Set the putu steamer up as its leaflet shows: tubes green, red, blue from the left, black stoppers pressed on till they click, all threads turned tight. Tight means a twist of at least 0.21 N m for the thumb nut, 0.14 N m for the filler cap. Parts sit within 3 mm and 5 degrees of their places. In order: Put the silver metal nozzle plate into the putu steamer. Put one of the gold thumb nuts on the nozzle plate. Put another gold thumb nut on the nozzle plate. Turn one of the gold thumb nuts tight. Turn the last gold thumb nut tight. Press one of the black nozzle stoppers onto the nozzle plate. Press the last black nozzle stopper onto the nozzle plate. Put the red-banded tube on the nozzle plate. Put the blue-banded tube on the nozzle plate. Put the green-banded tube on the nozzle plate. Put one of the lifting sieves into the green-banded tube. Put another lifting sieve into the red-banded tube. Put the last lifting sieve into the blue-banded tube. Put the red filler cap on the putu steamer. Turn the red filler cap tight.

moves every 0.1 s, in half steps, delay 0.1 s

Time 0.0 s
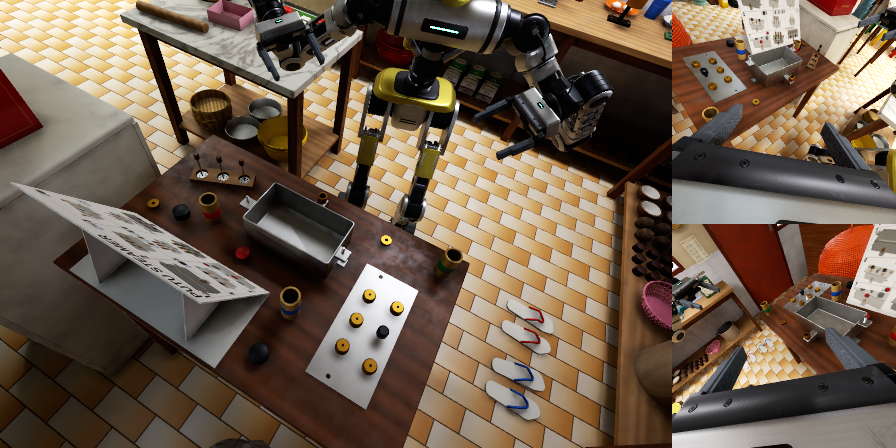C555 R491615441550540424414515451110e479651523 L599620401417554486481497598110e683642441

hold
B500500496
B500500487
B500500474
R498500501 B500500461
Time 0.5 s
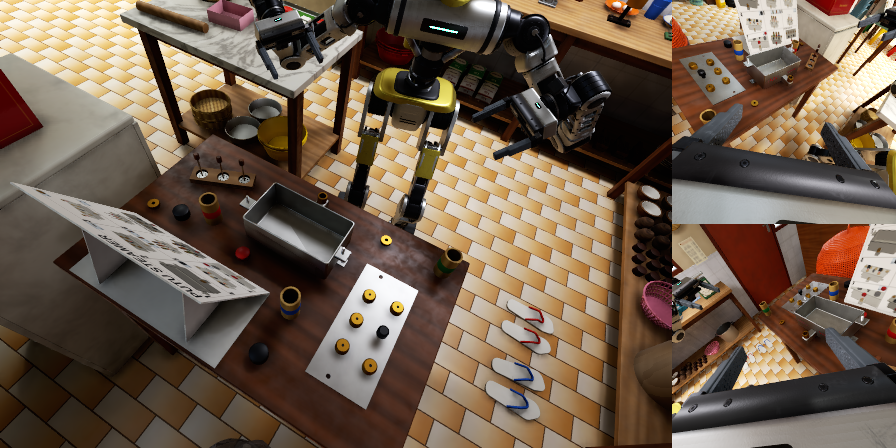C555 R490615444548540422413515453110e480651524 L596620400417554488483497599110e682642439

L498500501 B500500450
L497500499 B500500440
R500500503 B500500432
B500500427
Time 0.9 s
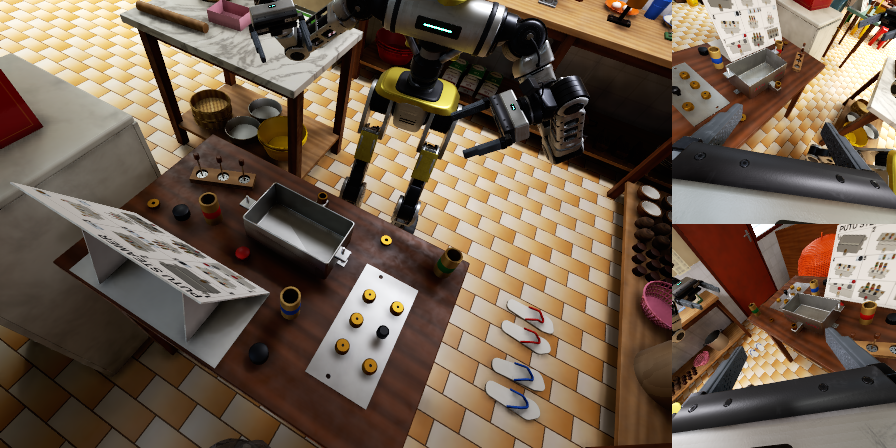C555 R481615460536540416407515468110e483651539 L579620400416554501499497600110e672642426

B500500424
B500500423
B500500425
B500500429
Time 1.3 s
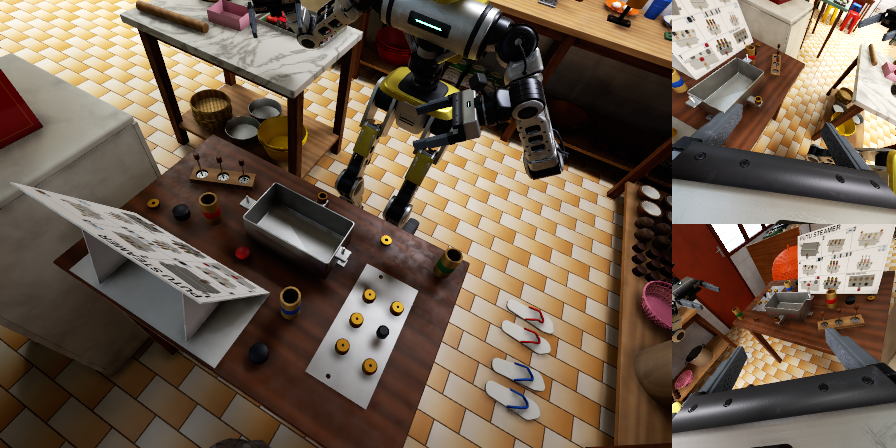C555 R473615486516540410402515490110e493651562 L555620405418554520522497598110e651642409

B500500435
B500500444
B500500454
R499500497 B500500465
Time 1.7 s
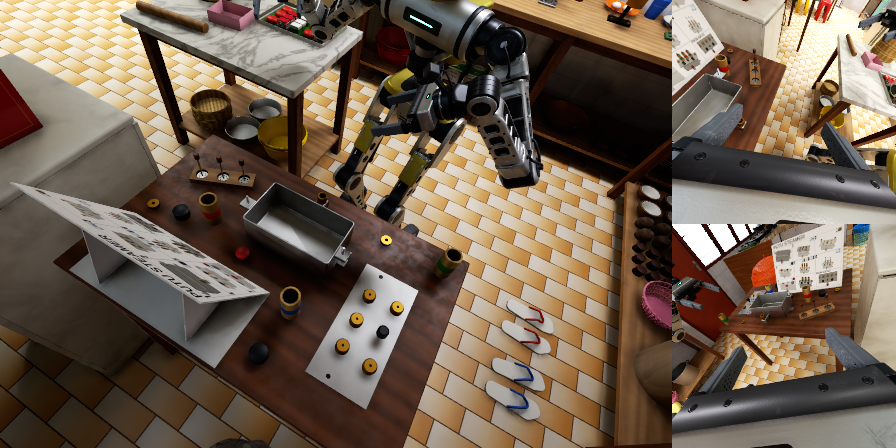C555 R471615507499540408401515508110e506651579 L537620412423554535539497592110e631642399

B500500478
R501500498 L503500499 B501500491
R501500498 B506500499
B517500501
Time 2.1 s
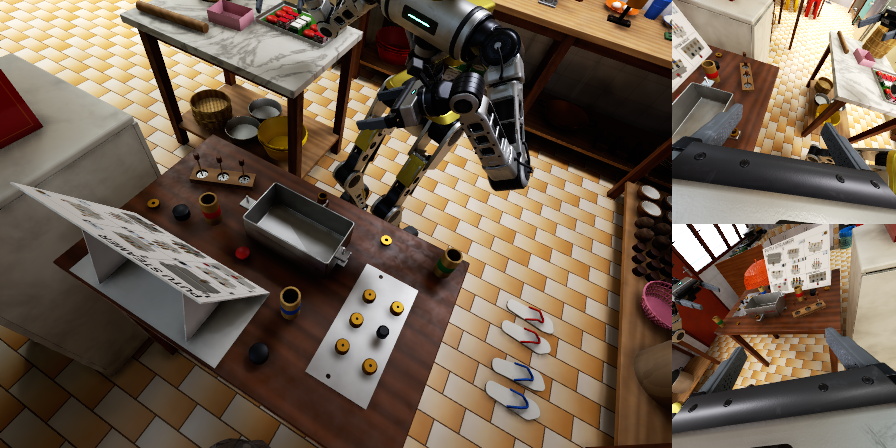C555 R471615513494540409402515513110e511651585 L532620415425554539544497590110e623642396

B531500500
B543500500
B552500500
B558500500
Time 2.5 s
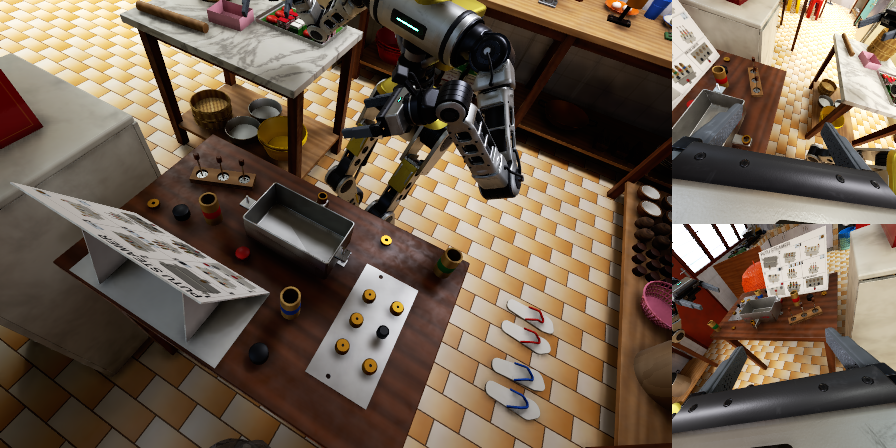C555 R460615503494540409402515513110e502651577 L522620406425554538544497590110e615642388

B563500500
B565500500
B564500500
B560500500
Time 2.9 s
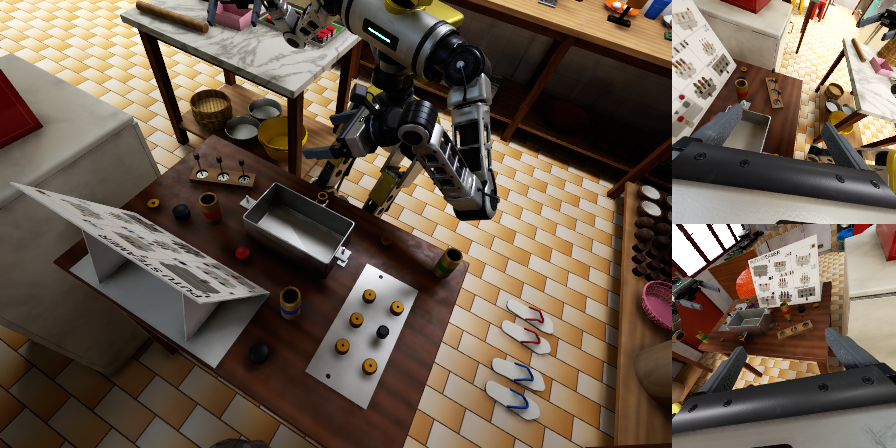C555 R440615485494540409402515513110e482651559 L501620388425554539544497590110e595642371

B553500500
B545500500
B535500500
B523500500
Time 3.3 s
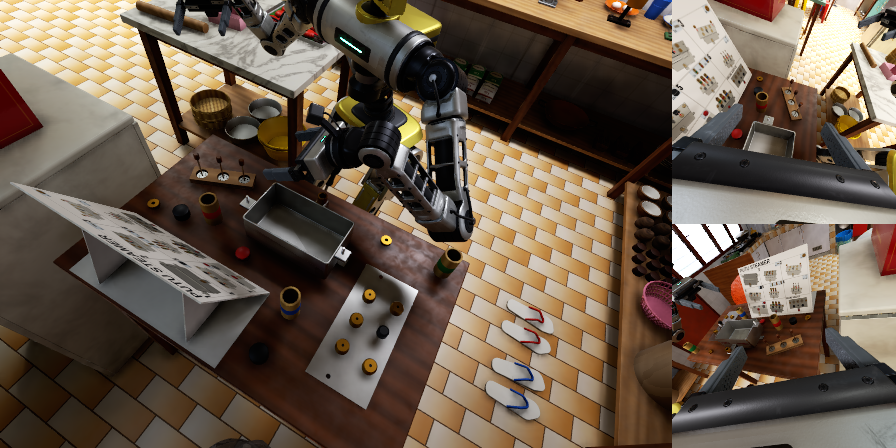C555 R423615471494540409402515513110e465651544 L485620373425554539544497590110e578642355

B511500500
B502500507
B499500521
R501500498 L503500499 B499500539
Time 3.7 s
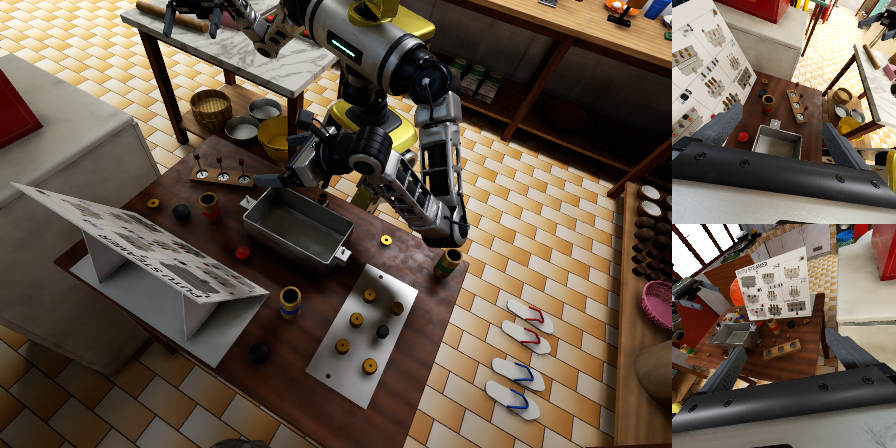C555 R420615466495540409402515512110e460651539 L483620370425554538543497590110e573642351

B500500553
B501500563
R501500498 B501500567
B501500566
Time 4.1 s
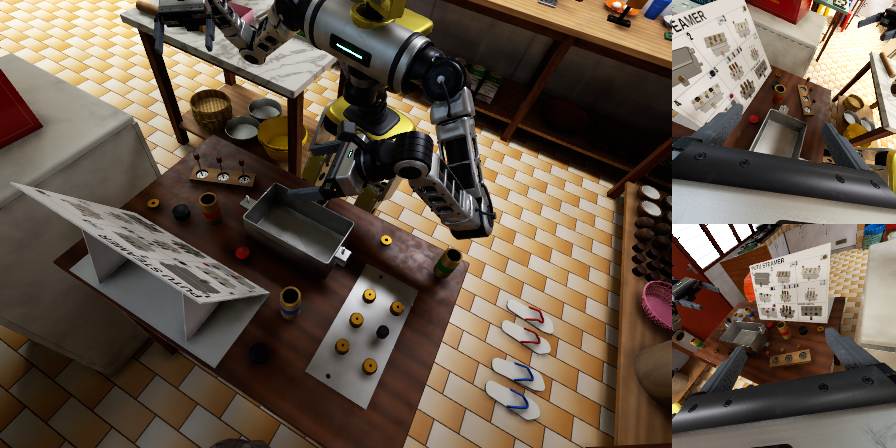C555 R421615447510540409401515496110e449651527 L499620362420554525528497596110e590642358

B500500560
B500500549
B500500533
R499500501 B500500515
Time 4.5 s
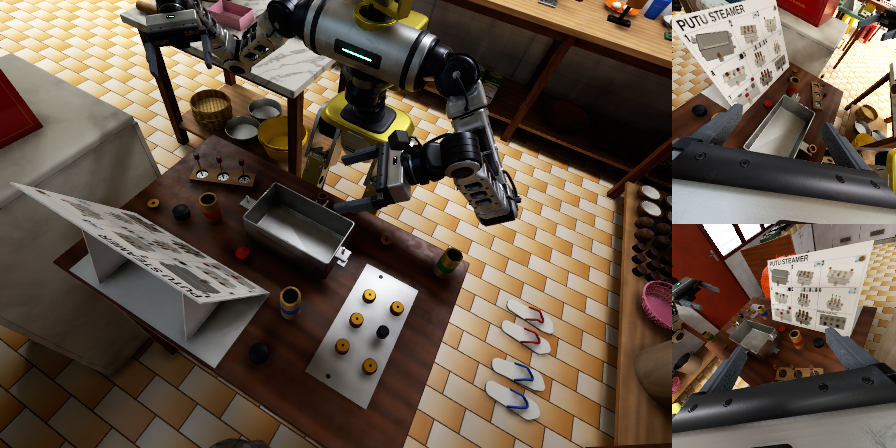C555 R425615428525540412403515479110e439651511 L516620357417554511511497599110e607642369

R499500504 L497500500
hold
hold
hold
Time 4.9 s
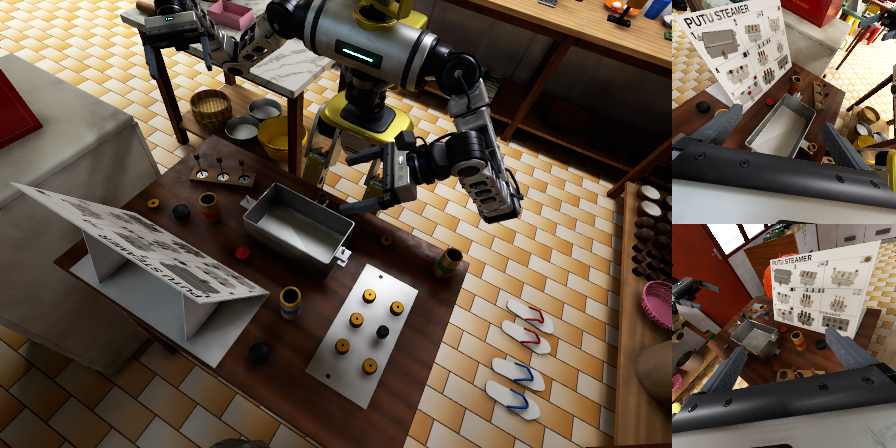C555 R426615427526540412404515478110e438651508 L517620357417554510510497599110e609642371

hold
E506502
E527511
E557524
E583535
E592539
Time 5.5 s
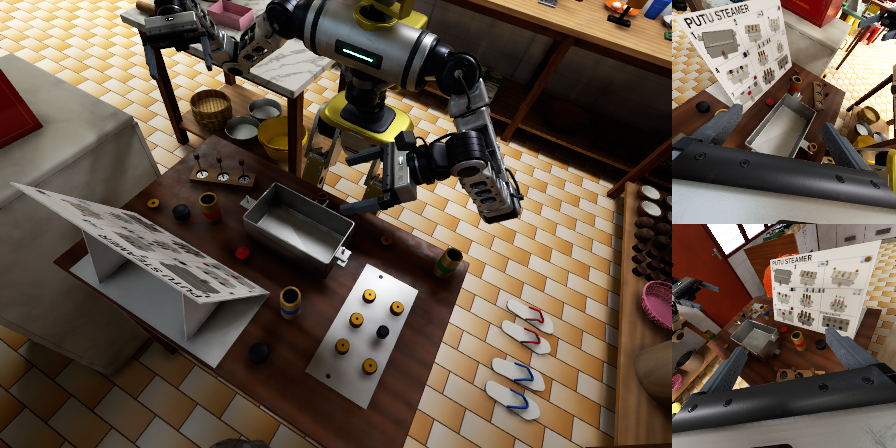C555 R426615427526540412404515478110e438651508 L517620357417554510510497599110e609642371

E579533
hold
hold
hold
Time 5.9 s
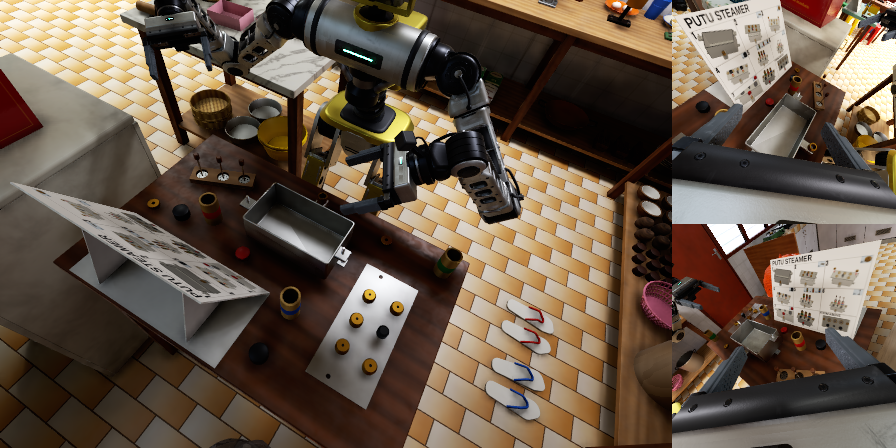C555 R426615427526540412404515478110e438651508 L517620357417554510510497599110e609642371

hold
hold
hold
hold
L511506479500494496500
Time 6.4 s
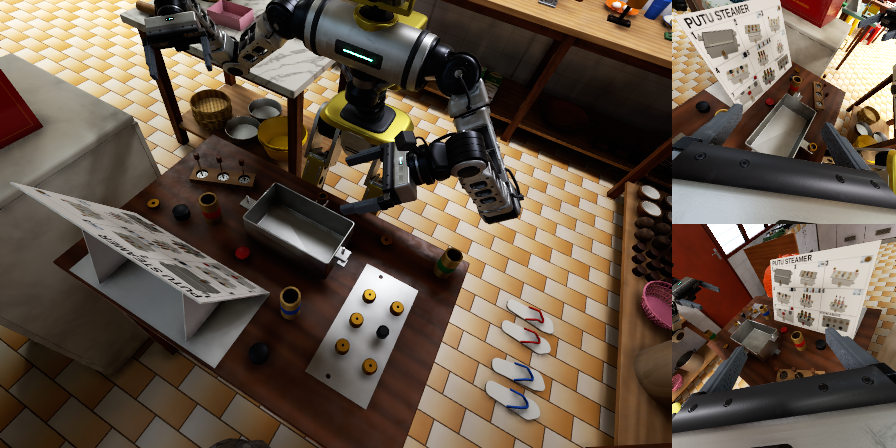C555 R426615427526540412404515478110e438651508 L517620357417554510510497599110e609642371

L521516454498488490500
L532536431497480482500
L540558417498472473478
L545578413502466465500
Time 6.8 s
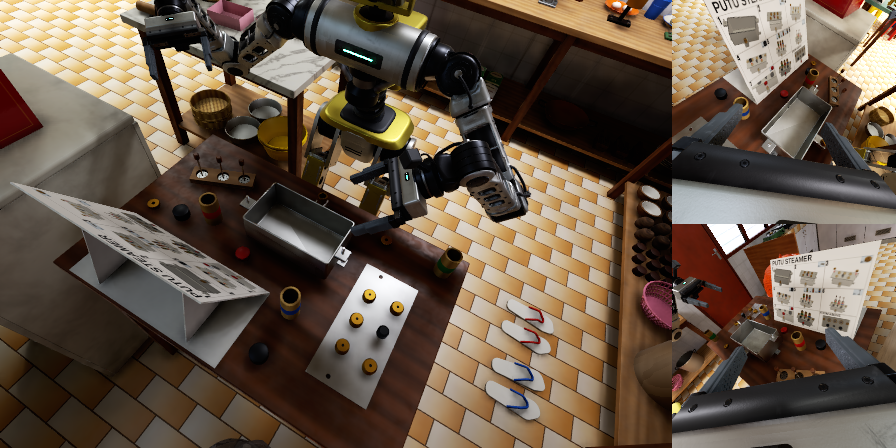C555 R426615427526540412404515478110e438651508 L522625346422562501499497600110e612640371

L545588413503460463467
L544594418507456461500
L545598421509454460485e486498490
L544600424513456459500e474504486
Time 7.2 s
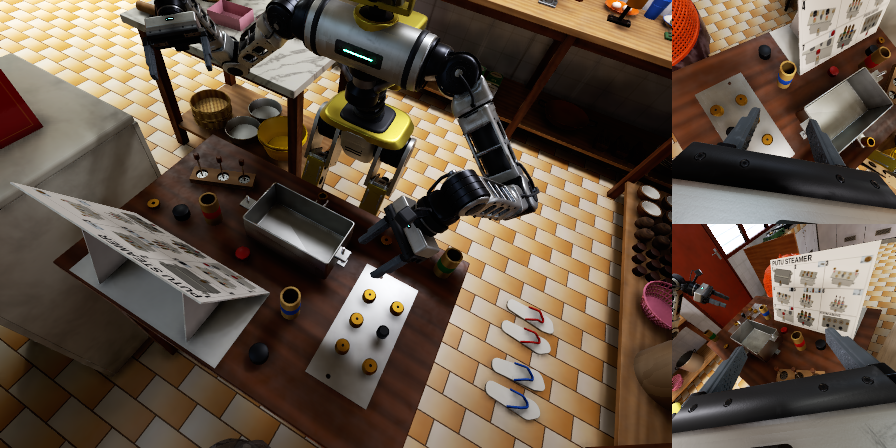C555 R426615427526540412404515478110e438651508 L532645328444582484469497595052e615636370

L542598429516458462500e466506483
L541594432515462467500e464506483
L537588437514466474500
L529570451510476481500
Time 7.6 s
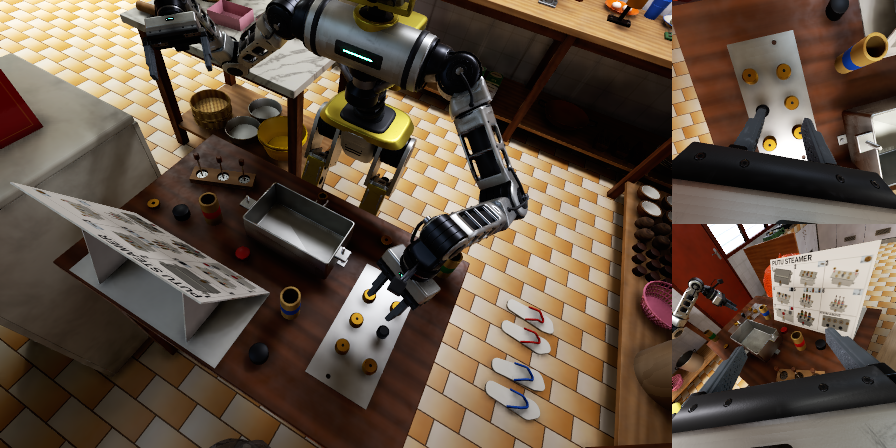C555 R426615427526540412404515478110e438651508 L541665313473595482442499581050e609637367

L519548465508486488500
L510524481504492494500
hold
L498500501498500501500
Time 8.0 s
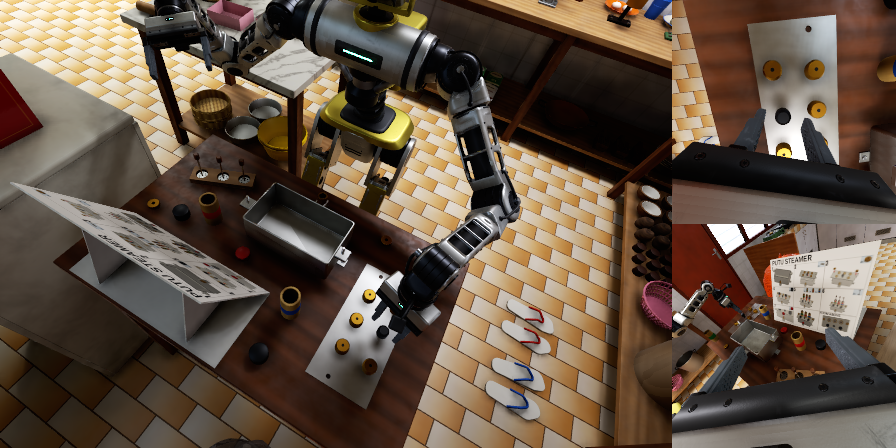C555 R426615427526540412404515478110e438651508 L545674306482597485434500575050e604638365

L498498501
L499502498
L499514498
L498528501
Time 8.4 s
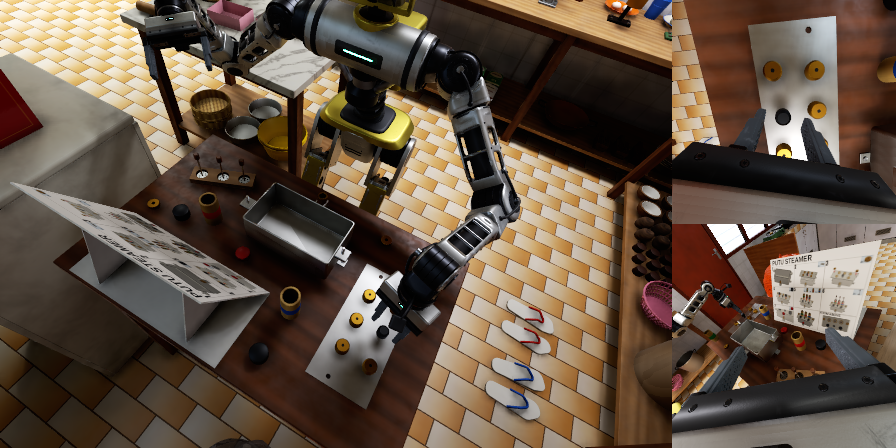C555 R426615427526540412404515478110e438651508 L545675306482597484434500575050e604638365

L498538501
L498540501
L498538501
L500532500
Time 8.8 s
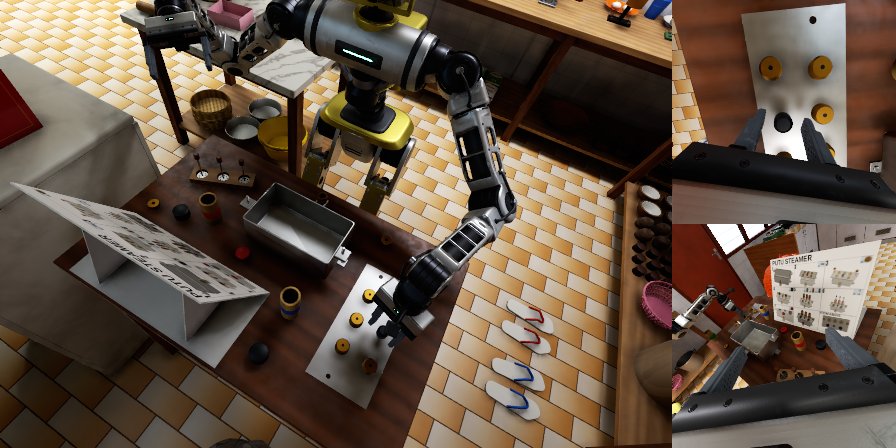C555 R426615427526540412404515478110e438651508 L544682306482597484434500575050e604640367

L500520500
hold
hold
L500498500500500500464
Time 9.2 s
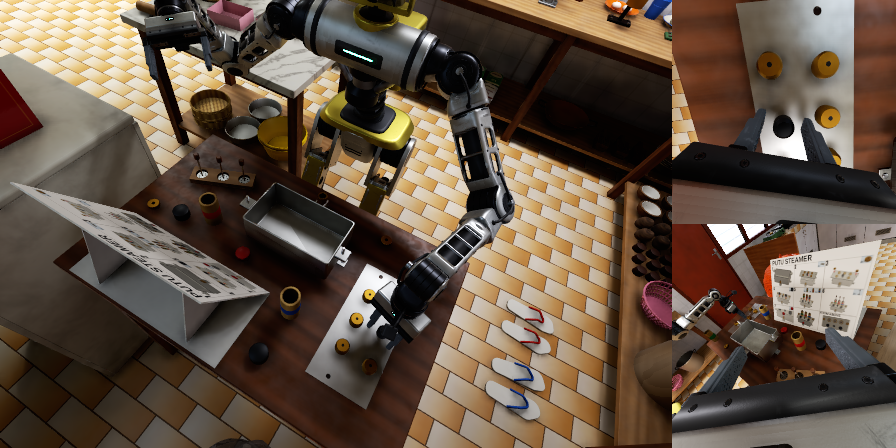C555 R426615427526540412404515478110e438651508 L544686306482597484434500575050e603641367

hold
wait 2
L500498500
L500488500
L500474500
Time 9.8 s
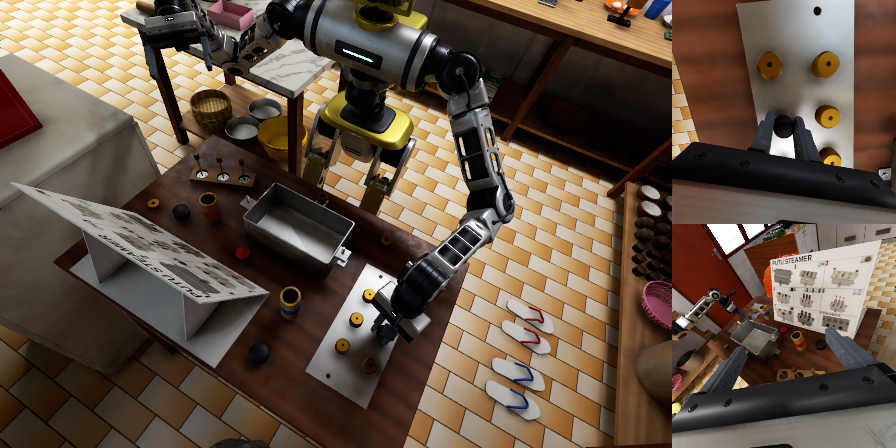C555 R426615427526540412404515478110e438651508 L544686306482597484434500575025e603641367

L499464498
L500466500
L500474500
hold
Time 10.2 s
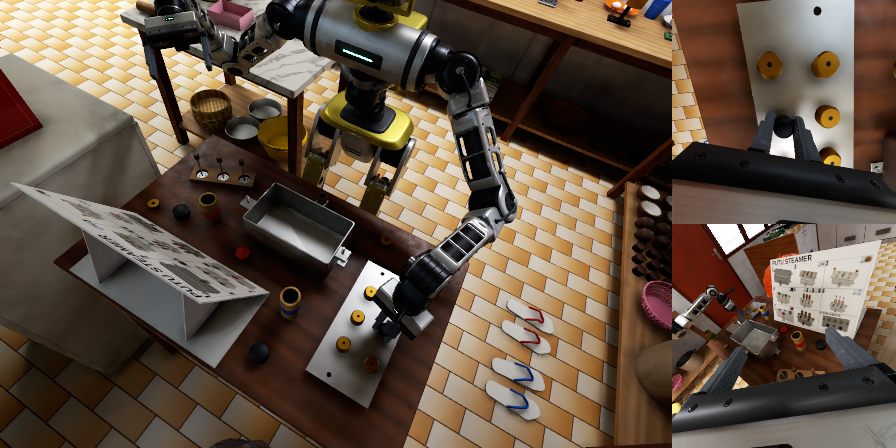C555 R426615427526540412404515478110e438651508 L545681306482597484434500575025e604640366

hold
hold
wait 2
L499496503
hold
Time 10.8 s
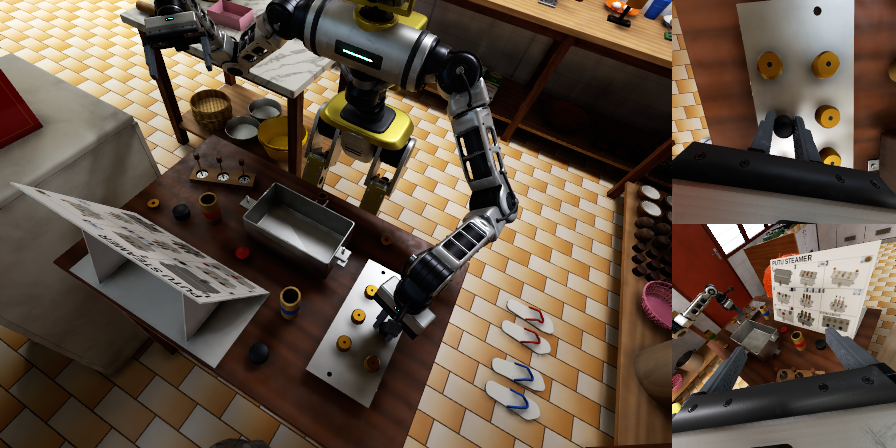C555 R426615427526540412404515478110e438651508 L545680306482597484434500575025e604639366

L498496501
hold
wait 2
L503466501501492502500
L505434502501482502500e500488494
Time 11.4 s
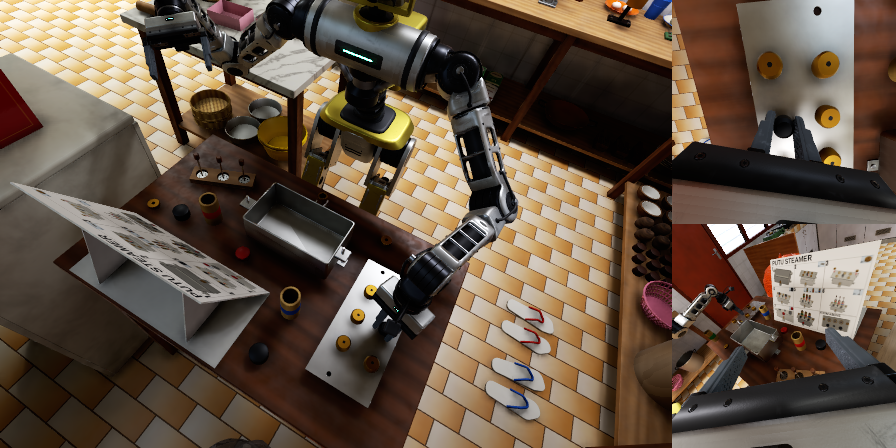C555 R426615427526540412404515478110e438651508 L544679306482597484434500575025e604639366

L512408510499472503500
L516406526501466502500
L510412545501462502500e519478495
L496428565501458502500e523470492
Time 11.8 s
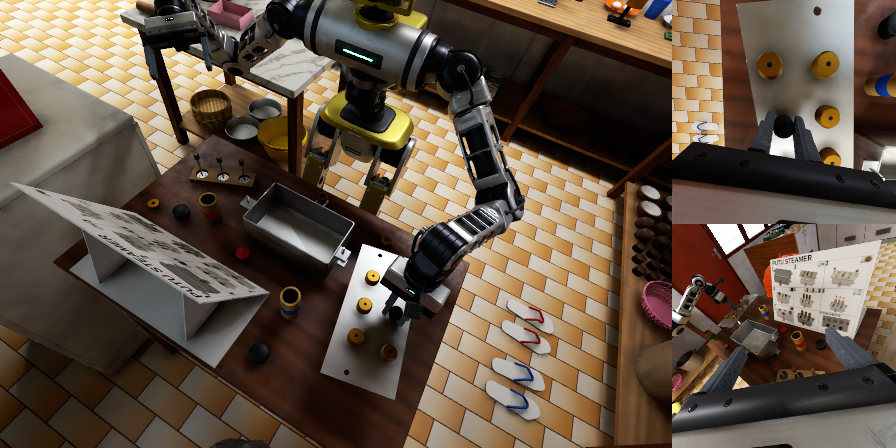C555 R426615427526540412404515478110e438651508 L547661310486597480419500559025e605636365

L476446584500454500500e514464486
L460458594500450500500e495464481
L446470597503446501500e471470474
L437478596503444503500e450474469
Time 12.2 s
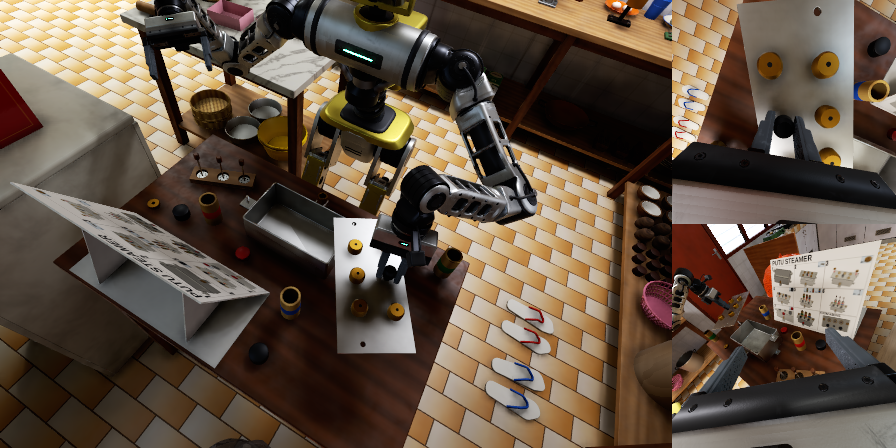C555 R426615427526540412404515478110e438651508 L541651328494597476404501526025e607629362

L432484593503444501500e434468465
L428488593501444502500e425452464
L425494592501444502500e415444467
L426498589501446502500e406446475
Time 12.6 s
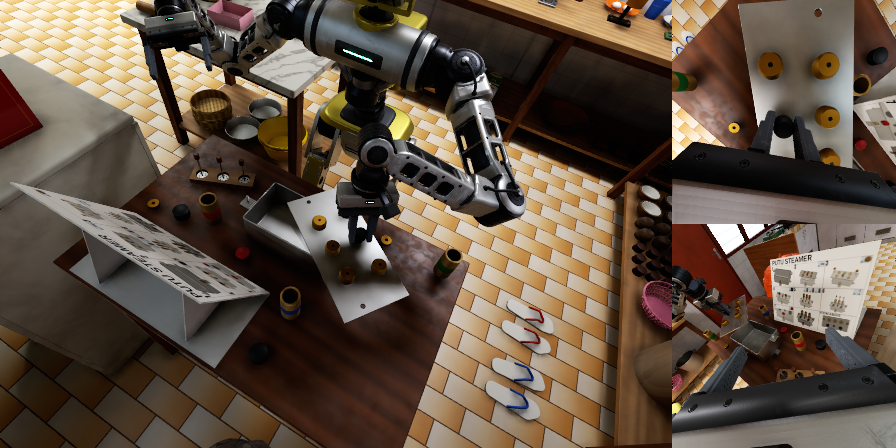C555 R426615427526540412404515478110e438651508 L527648347504597476401500484025e594622355

L424502588501450502500e393454486
L421504587501452502500e390464498
L422512584501458502500e393458505
L429520578500464500500e402458513
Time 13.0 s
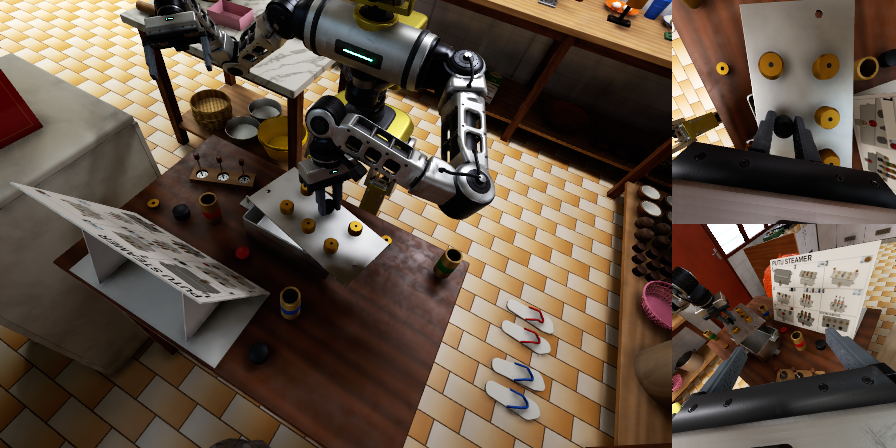C555 R426615427526540412404515478110e438651508 L510649366513597480414501449025e572613352

L448526556500474500500e430468513
L468524533499484503500e459478511
L486516514e484490504
L495504504e494496502
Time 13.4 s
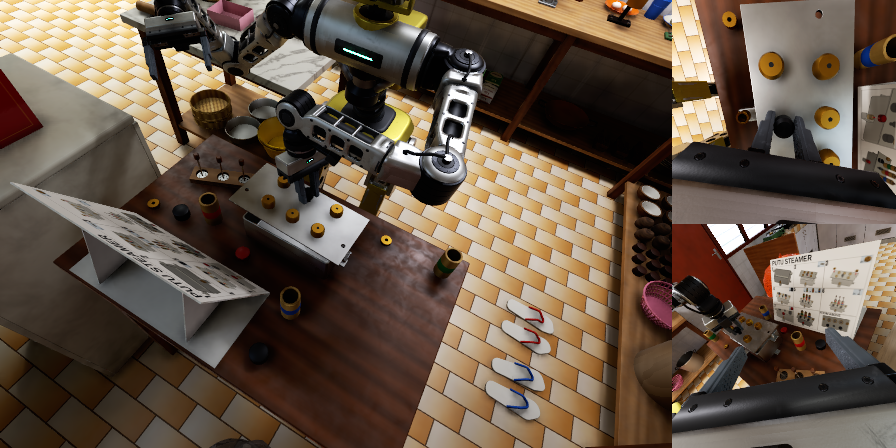C555 R426615427526540412404515478110e438651508 L501655376516597482424501435025e557606354

Le498498501
hold
hold
hold
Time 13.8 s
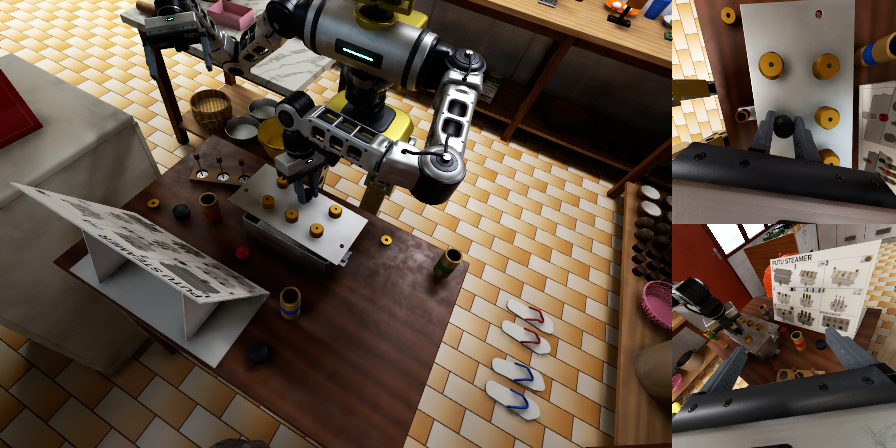C555 R426615427526540412404515478110e438651508 L500656376516597482424501435025e556606354

L500496500498500501500
L500498500496498500500
L503500501493494498500e496486500
L503506501e497482499
L500510500e496488501
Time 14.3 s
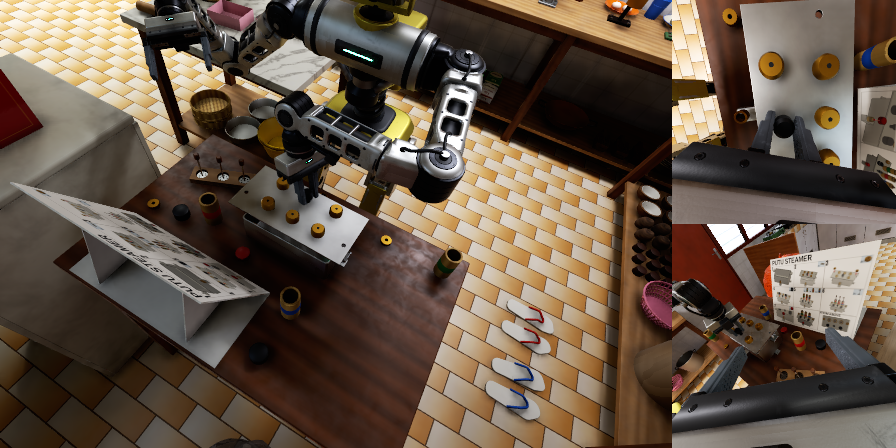C555 R426615427526540412404515478110e438651508 L501656376517596480426499433025e556605354

Re500500500 L500514500498500501500e498494501
L500516500e496502501
L498516501e500508500
L498514501e502504499
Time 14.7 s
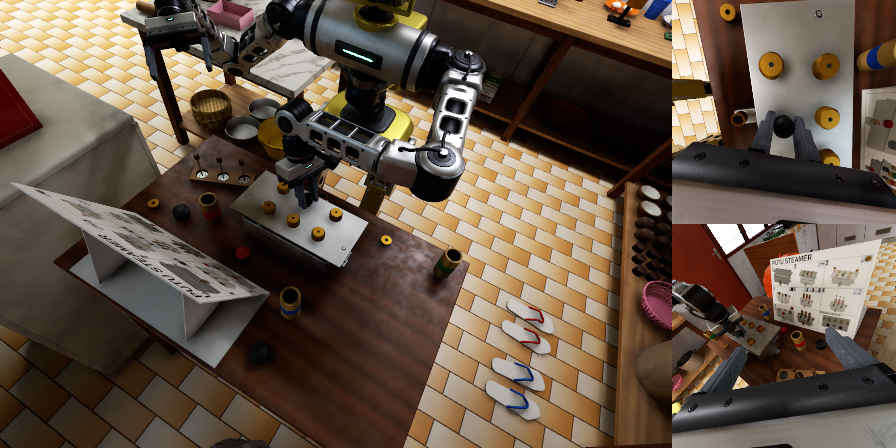C555 R426615427526540412404515478110e438651508 L501660376517596480426499433025e555604354

L501516502
L500516500
L500510500
L500504500
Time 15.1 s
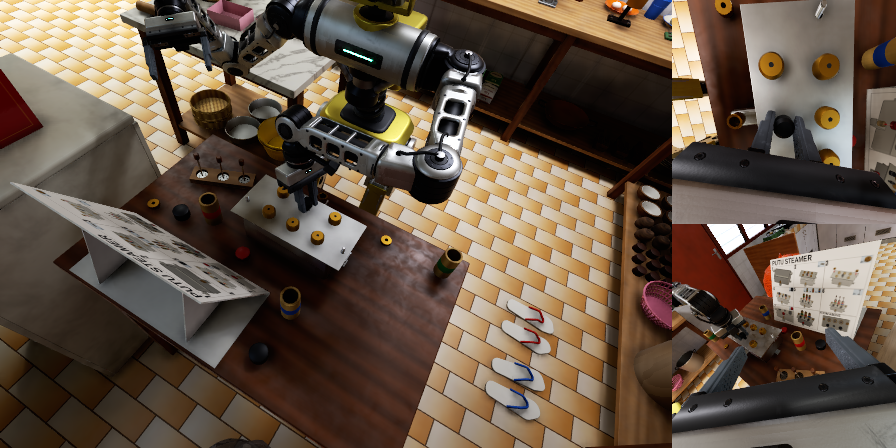C555 R426615427526540412404515478110e438651508 L501665376517596480426499433025e555606354

hold
hold
L500496500
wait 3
L500500500500500500518
hold
hold
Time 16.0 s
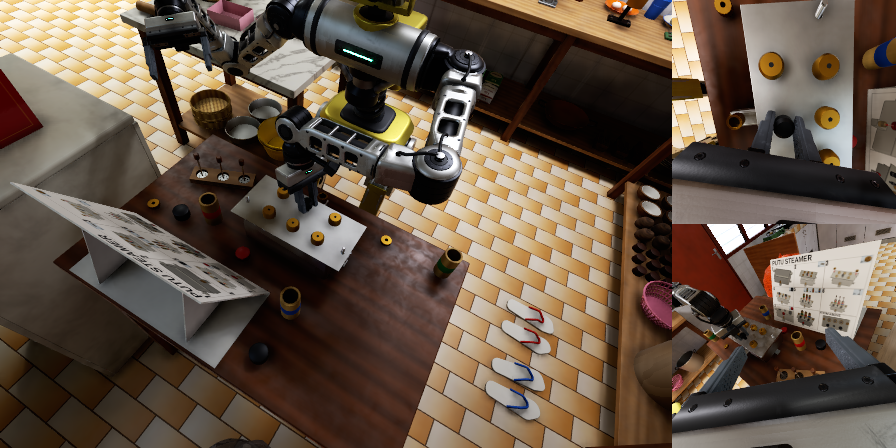C555 R426615427526540412404515478110e438651508 L501665376517596480426499433027e555606354

hold
R495504493503502501500 L500492500
R484512474505506502500 L500470500
R470528454510514505500 L503450497500502500500e500452496
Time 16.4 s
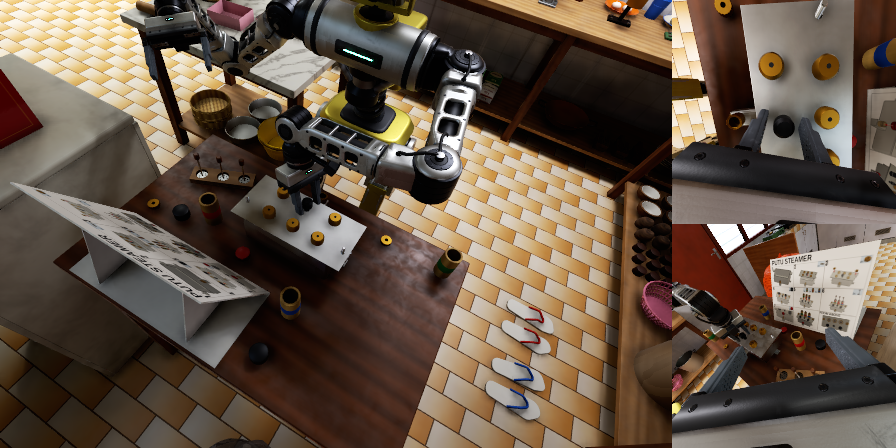C555 R425615427526541412403515479110e438651508 L501664376517596480426499433043e555606354

R460556438519522506500 L509442490500510500500e509424497
R453582432526530507477 L523442475497520499500e531426493
R452600435533536509500 L541448451497534497500e558442489
R454610438537540508465 L559456429496546495505e590466484
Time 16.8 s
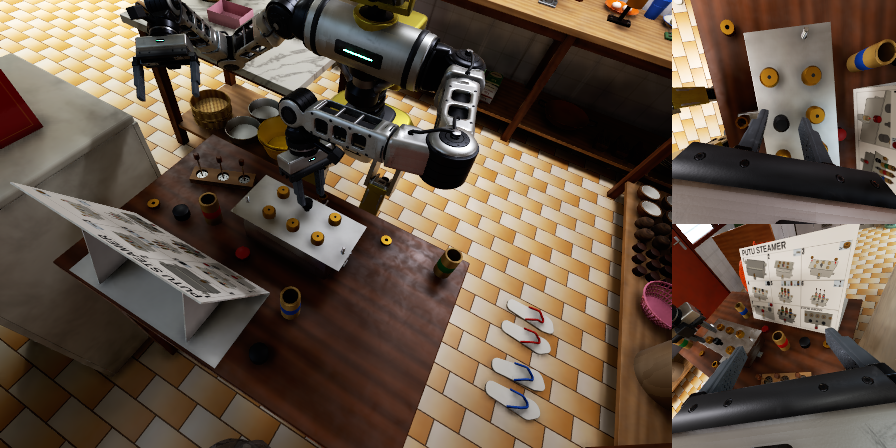C555 R418626414511553416401513495098e433646508 L503652373516596478421499439043e559593353

R456612444540542504500e454462474 L572464413494558496500e617478487
R459614447539542501485e458484443 L579472407492566496506
R460614449538542499500e469508417 L579480407490572497500
R462614450537540495500e485526403 L579486407491574499503
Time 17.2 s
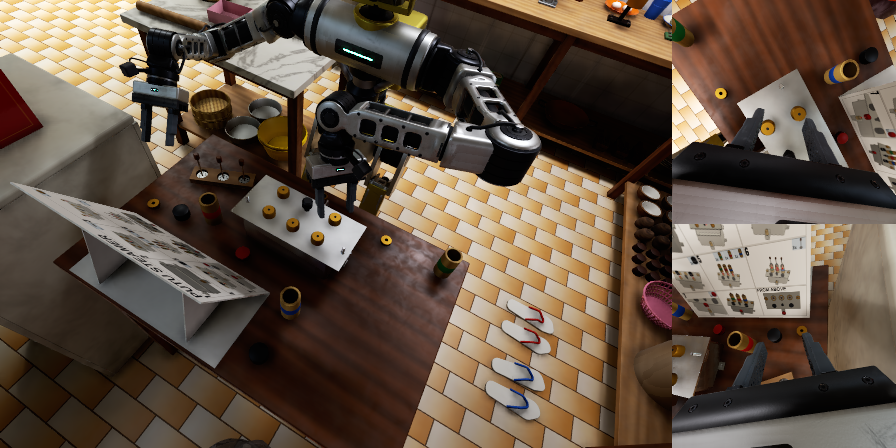C555 R408650402488575435404507526048e425640502 L518645356507595469403499475054e582588351

R465610451534536494500e501534399 L579490407491572499500
R470598454528530494500 L579496407491568499500
R477574462518522496500 L577500409492562501500
R486548473509512497500 L571506420494550502500
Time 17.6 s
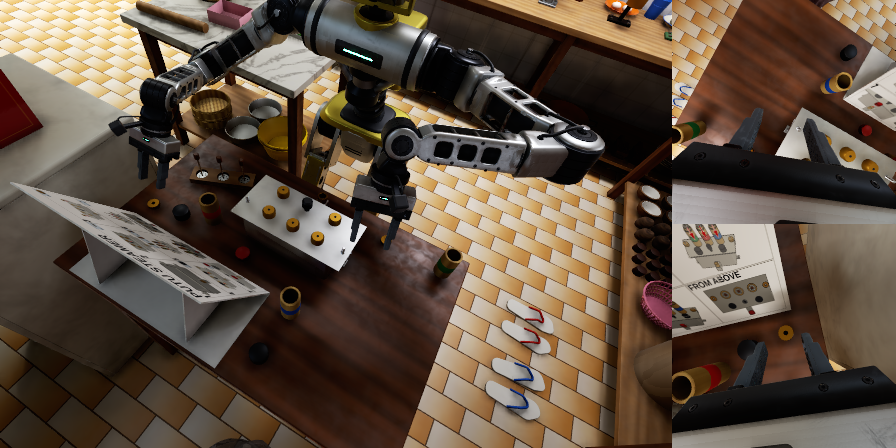C555 R401673392477588459414501551048e424646482 L534642336489593464404499527057e612591358

R493522488506506498500 L554508439494536502500
L535508462496522500500
L515504482
L502500495
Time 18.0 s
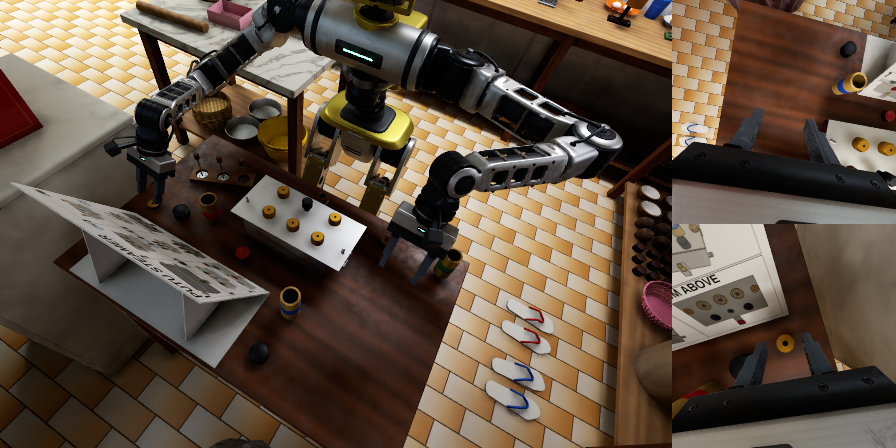C555 R399680388476591466417500556048e425648476 L546644323478591465415500553057e626595366

L500500500500500500500
hold
hold
R499518498
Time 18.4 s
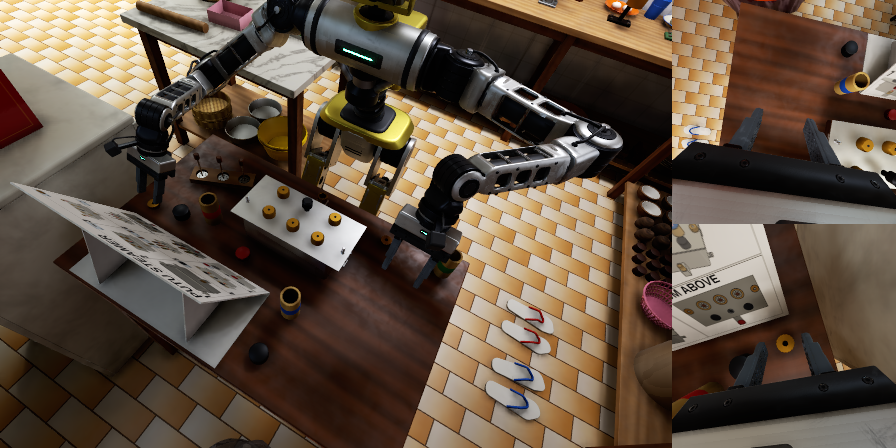C555 R399680388476591465417500556048e425648476 L547644322478591465416500554057e627595367

R499534498
R502540499498500501500
R500536500498500501500
R500524500
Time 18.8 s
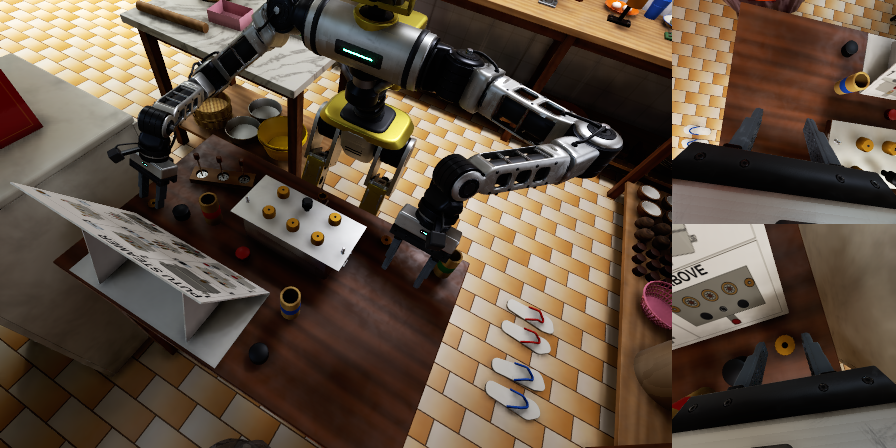C555 R399685388476591465417500556048e426649476 L547644322478591465416500554057e627595367

hold
hold
R500500500500500500469
R500500500
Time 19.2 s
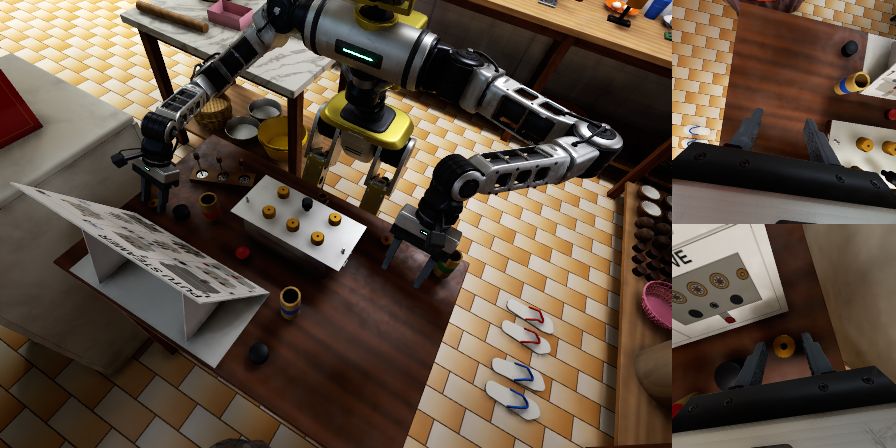C555 R399688388476590465417500556048e427650477 L547644322478591465416500554057e627595367

hold
hold
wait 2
R506474500500498500500
R516446498500496500500
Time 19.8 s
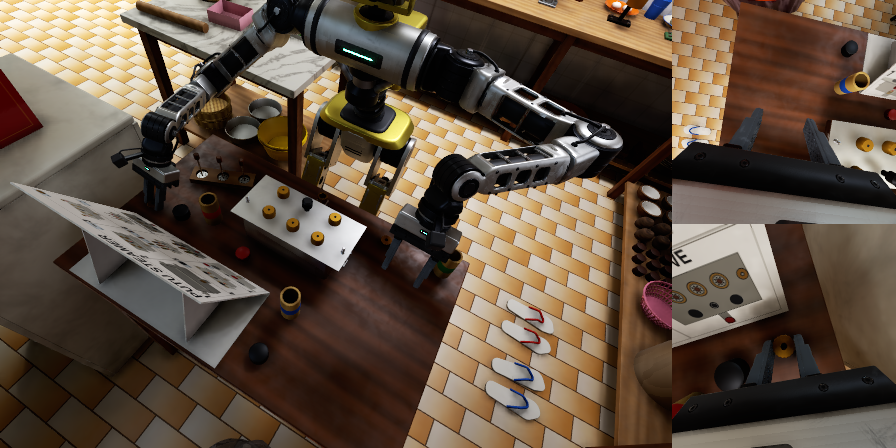C555 R399688388476590465417500556028e427650477 L547644322478591465416500554057e627595367

R542426493500490500500
R571424489500486500500
R598424487500482500500
R614428485500478500500
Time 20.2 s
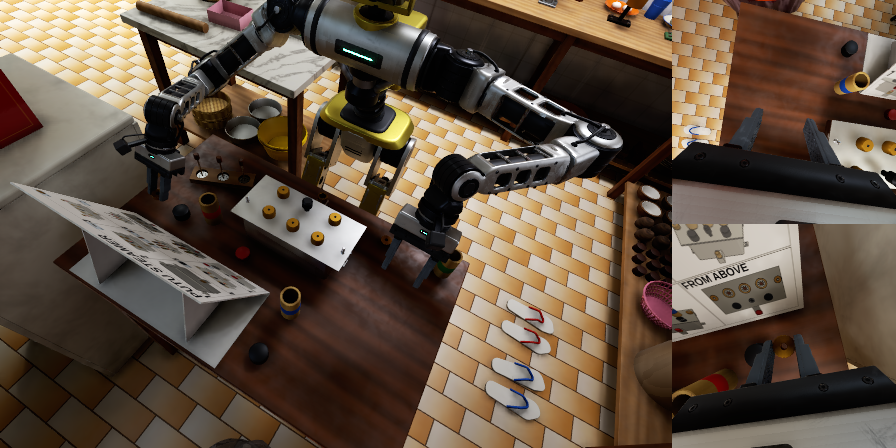C555 R407675387478590463414500550028e425647475 L547644322478591465416500554057e627595367

R622436483499476498500e495490457
R625446481499476498500e484472451
R630454482500476500500e477456444
R632462483502478499500e486458433
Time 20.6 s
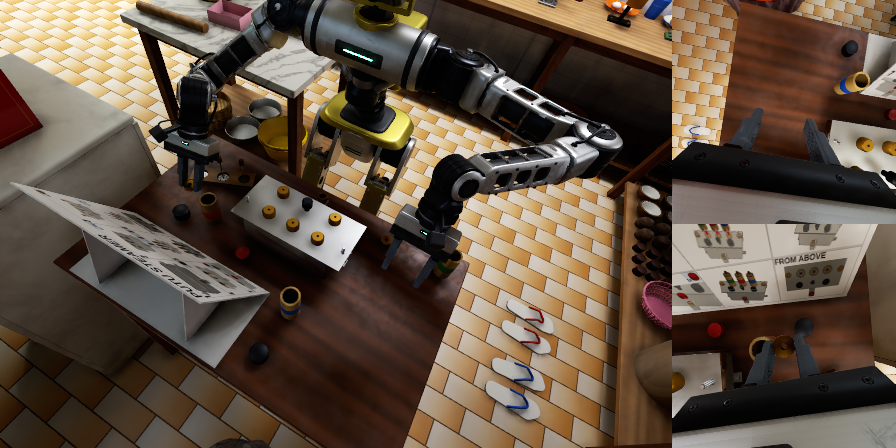C555 R433661383485590459406500535028e423645467 L547644322478591465416500553057e627595367

R625478486501482497500e497466433
R607496488499484498500e502470442
R572514493499490498500e504486464
R540524494499494498500
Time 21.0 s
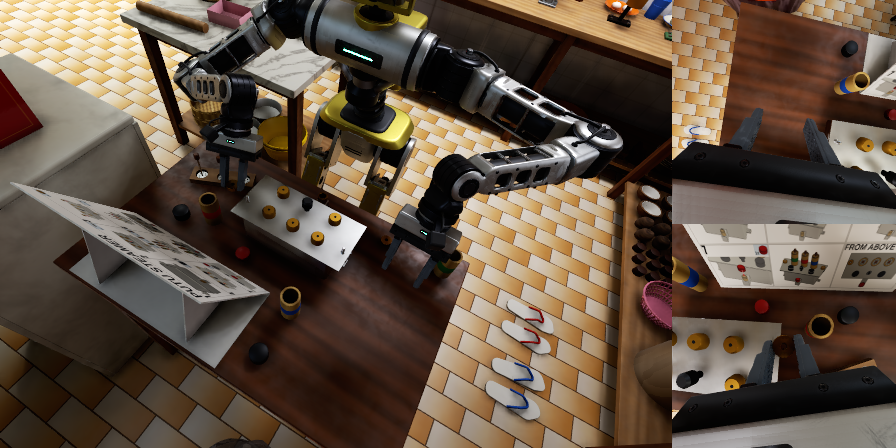C555 R458656380490590458402500522028e422637453 L547644322478591465416500553057e627595367

R516518496
hold
hold
R500500500
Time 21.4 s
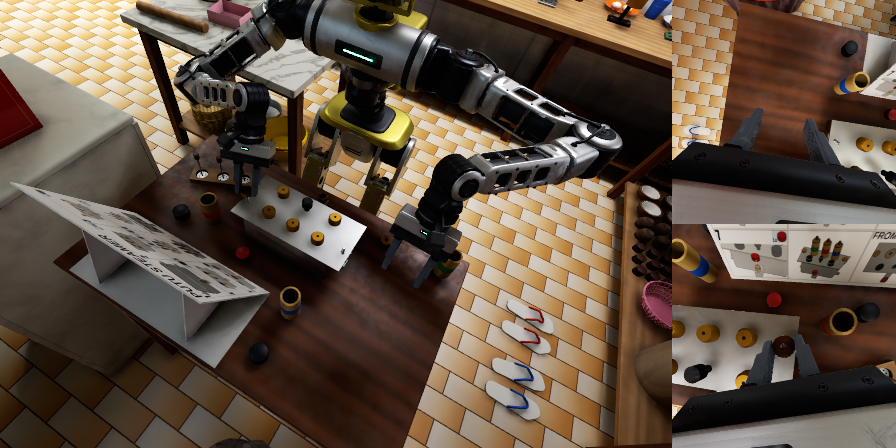C555 R463659380492590458402500520028e423637452 L547644322478591465416500554057e627595367

R500502500
R500512500
R500522500
R500526500
R500524500
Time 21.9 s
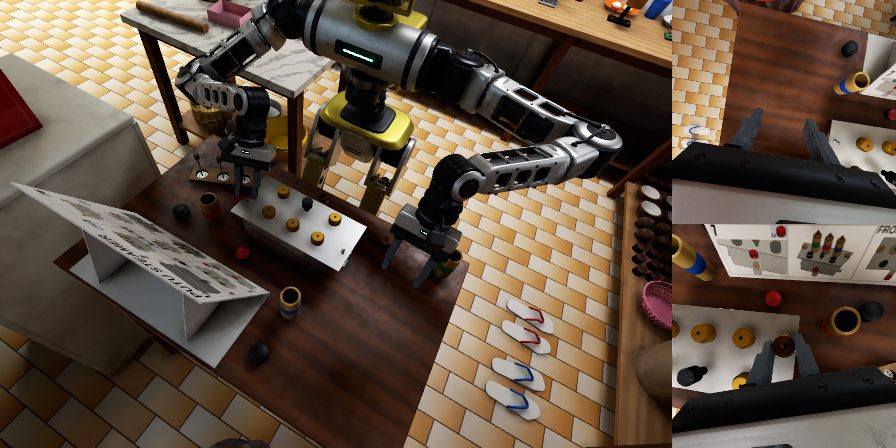C555 R463662380492590458402500520028e423638453 L547644322478591465416500554057e627595367

R500516500
hold
hold
L501504521502508499500
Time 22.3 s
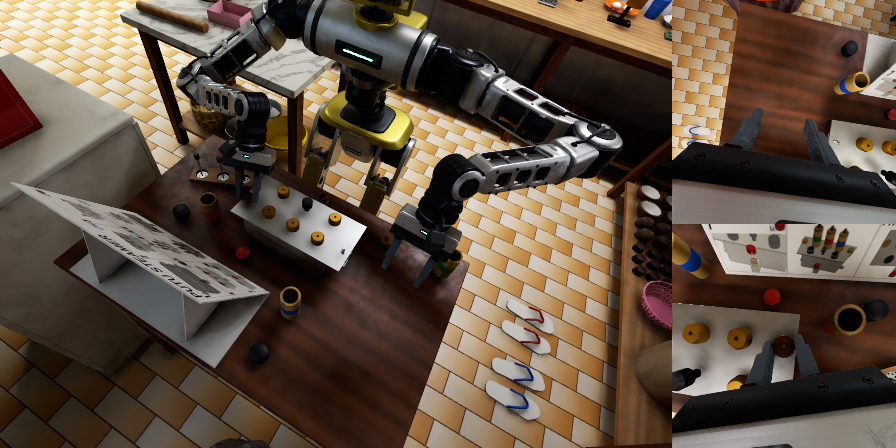C555 R463665380492590458402500520028e423640454 L547644322478591465416500554057e627595367

L504510545502518499500
L508524567502532499500
L511542581503546497495
L513560591503558497500
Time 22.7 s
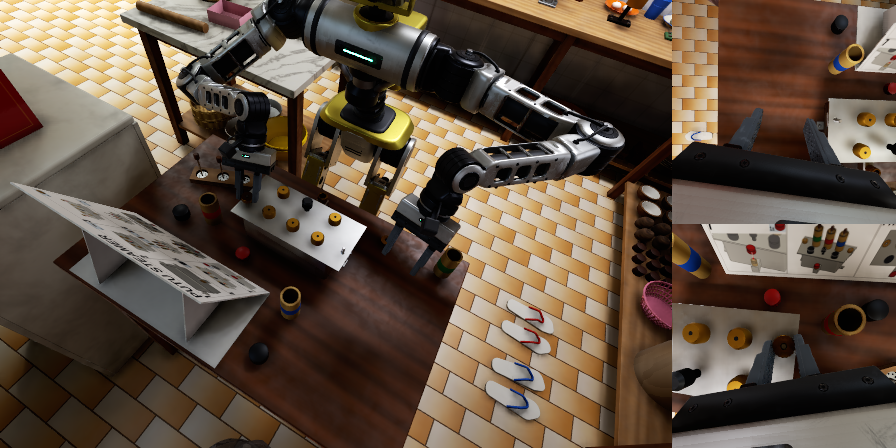C555 R463665380492590458402500520028e423640454 L548648333473592470426500567057e631597370

L512572596504568494490
L511580594504572494500
L512584589502572495500
L514582584502566495500
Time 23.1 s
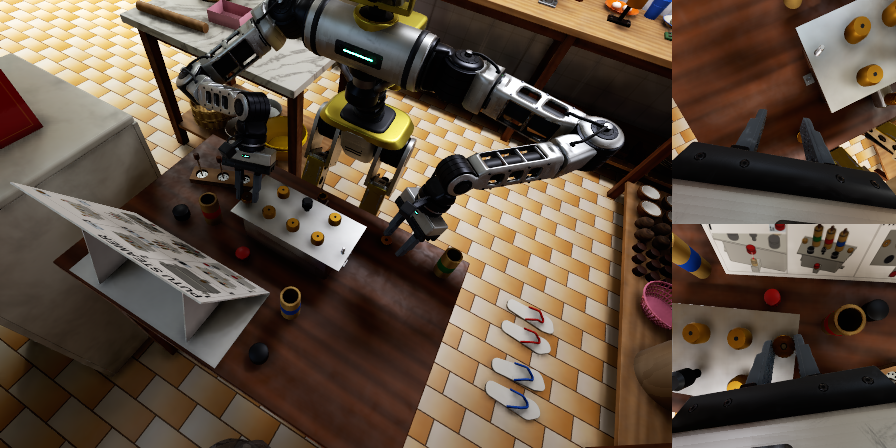C555 R463665380492590458402500520028e423640454 L550663353466593488467500595047e637600377

L512576579502556495500
L510560562501540497500
L508542544499526498500
L506522521
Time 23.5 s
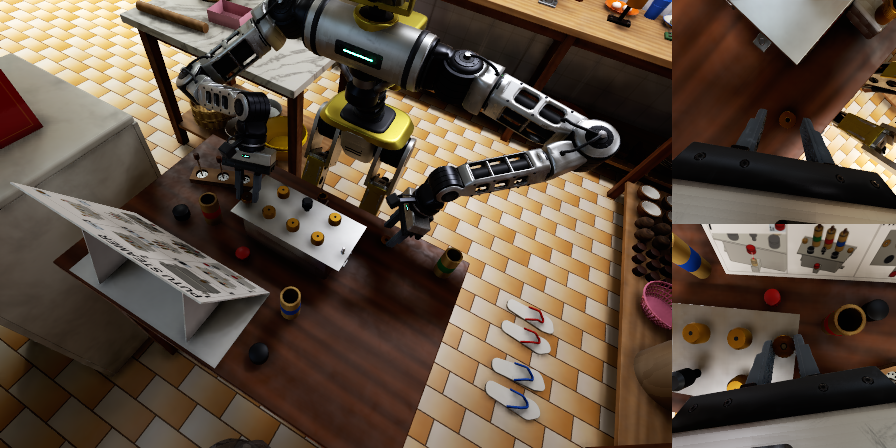C555 R463665380492590458402500520028e423640454 L553678368467594501504500600047e638603379

hold
L500500500502500499500
hold
hold
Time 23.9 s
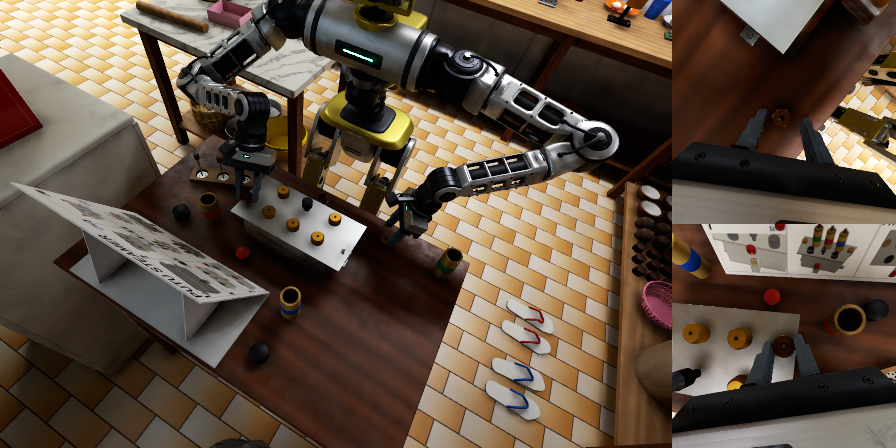C555 R463665380492590458402500520028e423640454 L553680370468595502507500600047e638604379

hold
hold
L499500498
L501500497
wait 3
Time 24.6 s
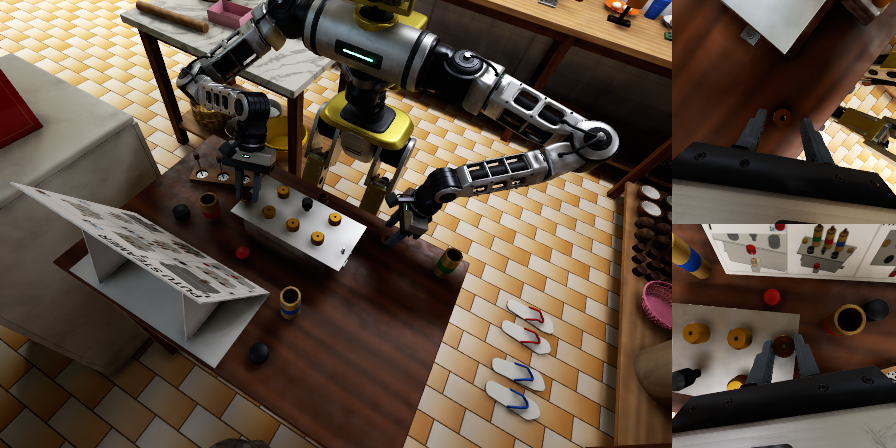C555 R463665380492590457402500520028e423640454 L553680370468595502507500600047e638604379

L500518500e494496489
L500534500
L500540500
L501538502
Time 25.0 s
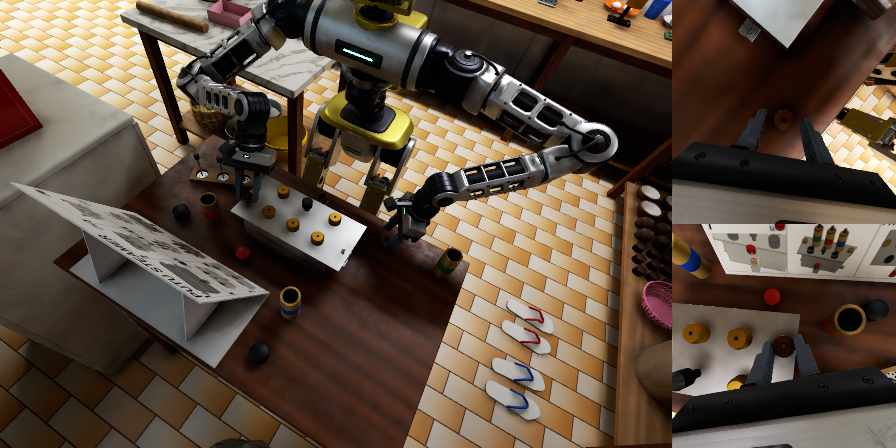C555 R463665380492590458402500520028e423639454 L553684370468595502507500600047e637603377

L500524500
hold
hold
L500498500500500500470
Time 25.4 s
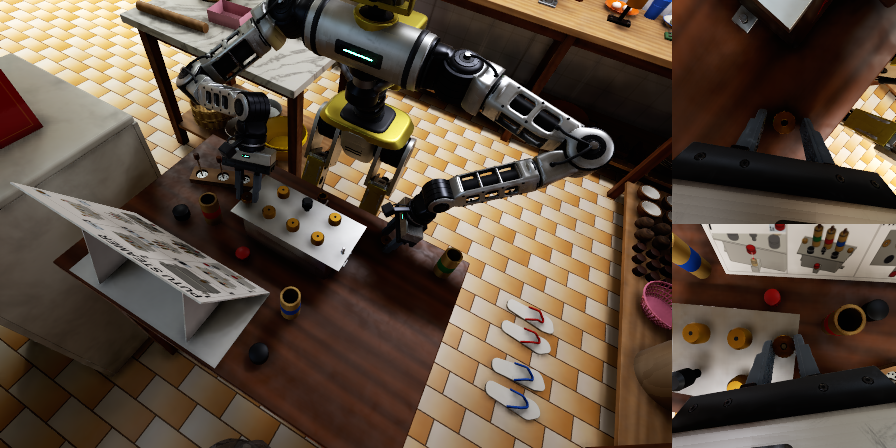C555 R463665380492590457402500520028e423639454 L553688370468595502507500600047e636605375

hold
L500500500
hold
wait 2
L497476499500496500500
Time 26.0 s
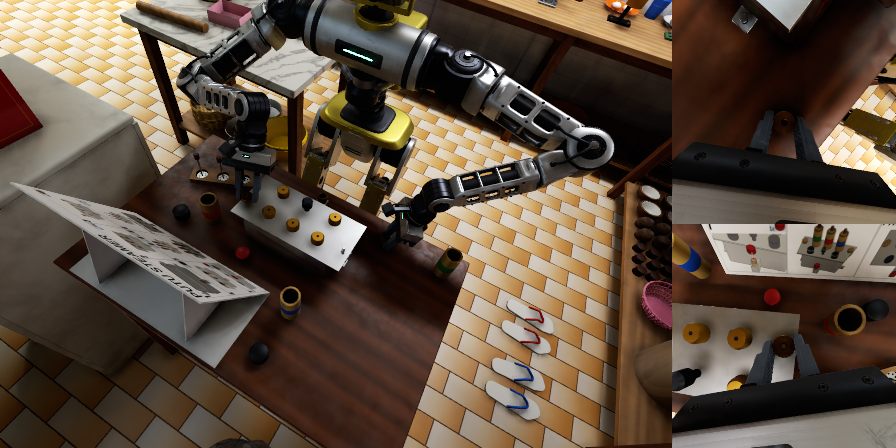C555 R463665380492590458402500520028e423639454 L553688370468595502507500600028e636605376

L494450496500490500500
L482426485500478500500
L468414476500468500500
L451412467500460500500
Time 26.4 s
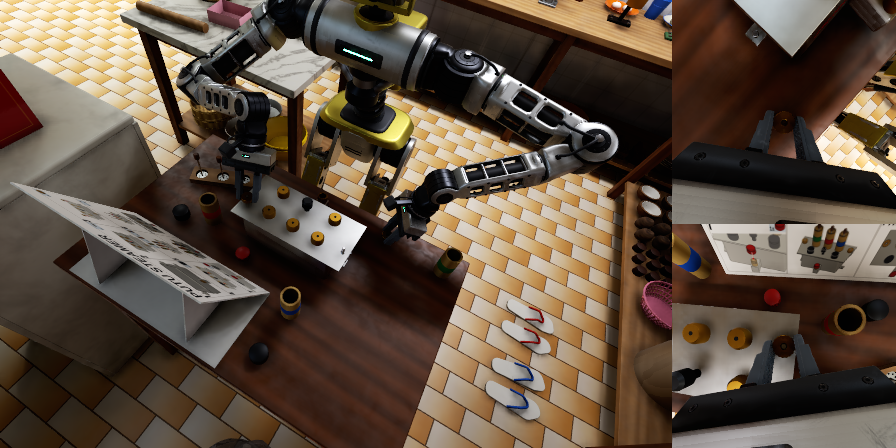C555 R463665380492590457402500520028e423639454 L552679368467595500498500600028e637603377

L440416460500454500500
Re500500500 L431422453500448500500e435474439
L425430447500448500500
L425446447500454500500
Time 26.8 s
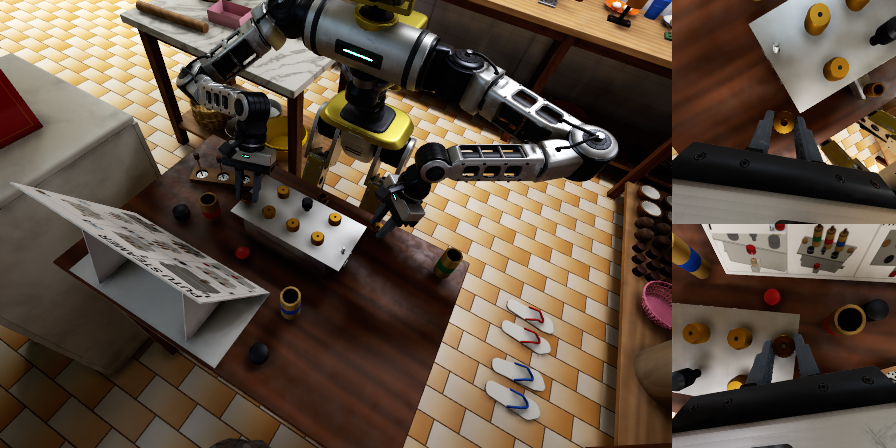C555 R463665380492590458402500520028e423639454 L540661360469595489466500594028e628599368

L431466453499462503500
L445492461499472503500
L458512468500480500500
L473528480500486500500
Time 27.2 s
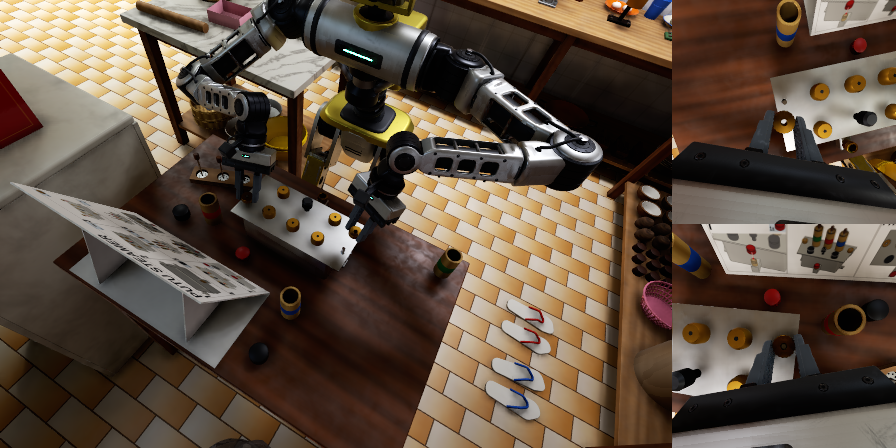C555 R463665380492590457402500520028e423639454 L525653350474594481440500580028e612595357

L486536490498490501500
L497526497
hold
L500500500
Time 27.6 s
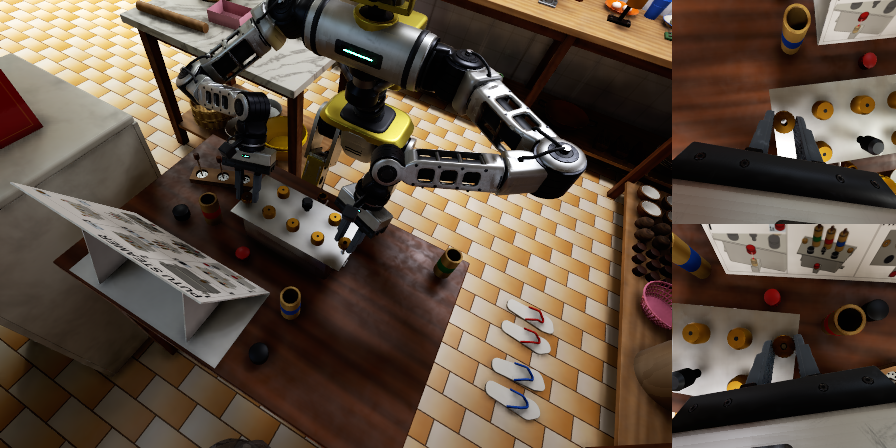C555 R463665380492590458402500520028e423639454 L521659347475594478434500575028e607598355

hold
L500500500
L502506499e500494500
L502514499
L500518500
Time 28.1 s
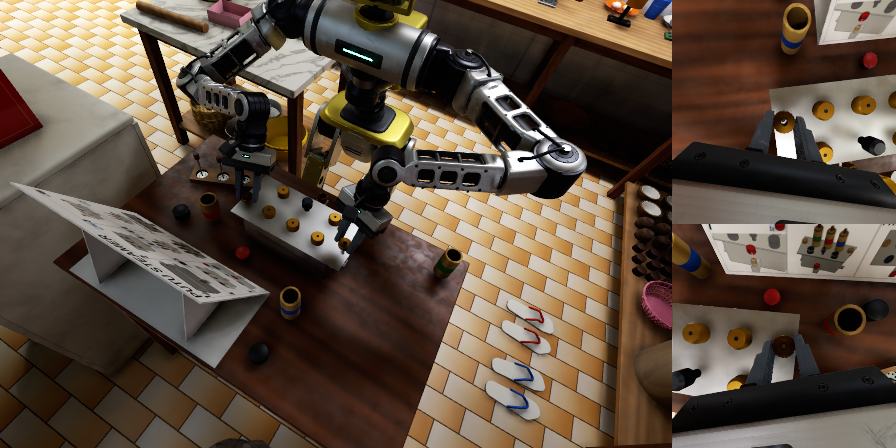C555 R463665380492590458402500520028e423639454 L522660347475594478434500575028e607598355

L500520500
L500518500
L500516500
hold
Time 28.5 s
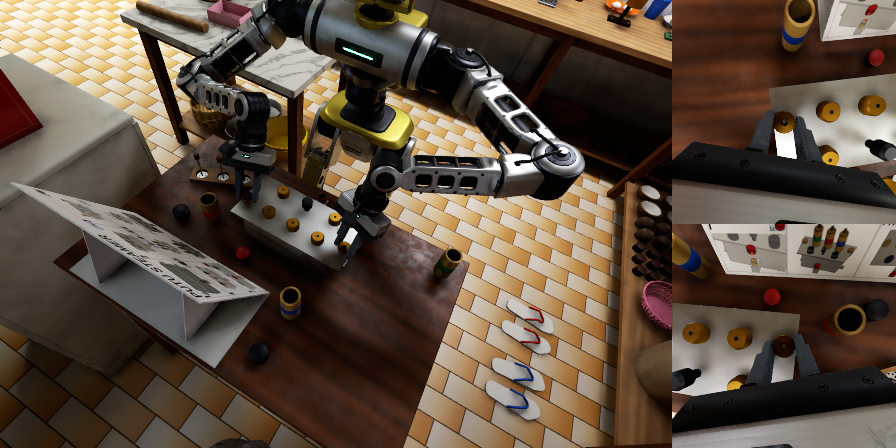C555 R463665380492590457402500520028e423639454 L522664347475594478434500575028e606599355

hold
hold
R500500500
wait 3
R500500500500500500512 L500502500502500499512
hold
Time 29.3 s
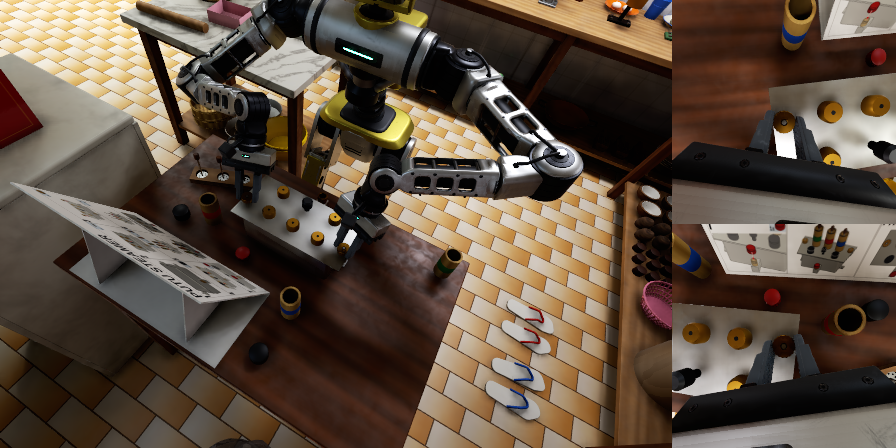C555 R463665380492590458402500520028e423639454 L522665347475594478434500575028e606599355

L500502500500500500500
L500500500
R500500500502490499500 L500500500502490499500
R504502500506466500500 L501500497505466496500
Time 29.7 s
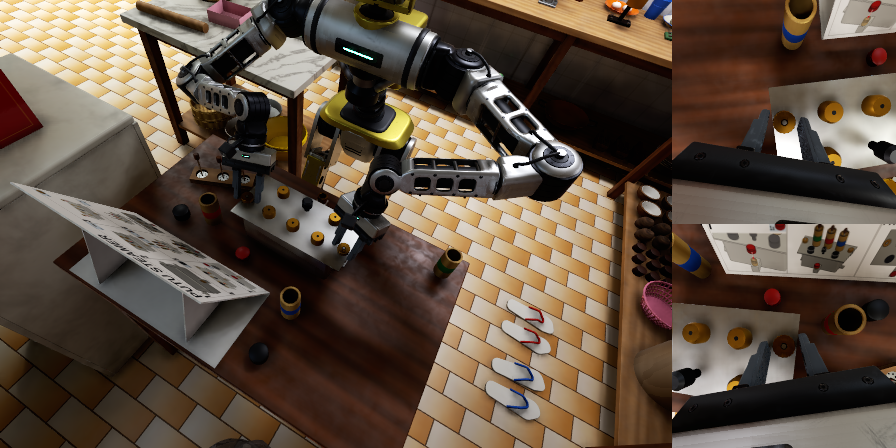C555 R463665380492590458402500519040e423639454 L522665347475595479434500575040e606600355

R506502500509440501500 L503500497510442492500
R506502500511416502500 L504500499515418490500
R507500502514402503500 L504500499518404491500e450500486
R506500504513396506500 L503500501521400494500
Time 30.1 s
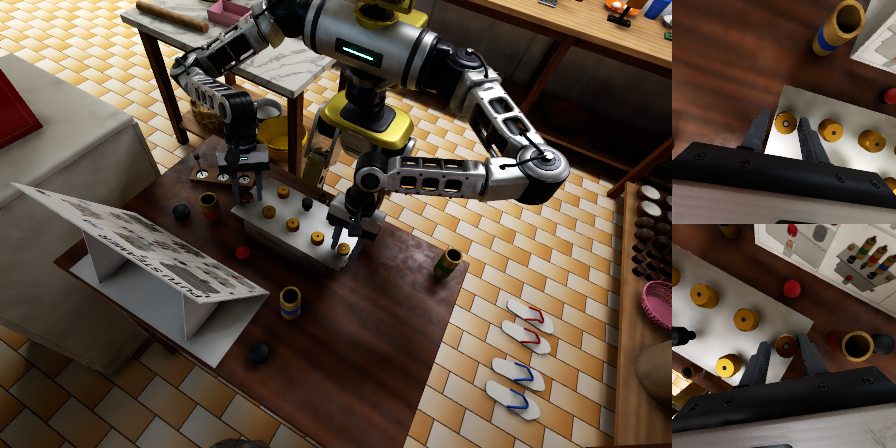C555 R465665380510593465405500470040e420635456 L522665347491597479407499536040e600600353

R504500505512396508500 L503500501521398499500
R504500505510396511500 L499502503522398502500e482504496
R502500506509396512500 L497500503519406506500
R500500506505396513500 L496498501515422507500
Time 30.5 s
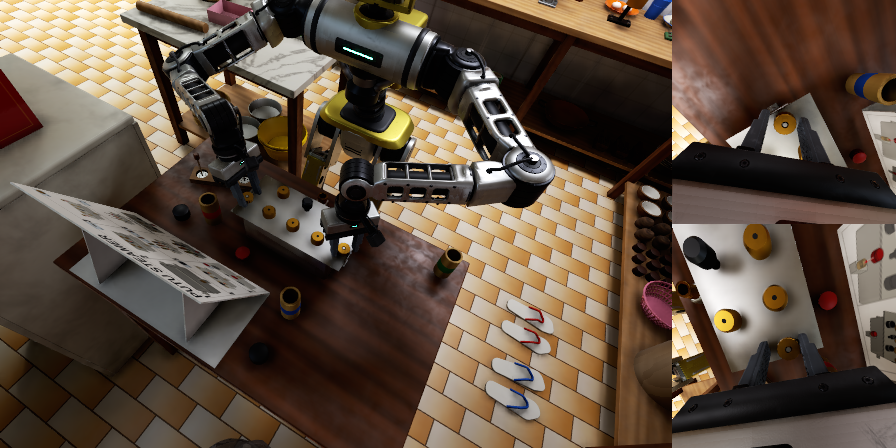C555 R465665381522597487452500412040e419629450 L522665347502600493407500463040e593601351

R497500503501396515500 L499500503510444505500
R496500501499396515500 L500500500505472502500
R494500500497396514500
R494500500495396515500 L500500500
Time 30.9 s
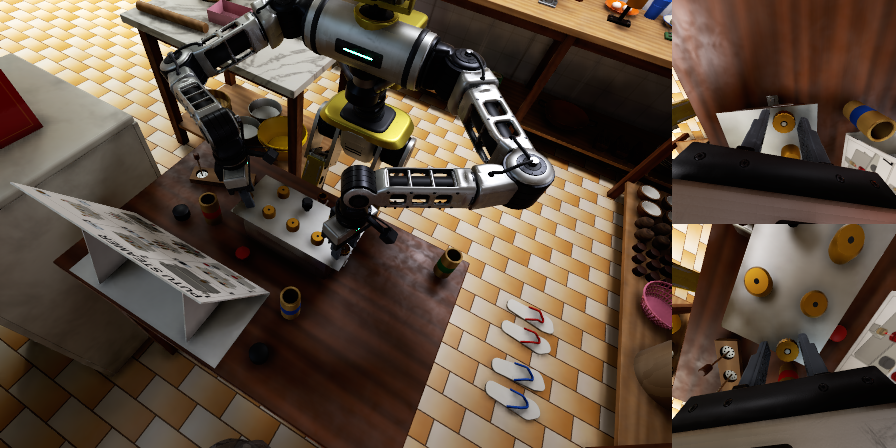C555 R465665381515599504526500404040e421624442 L522665347500600500425500434040e593602351

R495500498492396514500
R496498495489396510500
R496498495490404508500
R497500497491420505500
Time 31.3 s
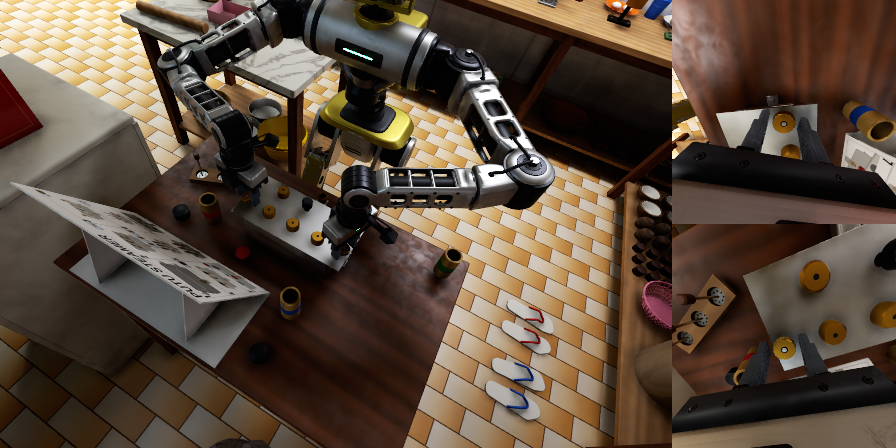C555 R464665381503600504586500449040e422620438 L522665347500600500425500434040e593602351

R499502496492442503500
R499500498496472501500
hold
hold
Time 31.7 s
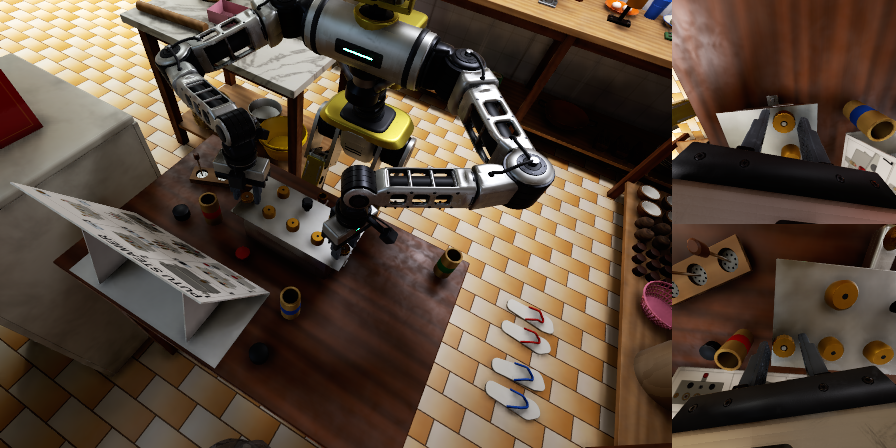C555 R464665380500600500598500481040e421619438 L522665347500600500425500434040e593602351

R500500500
R500500500500500500477 L500500500500500500477
hold
R500500500499504498500 L500500500500504500500
R500500500499516498500 L500500500500516500500
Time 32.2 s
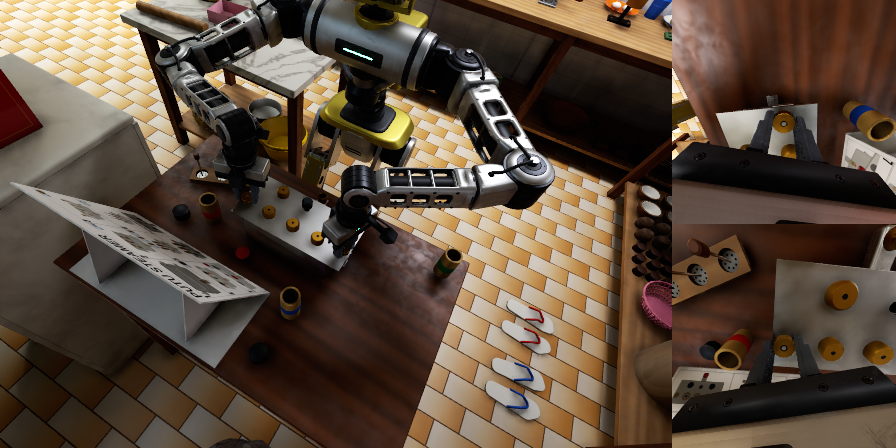C555 R463665380500600500598501481028e421619438 L522665347500600500425500434028e593602351

R500500500500538500500 L500500500500540500500
R500500500500576500500e505516502 L500500500500578500500
R500500500500606500500 L500500500500608500500
R500500500500618500500 L500500500500620500500
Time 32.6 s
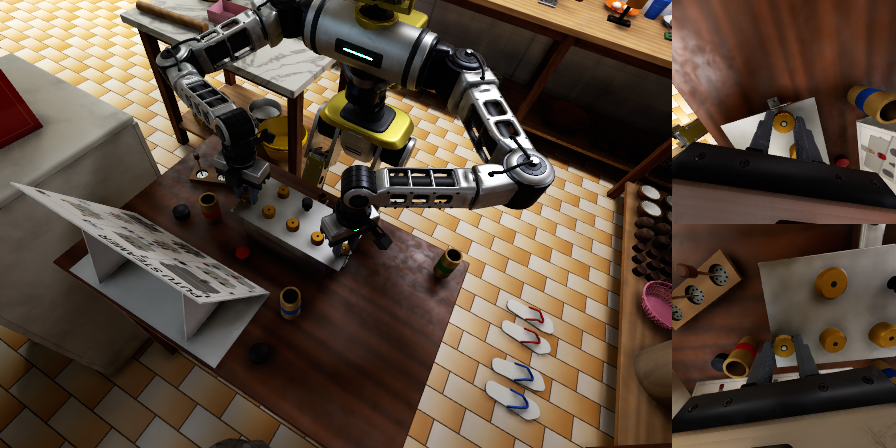C555 R464665380500600500588500452027e422620438 L522665347500600500408500461028e593602351

R500500500500620500500e500502500 L500500500500620500500
R500500500500620500500 L500500500500620500500
R500500500500620500500 L500500500500622500500
R500500500501620502500e502504499 L500500500500622500500e503492501
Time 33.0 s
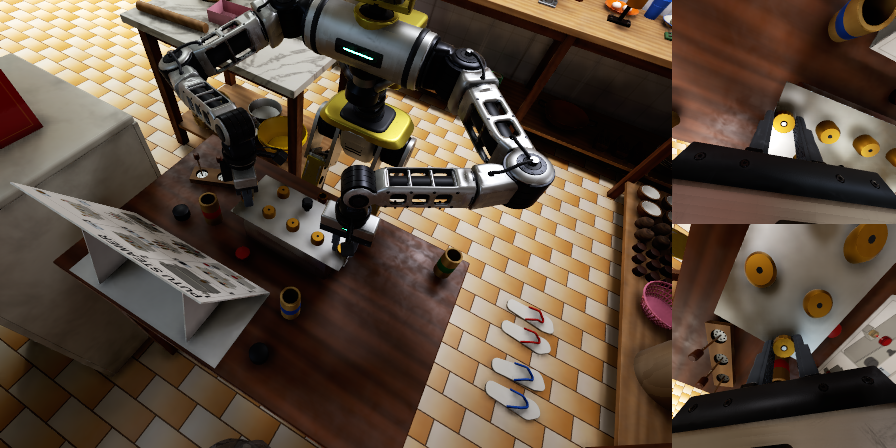C555 R464665380500600500519500402027e422622438 L522665347500600500411500546028e593602351

R500500500500620500500e497490499 L500500500500622500500
R500500500500620500500 L500502500500622500500
R501500502500620500500 L500500500500620500500
R501500502500620500500e500500500 L500500500500620500500
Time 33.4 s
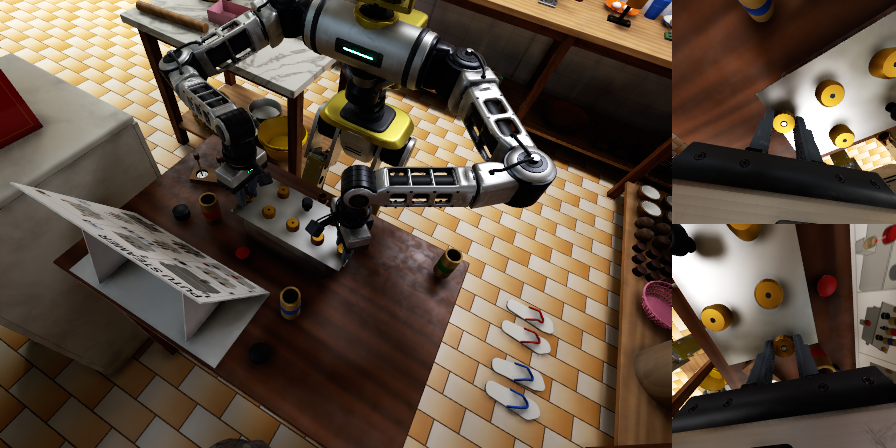C555 R464665380500600500436500423027e422622438 L522665347500600500481500598028e593601351

R501500502500620500500e497492499 L502500499500622500500
R501500502500620500500 L502500499500622500500
R501500502500620500500e502504499 L502500499500622500500
R501500502500620500500e499494498 L500500500500620500500
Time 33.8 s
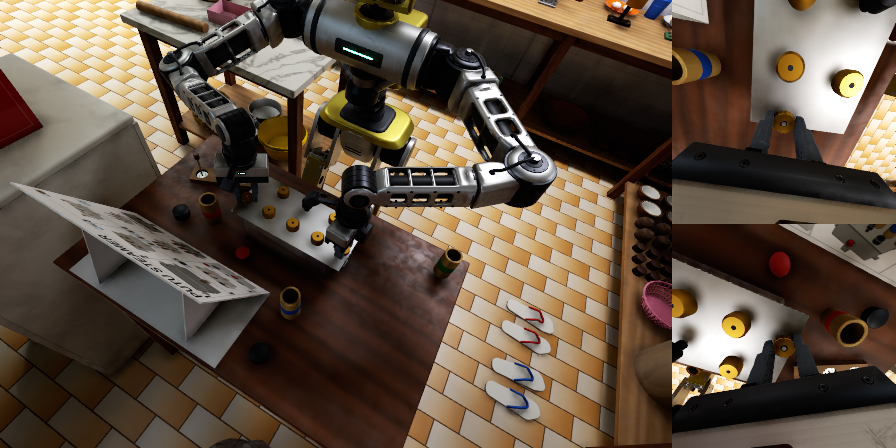C555 R463665380500600500400500501027e422622438 L522665347500600500564500577028e594601351

R501500502500620500500 L500500500500620500500
R501500502500620500500 L500500500500622500500
R501500502500620500500e500500500 L500500500500622500500e497494499
R501500502500620500500e497492499 L500500500500622500500
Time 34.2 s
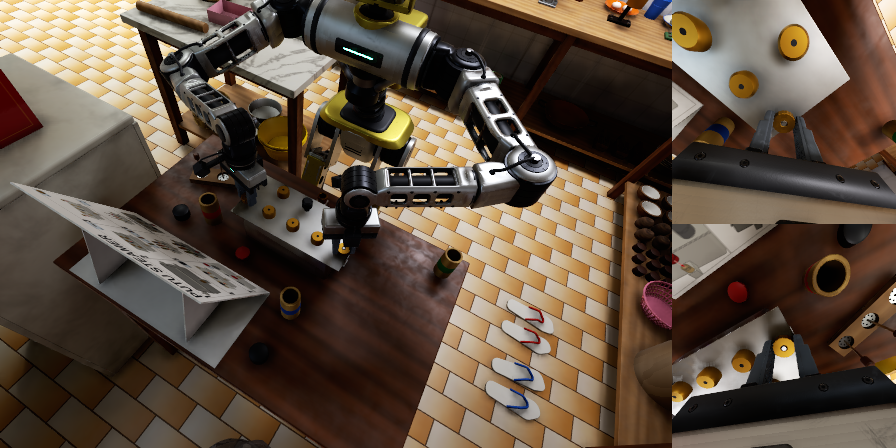C555 R463665380500600500437500578027e423623438 L522665348500600500600500498028e593601351

R501500502500620500500 L500500500500622500500
R501500502500620500500 L499500498500622500500
R501500502500600500500 L499500498500602500500
R501500502500556500500 L500500500498556501500
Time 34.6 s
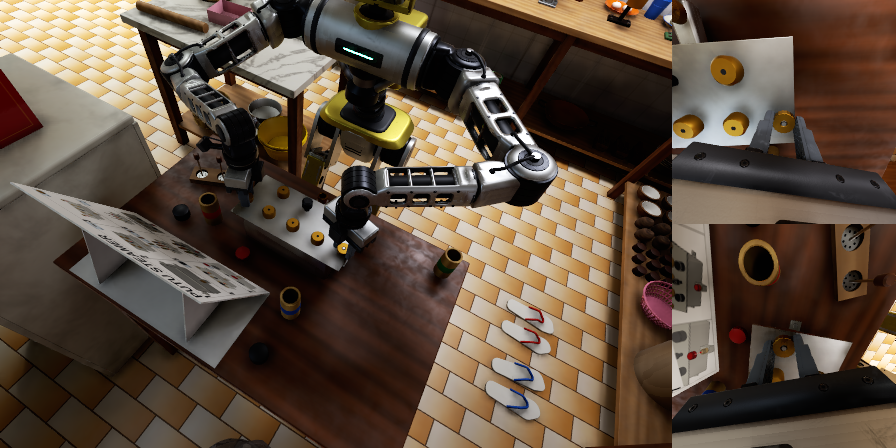C555 R463665380500600500520500598027e423624438 L522665347500600500561500421028e593600351

L500500500498518501500
hold
hold
R500500500500500500513 L500500500500500500512
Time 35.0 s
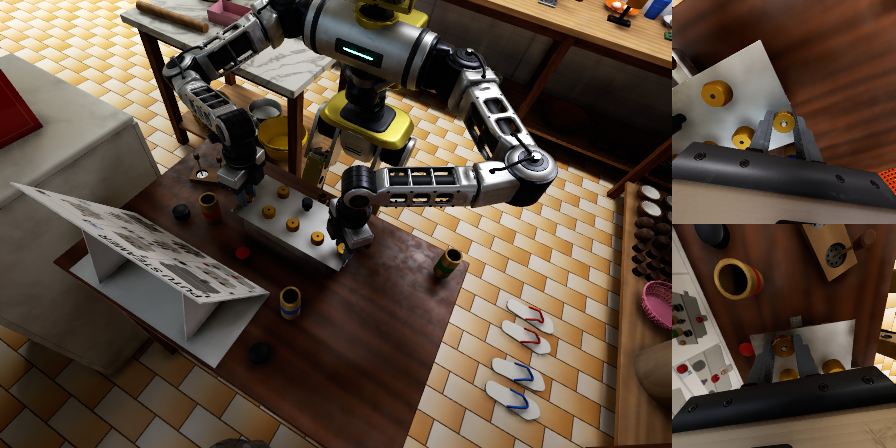C555 R463665380500600500544500590027e423625438 L522665347500600500539500408028e593600351

hold
hold
hold
R500500500500480500500 L500500500500482500500
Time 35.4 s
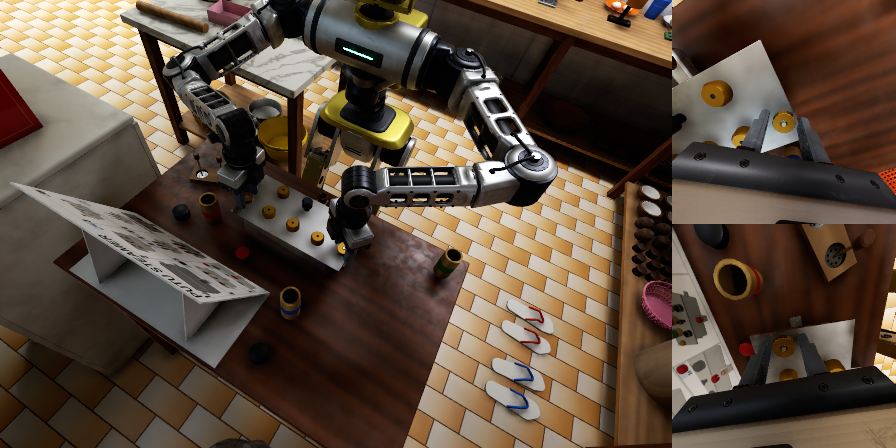C555 R463665380500600500544500590040e423625438 L522665347500600500539500408040e593600351

R500500500500436500500 L500500500500436500500
R500500500500396500500 L500500500500396500500e500498500
R500500500500380500500 L500500500500380500500
R500500500500380500500 L500500500500380500500
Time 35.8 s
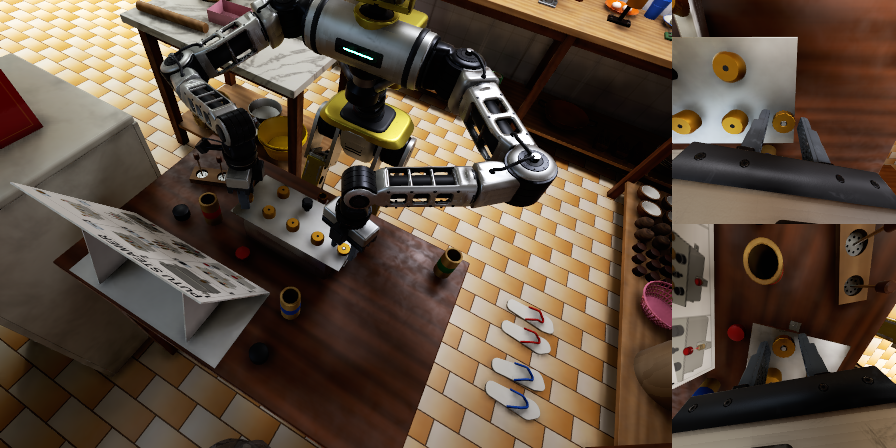C555 R463665380500600500492500600040e423623438 L522665347500600500580500441040e593600351

R500498500500380500500 L500500500500380500500
R500500500500378500500 L500500500500378500500e500500500
R500500500500378500500 L500502500500378500500
R500500500500380500500 L500500500500378500500
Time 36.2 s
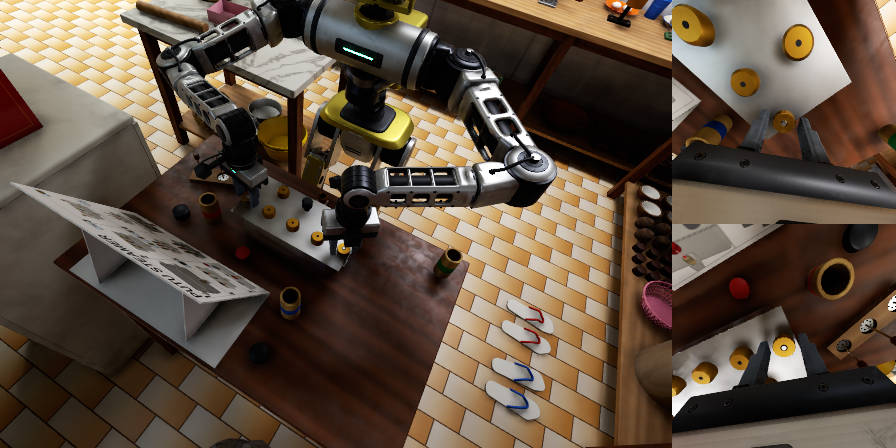C555 R464665380500600500417500556040e421620438 L522665347500600500597500525040e593600351

R500498500500380500500 L500500500500380500500
R500500500500378500500 L502500499500380500500e504498500
R500500500500378500500 L500500500500378500500
R500500500500380500500 L500500500500378500500
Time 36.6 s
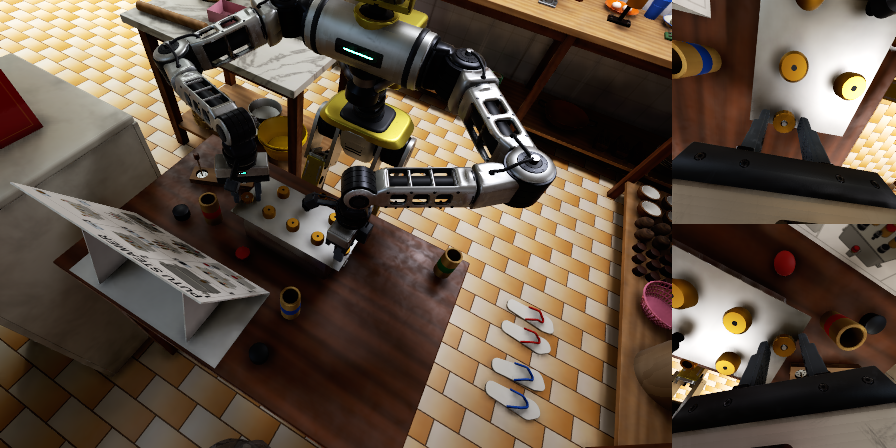C555 R464665380500600500404500471040e421617438 L522665347500600500541500591040e593601351

R500500500500380500500 L500502500500380500500
R500500500502378499500 L500500500500380500500e500500500
R500500500500378500500 L500498500500378500500
R500500500500378500500 L500498500500378500500
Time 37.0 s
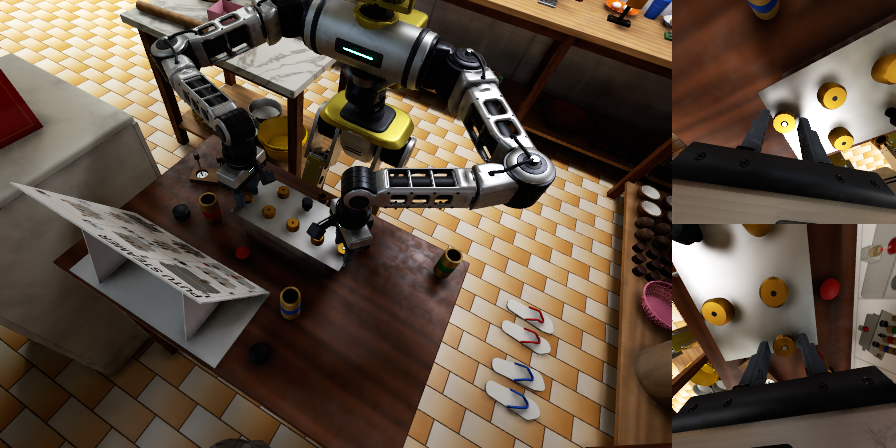C555 R463665380500600500463500407040e420614438 L522665347500600500455500589040e593601351

R500500500500380500500 L500500500500378500500
R500500500500380500500 L500502500500380500500e500500500
R500500500500378500500 L500502500500380500500
R500500500500378500500 L500500500500378500500
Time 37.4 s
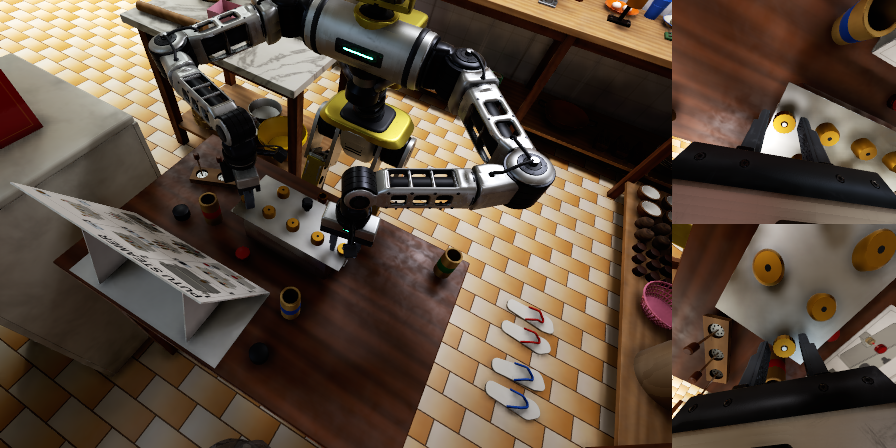C555 R464665380500600500549500413040e420612438 L522665347500600500402500521040e594602351

R500500500500380500500 L500500500500378500500
R500500500500380500500 L500500500500380500500
R500500500500378500500 L500500500500380500500e496500500
R500500500500392500500 L500500500499386498500
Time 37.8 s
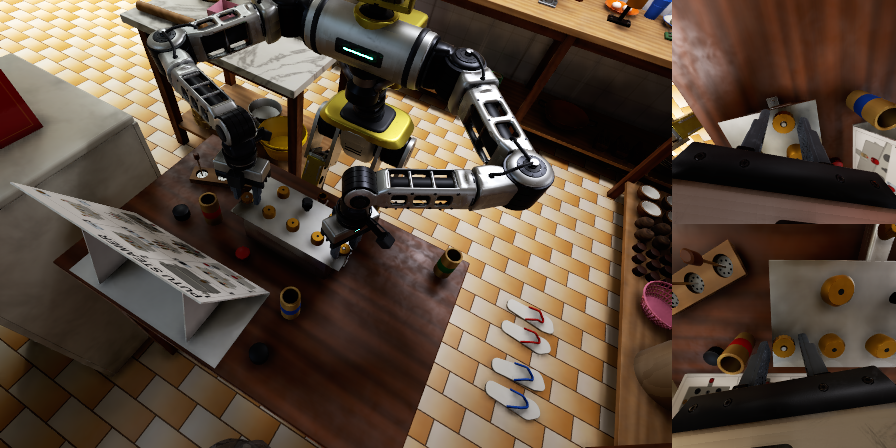C555 R464665380500600500599500483040e419610438 L522665347500600500423500437040e594603351

R498500501500424500500 L500498500500408500500
R498500501500456500477 L500500500500436500477
R500500500501482502500 L500500500500468500500
hold
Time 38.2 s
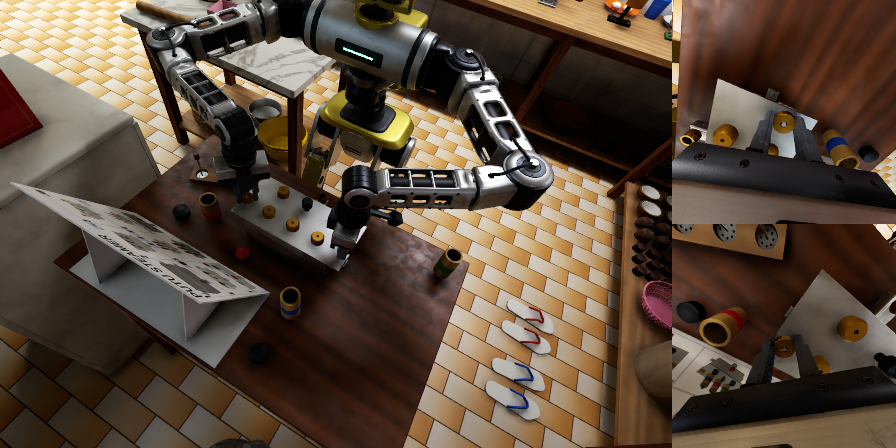C555 R463665380500600500595500532027e419609438 L522665347500600500472500404027e594603351

R502500499500500500500
R502500499500508500500 L500500500500512500500
R502500499500526500500 L500500500500538500500
R502500499500552500500 L500500500500568500500
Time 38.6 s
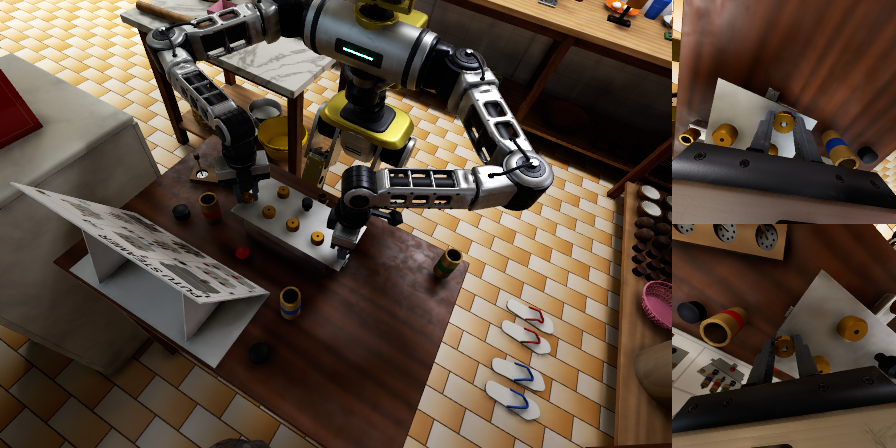C555 R463665380500600500596500528027e419609437 L522665347500600500467500406027e594603351

R500500500500586500500 L500500500500596500500e496494500
R500500500500610500500 L500500500500614500500
R499500498500620500500 L500500500500620500500
R499500498500622500500 L500500500500622500500
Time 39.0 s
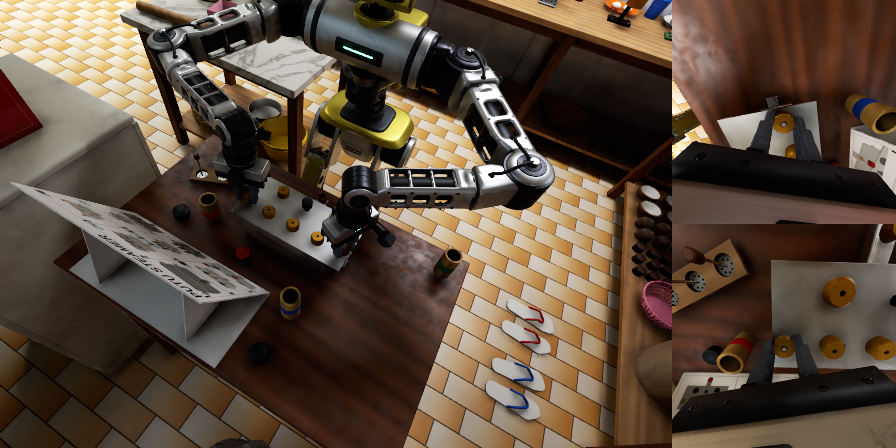C555 R464665380500600500593500464027e419610438 L522665347500600500412500452027e594603351

R499500498500622500500 L500500500500622500500
R499500498500622500500 L500500500500622500500e497490499
R498500501500622500500 L500500500500620500500
R498500501500620500500 L500500500500620500500
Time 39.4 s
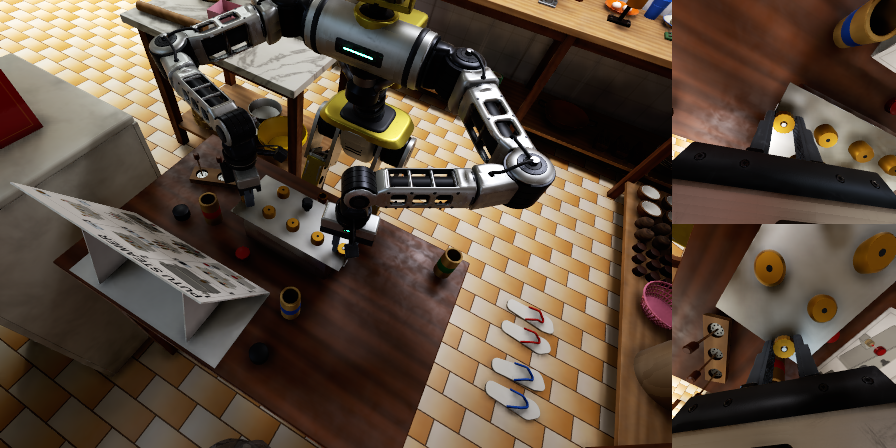C555 R464666380500600500530500404027e420612438 L522665347500600500408500538027e593602351

R498500501500620500500 L500500500500622500500
R498500501500622500500e502504499 L502500499500622500500
R498500501500622500500 L502500499500622500500
R499500503500622500500 L502500499500620500500
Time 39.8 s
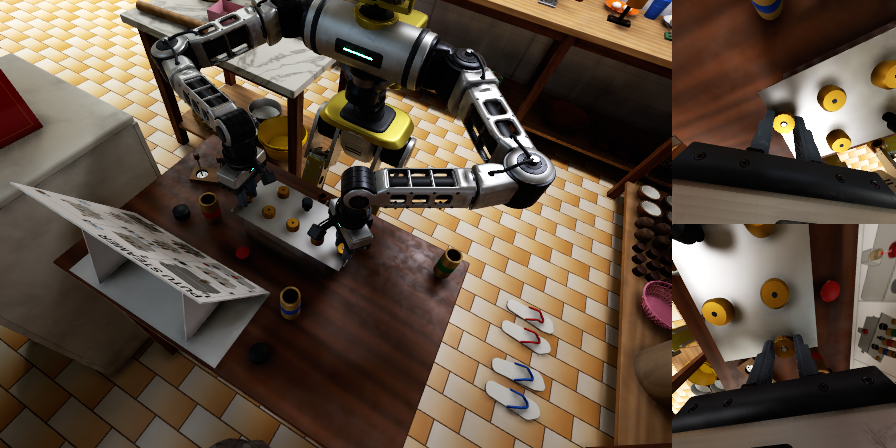C555 R464666380500600500444500417027e420614438 L522665347500600500472500596027e593601351

R499500503500622500500 L502500499500620500500e500496500
R499500503500622500500 L502500499500622500500
R499500503500620500500 L502500499500622500500
R499500503502620499500 L502500499500620500500
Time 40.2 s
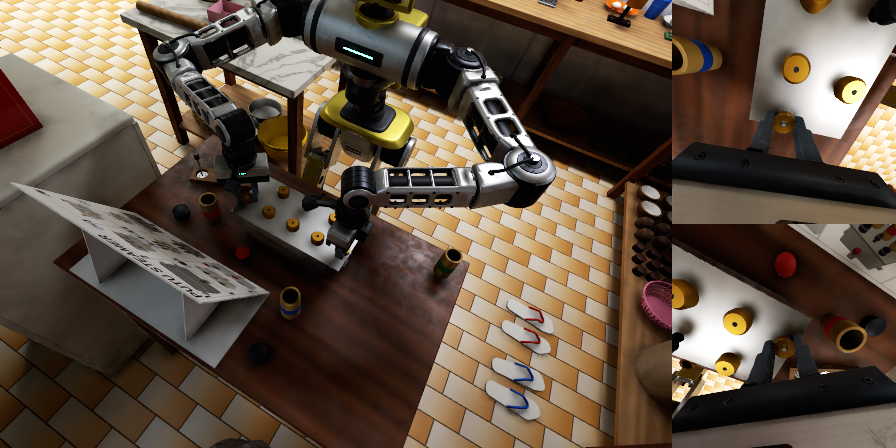C555 R464666380500600500400500492027e421616438 L522665348500600500557500582027e593601351

R501500504502622499500 L501500497500620500500e502492499
R501500504500622500500 L501500497500622500500
R501500504502620499500 L501500497500622500500
R501500504502620499500 L501500497500622500500
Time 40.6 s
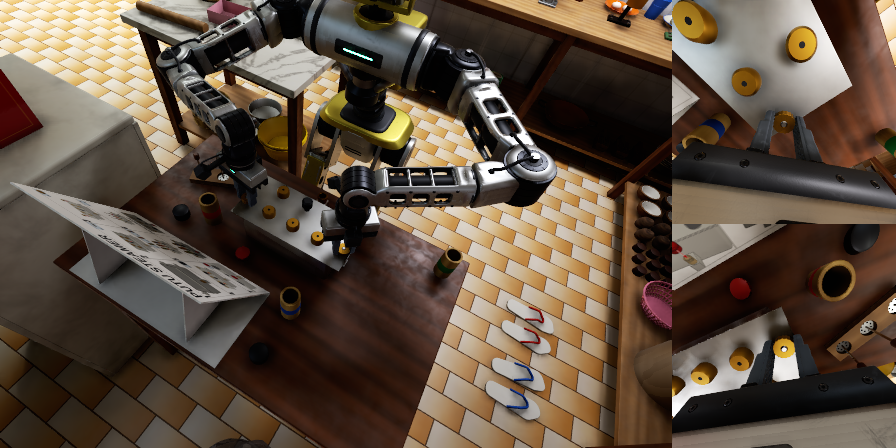C555 R463666380500600500431500572027e421620438 L522666348500600500600500507027e593600351

R503500503500622500500 L501500497500620500500
R503500501500622500500 L499500498500620500500e502492499
R503500501500620500500 L499500498500622500500
R503500501499602498500 L499500498500604500500
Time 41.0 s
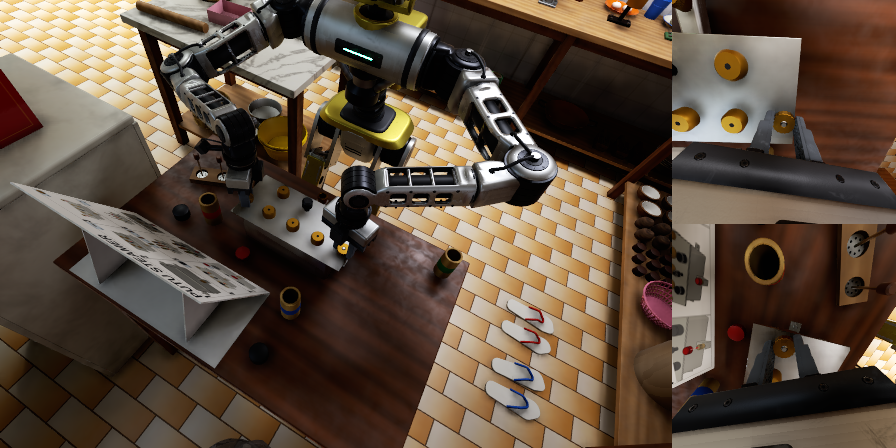C555 R463666380500600500513500599027e423623438 L522666348500600500568500427027e593600351

R503500501499556498500 L499500498500556500500
R503500501500518500500 L499500498500518500500
hold
hold
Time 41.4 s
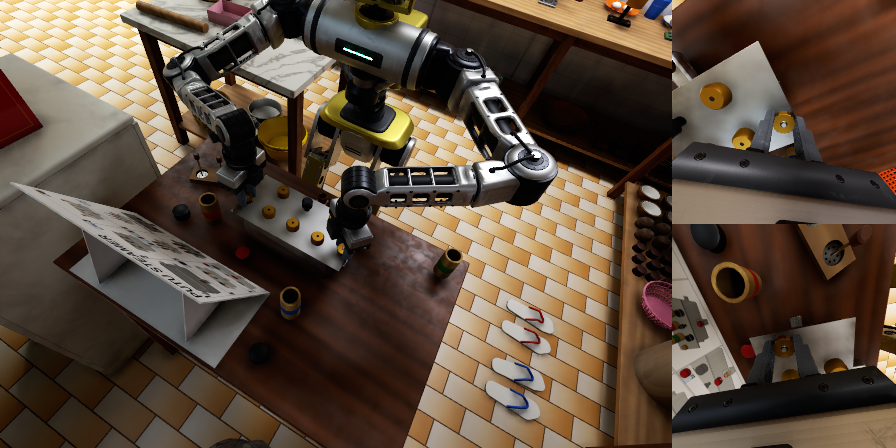C555 R463666380500600500548500588027e423625439 L522666348500600500537500407027e593599351

R502500499500498500513 L499500498500498500513
hold
hold
hold
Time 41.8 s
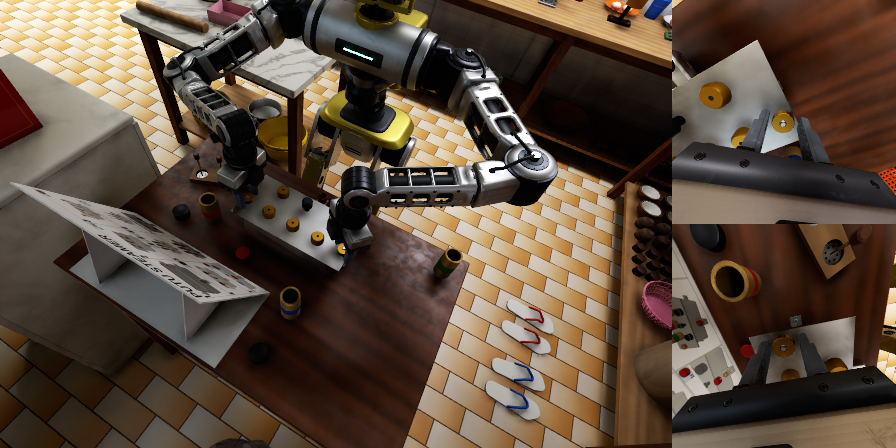C555 R464666380500600500548500588040e424625438 L522666347500600500537500407040e593599351

R500500500499482498500 L501500502500482500500
R500500500500436500500 L500500500500436500500
R500500500500396500500 L500500500500396500500
R500498500500382500500 L500500500500380500500
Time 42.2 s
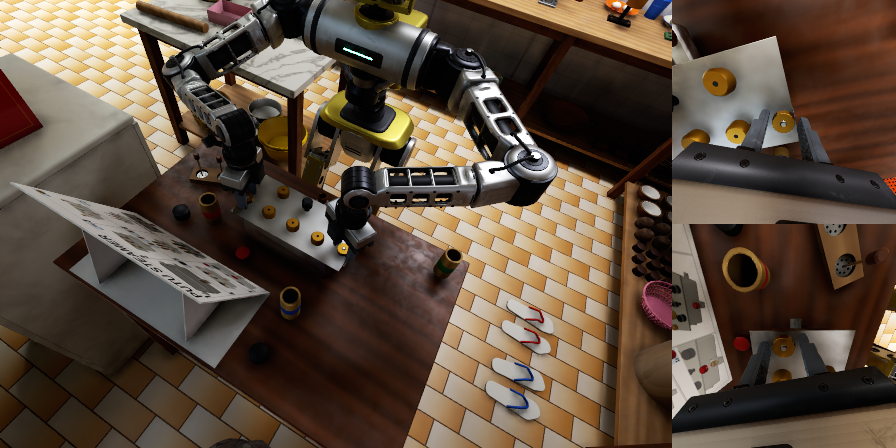C555 R464666380500600500518500598040e423624439 L522666347500600500564500423040e593600351

R500498500500380500500 L500500500500380500500e500498500
R500500500500378500500 L500500500500380500500
R500500500500378500500 L500500500500378500500
R498500501500380500500 L500500500500378500500
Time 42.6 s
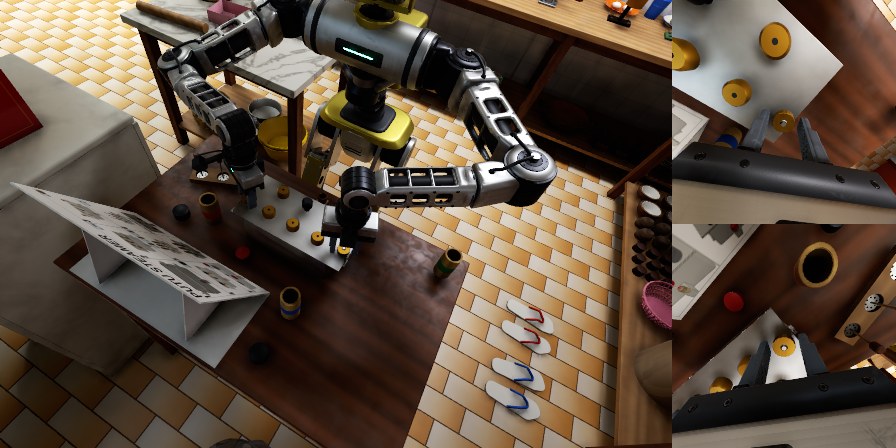C555 R464666380500600500435500576040e422621438 L522666347500600500600500501040e593600351

R498500501500380500500 L500500500500378500500
R500500500500378500500 L500500500500380500500e500498500
R500500500500378500500 L500500500500380500500
R500500500500378500500 L500500500498378501500
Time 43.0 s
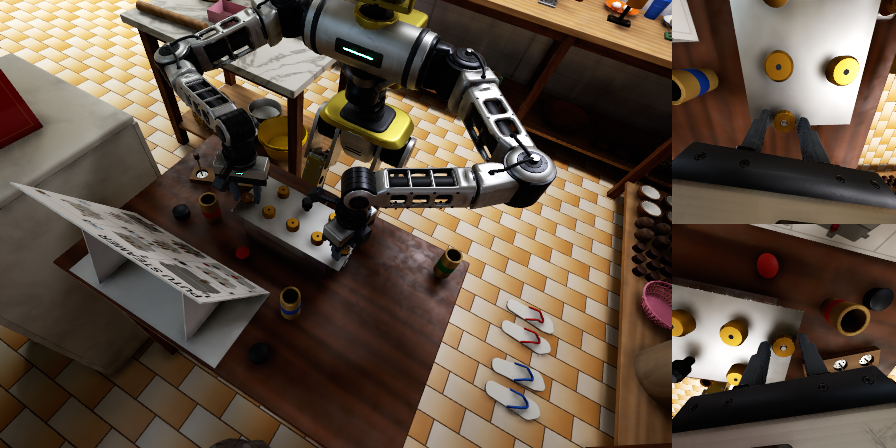C555 R463666380500600500400500497040e421618438 L522666347500600500562500579040e593601351

R500500500500380500500 L500502500500378500500
R500500500500380500500 L500500500500380500500
R500500500500378500500 L500500500500380500500e500500500
R502500499500378500500 L500500500500378500500
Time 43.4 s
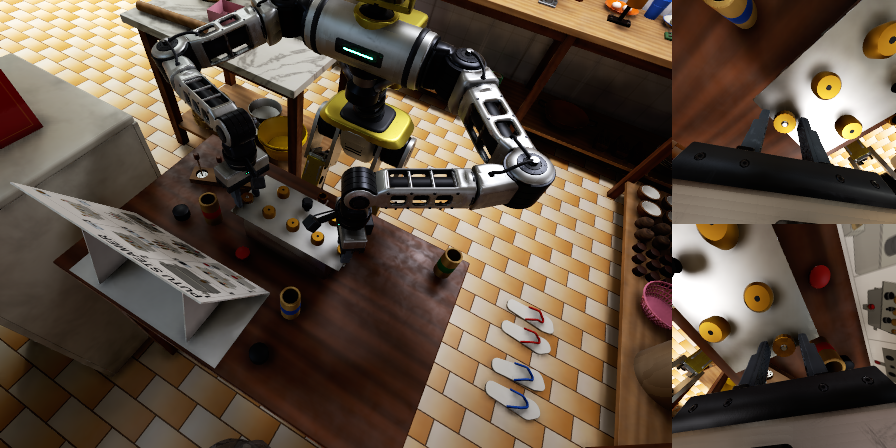C555 R463666380500600500439500420040e420615438 L522666347500600500478500597040e593602351

R500500500500380500500 L500500500500378500500
R500500500500380500500 L500500500500378500500
R500498500500378500500 L500500500500380500500e500500500
R500500500502378499500 L500500500500380500500
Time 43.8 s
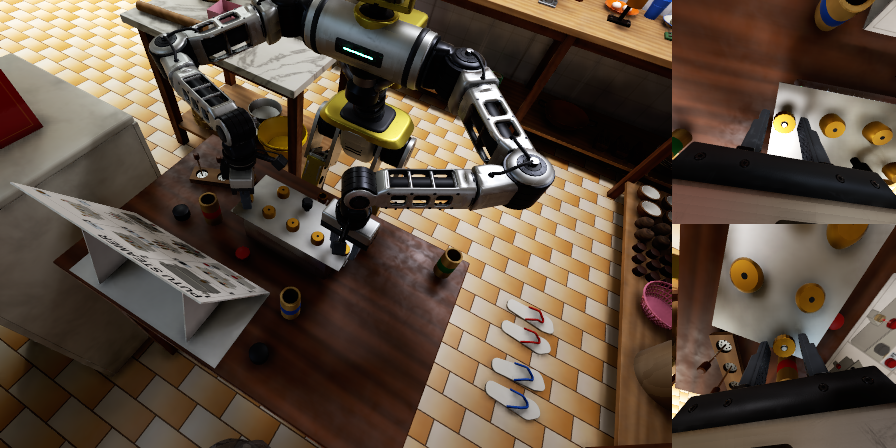C555 R464666380500600499524499403040e420612438 L522666347500600500410500543040e594602351

R500500500502380499500 L500500500500378500500
R500500500500380500500 L500500500500378500500
R500500500500378500500 L500500500500380500500e496498500
R500500500500378500500 L501500502500380500500
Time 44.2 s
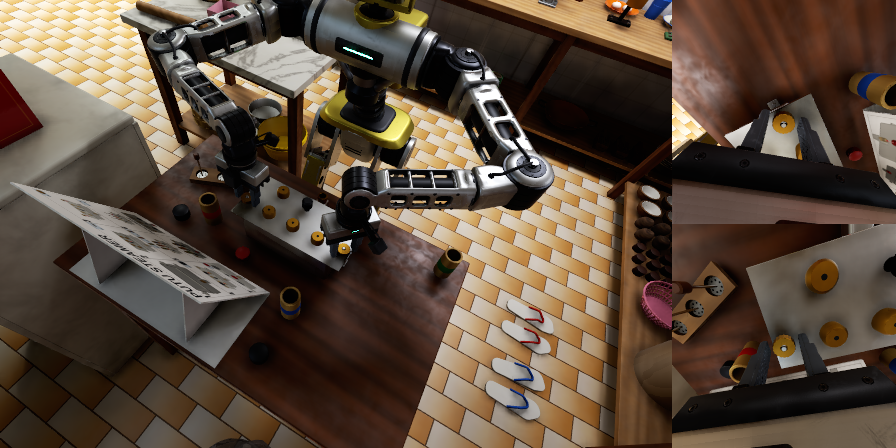C555 R464666380500600500591500458040e419610437 L522666347500600500410500457040e594603351

R500500500500392500500 L500500500500392500500
R500500500500424500500 L500500500500422500500
R500500500500456500477 L500500500500456500477
R500500500500482500500 L500500500500482500500
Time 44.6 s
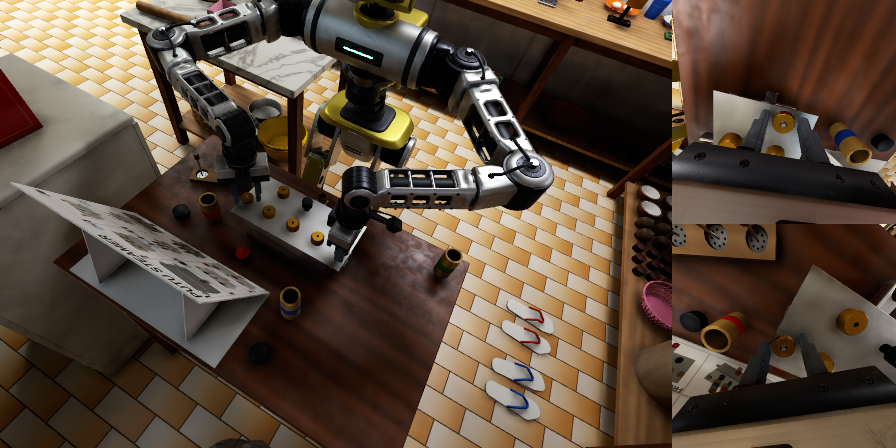C555 R464666380500600500597500524040e419609437 L522666347500600500457500410040e594603351

L500500500
R500500500500500500500
R500500500500506500500 L500500500500506500500
R500500500500520500500 L500500500500520500500
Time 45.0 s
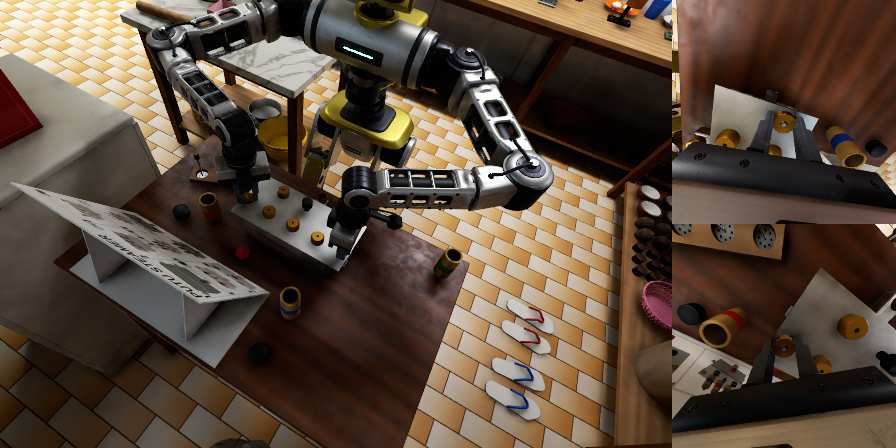C555 R463666380500600500596500528027e419609437 L522666347500600500461500408027e594603351

R500500500500544500500 L500500500500544500500
R500500500500580500500 L500500500500580500500
R500500500500608500500 L500500500500608500500
R500500500500620500500 L500500500500620500500e497490499
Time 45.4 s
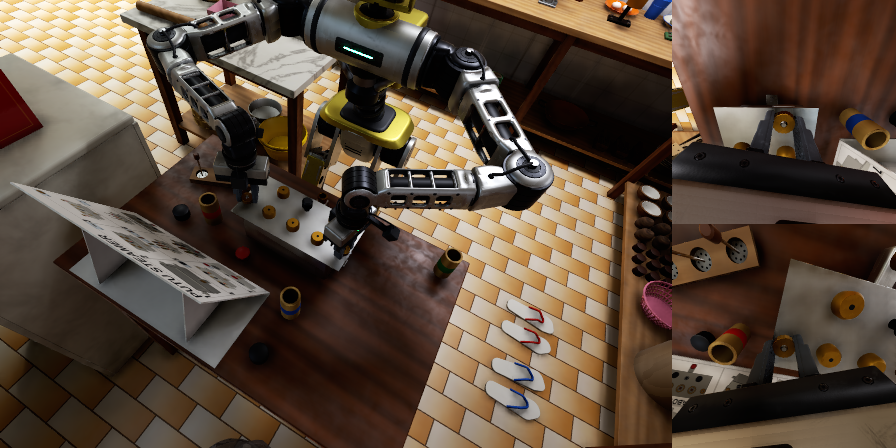C555 R464666380500600500599500485027e419609437 L522666347500600500425500433027e594603351

R500500500500622500500 L500500500500622500500
R500500500500622500500 L500500500500622500500
R500500500500620500500 L500500500500622500500
R500500500500620500500 L500500500500622500500
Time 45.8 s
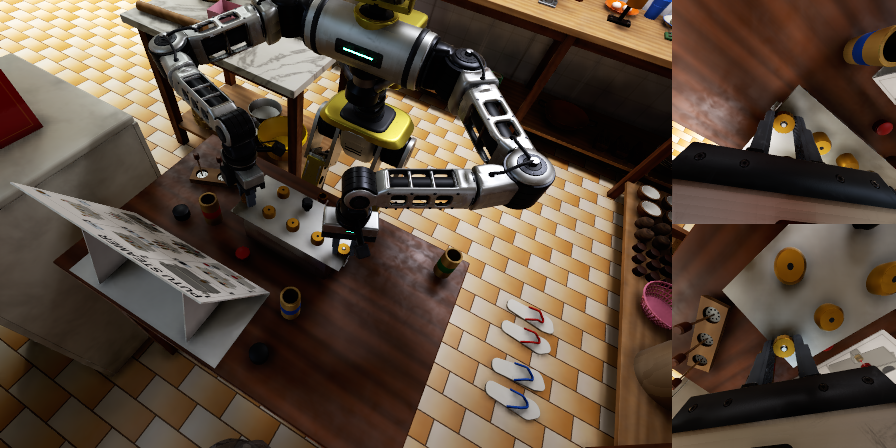C555 R464666380500600500550500414027e420612438 L522666347500600500401500517027e594602351

R500500500500622500500 L500500500500620500500
R498500501500622500500e500502500 L500500500500620500500e499492503
R498500501500622500500 L502500499500622500500
R498500501500622500500 L502500499498622501500
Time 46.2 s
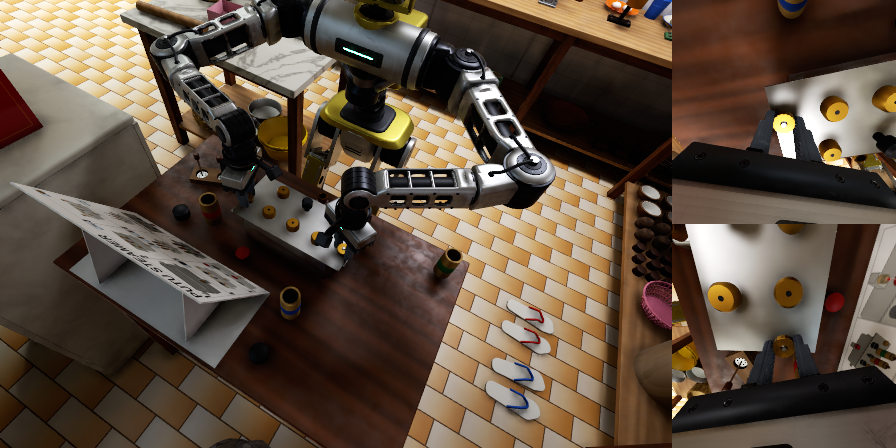C555 R464666380500600500464500407027e420614438 L522666347500600500451499587027e593602351

R499500503500622500500 L502500499498620501500
R499500503500620500500 L502500499500620500500
R501500502500620500500 L502500499500622500500e500496500
R501500502500622500500 L502500499498622501500
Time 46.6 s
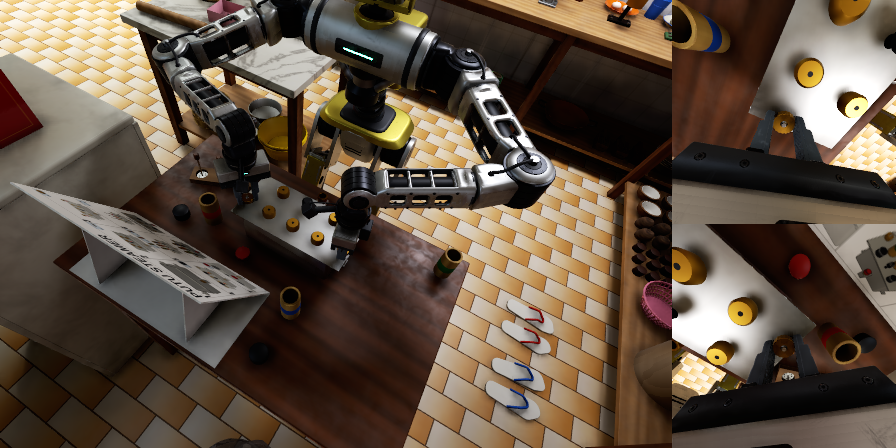C555 R464666380500600500405500469027e420616438 L522666348500600501537500593027e593601351

R501500502500622500500 L502500499500622500500
R501500502500622500500 L501500497500622500500
R501500502500622500500 L501500497498620501500e502492499
R501500502500620500500 L501500497500620500500
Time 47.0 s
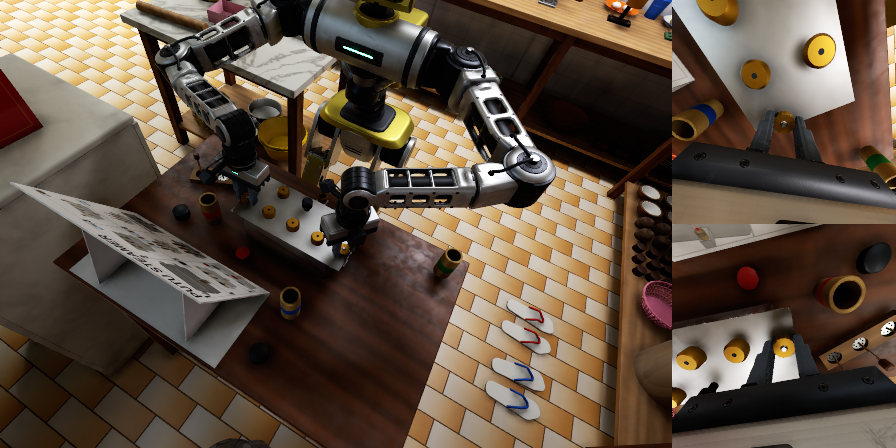C555 R463666380500600500417500555027e421618438 L522666348500600500596500529027e593601351

R501500502500620500500 L501500497500622500500
R501500502500622500500 L501500497500622500500
R501500502500622500500 L499500498500620500500
R501500502500620500500 L499500498500620500500
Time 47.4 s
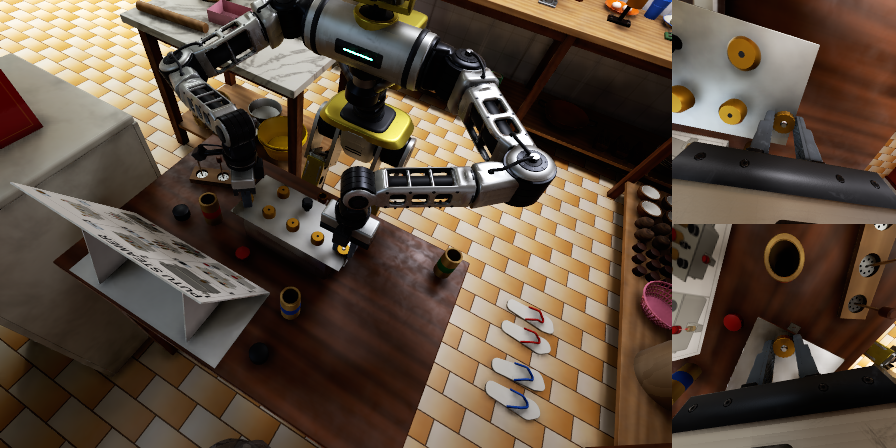C555 R463666380500600500491500600027e422622438 L522666348501600500583500444027e593600351

R501500502500602500500 L499500498501604502500e500496500
R503500501500558500500 L499500498501558502500
hold
hold
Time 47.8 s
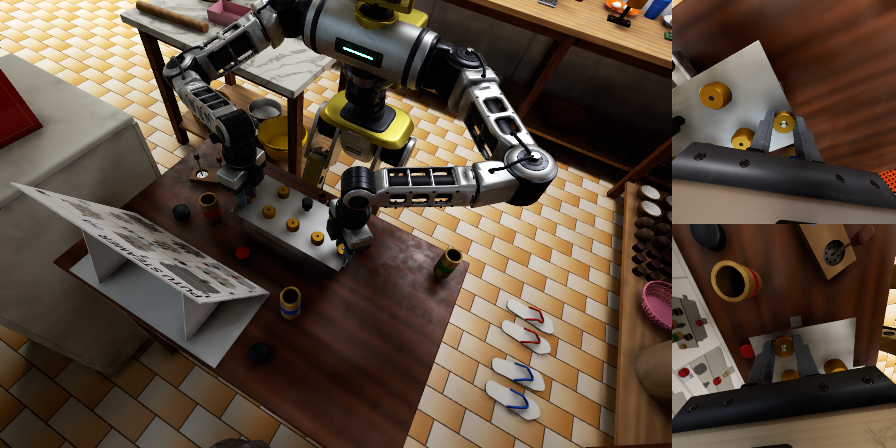C555 R463666380500600500548500588027e423625439 L522666348500600500537500407027e593600351

R500500500500498500513 L499500498500500500513
hold
R500500500
hold
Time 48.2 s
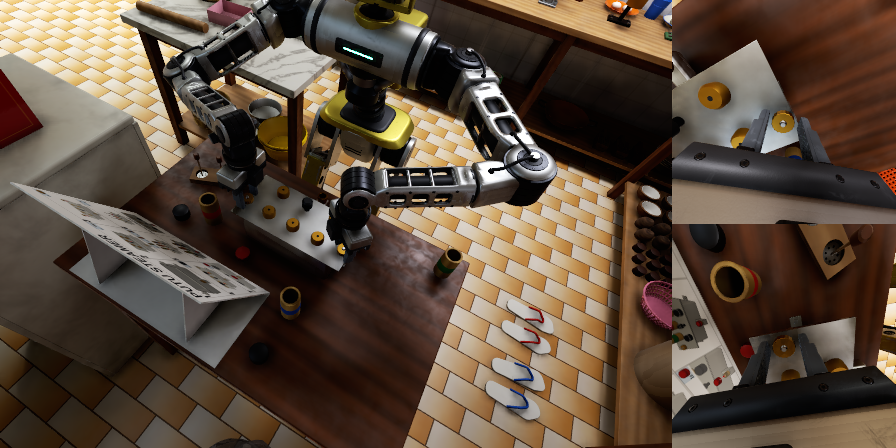C555 R463666380500600500548500588040e423625439 L522666347501600500537500407040e593600351

R500500500500496500500 L501500502501496502500
R500500500500460500500 L500500500500460500500
R500500500500414500500 L500500500500412500500
R500500500500386500500 L498500501500386500500
R502498499500380500500 L500500500500380500500e500500500
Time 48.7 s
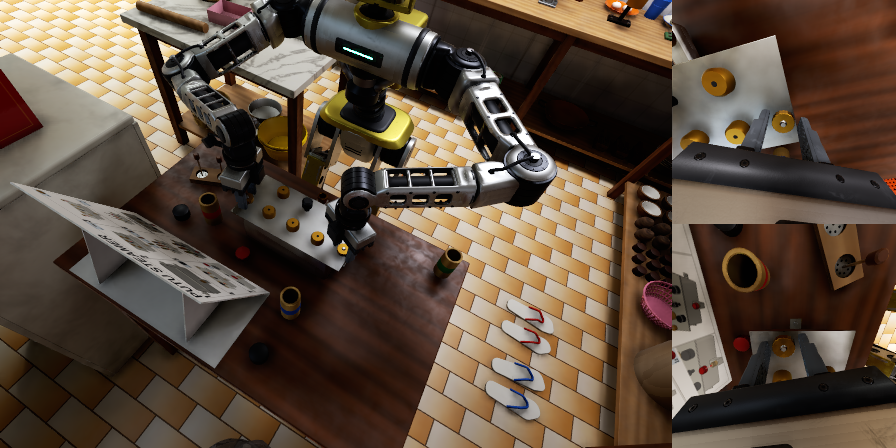C555 R463666380500600500519500598040e423624439 L522666347500600500564500423040e593600351

R501500502500378500500 L500500500500378500500
R500500500500378500500 L500500500500378500500
R500500500500378500500 L500500500500378500500
R500500500500380500500 L500500500500378500500e500500500
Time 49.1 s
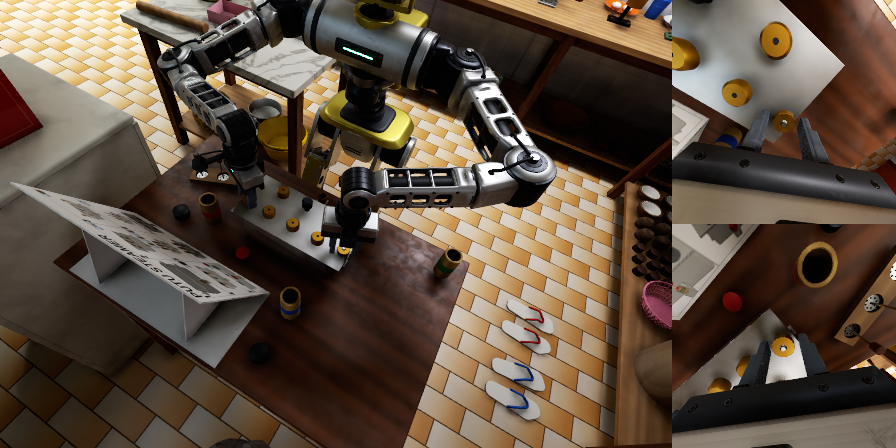C555 R464666380500600500435500576040e422620438 L522666347500600500600500501040e593601351

R500500500500380500500 L500500500500380500500
R500500500500378500500 L500500500500380500500
R500500500500378500500 L500500500500378500500
R500500500502380499500 L500500500500378500500e500498500
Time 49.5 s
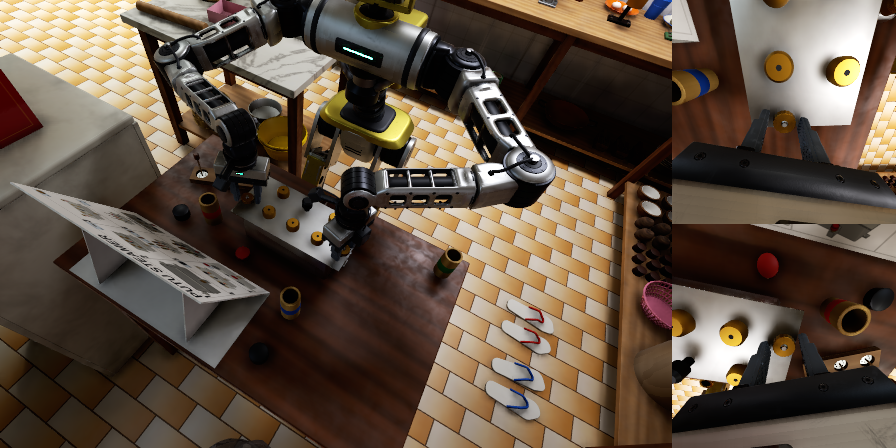C555 R464666380500600500400500497040e421617438 L522666347500600500562500579040e593601351

R499498498500380500500 L500500500500380500500
R500500500500378500500 L500500500500380500500
R500500500500378500500 L500500500500378500500
R500500500500380500500 L500500500500378500500
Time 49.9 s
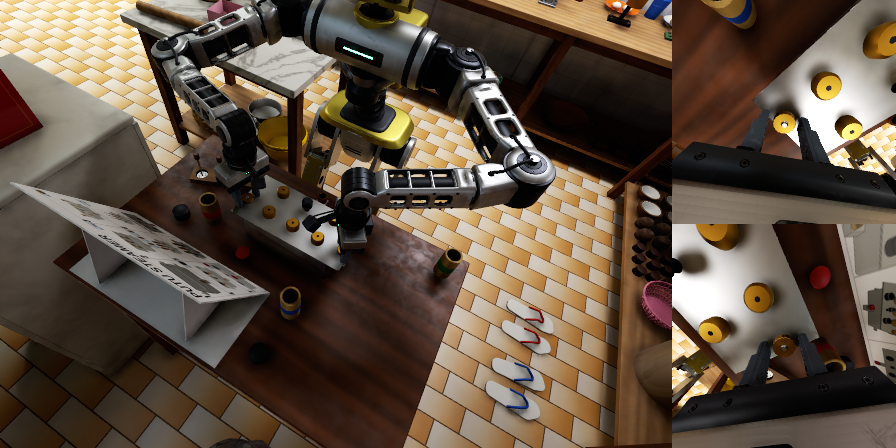C555 R464666380500600500440500420040e420614438 L522666347500600501477499597040e593602351

R500500500500380500500 L500500500500380500500e500500500
R500500500500378500500 L500500500500380500500
R500500500502378499500 L500500500500378500500
R500500500502380499500 L501500502499378498500
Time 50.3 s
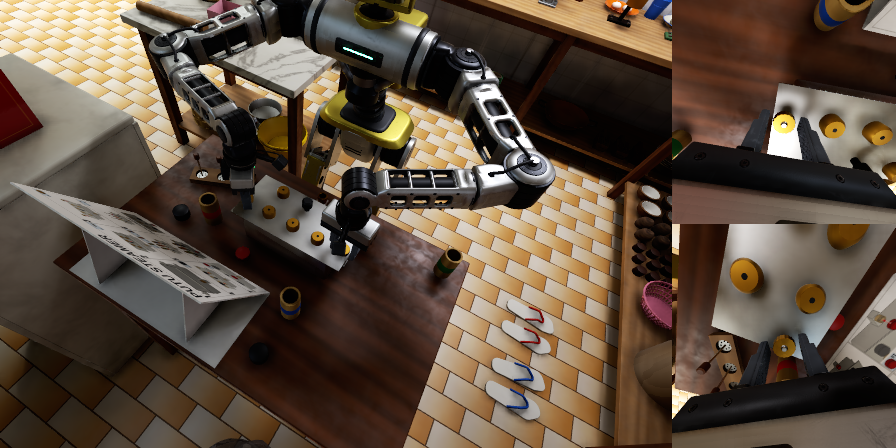C555 R464666380500600499524500403040e420612438 L522666347499600500410499544040e594602351

R500500500500380500500 L500500500499380498500e497496499
R500500500500378500500 L500500500500380500500
R500500500500378500500 L500500500500378500500
R500498500500382500500 L500500500500380500500
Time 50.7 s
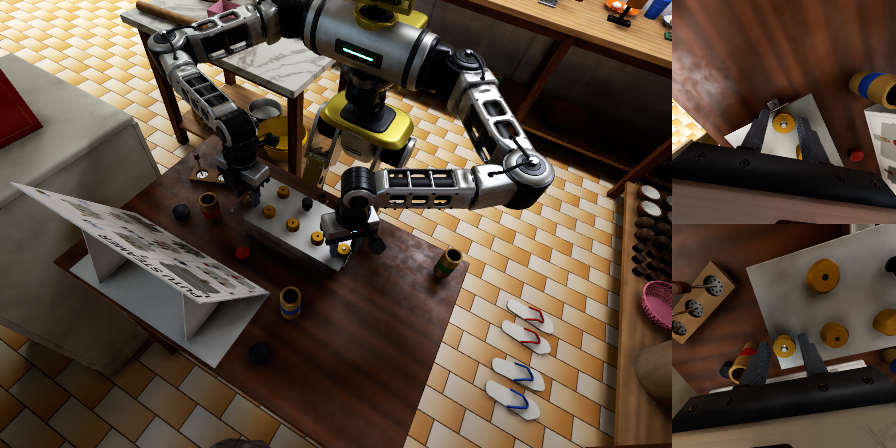C555 R463666380500600500591500458040e419611437 L522666347500600500410500457040e593602351

R498500501500408500500 L500500500500406500500
R500500500500440500477 L500500500500440500477
R500500500500470500500 L500500500500472500500
L500500500500490500500
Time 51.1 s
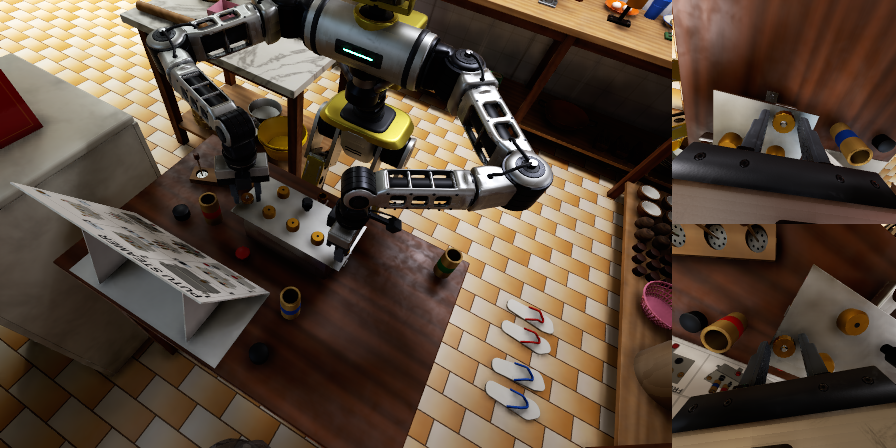C555 R463666380500600500597500524028e419609437 L522666347500600500457500410038e594604351

hold
L500500500500502500500
R500500500500512500500 L500500500500514500500
R500500500500530500500 L500500500500530500500
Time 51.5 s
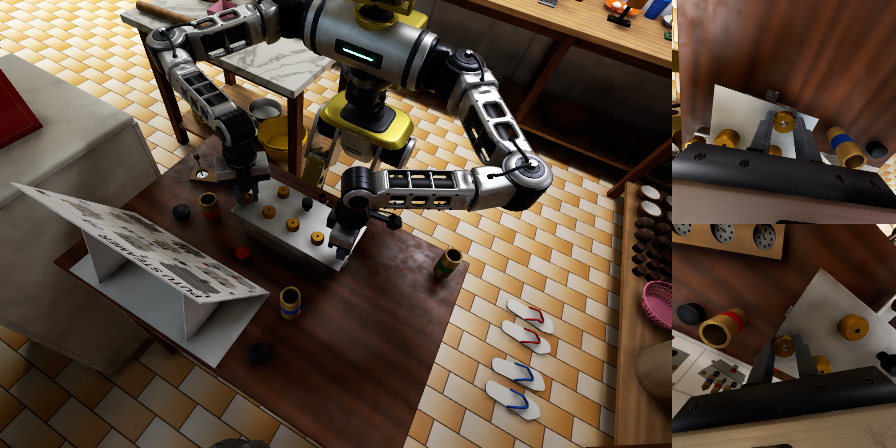C555 R463666380500600500596500529027e419609437 L522666347500600500461500408027e594604351

R500500500500564500500 L500500500500562500500
R500500500500598500500 L500500500500596500500e500494500
R500500500500616500500 L500500500500616500500
R500500500500620500500 L500500500500622500500
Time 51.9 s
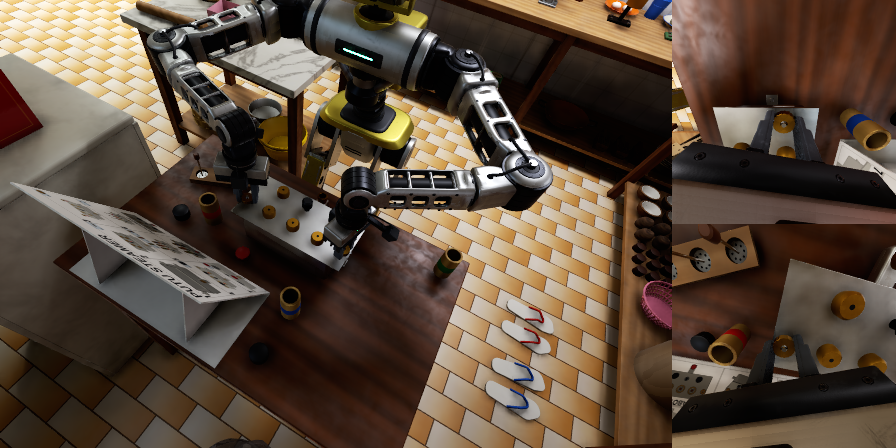C555 R464666380500600500599500484027e419610437 L522666347500600500425500433027e594603351

R500500500500620500500 L500500500500622500500
R500500500500620500500 L500500500500620500500e502490499
R500500500500622500500e500504500 L500500500500620500500
R498500501500622500500 L500500500500622500500
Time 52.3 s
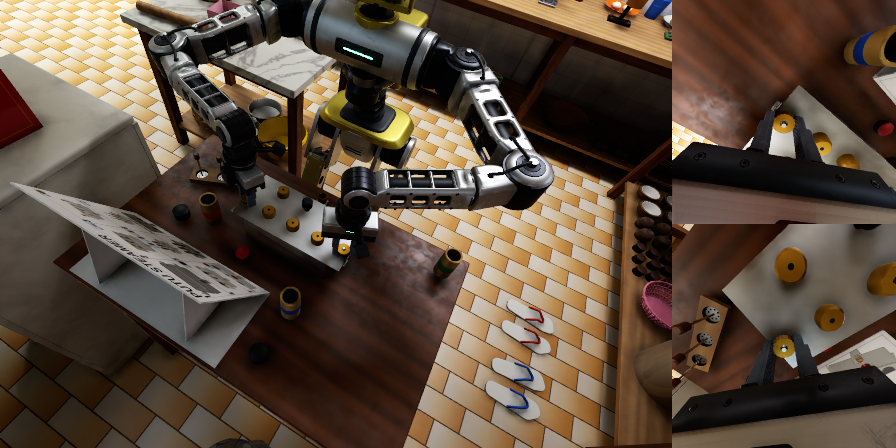C555 R464666380500600500551500414027e420612438 L522666347500600500401500516027e593602351

R498500501500622500500 L500500500500622500500
R498500501500622500500 L500500500500622500500
R498500501500622500500 L502500499500622500500
R498500501500620500500 L502500499500620500500
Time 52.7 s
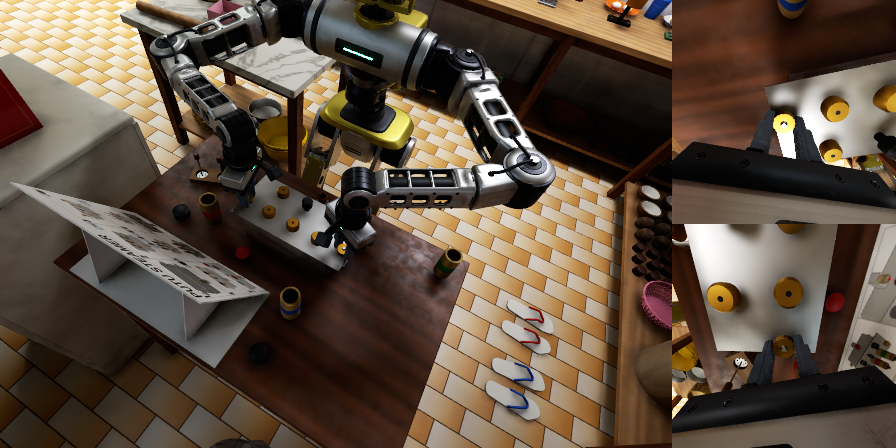C555 R464666380500600500464500407027e420613438 L522666347500600500451500587027e593602351

R499500503500620500500 L502500499500620500500
R499500503500622500500 L502500499500622500500e500494500
R499500503500622500500 L502500499500622500500
R499500503500622500500 L502500499500620500500
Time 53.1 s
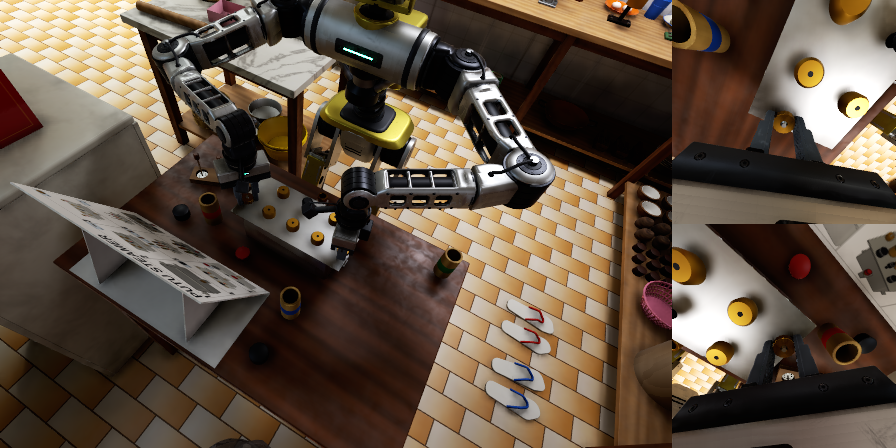C555 R464666380500600500405500469027e420616438 L522666347500600500537500593027e593601351

R501500502500622500500 L502500499500620500500
R501500502500622500500 L502500499500622500500
R501500502500620500500 L501500497500622500500e497490499
R501500502500620500500 L499500498500622500500
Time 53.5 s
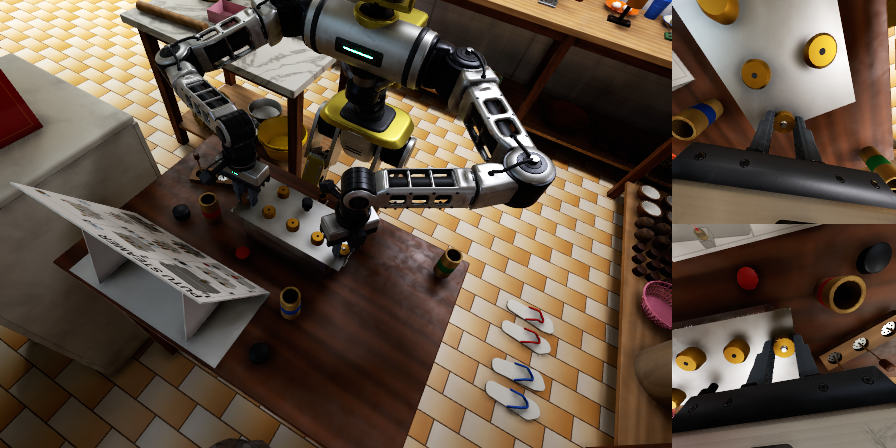C555 R463666380500600500417500555027e421619438 L522666348500600500596500529027e593601351

R501500502500622500500 L499500498500620500500
R501500502500622500500 L499500498500620500500
R503500501500620500500 L499500498500622500500
R503500501500618500500 L499500498500618500500
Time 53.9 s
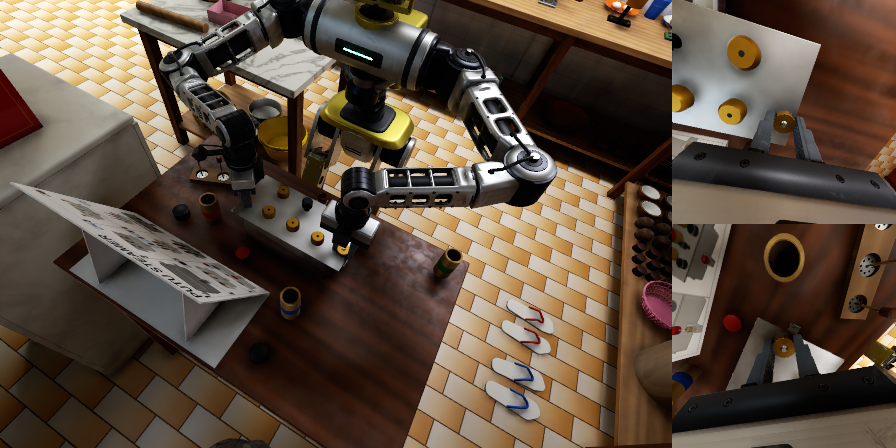C555 R463666380500600500491500600027e422623438 L522666348500600500583500444027e593600351

R503500501500580500500 L499500498500582500500
R503500501500534500500 L499500498500534500500
hold
L499500498500500500500
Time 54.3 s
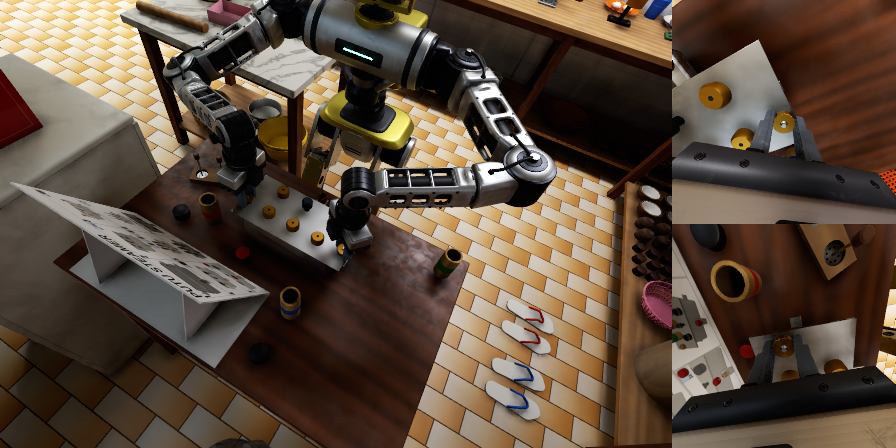C555 R463666380500600500548500588027e423625439 L522666347500600500538500407027e593600351

hold
R502500499500498500513 L499500498500500500513
hold
R500500500 L500500500
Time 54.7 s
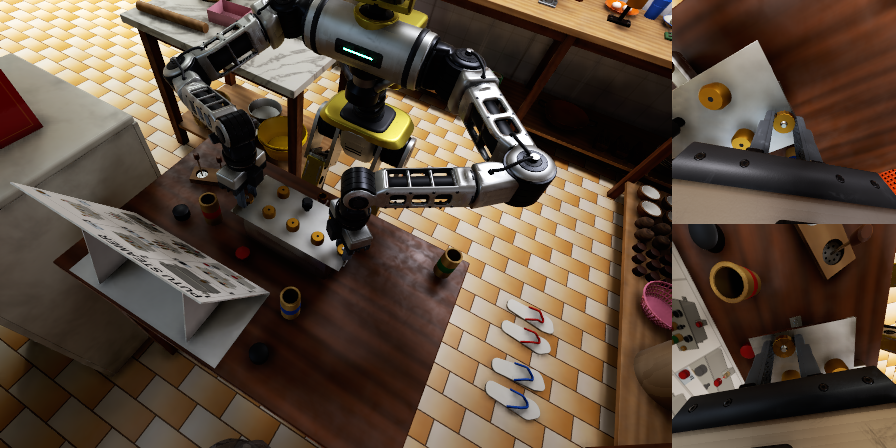C555 R463666380500600500548500588040e423625438 L522666347500600500537500407038e593600351

hold
R500500500500496500500 L501500502500496500500
R500500500500460500500 L500500500500458500500e500496500
R500500500500412500500 L500500500500412500500
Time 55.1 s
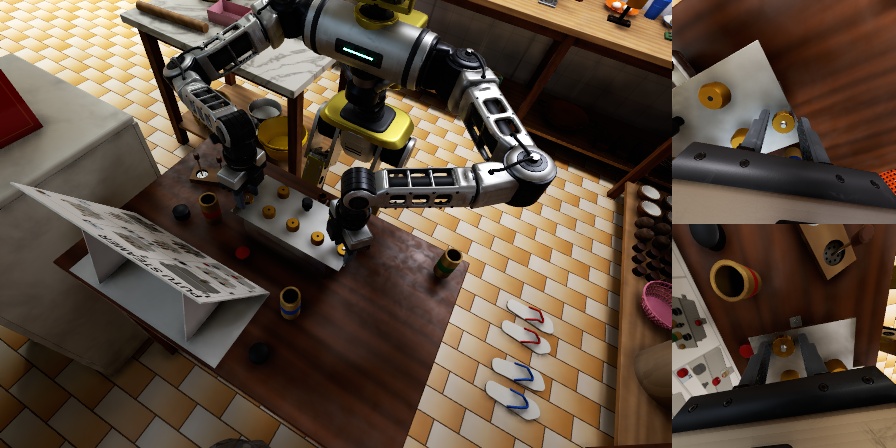C555 R464666380500600500544500590040e423625438 L522666347500600500541500409040e593600351

R500500500500386500500 L498500501500386500500
R500500500499380498500 L500500500500380500500
R500500500500380500500 L500500500500378500500e500500500
R500498500500378500500 L500500500500378500500
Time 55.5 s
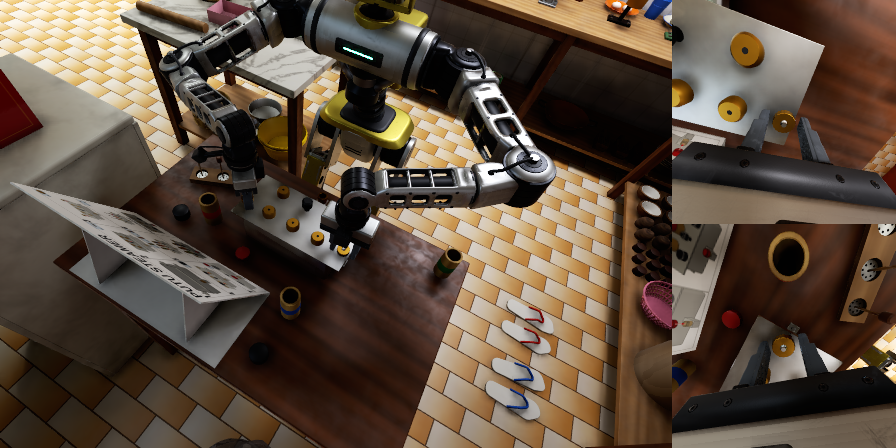C555 R463666380500600500464500593040e422622438 L522666347500600500595500468040e593601351

R500500500500378500500 L500500500500380500500
R498500501500380500500 L500500500500380500500
R500500500500380500500 L500500500500378500500e500500500
R500500500500378500500 L500500500500378500500
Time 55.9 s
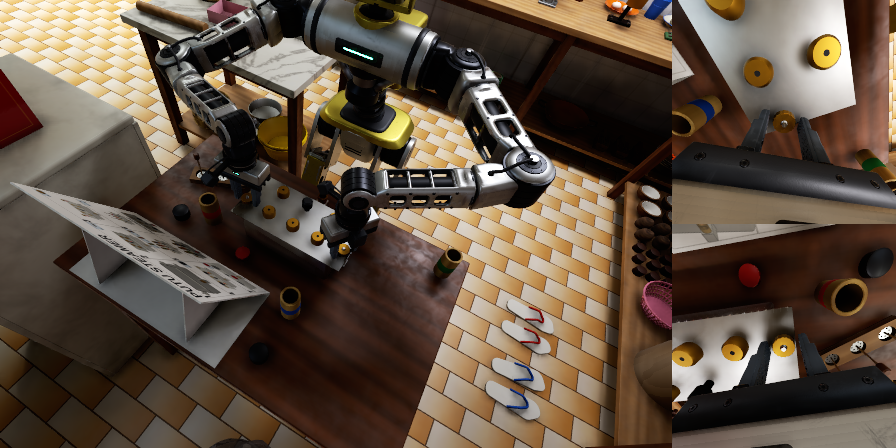C555 R463666380500600500405500531040e421619438 L522666347500600500584500554040e593601351

R500500500500378500500 L500500500500380500500
R500500500500378500500 L500500500500380500500
R500498500500380500500 L500500500500378500500e500498500
R500500500502380499500 L500500500500378500500
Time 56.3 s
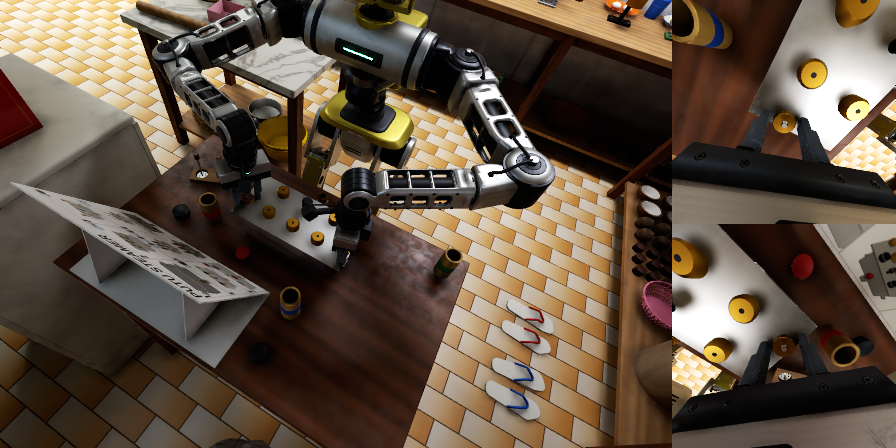C555 R463666380499600500417499444040e420616438 L522666347500600501511500599040e593602351

R500500500500378500500 L500500500500378500500
R500500500500378500500 L500500500500380500500
R500500500500380500500 L500500500500380500500
R499500498500380500500 L500500500500378500500e500498500
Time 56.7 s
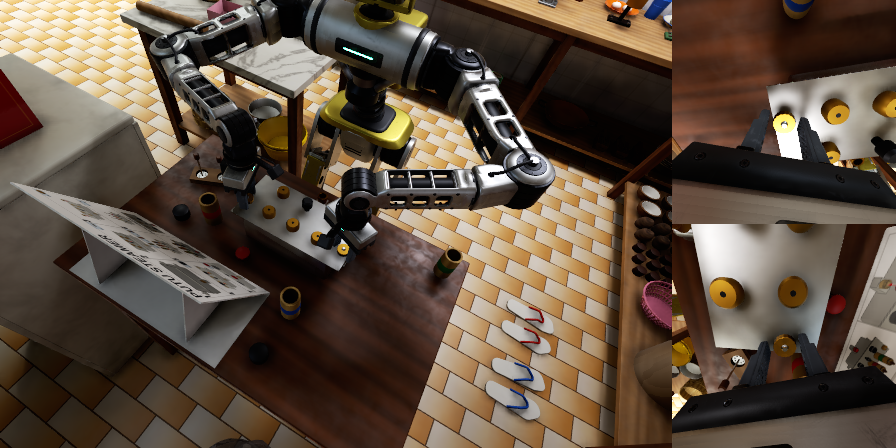C555 R464666380500600500491500400040e420613438 L522666347499600500429499571040e594602351

R500500500502378499500 L500500500499378498500
R500500500502380499500 L500500500499380498500
R500500500500398500500 L500500500500398500500
R500500500500420500477 L500500500500420500477
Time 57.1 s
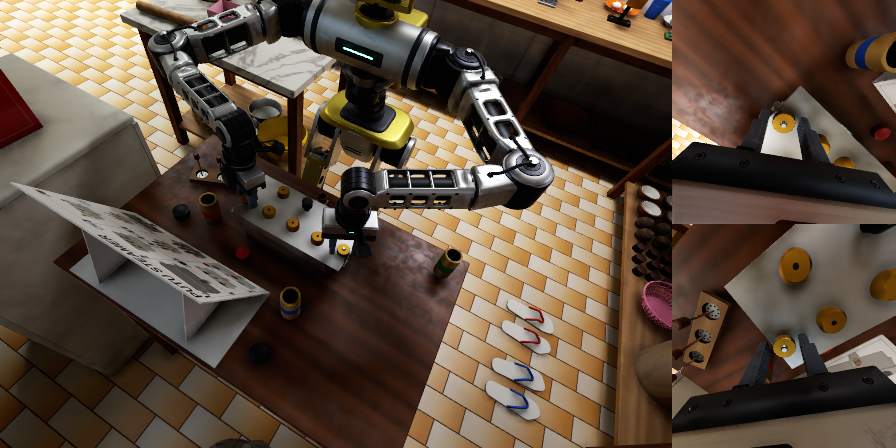C555 R463666380500600500571500429040e420611437 L522666347500600500400500491040e593602351

R500500500500452500500 L500500500500452500500
R500500500500482500500
L500500500
hold
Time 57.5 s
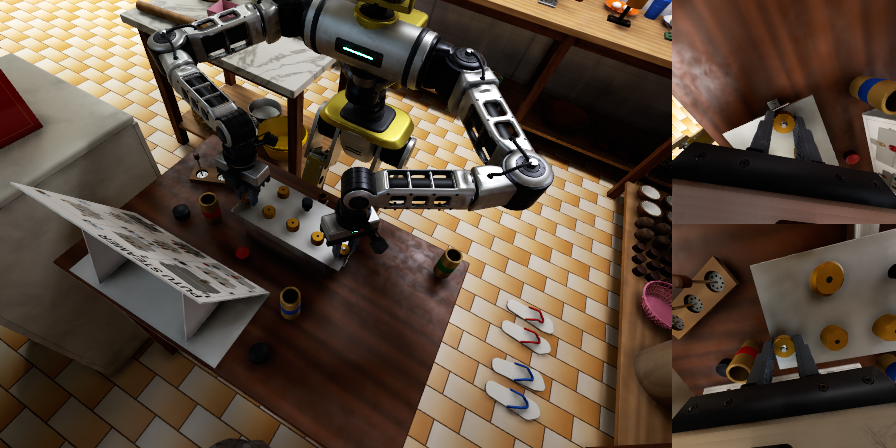C555 R464666380500600500588500453027e419610437 L522666347500600500407500462027e594603351

R500500500500518500500 L500500500500510500500
R500500500500542500500 L500500500500524500500
R500500500500574500500 L500500500500558500500
R500500500500602500500 L500500500500594500500
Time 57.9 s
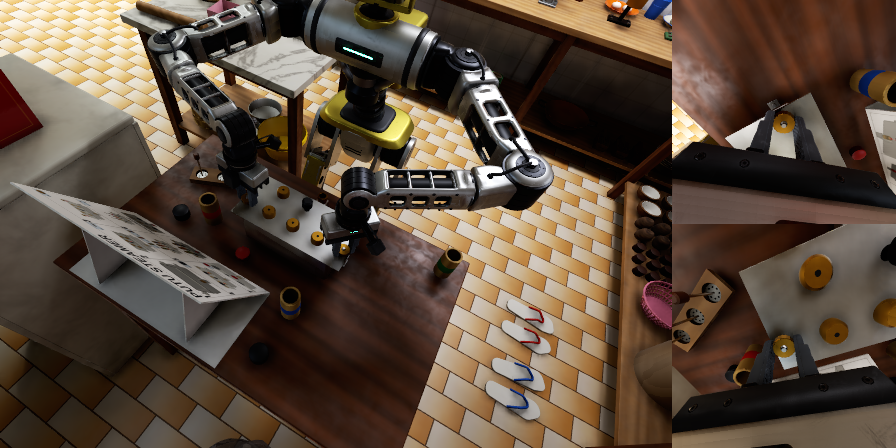C555 R464666380500600500576500435027e420611437 L522666347500600500403500475027e594603351

R500500500500618500500 L500500500500614500500e502488499
R500500500500622500500 L500500500500618500500
R498500501500622500500 L500500500500620500500
R498500501500620500500 L500500500500620500500
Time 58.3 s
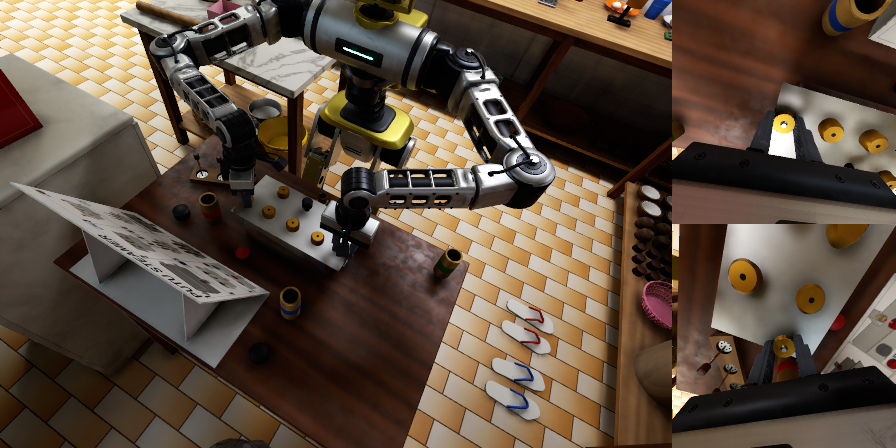C555 R464666380500600500501500400027e420613438 L522666347500600500416500554027e593602351

R498500501500620500500 L500500500500620500500
R498500501500622500500 L502500499500620500500
R499500503500622500500e499502503 L502500499500620500500
R499500503500622500500 L502500499500620500500
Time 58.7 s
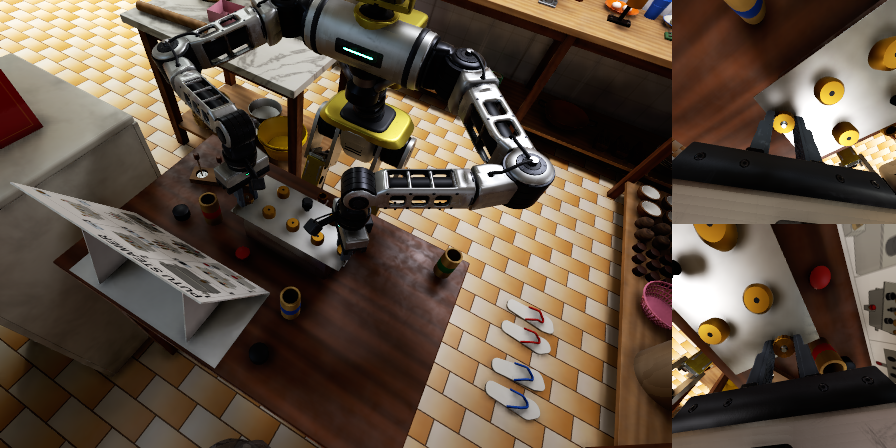C555 R464666380500600500423500437027e420615438 L522666347500600500489500599027e593602351

R499500503500622500500 L502500499500620500500e500494500
R501500502500622500500 L502500499500620500500
R501500502500620500500 L502500499500620500500
R501500502500620500500 L502500499500618500500
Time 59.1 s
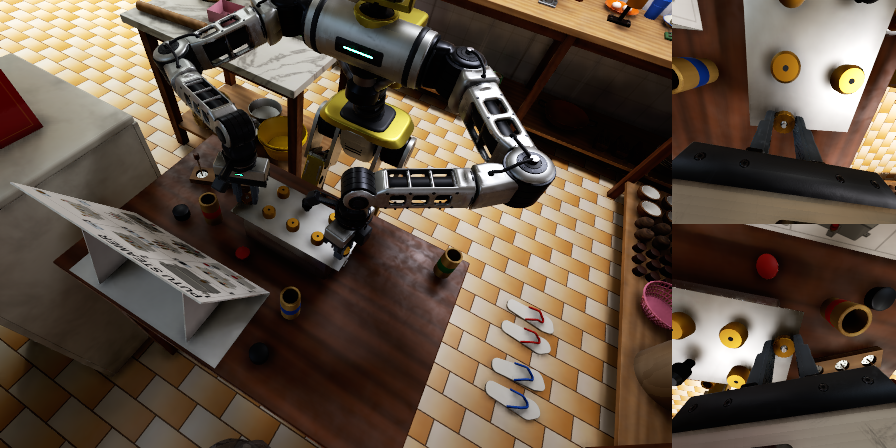C555 R463666380500600500402500521027e421616438 L522666348500600500570500572027e593601351

R501500502500622500500 L501500497500618500500
R501500502500622500500 L501500497500620500500e497492499
R501500502500620500500 L501500497500620500500
R501500502500618500500 L499500498500618500500
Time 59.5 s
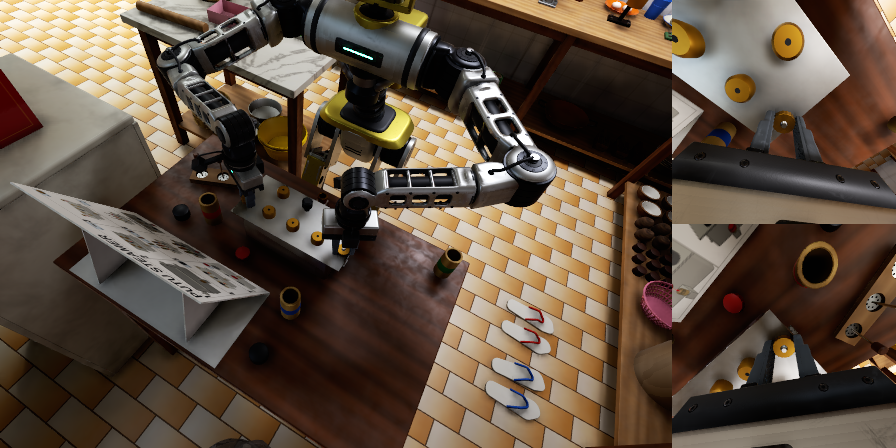C555 R463666380500600500455500589027e421620438 L522666348500600500600500492027e593600351

R501500502500582500500 L499500498500582500500
R501500502500534500500 L500500500498536501500
L500500500
hold
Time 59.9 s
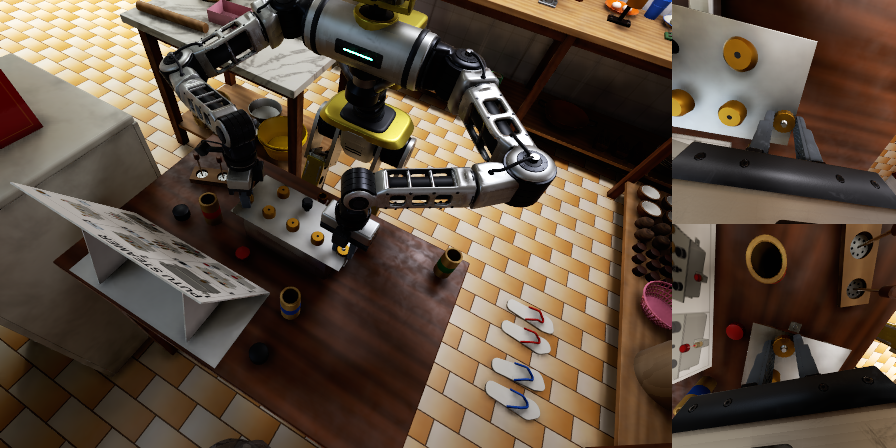C555 R463666380500600500499500600027e422623439 L522666347500600500586500449027e593600351

R501500502502504499513 L502500499500504500513
hold
R501500502500502500500
hold
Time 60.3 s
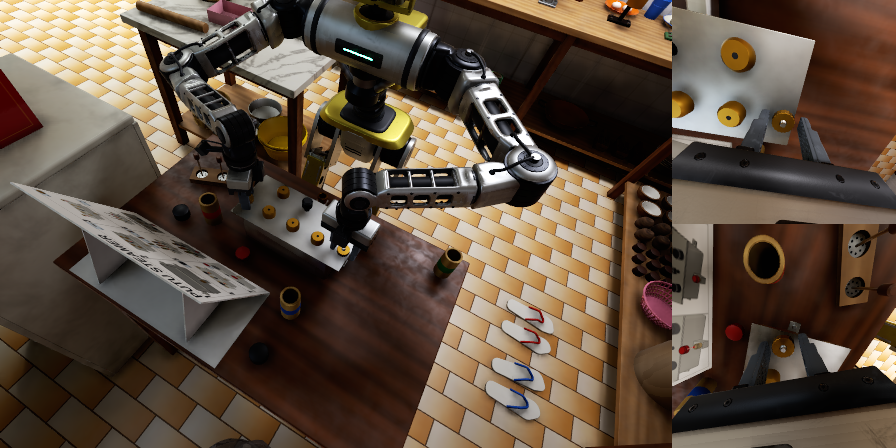C555 R464666381500600500501500600040e422623439 L522666347500600500585500448040e594600351

R499498498 L498498501
R497484499500498500500 L500484500501492497500
R496466500501492502500e492472496 L502464499503480497500
R477462502500480504500e485456501 L506452498506454498500
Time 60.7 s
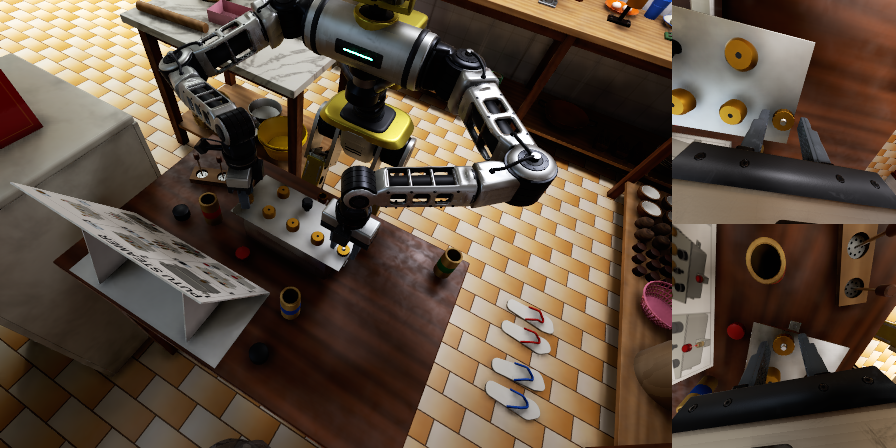C555 R463664380500600500499500600040e422622438 L522664347501600500587500451040e593600351

R456468501499468509503e481458511 L512452493510428498500
R429478503499450513500 L519458487512412498500
R408486504496430518507 L520464484513406500505
R397496504491416521500 L521470482513404501500
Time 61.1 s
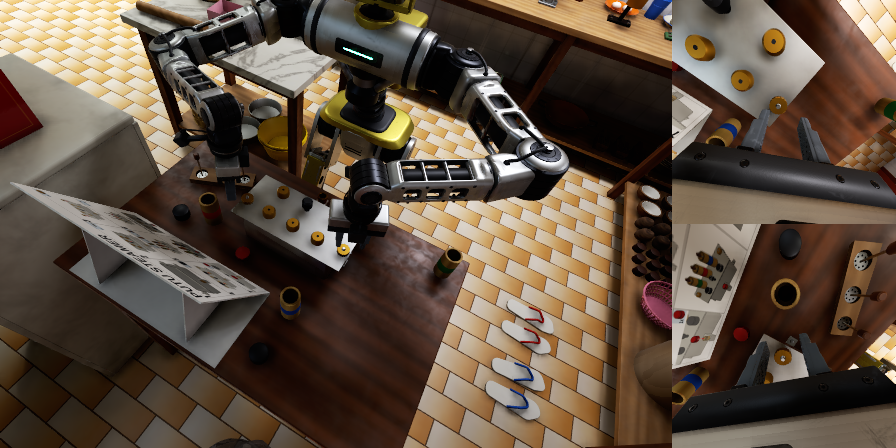C555 R452658381492600498470500595050e418614441 L525654345500600508600500503042e596596352

R399506503486410520506 L520472480512402504504e538488511
R403516504483410517500 L520476480511402507500
R410522504482412515500 L522480479510402509504
R422530503481418511500 L521482475508402510500
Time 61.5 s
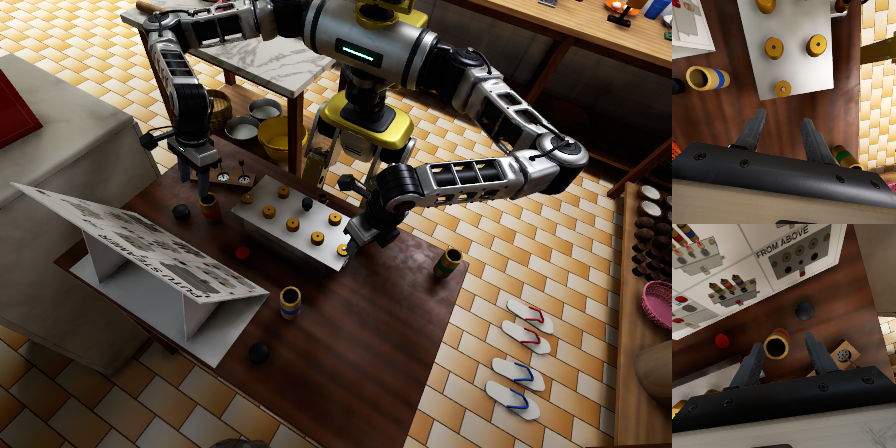C555 R430660382486597479418501558056e411611457 L529649341488598512573500568053e604594354

R437538502482428509500 L522484473508404510504
R458548501485442506500 L523484470505404513500
R478554499486452503503 L525486469503402514500e551496528
R493554498490462502500 L528488466500402513500e546496528
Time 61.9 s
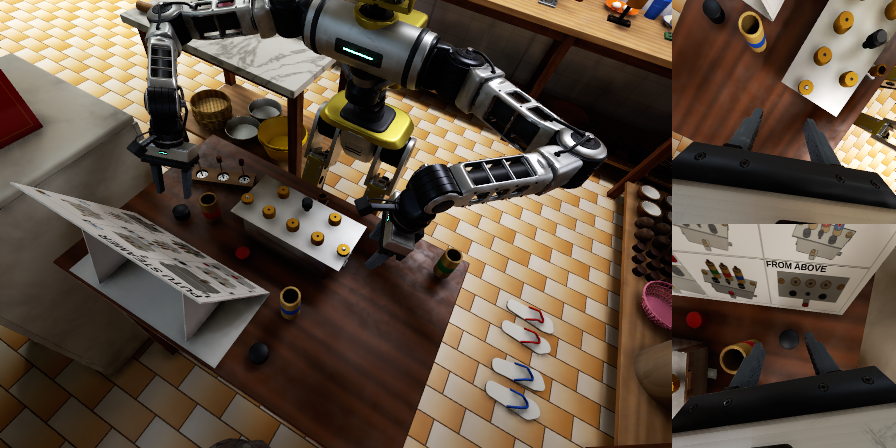C555 R419669382496593463401500512056e408612472 L534645335473596502510500600057e615595359

R497550499492470501500 L530490465498402511500e539496526
R502534499494482500500 L535494462494404513500
R501514502 L539496460493406511500
L538500465495420508500
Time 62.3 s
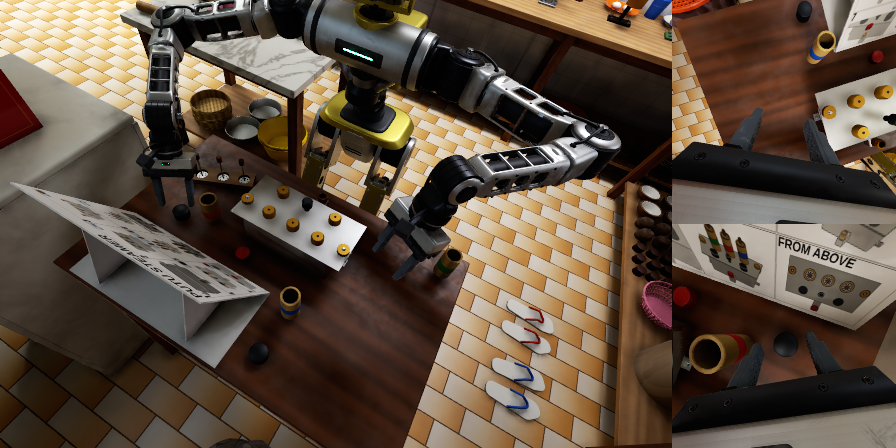C555 R418678382503590458400500494059e409615475 L541643327471593479442500581057e624594365

R500500500 L530506472494438507500
L519506482497464503500
L508502493498486501500
hold
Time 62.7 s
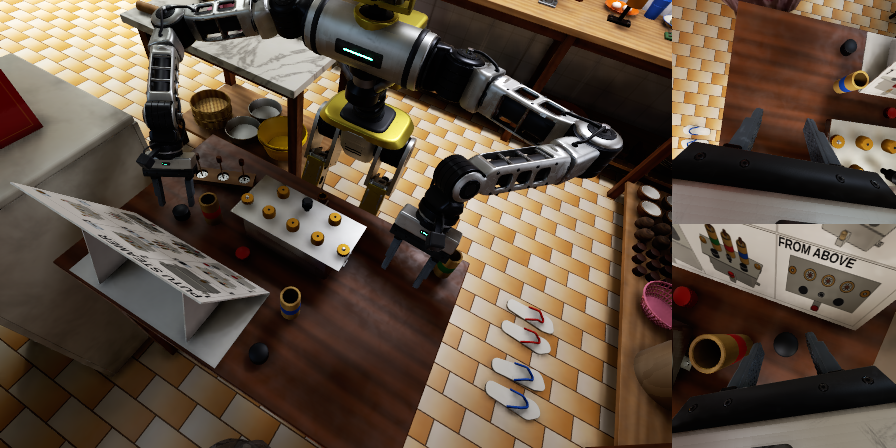C555 R418678382502590457400500494059e409615476 L547644322478591466416499554057e627595367

hold
R502520499
R502540499
R500548500502500499500e503510490
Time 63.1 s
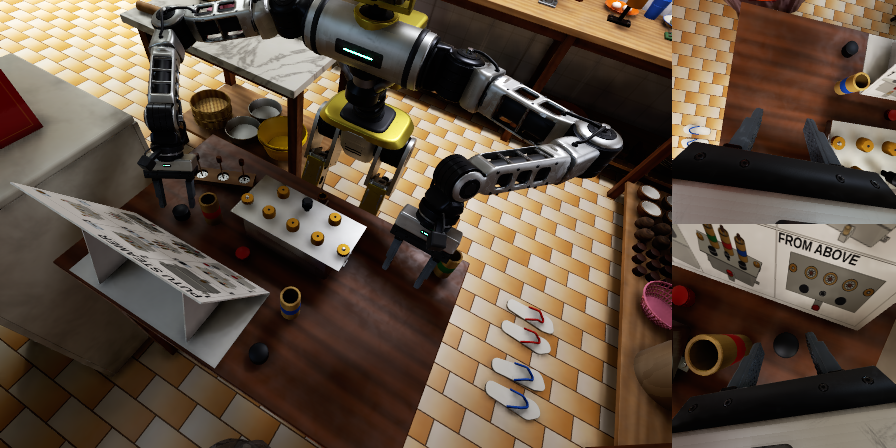C555 R419680382503591458400500494059e409616475 L547644322478591465415500553057e627595367

R498542501
R500526500
hold
hold
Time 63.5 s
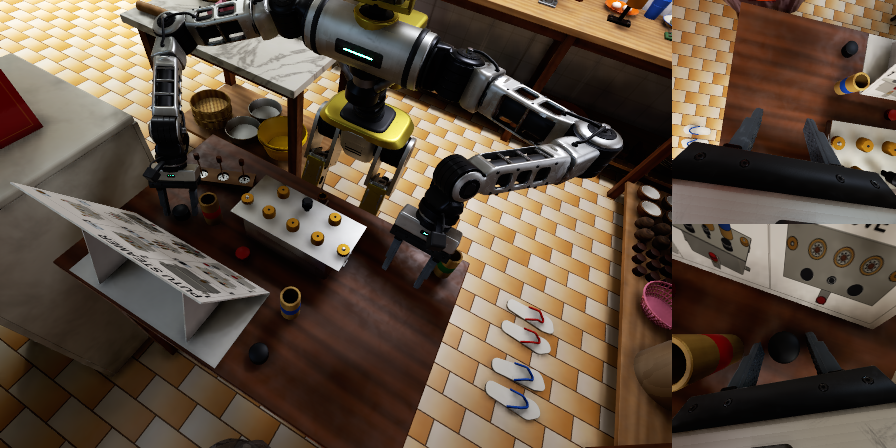C555 R418688382503591458400500494059e410618474 L547644322478591465415500553057e627595367

R500500500500500500469
hold
hold
hold
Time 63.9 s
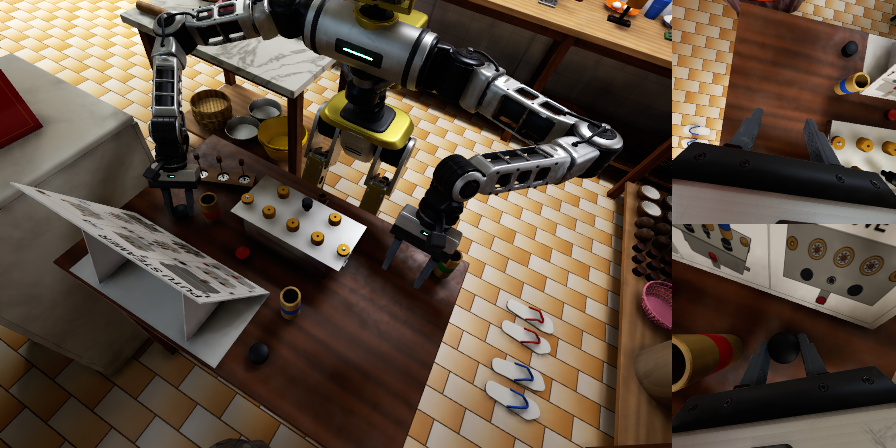C555 R418688382503591458400500494039e410618474 L547644322478591465415500553057e627595367

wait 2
R500470500
R503438501500498500500
R513408501
R527396503500496500500
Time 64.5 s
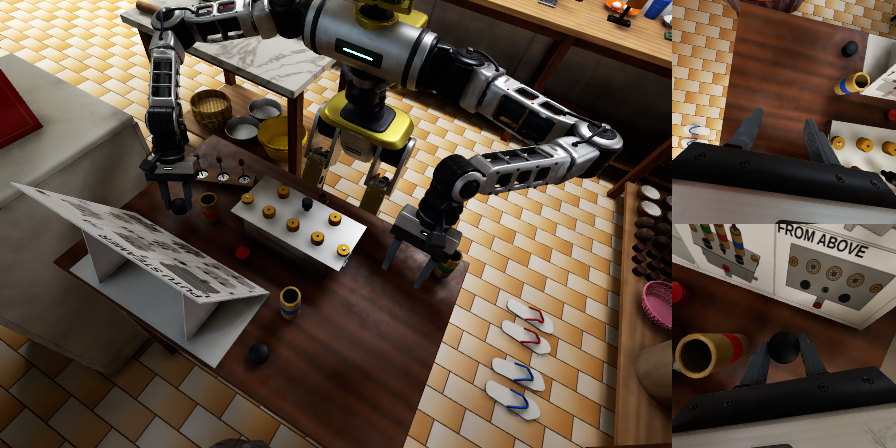C555 R419679382503591458400500493039e409616475 L547644322478591465415500553057e627595367

R547400506500494500500
R571412508500494500500
R595428508500494500500
R614442507502494499500e499488464
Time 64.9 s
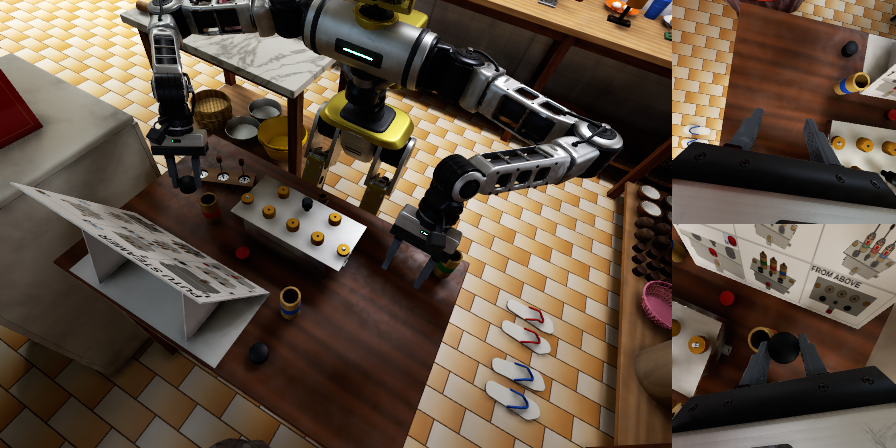C555 R431659383504590458401500490039e408610476 L547644322478591465415500553057e627595367

R624458507502494499500e502490448
R631472509502492499500
R633488508500492500500
R633502508499494498500
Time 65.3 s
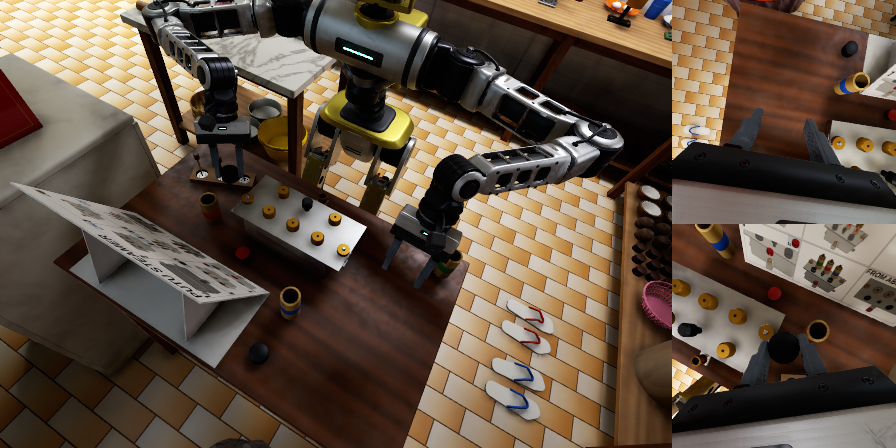C555 R458650385506591459401500484039e409608466 L547644322478591465415500553057e627595367

R620518507499496498500
R602530505500496500500
R568538505e525522448
R537538503
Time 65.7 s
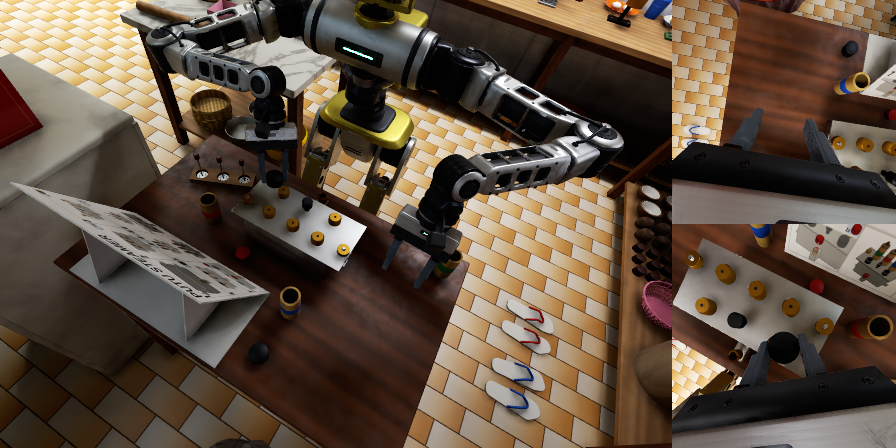C555 R482655386507591459402500481039e415613447 L547644322478591465415500553057e627595367

R515526501499498498500
hold
hold
hold
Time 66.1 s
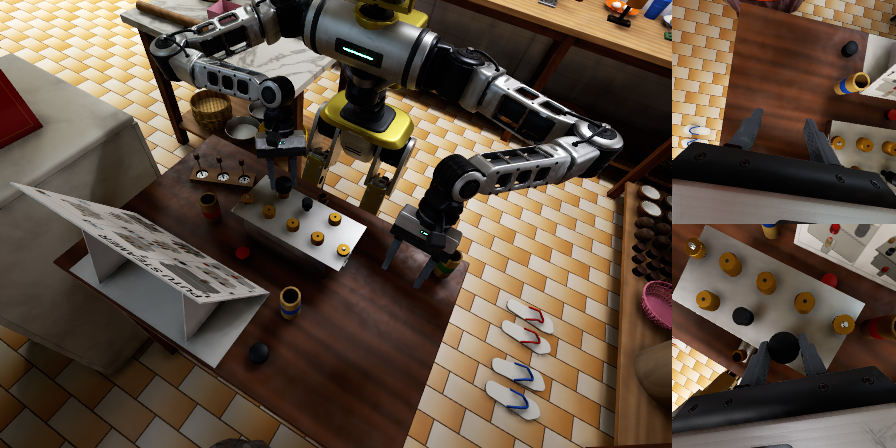C555 R485659387508591458402500480039e417616444 L547644322478591465415500553057e626595367

R498508501
R498518501
R498522501
R500522500
R500522500
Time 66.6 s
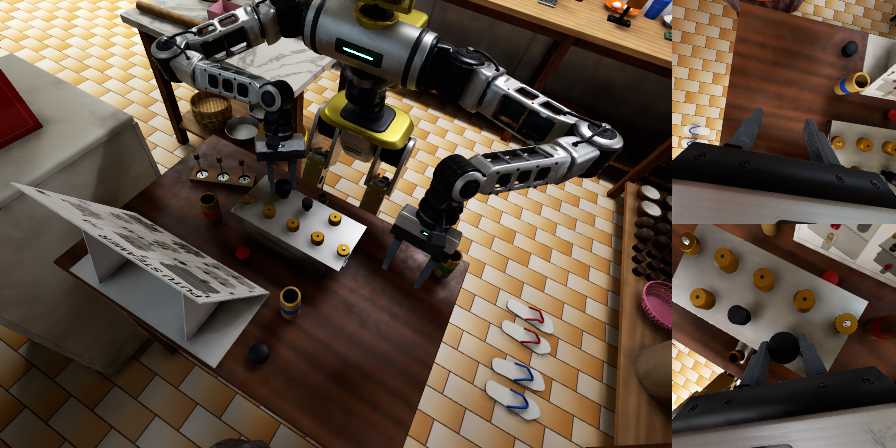C555 R485662387508591459402500480039e417618445 L547644322478591465415500553057e627595367

R500522500
R500522500
R500526500
hold
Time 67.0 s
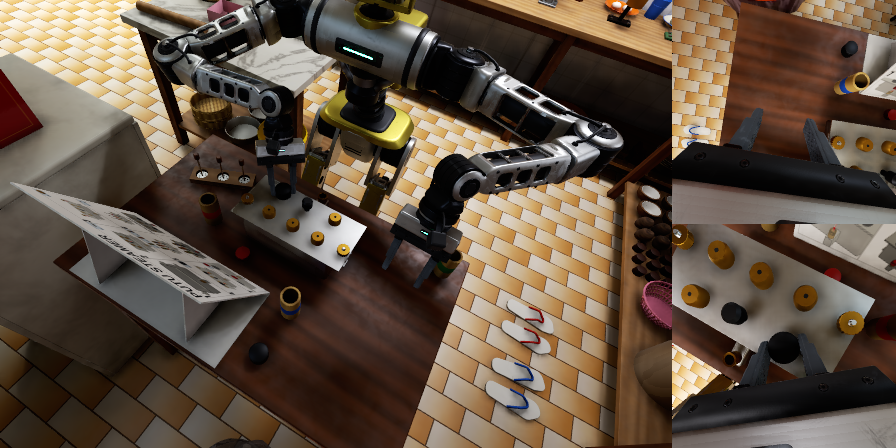C555 R485665387508590457402500480039e417620446 L547644322478591465415500553057e627595367

R498526501
hold
hold
R500518500
R500510500
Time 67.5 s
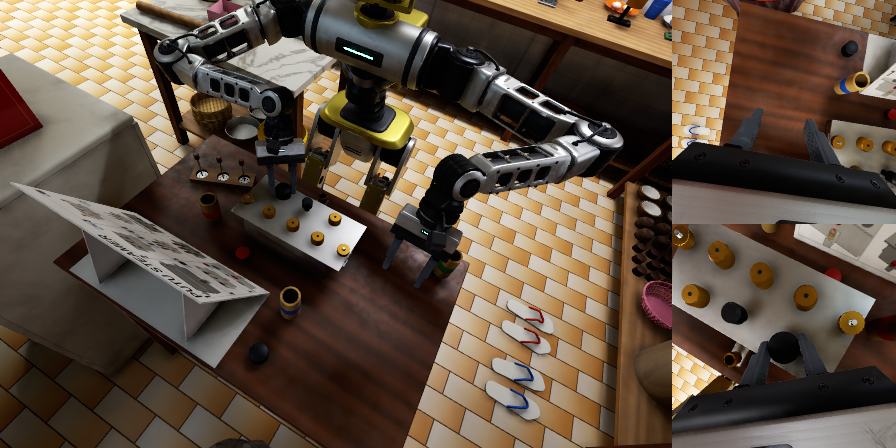C555 R485665387509590457402500480039e417620446 L547644322478591465415500553057e627595367

R500502500
R500496500
R500494500
hold
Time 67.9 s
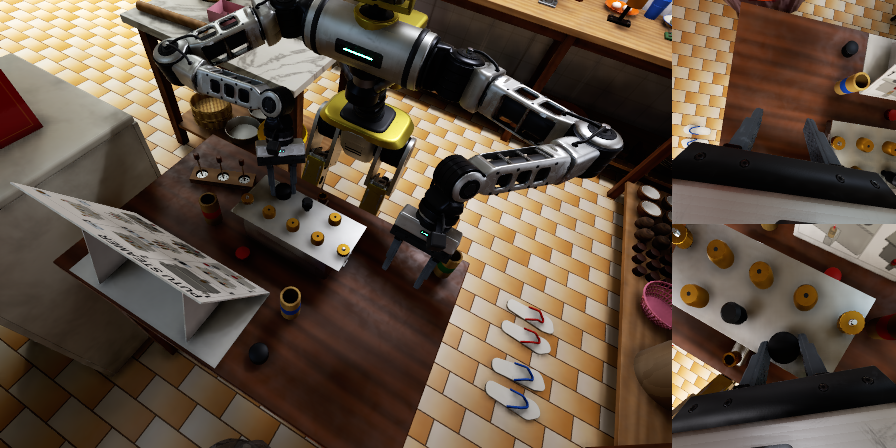C555 R485665387508590458402500480039e417620445 L547644322478591465415500553057e627595367

R500494500502500499500
hold
hold
R500500500500500500500
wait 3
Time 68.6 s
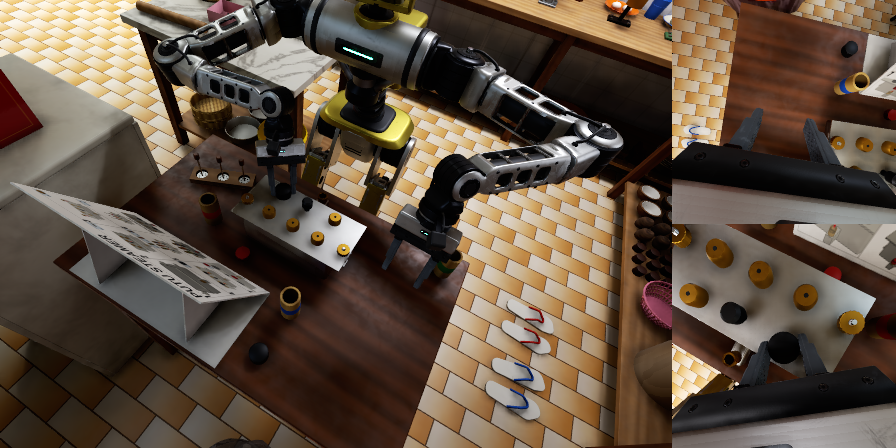C555 R485665387508591459402500481039e418620445 L547644322478591465415500553057e627595367

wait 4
R500500500500500500515
hold
hold
hold
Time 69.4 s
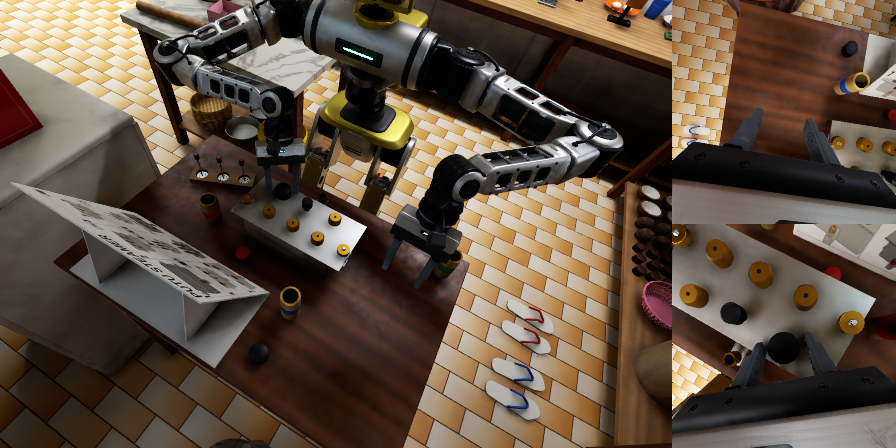C555 R485665387508591459402500481054e418620445 L547644322478591465415500553057e627595367

hold
R500484500 L485502493500502500500
R498456501 L460504483500504500500
R483444500500506500500 L428512471498510501500
R460446502500510500500 L404524461496514501500
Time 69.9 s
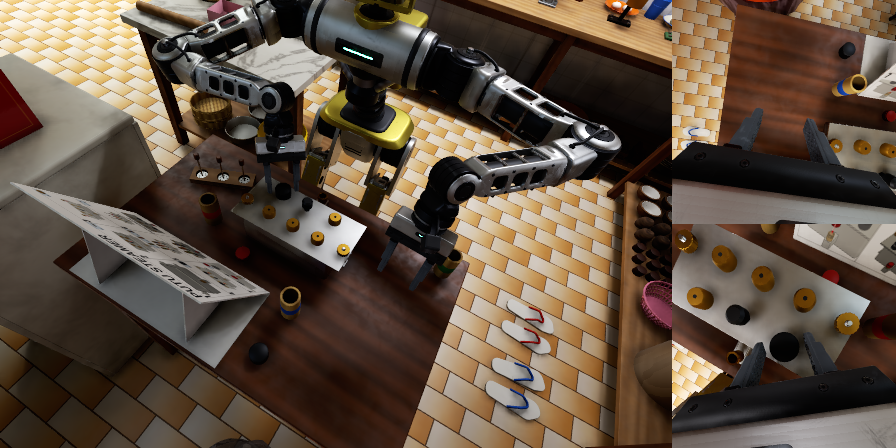C555 R485661387508591459402500481054e417618444 L543644320477591466416500555057e623595364

R429458505502518499500 L390536457495518504500
R398468508502526499503 L388546456495520504500
R376478512500532500500 L390552456495522504500
R366488513500536500500 L390558456494522507500e403524474
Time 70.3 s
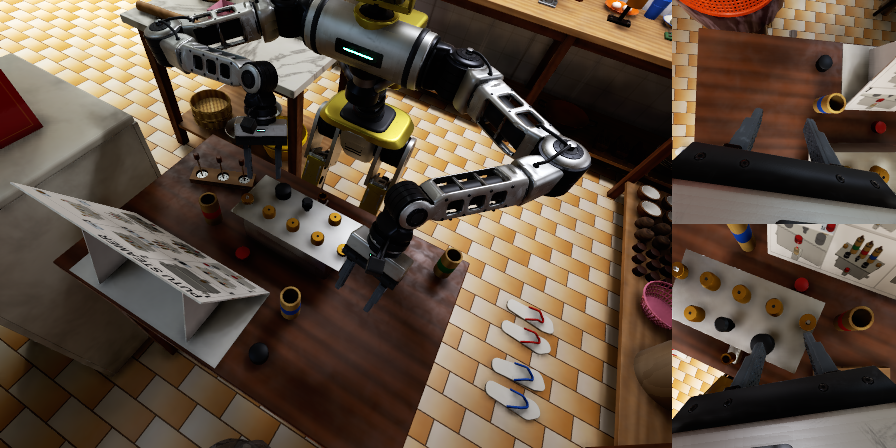C555 R470652388503591459400500494056e412612454 L521651312472590467424500565057e605597354

R364498512502538499500e482478590 L393560459494522507500
R364502512503538501500 L397562459494522507500
R367508511501534502500 L403562461496520506500
R376514512500530500500 L407564462495518504500
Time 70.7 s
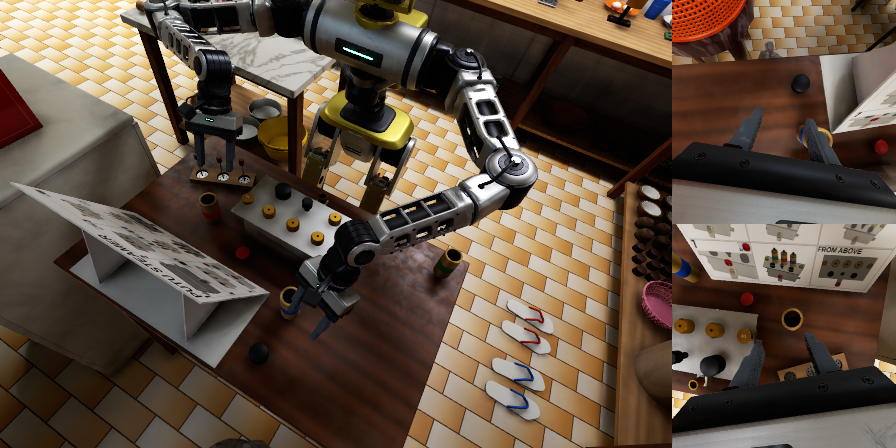C555 R441650390492591460402500521057e408607473 L498664303463588469435500576057e583603350

R391516511500526500500 L417554467495514504500
R414516509501518502500 L435542473497510503500
R445510506501510502500 L457528482
R474504503 L479514491498502501500
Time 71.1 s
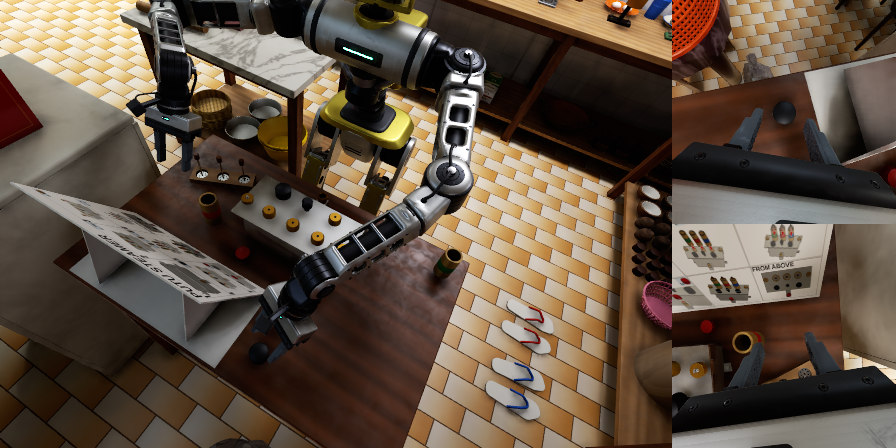C555 R418653392485591462408500538057e408607483 L481675296458586472444500583057e560613354

R494502500500502500500
R502500499
hold
hold
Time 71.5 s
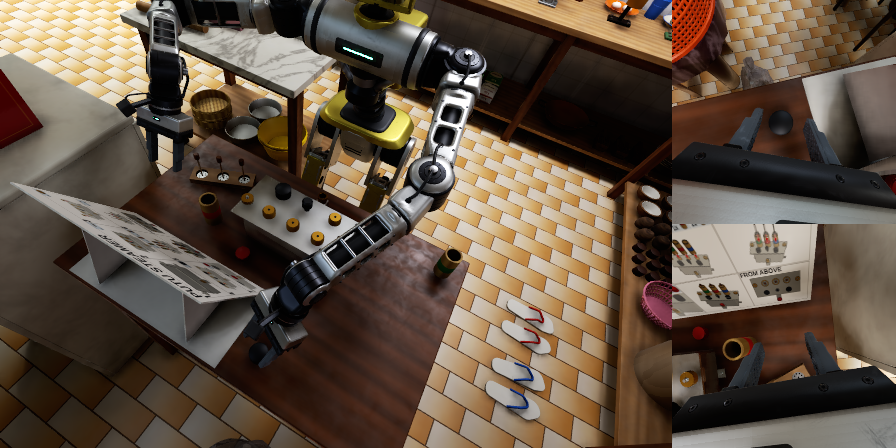C555 R415654393484591463409500540057e408607483 L478677295457586472445500583057e556614356

L500520500
L500540500
L500550500
L499542498
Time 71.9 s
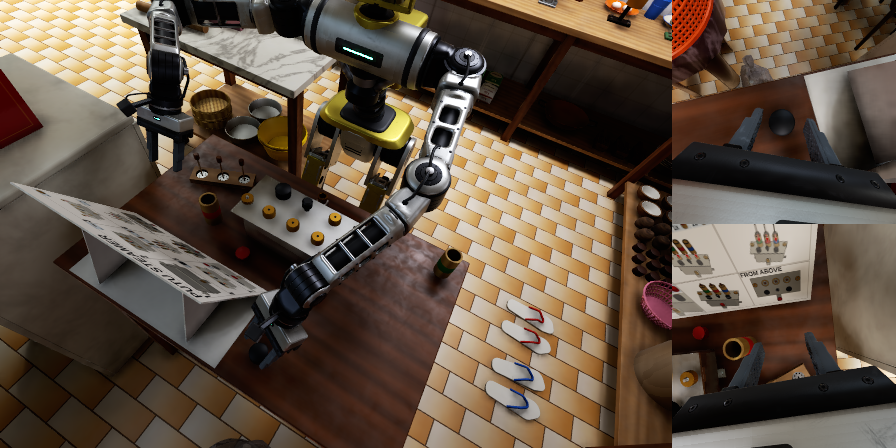C555 R415654393484591463409500540057e408607483 L478681295457586472445500583057e554617357

L500526500
L500510500
hold
L500500500500500500470
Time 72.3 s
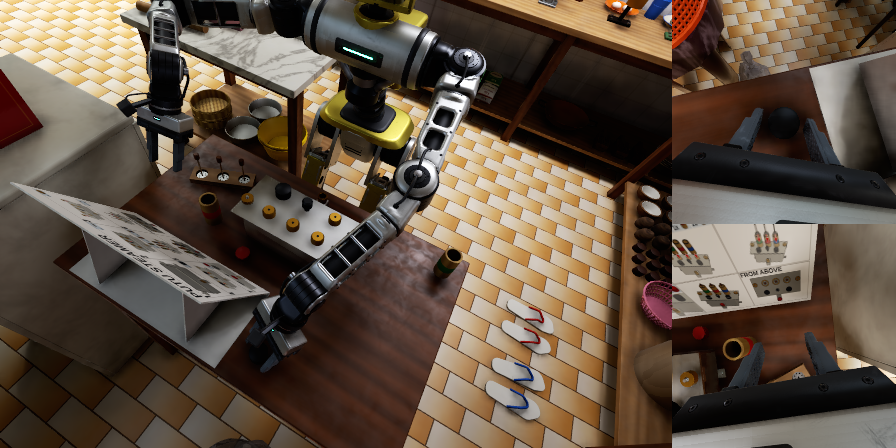C555 R415654393484591463409500540057e408607483 L478687295457586472445500583057e551620359

hold
hold
hold
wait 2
L503472501500502500500
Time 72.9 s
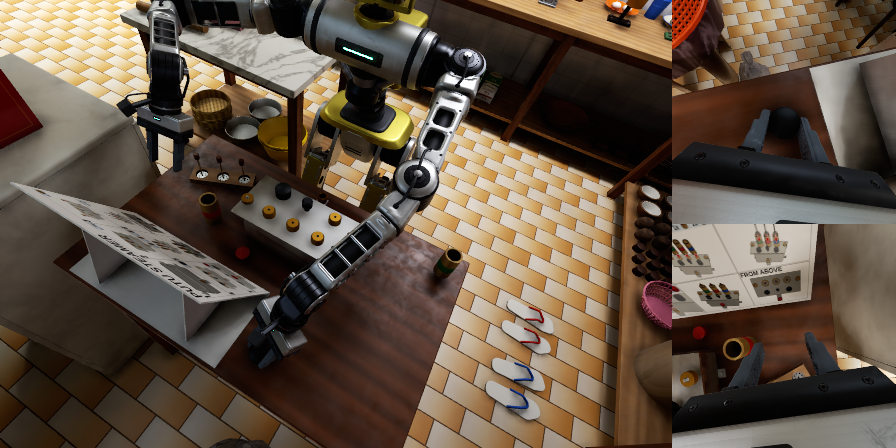C555 R415654393484591463408500540057e408607483 L478688295457586472445500583039e551620359

L504444505500504500500
L513422519500508500500
L522420537500512500500
L535422555500516500500
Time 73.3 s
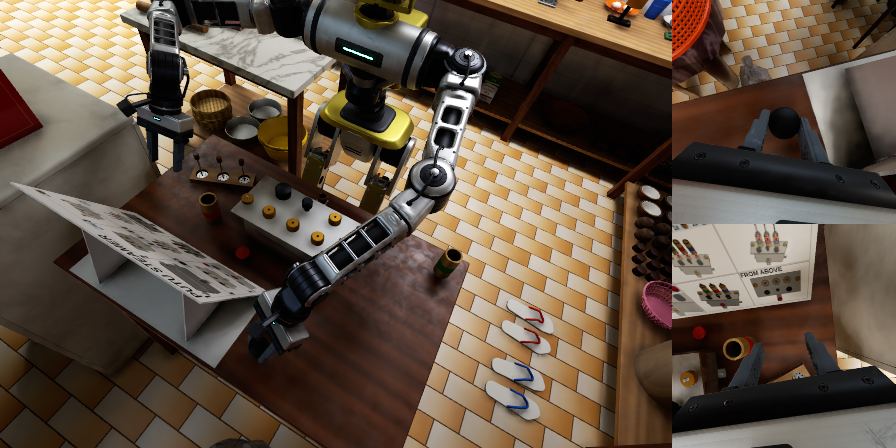C555 R415654393484591463408500540057e408607483 L480678296457586473447500585039e559614355

L544430573503518501500
L552440588502520499500
L553450598502522499500
L555460608502524499500
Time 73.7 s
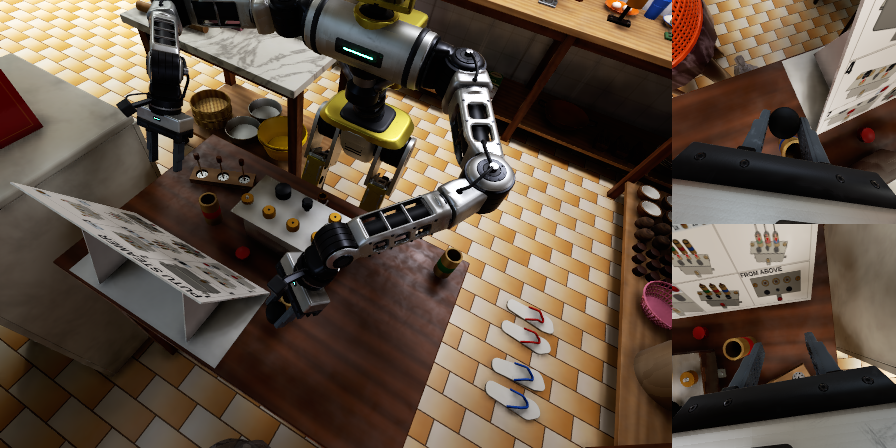C555 R415654393484591463408500540057e408607483 L488662311453585478458501591039e580605350

L557466613502524499500
L556474618502524499500
L557482620502524499500
L556490622502524499500
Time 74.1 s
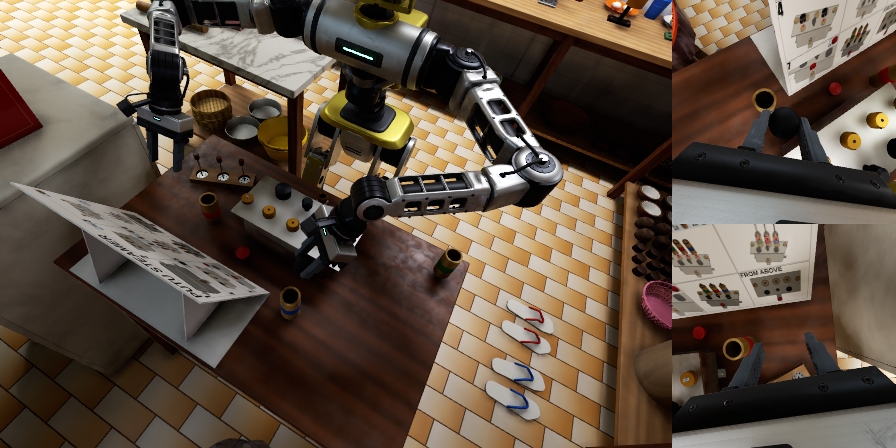C555 R415654393484591463408500540057e408607483 L500655334450586486474501596039e599601352

L553496621502522499500e557492522
L550508612502518499500
L543520599502516499500
L529530568502510499500
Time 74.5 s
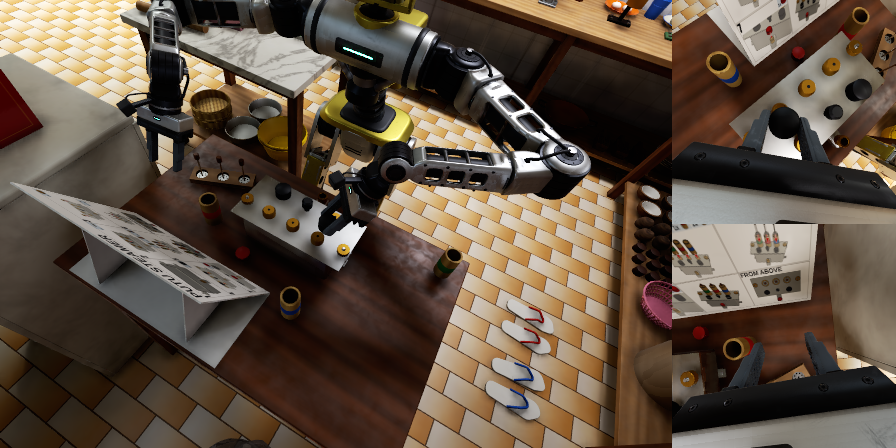C555 R415654393484591463408500540057e408606483 L512653359449586494488501599039e612600357

L516528537500506500500
L506518515
hold
L500502500
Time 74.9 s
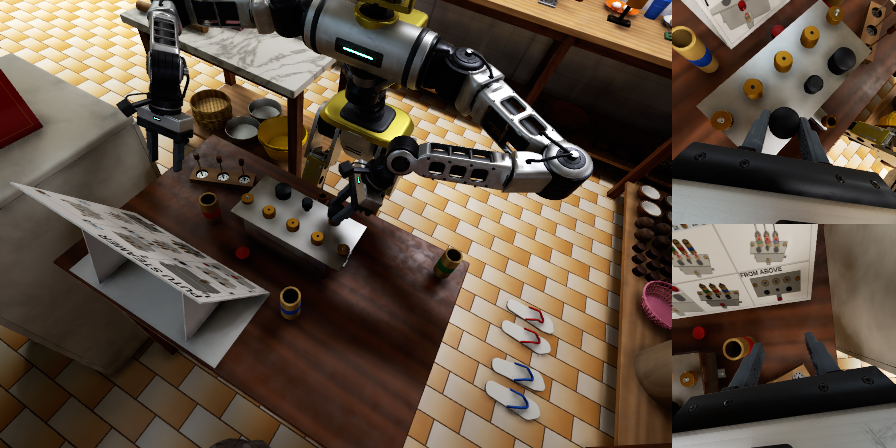C555 R415654393484591463409500540057e408606483 L516659369448586496494500600039e615603359

hold
L500502500
L500510500
L500518500
L500522500
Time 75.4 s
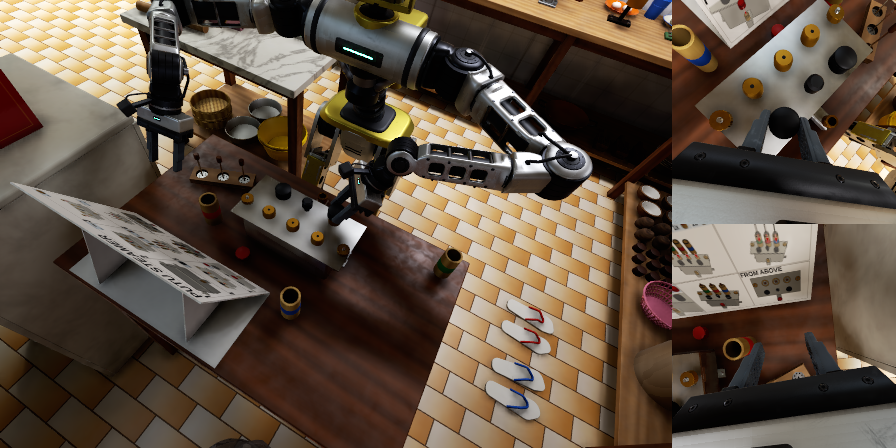C555 R415654393484591463409500540057e408606483 L516660369449586497494500600039e615603359

L500522500
L500522500
L500522500
L500522500
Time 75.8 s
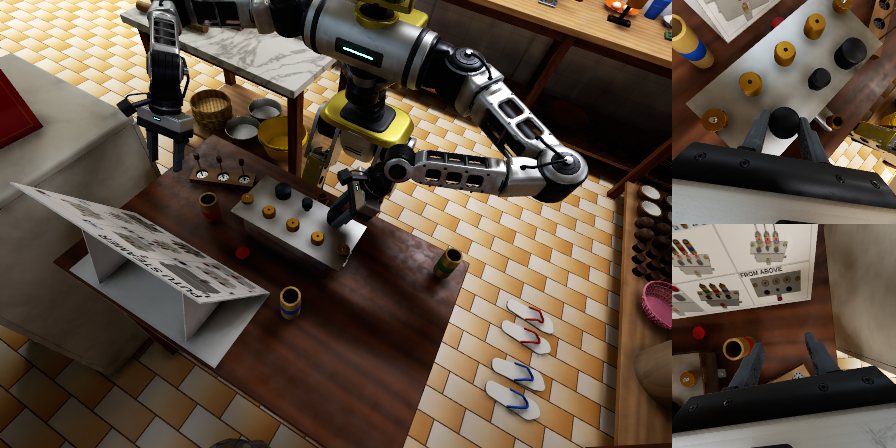C555 R415654393484591463408500540057e408606483 L516665369449586497494500600039e615606359

L503526501
L502528499
L500526500502500495500
hold
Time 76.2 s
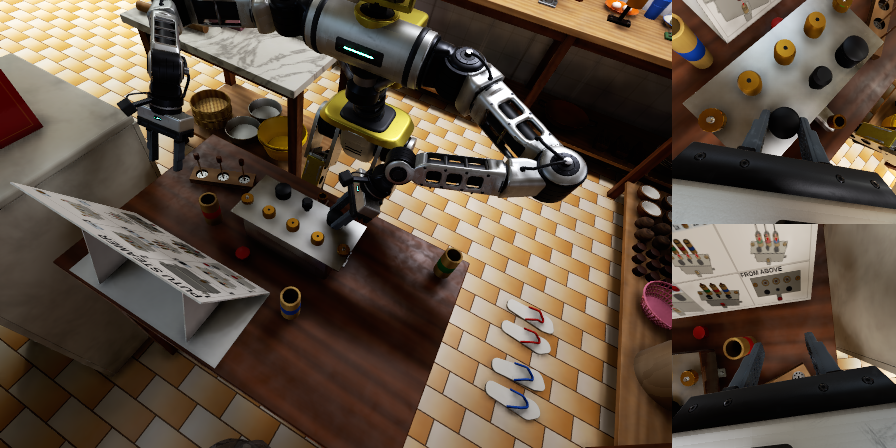C555 R415654393484591463408500540057e408606483 L516665369447585496494501600039e615606360

hold
L500518500e493498494
L500510500
L500502500
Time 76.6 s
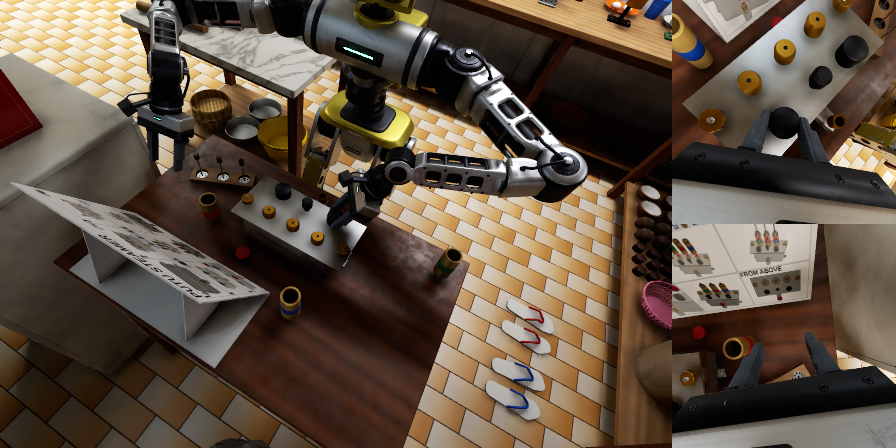C555 R415654393484591463409500540057e408607483 L516665369447585496494501600039e615606359

L500496500
L500494500
hold
hold
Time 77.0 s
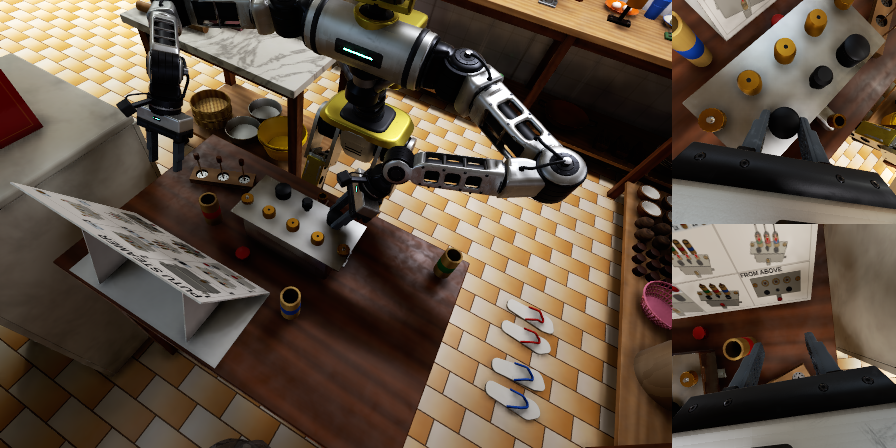C555 R415654393484591463409500540057e408607483 L516665369449586497494500600039e614605359

L500500500500500500500
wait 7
L500500500500500500515
hold
hold
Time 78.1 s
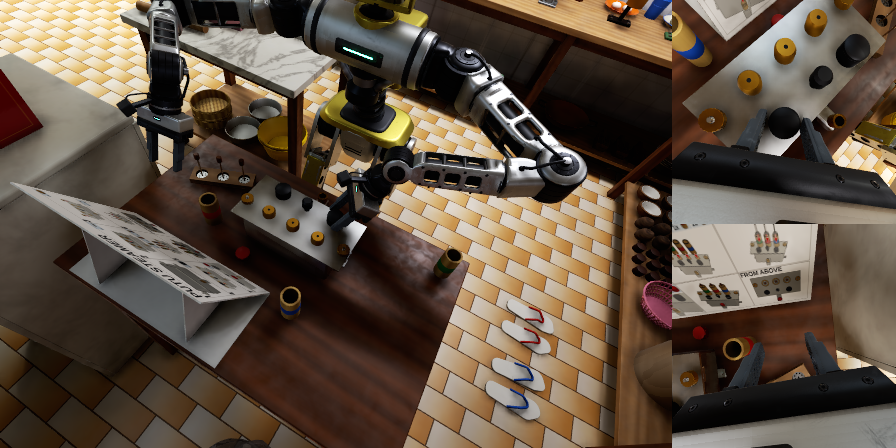C555 R415654393484591463409500540057e408607483 L516665369449586497494500600054e614605359

hold
R504500499 L500494500
R519496489500496500500 L502468499500498500500
R537496478500492500504 L504444494502494499500
R555504469498486501500 L513436478501484497500
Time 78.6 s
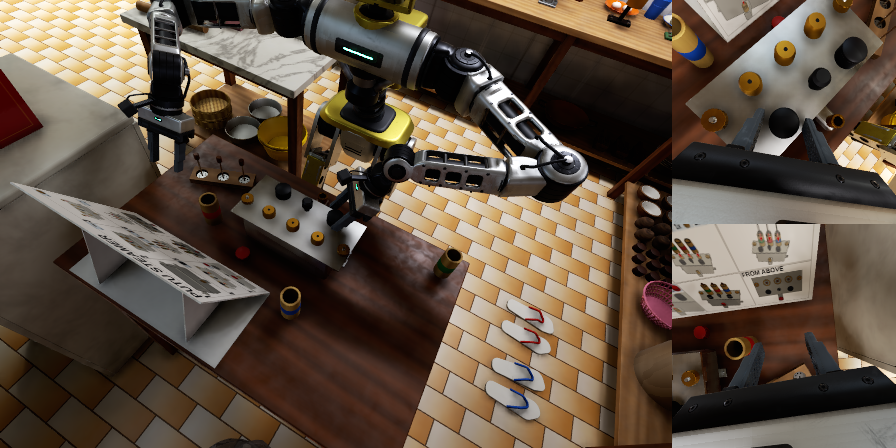C555 R417654392484591463408500539057e408607482 L516662369449586496494500600054e615604359

R567518462498482501503 L526440456500470496500
R575532460498480501500 L546444428500454496500
R573538460498480501500 L560452403502442495504
R557536468498484501500 L570462389504434492500e534480524
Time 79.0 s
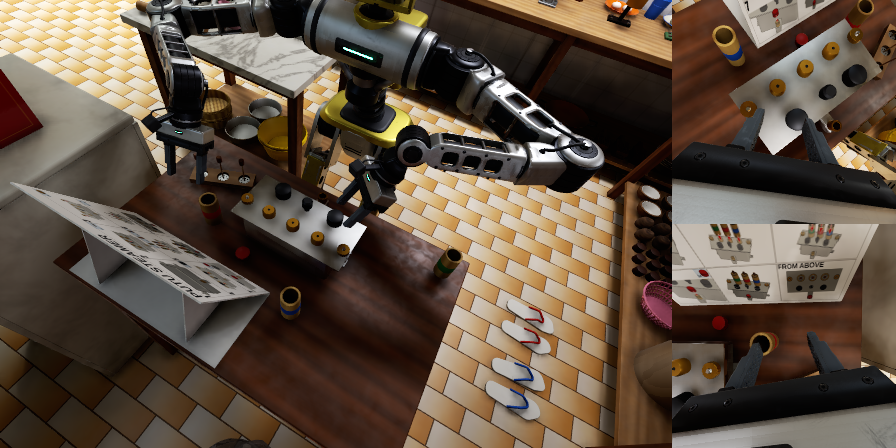C555 R430657384488591460404500528063e408611472 L522649360453587486473500596054e620599362

R535528480500490500500 L574472383505430492500e526482518
R518516491 L577484384505432492500
L573494392506440493500
L558504415503456497500
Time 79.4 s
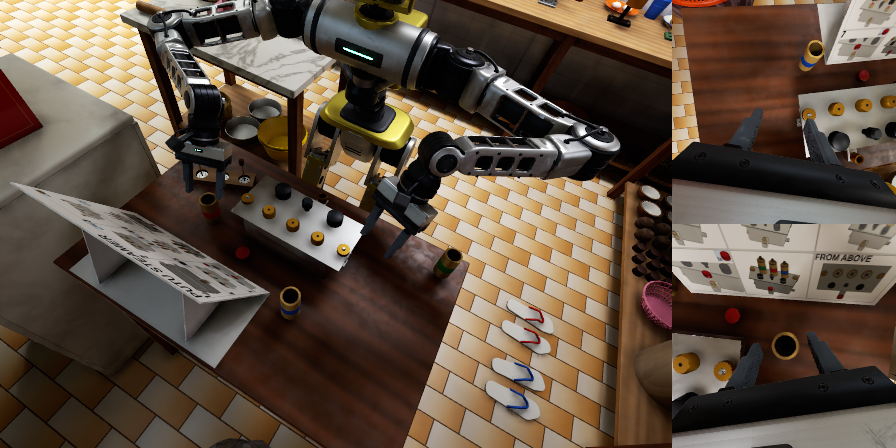C555 R439663380491591459402500520063e410615466 L538643336469590470430499571058e626596366

L540510440501474497500
L519508472499488498500
L505502492499496498500
L500500500
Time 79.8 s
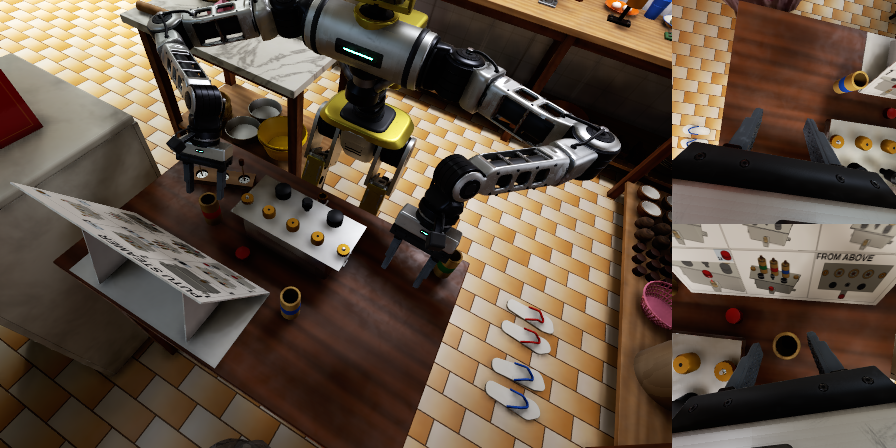C555 R439663380491591459402500520063e410615466 L547644322478591466416499554058e627596367

hold
R500504500
R500516500
R500532500
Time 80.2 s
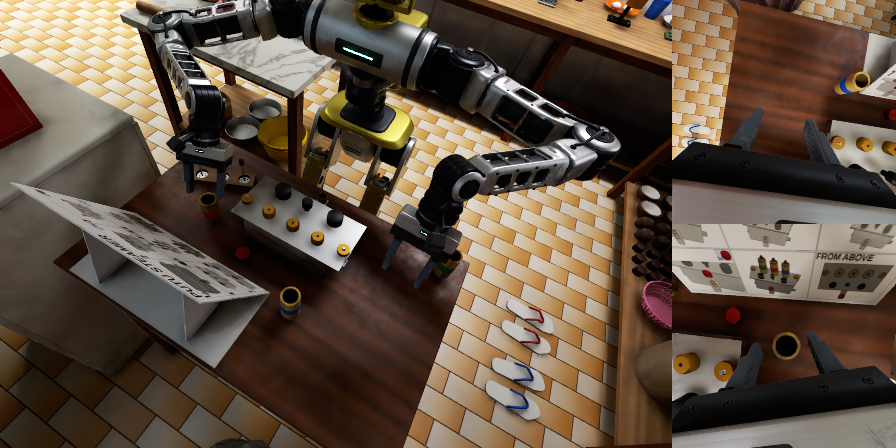C555 R439663380491591459402500520063e410615466 L547644322478591466415500553058e626596366

R500540500
R498542501
R500538500498498501500e503508501
R500534500
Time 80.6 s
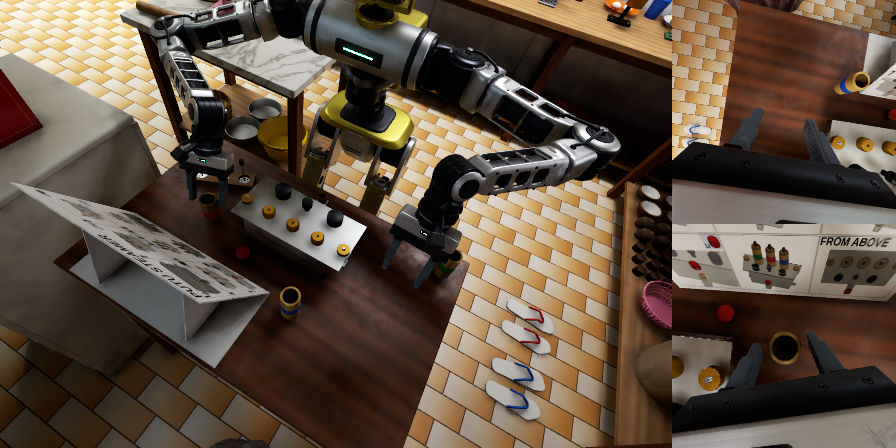C555 R439671380491591459402500520063e410618466 L547644322478591466416500553058e626596366

R499518498
hold
R500500500
R500500500500500500469
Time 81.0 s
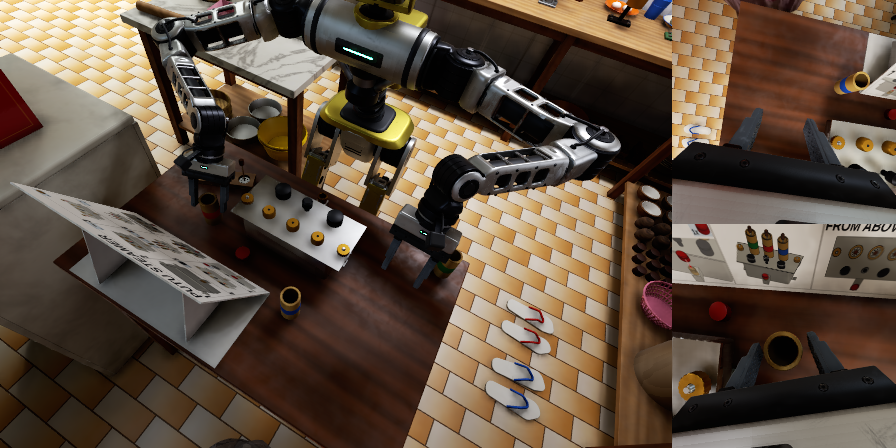C555 R439676379492591458402500519063e411619466 L547644322478591466416500554058e626596366

hold
hold
hold
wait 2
R500474500
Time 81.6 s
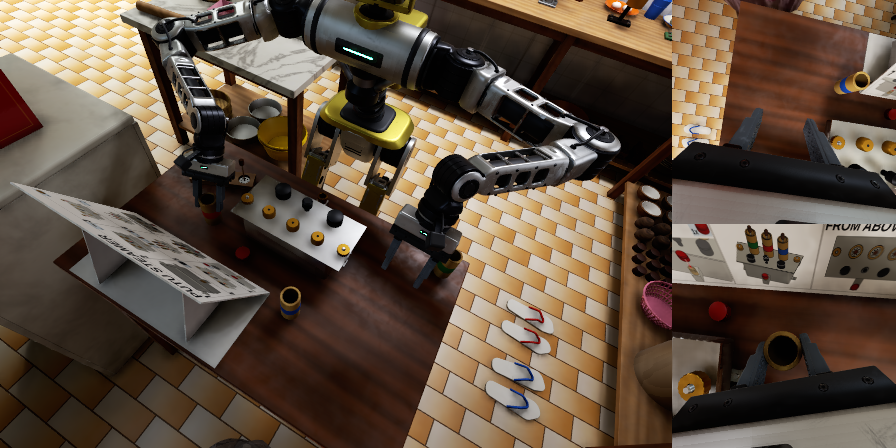C555 R439676379492591458402500519043e411619466 L547644322478591466416500554058e626596366

R502446499500498500500
R508420499500492500500
R519410495500488500500
R536412489502486499500
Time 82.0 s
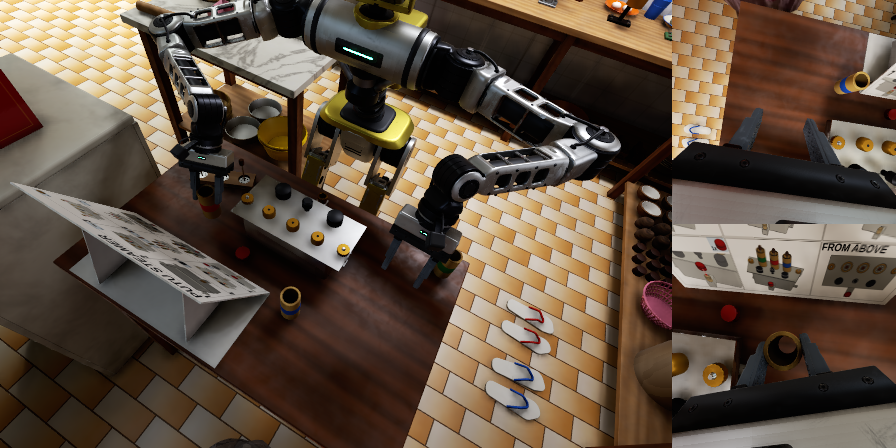C555 R439666379493590458401500517043e410615466 L547644322478591466416500554058e626596366

R555422482502486499500
R569432474500484500500
R583440471500482500500e518476427
R598452466500480500500e525476418
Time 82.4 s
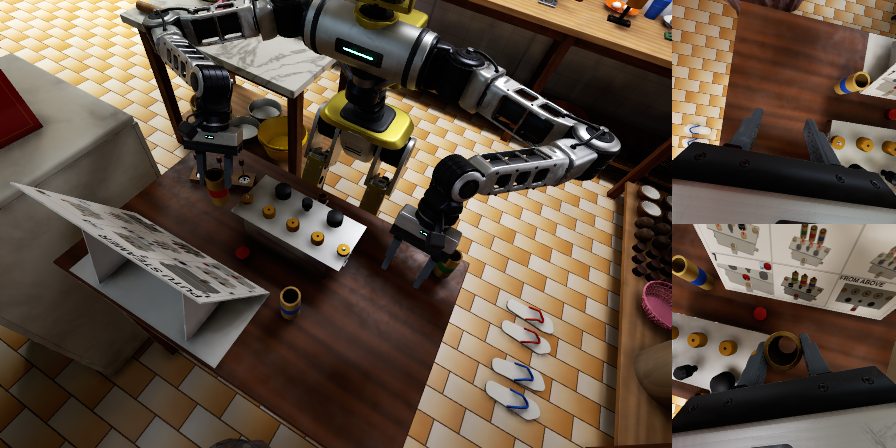C555 R450648376497591458400500506043e411610457 L547644322478591466416500553058e626596366

R610462463500480500500
R616476461500480500500
R616490461500480500500
R603508466498484501500
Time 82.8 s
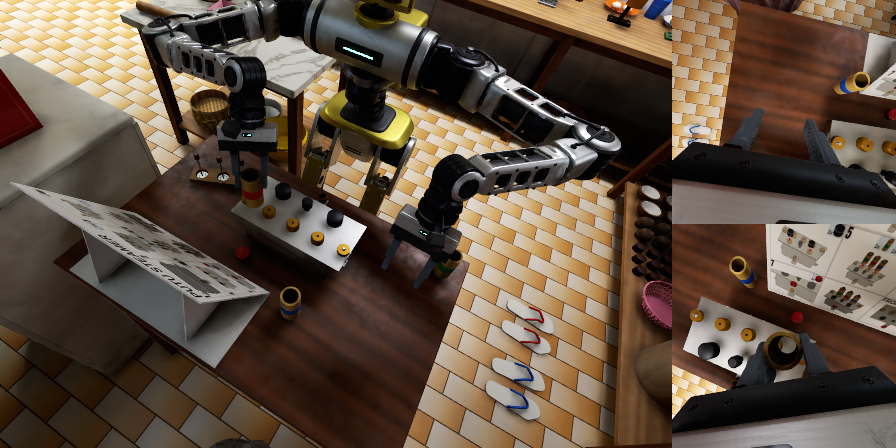C555 R473640368503591458400500491043e419606438 L547644322478591466415500553058e626596366

R583522471497488499500
R555534482499492498500 L500500500
R531536491499494498500
R511522496
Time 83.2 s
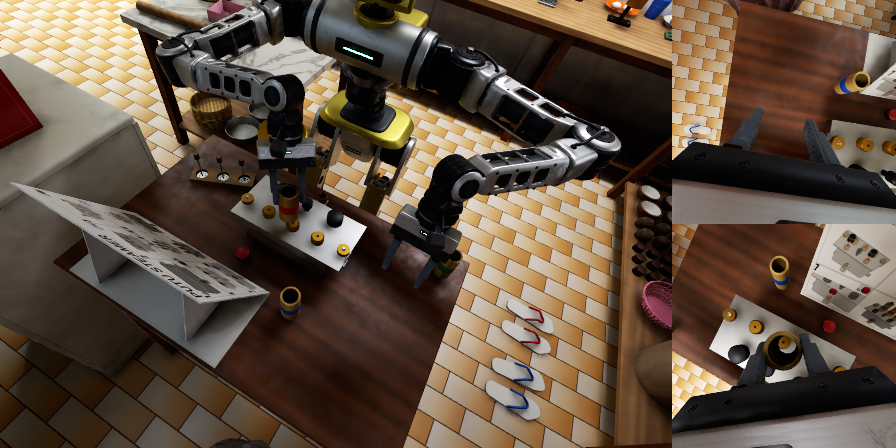C555 R491644362507591459402499482043e429608425 L547644322478591466416500554058e626596366

R502508499
hold
hold
R498508501
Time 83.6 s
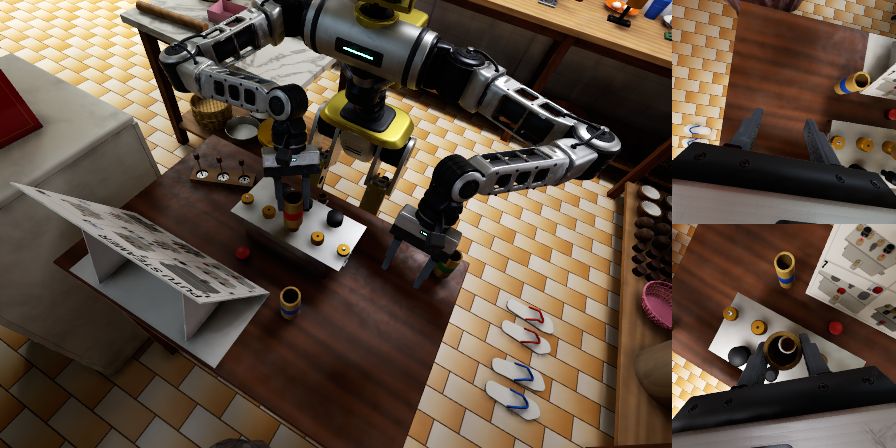C555 R493647362508590458402500480043e429610425 L547644322478591466416500554058e626596366

R498516501
R500520500
R500520500
R500522500501500502500
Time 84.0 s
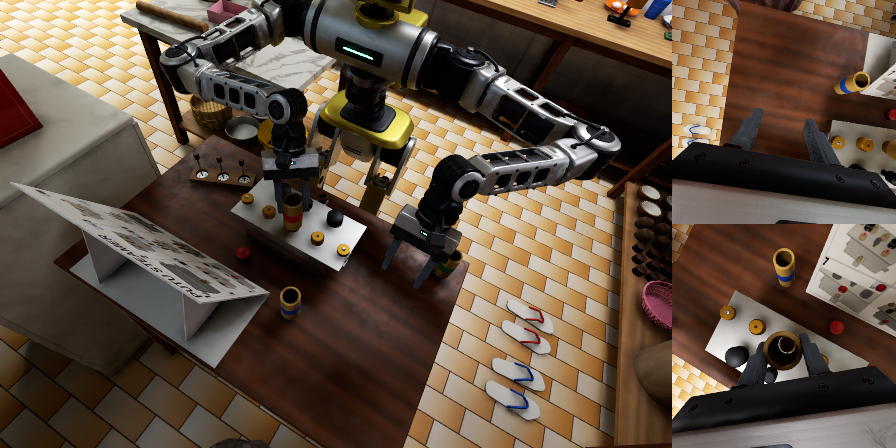C555 R492650362508590458402500480043e429612425 L547644322478591466416500554058e626596366

R500520500
R500512500
hold
R500502500
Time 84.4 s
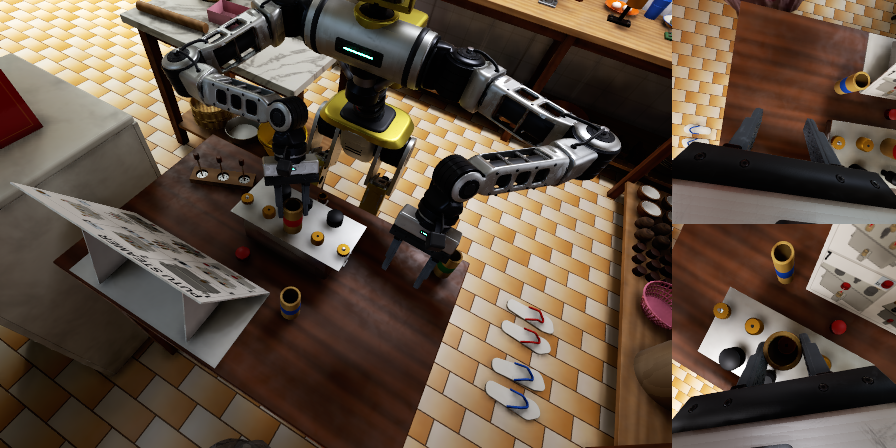C555 R492653362508591458402499480043e430613426 L547644322478591466416500554058e626596366

hold
R500502500500500500513
hold
hold
hold
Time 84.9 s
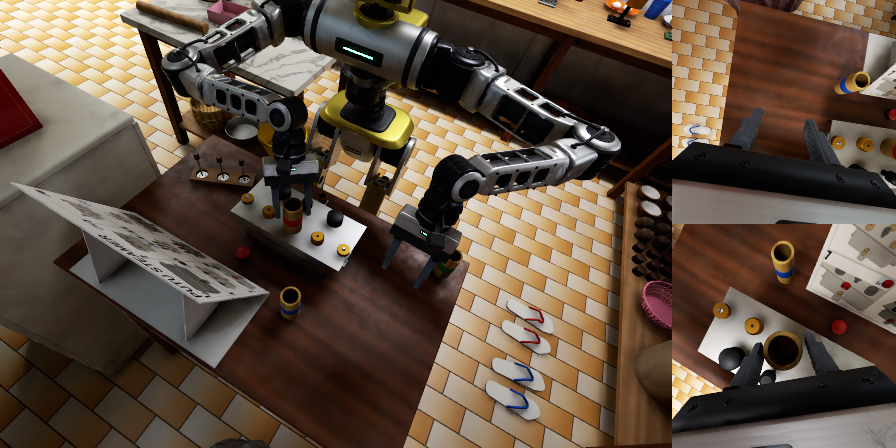C555 R492654362508591458402500480056e429614426 L547644322478591466416500554058e626596366

R500494500 L496500500
R500472500 L470500498500504500500
R498446501 L439504497498508501500
R489440504500502500500 L406514494496512501500
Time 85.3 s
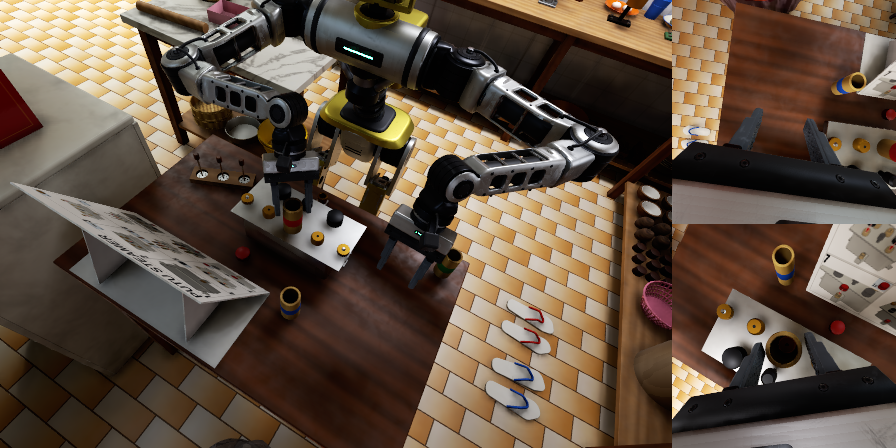C555 R492650362508590458402500480056e429612426 L542644322477591466417500555058e624596365

R474446510500506500500 L382526493497516503505
R440464522500512500500 L369536493497520503500e397508453
R407482537502520499500 L370544495495524504500e398512461
R381500548502526499500 L374550493495522504500e398520472
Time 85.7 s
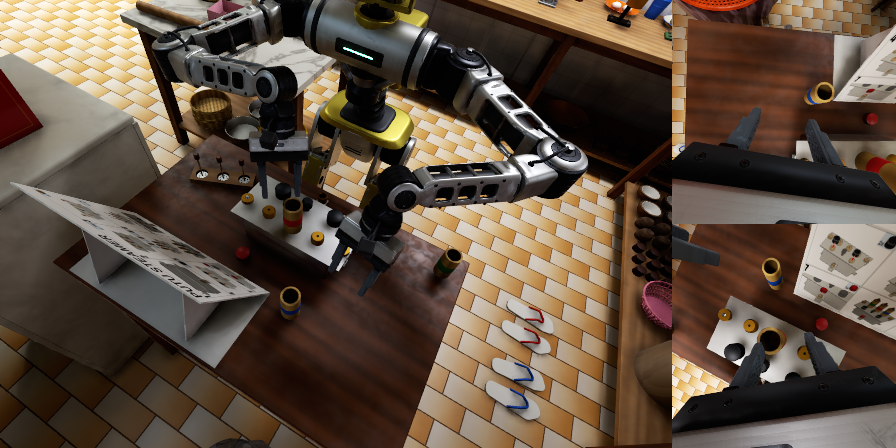C555 R483640365505590458401500487056e425607429 L518650320472590467424500565063e606597355

R372512552502530499500 L385556494495520504500
R368522553502532499500 L409552495495514504500
R368526553503534501500e456502612 L437540496497510503500
R368532553503534501500e468498610 L467520497
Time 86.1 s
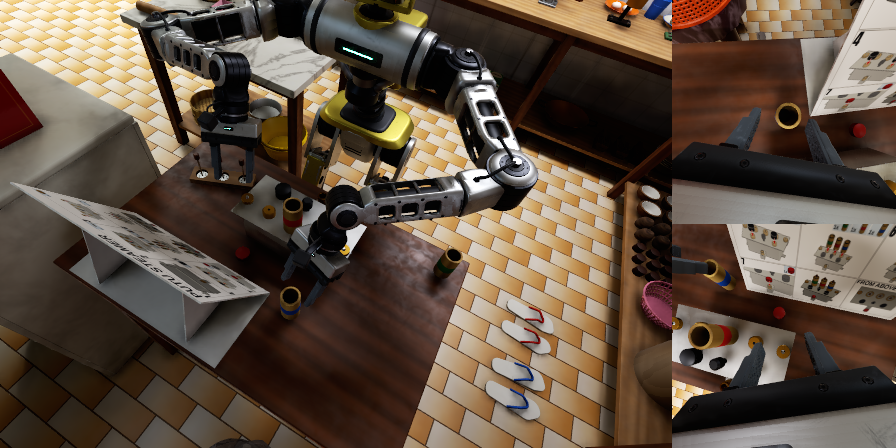C555 R456643376497591459400501509056e413608450 L495661319466589469433500574063e586603350

R370534552501534502500e478494606
R370536552500530500500 L500500500
R378534550502526499500
R400528541502520499500
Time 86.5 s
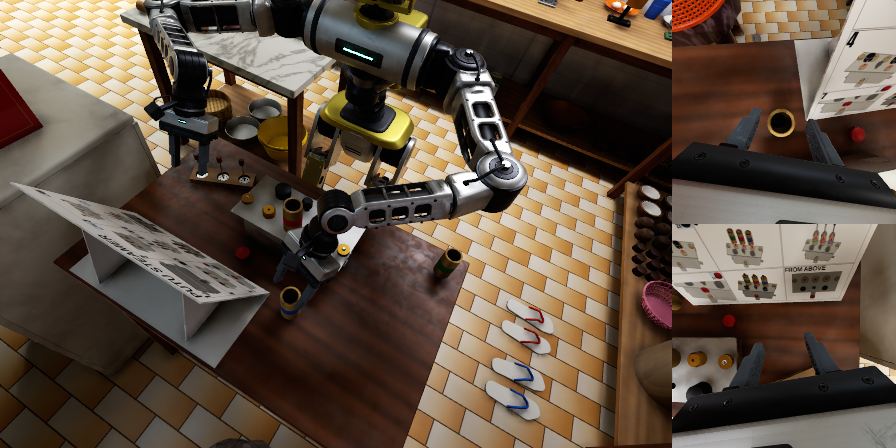C555 R428650388487591461405500532056e408607473 L493663319465588469434500575063e582604350

R428520531501514502500
R461512516
R487504505500502500500
hold
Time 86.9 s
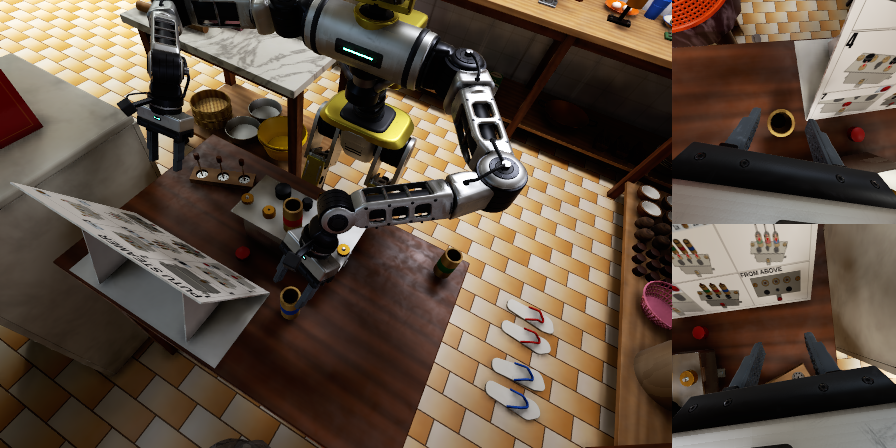C555 R415654393483591463408500540056e408607484 L493663319465588469434500575063e582604350

hold
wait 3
R502500499
hold
hold
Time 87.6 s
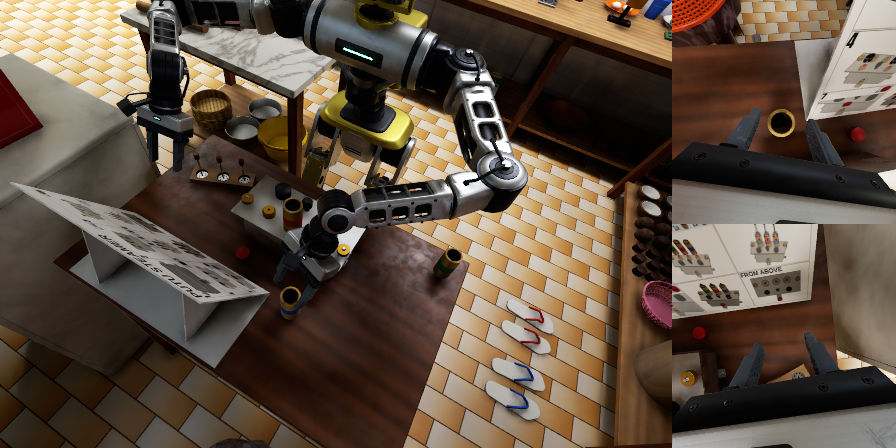C555 R415654393484591463408500540056e408607484 L493663319465588469434500575063e582604350

hold
L500516500
L500532500
L500542500
L499542498
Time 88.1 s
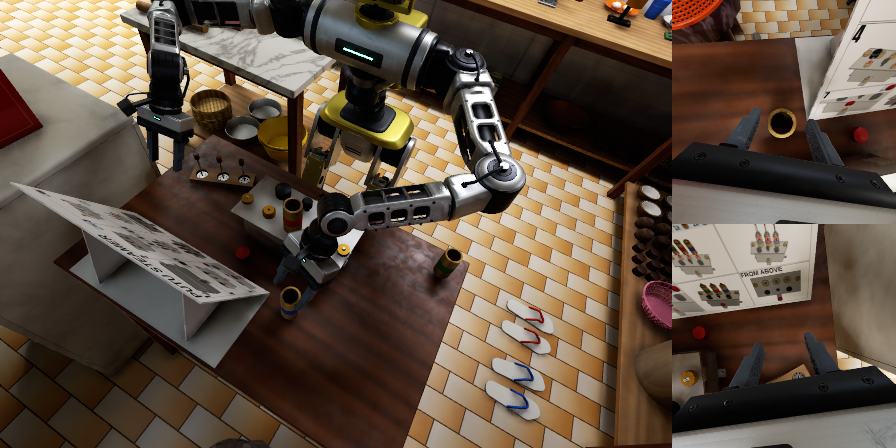C555 R415654393484591463408500540056e408607484 L493666319465588469434500575063e582606350

L500540500
L500534500
L500520500
hold
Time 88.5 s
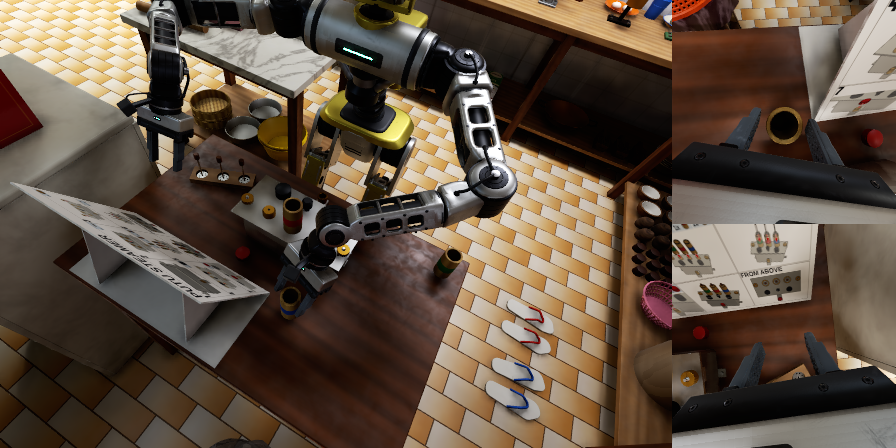C555 R415654393484591463408500540056e408607484 L493675319465588469434500575063e581610351

hold
L500500500500500500469
hold
hold
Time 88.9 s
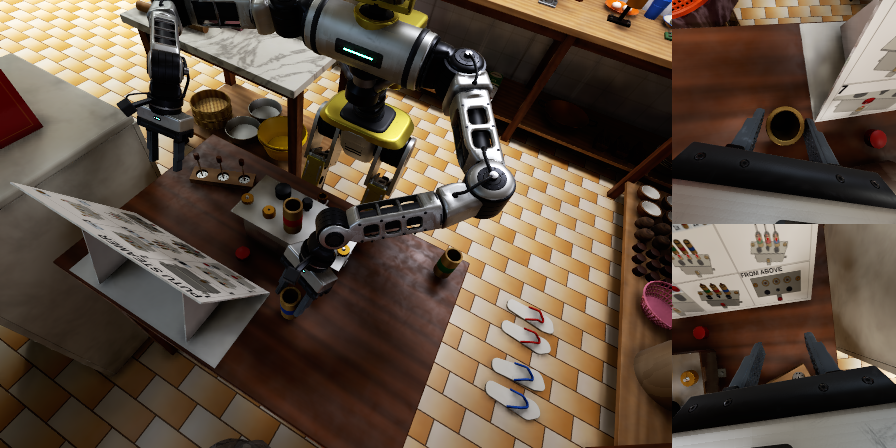C555 R415654393484591463408500540056e408607484 L493675319465588469434500575043e581610351

hold
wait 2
L496476506500504500500
L488452515500510500500
R500500500 L473432538500520500500
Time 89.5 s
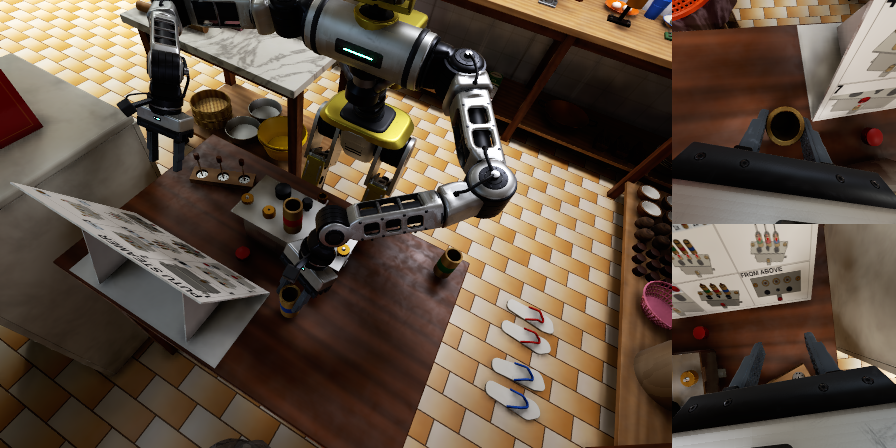C555 R415654393484591463408500540056e408607484 L492672320464588469436500577043e581610351

L459428562500530500500e486464497
L451424582500540500500e480460497
L450424595500546500500
L455428608502550499500
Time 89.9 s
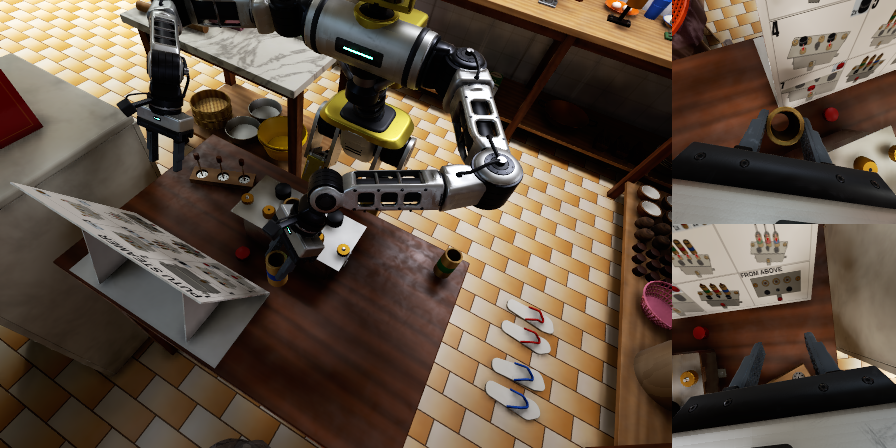C555 R415654393484591463408500540056e408606484 L484657334458588479456501590043e579602350

L460432615502550499500
L472444615500548500500
L482458611500542500500
L492480593501532502500
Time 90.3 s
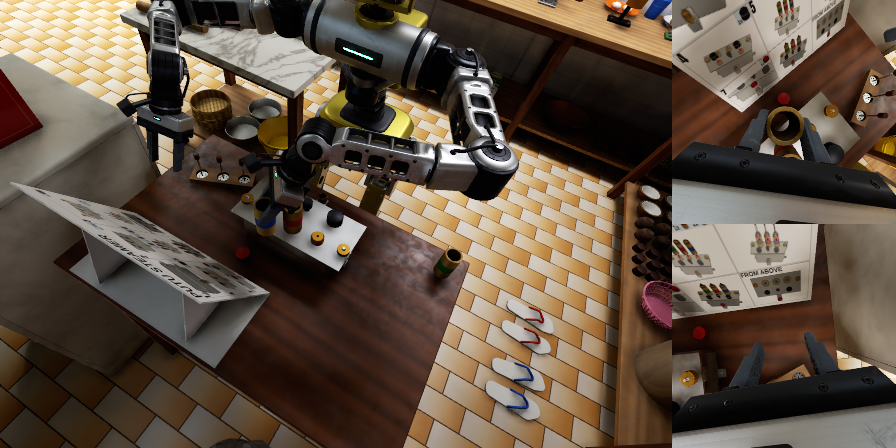C555 R415654393484591463408500540056e408607483 L476643358453588495490501600043e574597350

L499502571502522499500
L503522542502514499500
L501532521500508500500
L500524506500504500500
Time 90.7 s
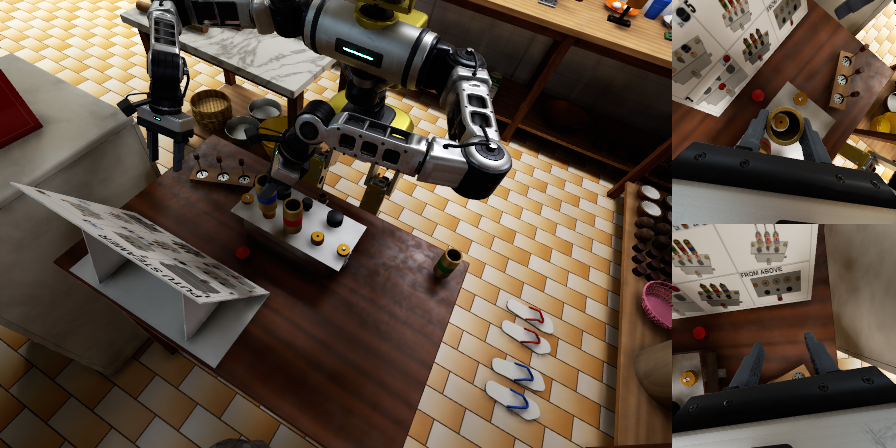C555 R415654393484591463408500540056e408607483 L476645371453588502506500600043e571597350

hold
hold
hold
L502510499
L502518499
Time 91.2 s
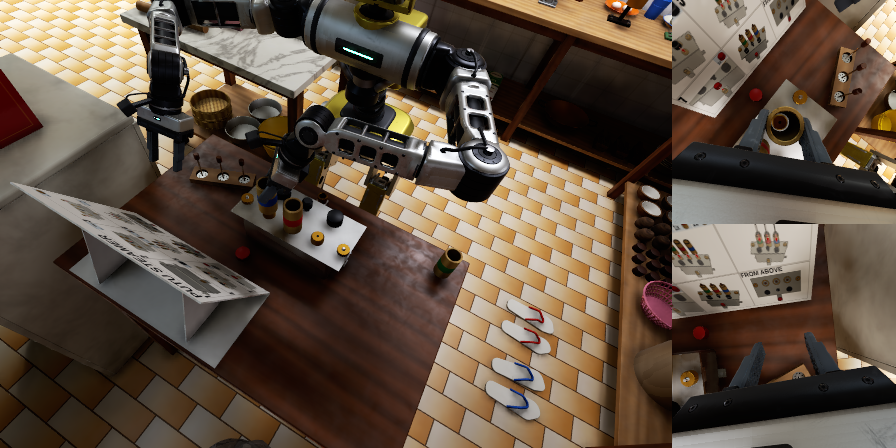C555 R415654393484591463408500540056e408607484 L476647372453588503507500600043e571598350

L500522500e502504499
L500520500
L500520500
L500520500
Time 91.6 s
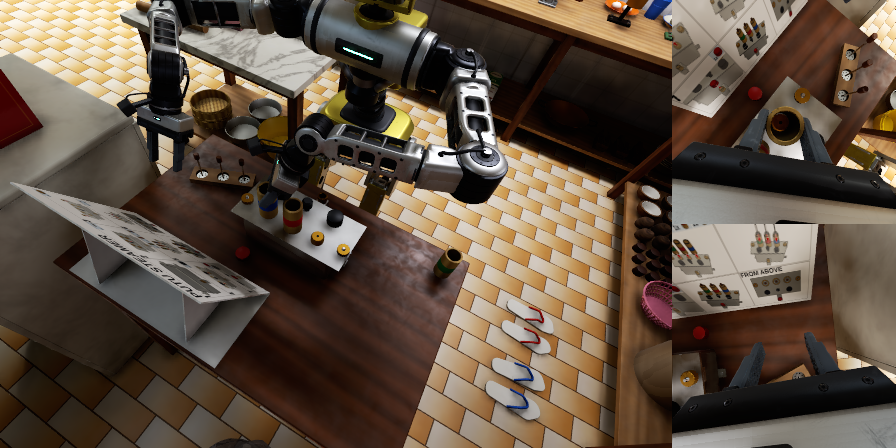C555 R415654393484591463408500540056e408607484 L476651372453588503507500600043e571599350

L500512500
hold
hold
L501504502500500500513
hold
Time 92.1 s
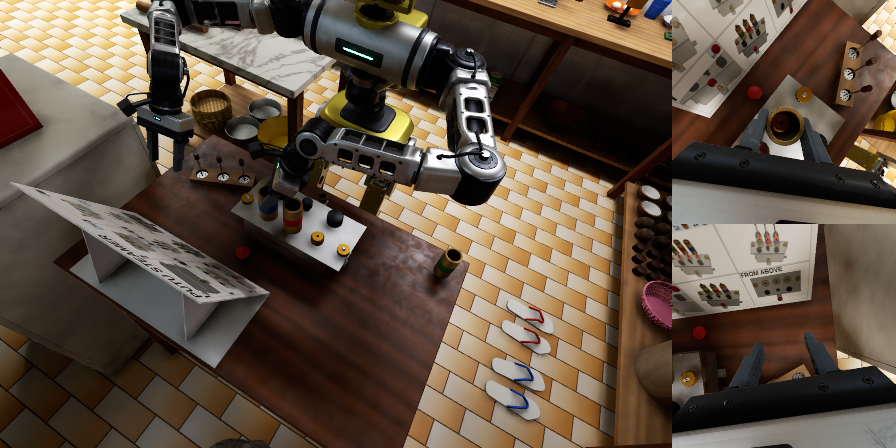C555 R415654393484591463408500540056e408607484 L476653372453588503507500600043e571601350

L500500500
hold
L499486498
L500462500
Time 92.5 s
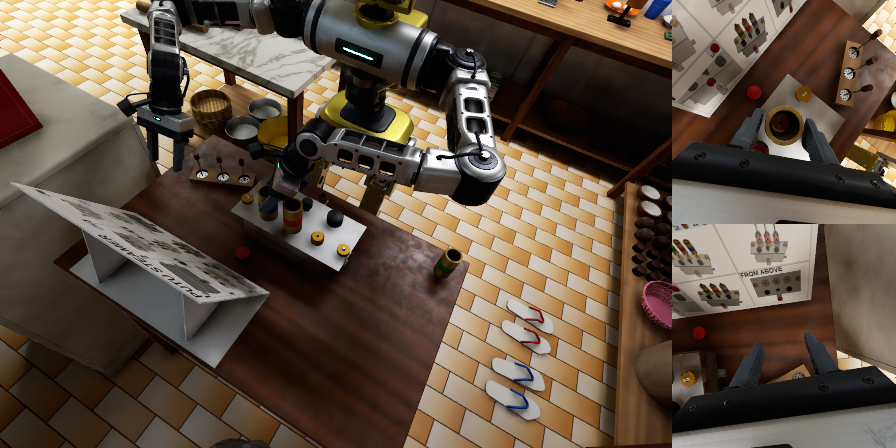C555 R415654393484591463408500540056e408607484 L476654372453588503507500600056e571601350

L504444499
L511440494500496500500
L532450484501492497500
L562464471501486497500
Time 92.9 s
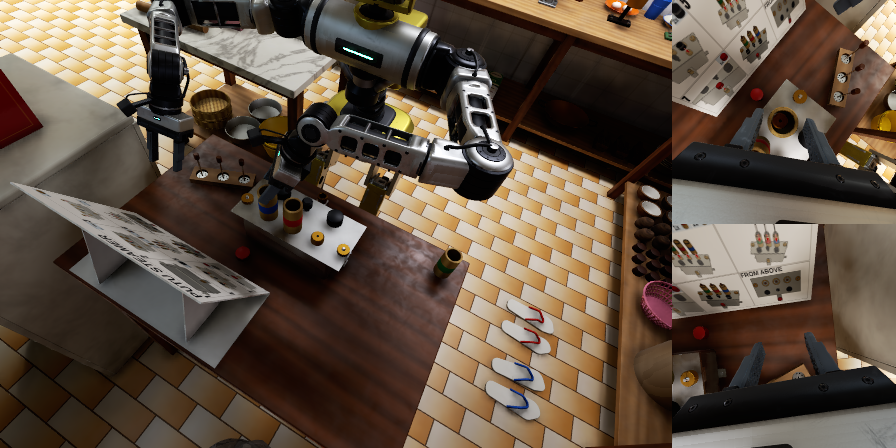C555 R415654393484591463408500540056e408607484 L477644371453588502505501600056e572596350

L588482461500480496500
L609498455500472496500e605490508
L622510455500468496500
L628518459500466496500
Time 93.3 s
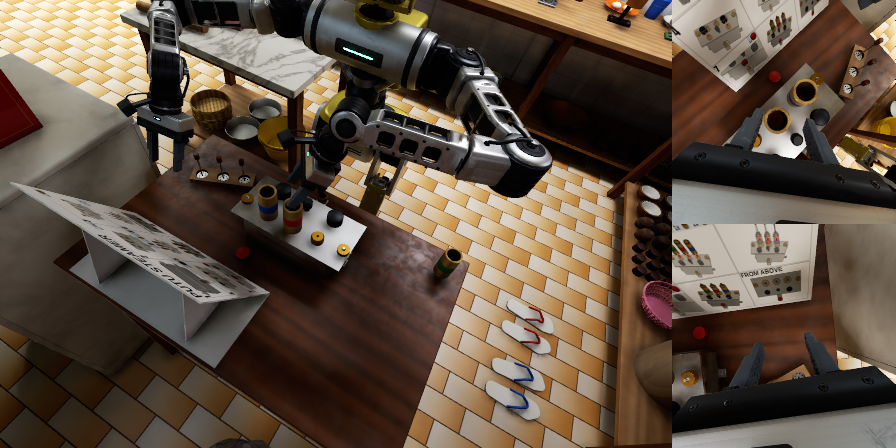C555 R415654393484591463408500540056e408607484 L494639364455589496491500600056e589593351

L628524465502464493503
L629528469502462493500
L629532474504460492505
L630534477504460492500
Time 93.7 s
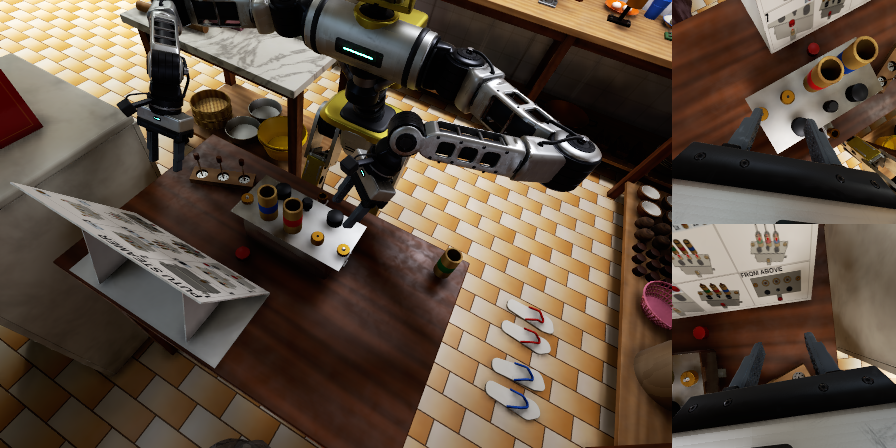C555 R415654393484591463408500540056e408606484 L522643356461591485465500594059e615596359

L629534480504460494500
L630536484504462494500
L630538488502464495500
L629540493502464495500
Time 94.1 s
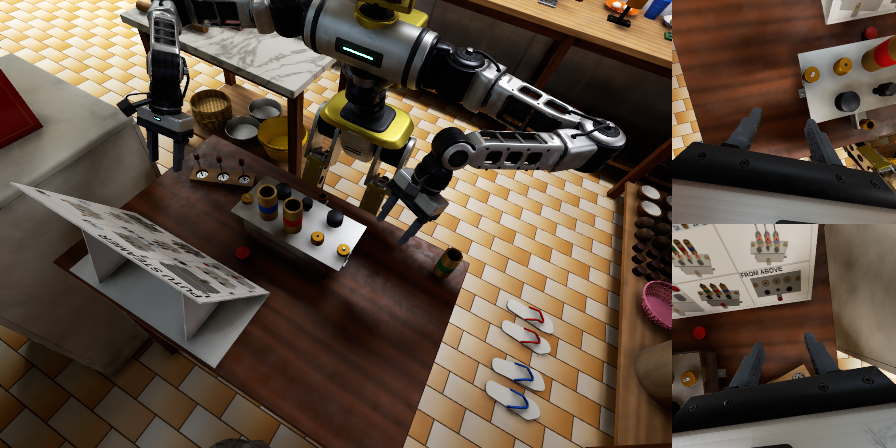C555 R415654393484591463408500540056e408606484 L549650351470593478439499579061e637599377

L628540493504466494503e563500611
Re500502500 L624540495505470496500e547502609
L607536495503476497500e534500592
L581528495501484497500e520496565
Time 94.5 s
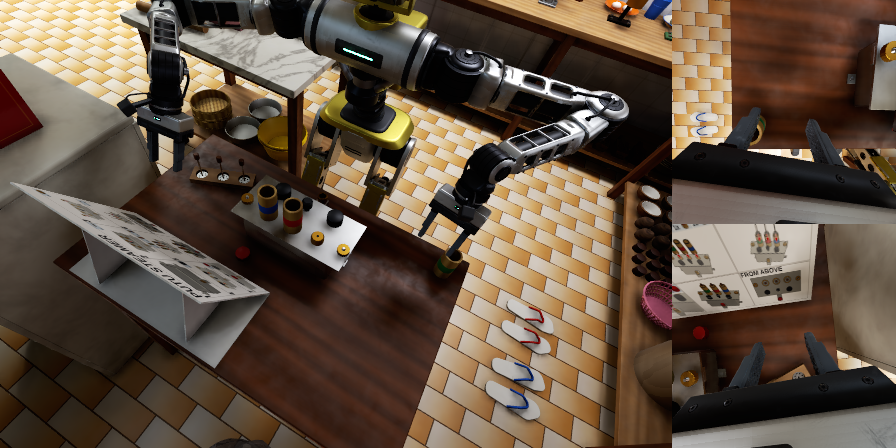C555 R415654393484591463408500540056e408607484 L577659350479594474422500562064e650599401

L552520496501492497500e509498537
L523510498
hold
hold
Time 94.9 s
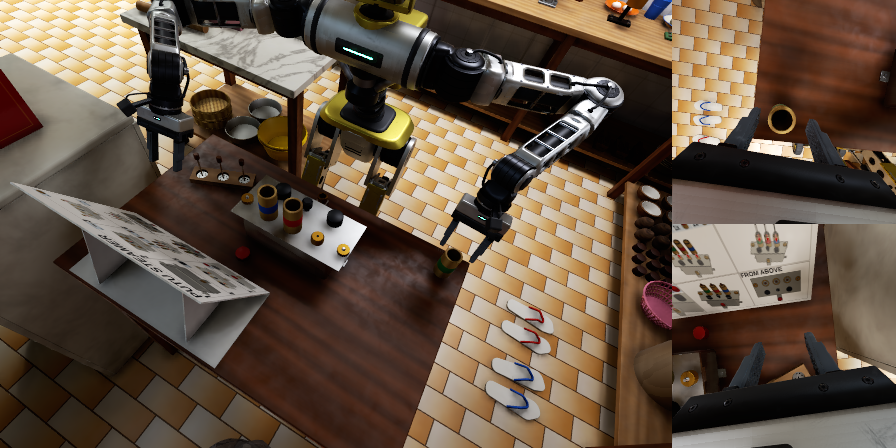C555 R415654393484591463408500540056e408607484 L589663349482595473417500556064e653598411

hold
hold
L500514500
L500530500
L500540500
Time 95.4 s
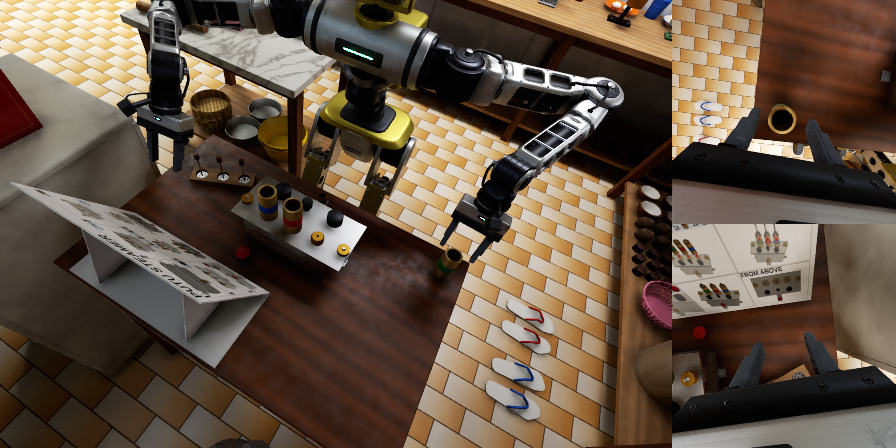C555 R415654393484591463408500540056e408607484 L589664349482595473417500556064e653598410

L499542498
L500540500
L500534500
L500520500
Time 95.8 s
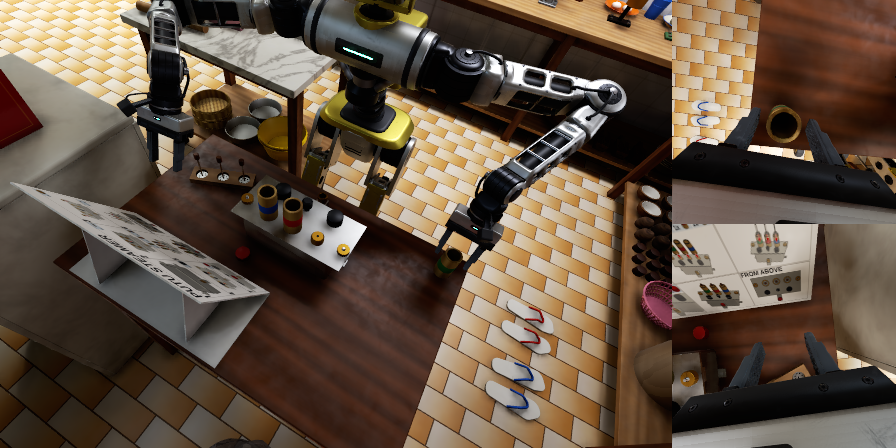C555 R415654393484591463408500540056e408607484 L589673349482595473417500556064e652598407

hold
hold
L500500500500498500468
hold
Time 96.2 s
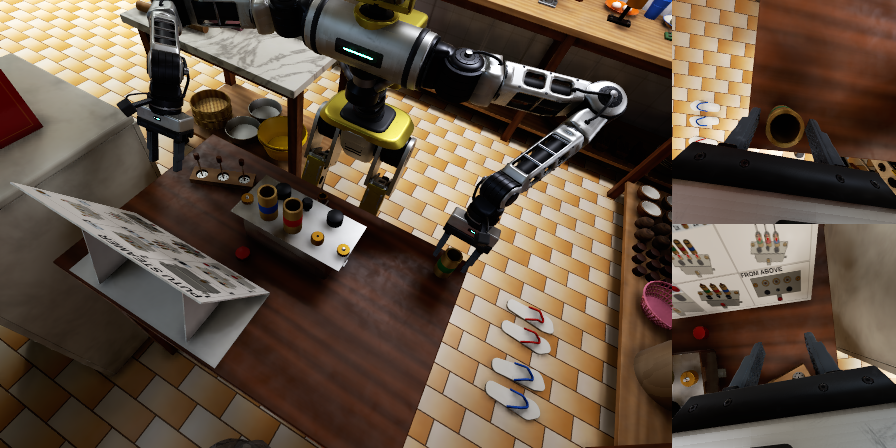C555 R415654393484591463408500540056e408607484 L589676349482595473417500556064e652598406

hold
hold
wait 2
L494476500500504500500
L482452503500508500500
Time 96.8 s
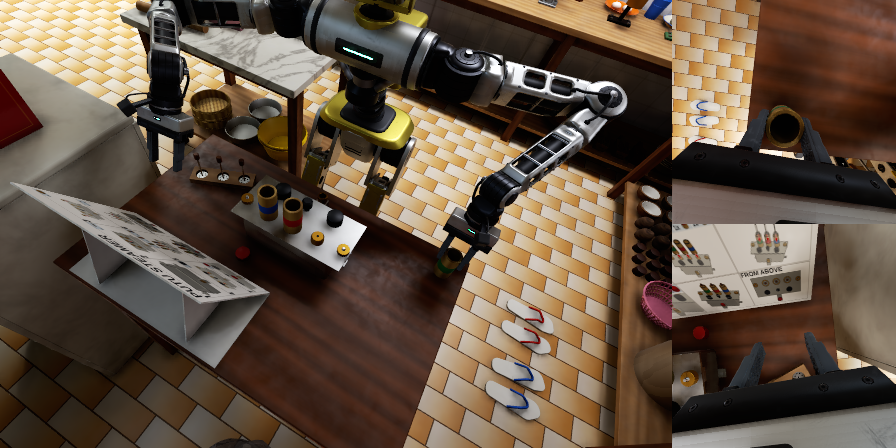C555 R415654393484591463408500540056e408607484 L589676349482595473417500556043e652598406

L450436504500514500500
L417432505500522500500
L391432506500530500500
L379438507500534500500
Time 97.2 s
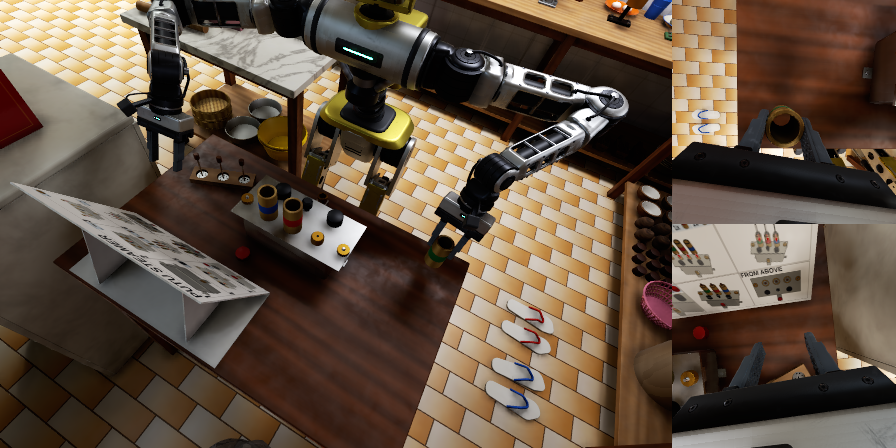C555 R415654393484591463408500540056e408607484 L576662350479595475425500566043e650598401

L371444507500536500500
Re500502500 L369448508501538502500e418490381
L367454509501540502500e404480391
L367458509500540500500
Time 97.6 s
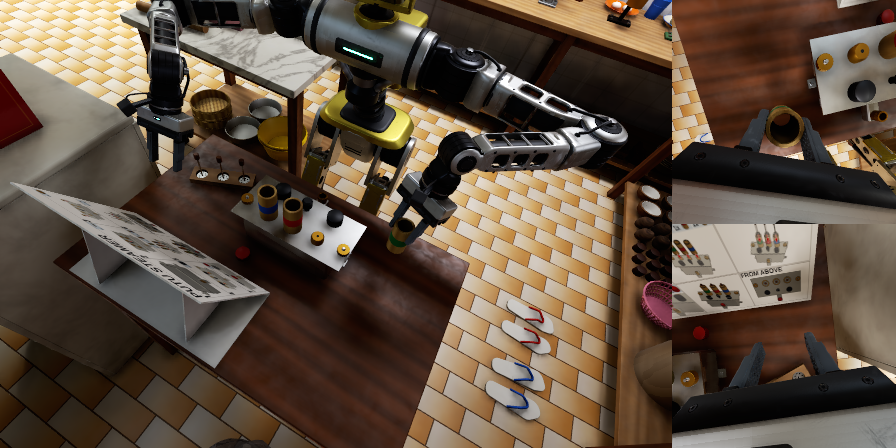C555 R415654393484591463408500540056e408607483 L548650352473595482445500584043e637598377

L365466510500538500500
L365474510501536502500
L373488509499530503500
L389502507499524503500
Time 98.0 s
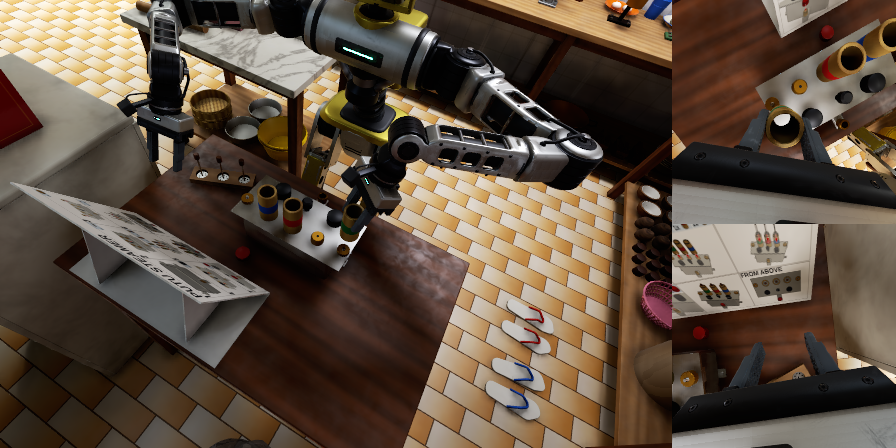C555 R415654393484591463408500540056e408607483 L520643354469595491470500596043e612594357

L425516504499516503500
L460526502501508502500e460502491
L487520500500504500500e486504497
Le496500500
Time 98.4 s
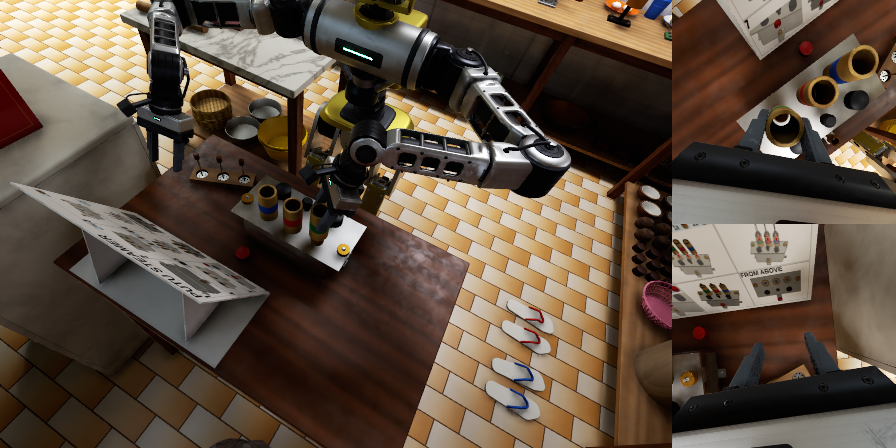C555 R415654393484591463408500540056e408607483 L506647355468595494480500598043e595594352

hold
hold
L502508499
L502518499
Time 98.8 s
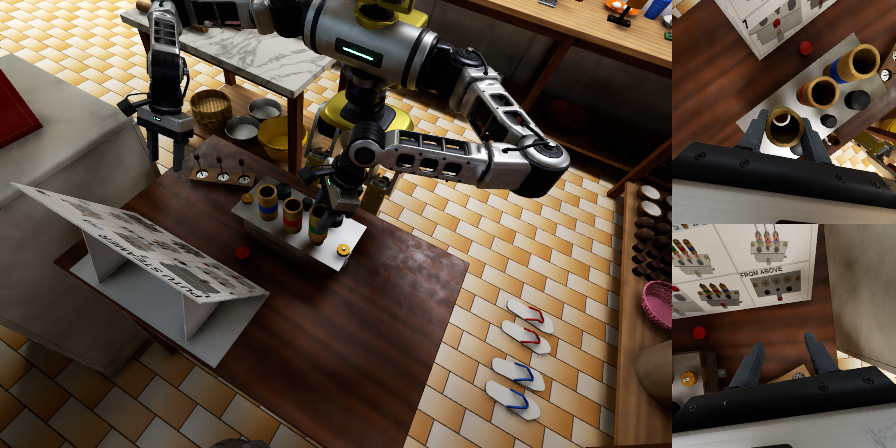C555 R415654393484591463408500540056e408607483 L506647355468595494481500598043e595594352

L500524500
L500522500
L500520500
L500520500
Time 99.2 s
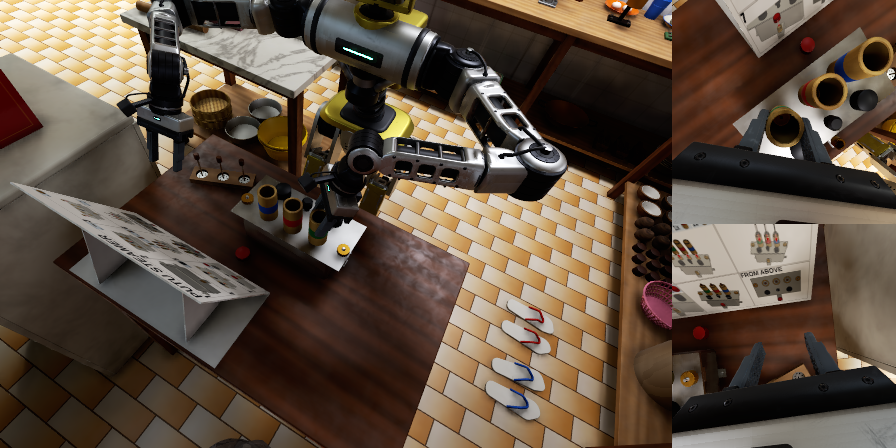C555 R415654393484591463408500540056e408607483 L506652355468595494481500598043e595596352

hold
L500504500
hold
L500502500500500500500
L500502500500500500513
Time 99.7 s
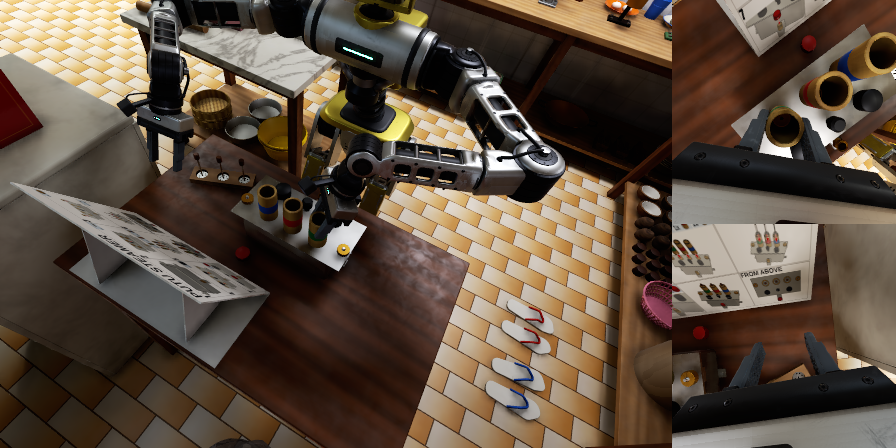C555 R415654393484591463408500540056e408607484 L506654355468595494481500598043e595598352

hold
hold
hold
R503500501500498500500 L500496500
R521496509500488500500 L500476500
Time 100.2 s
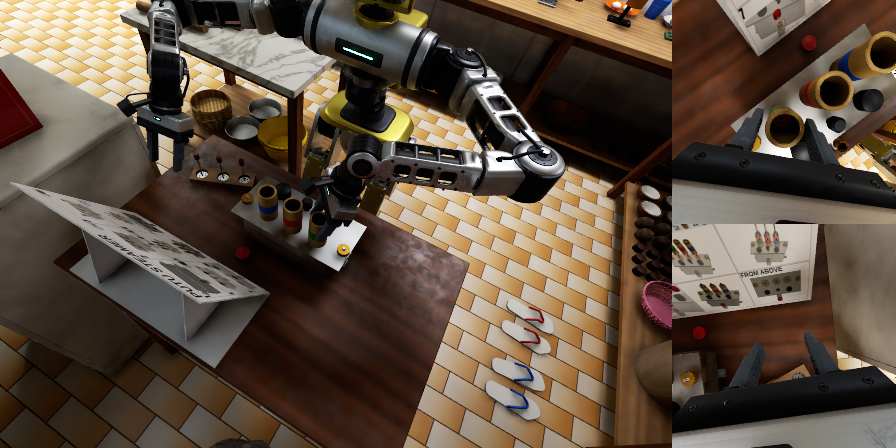C555 R415654393484591463408500540056e408607483 L506654355468595494481500598056e595598352

R542494521500474500495 L501454497
R566496533502452499500 L505440496500496500500
R586500541502430499485 L508440488501490502500
R596508547503416501500 L524452472499482503500
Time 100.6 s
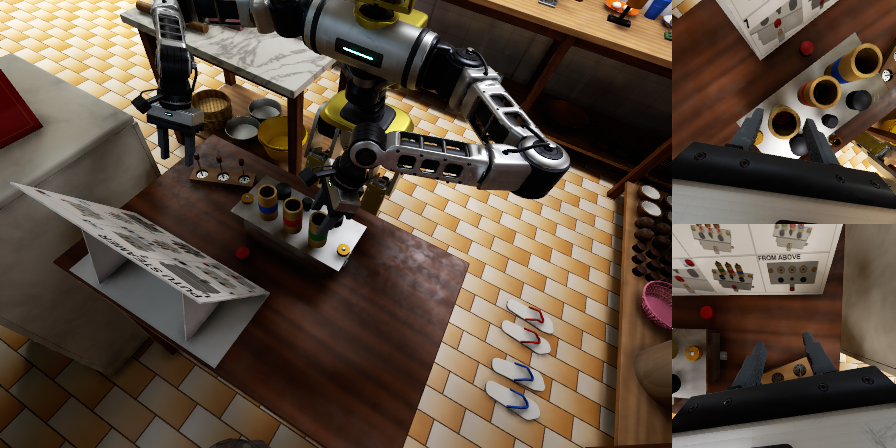C555 R423653397491592461402500521051e408606488 L506646354468594493480500598056e596594352

R598514551503412501497 L540464453499476503500
R595522550504414500500 L559480434500464504500
R588528546504422499500 L572492413498452507500
R570528538502442499500 L582506404496444506500e565502527
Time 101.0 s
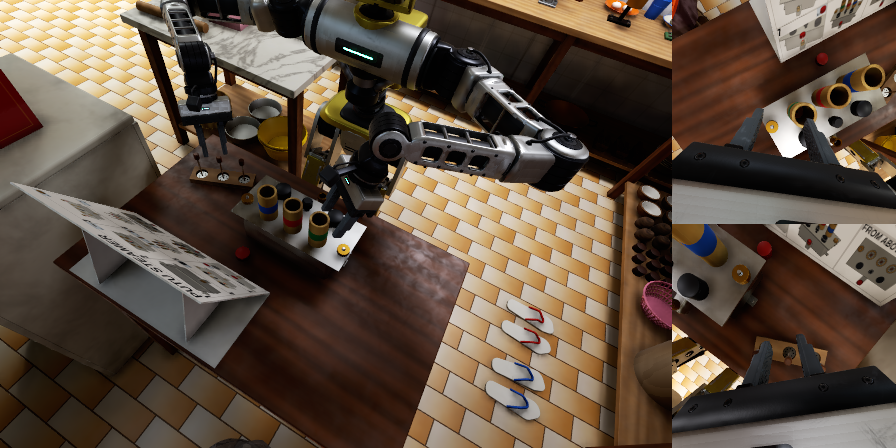C555 R444656407514592465408499460034e409605494 L514637345467594487462500593056e604592354

R548522527500464500500e500500496 L585514402496442506500
R525512514502482499500 L582518406496446506500
L580524411495452504500
L562526432494464502500
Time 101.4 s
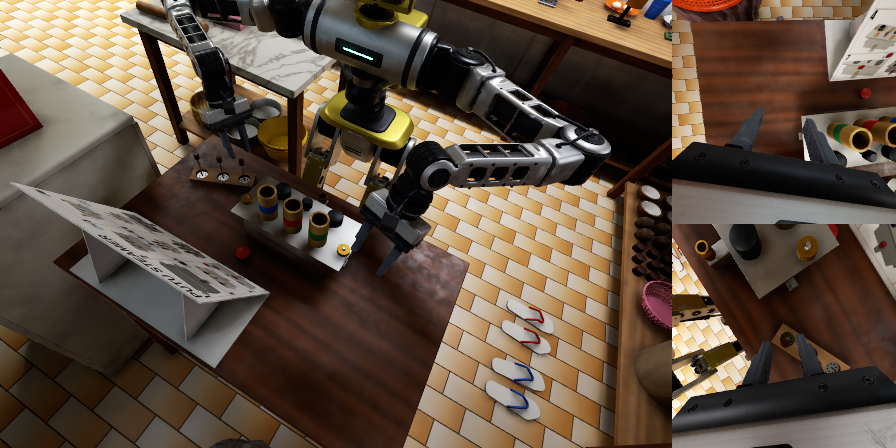C555 R455660413524593472425500434034e409605494 L532640324471591472428499570056e617594360

L543520454496478501500
L523510476
hold
L499500498
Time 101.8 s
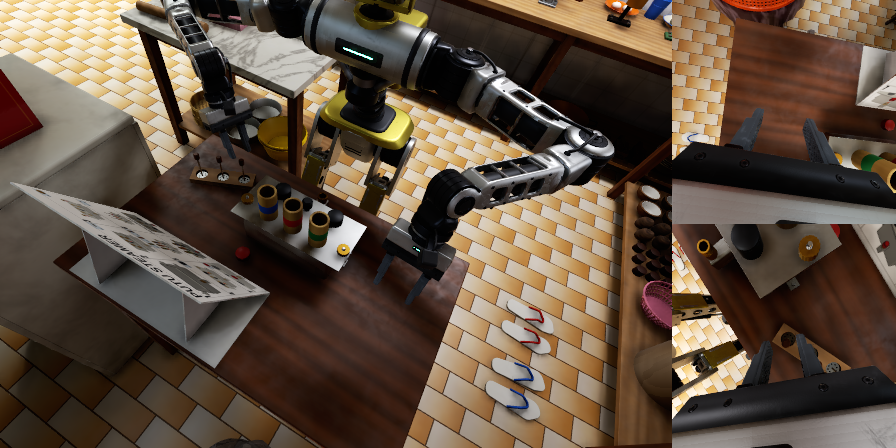C555 R455660413525593472425500434034e409606493 L542644314476590465417499555056e621596363

hold
L498500501500498500500
hold
R500510500
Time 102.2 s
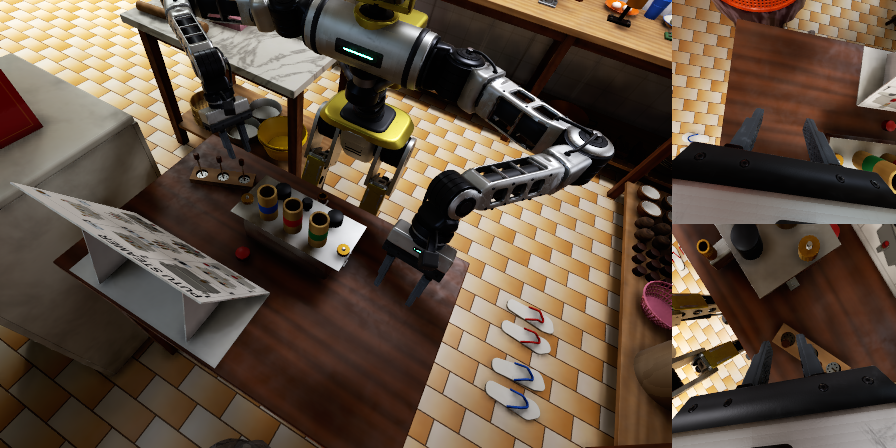C555 R455660413525593472425500434034e409606493 L542644313476590465416500555056e621596362

R500528500
R500540500
R500542500
R501532502
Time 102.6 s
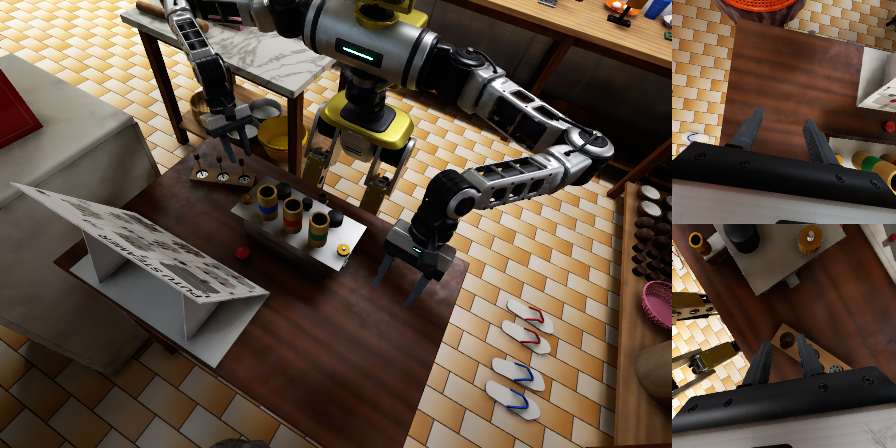C555 R455665413525593472425500434034e409607493 L542644313476590464416500555056e621596362

hold
R500504500
hold
R500500500500500500466
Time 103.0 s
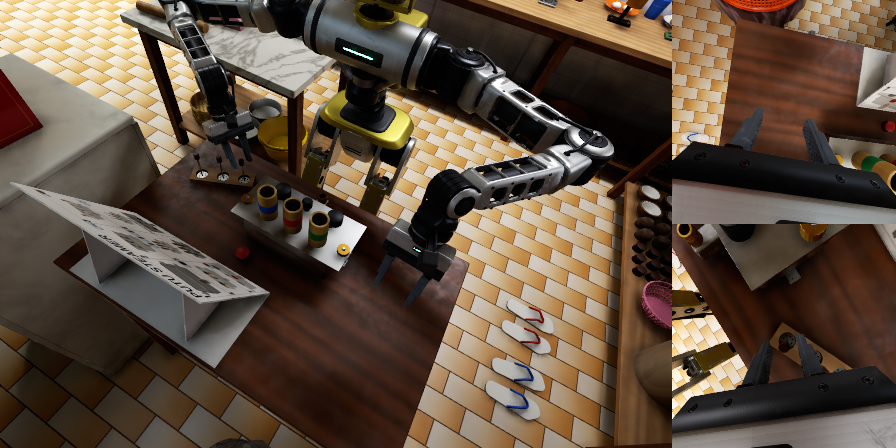C555 R455670413525593472425500434034e409608493 L542644313476590464416500555056e621596362

hold
hold
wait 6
R498500501
hold
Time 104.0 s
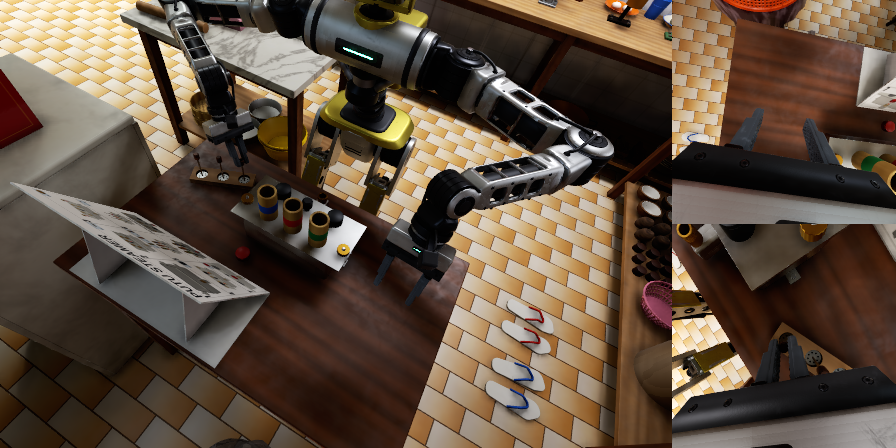C555 R455670413525593472425500434013e409608493 L542644313476590464416500555056e621596362

hold
hold
R502476499
R503448497500502500500
R512420487500504500500
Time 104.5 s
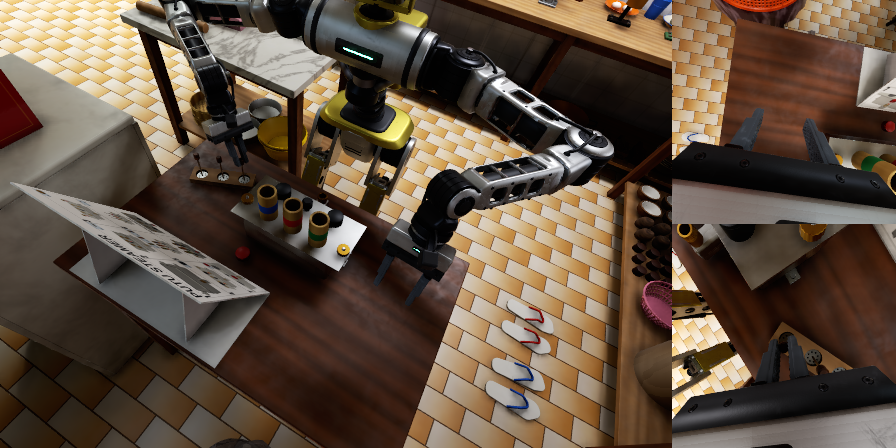C555 R455668413525593472425500434013e409608493 L542644313476590464416500555056e621596362

R524404474500506500500
R540398453500506500500
R555402437500508500500e489488385
R566410424500510500500
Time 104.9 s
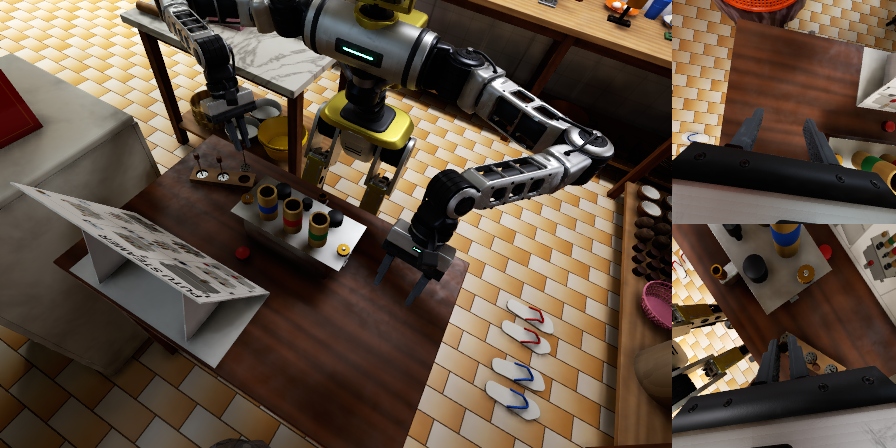C555 R459649408523593471422500437013e408606484 L542644314476590464416500555056e621596362

R572418418500512500500
R577428414500512500500
R580436411500512500500
R582446410498512501500
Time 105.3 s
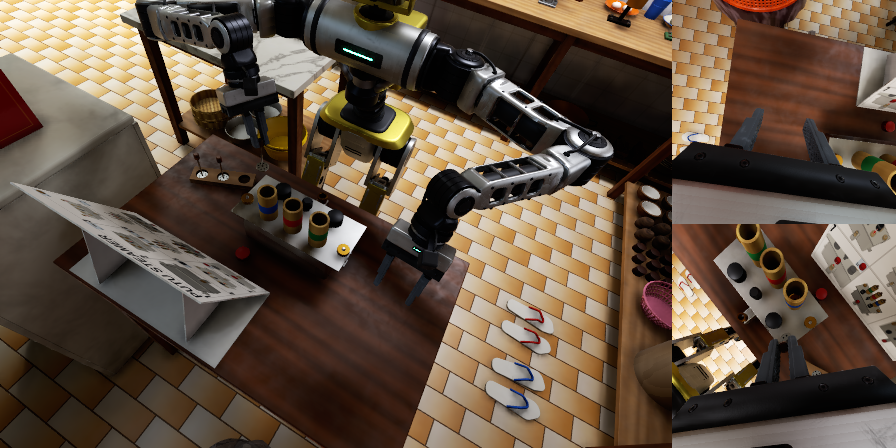C555 R474631391521593470417500444013e411600453 L542644313476590464416500555056e621596362

R582454410497510499500
R582464406497510499500
R585476402497510499500
R578496411498508501500
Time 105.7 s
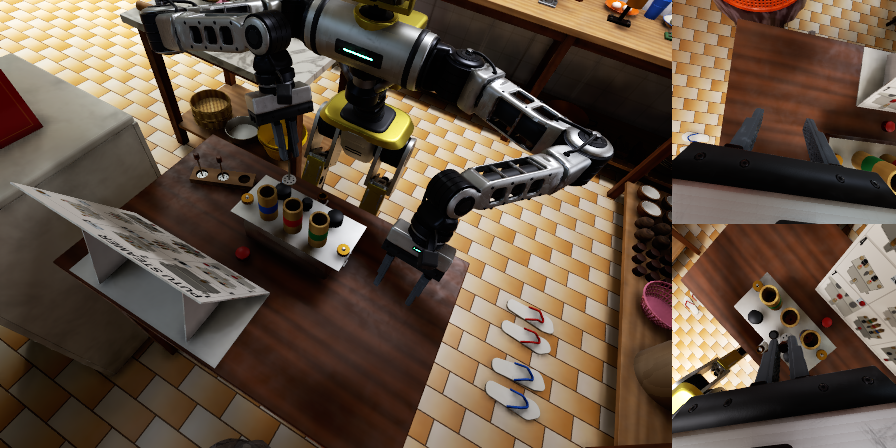C555 R492621371518593468413500451013e426592428 L542644313476590464416500555056e621596362

R564514425498506501500
R541530451497504499500 L500500500
R522538473499504498500
R508528488
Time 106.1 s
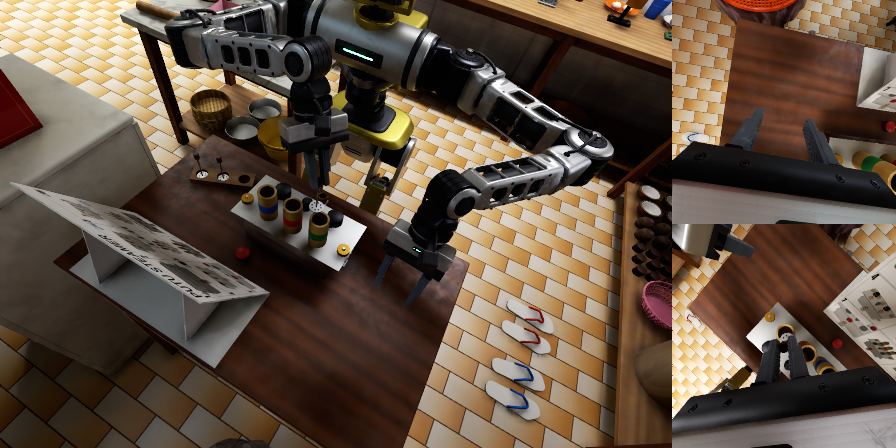C555 R506622356516593467411500455013e441591415 L542644313476590464416500555056e621596362

hold
hold
hold
R499504498
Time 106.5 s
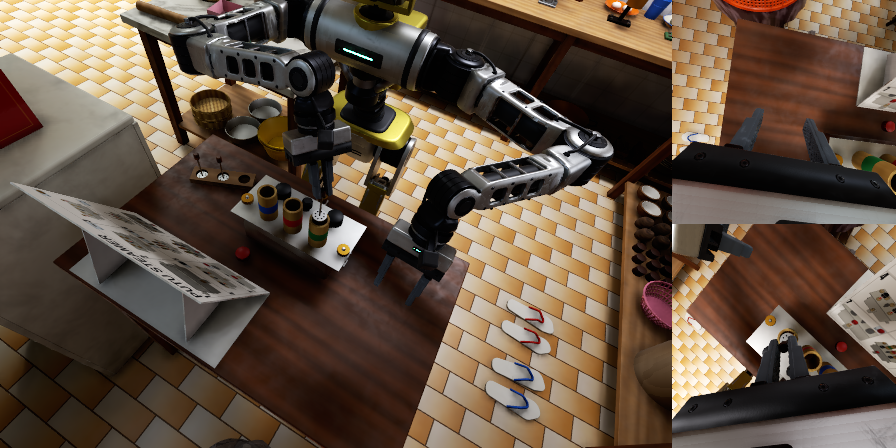C555 R507626355516593467410500456013e442592414 L542644313476590464416500555056e621596362

R501508497
R501522497
R500534500
R498542501
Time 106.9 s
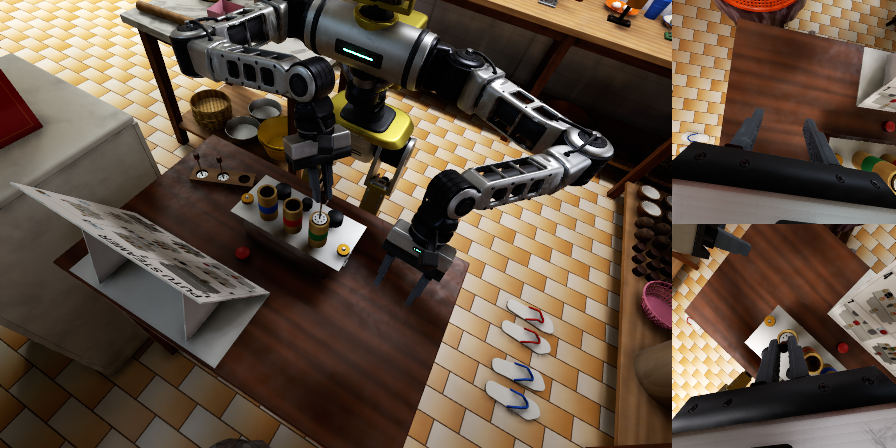C555 R507629354516593467410500456013e442594414 L542644313476590464416500555056e621596362

R498542501
R500542500
R500542500
R500542500
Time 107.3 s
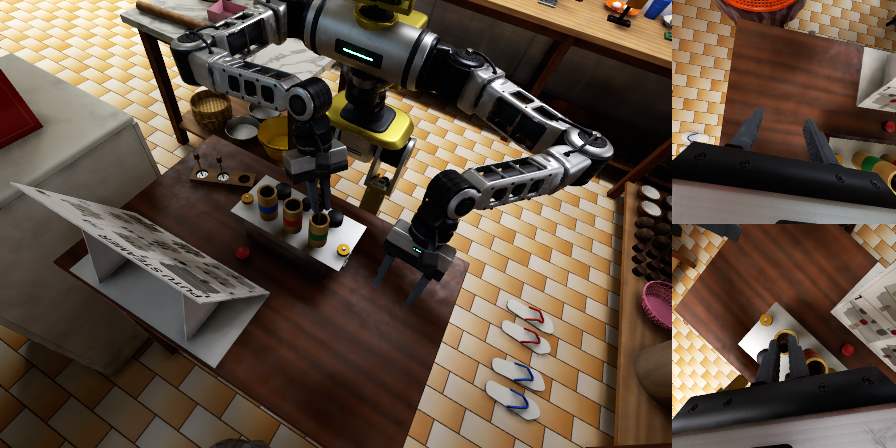C555 R507638354516593467410500456013e441598414 L542644313476590464416500555056e621596362

R500538500
R500524500
R500508500
hold
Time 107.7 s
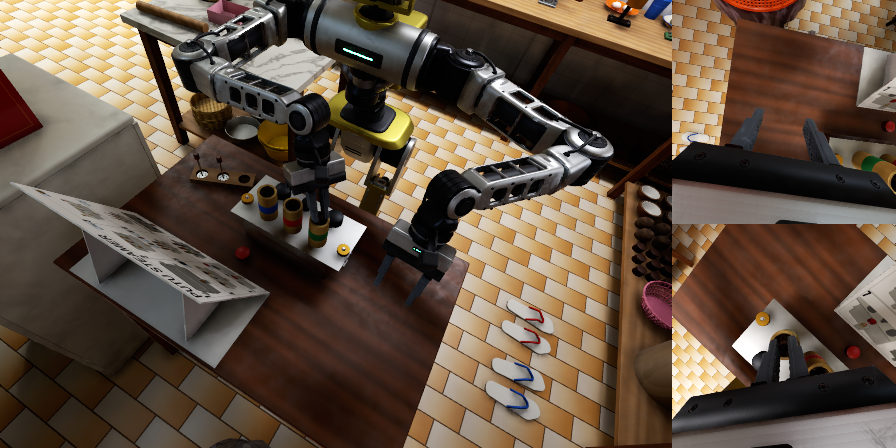C555 R507644354517593467410500456013e440602415 L542644313476590464416500555056e621596362

hold
R500502500500500500517
hold
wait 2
R500486500
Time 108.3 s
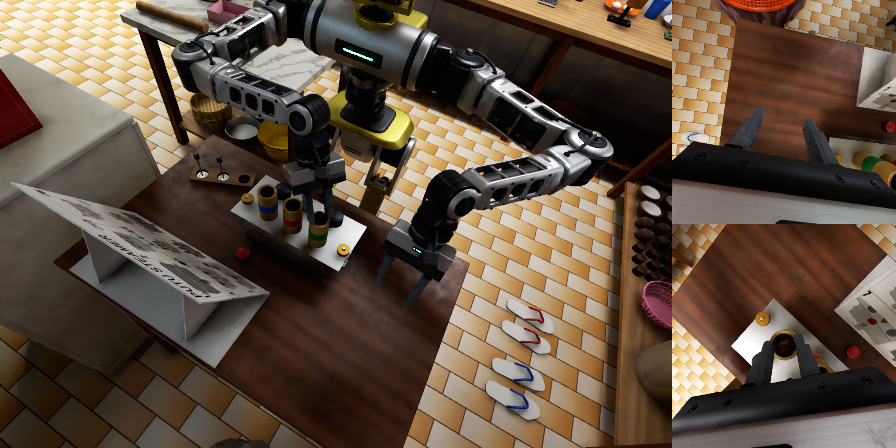C555 R507645354517593467410500456030e440603415 L542644313476590464416500555056e621596362

R500464500
R492452507500502500500
R478458521500504500500
R455476540500506500500
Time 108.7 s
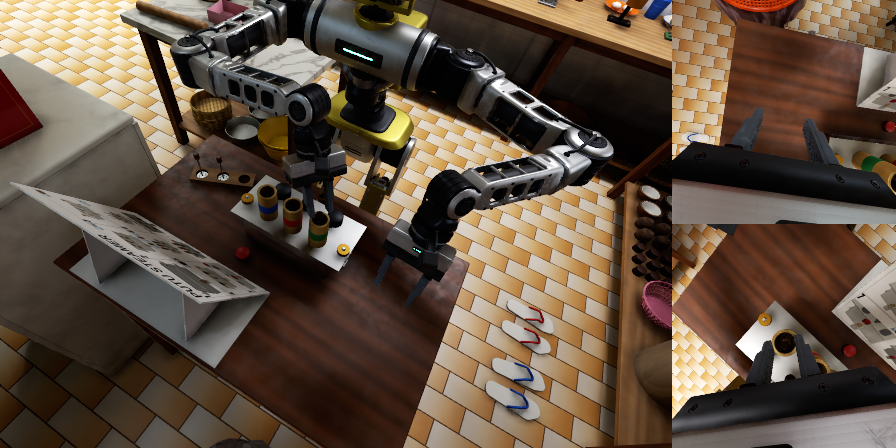C555 R507639355516593467410500457030e440599415 L542644313476590464416499555056e621596362

R430496560501510502500
R413514575503512501500
R407526583503514501500e418512590
R407534583503516501503e425510598
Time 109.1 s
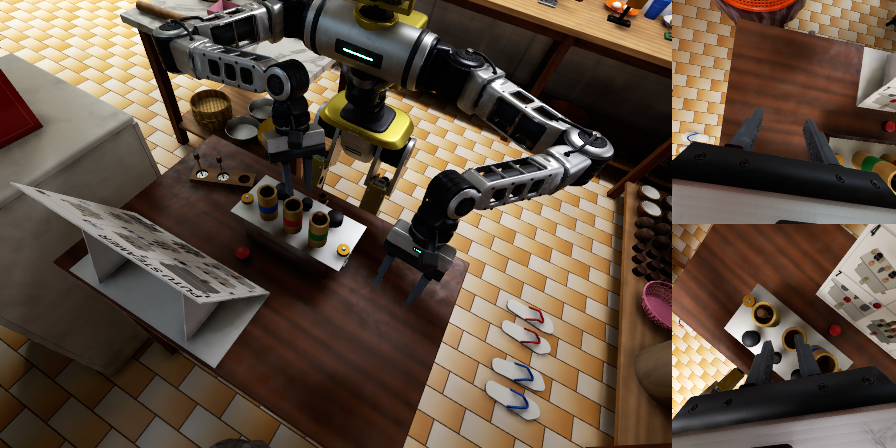C555 R493637366513593466407500463030e427599426 L542644313476590465416499555056e621596362

R409538583504518500500e433516606
R407542583504518500500
R407544583503518501500
R407546583503518501500
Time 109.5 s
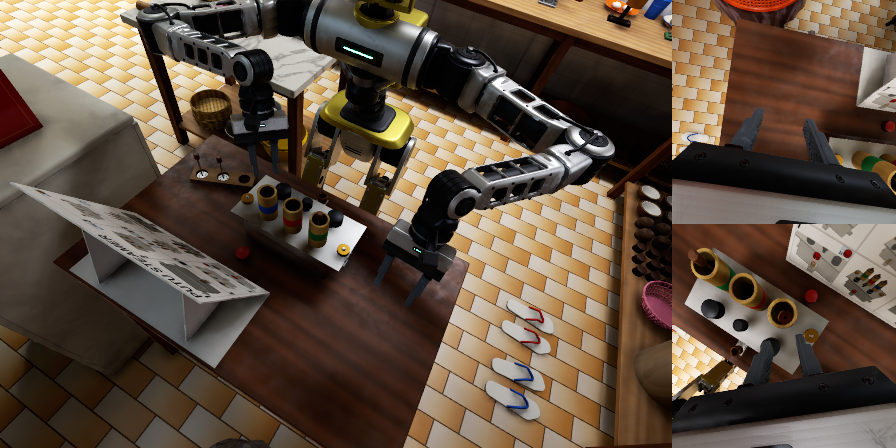C555 R473644384509594466403500475033e413602448 L542644313476590465416499555056e621596362

R405546584504516500500
R407546583504516500500
R408544581503514501500
R420538572503512501500
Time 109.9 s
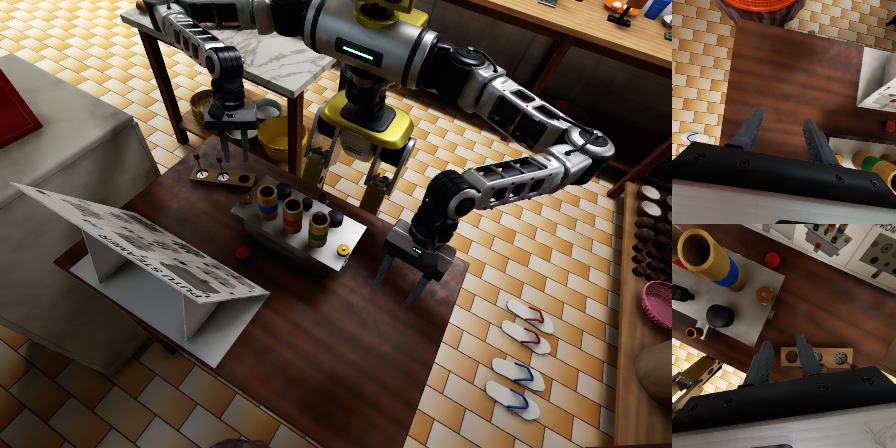C555 R453654402504594467401500487033e407605478 L542644313476590465416499555056e621596362

R438530557502508499500
R462518535500504500500
R484508514
R497502503
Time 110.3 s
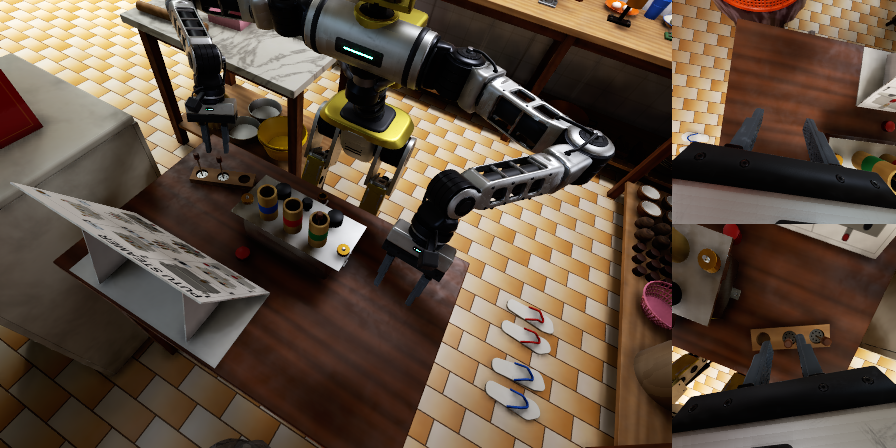C555 R440660414502594467400500493033e410602499 L542644313476590464416499555056e621596362

hold
hold
R499516498
R499534498
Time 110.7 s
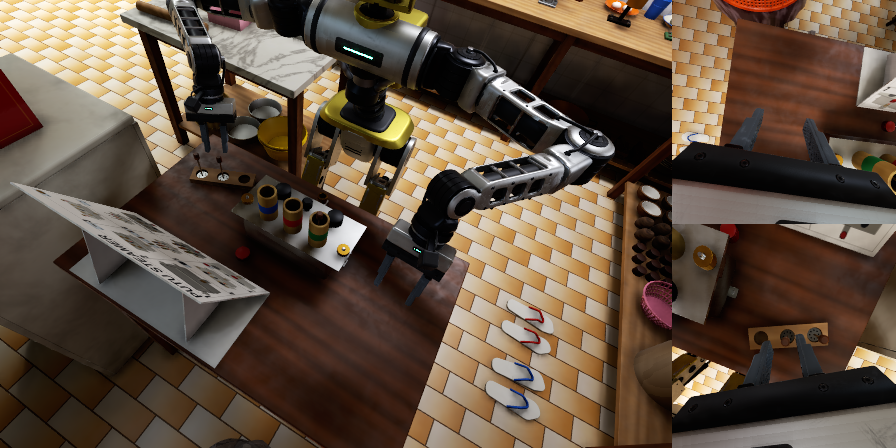C555 R439661415502594467400500493033e411602499 L542644313476590464416500555056e621596362

R500544500
R501540502
R501524502
hold
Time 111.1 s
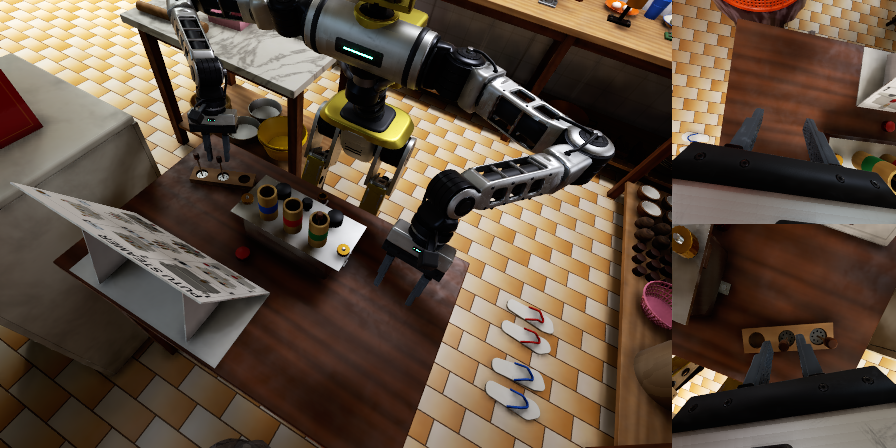C555 R439669415502594467400500493033e410604498 L542644313476590464416500555056e621596362

R500500500
R500500500502500499467
hold
hold
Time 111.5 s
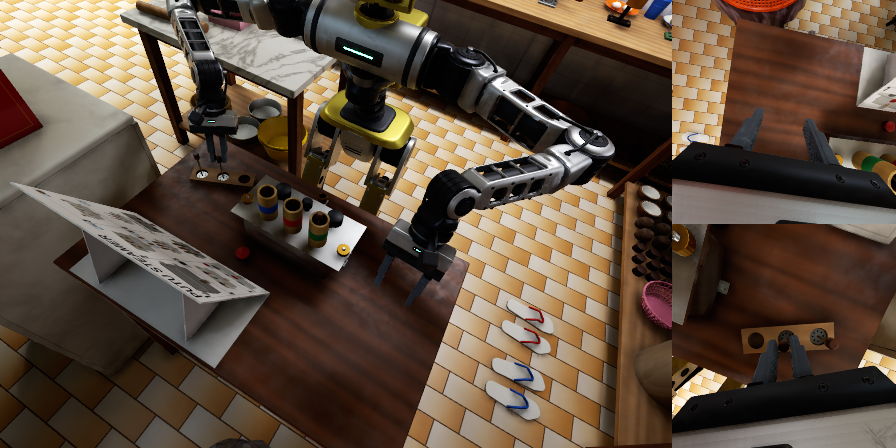C555 R439670415502595468400500493013e410604498 L542644313476590464416500555056e621596362

hold
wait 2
R500476500
R503450497
R512428485
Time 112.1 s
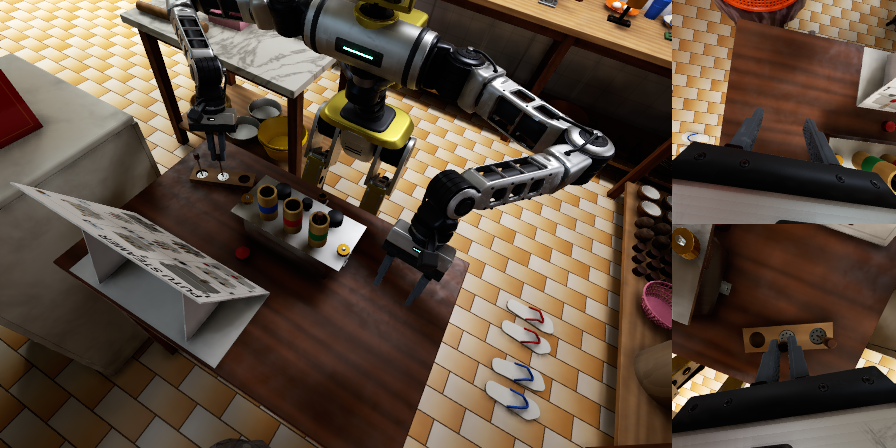C555 R439666415502595468400500493013e410604498 L542644313476590464416500555056e621596362

R524416472500498500500
R541410455500496500500e484488427
R554408439500494500500
R565412429500494500500
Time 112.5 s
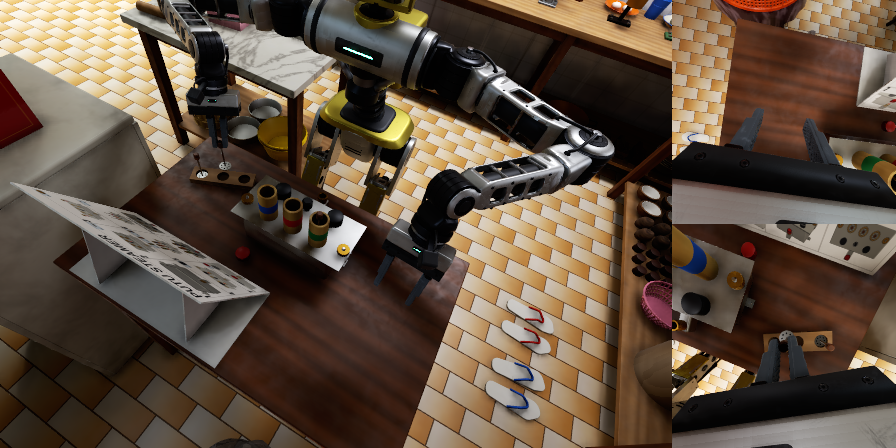C555 R446648407503595468400500491013e408602490 L542644313476590464416500555056e621596362

R572420424500494500500
R577428420500494500500
R581434419500494500500
R581442419500494500500e540460378
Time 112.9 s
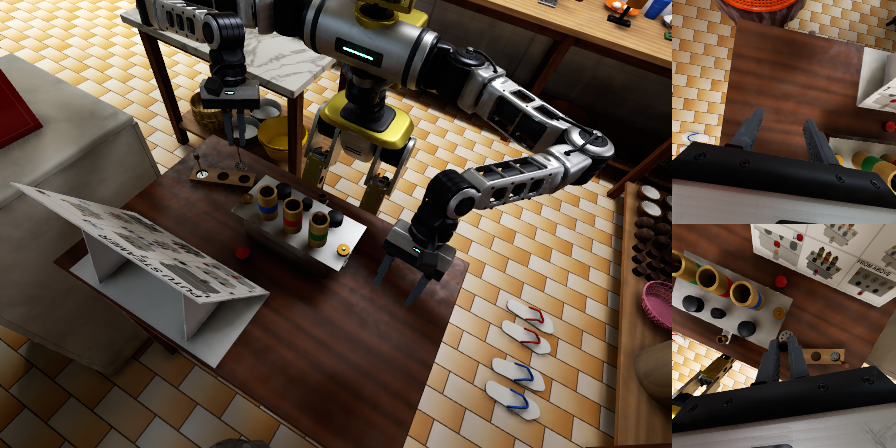C555 R461631391504595468401500487013e409597462 L542644313476590464416500555056e621596362

R583450420498494501500
R585458419497494499500
R588468421
R578488428500496500500
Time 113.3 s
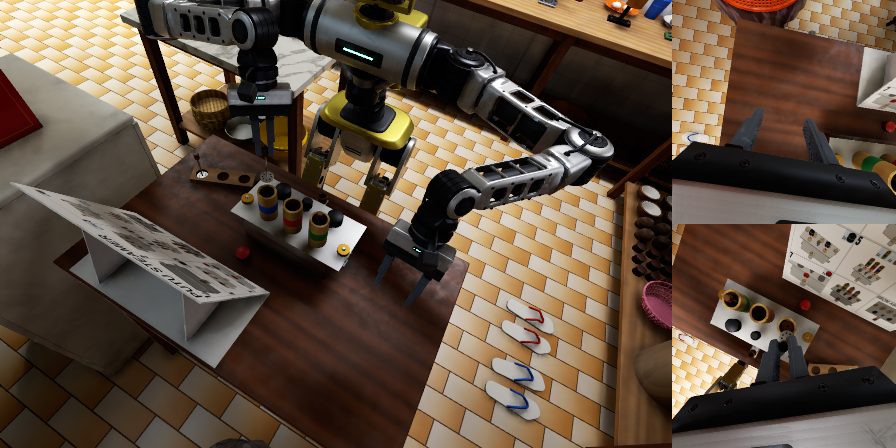C555 R480621374506595469401500483013e420589436 L542644313476590464416500555056e621596362

R564508442
R541526461497498499500
R522536479497498499500
R508526493
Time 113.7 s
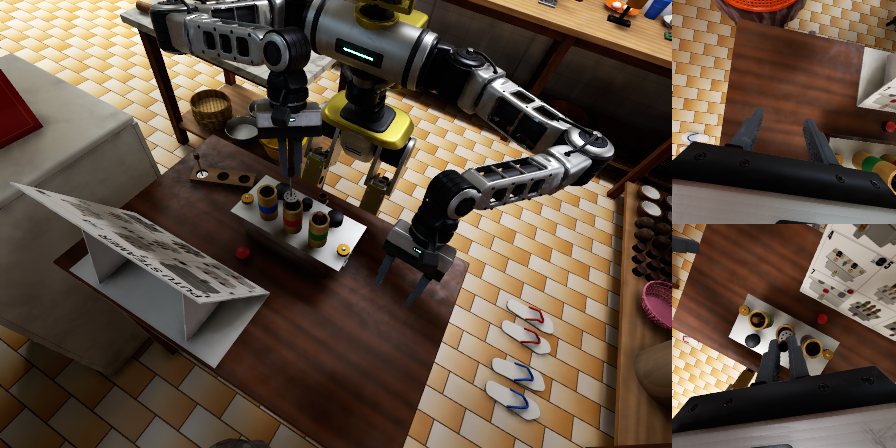C555 R492624363506595469402500481013e432588423 L542644313476590464416500555056e621596362

hold
hold
hold
R497514499
R499528498
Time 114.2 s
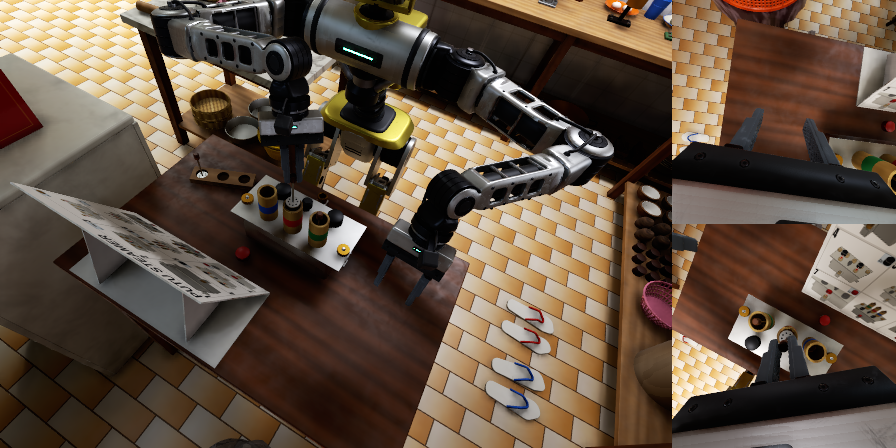C555 R492626363506595468402500481013e432590422 L542644313476590464416500555056e621596362

R500536500
R501536502
R500536500
R500536500
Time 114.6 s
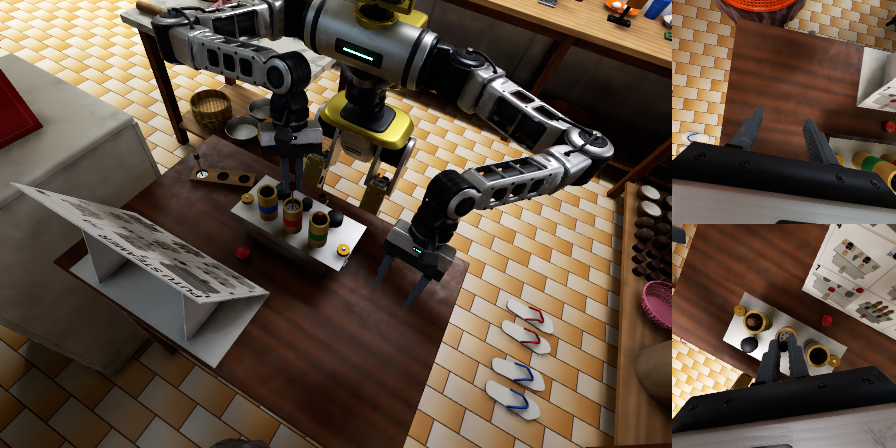C555 R492633363506595468402500481013e431593422 L542644313476590464416500555056e621596362

R498536501
R500534500
R500534500
R500530500
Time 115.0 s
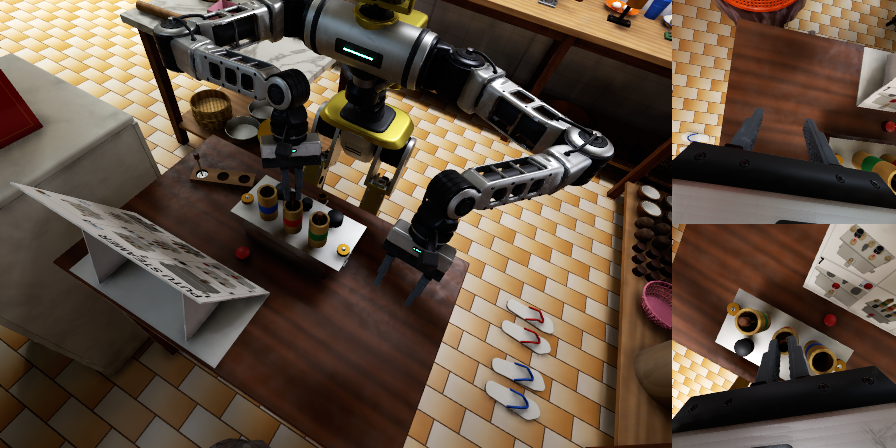C555 R492640363506595468402500481013e431597422 L542644313476590464416500555056e621596362

R500520500
hold
hold
R500502500500500500517
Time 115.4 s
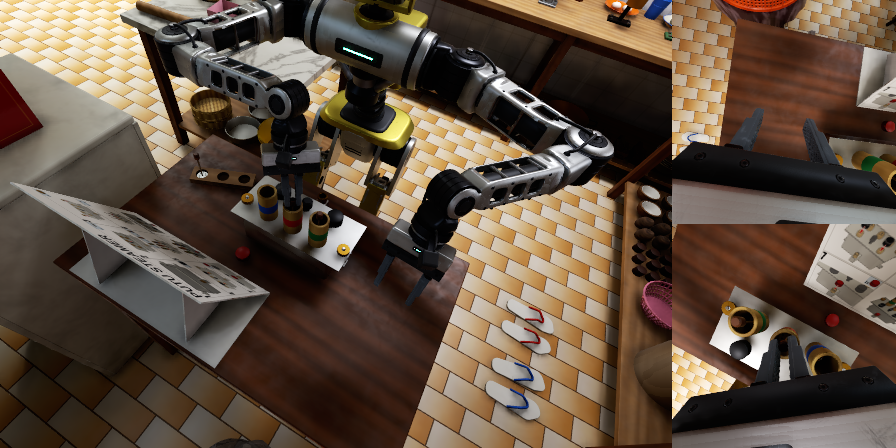C555 R492644363506595468402500481013e431599422 L542644313476590464416500555056e621596362

hold
hold
hold
R498486501
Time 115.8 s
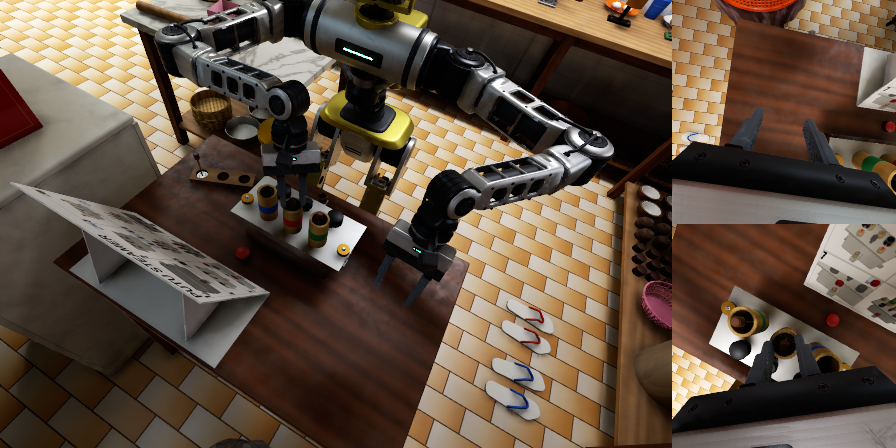C555 R492645363506595468402500481030e431600422 L542644313476590464416500555056e621596362

R498462501
R487452511500502500500
R470462524500506500500
R444484544500512500500
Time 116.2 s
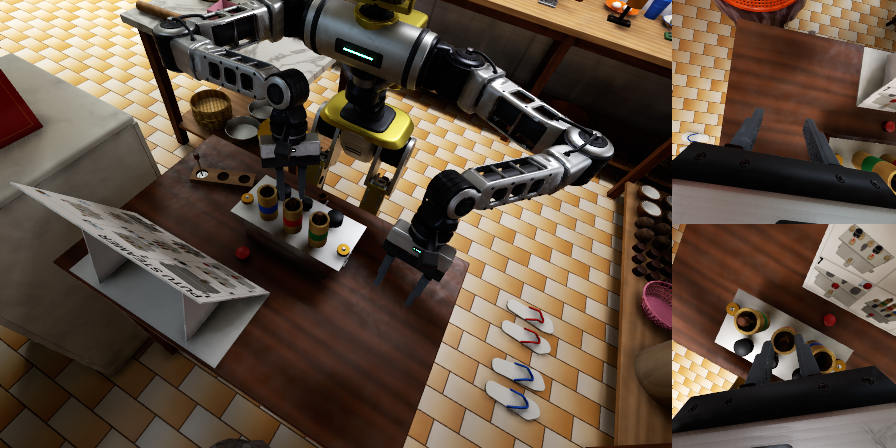C555 R491639363506595468402500481030e430596423 L542644313476590464416499555056e621596362

R415506565497516499500
R398524581497520499503e426514606
R392534583498524501500e430514622
R393542585498526501500
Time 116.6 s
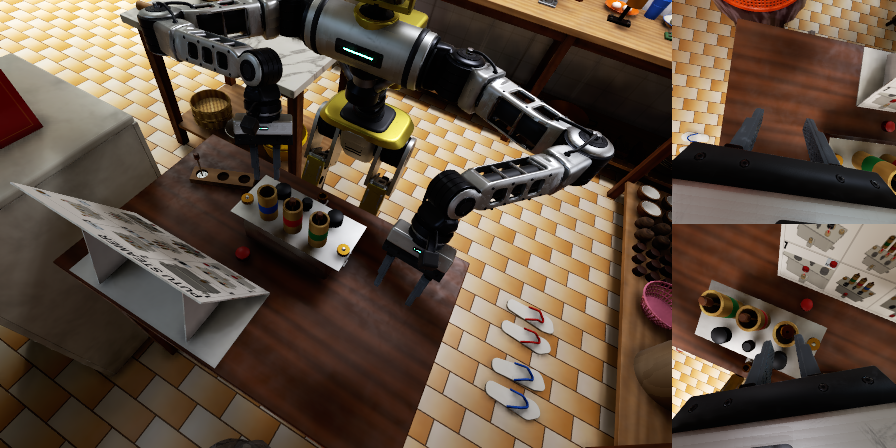C555 R475638376503594466400500492030e417597439 L542644313476590465416499555056e621596362

R393546585498528501500
R394546582498528501504
R394548582500528500500
R395550584500526500500
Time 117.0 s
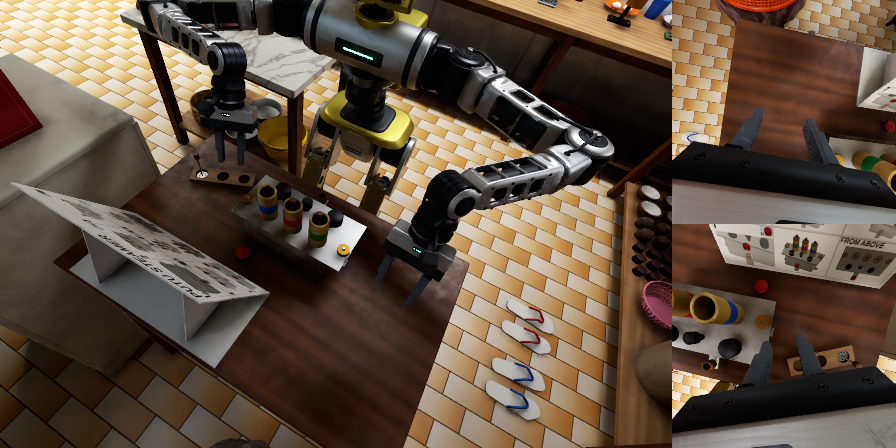C555 R452648394496593464401500512034e408602469 L542644313476590465416499555056e621596362

R395550584498522501500
R407544573499518503500
R427532557499514503500
R454518536500508500500
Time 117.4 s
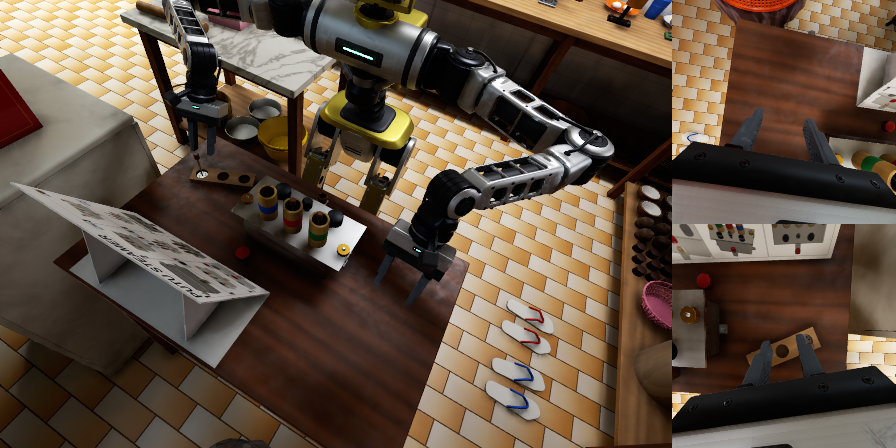C555 R430658411489593464404500529034e410602498 L542644314476590464416499555056e621596362

R478508517
hold
hold
hold
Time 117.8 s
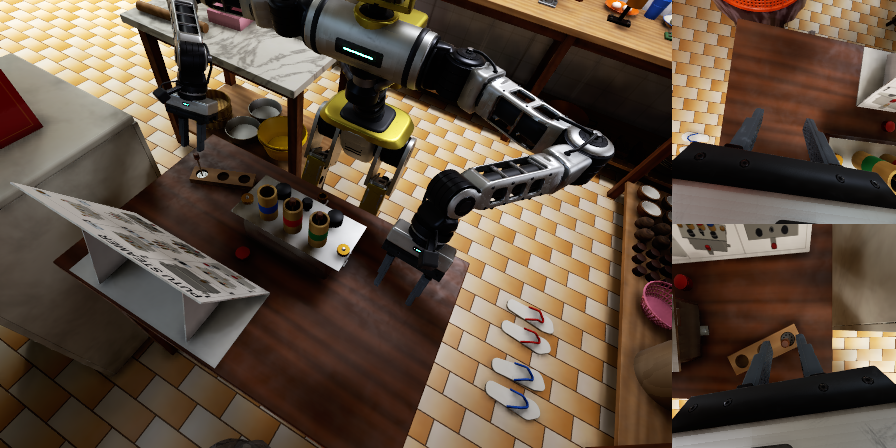C555 R424661416488593465405500532034e412600505 L542644313476590464416499555056e621596362

R501518502
R501536502
R500542500
R500538500
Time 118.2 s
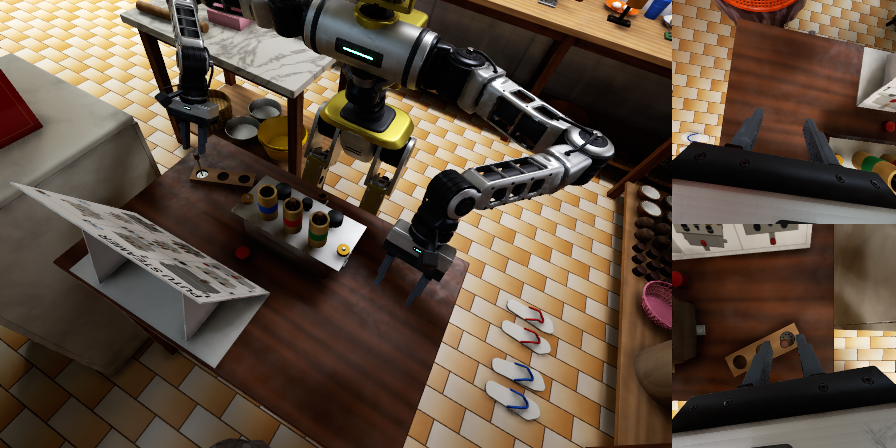C555 R424664416488593465405500532034e412601504 L542644313476590464416500555056e621596362

R500524500
hold
R500500500
R500500500500500500466
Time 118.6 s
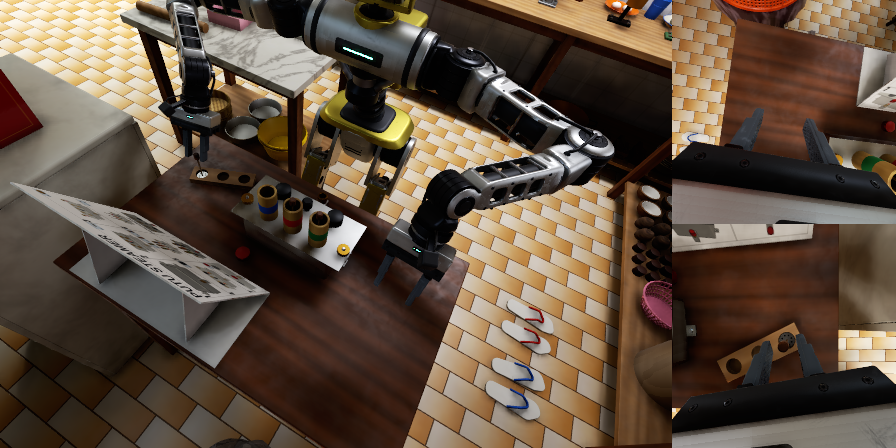C555 R424670416488593465405500532034e412602503 L542644313476590464416500555056e621596362

hold
hold
hold
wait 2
R502476499
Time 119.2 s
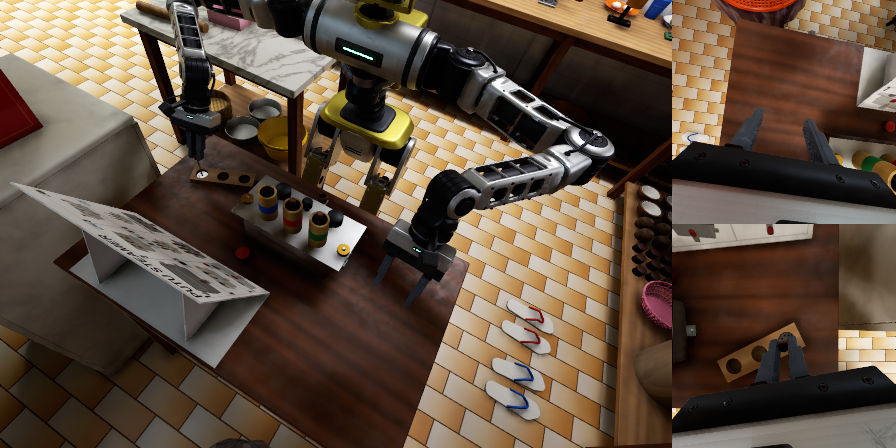C555 R424670416488593465405500532012e412602503 L542644313476590464416500555056e621596362

R505450496
R522428483500496500500
R539418466500490500500
R560412448501484502500e478494429 Le498500501
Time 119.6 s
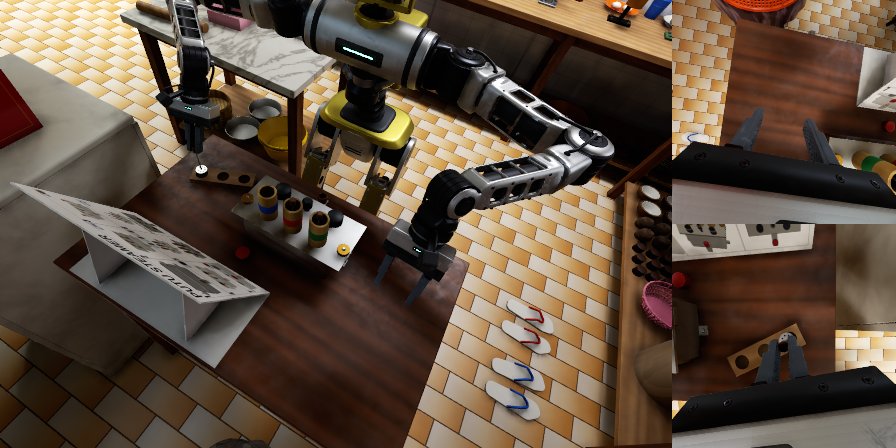C555 R426660414489593464405500531012e412601503 L542644313476590464416500555056e621596362

R574414436500482500500e476490400
R584418428500480500500e479484380
R587424425500480500500e493478371
R590428422500480500500
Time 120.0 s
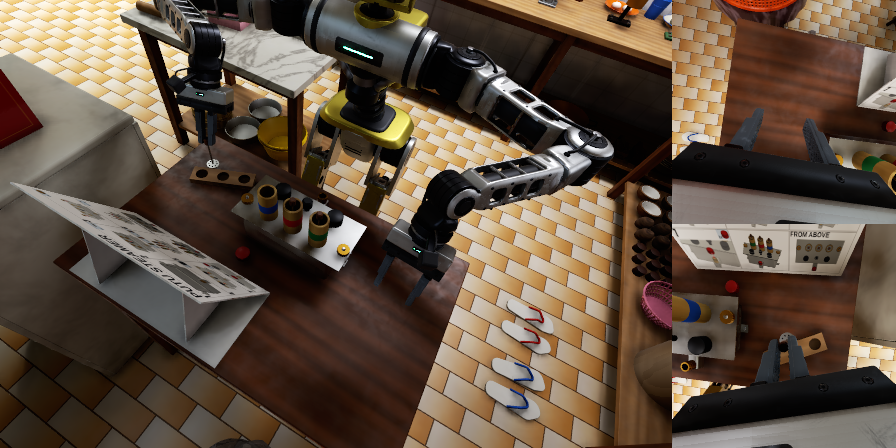C555 R441642402493593463402500519013e407599483 L542644313476590464416500555056e621596362

R592434421500480500500
R594442420499480498500
R594450420499480498500
R587464425498484501500
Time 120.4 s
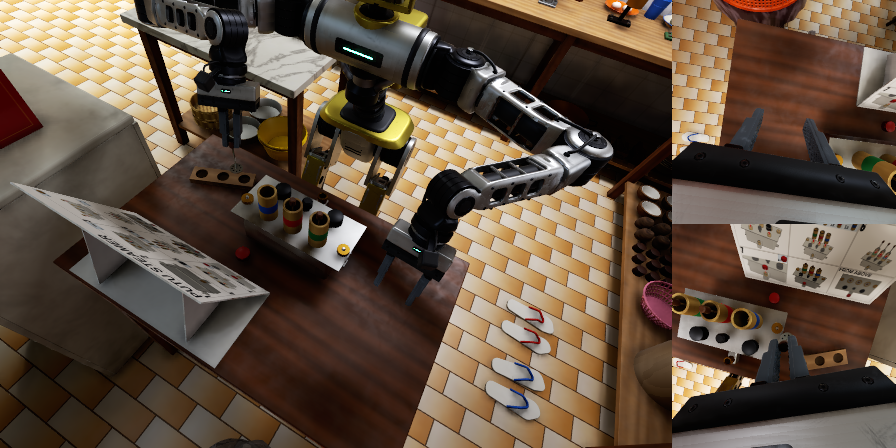C555 R460628385498593463400500504013e411593454 L542644313476590464416500555056e621596362

R574482436498488501500e546480417
R550506458497492499500e532490450
R526520478
R508516493
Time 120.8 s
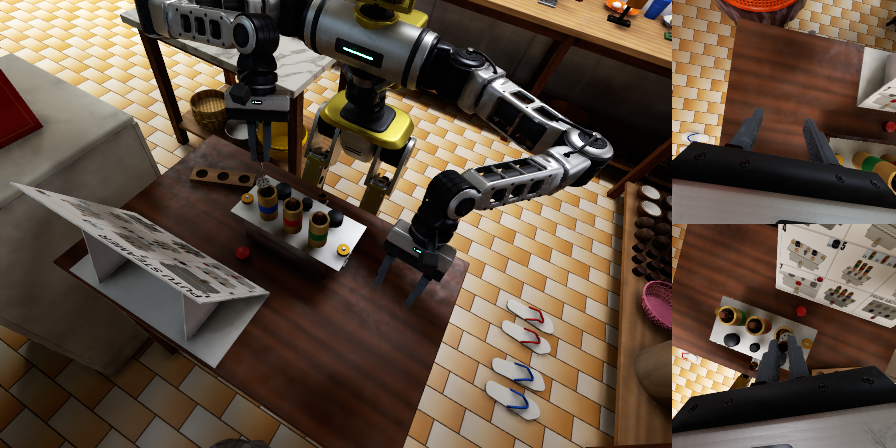C555 R476624372502593463400500494013e420589436 L542644313476590464416500555056e621596362

hold
R500502500
hold
R500502500
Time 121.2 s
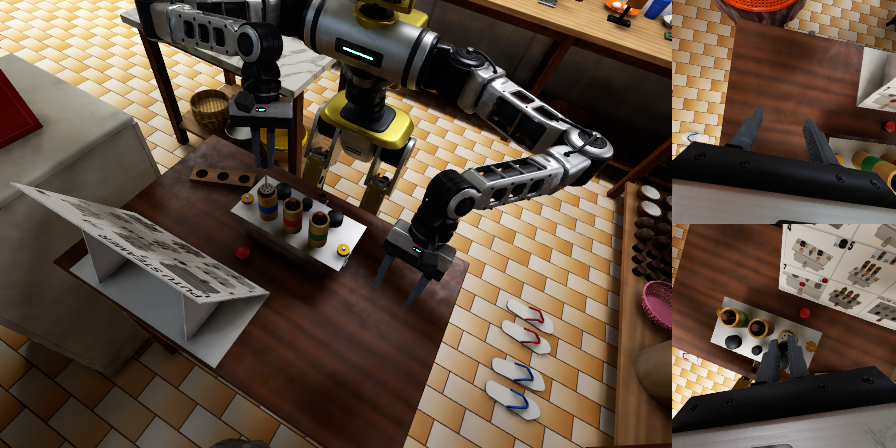C555 R477626371502593462400500494013e420590435 L542644313476590464416500555056e621596362

R500512500
R499526503
R498536501
R500536500
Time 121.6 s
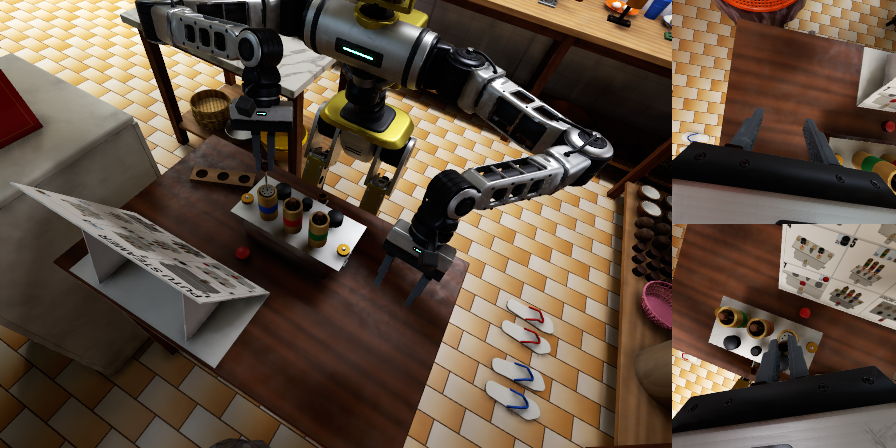C555 R477629371502593462400500494013e420591435 L542644313476590464416499555056e621596362

R500536500
R500536500
R498536501
R500534500
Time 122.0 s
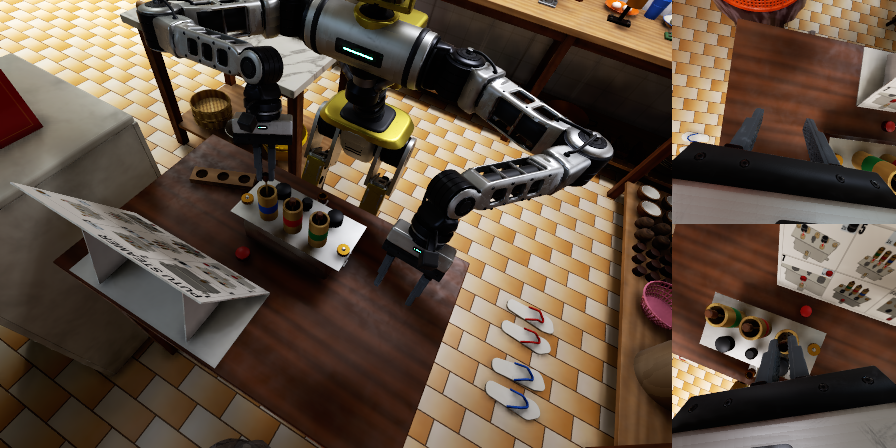C555 R477637371502593463400500494013e420595436 L542644313476590464416500555056e621596362

R501534502
R500532500
R500520500
hold
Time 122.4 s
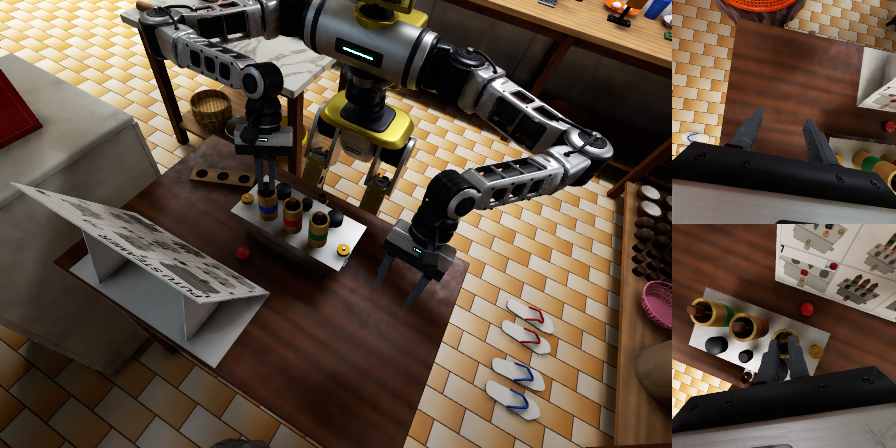C555 R477644371502593462400500494013e419599436 L542644313476590464416500555056e621596362

hold
R500502500500500500517
hold
hold
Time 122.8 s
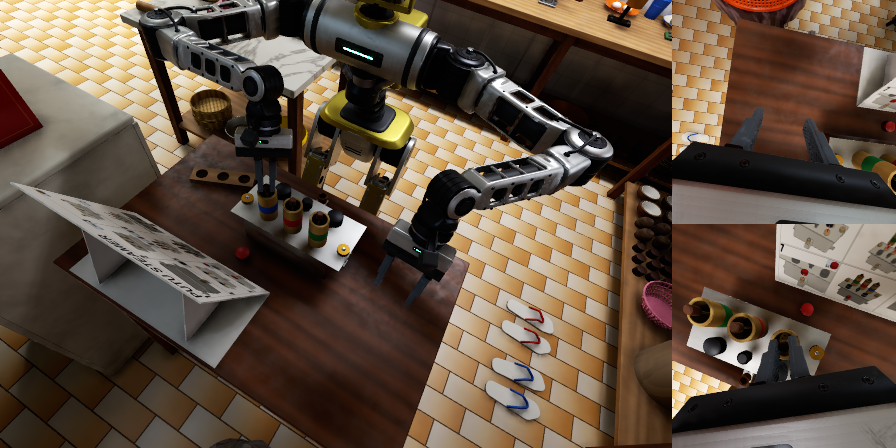C555 R477645371502593462400500494027e419599436 L542644313476590464416500555056e621596362

hold
R500488500
R500468500
R495458493500494500500
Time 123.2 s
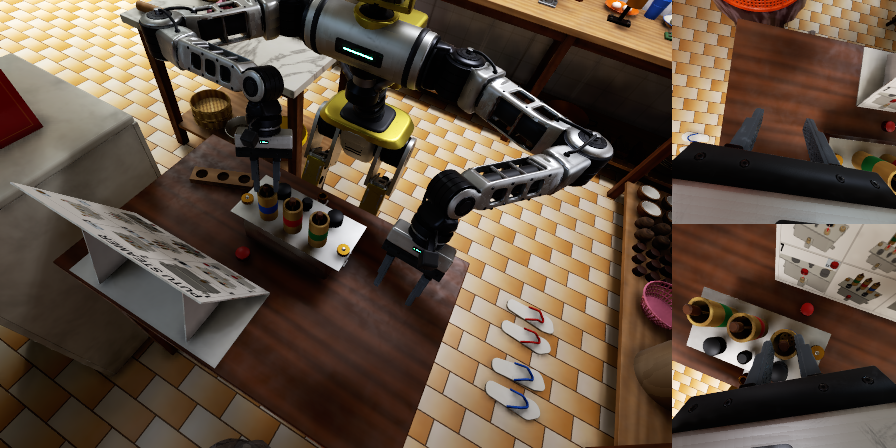C555 R477644371502593462400500494030e419599436 L542644313476590464416500555056e621596362

R487466483500484500500
R474484469500470500500
R462498456500456500500
R457518452500444500508
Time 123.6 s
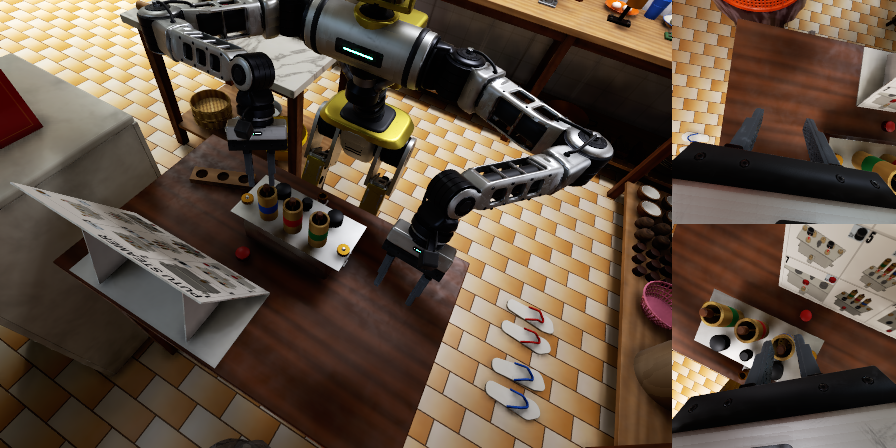C555 R475637367507593463402500482030e419597437 L542644313476590464416500555056e621596362

R459538451497434499500
R465556457497426499509
R470572466497418499500
R478584476497412499507
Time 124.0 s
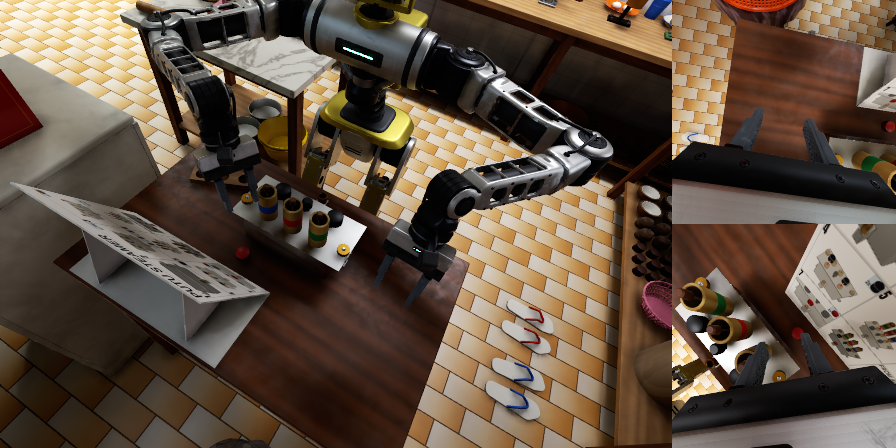C555 R466644358524592470420501440047e419603437 L542644313476590464416500555056e621596362

R486592484497410499500
R491594493497416499500
R496592500497424499500
R497582503498438501500
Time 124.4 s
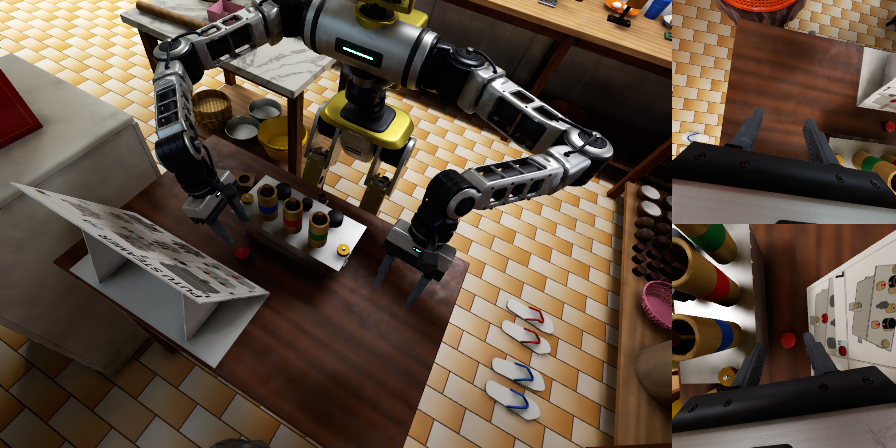C555 R462663354539592489471501404054e425613430 L542644313476590464416500555056e621596362

R500566504498456501500
R499542503498474501500
R498518501
hold
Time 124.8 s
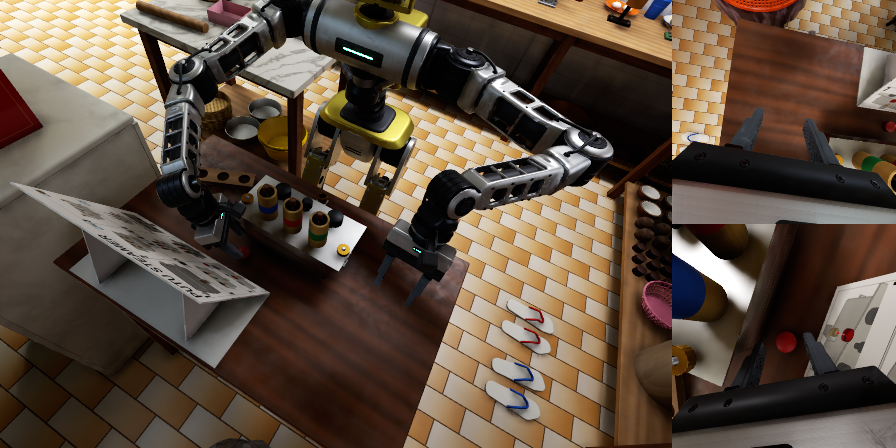C555 R462678355541591502506500400054e432619425 L542644313476590464416500555056e621596362

hold
R500516500
R500534500
R502542499
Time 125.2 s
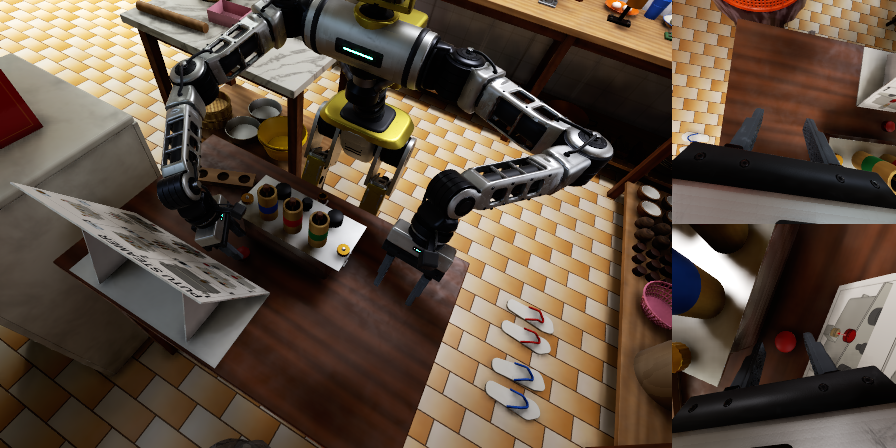C555 R462679354540591502506500400054e433619424 L542644313476590464416500555056e621596362

R500538500
R500524500
hold
R500500500
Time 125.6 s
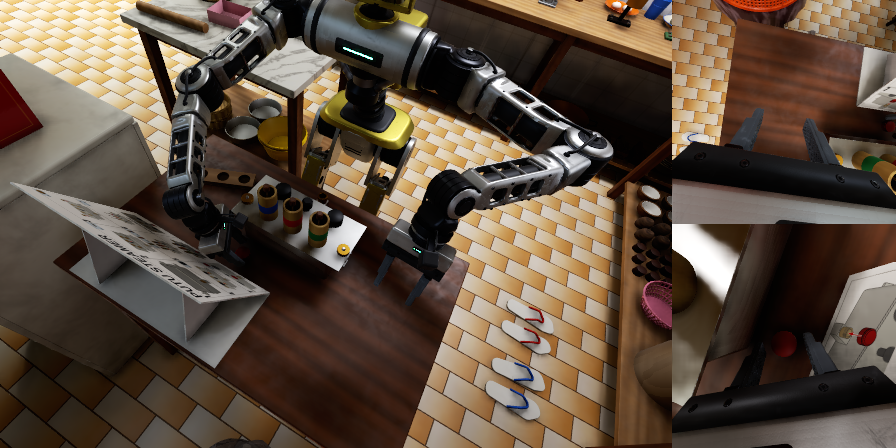C555 R462687355540591502506500400054e435623424 L542644313476590464416500555056e621596362

R500500500500500500470
hold
hold
hold
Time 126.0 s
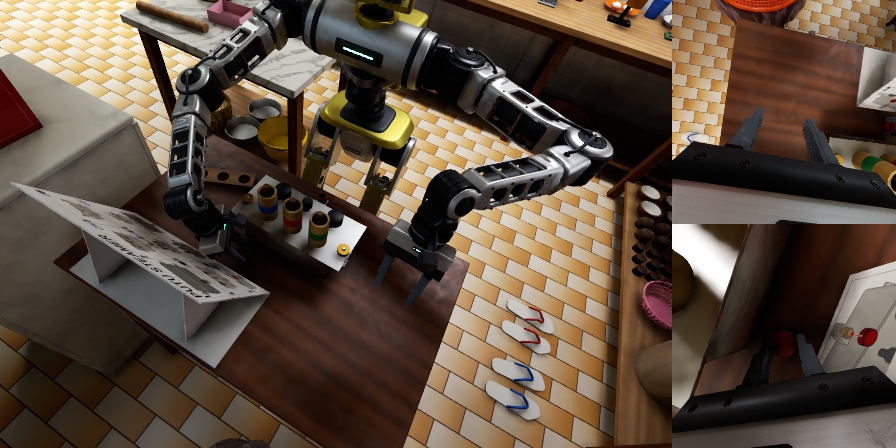C555 R462687354540591502506500400035e435623424 L542644313476590464416500555056e621596362

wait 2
R500468500500504500500
R500434500500508500500
R499398498500516500500
R499380498500522500500
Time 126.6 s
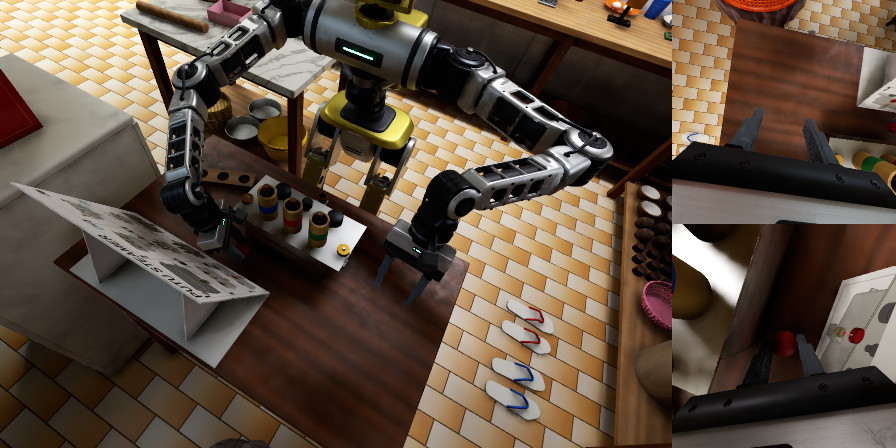C555 R462680354540592501503500400035e432620425 L542644313476590464416499555056e621596362

R499366496500528500500
R501364497501530497500
R511372500502532499500
R525386505500532500500
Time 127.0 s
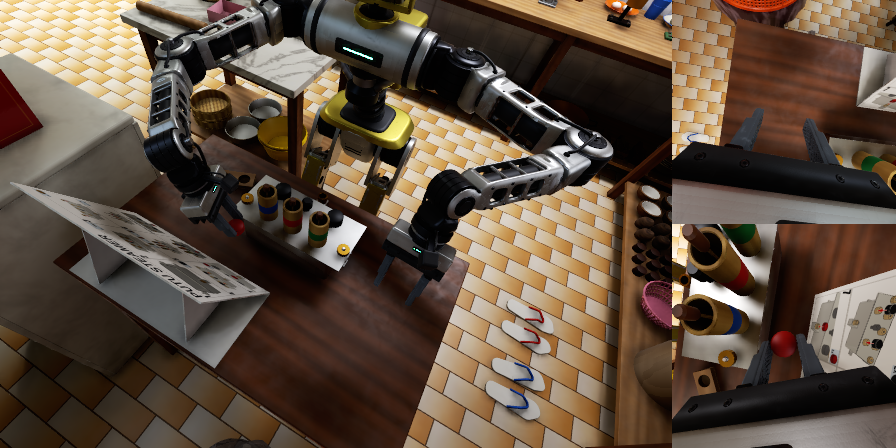C555 R462653354540591493484499401035e426608428 L542644313476590464416499555056e621596362

R551408515500532500500e487452511
R572428527500532500500
R594454542502536499500
R607474554501538497500
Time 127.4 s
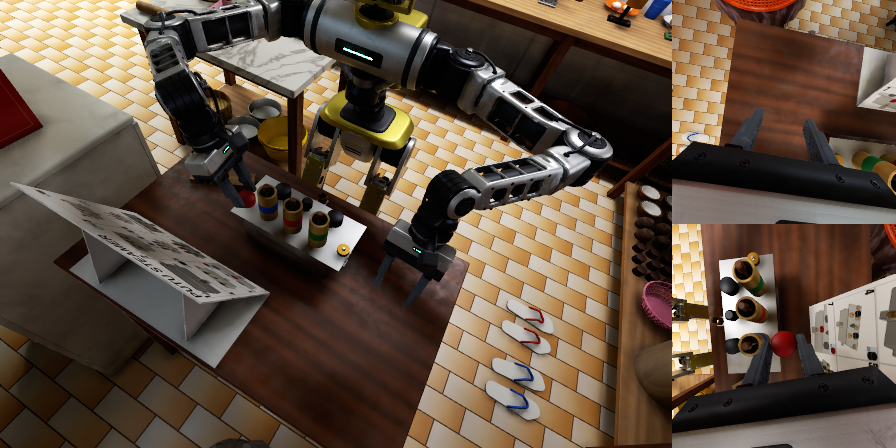C555 R472632357536592484461499408035e423598430 L542644313476590465416499555056e621597362

R610500568499540498500
R605522576500540500500
R595546584502540499500
R581562587501540497500
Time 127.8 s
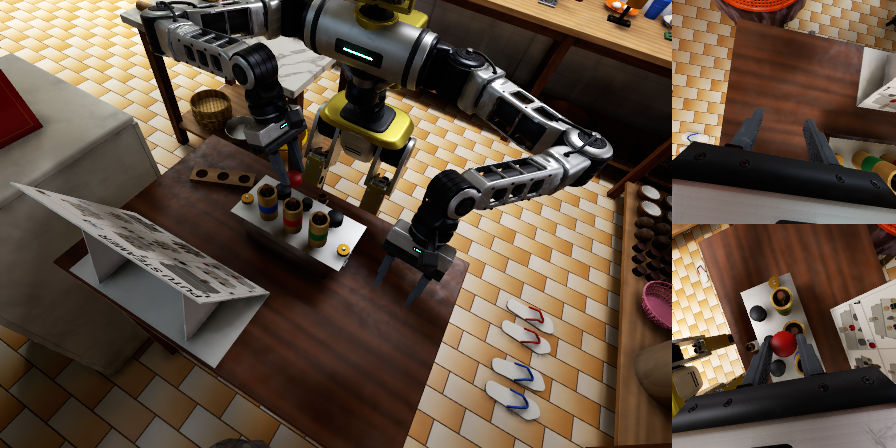C555 R495631371530592473436499423035e423594431 L542644313476590464416499555056e621597362

R562580588501538497500
R543594582502534499500
R526606563502528499500
R510606539500524500500
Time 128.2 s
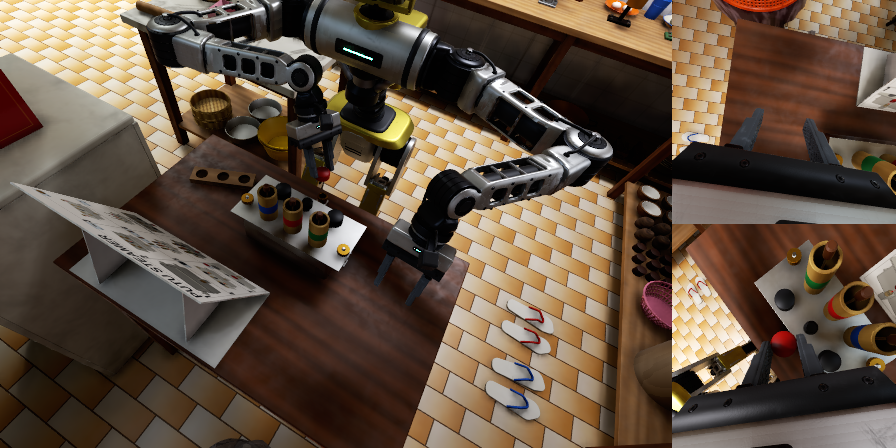C555 R508648389522592466418499443035e427599427 L542644313476590464416500555056e621597362

R503594518500520500500
R500572506500512500500
R498540501500506500500
R497514499
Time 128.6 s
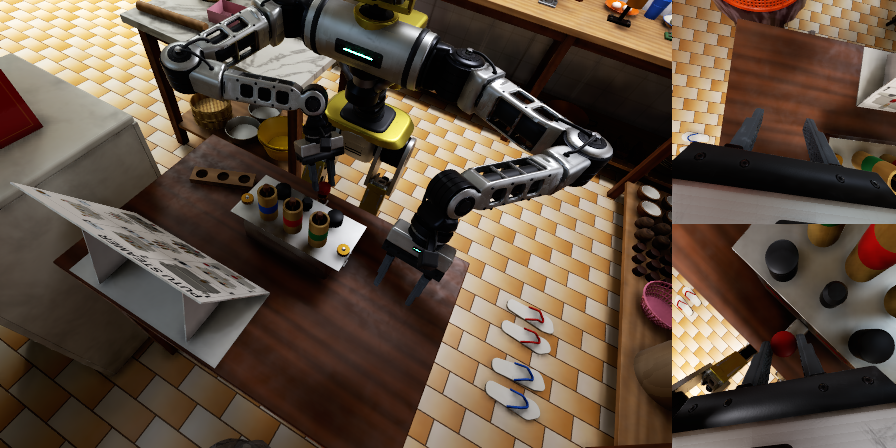C555 R510667394518591464411500455035e429612426 L542644313476590464416500555056e621597362

hold
hold
R500508500
R500516500
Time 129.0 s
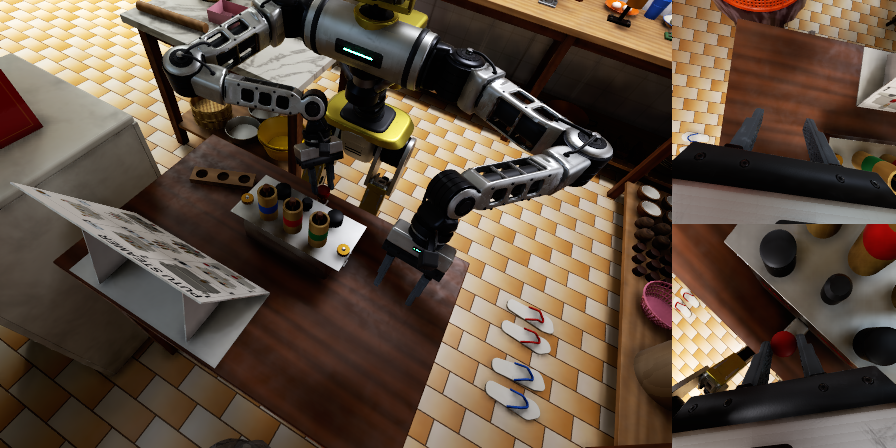C555 R510669394517591463410500456035e429613426 L542644313476590464416500555056e621597362

R500520500e503508501
R500518500e503506501
R503512501e502504499
hold
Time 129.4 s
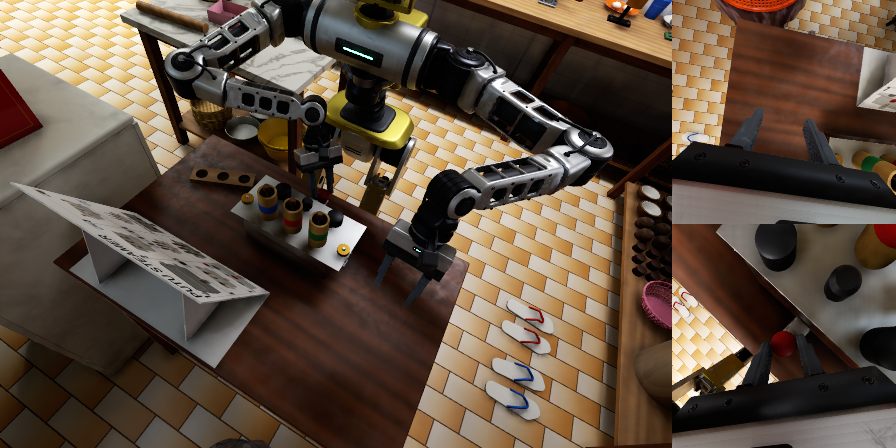C555 R510673394517591464410500456035e429615426 L542644313476590464416500555056e621596362

R500502500
hold
R500502500500500500511
hold
hold
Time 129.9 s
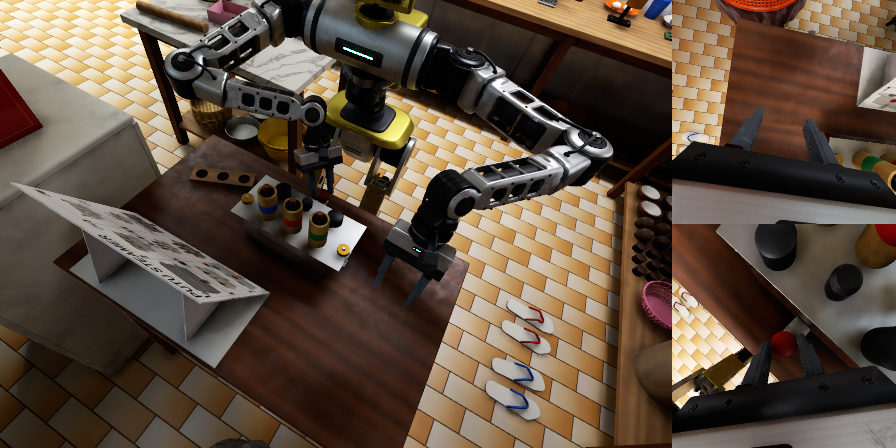C555 R510673394518591463410500456046e429615426 L542644313476590464416500555056e621596362

hold
R501500502503496501500
R503500501508476505500
R503502501514452510500
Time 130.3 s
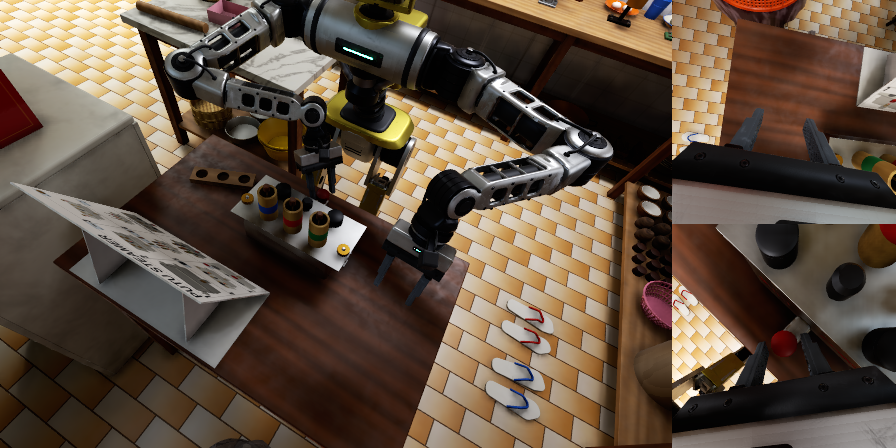C555 R510674395518592465412500453046e430615426 L542644313476590464416500555056e621596362

R503504501519428516500
R501504502522412524500
R501502502519406529500
R498502501516406530500
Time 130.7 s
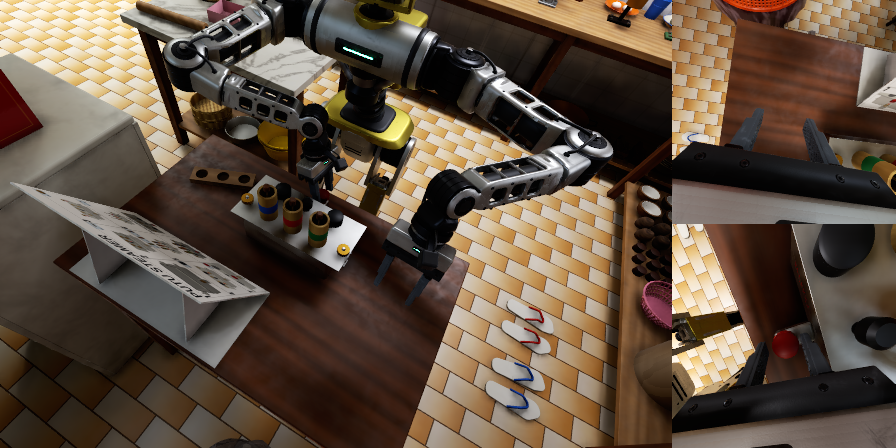C555 R510674395517598489449499414046e432607422 L542644313476590464416500555056e621596362

R497502499510420528500
R497500497504440522500
R497500497500466513500
hold
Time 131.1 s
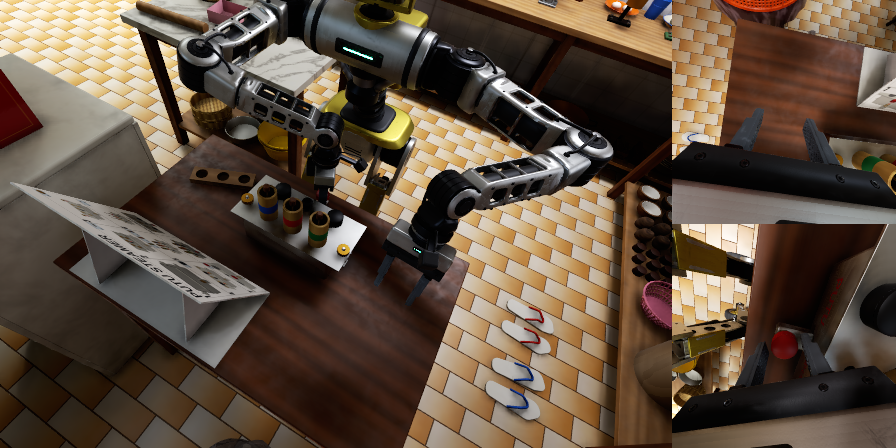C555 R510675394501600500500500400046e442601414 L542644313476590464416500555056e621596362

R500500500
hold
R500500500500500500478
R500500500
hold
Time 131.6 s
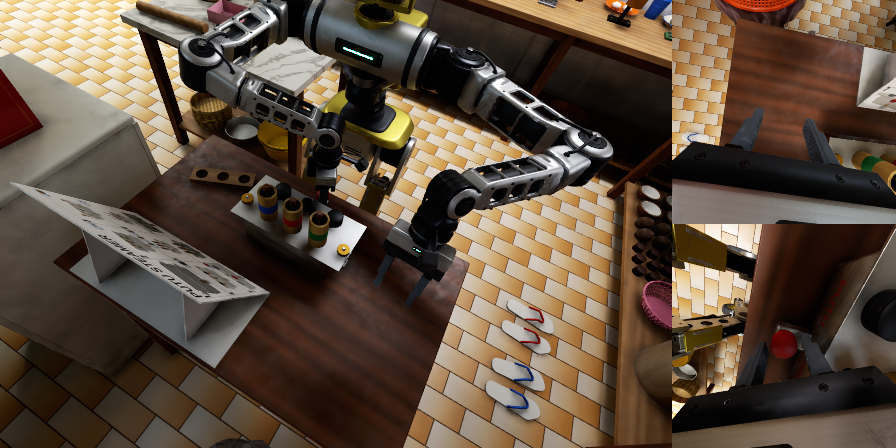C555 R510675394500600500502500400035e443600413 L542644313476590464416500555056e621596362

hold
R500500500500506500500
R500500500500530500500
R500500500500558500500
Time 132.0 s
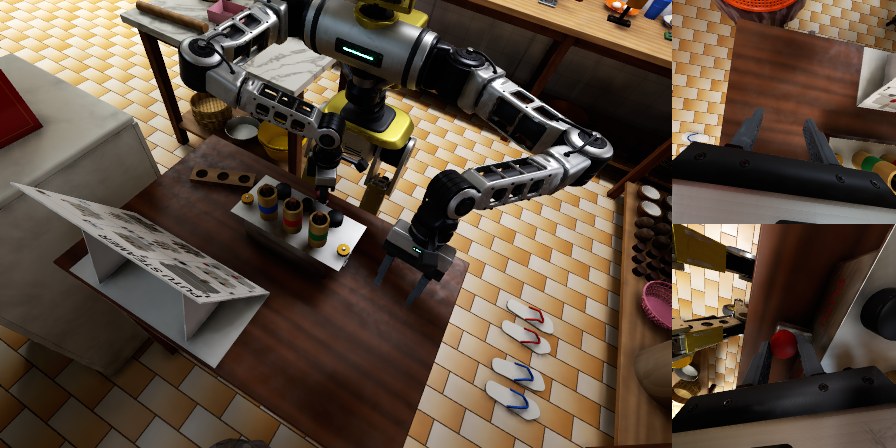C555 R510675394500600500498500400035e443600413 L542644313476590464416500555056e621596362

R500500500500588500500
R500500500500610500500
R500500500500620500500e498506501
R500500500500622500500 Le500496500
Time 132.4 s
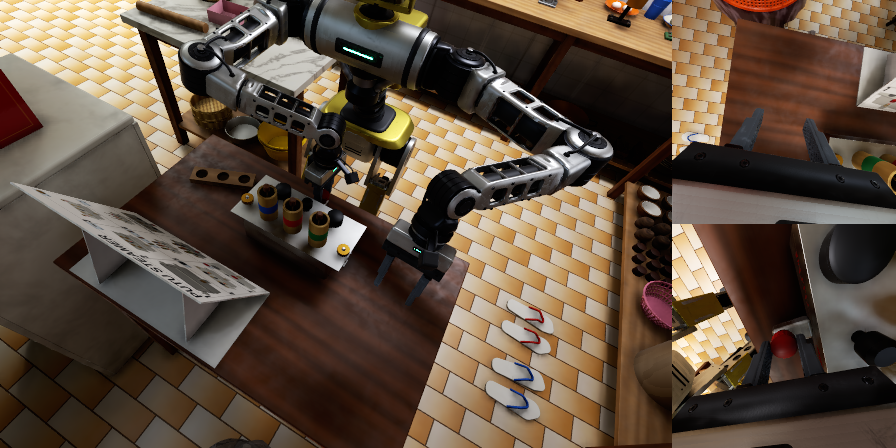C555 R510675394500600500435500424035e442602414 L542644313476590464416500555056e621596362

R500500500500620500500
R500500500500620500500
R500500500500622500500
R500500500500622500500
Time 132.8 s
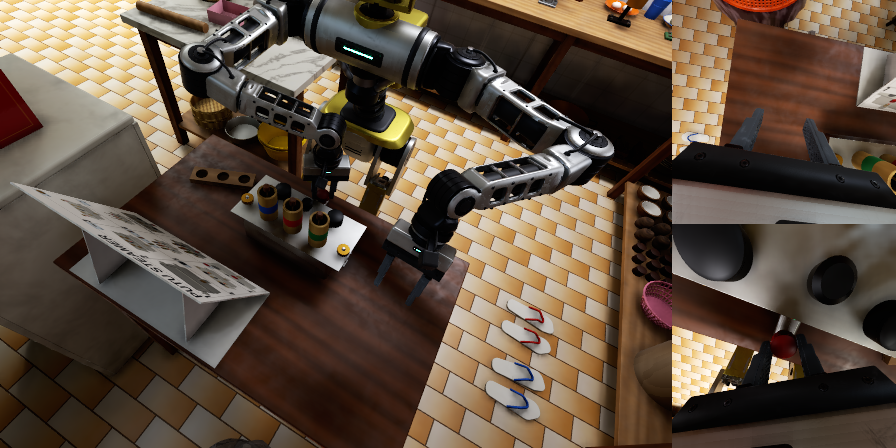C555 R510675394500600500400500503035e442604414 L542644313476590464416500555056e621596362

R500500500500622500500
R500500500500622500500
R500500500500622500500
R500500500500612500500
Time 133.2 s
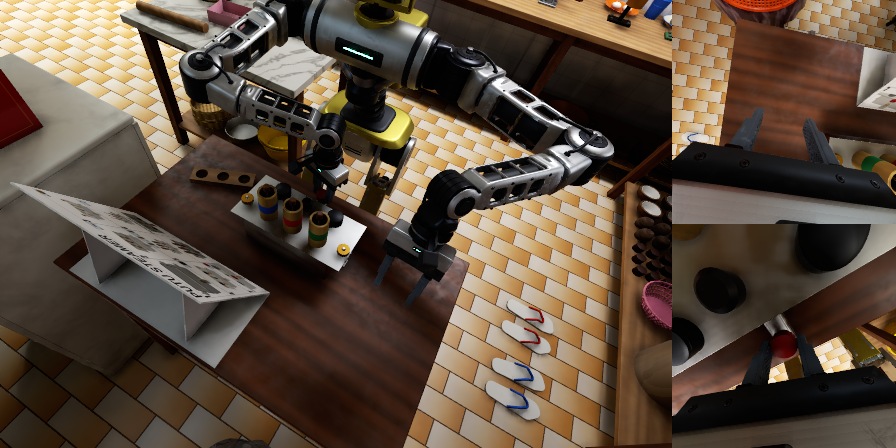C555 R510675394500600500440500580035e442608415 L542644313476590464416499555056e621596362

R500500500500570500500
R500500500500528500500
hold
hold
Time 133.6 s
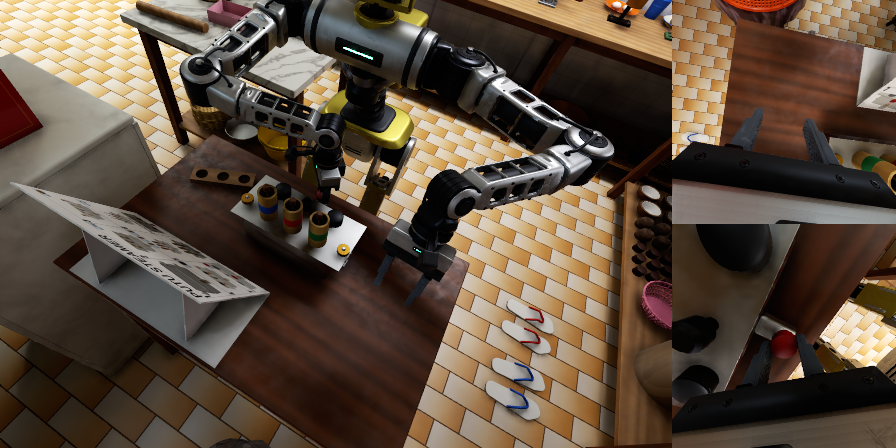C555 R510675394500600500479500598035e441611415 L542644313476590464416500555056e621596362

R500500500500498500511
hold
hold
hold
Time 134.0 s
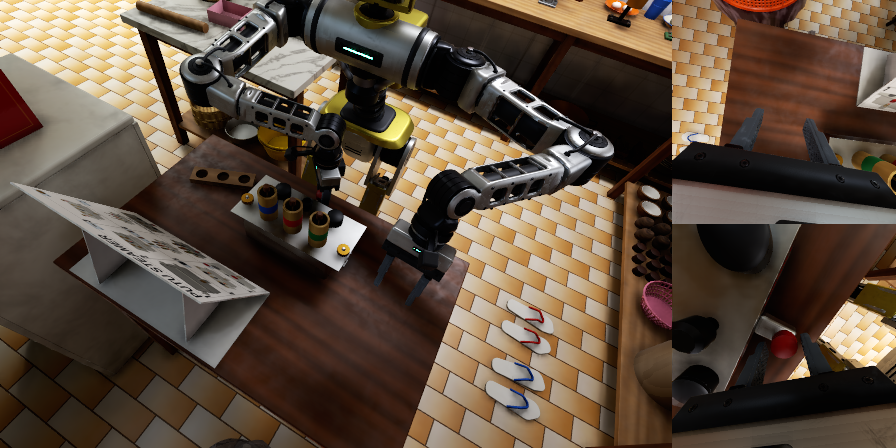C555 R510675394500600500479500598046e441611415 L542644313476590464416500555056e621596362

R500500500500492500500
R500500500500450500500
R501500502500406500500
R500500500500384500500
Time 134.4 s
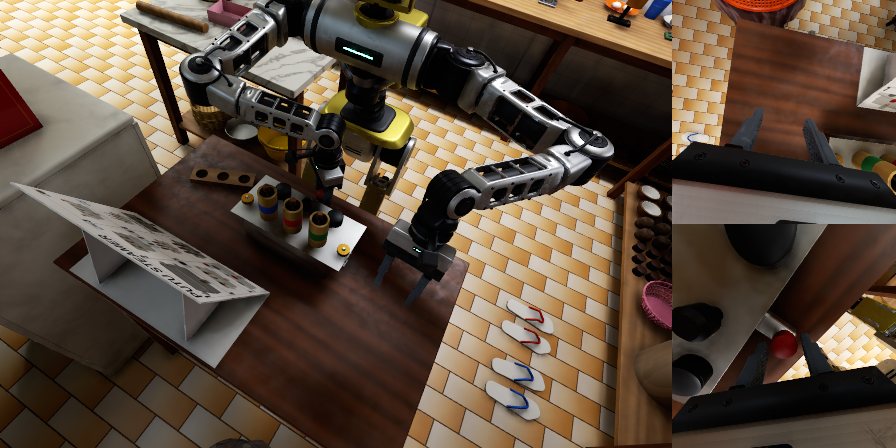C555 R510675394500600500456500590046e441610415 L542644313476590464416500555056e621596362

R500500500500380500500
R500500500500380500500
R500500500500378500500e502476495
R500500500500378500500
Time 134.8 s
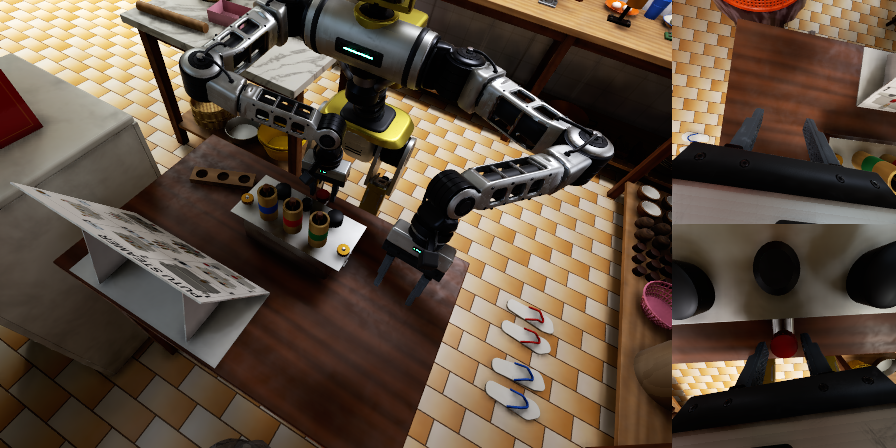C555 R510675395500600500403500523046e442607414 L542644313476590464416500555056e621596362

R500500500500378500500
R500500500500380500500
R500500500500380500500
R500500500500378500500
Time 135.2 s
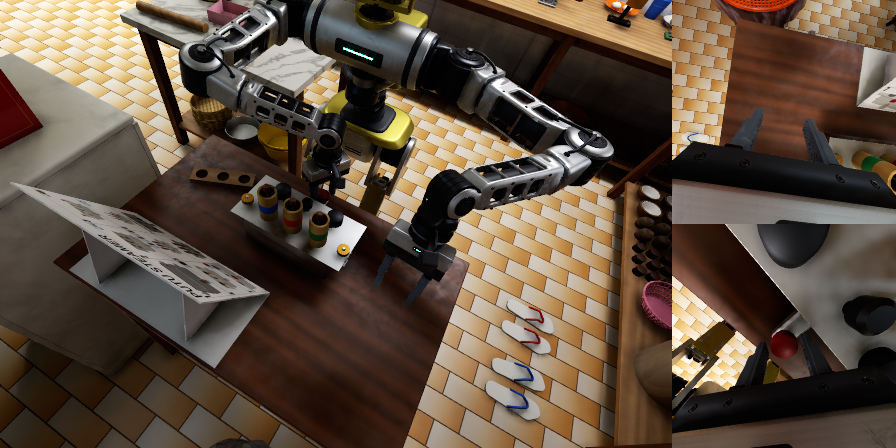C555 R510675394499600500421499438046e443603413 L542644313476590464416500555056e621596362

R500500500502378499500
R500500500502380499500
R500500500500380500500
R500500500500378500500
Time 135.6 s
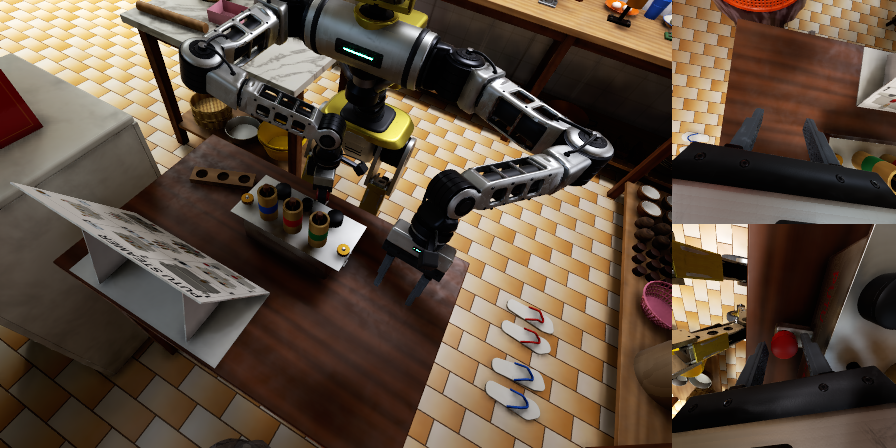C555 R510675394500600500499500400046e443601413 L542644313476590464416500555056e621596362

R500500500500378500500e503486497
R500500500500380500500
R500498500500380500500
R500500500500378500500
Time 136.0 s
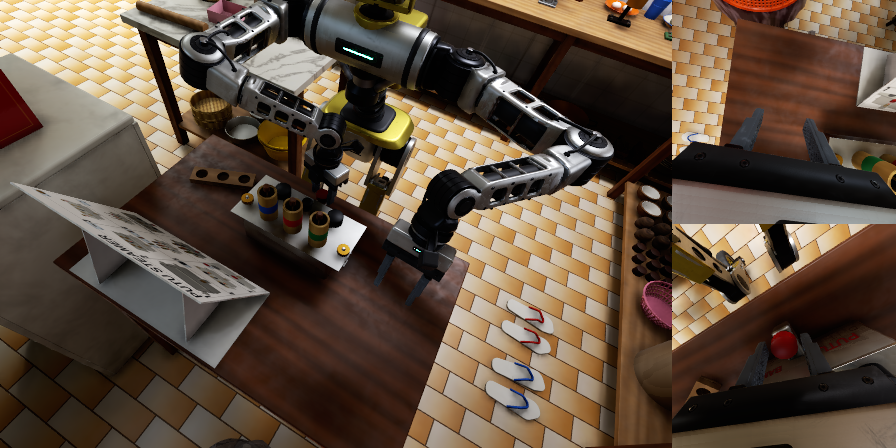C555 R510675395500600500577500436046e444598413 L542644313476590464416500555056e621596362

R500500500502378499500
R500500500502380499500
R499500498500380500500
R500500500500378500500e506486498
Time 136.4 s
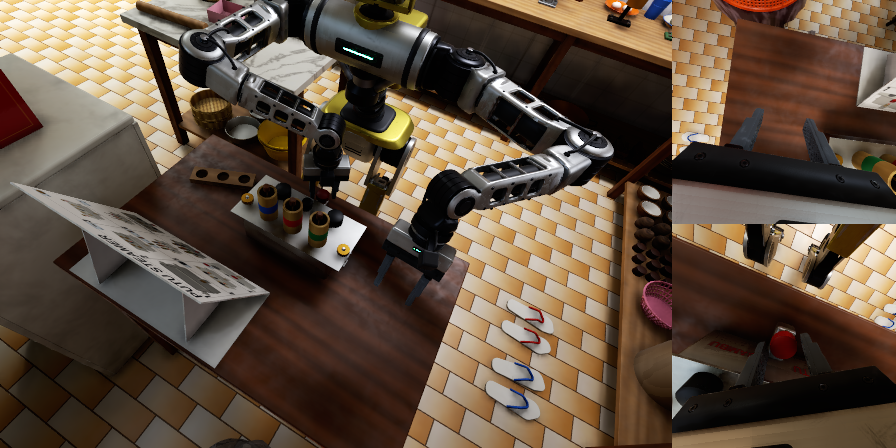C555 R510675395500600500598500520046e444597413 L542644313476590464416500555056e621596362

R500500500500384500500 Le500498500
R500500500500414500500
R500500500500446500478
R500500500500474500500
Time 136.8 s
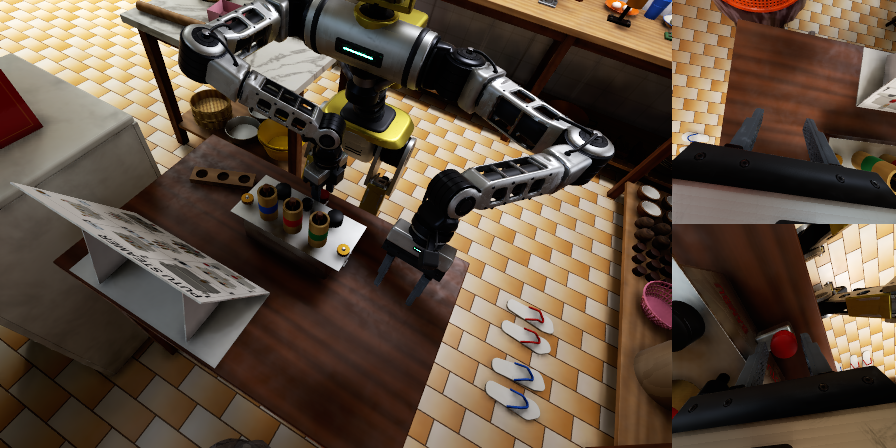C555 R510675394500600500560500580046e445594412 L542644313476590464416500555056e621596362

hold
hold
R500498500500504500500
R500498500500520500500
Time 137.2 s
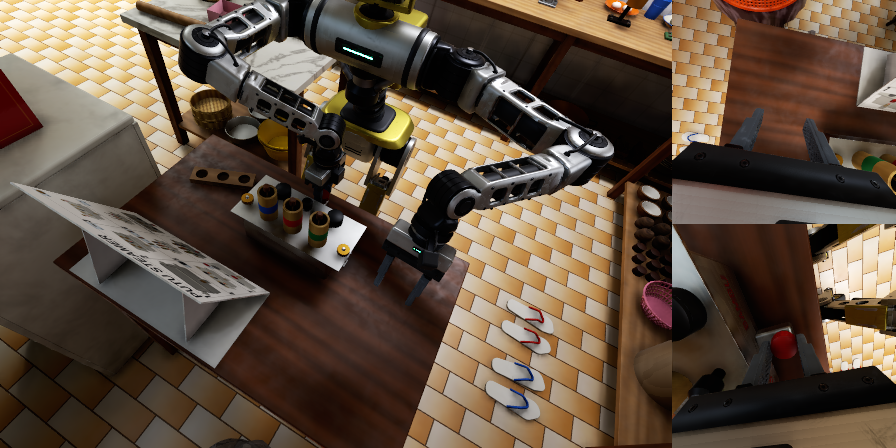C555 R510675394500600500554500584035e445594412 L542644313476590464416500555056e621596362

R500498500500542500500
R500498500500576500500
R500500500500604500500
R500500500500618500500
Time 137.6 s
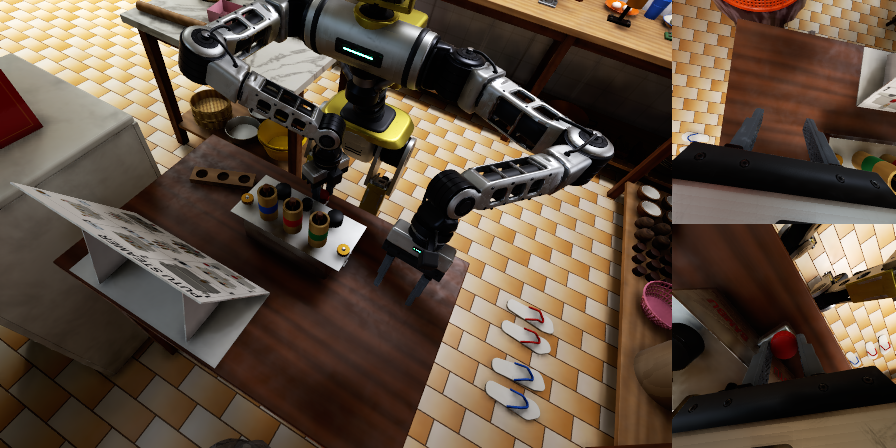C555 R510675394500600500583500555035e445595412 L542644313476590464416500555056e621596362

R500500500500622500500
R500500500500622500500
R500500500500620500500
R500500500500620500500
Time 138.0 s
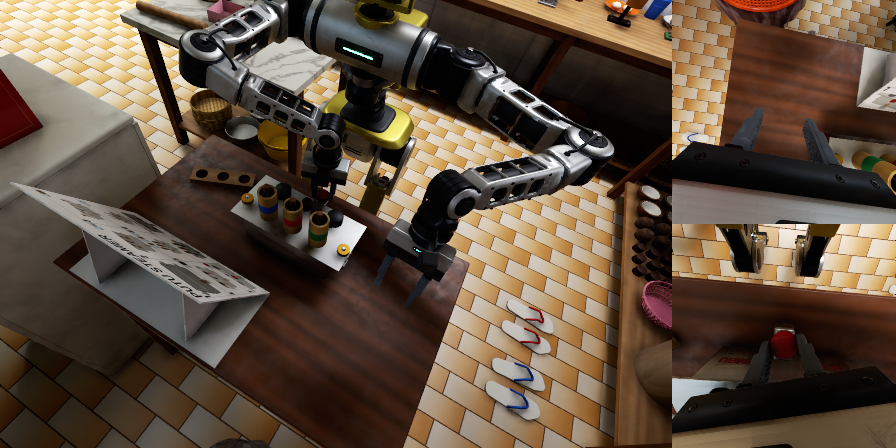C555 R510675394500600500595500470035e444597413 L542644313476590464416500555056e621596362

R500500500500622500500
R500500500500622500500e500504500
R500500500500622500500
R500500500500622500500
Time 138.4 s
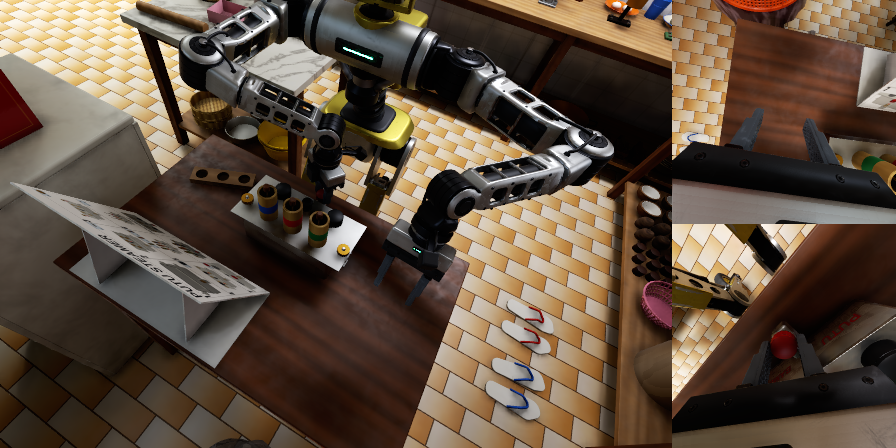C555 R510675394500600500536500407035e443599413 L542644313476590464416500555056e621596362

R500500500500622500500
R500500500500620500500
R500500500500620500500
R500500500500622500500
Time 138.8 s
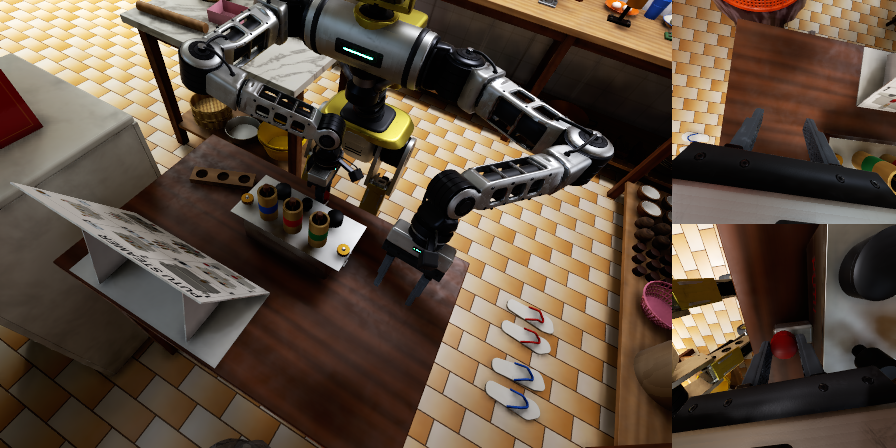C555 R510675394500600500450500413035e443602413 L542644313476590464416500555056e621596362

R500500500500622500500
R501500502500620500500e499510503
R501500502500622500500
R501500502500622500500
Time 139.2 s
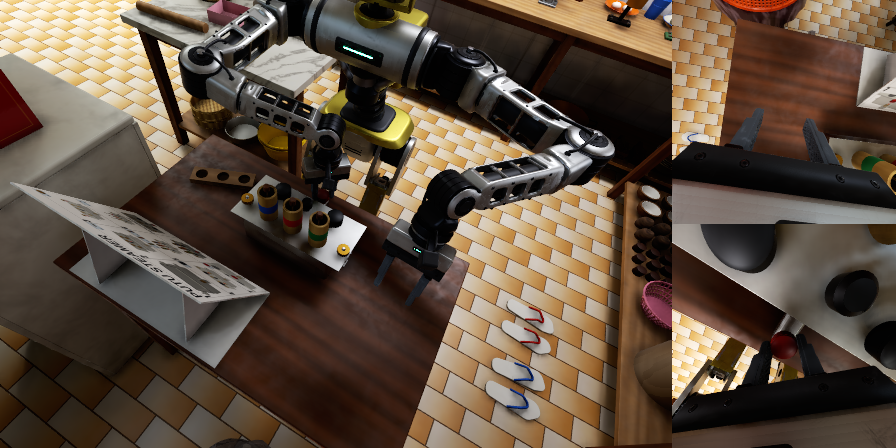C555 R510675394500600500401500484035e442605414 L542644313476590464416499555056e621596362

R501500502500622500500e498510501
R501500502500620500500
R501500502500620500500
R501500502500622500500
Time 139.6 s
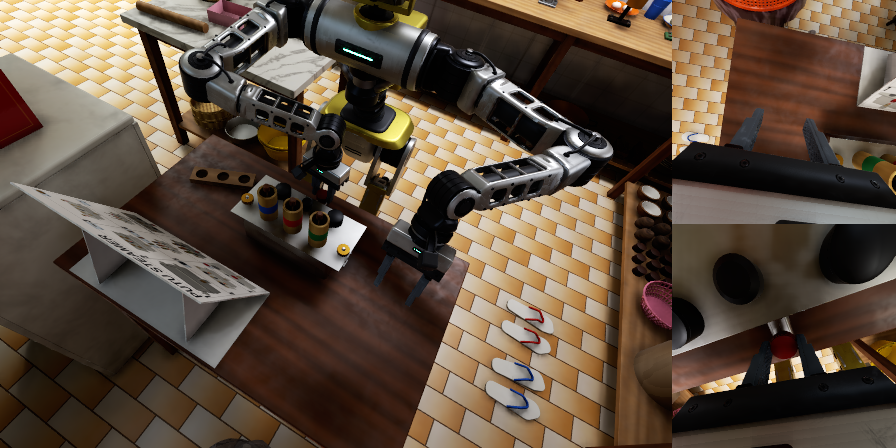C555 R510675394500600500426500567035e442607414 L542644313476590465416499555056e621596362

R501500502502614499500
R501500502500572500500
R501498502500526500500
hold
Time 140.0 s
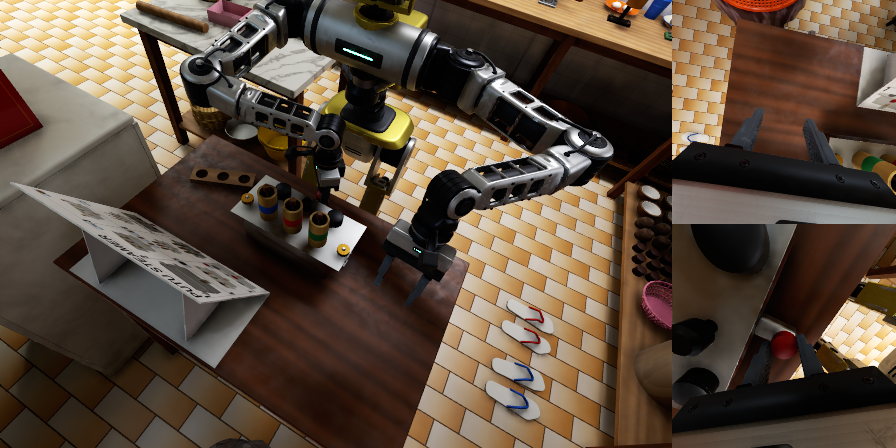C555 R510675394500600500482500598035e441611415 L542644313476590464416499555056e621596362

hold
R501498502500500500511
hold
R500500500
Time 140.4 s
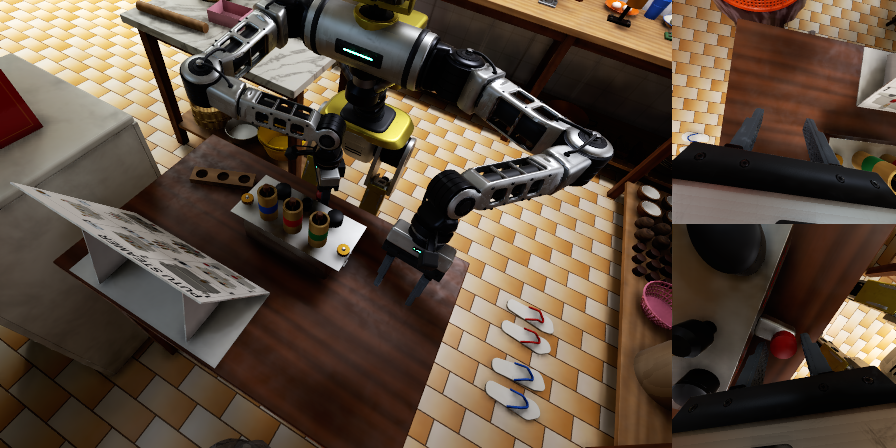C555 R510675395500600500483500598046e441611415 L542644313476590464416500555056e621596362

hold
R499500498502472499500
R500500500502426499500
R500500500500392500500
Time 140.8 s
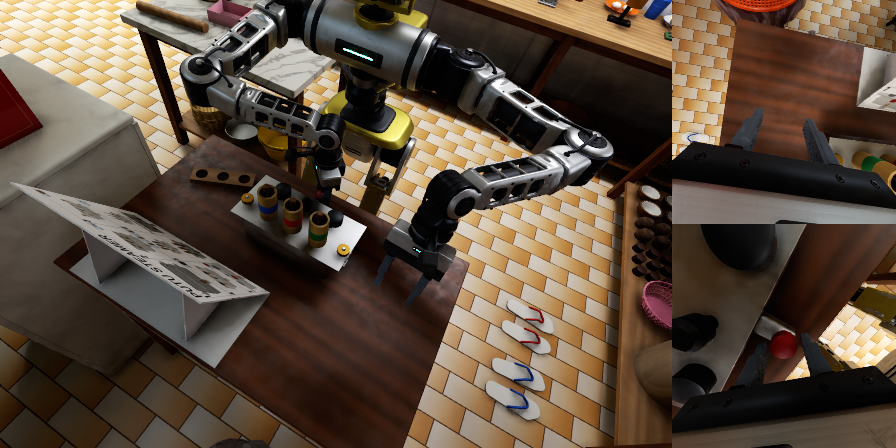C555 R510675394500600501468499595046e441611415 L542644313476590464416500555056e621596362

R500500500500380500500
R500500500500378500500e502476495
R500500500499380498500
R500498500499380498500
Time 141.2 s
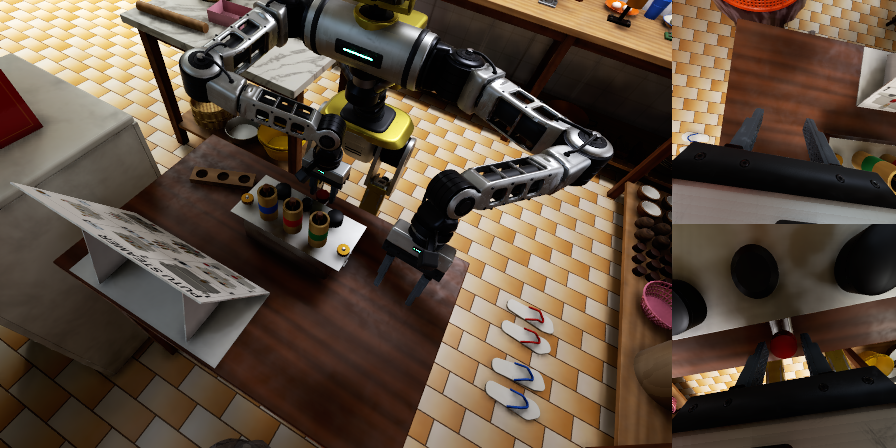C555 R510675394500600500407500536046e442607414 L542644313476590464416500555056e621596362

R500500500500378500500
R500500500500378500500
R500500500500380500500
R500500500500380500500
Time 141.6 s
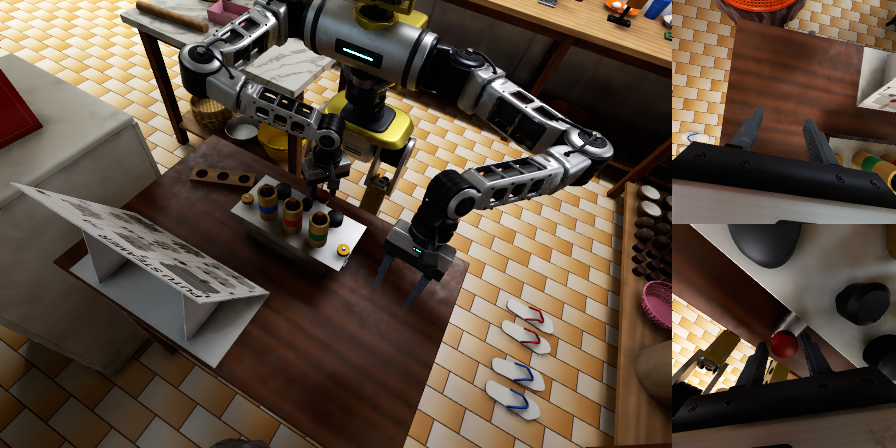C555 R510675395500600500413500450046e442604414 L542644313476590464416500555056e621596362

R500500500500378500500e505480496
R500500500500378500500
R500500500500378500500
R500500500500380500500
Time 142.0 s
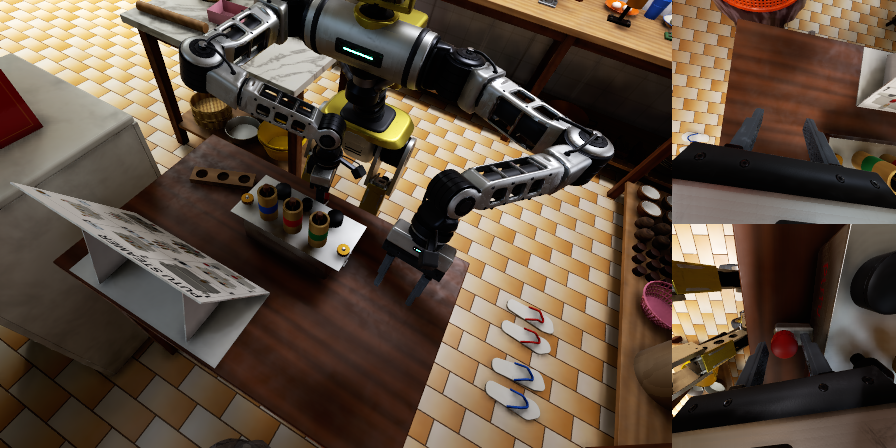C555 R510675395500600500484500401046e443600413 L542644313476590464416500555056e621596362

R500500500500380500500
R500500500500378500500
R500500500500378500500
R499500498500380500500
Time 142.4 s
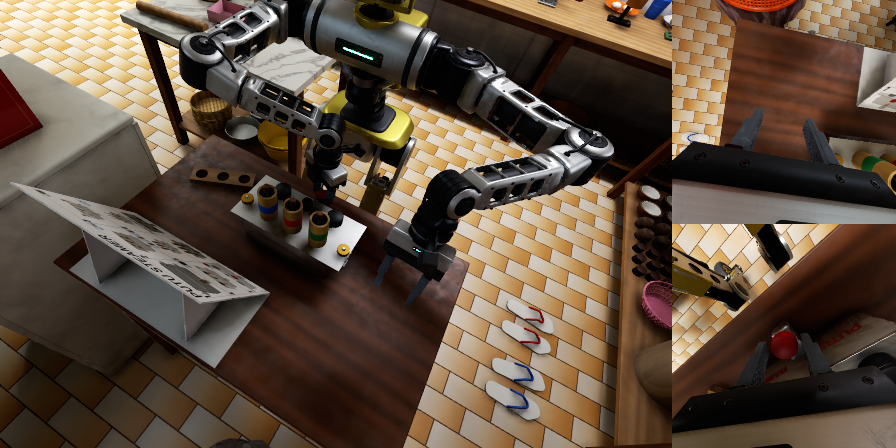C555 R510675395500600500567500426046e444599413 L542644313476590464416500555056e621596362

R500500500500380500500
R500500500500378500500
R500500500500378500500
R500500500500380500500
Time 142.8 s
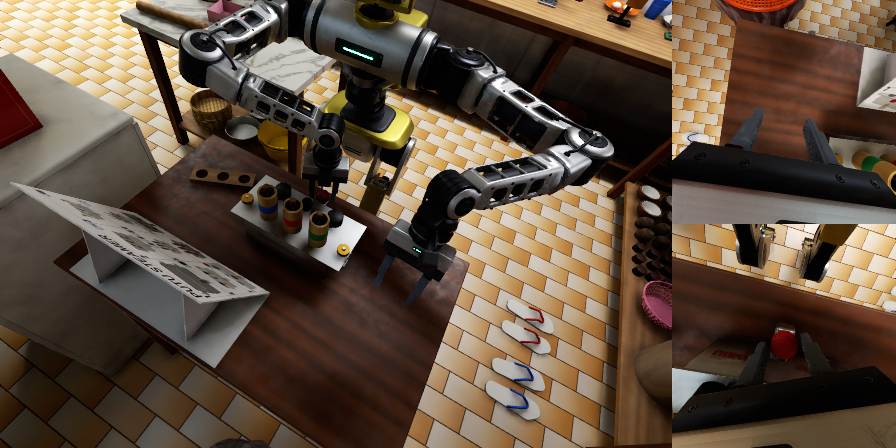C555 R510675395500600499600500506046e444597413 L542644313476590464416500555056e621596362

R500500500501380502500
R500500500501396502500
R500500500500430500500
R500500500500462500478e504490499
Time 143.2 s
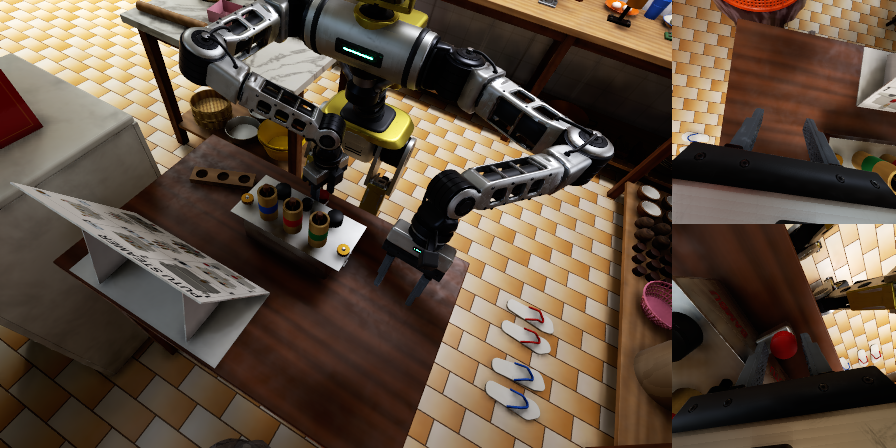C555 R510675394500600500566500576046e444596412 L542644313476590464416500555056e621596362

hold
hold
hold
R500500500500508500500
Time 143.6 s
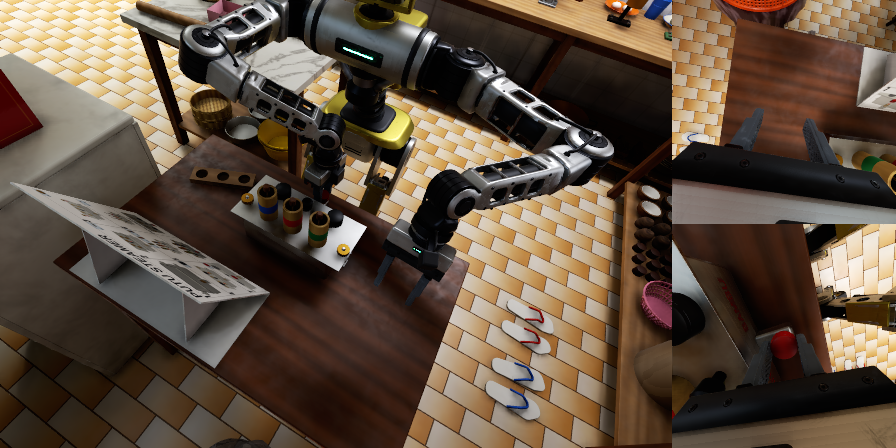C555 R510675394500600500557500582035e445594412 L542644313476590464416500555056e621596362

R500500500500522500500
R500500500500552500500
R500500500500588500500
R500500500500612500500
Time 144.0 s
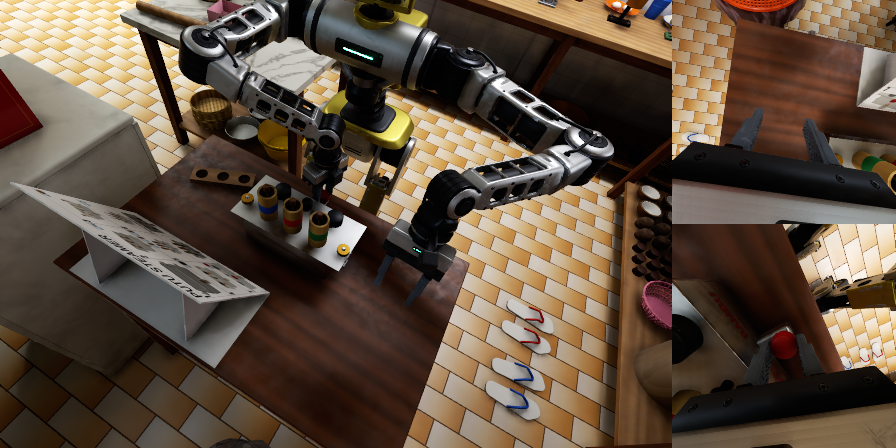C555 R510675394500600500577500563035e445595412 L542644313476590464416500555056e621596362

R500500500500620500500
R500500500500622500500
R500500500500622500500
R500500500500622500500
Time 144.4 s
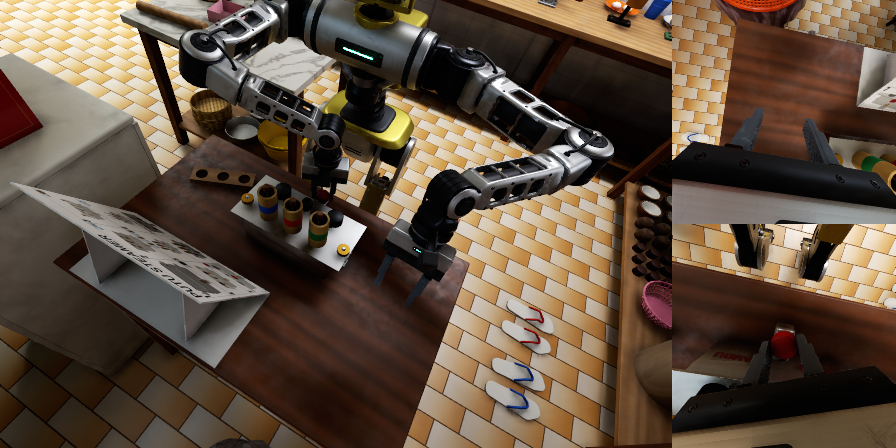C555 R510675394500600500598500481035e444597413 L542644313476590464416500555056e621596362

R500500500500622500500e500504500
R500500500500620500500
R500500500500620500500
R500500500500622500500
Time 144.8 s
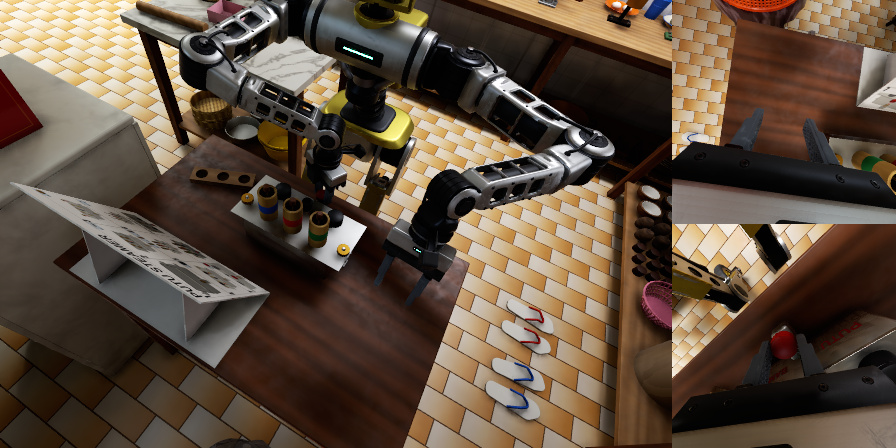C555 R510675394500600500547500412035e443599413 L542644313476590464416499555056e621596362

R500500500500622500500
R498500501500622500500
R498500501500622500500e498504501
R498500501500620500500 Le500498500
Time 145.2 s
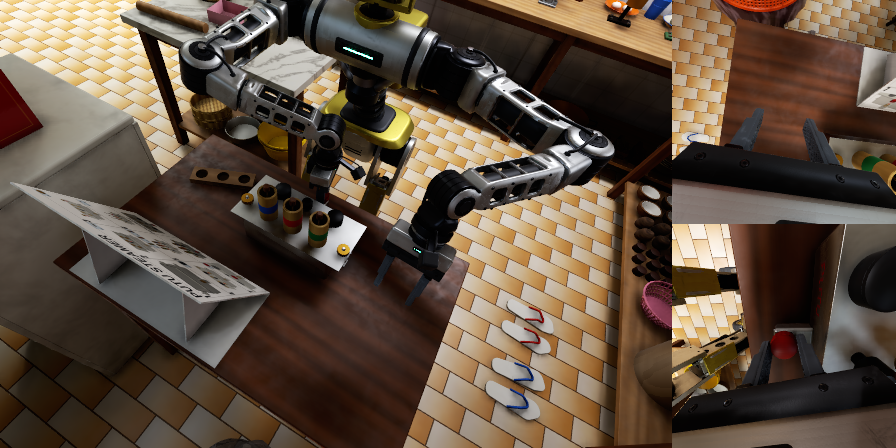C555 R510675394500600500460500408035e443602413 L542644313476590464416499555056e621596362

R498500501500620500500
R501500502500622500500
R501500502500622500500
R501500502502622499500
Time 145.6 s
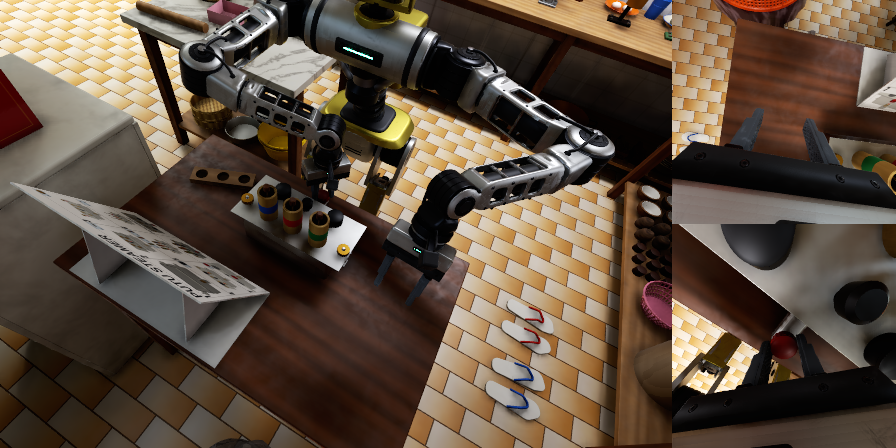C555 R510675394500600500403500474035e443603413 L542644313476590464416499555056e621595362

R501500502502620499500
R501500502500620500500
R501500502500622500500
R501500502500622500500
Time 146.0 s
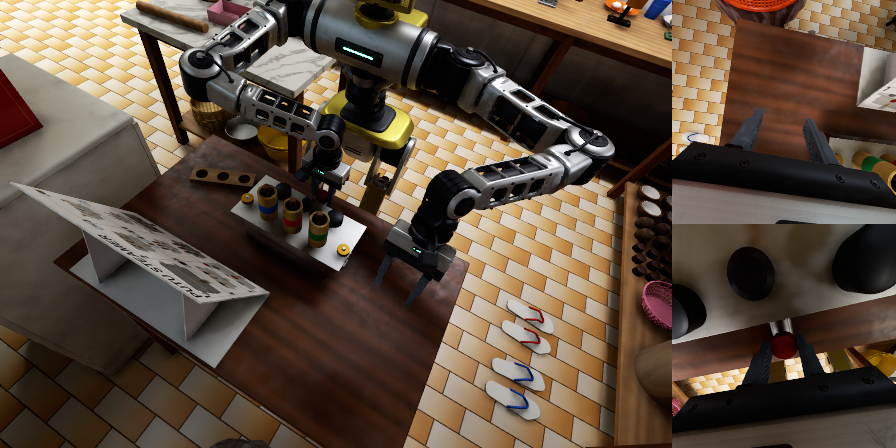C555 R510676394500600500419500558035e442607414 L542644313476590465416500555056e621596362

R501500502500622500500
R501500502500594500500
R501500502500546500500
hold
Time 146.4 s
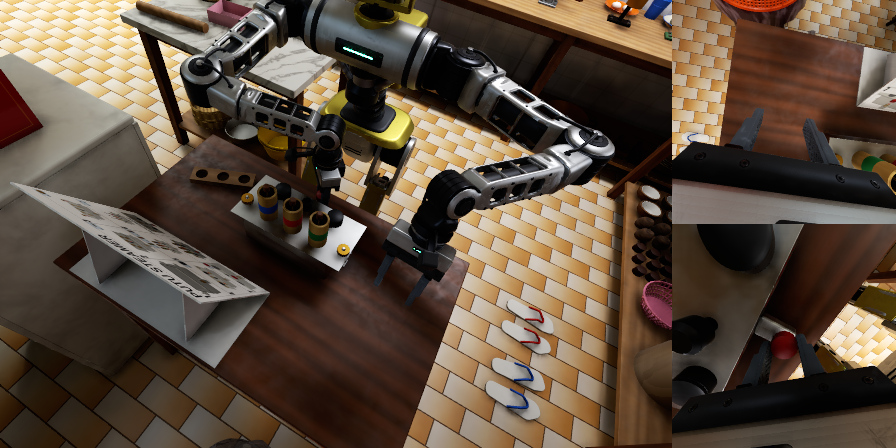C555 R510676394500600500481500598035e442611415 L542644313476590464416499555056e621596362

hold
R501500502500500500511
hold
hold
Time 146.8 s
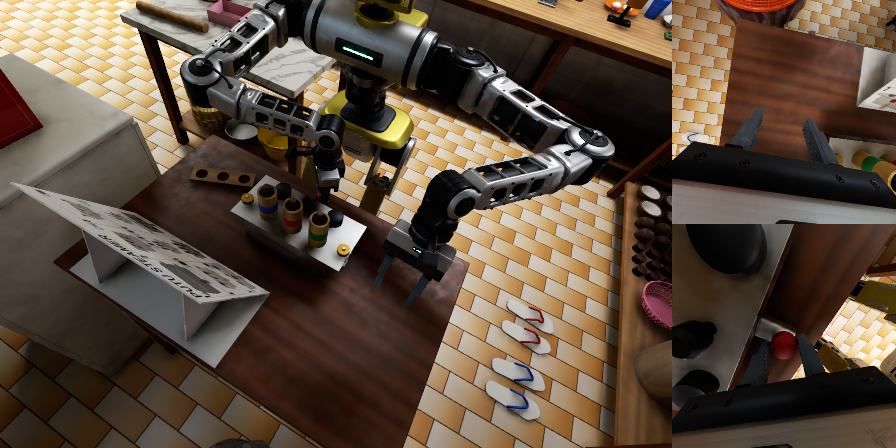C555 R510676395500600500483500598046e441611415 L542644313476590464416500555056e621596362

hold
R501498497500492500500
R501498497500450500500
R500500500500406500500
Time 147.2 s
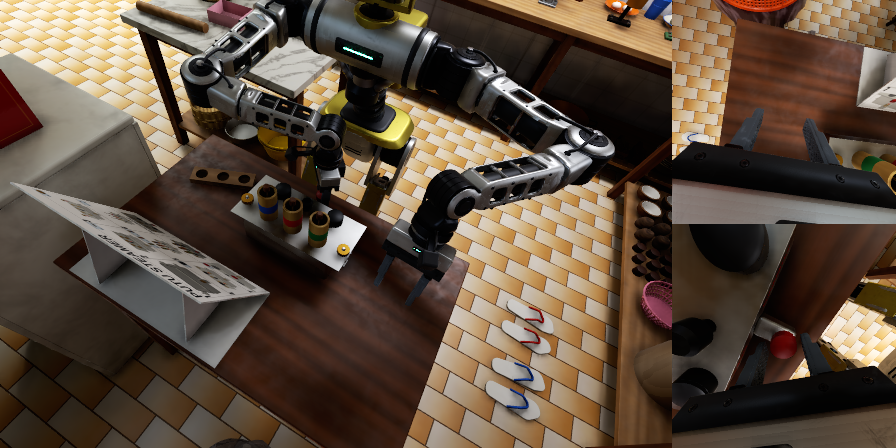C555 R510675394500600500476500597046e442611415 L542644313476590464416500555056e621596362

R500500500502384499500
R500500500500380500500
R500500500500378500500e500476496
R500500500500378500500
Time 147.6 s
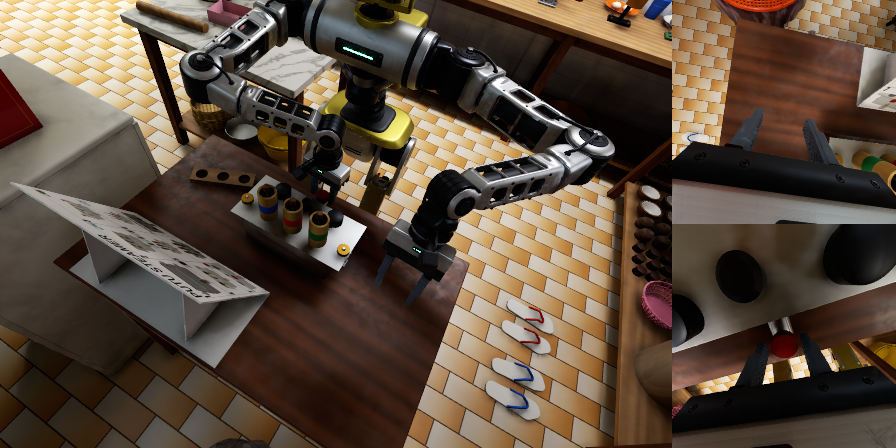C555 R510676394500600500412500547046e442608414 L542644313476590464416500555056e621596362

R499500498500378500500
R500500500500380500500
R500500500500380500500
R501500502502378499500
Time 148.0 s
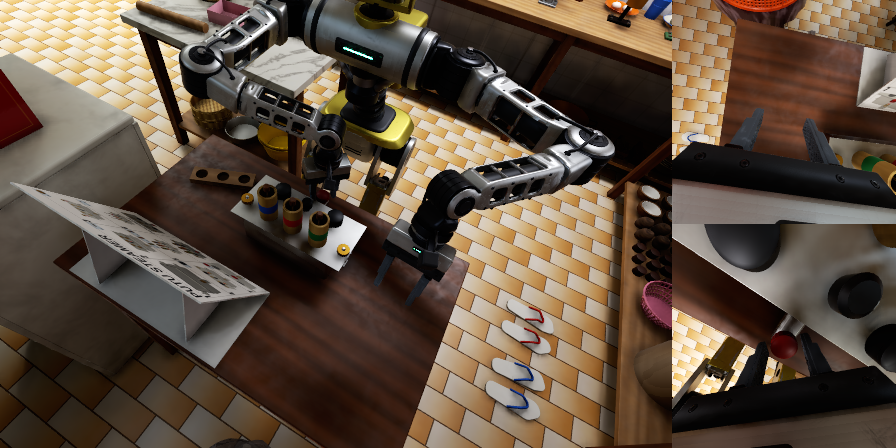C555 R510675394500600500408499461046e443604414 L542644313476590464416500555056e621596362

R500500500502378499500
R499500498500380500500
R500500500500380500500
R501500502500378500500e503480497
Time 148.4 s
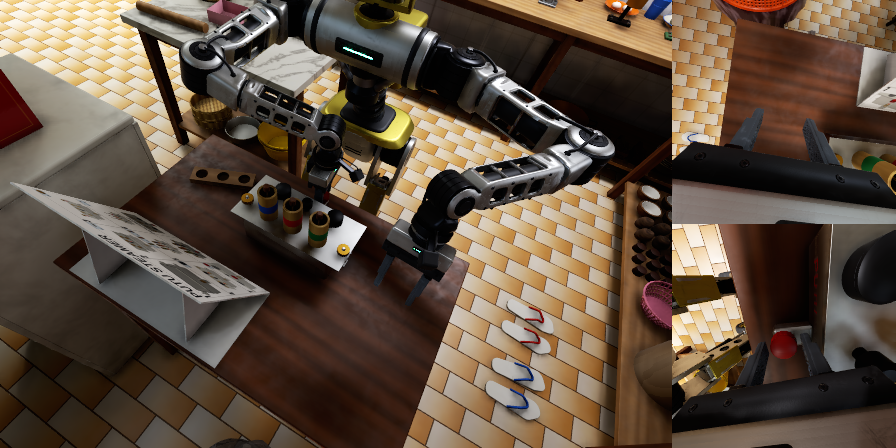C555 R510676394500600500473500404046e443602413 L542644313476590464416500555056e621596362

R500500500500378500500
R500498500500378500500
R500500500500380500500
R500500500502380499500
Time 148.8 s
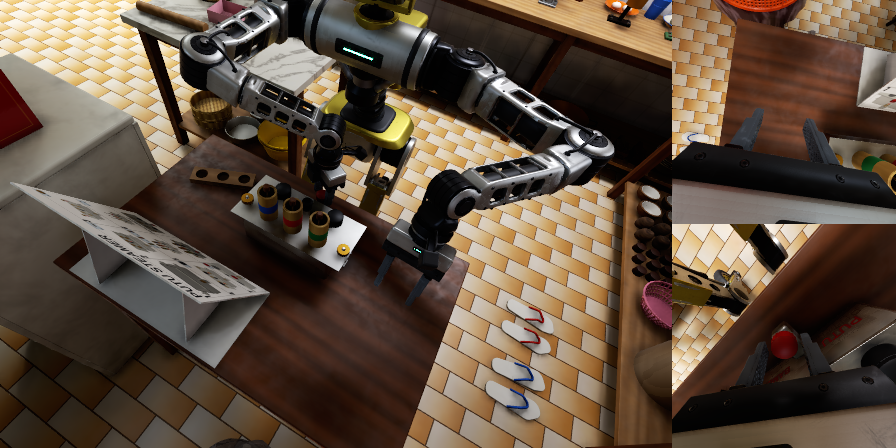C555 R510675395500600500559500419046e444598413 L542644313476590464416500555056e621596362

R499500498502378499500
R499500498500378500500
R500500500500380500500
R501500502500380500500
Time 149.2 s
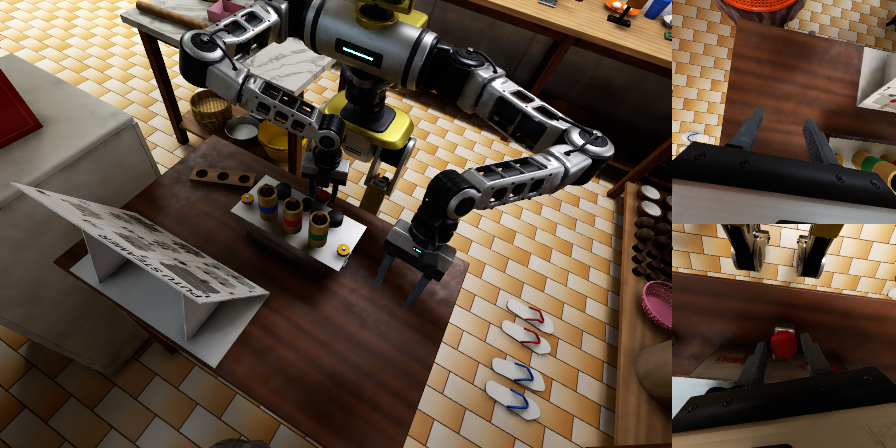C555 R510676394500600500600500495046e444597412 L542644313476590464416500555056e621596362

R500500500500378500500
R500500500500384500500e506484498
R500500500500414500500
R500500500500446500478
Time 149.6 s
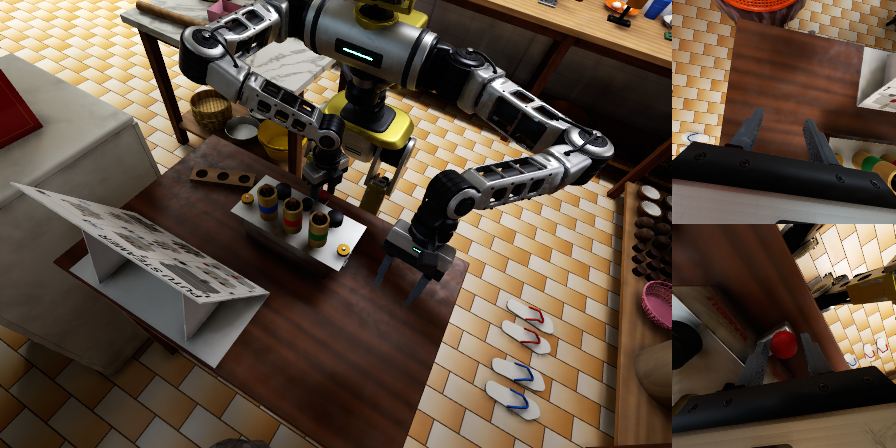C555 R510676394500600500570500571046e445595412 L542644313476590464416500555056e621596362

R500500500500474500500
hold
hold
R500500500500508500500
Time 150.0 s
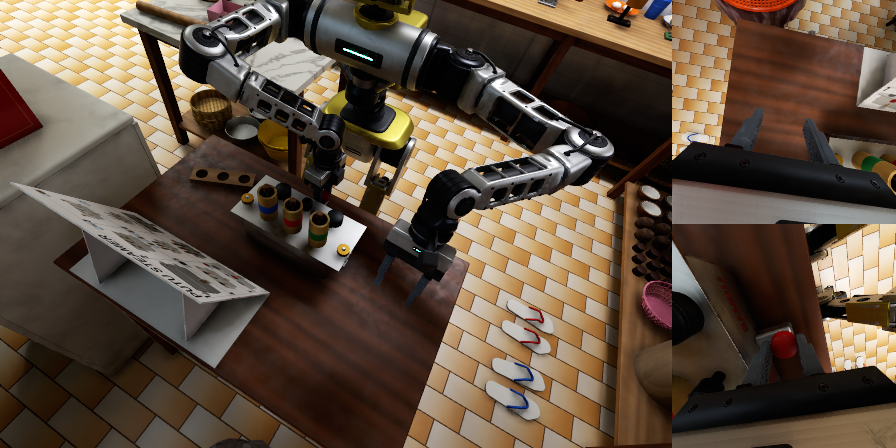C555 R510676394500600500557500582035e445594412 L542644313476590464416500555056e621596362

R500500500500540500500
R500500500500574500500
R500500500500600500500
R500500500500614500500
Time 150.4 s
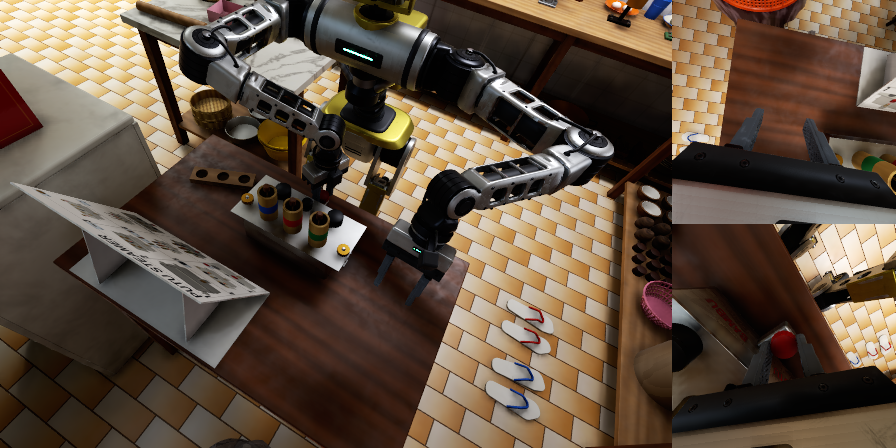C555 R510676394500600500583500556035e445595412 L542644313476590464416500555056e621596362

R500500500500620500500
R500500500500622500500
R500500500500622500500
R500500500500622500500
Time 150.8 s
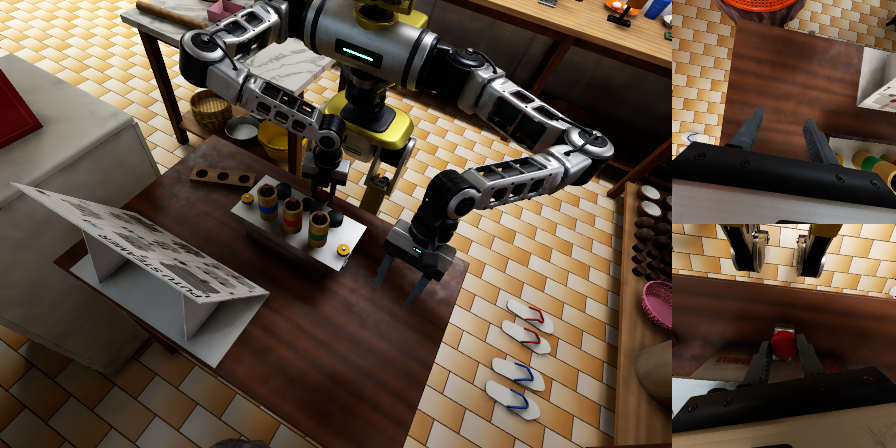C555 R510676394500600500596500471035e444597412 L542644313476590464416500555056e621596362

R500500500500622500500
R500500500500622500500
R500500500500620500500e498502501
R500500500500620500500
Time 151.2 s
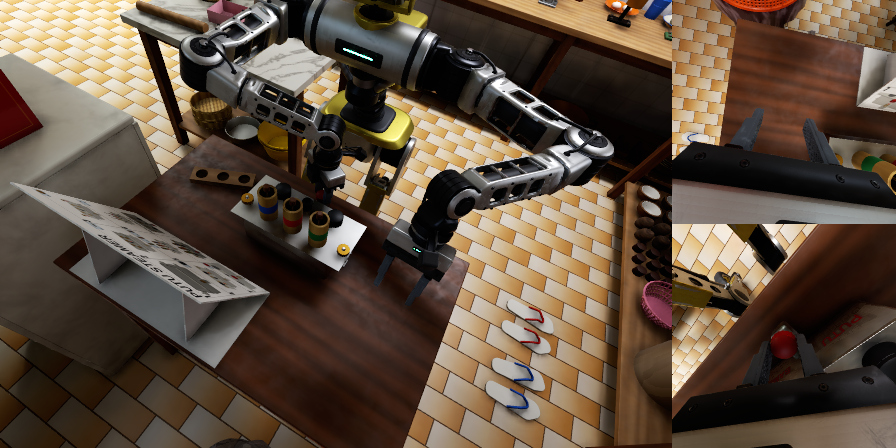C555 R510676394500600500538500407035e443600413 L542644313476590464416500555056e621596362

R500500500500622500500
R500500500500622500500
R500500500500622500500
R500500500500622500500
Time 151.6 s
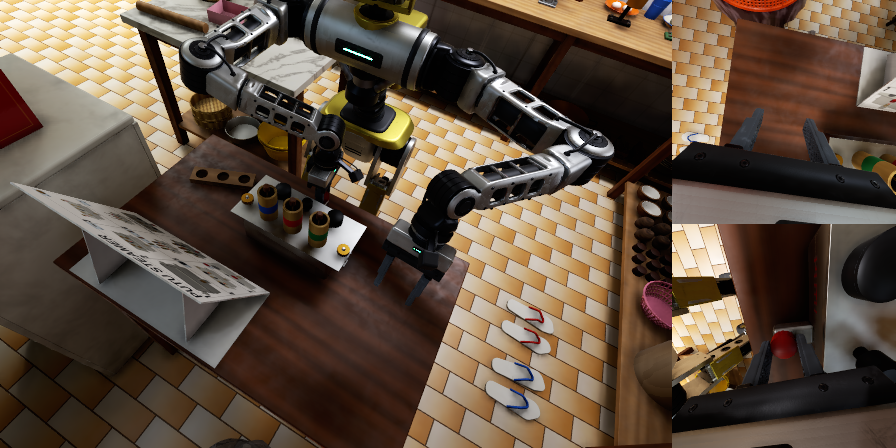C555 R510676394500600500451500413035e443601413 L542644313476590464416500555056e621596362

R500500500500620500500
R500500500500620500500
R500500500500622500500
R500500500500622500500
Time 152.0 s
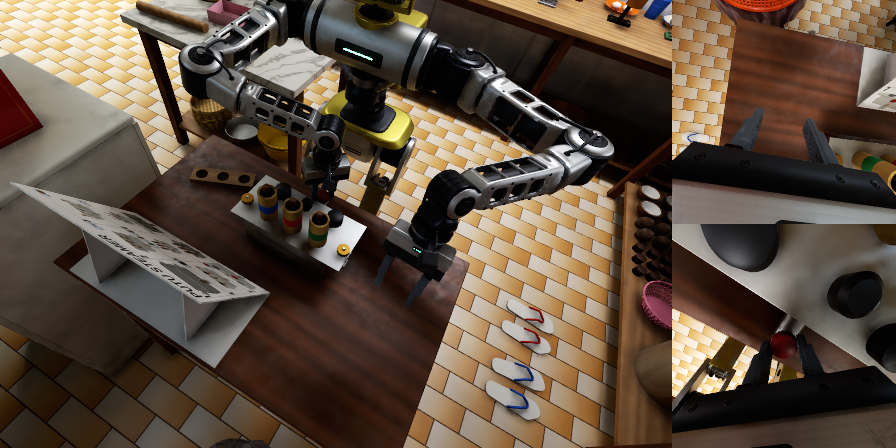C555 R510676394500600500401500483035e442604414 L542644313476590464416500555056e621596362

R500500500500622500500
R500500500500622500500e501510502
R500500500500620500500
R500500500500612500500
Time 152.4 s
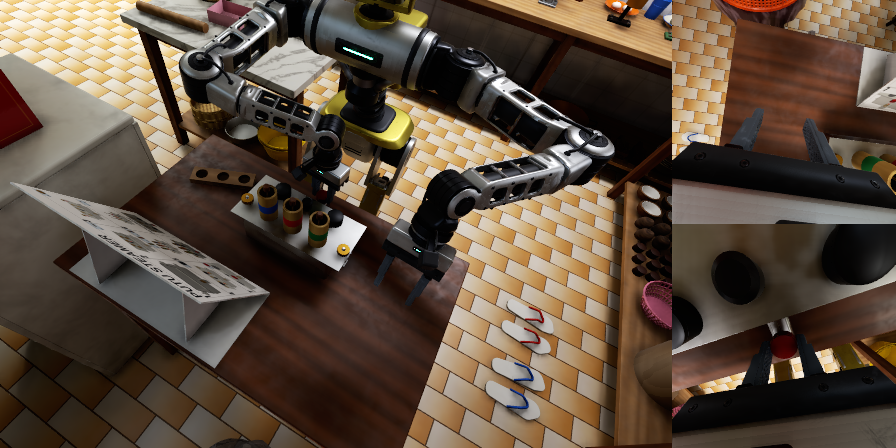C555 R510676394500600500425500566035e442608415 L542644313476590464416499555056e621596362

R500500500500574500500
hold
R500500500500508500500
hold
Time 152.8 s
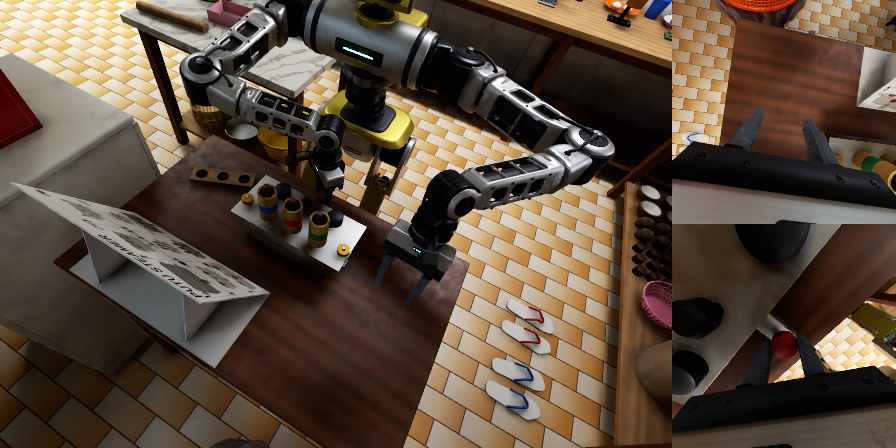C555 R510676394500600500458500591035e442610415 L542644313476590464416500555056e621596362

hold
R501500502500502500511
hold
R500496500
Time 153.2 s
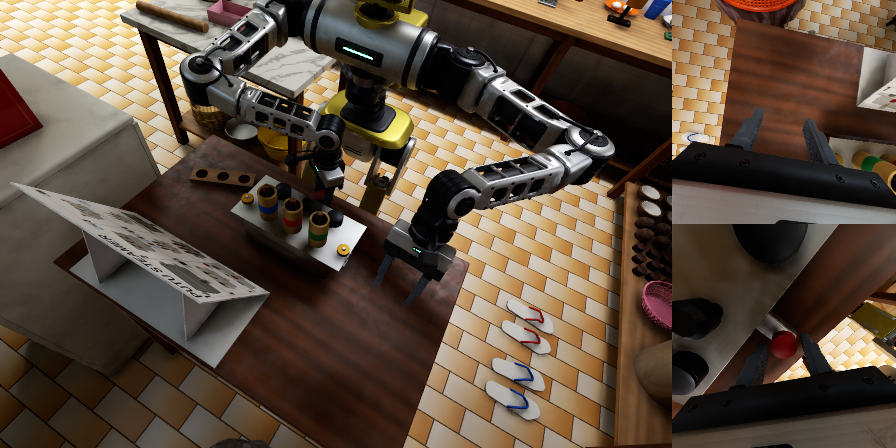C555 R510676395500600500459500591046e442610415 L542644313476590464416500555056e621596362

R497476499
R491454499501498502500
R472442500500492504500
R449440500496486506500
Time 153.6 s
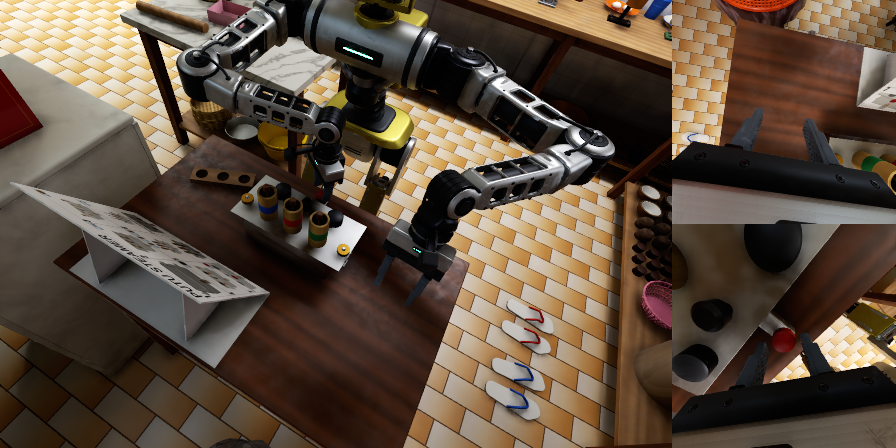C555 R508669394499600500458500591046e441607415 L542644313476590464416499555056e621596362

R417444501495482508500
R394452501494478513512
R382462499492474514500
R378470498492470514512
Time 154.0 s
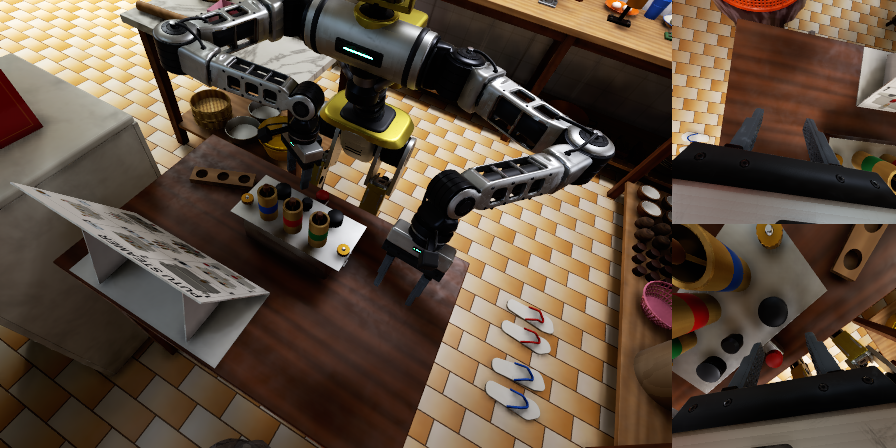C555 R490658394492600495445500584058e430598423 L542644313476590464416499555056e621596362

R373476498490470514500
R369480497488468515512e437480606
R369486497486468514500e446488614
R368490496486468514503e455498619
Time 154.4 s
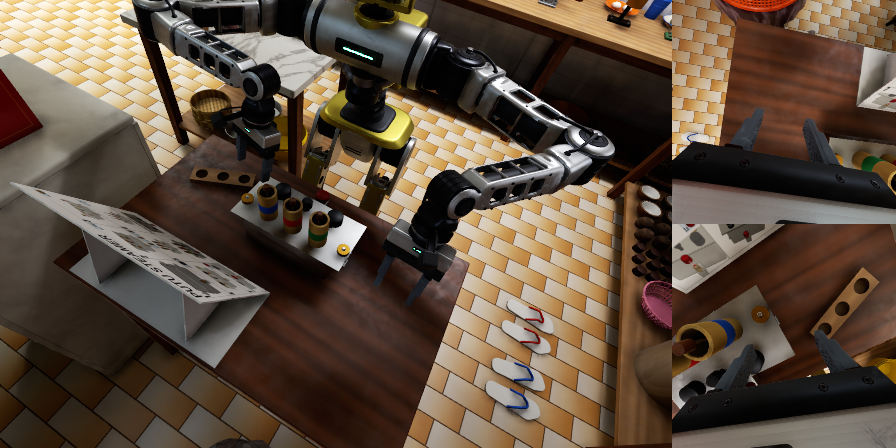C555 R462653394485598484428500569082e415593444 L542644313476590465416499555056e621596362

R369494497487468511500e467506619
R369496497487470511500e478508615
R371502497486472509500
R378506498488476509500
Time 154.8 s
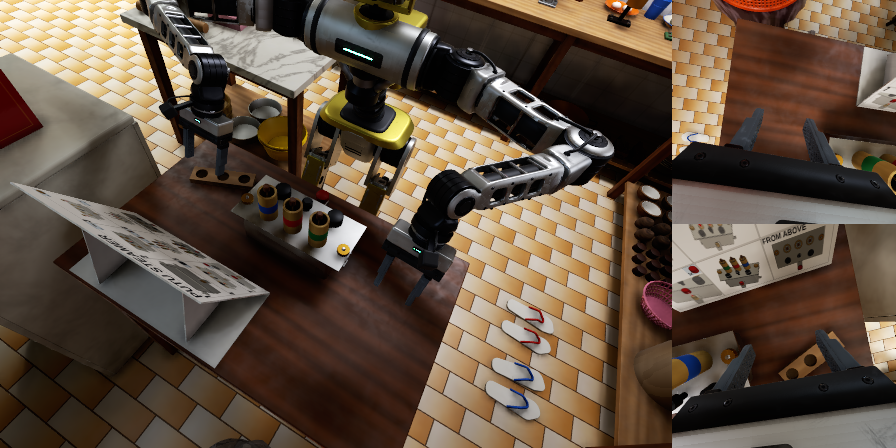C555 R434652393483594470414500551085e408594469 L542644313476590464416499555056e621596362

R401508498491482505500
R432510500495488504500
R463506499
hold
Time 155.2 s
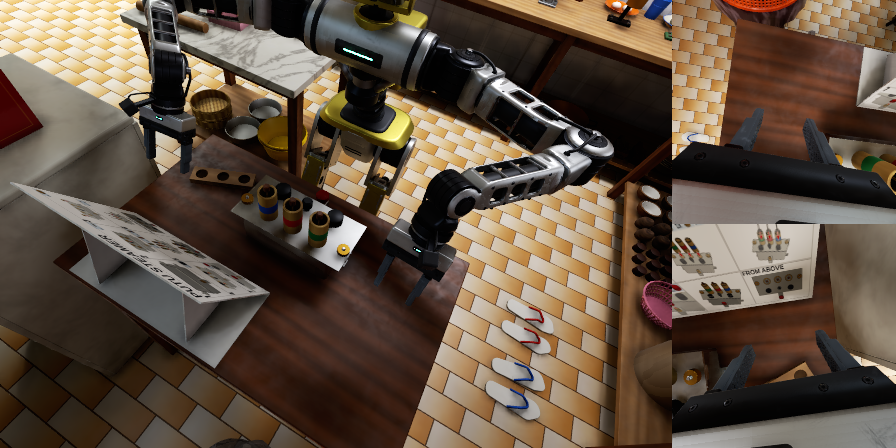C555 R415654393484592463409500541085e407597483 L542644313476590464416499555056e621596362

R500500500498500501500
hold
hold
hold
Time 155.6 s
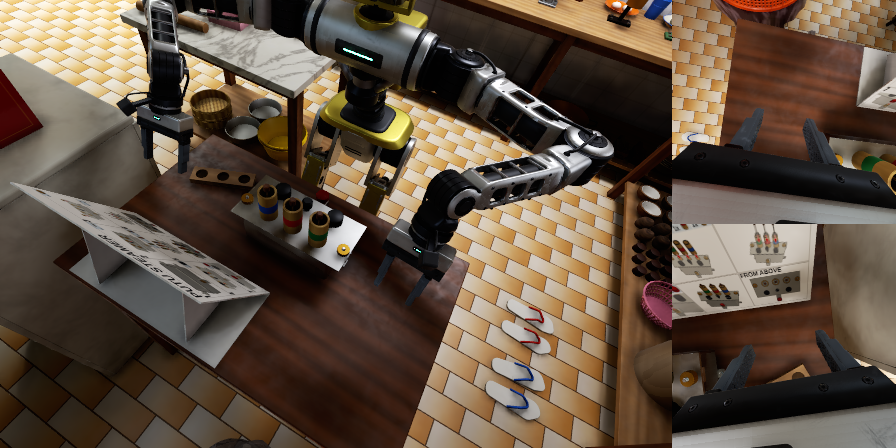C555 R415654393483591463409500540085e407597483 L542644313476590464416500555056e621596362

hold
hold
hold
hold
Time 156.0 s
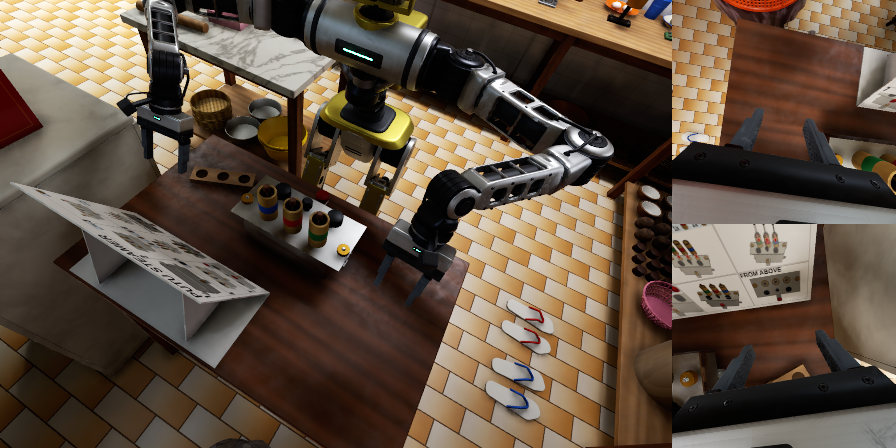C555 R415654393483591463409500540085e407597483 L542644313476590464416500555056e621596362

hold
hold
hold
hold
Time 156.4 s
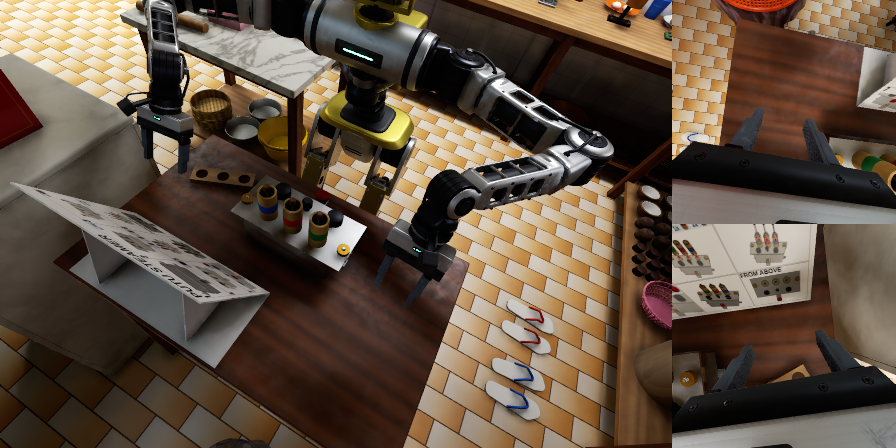C555 R415654393483591463409500540085e407597483 L542644313476590464416500555056e621596362

done
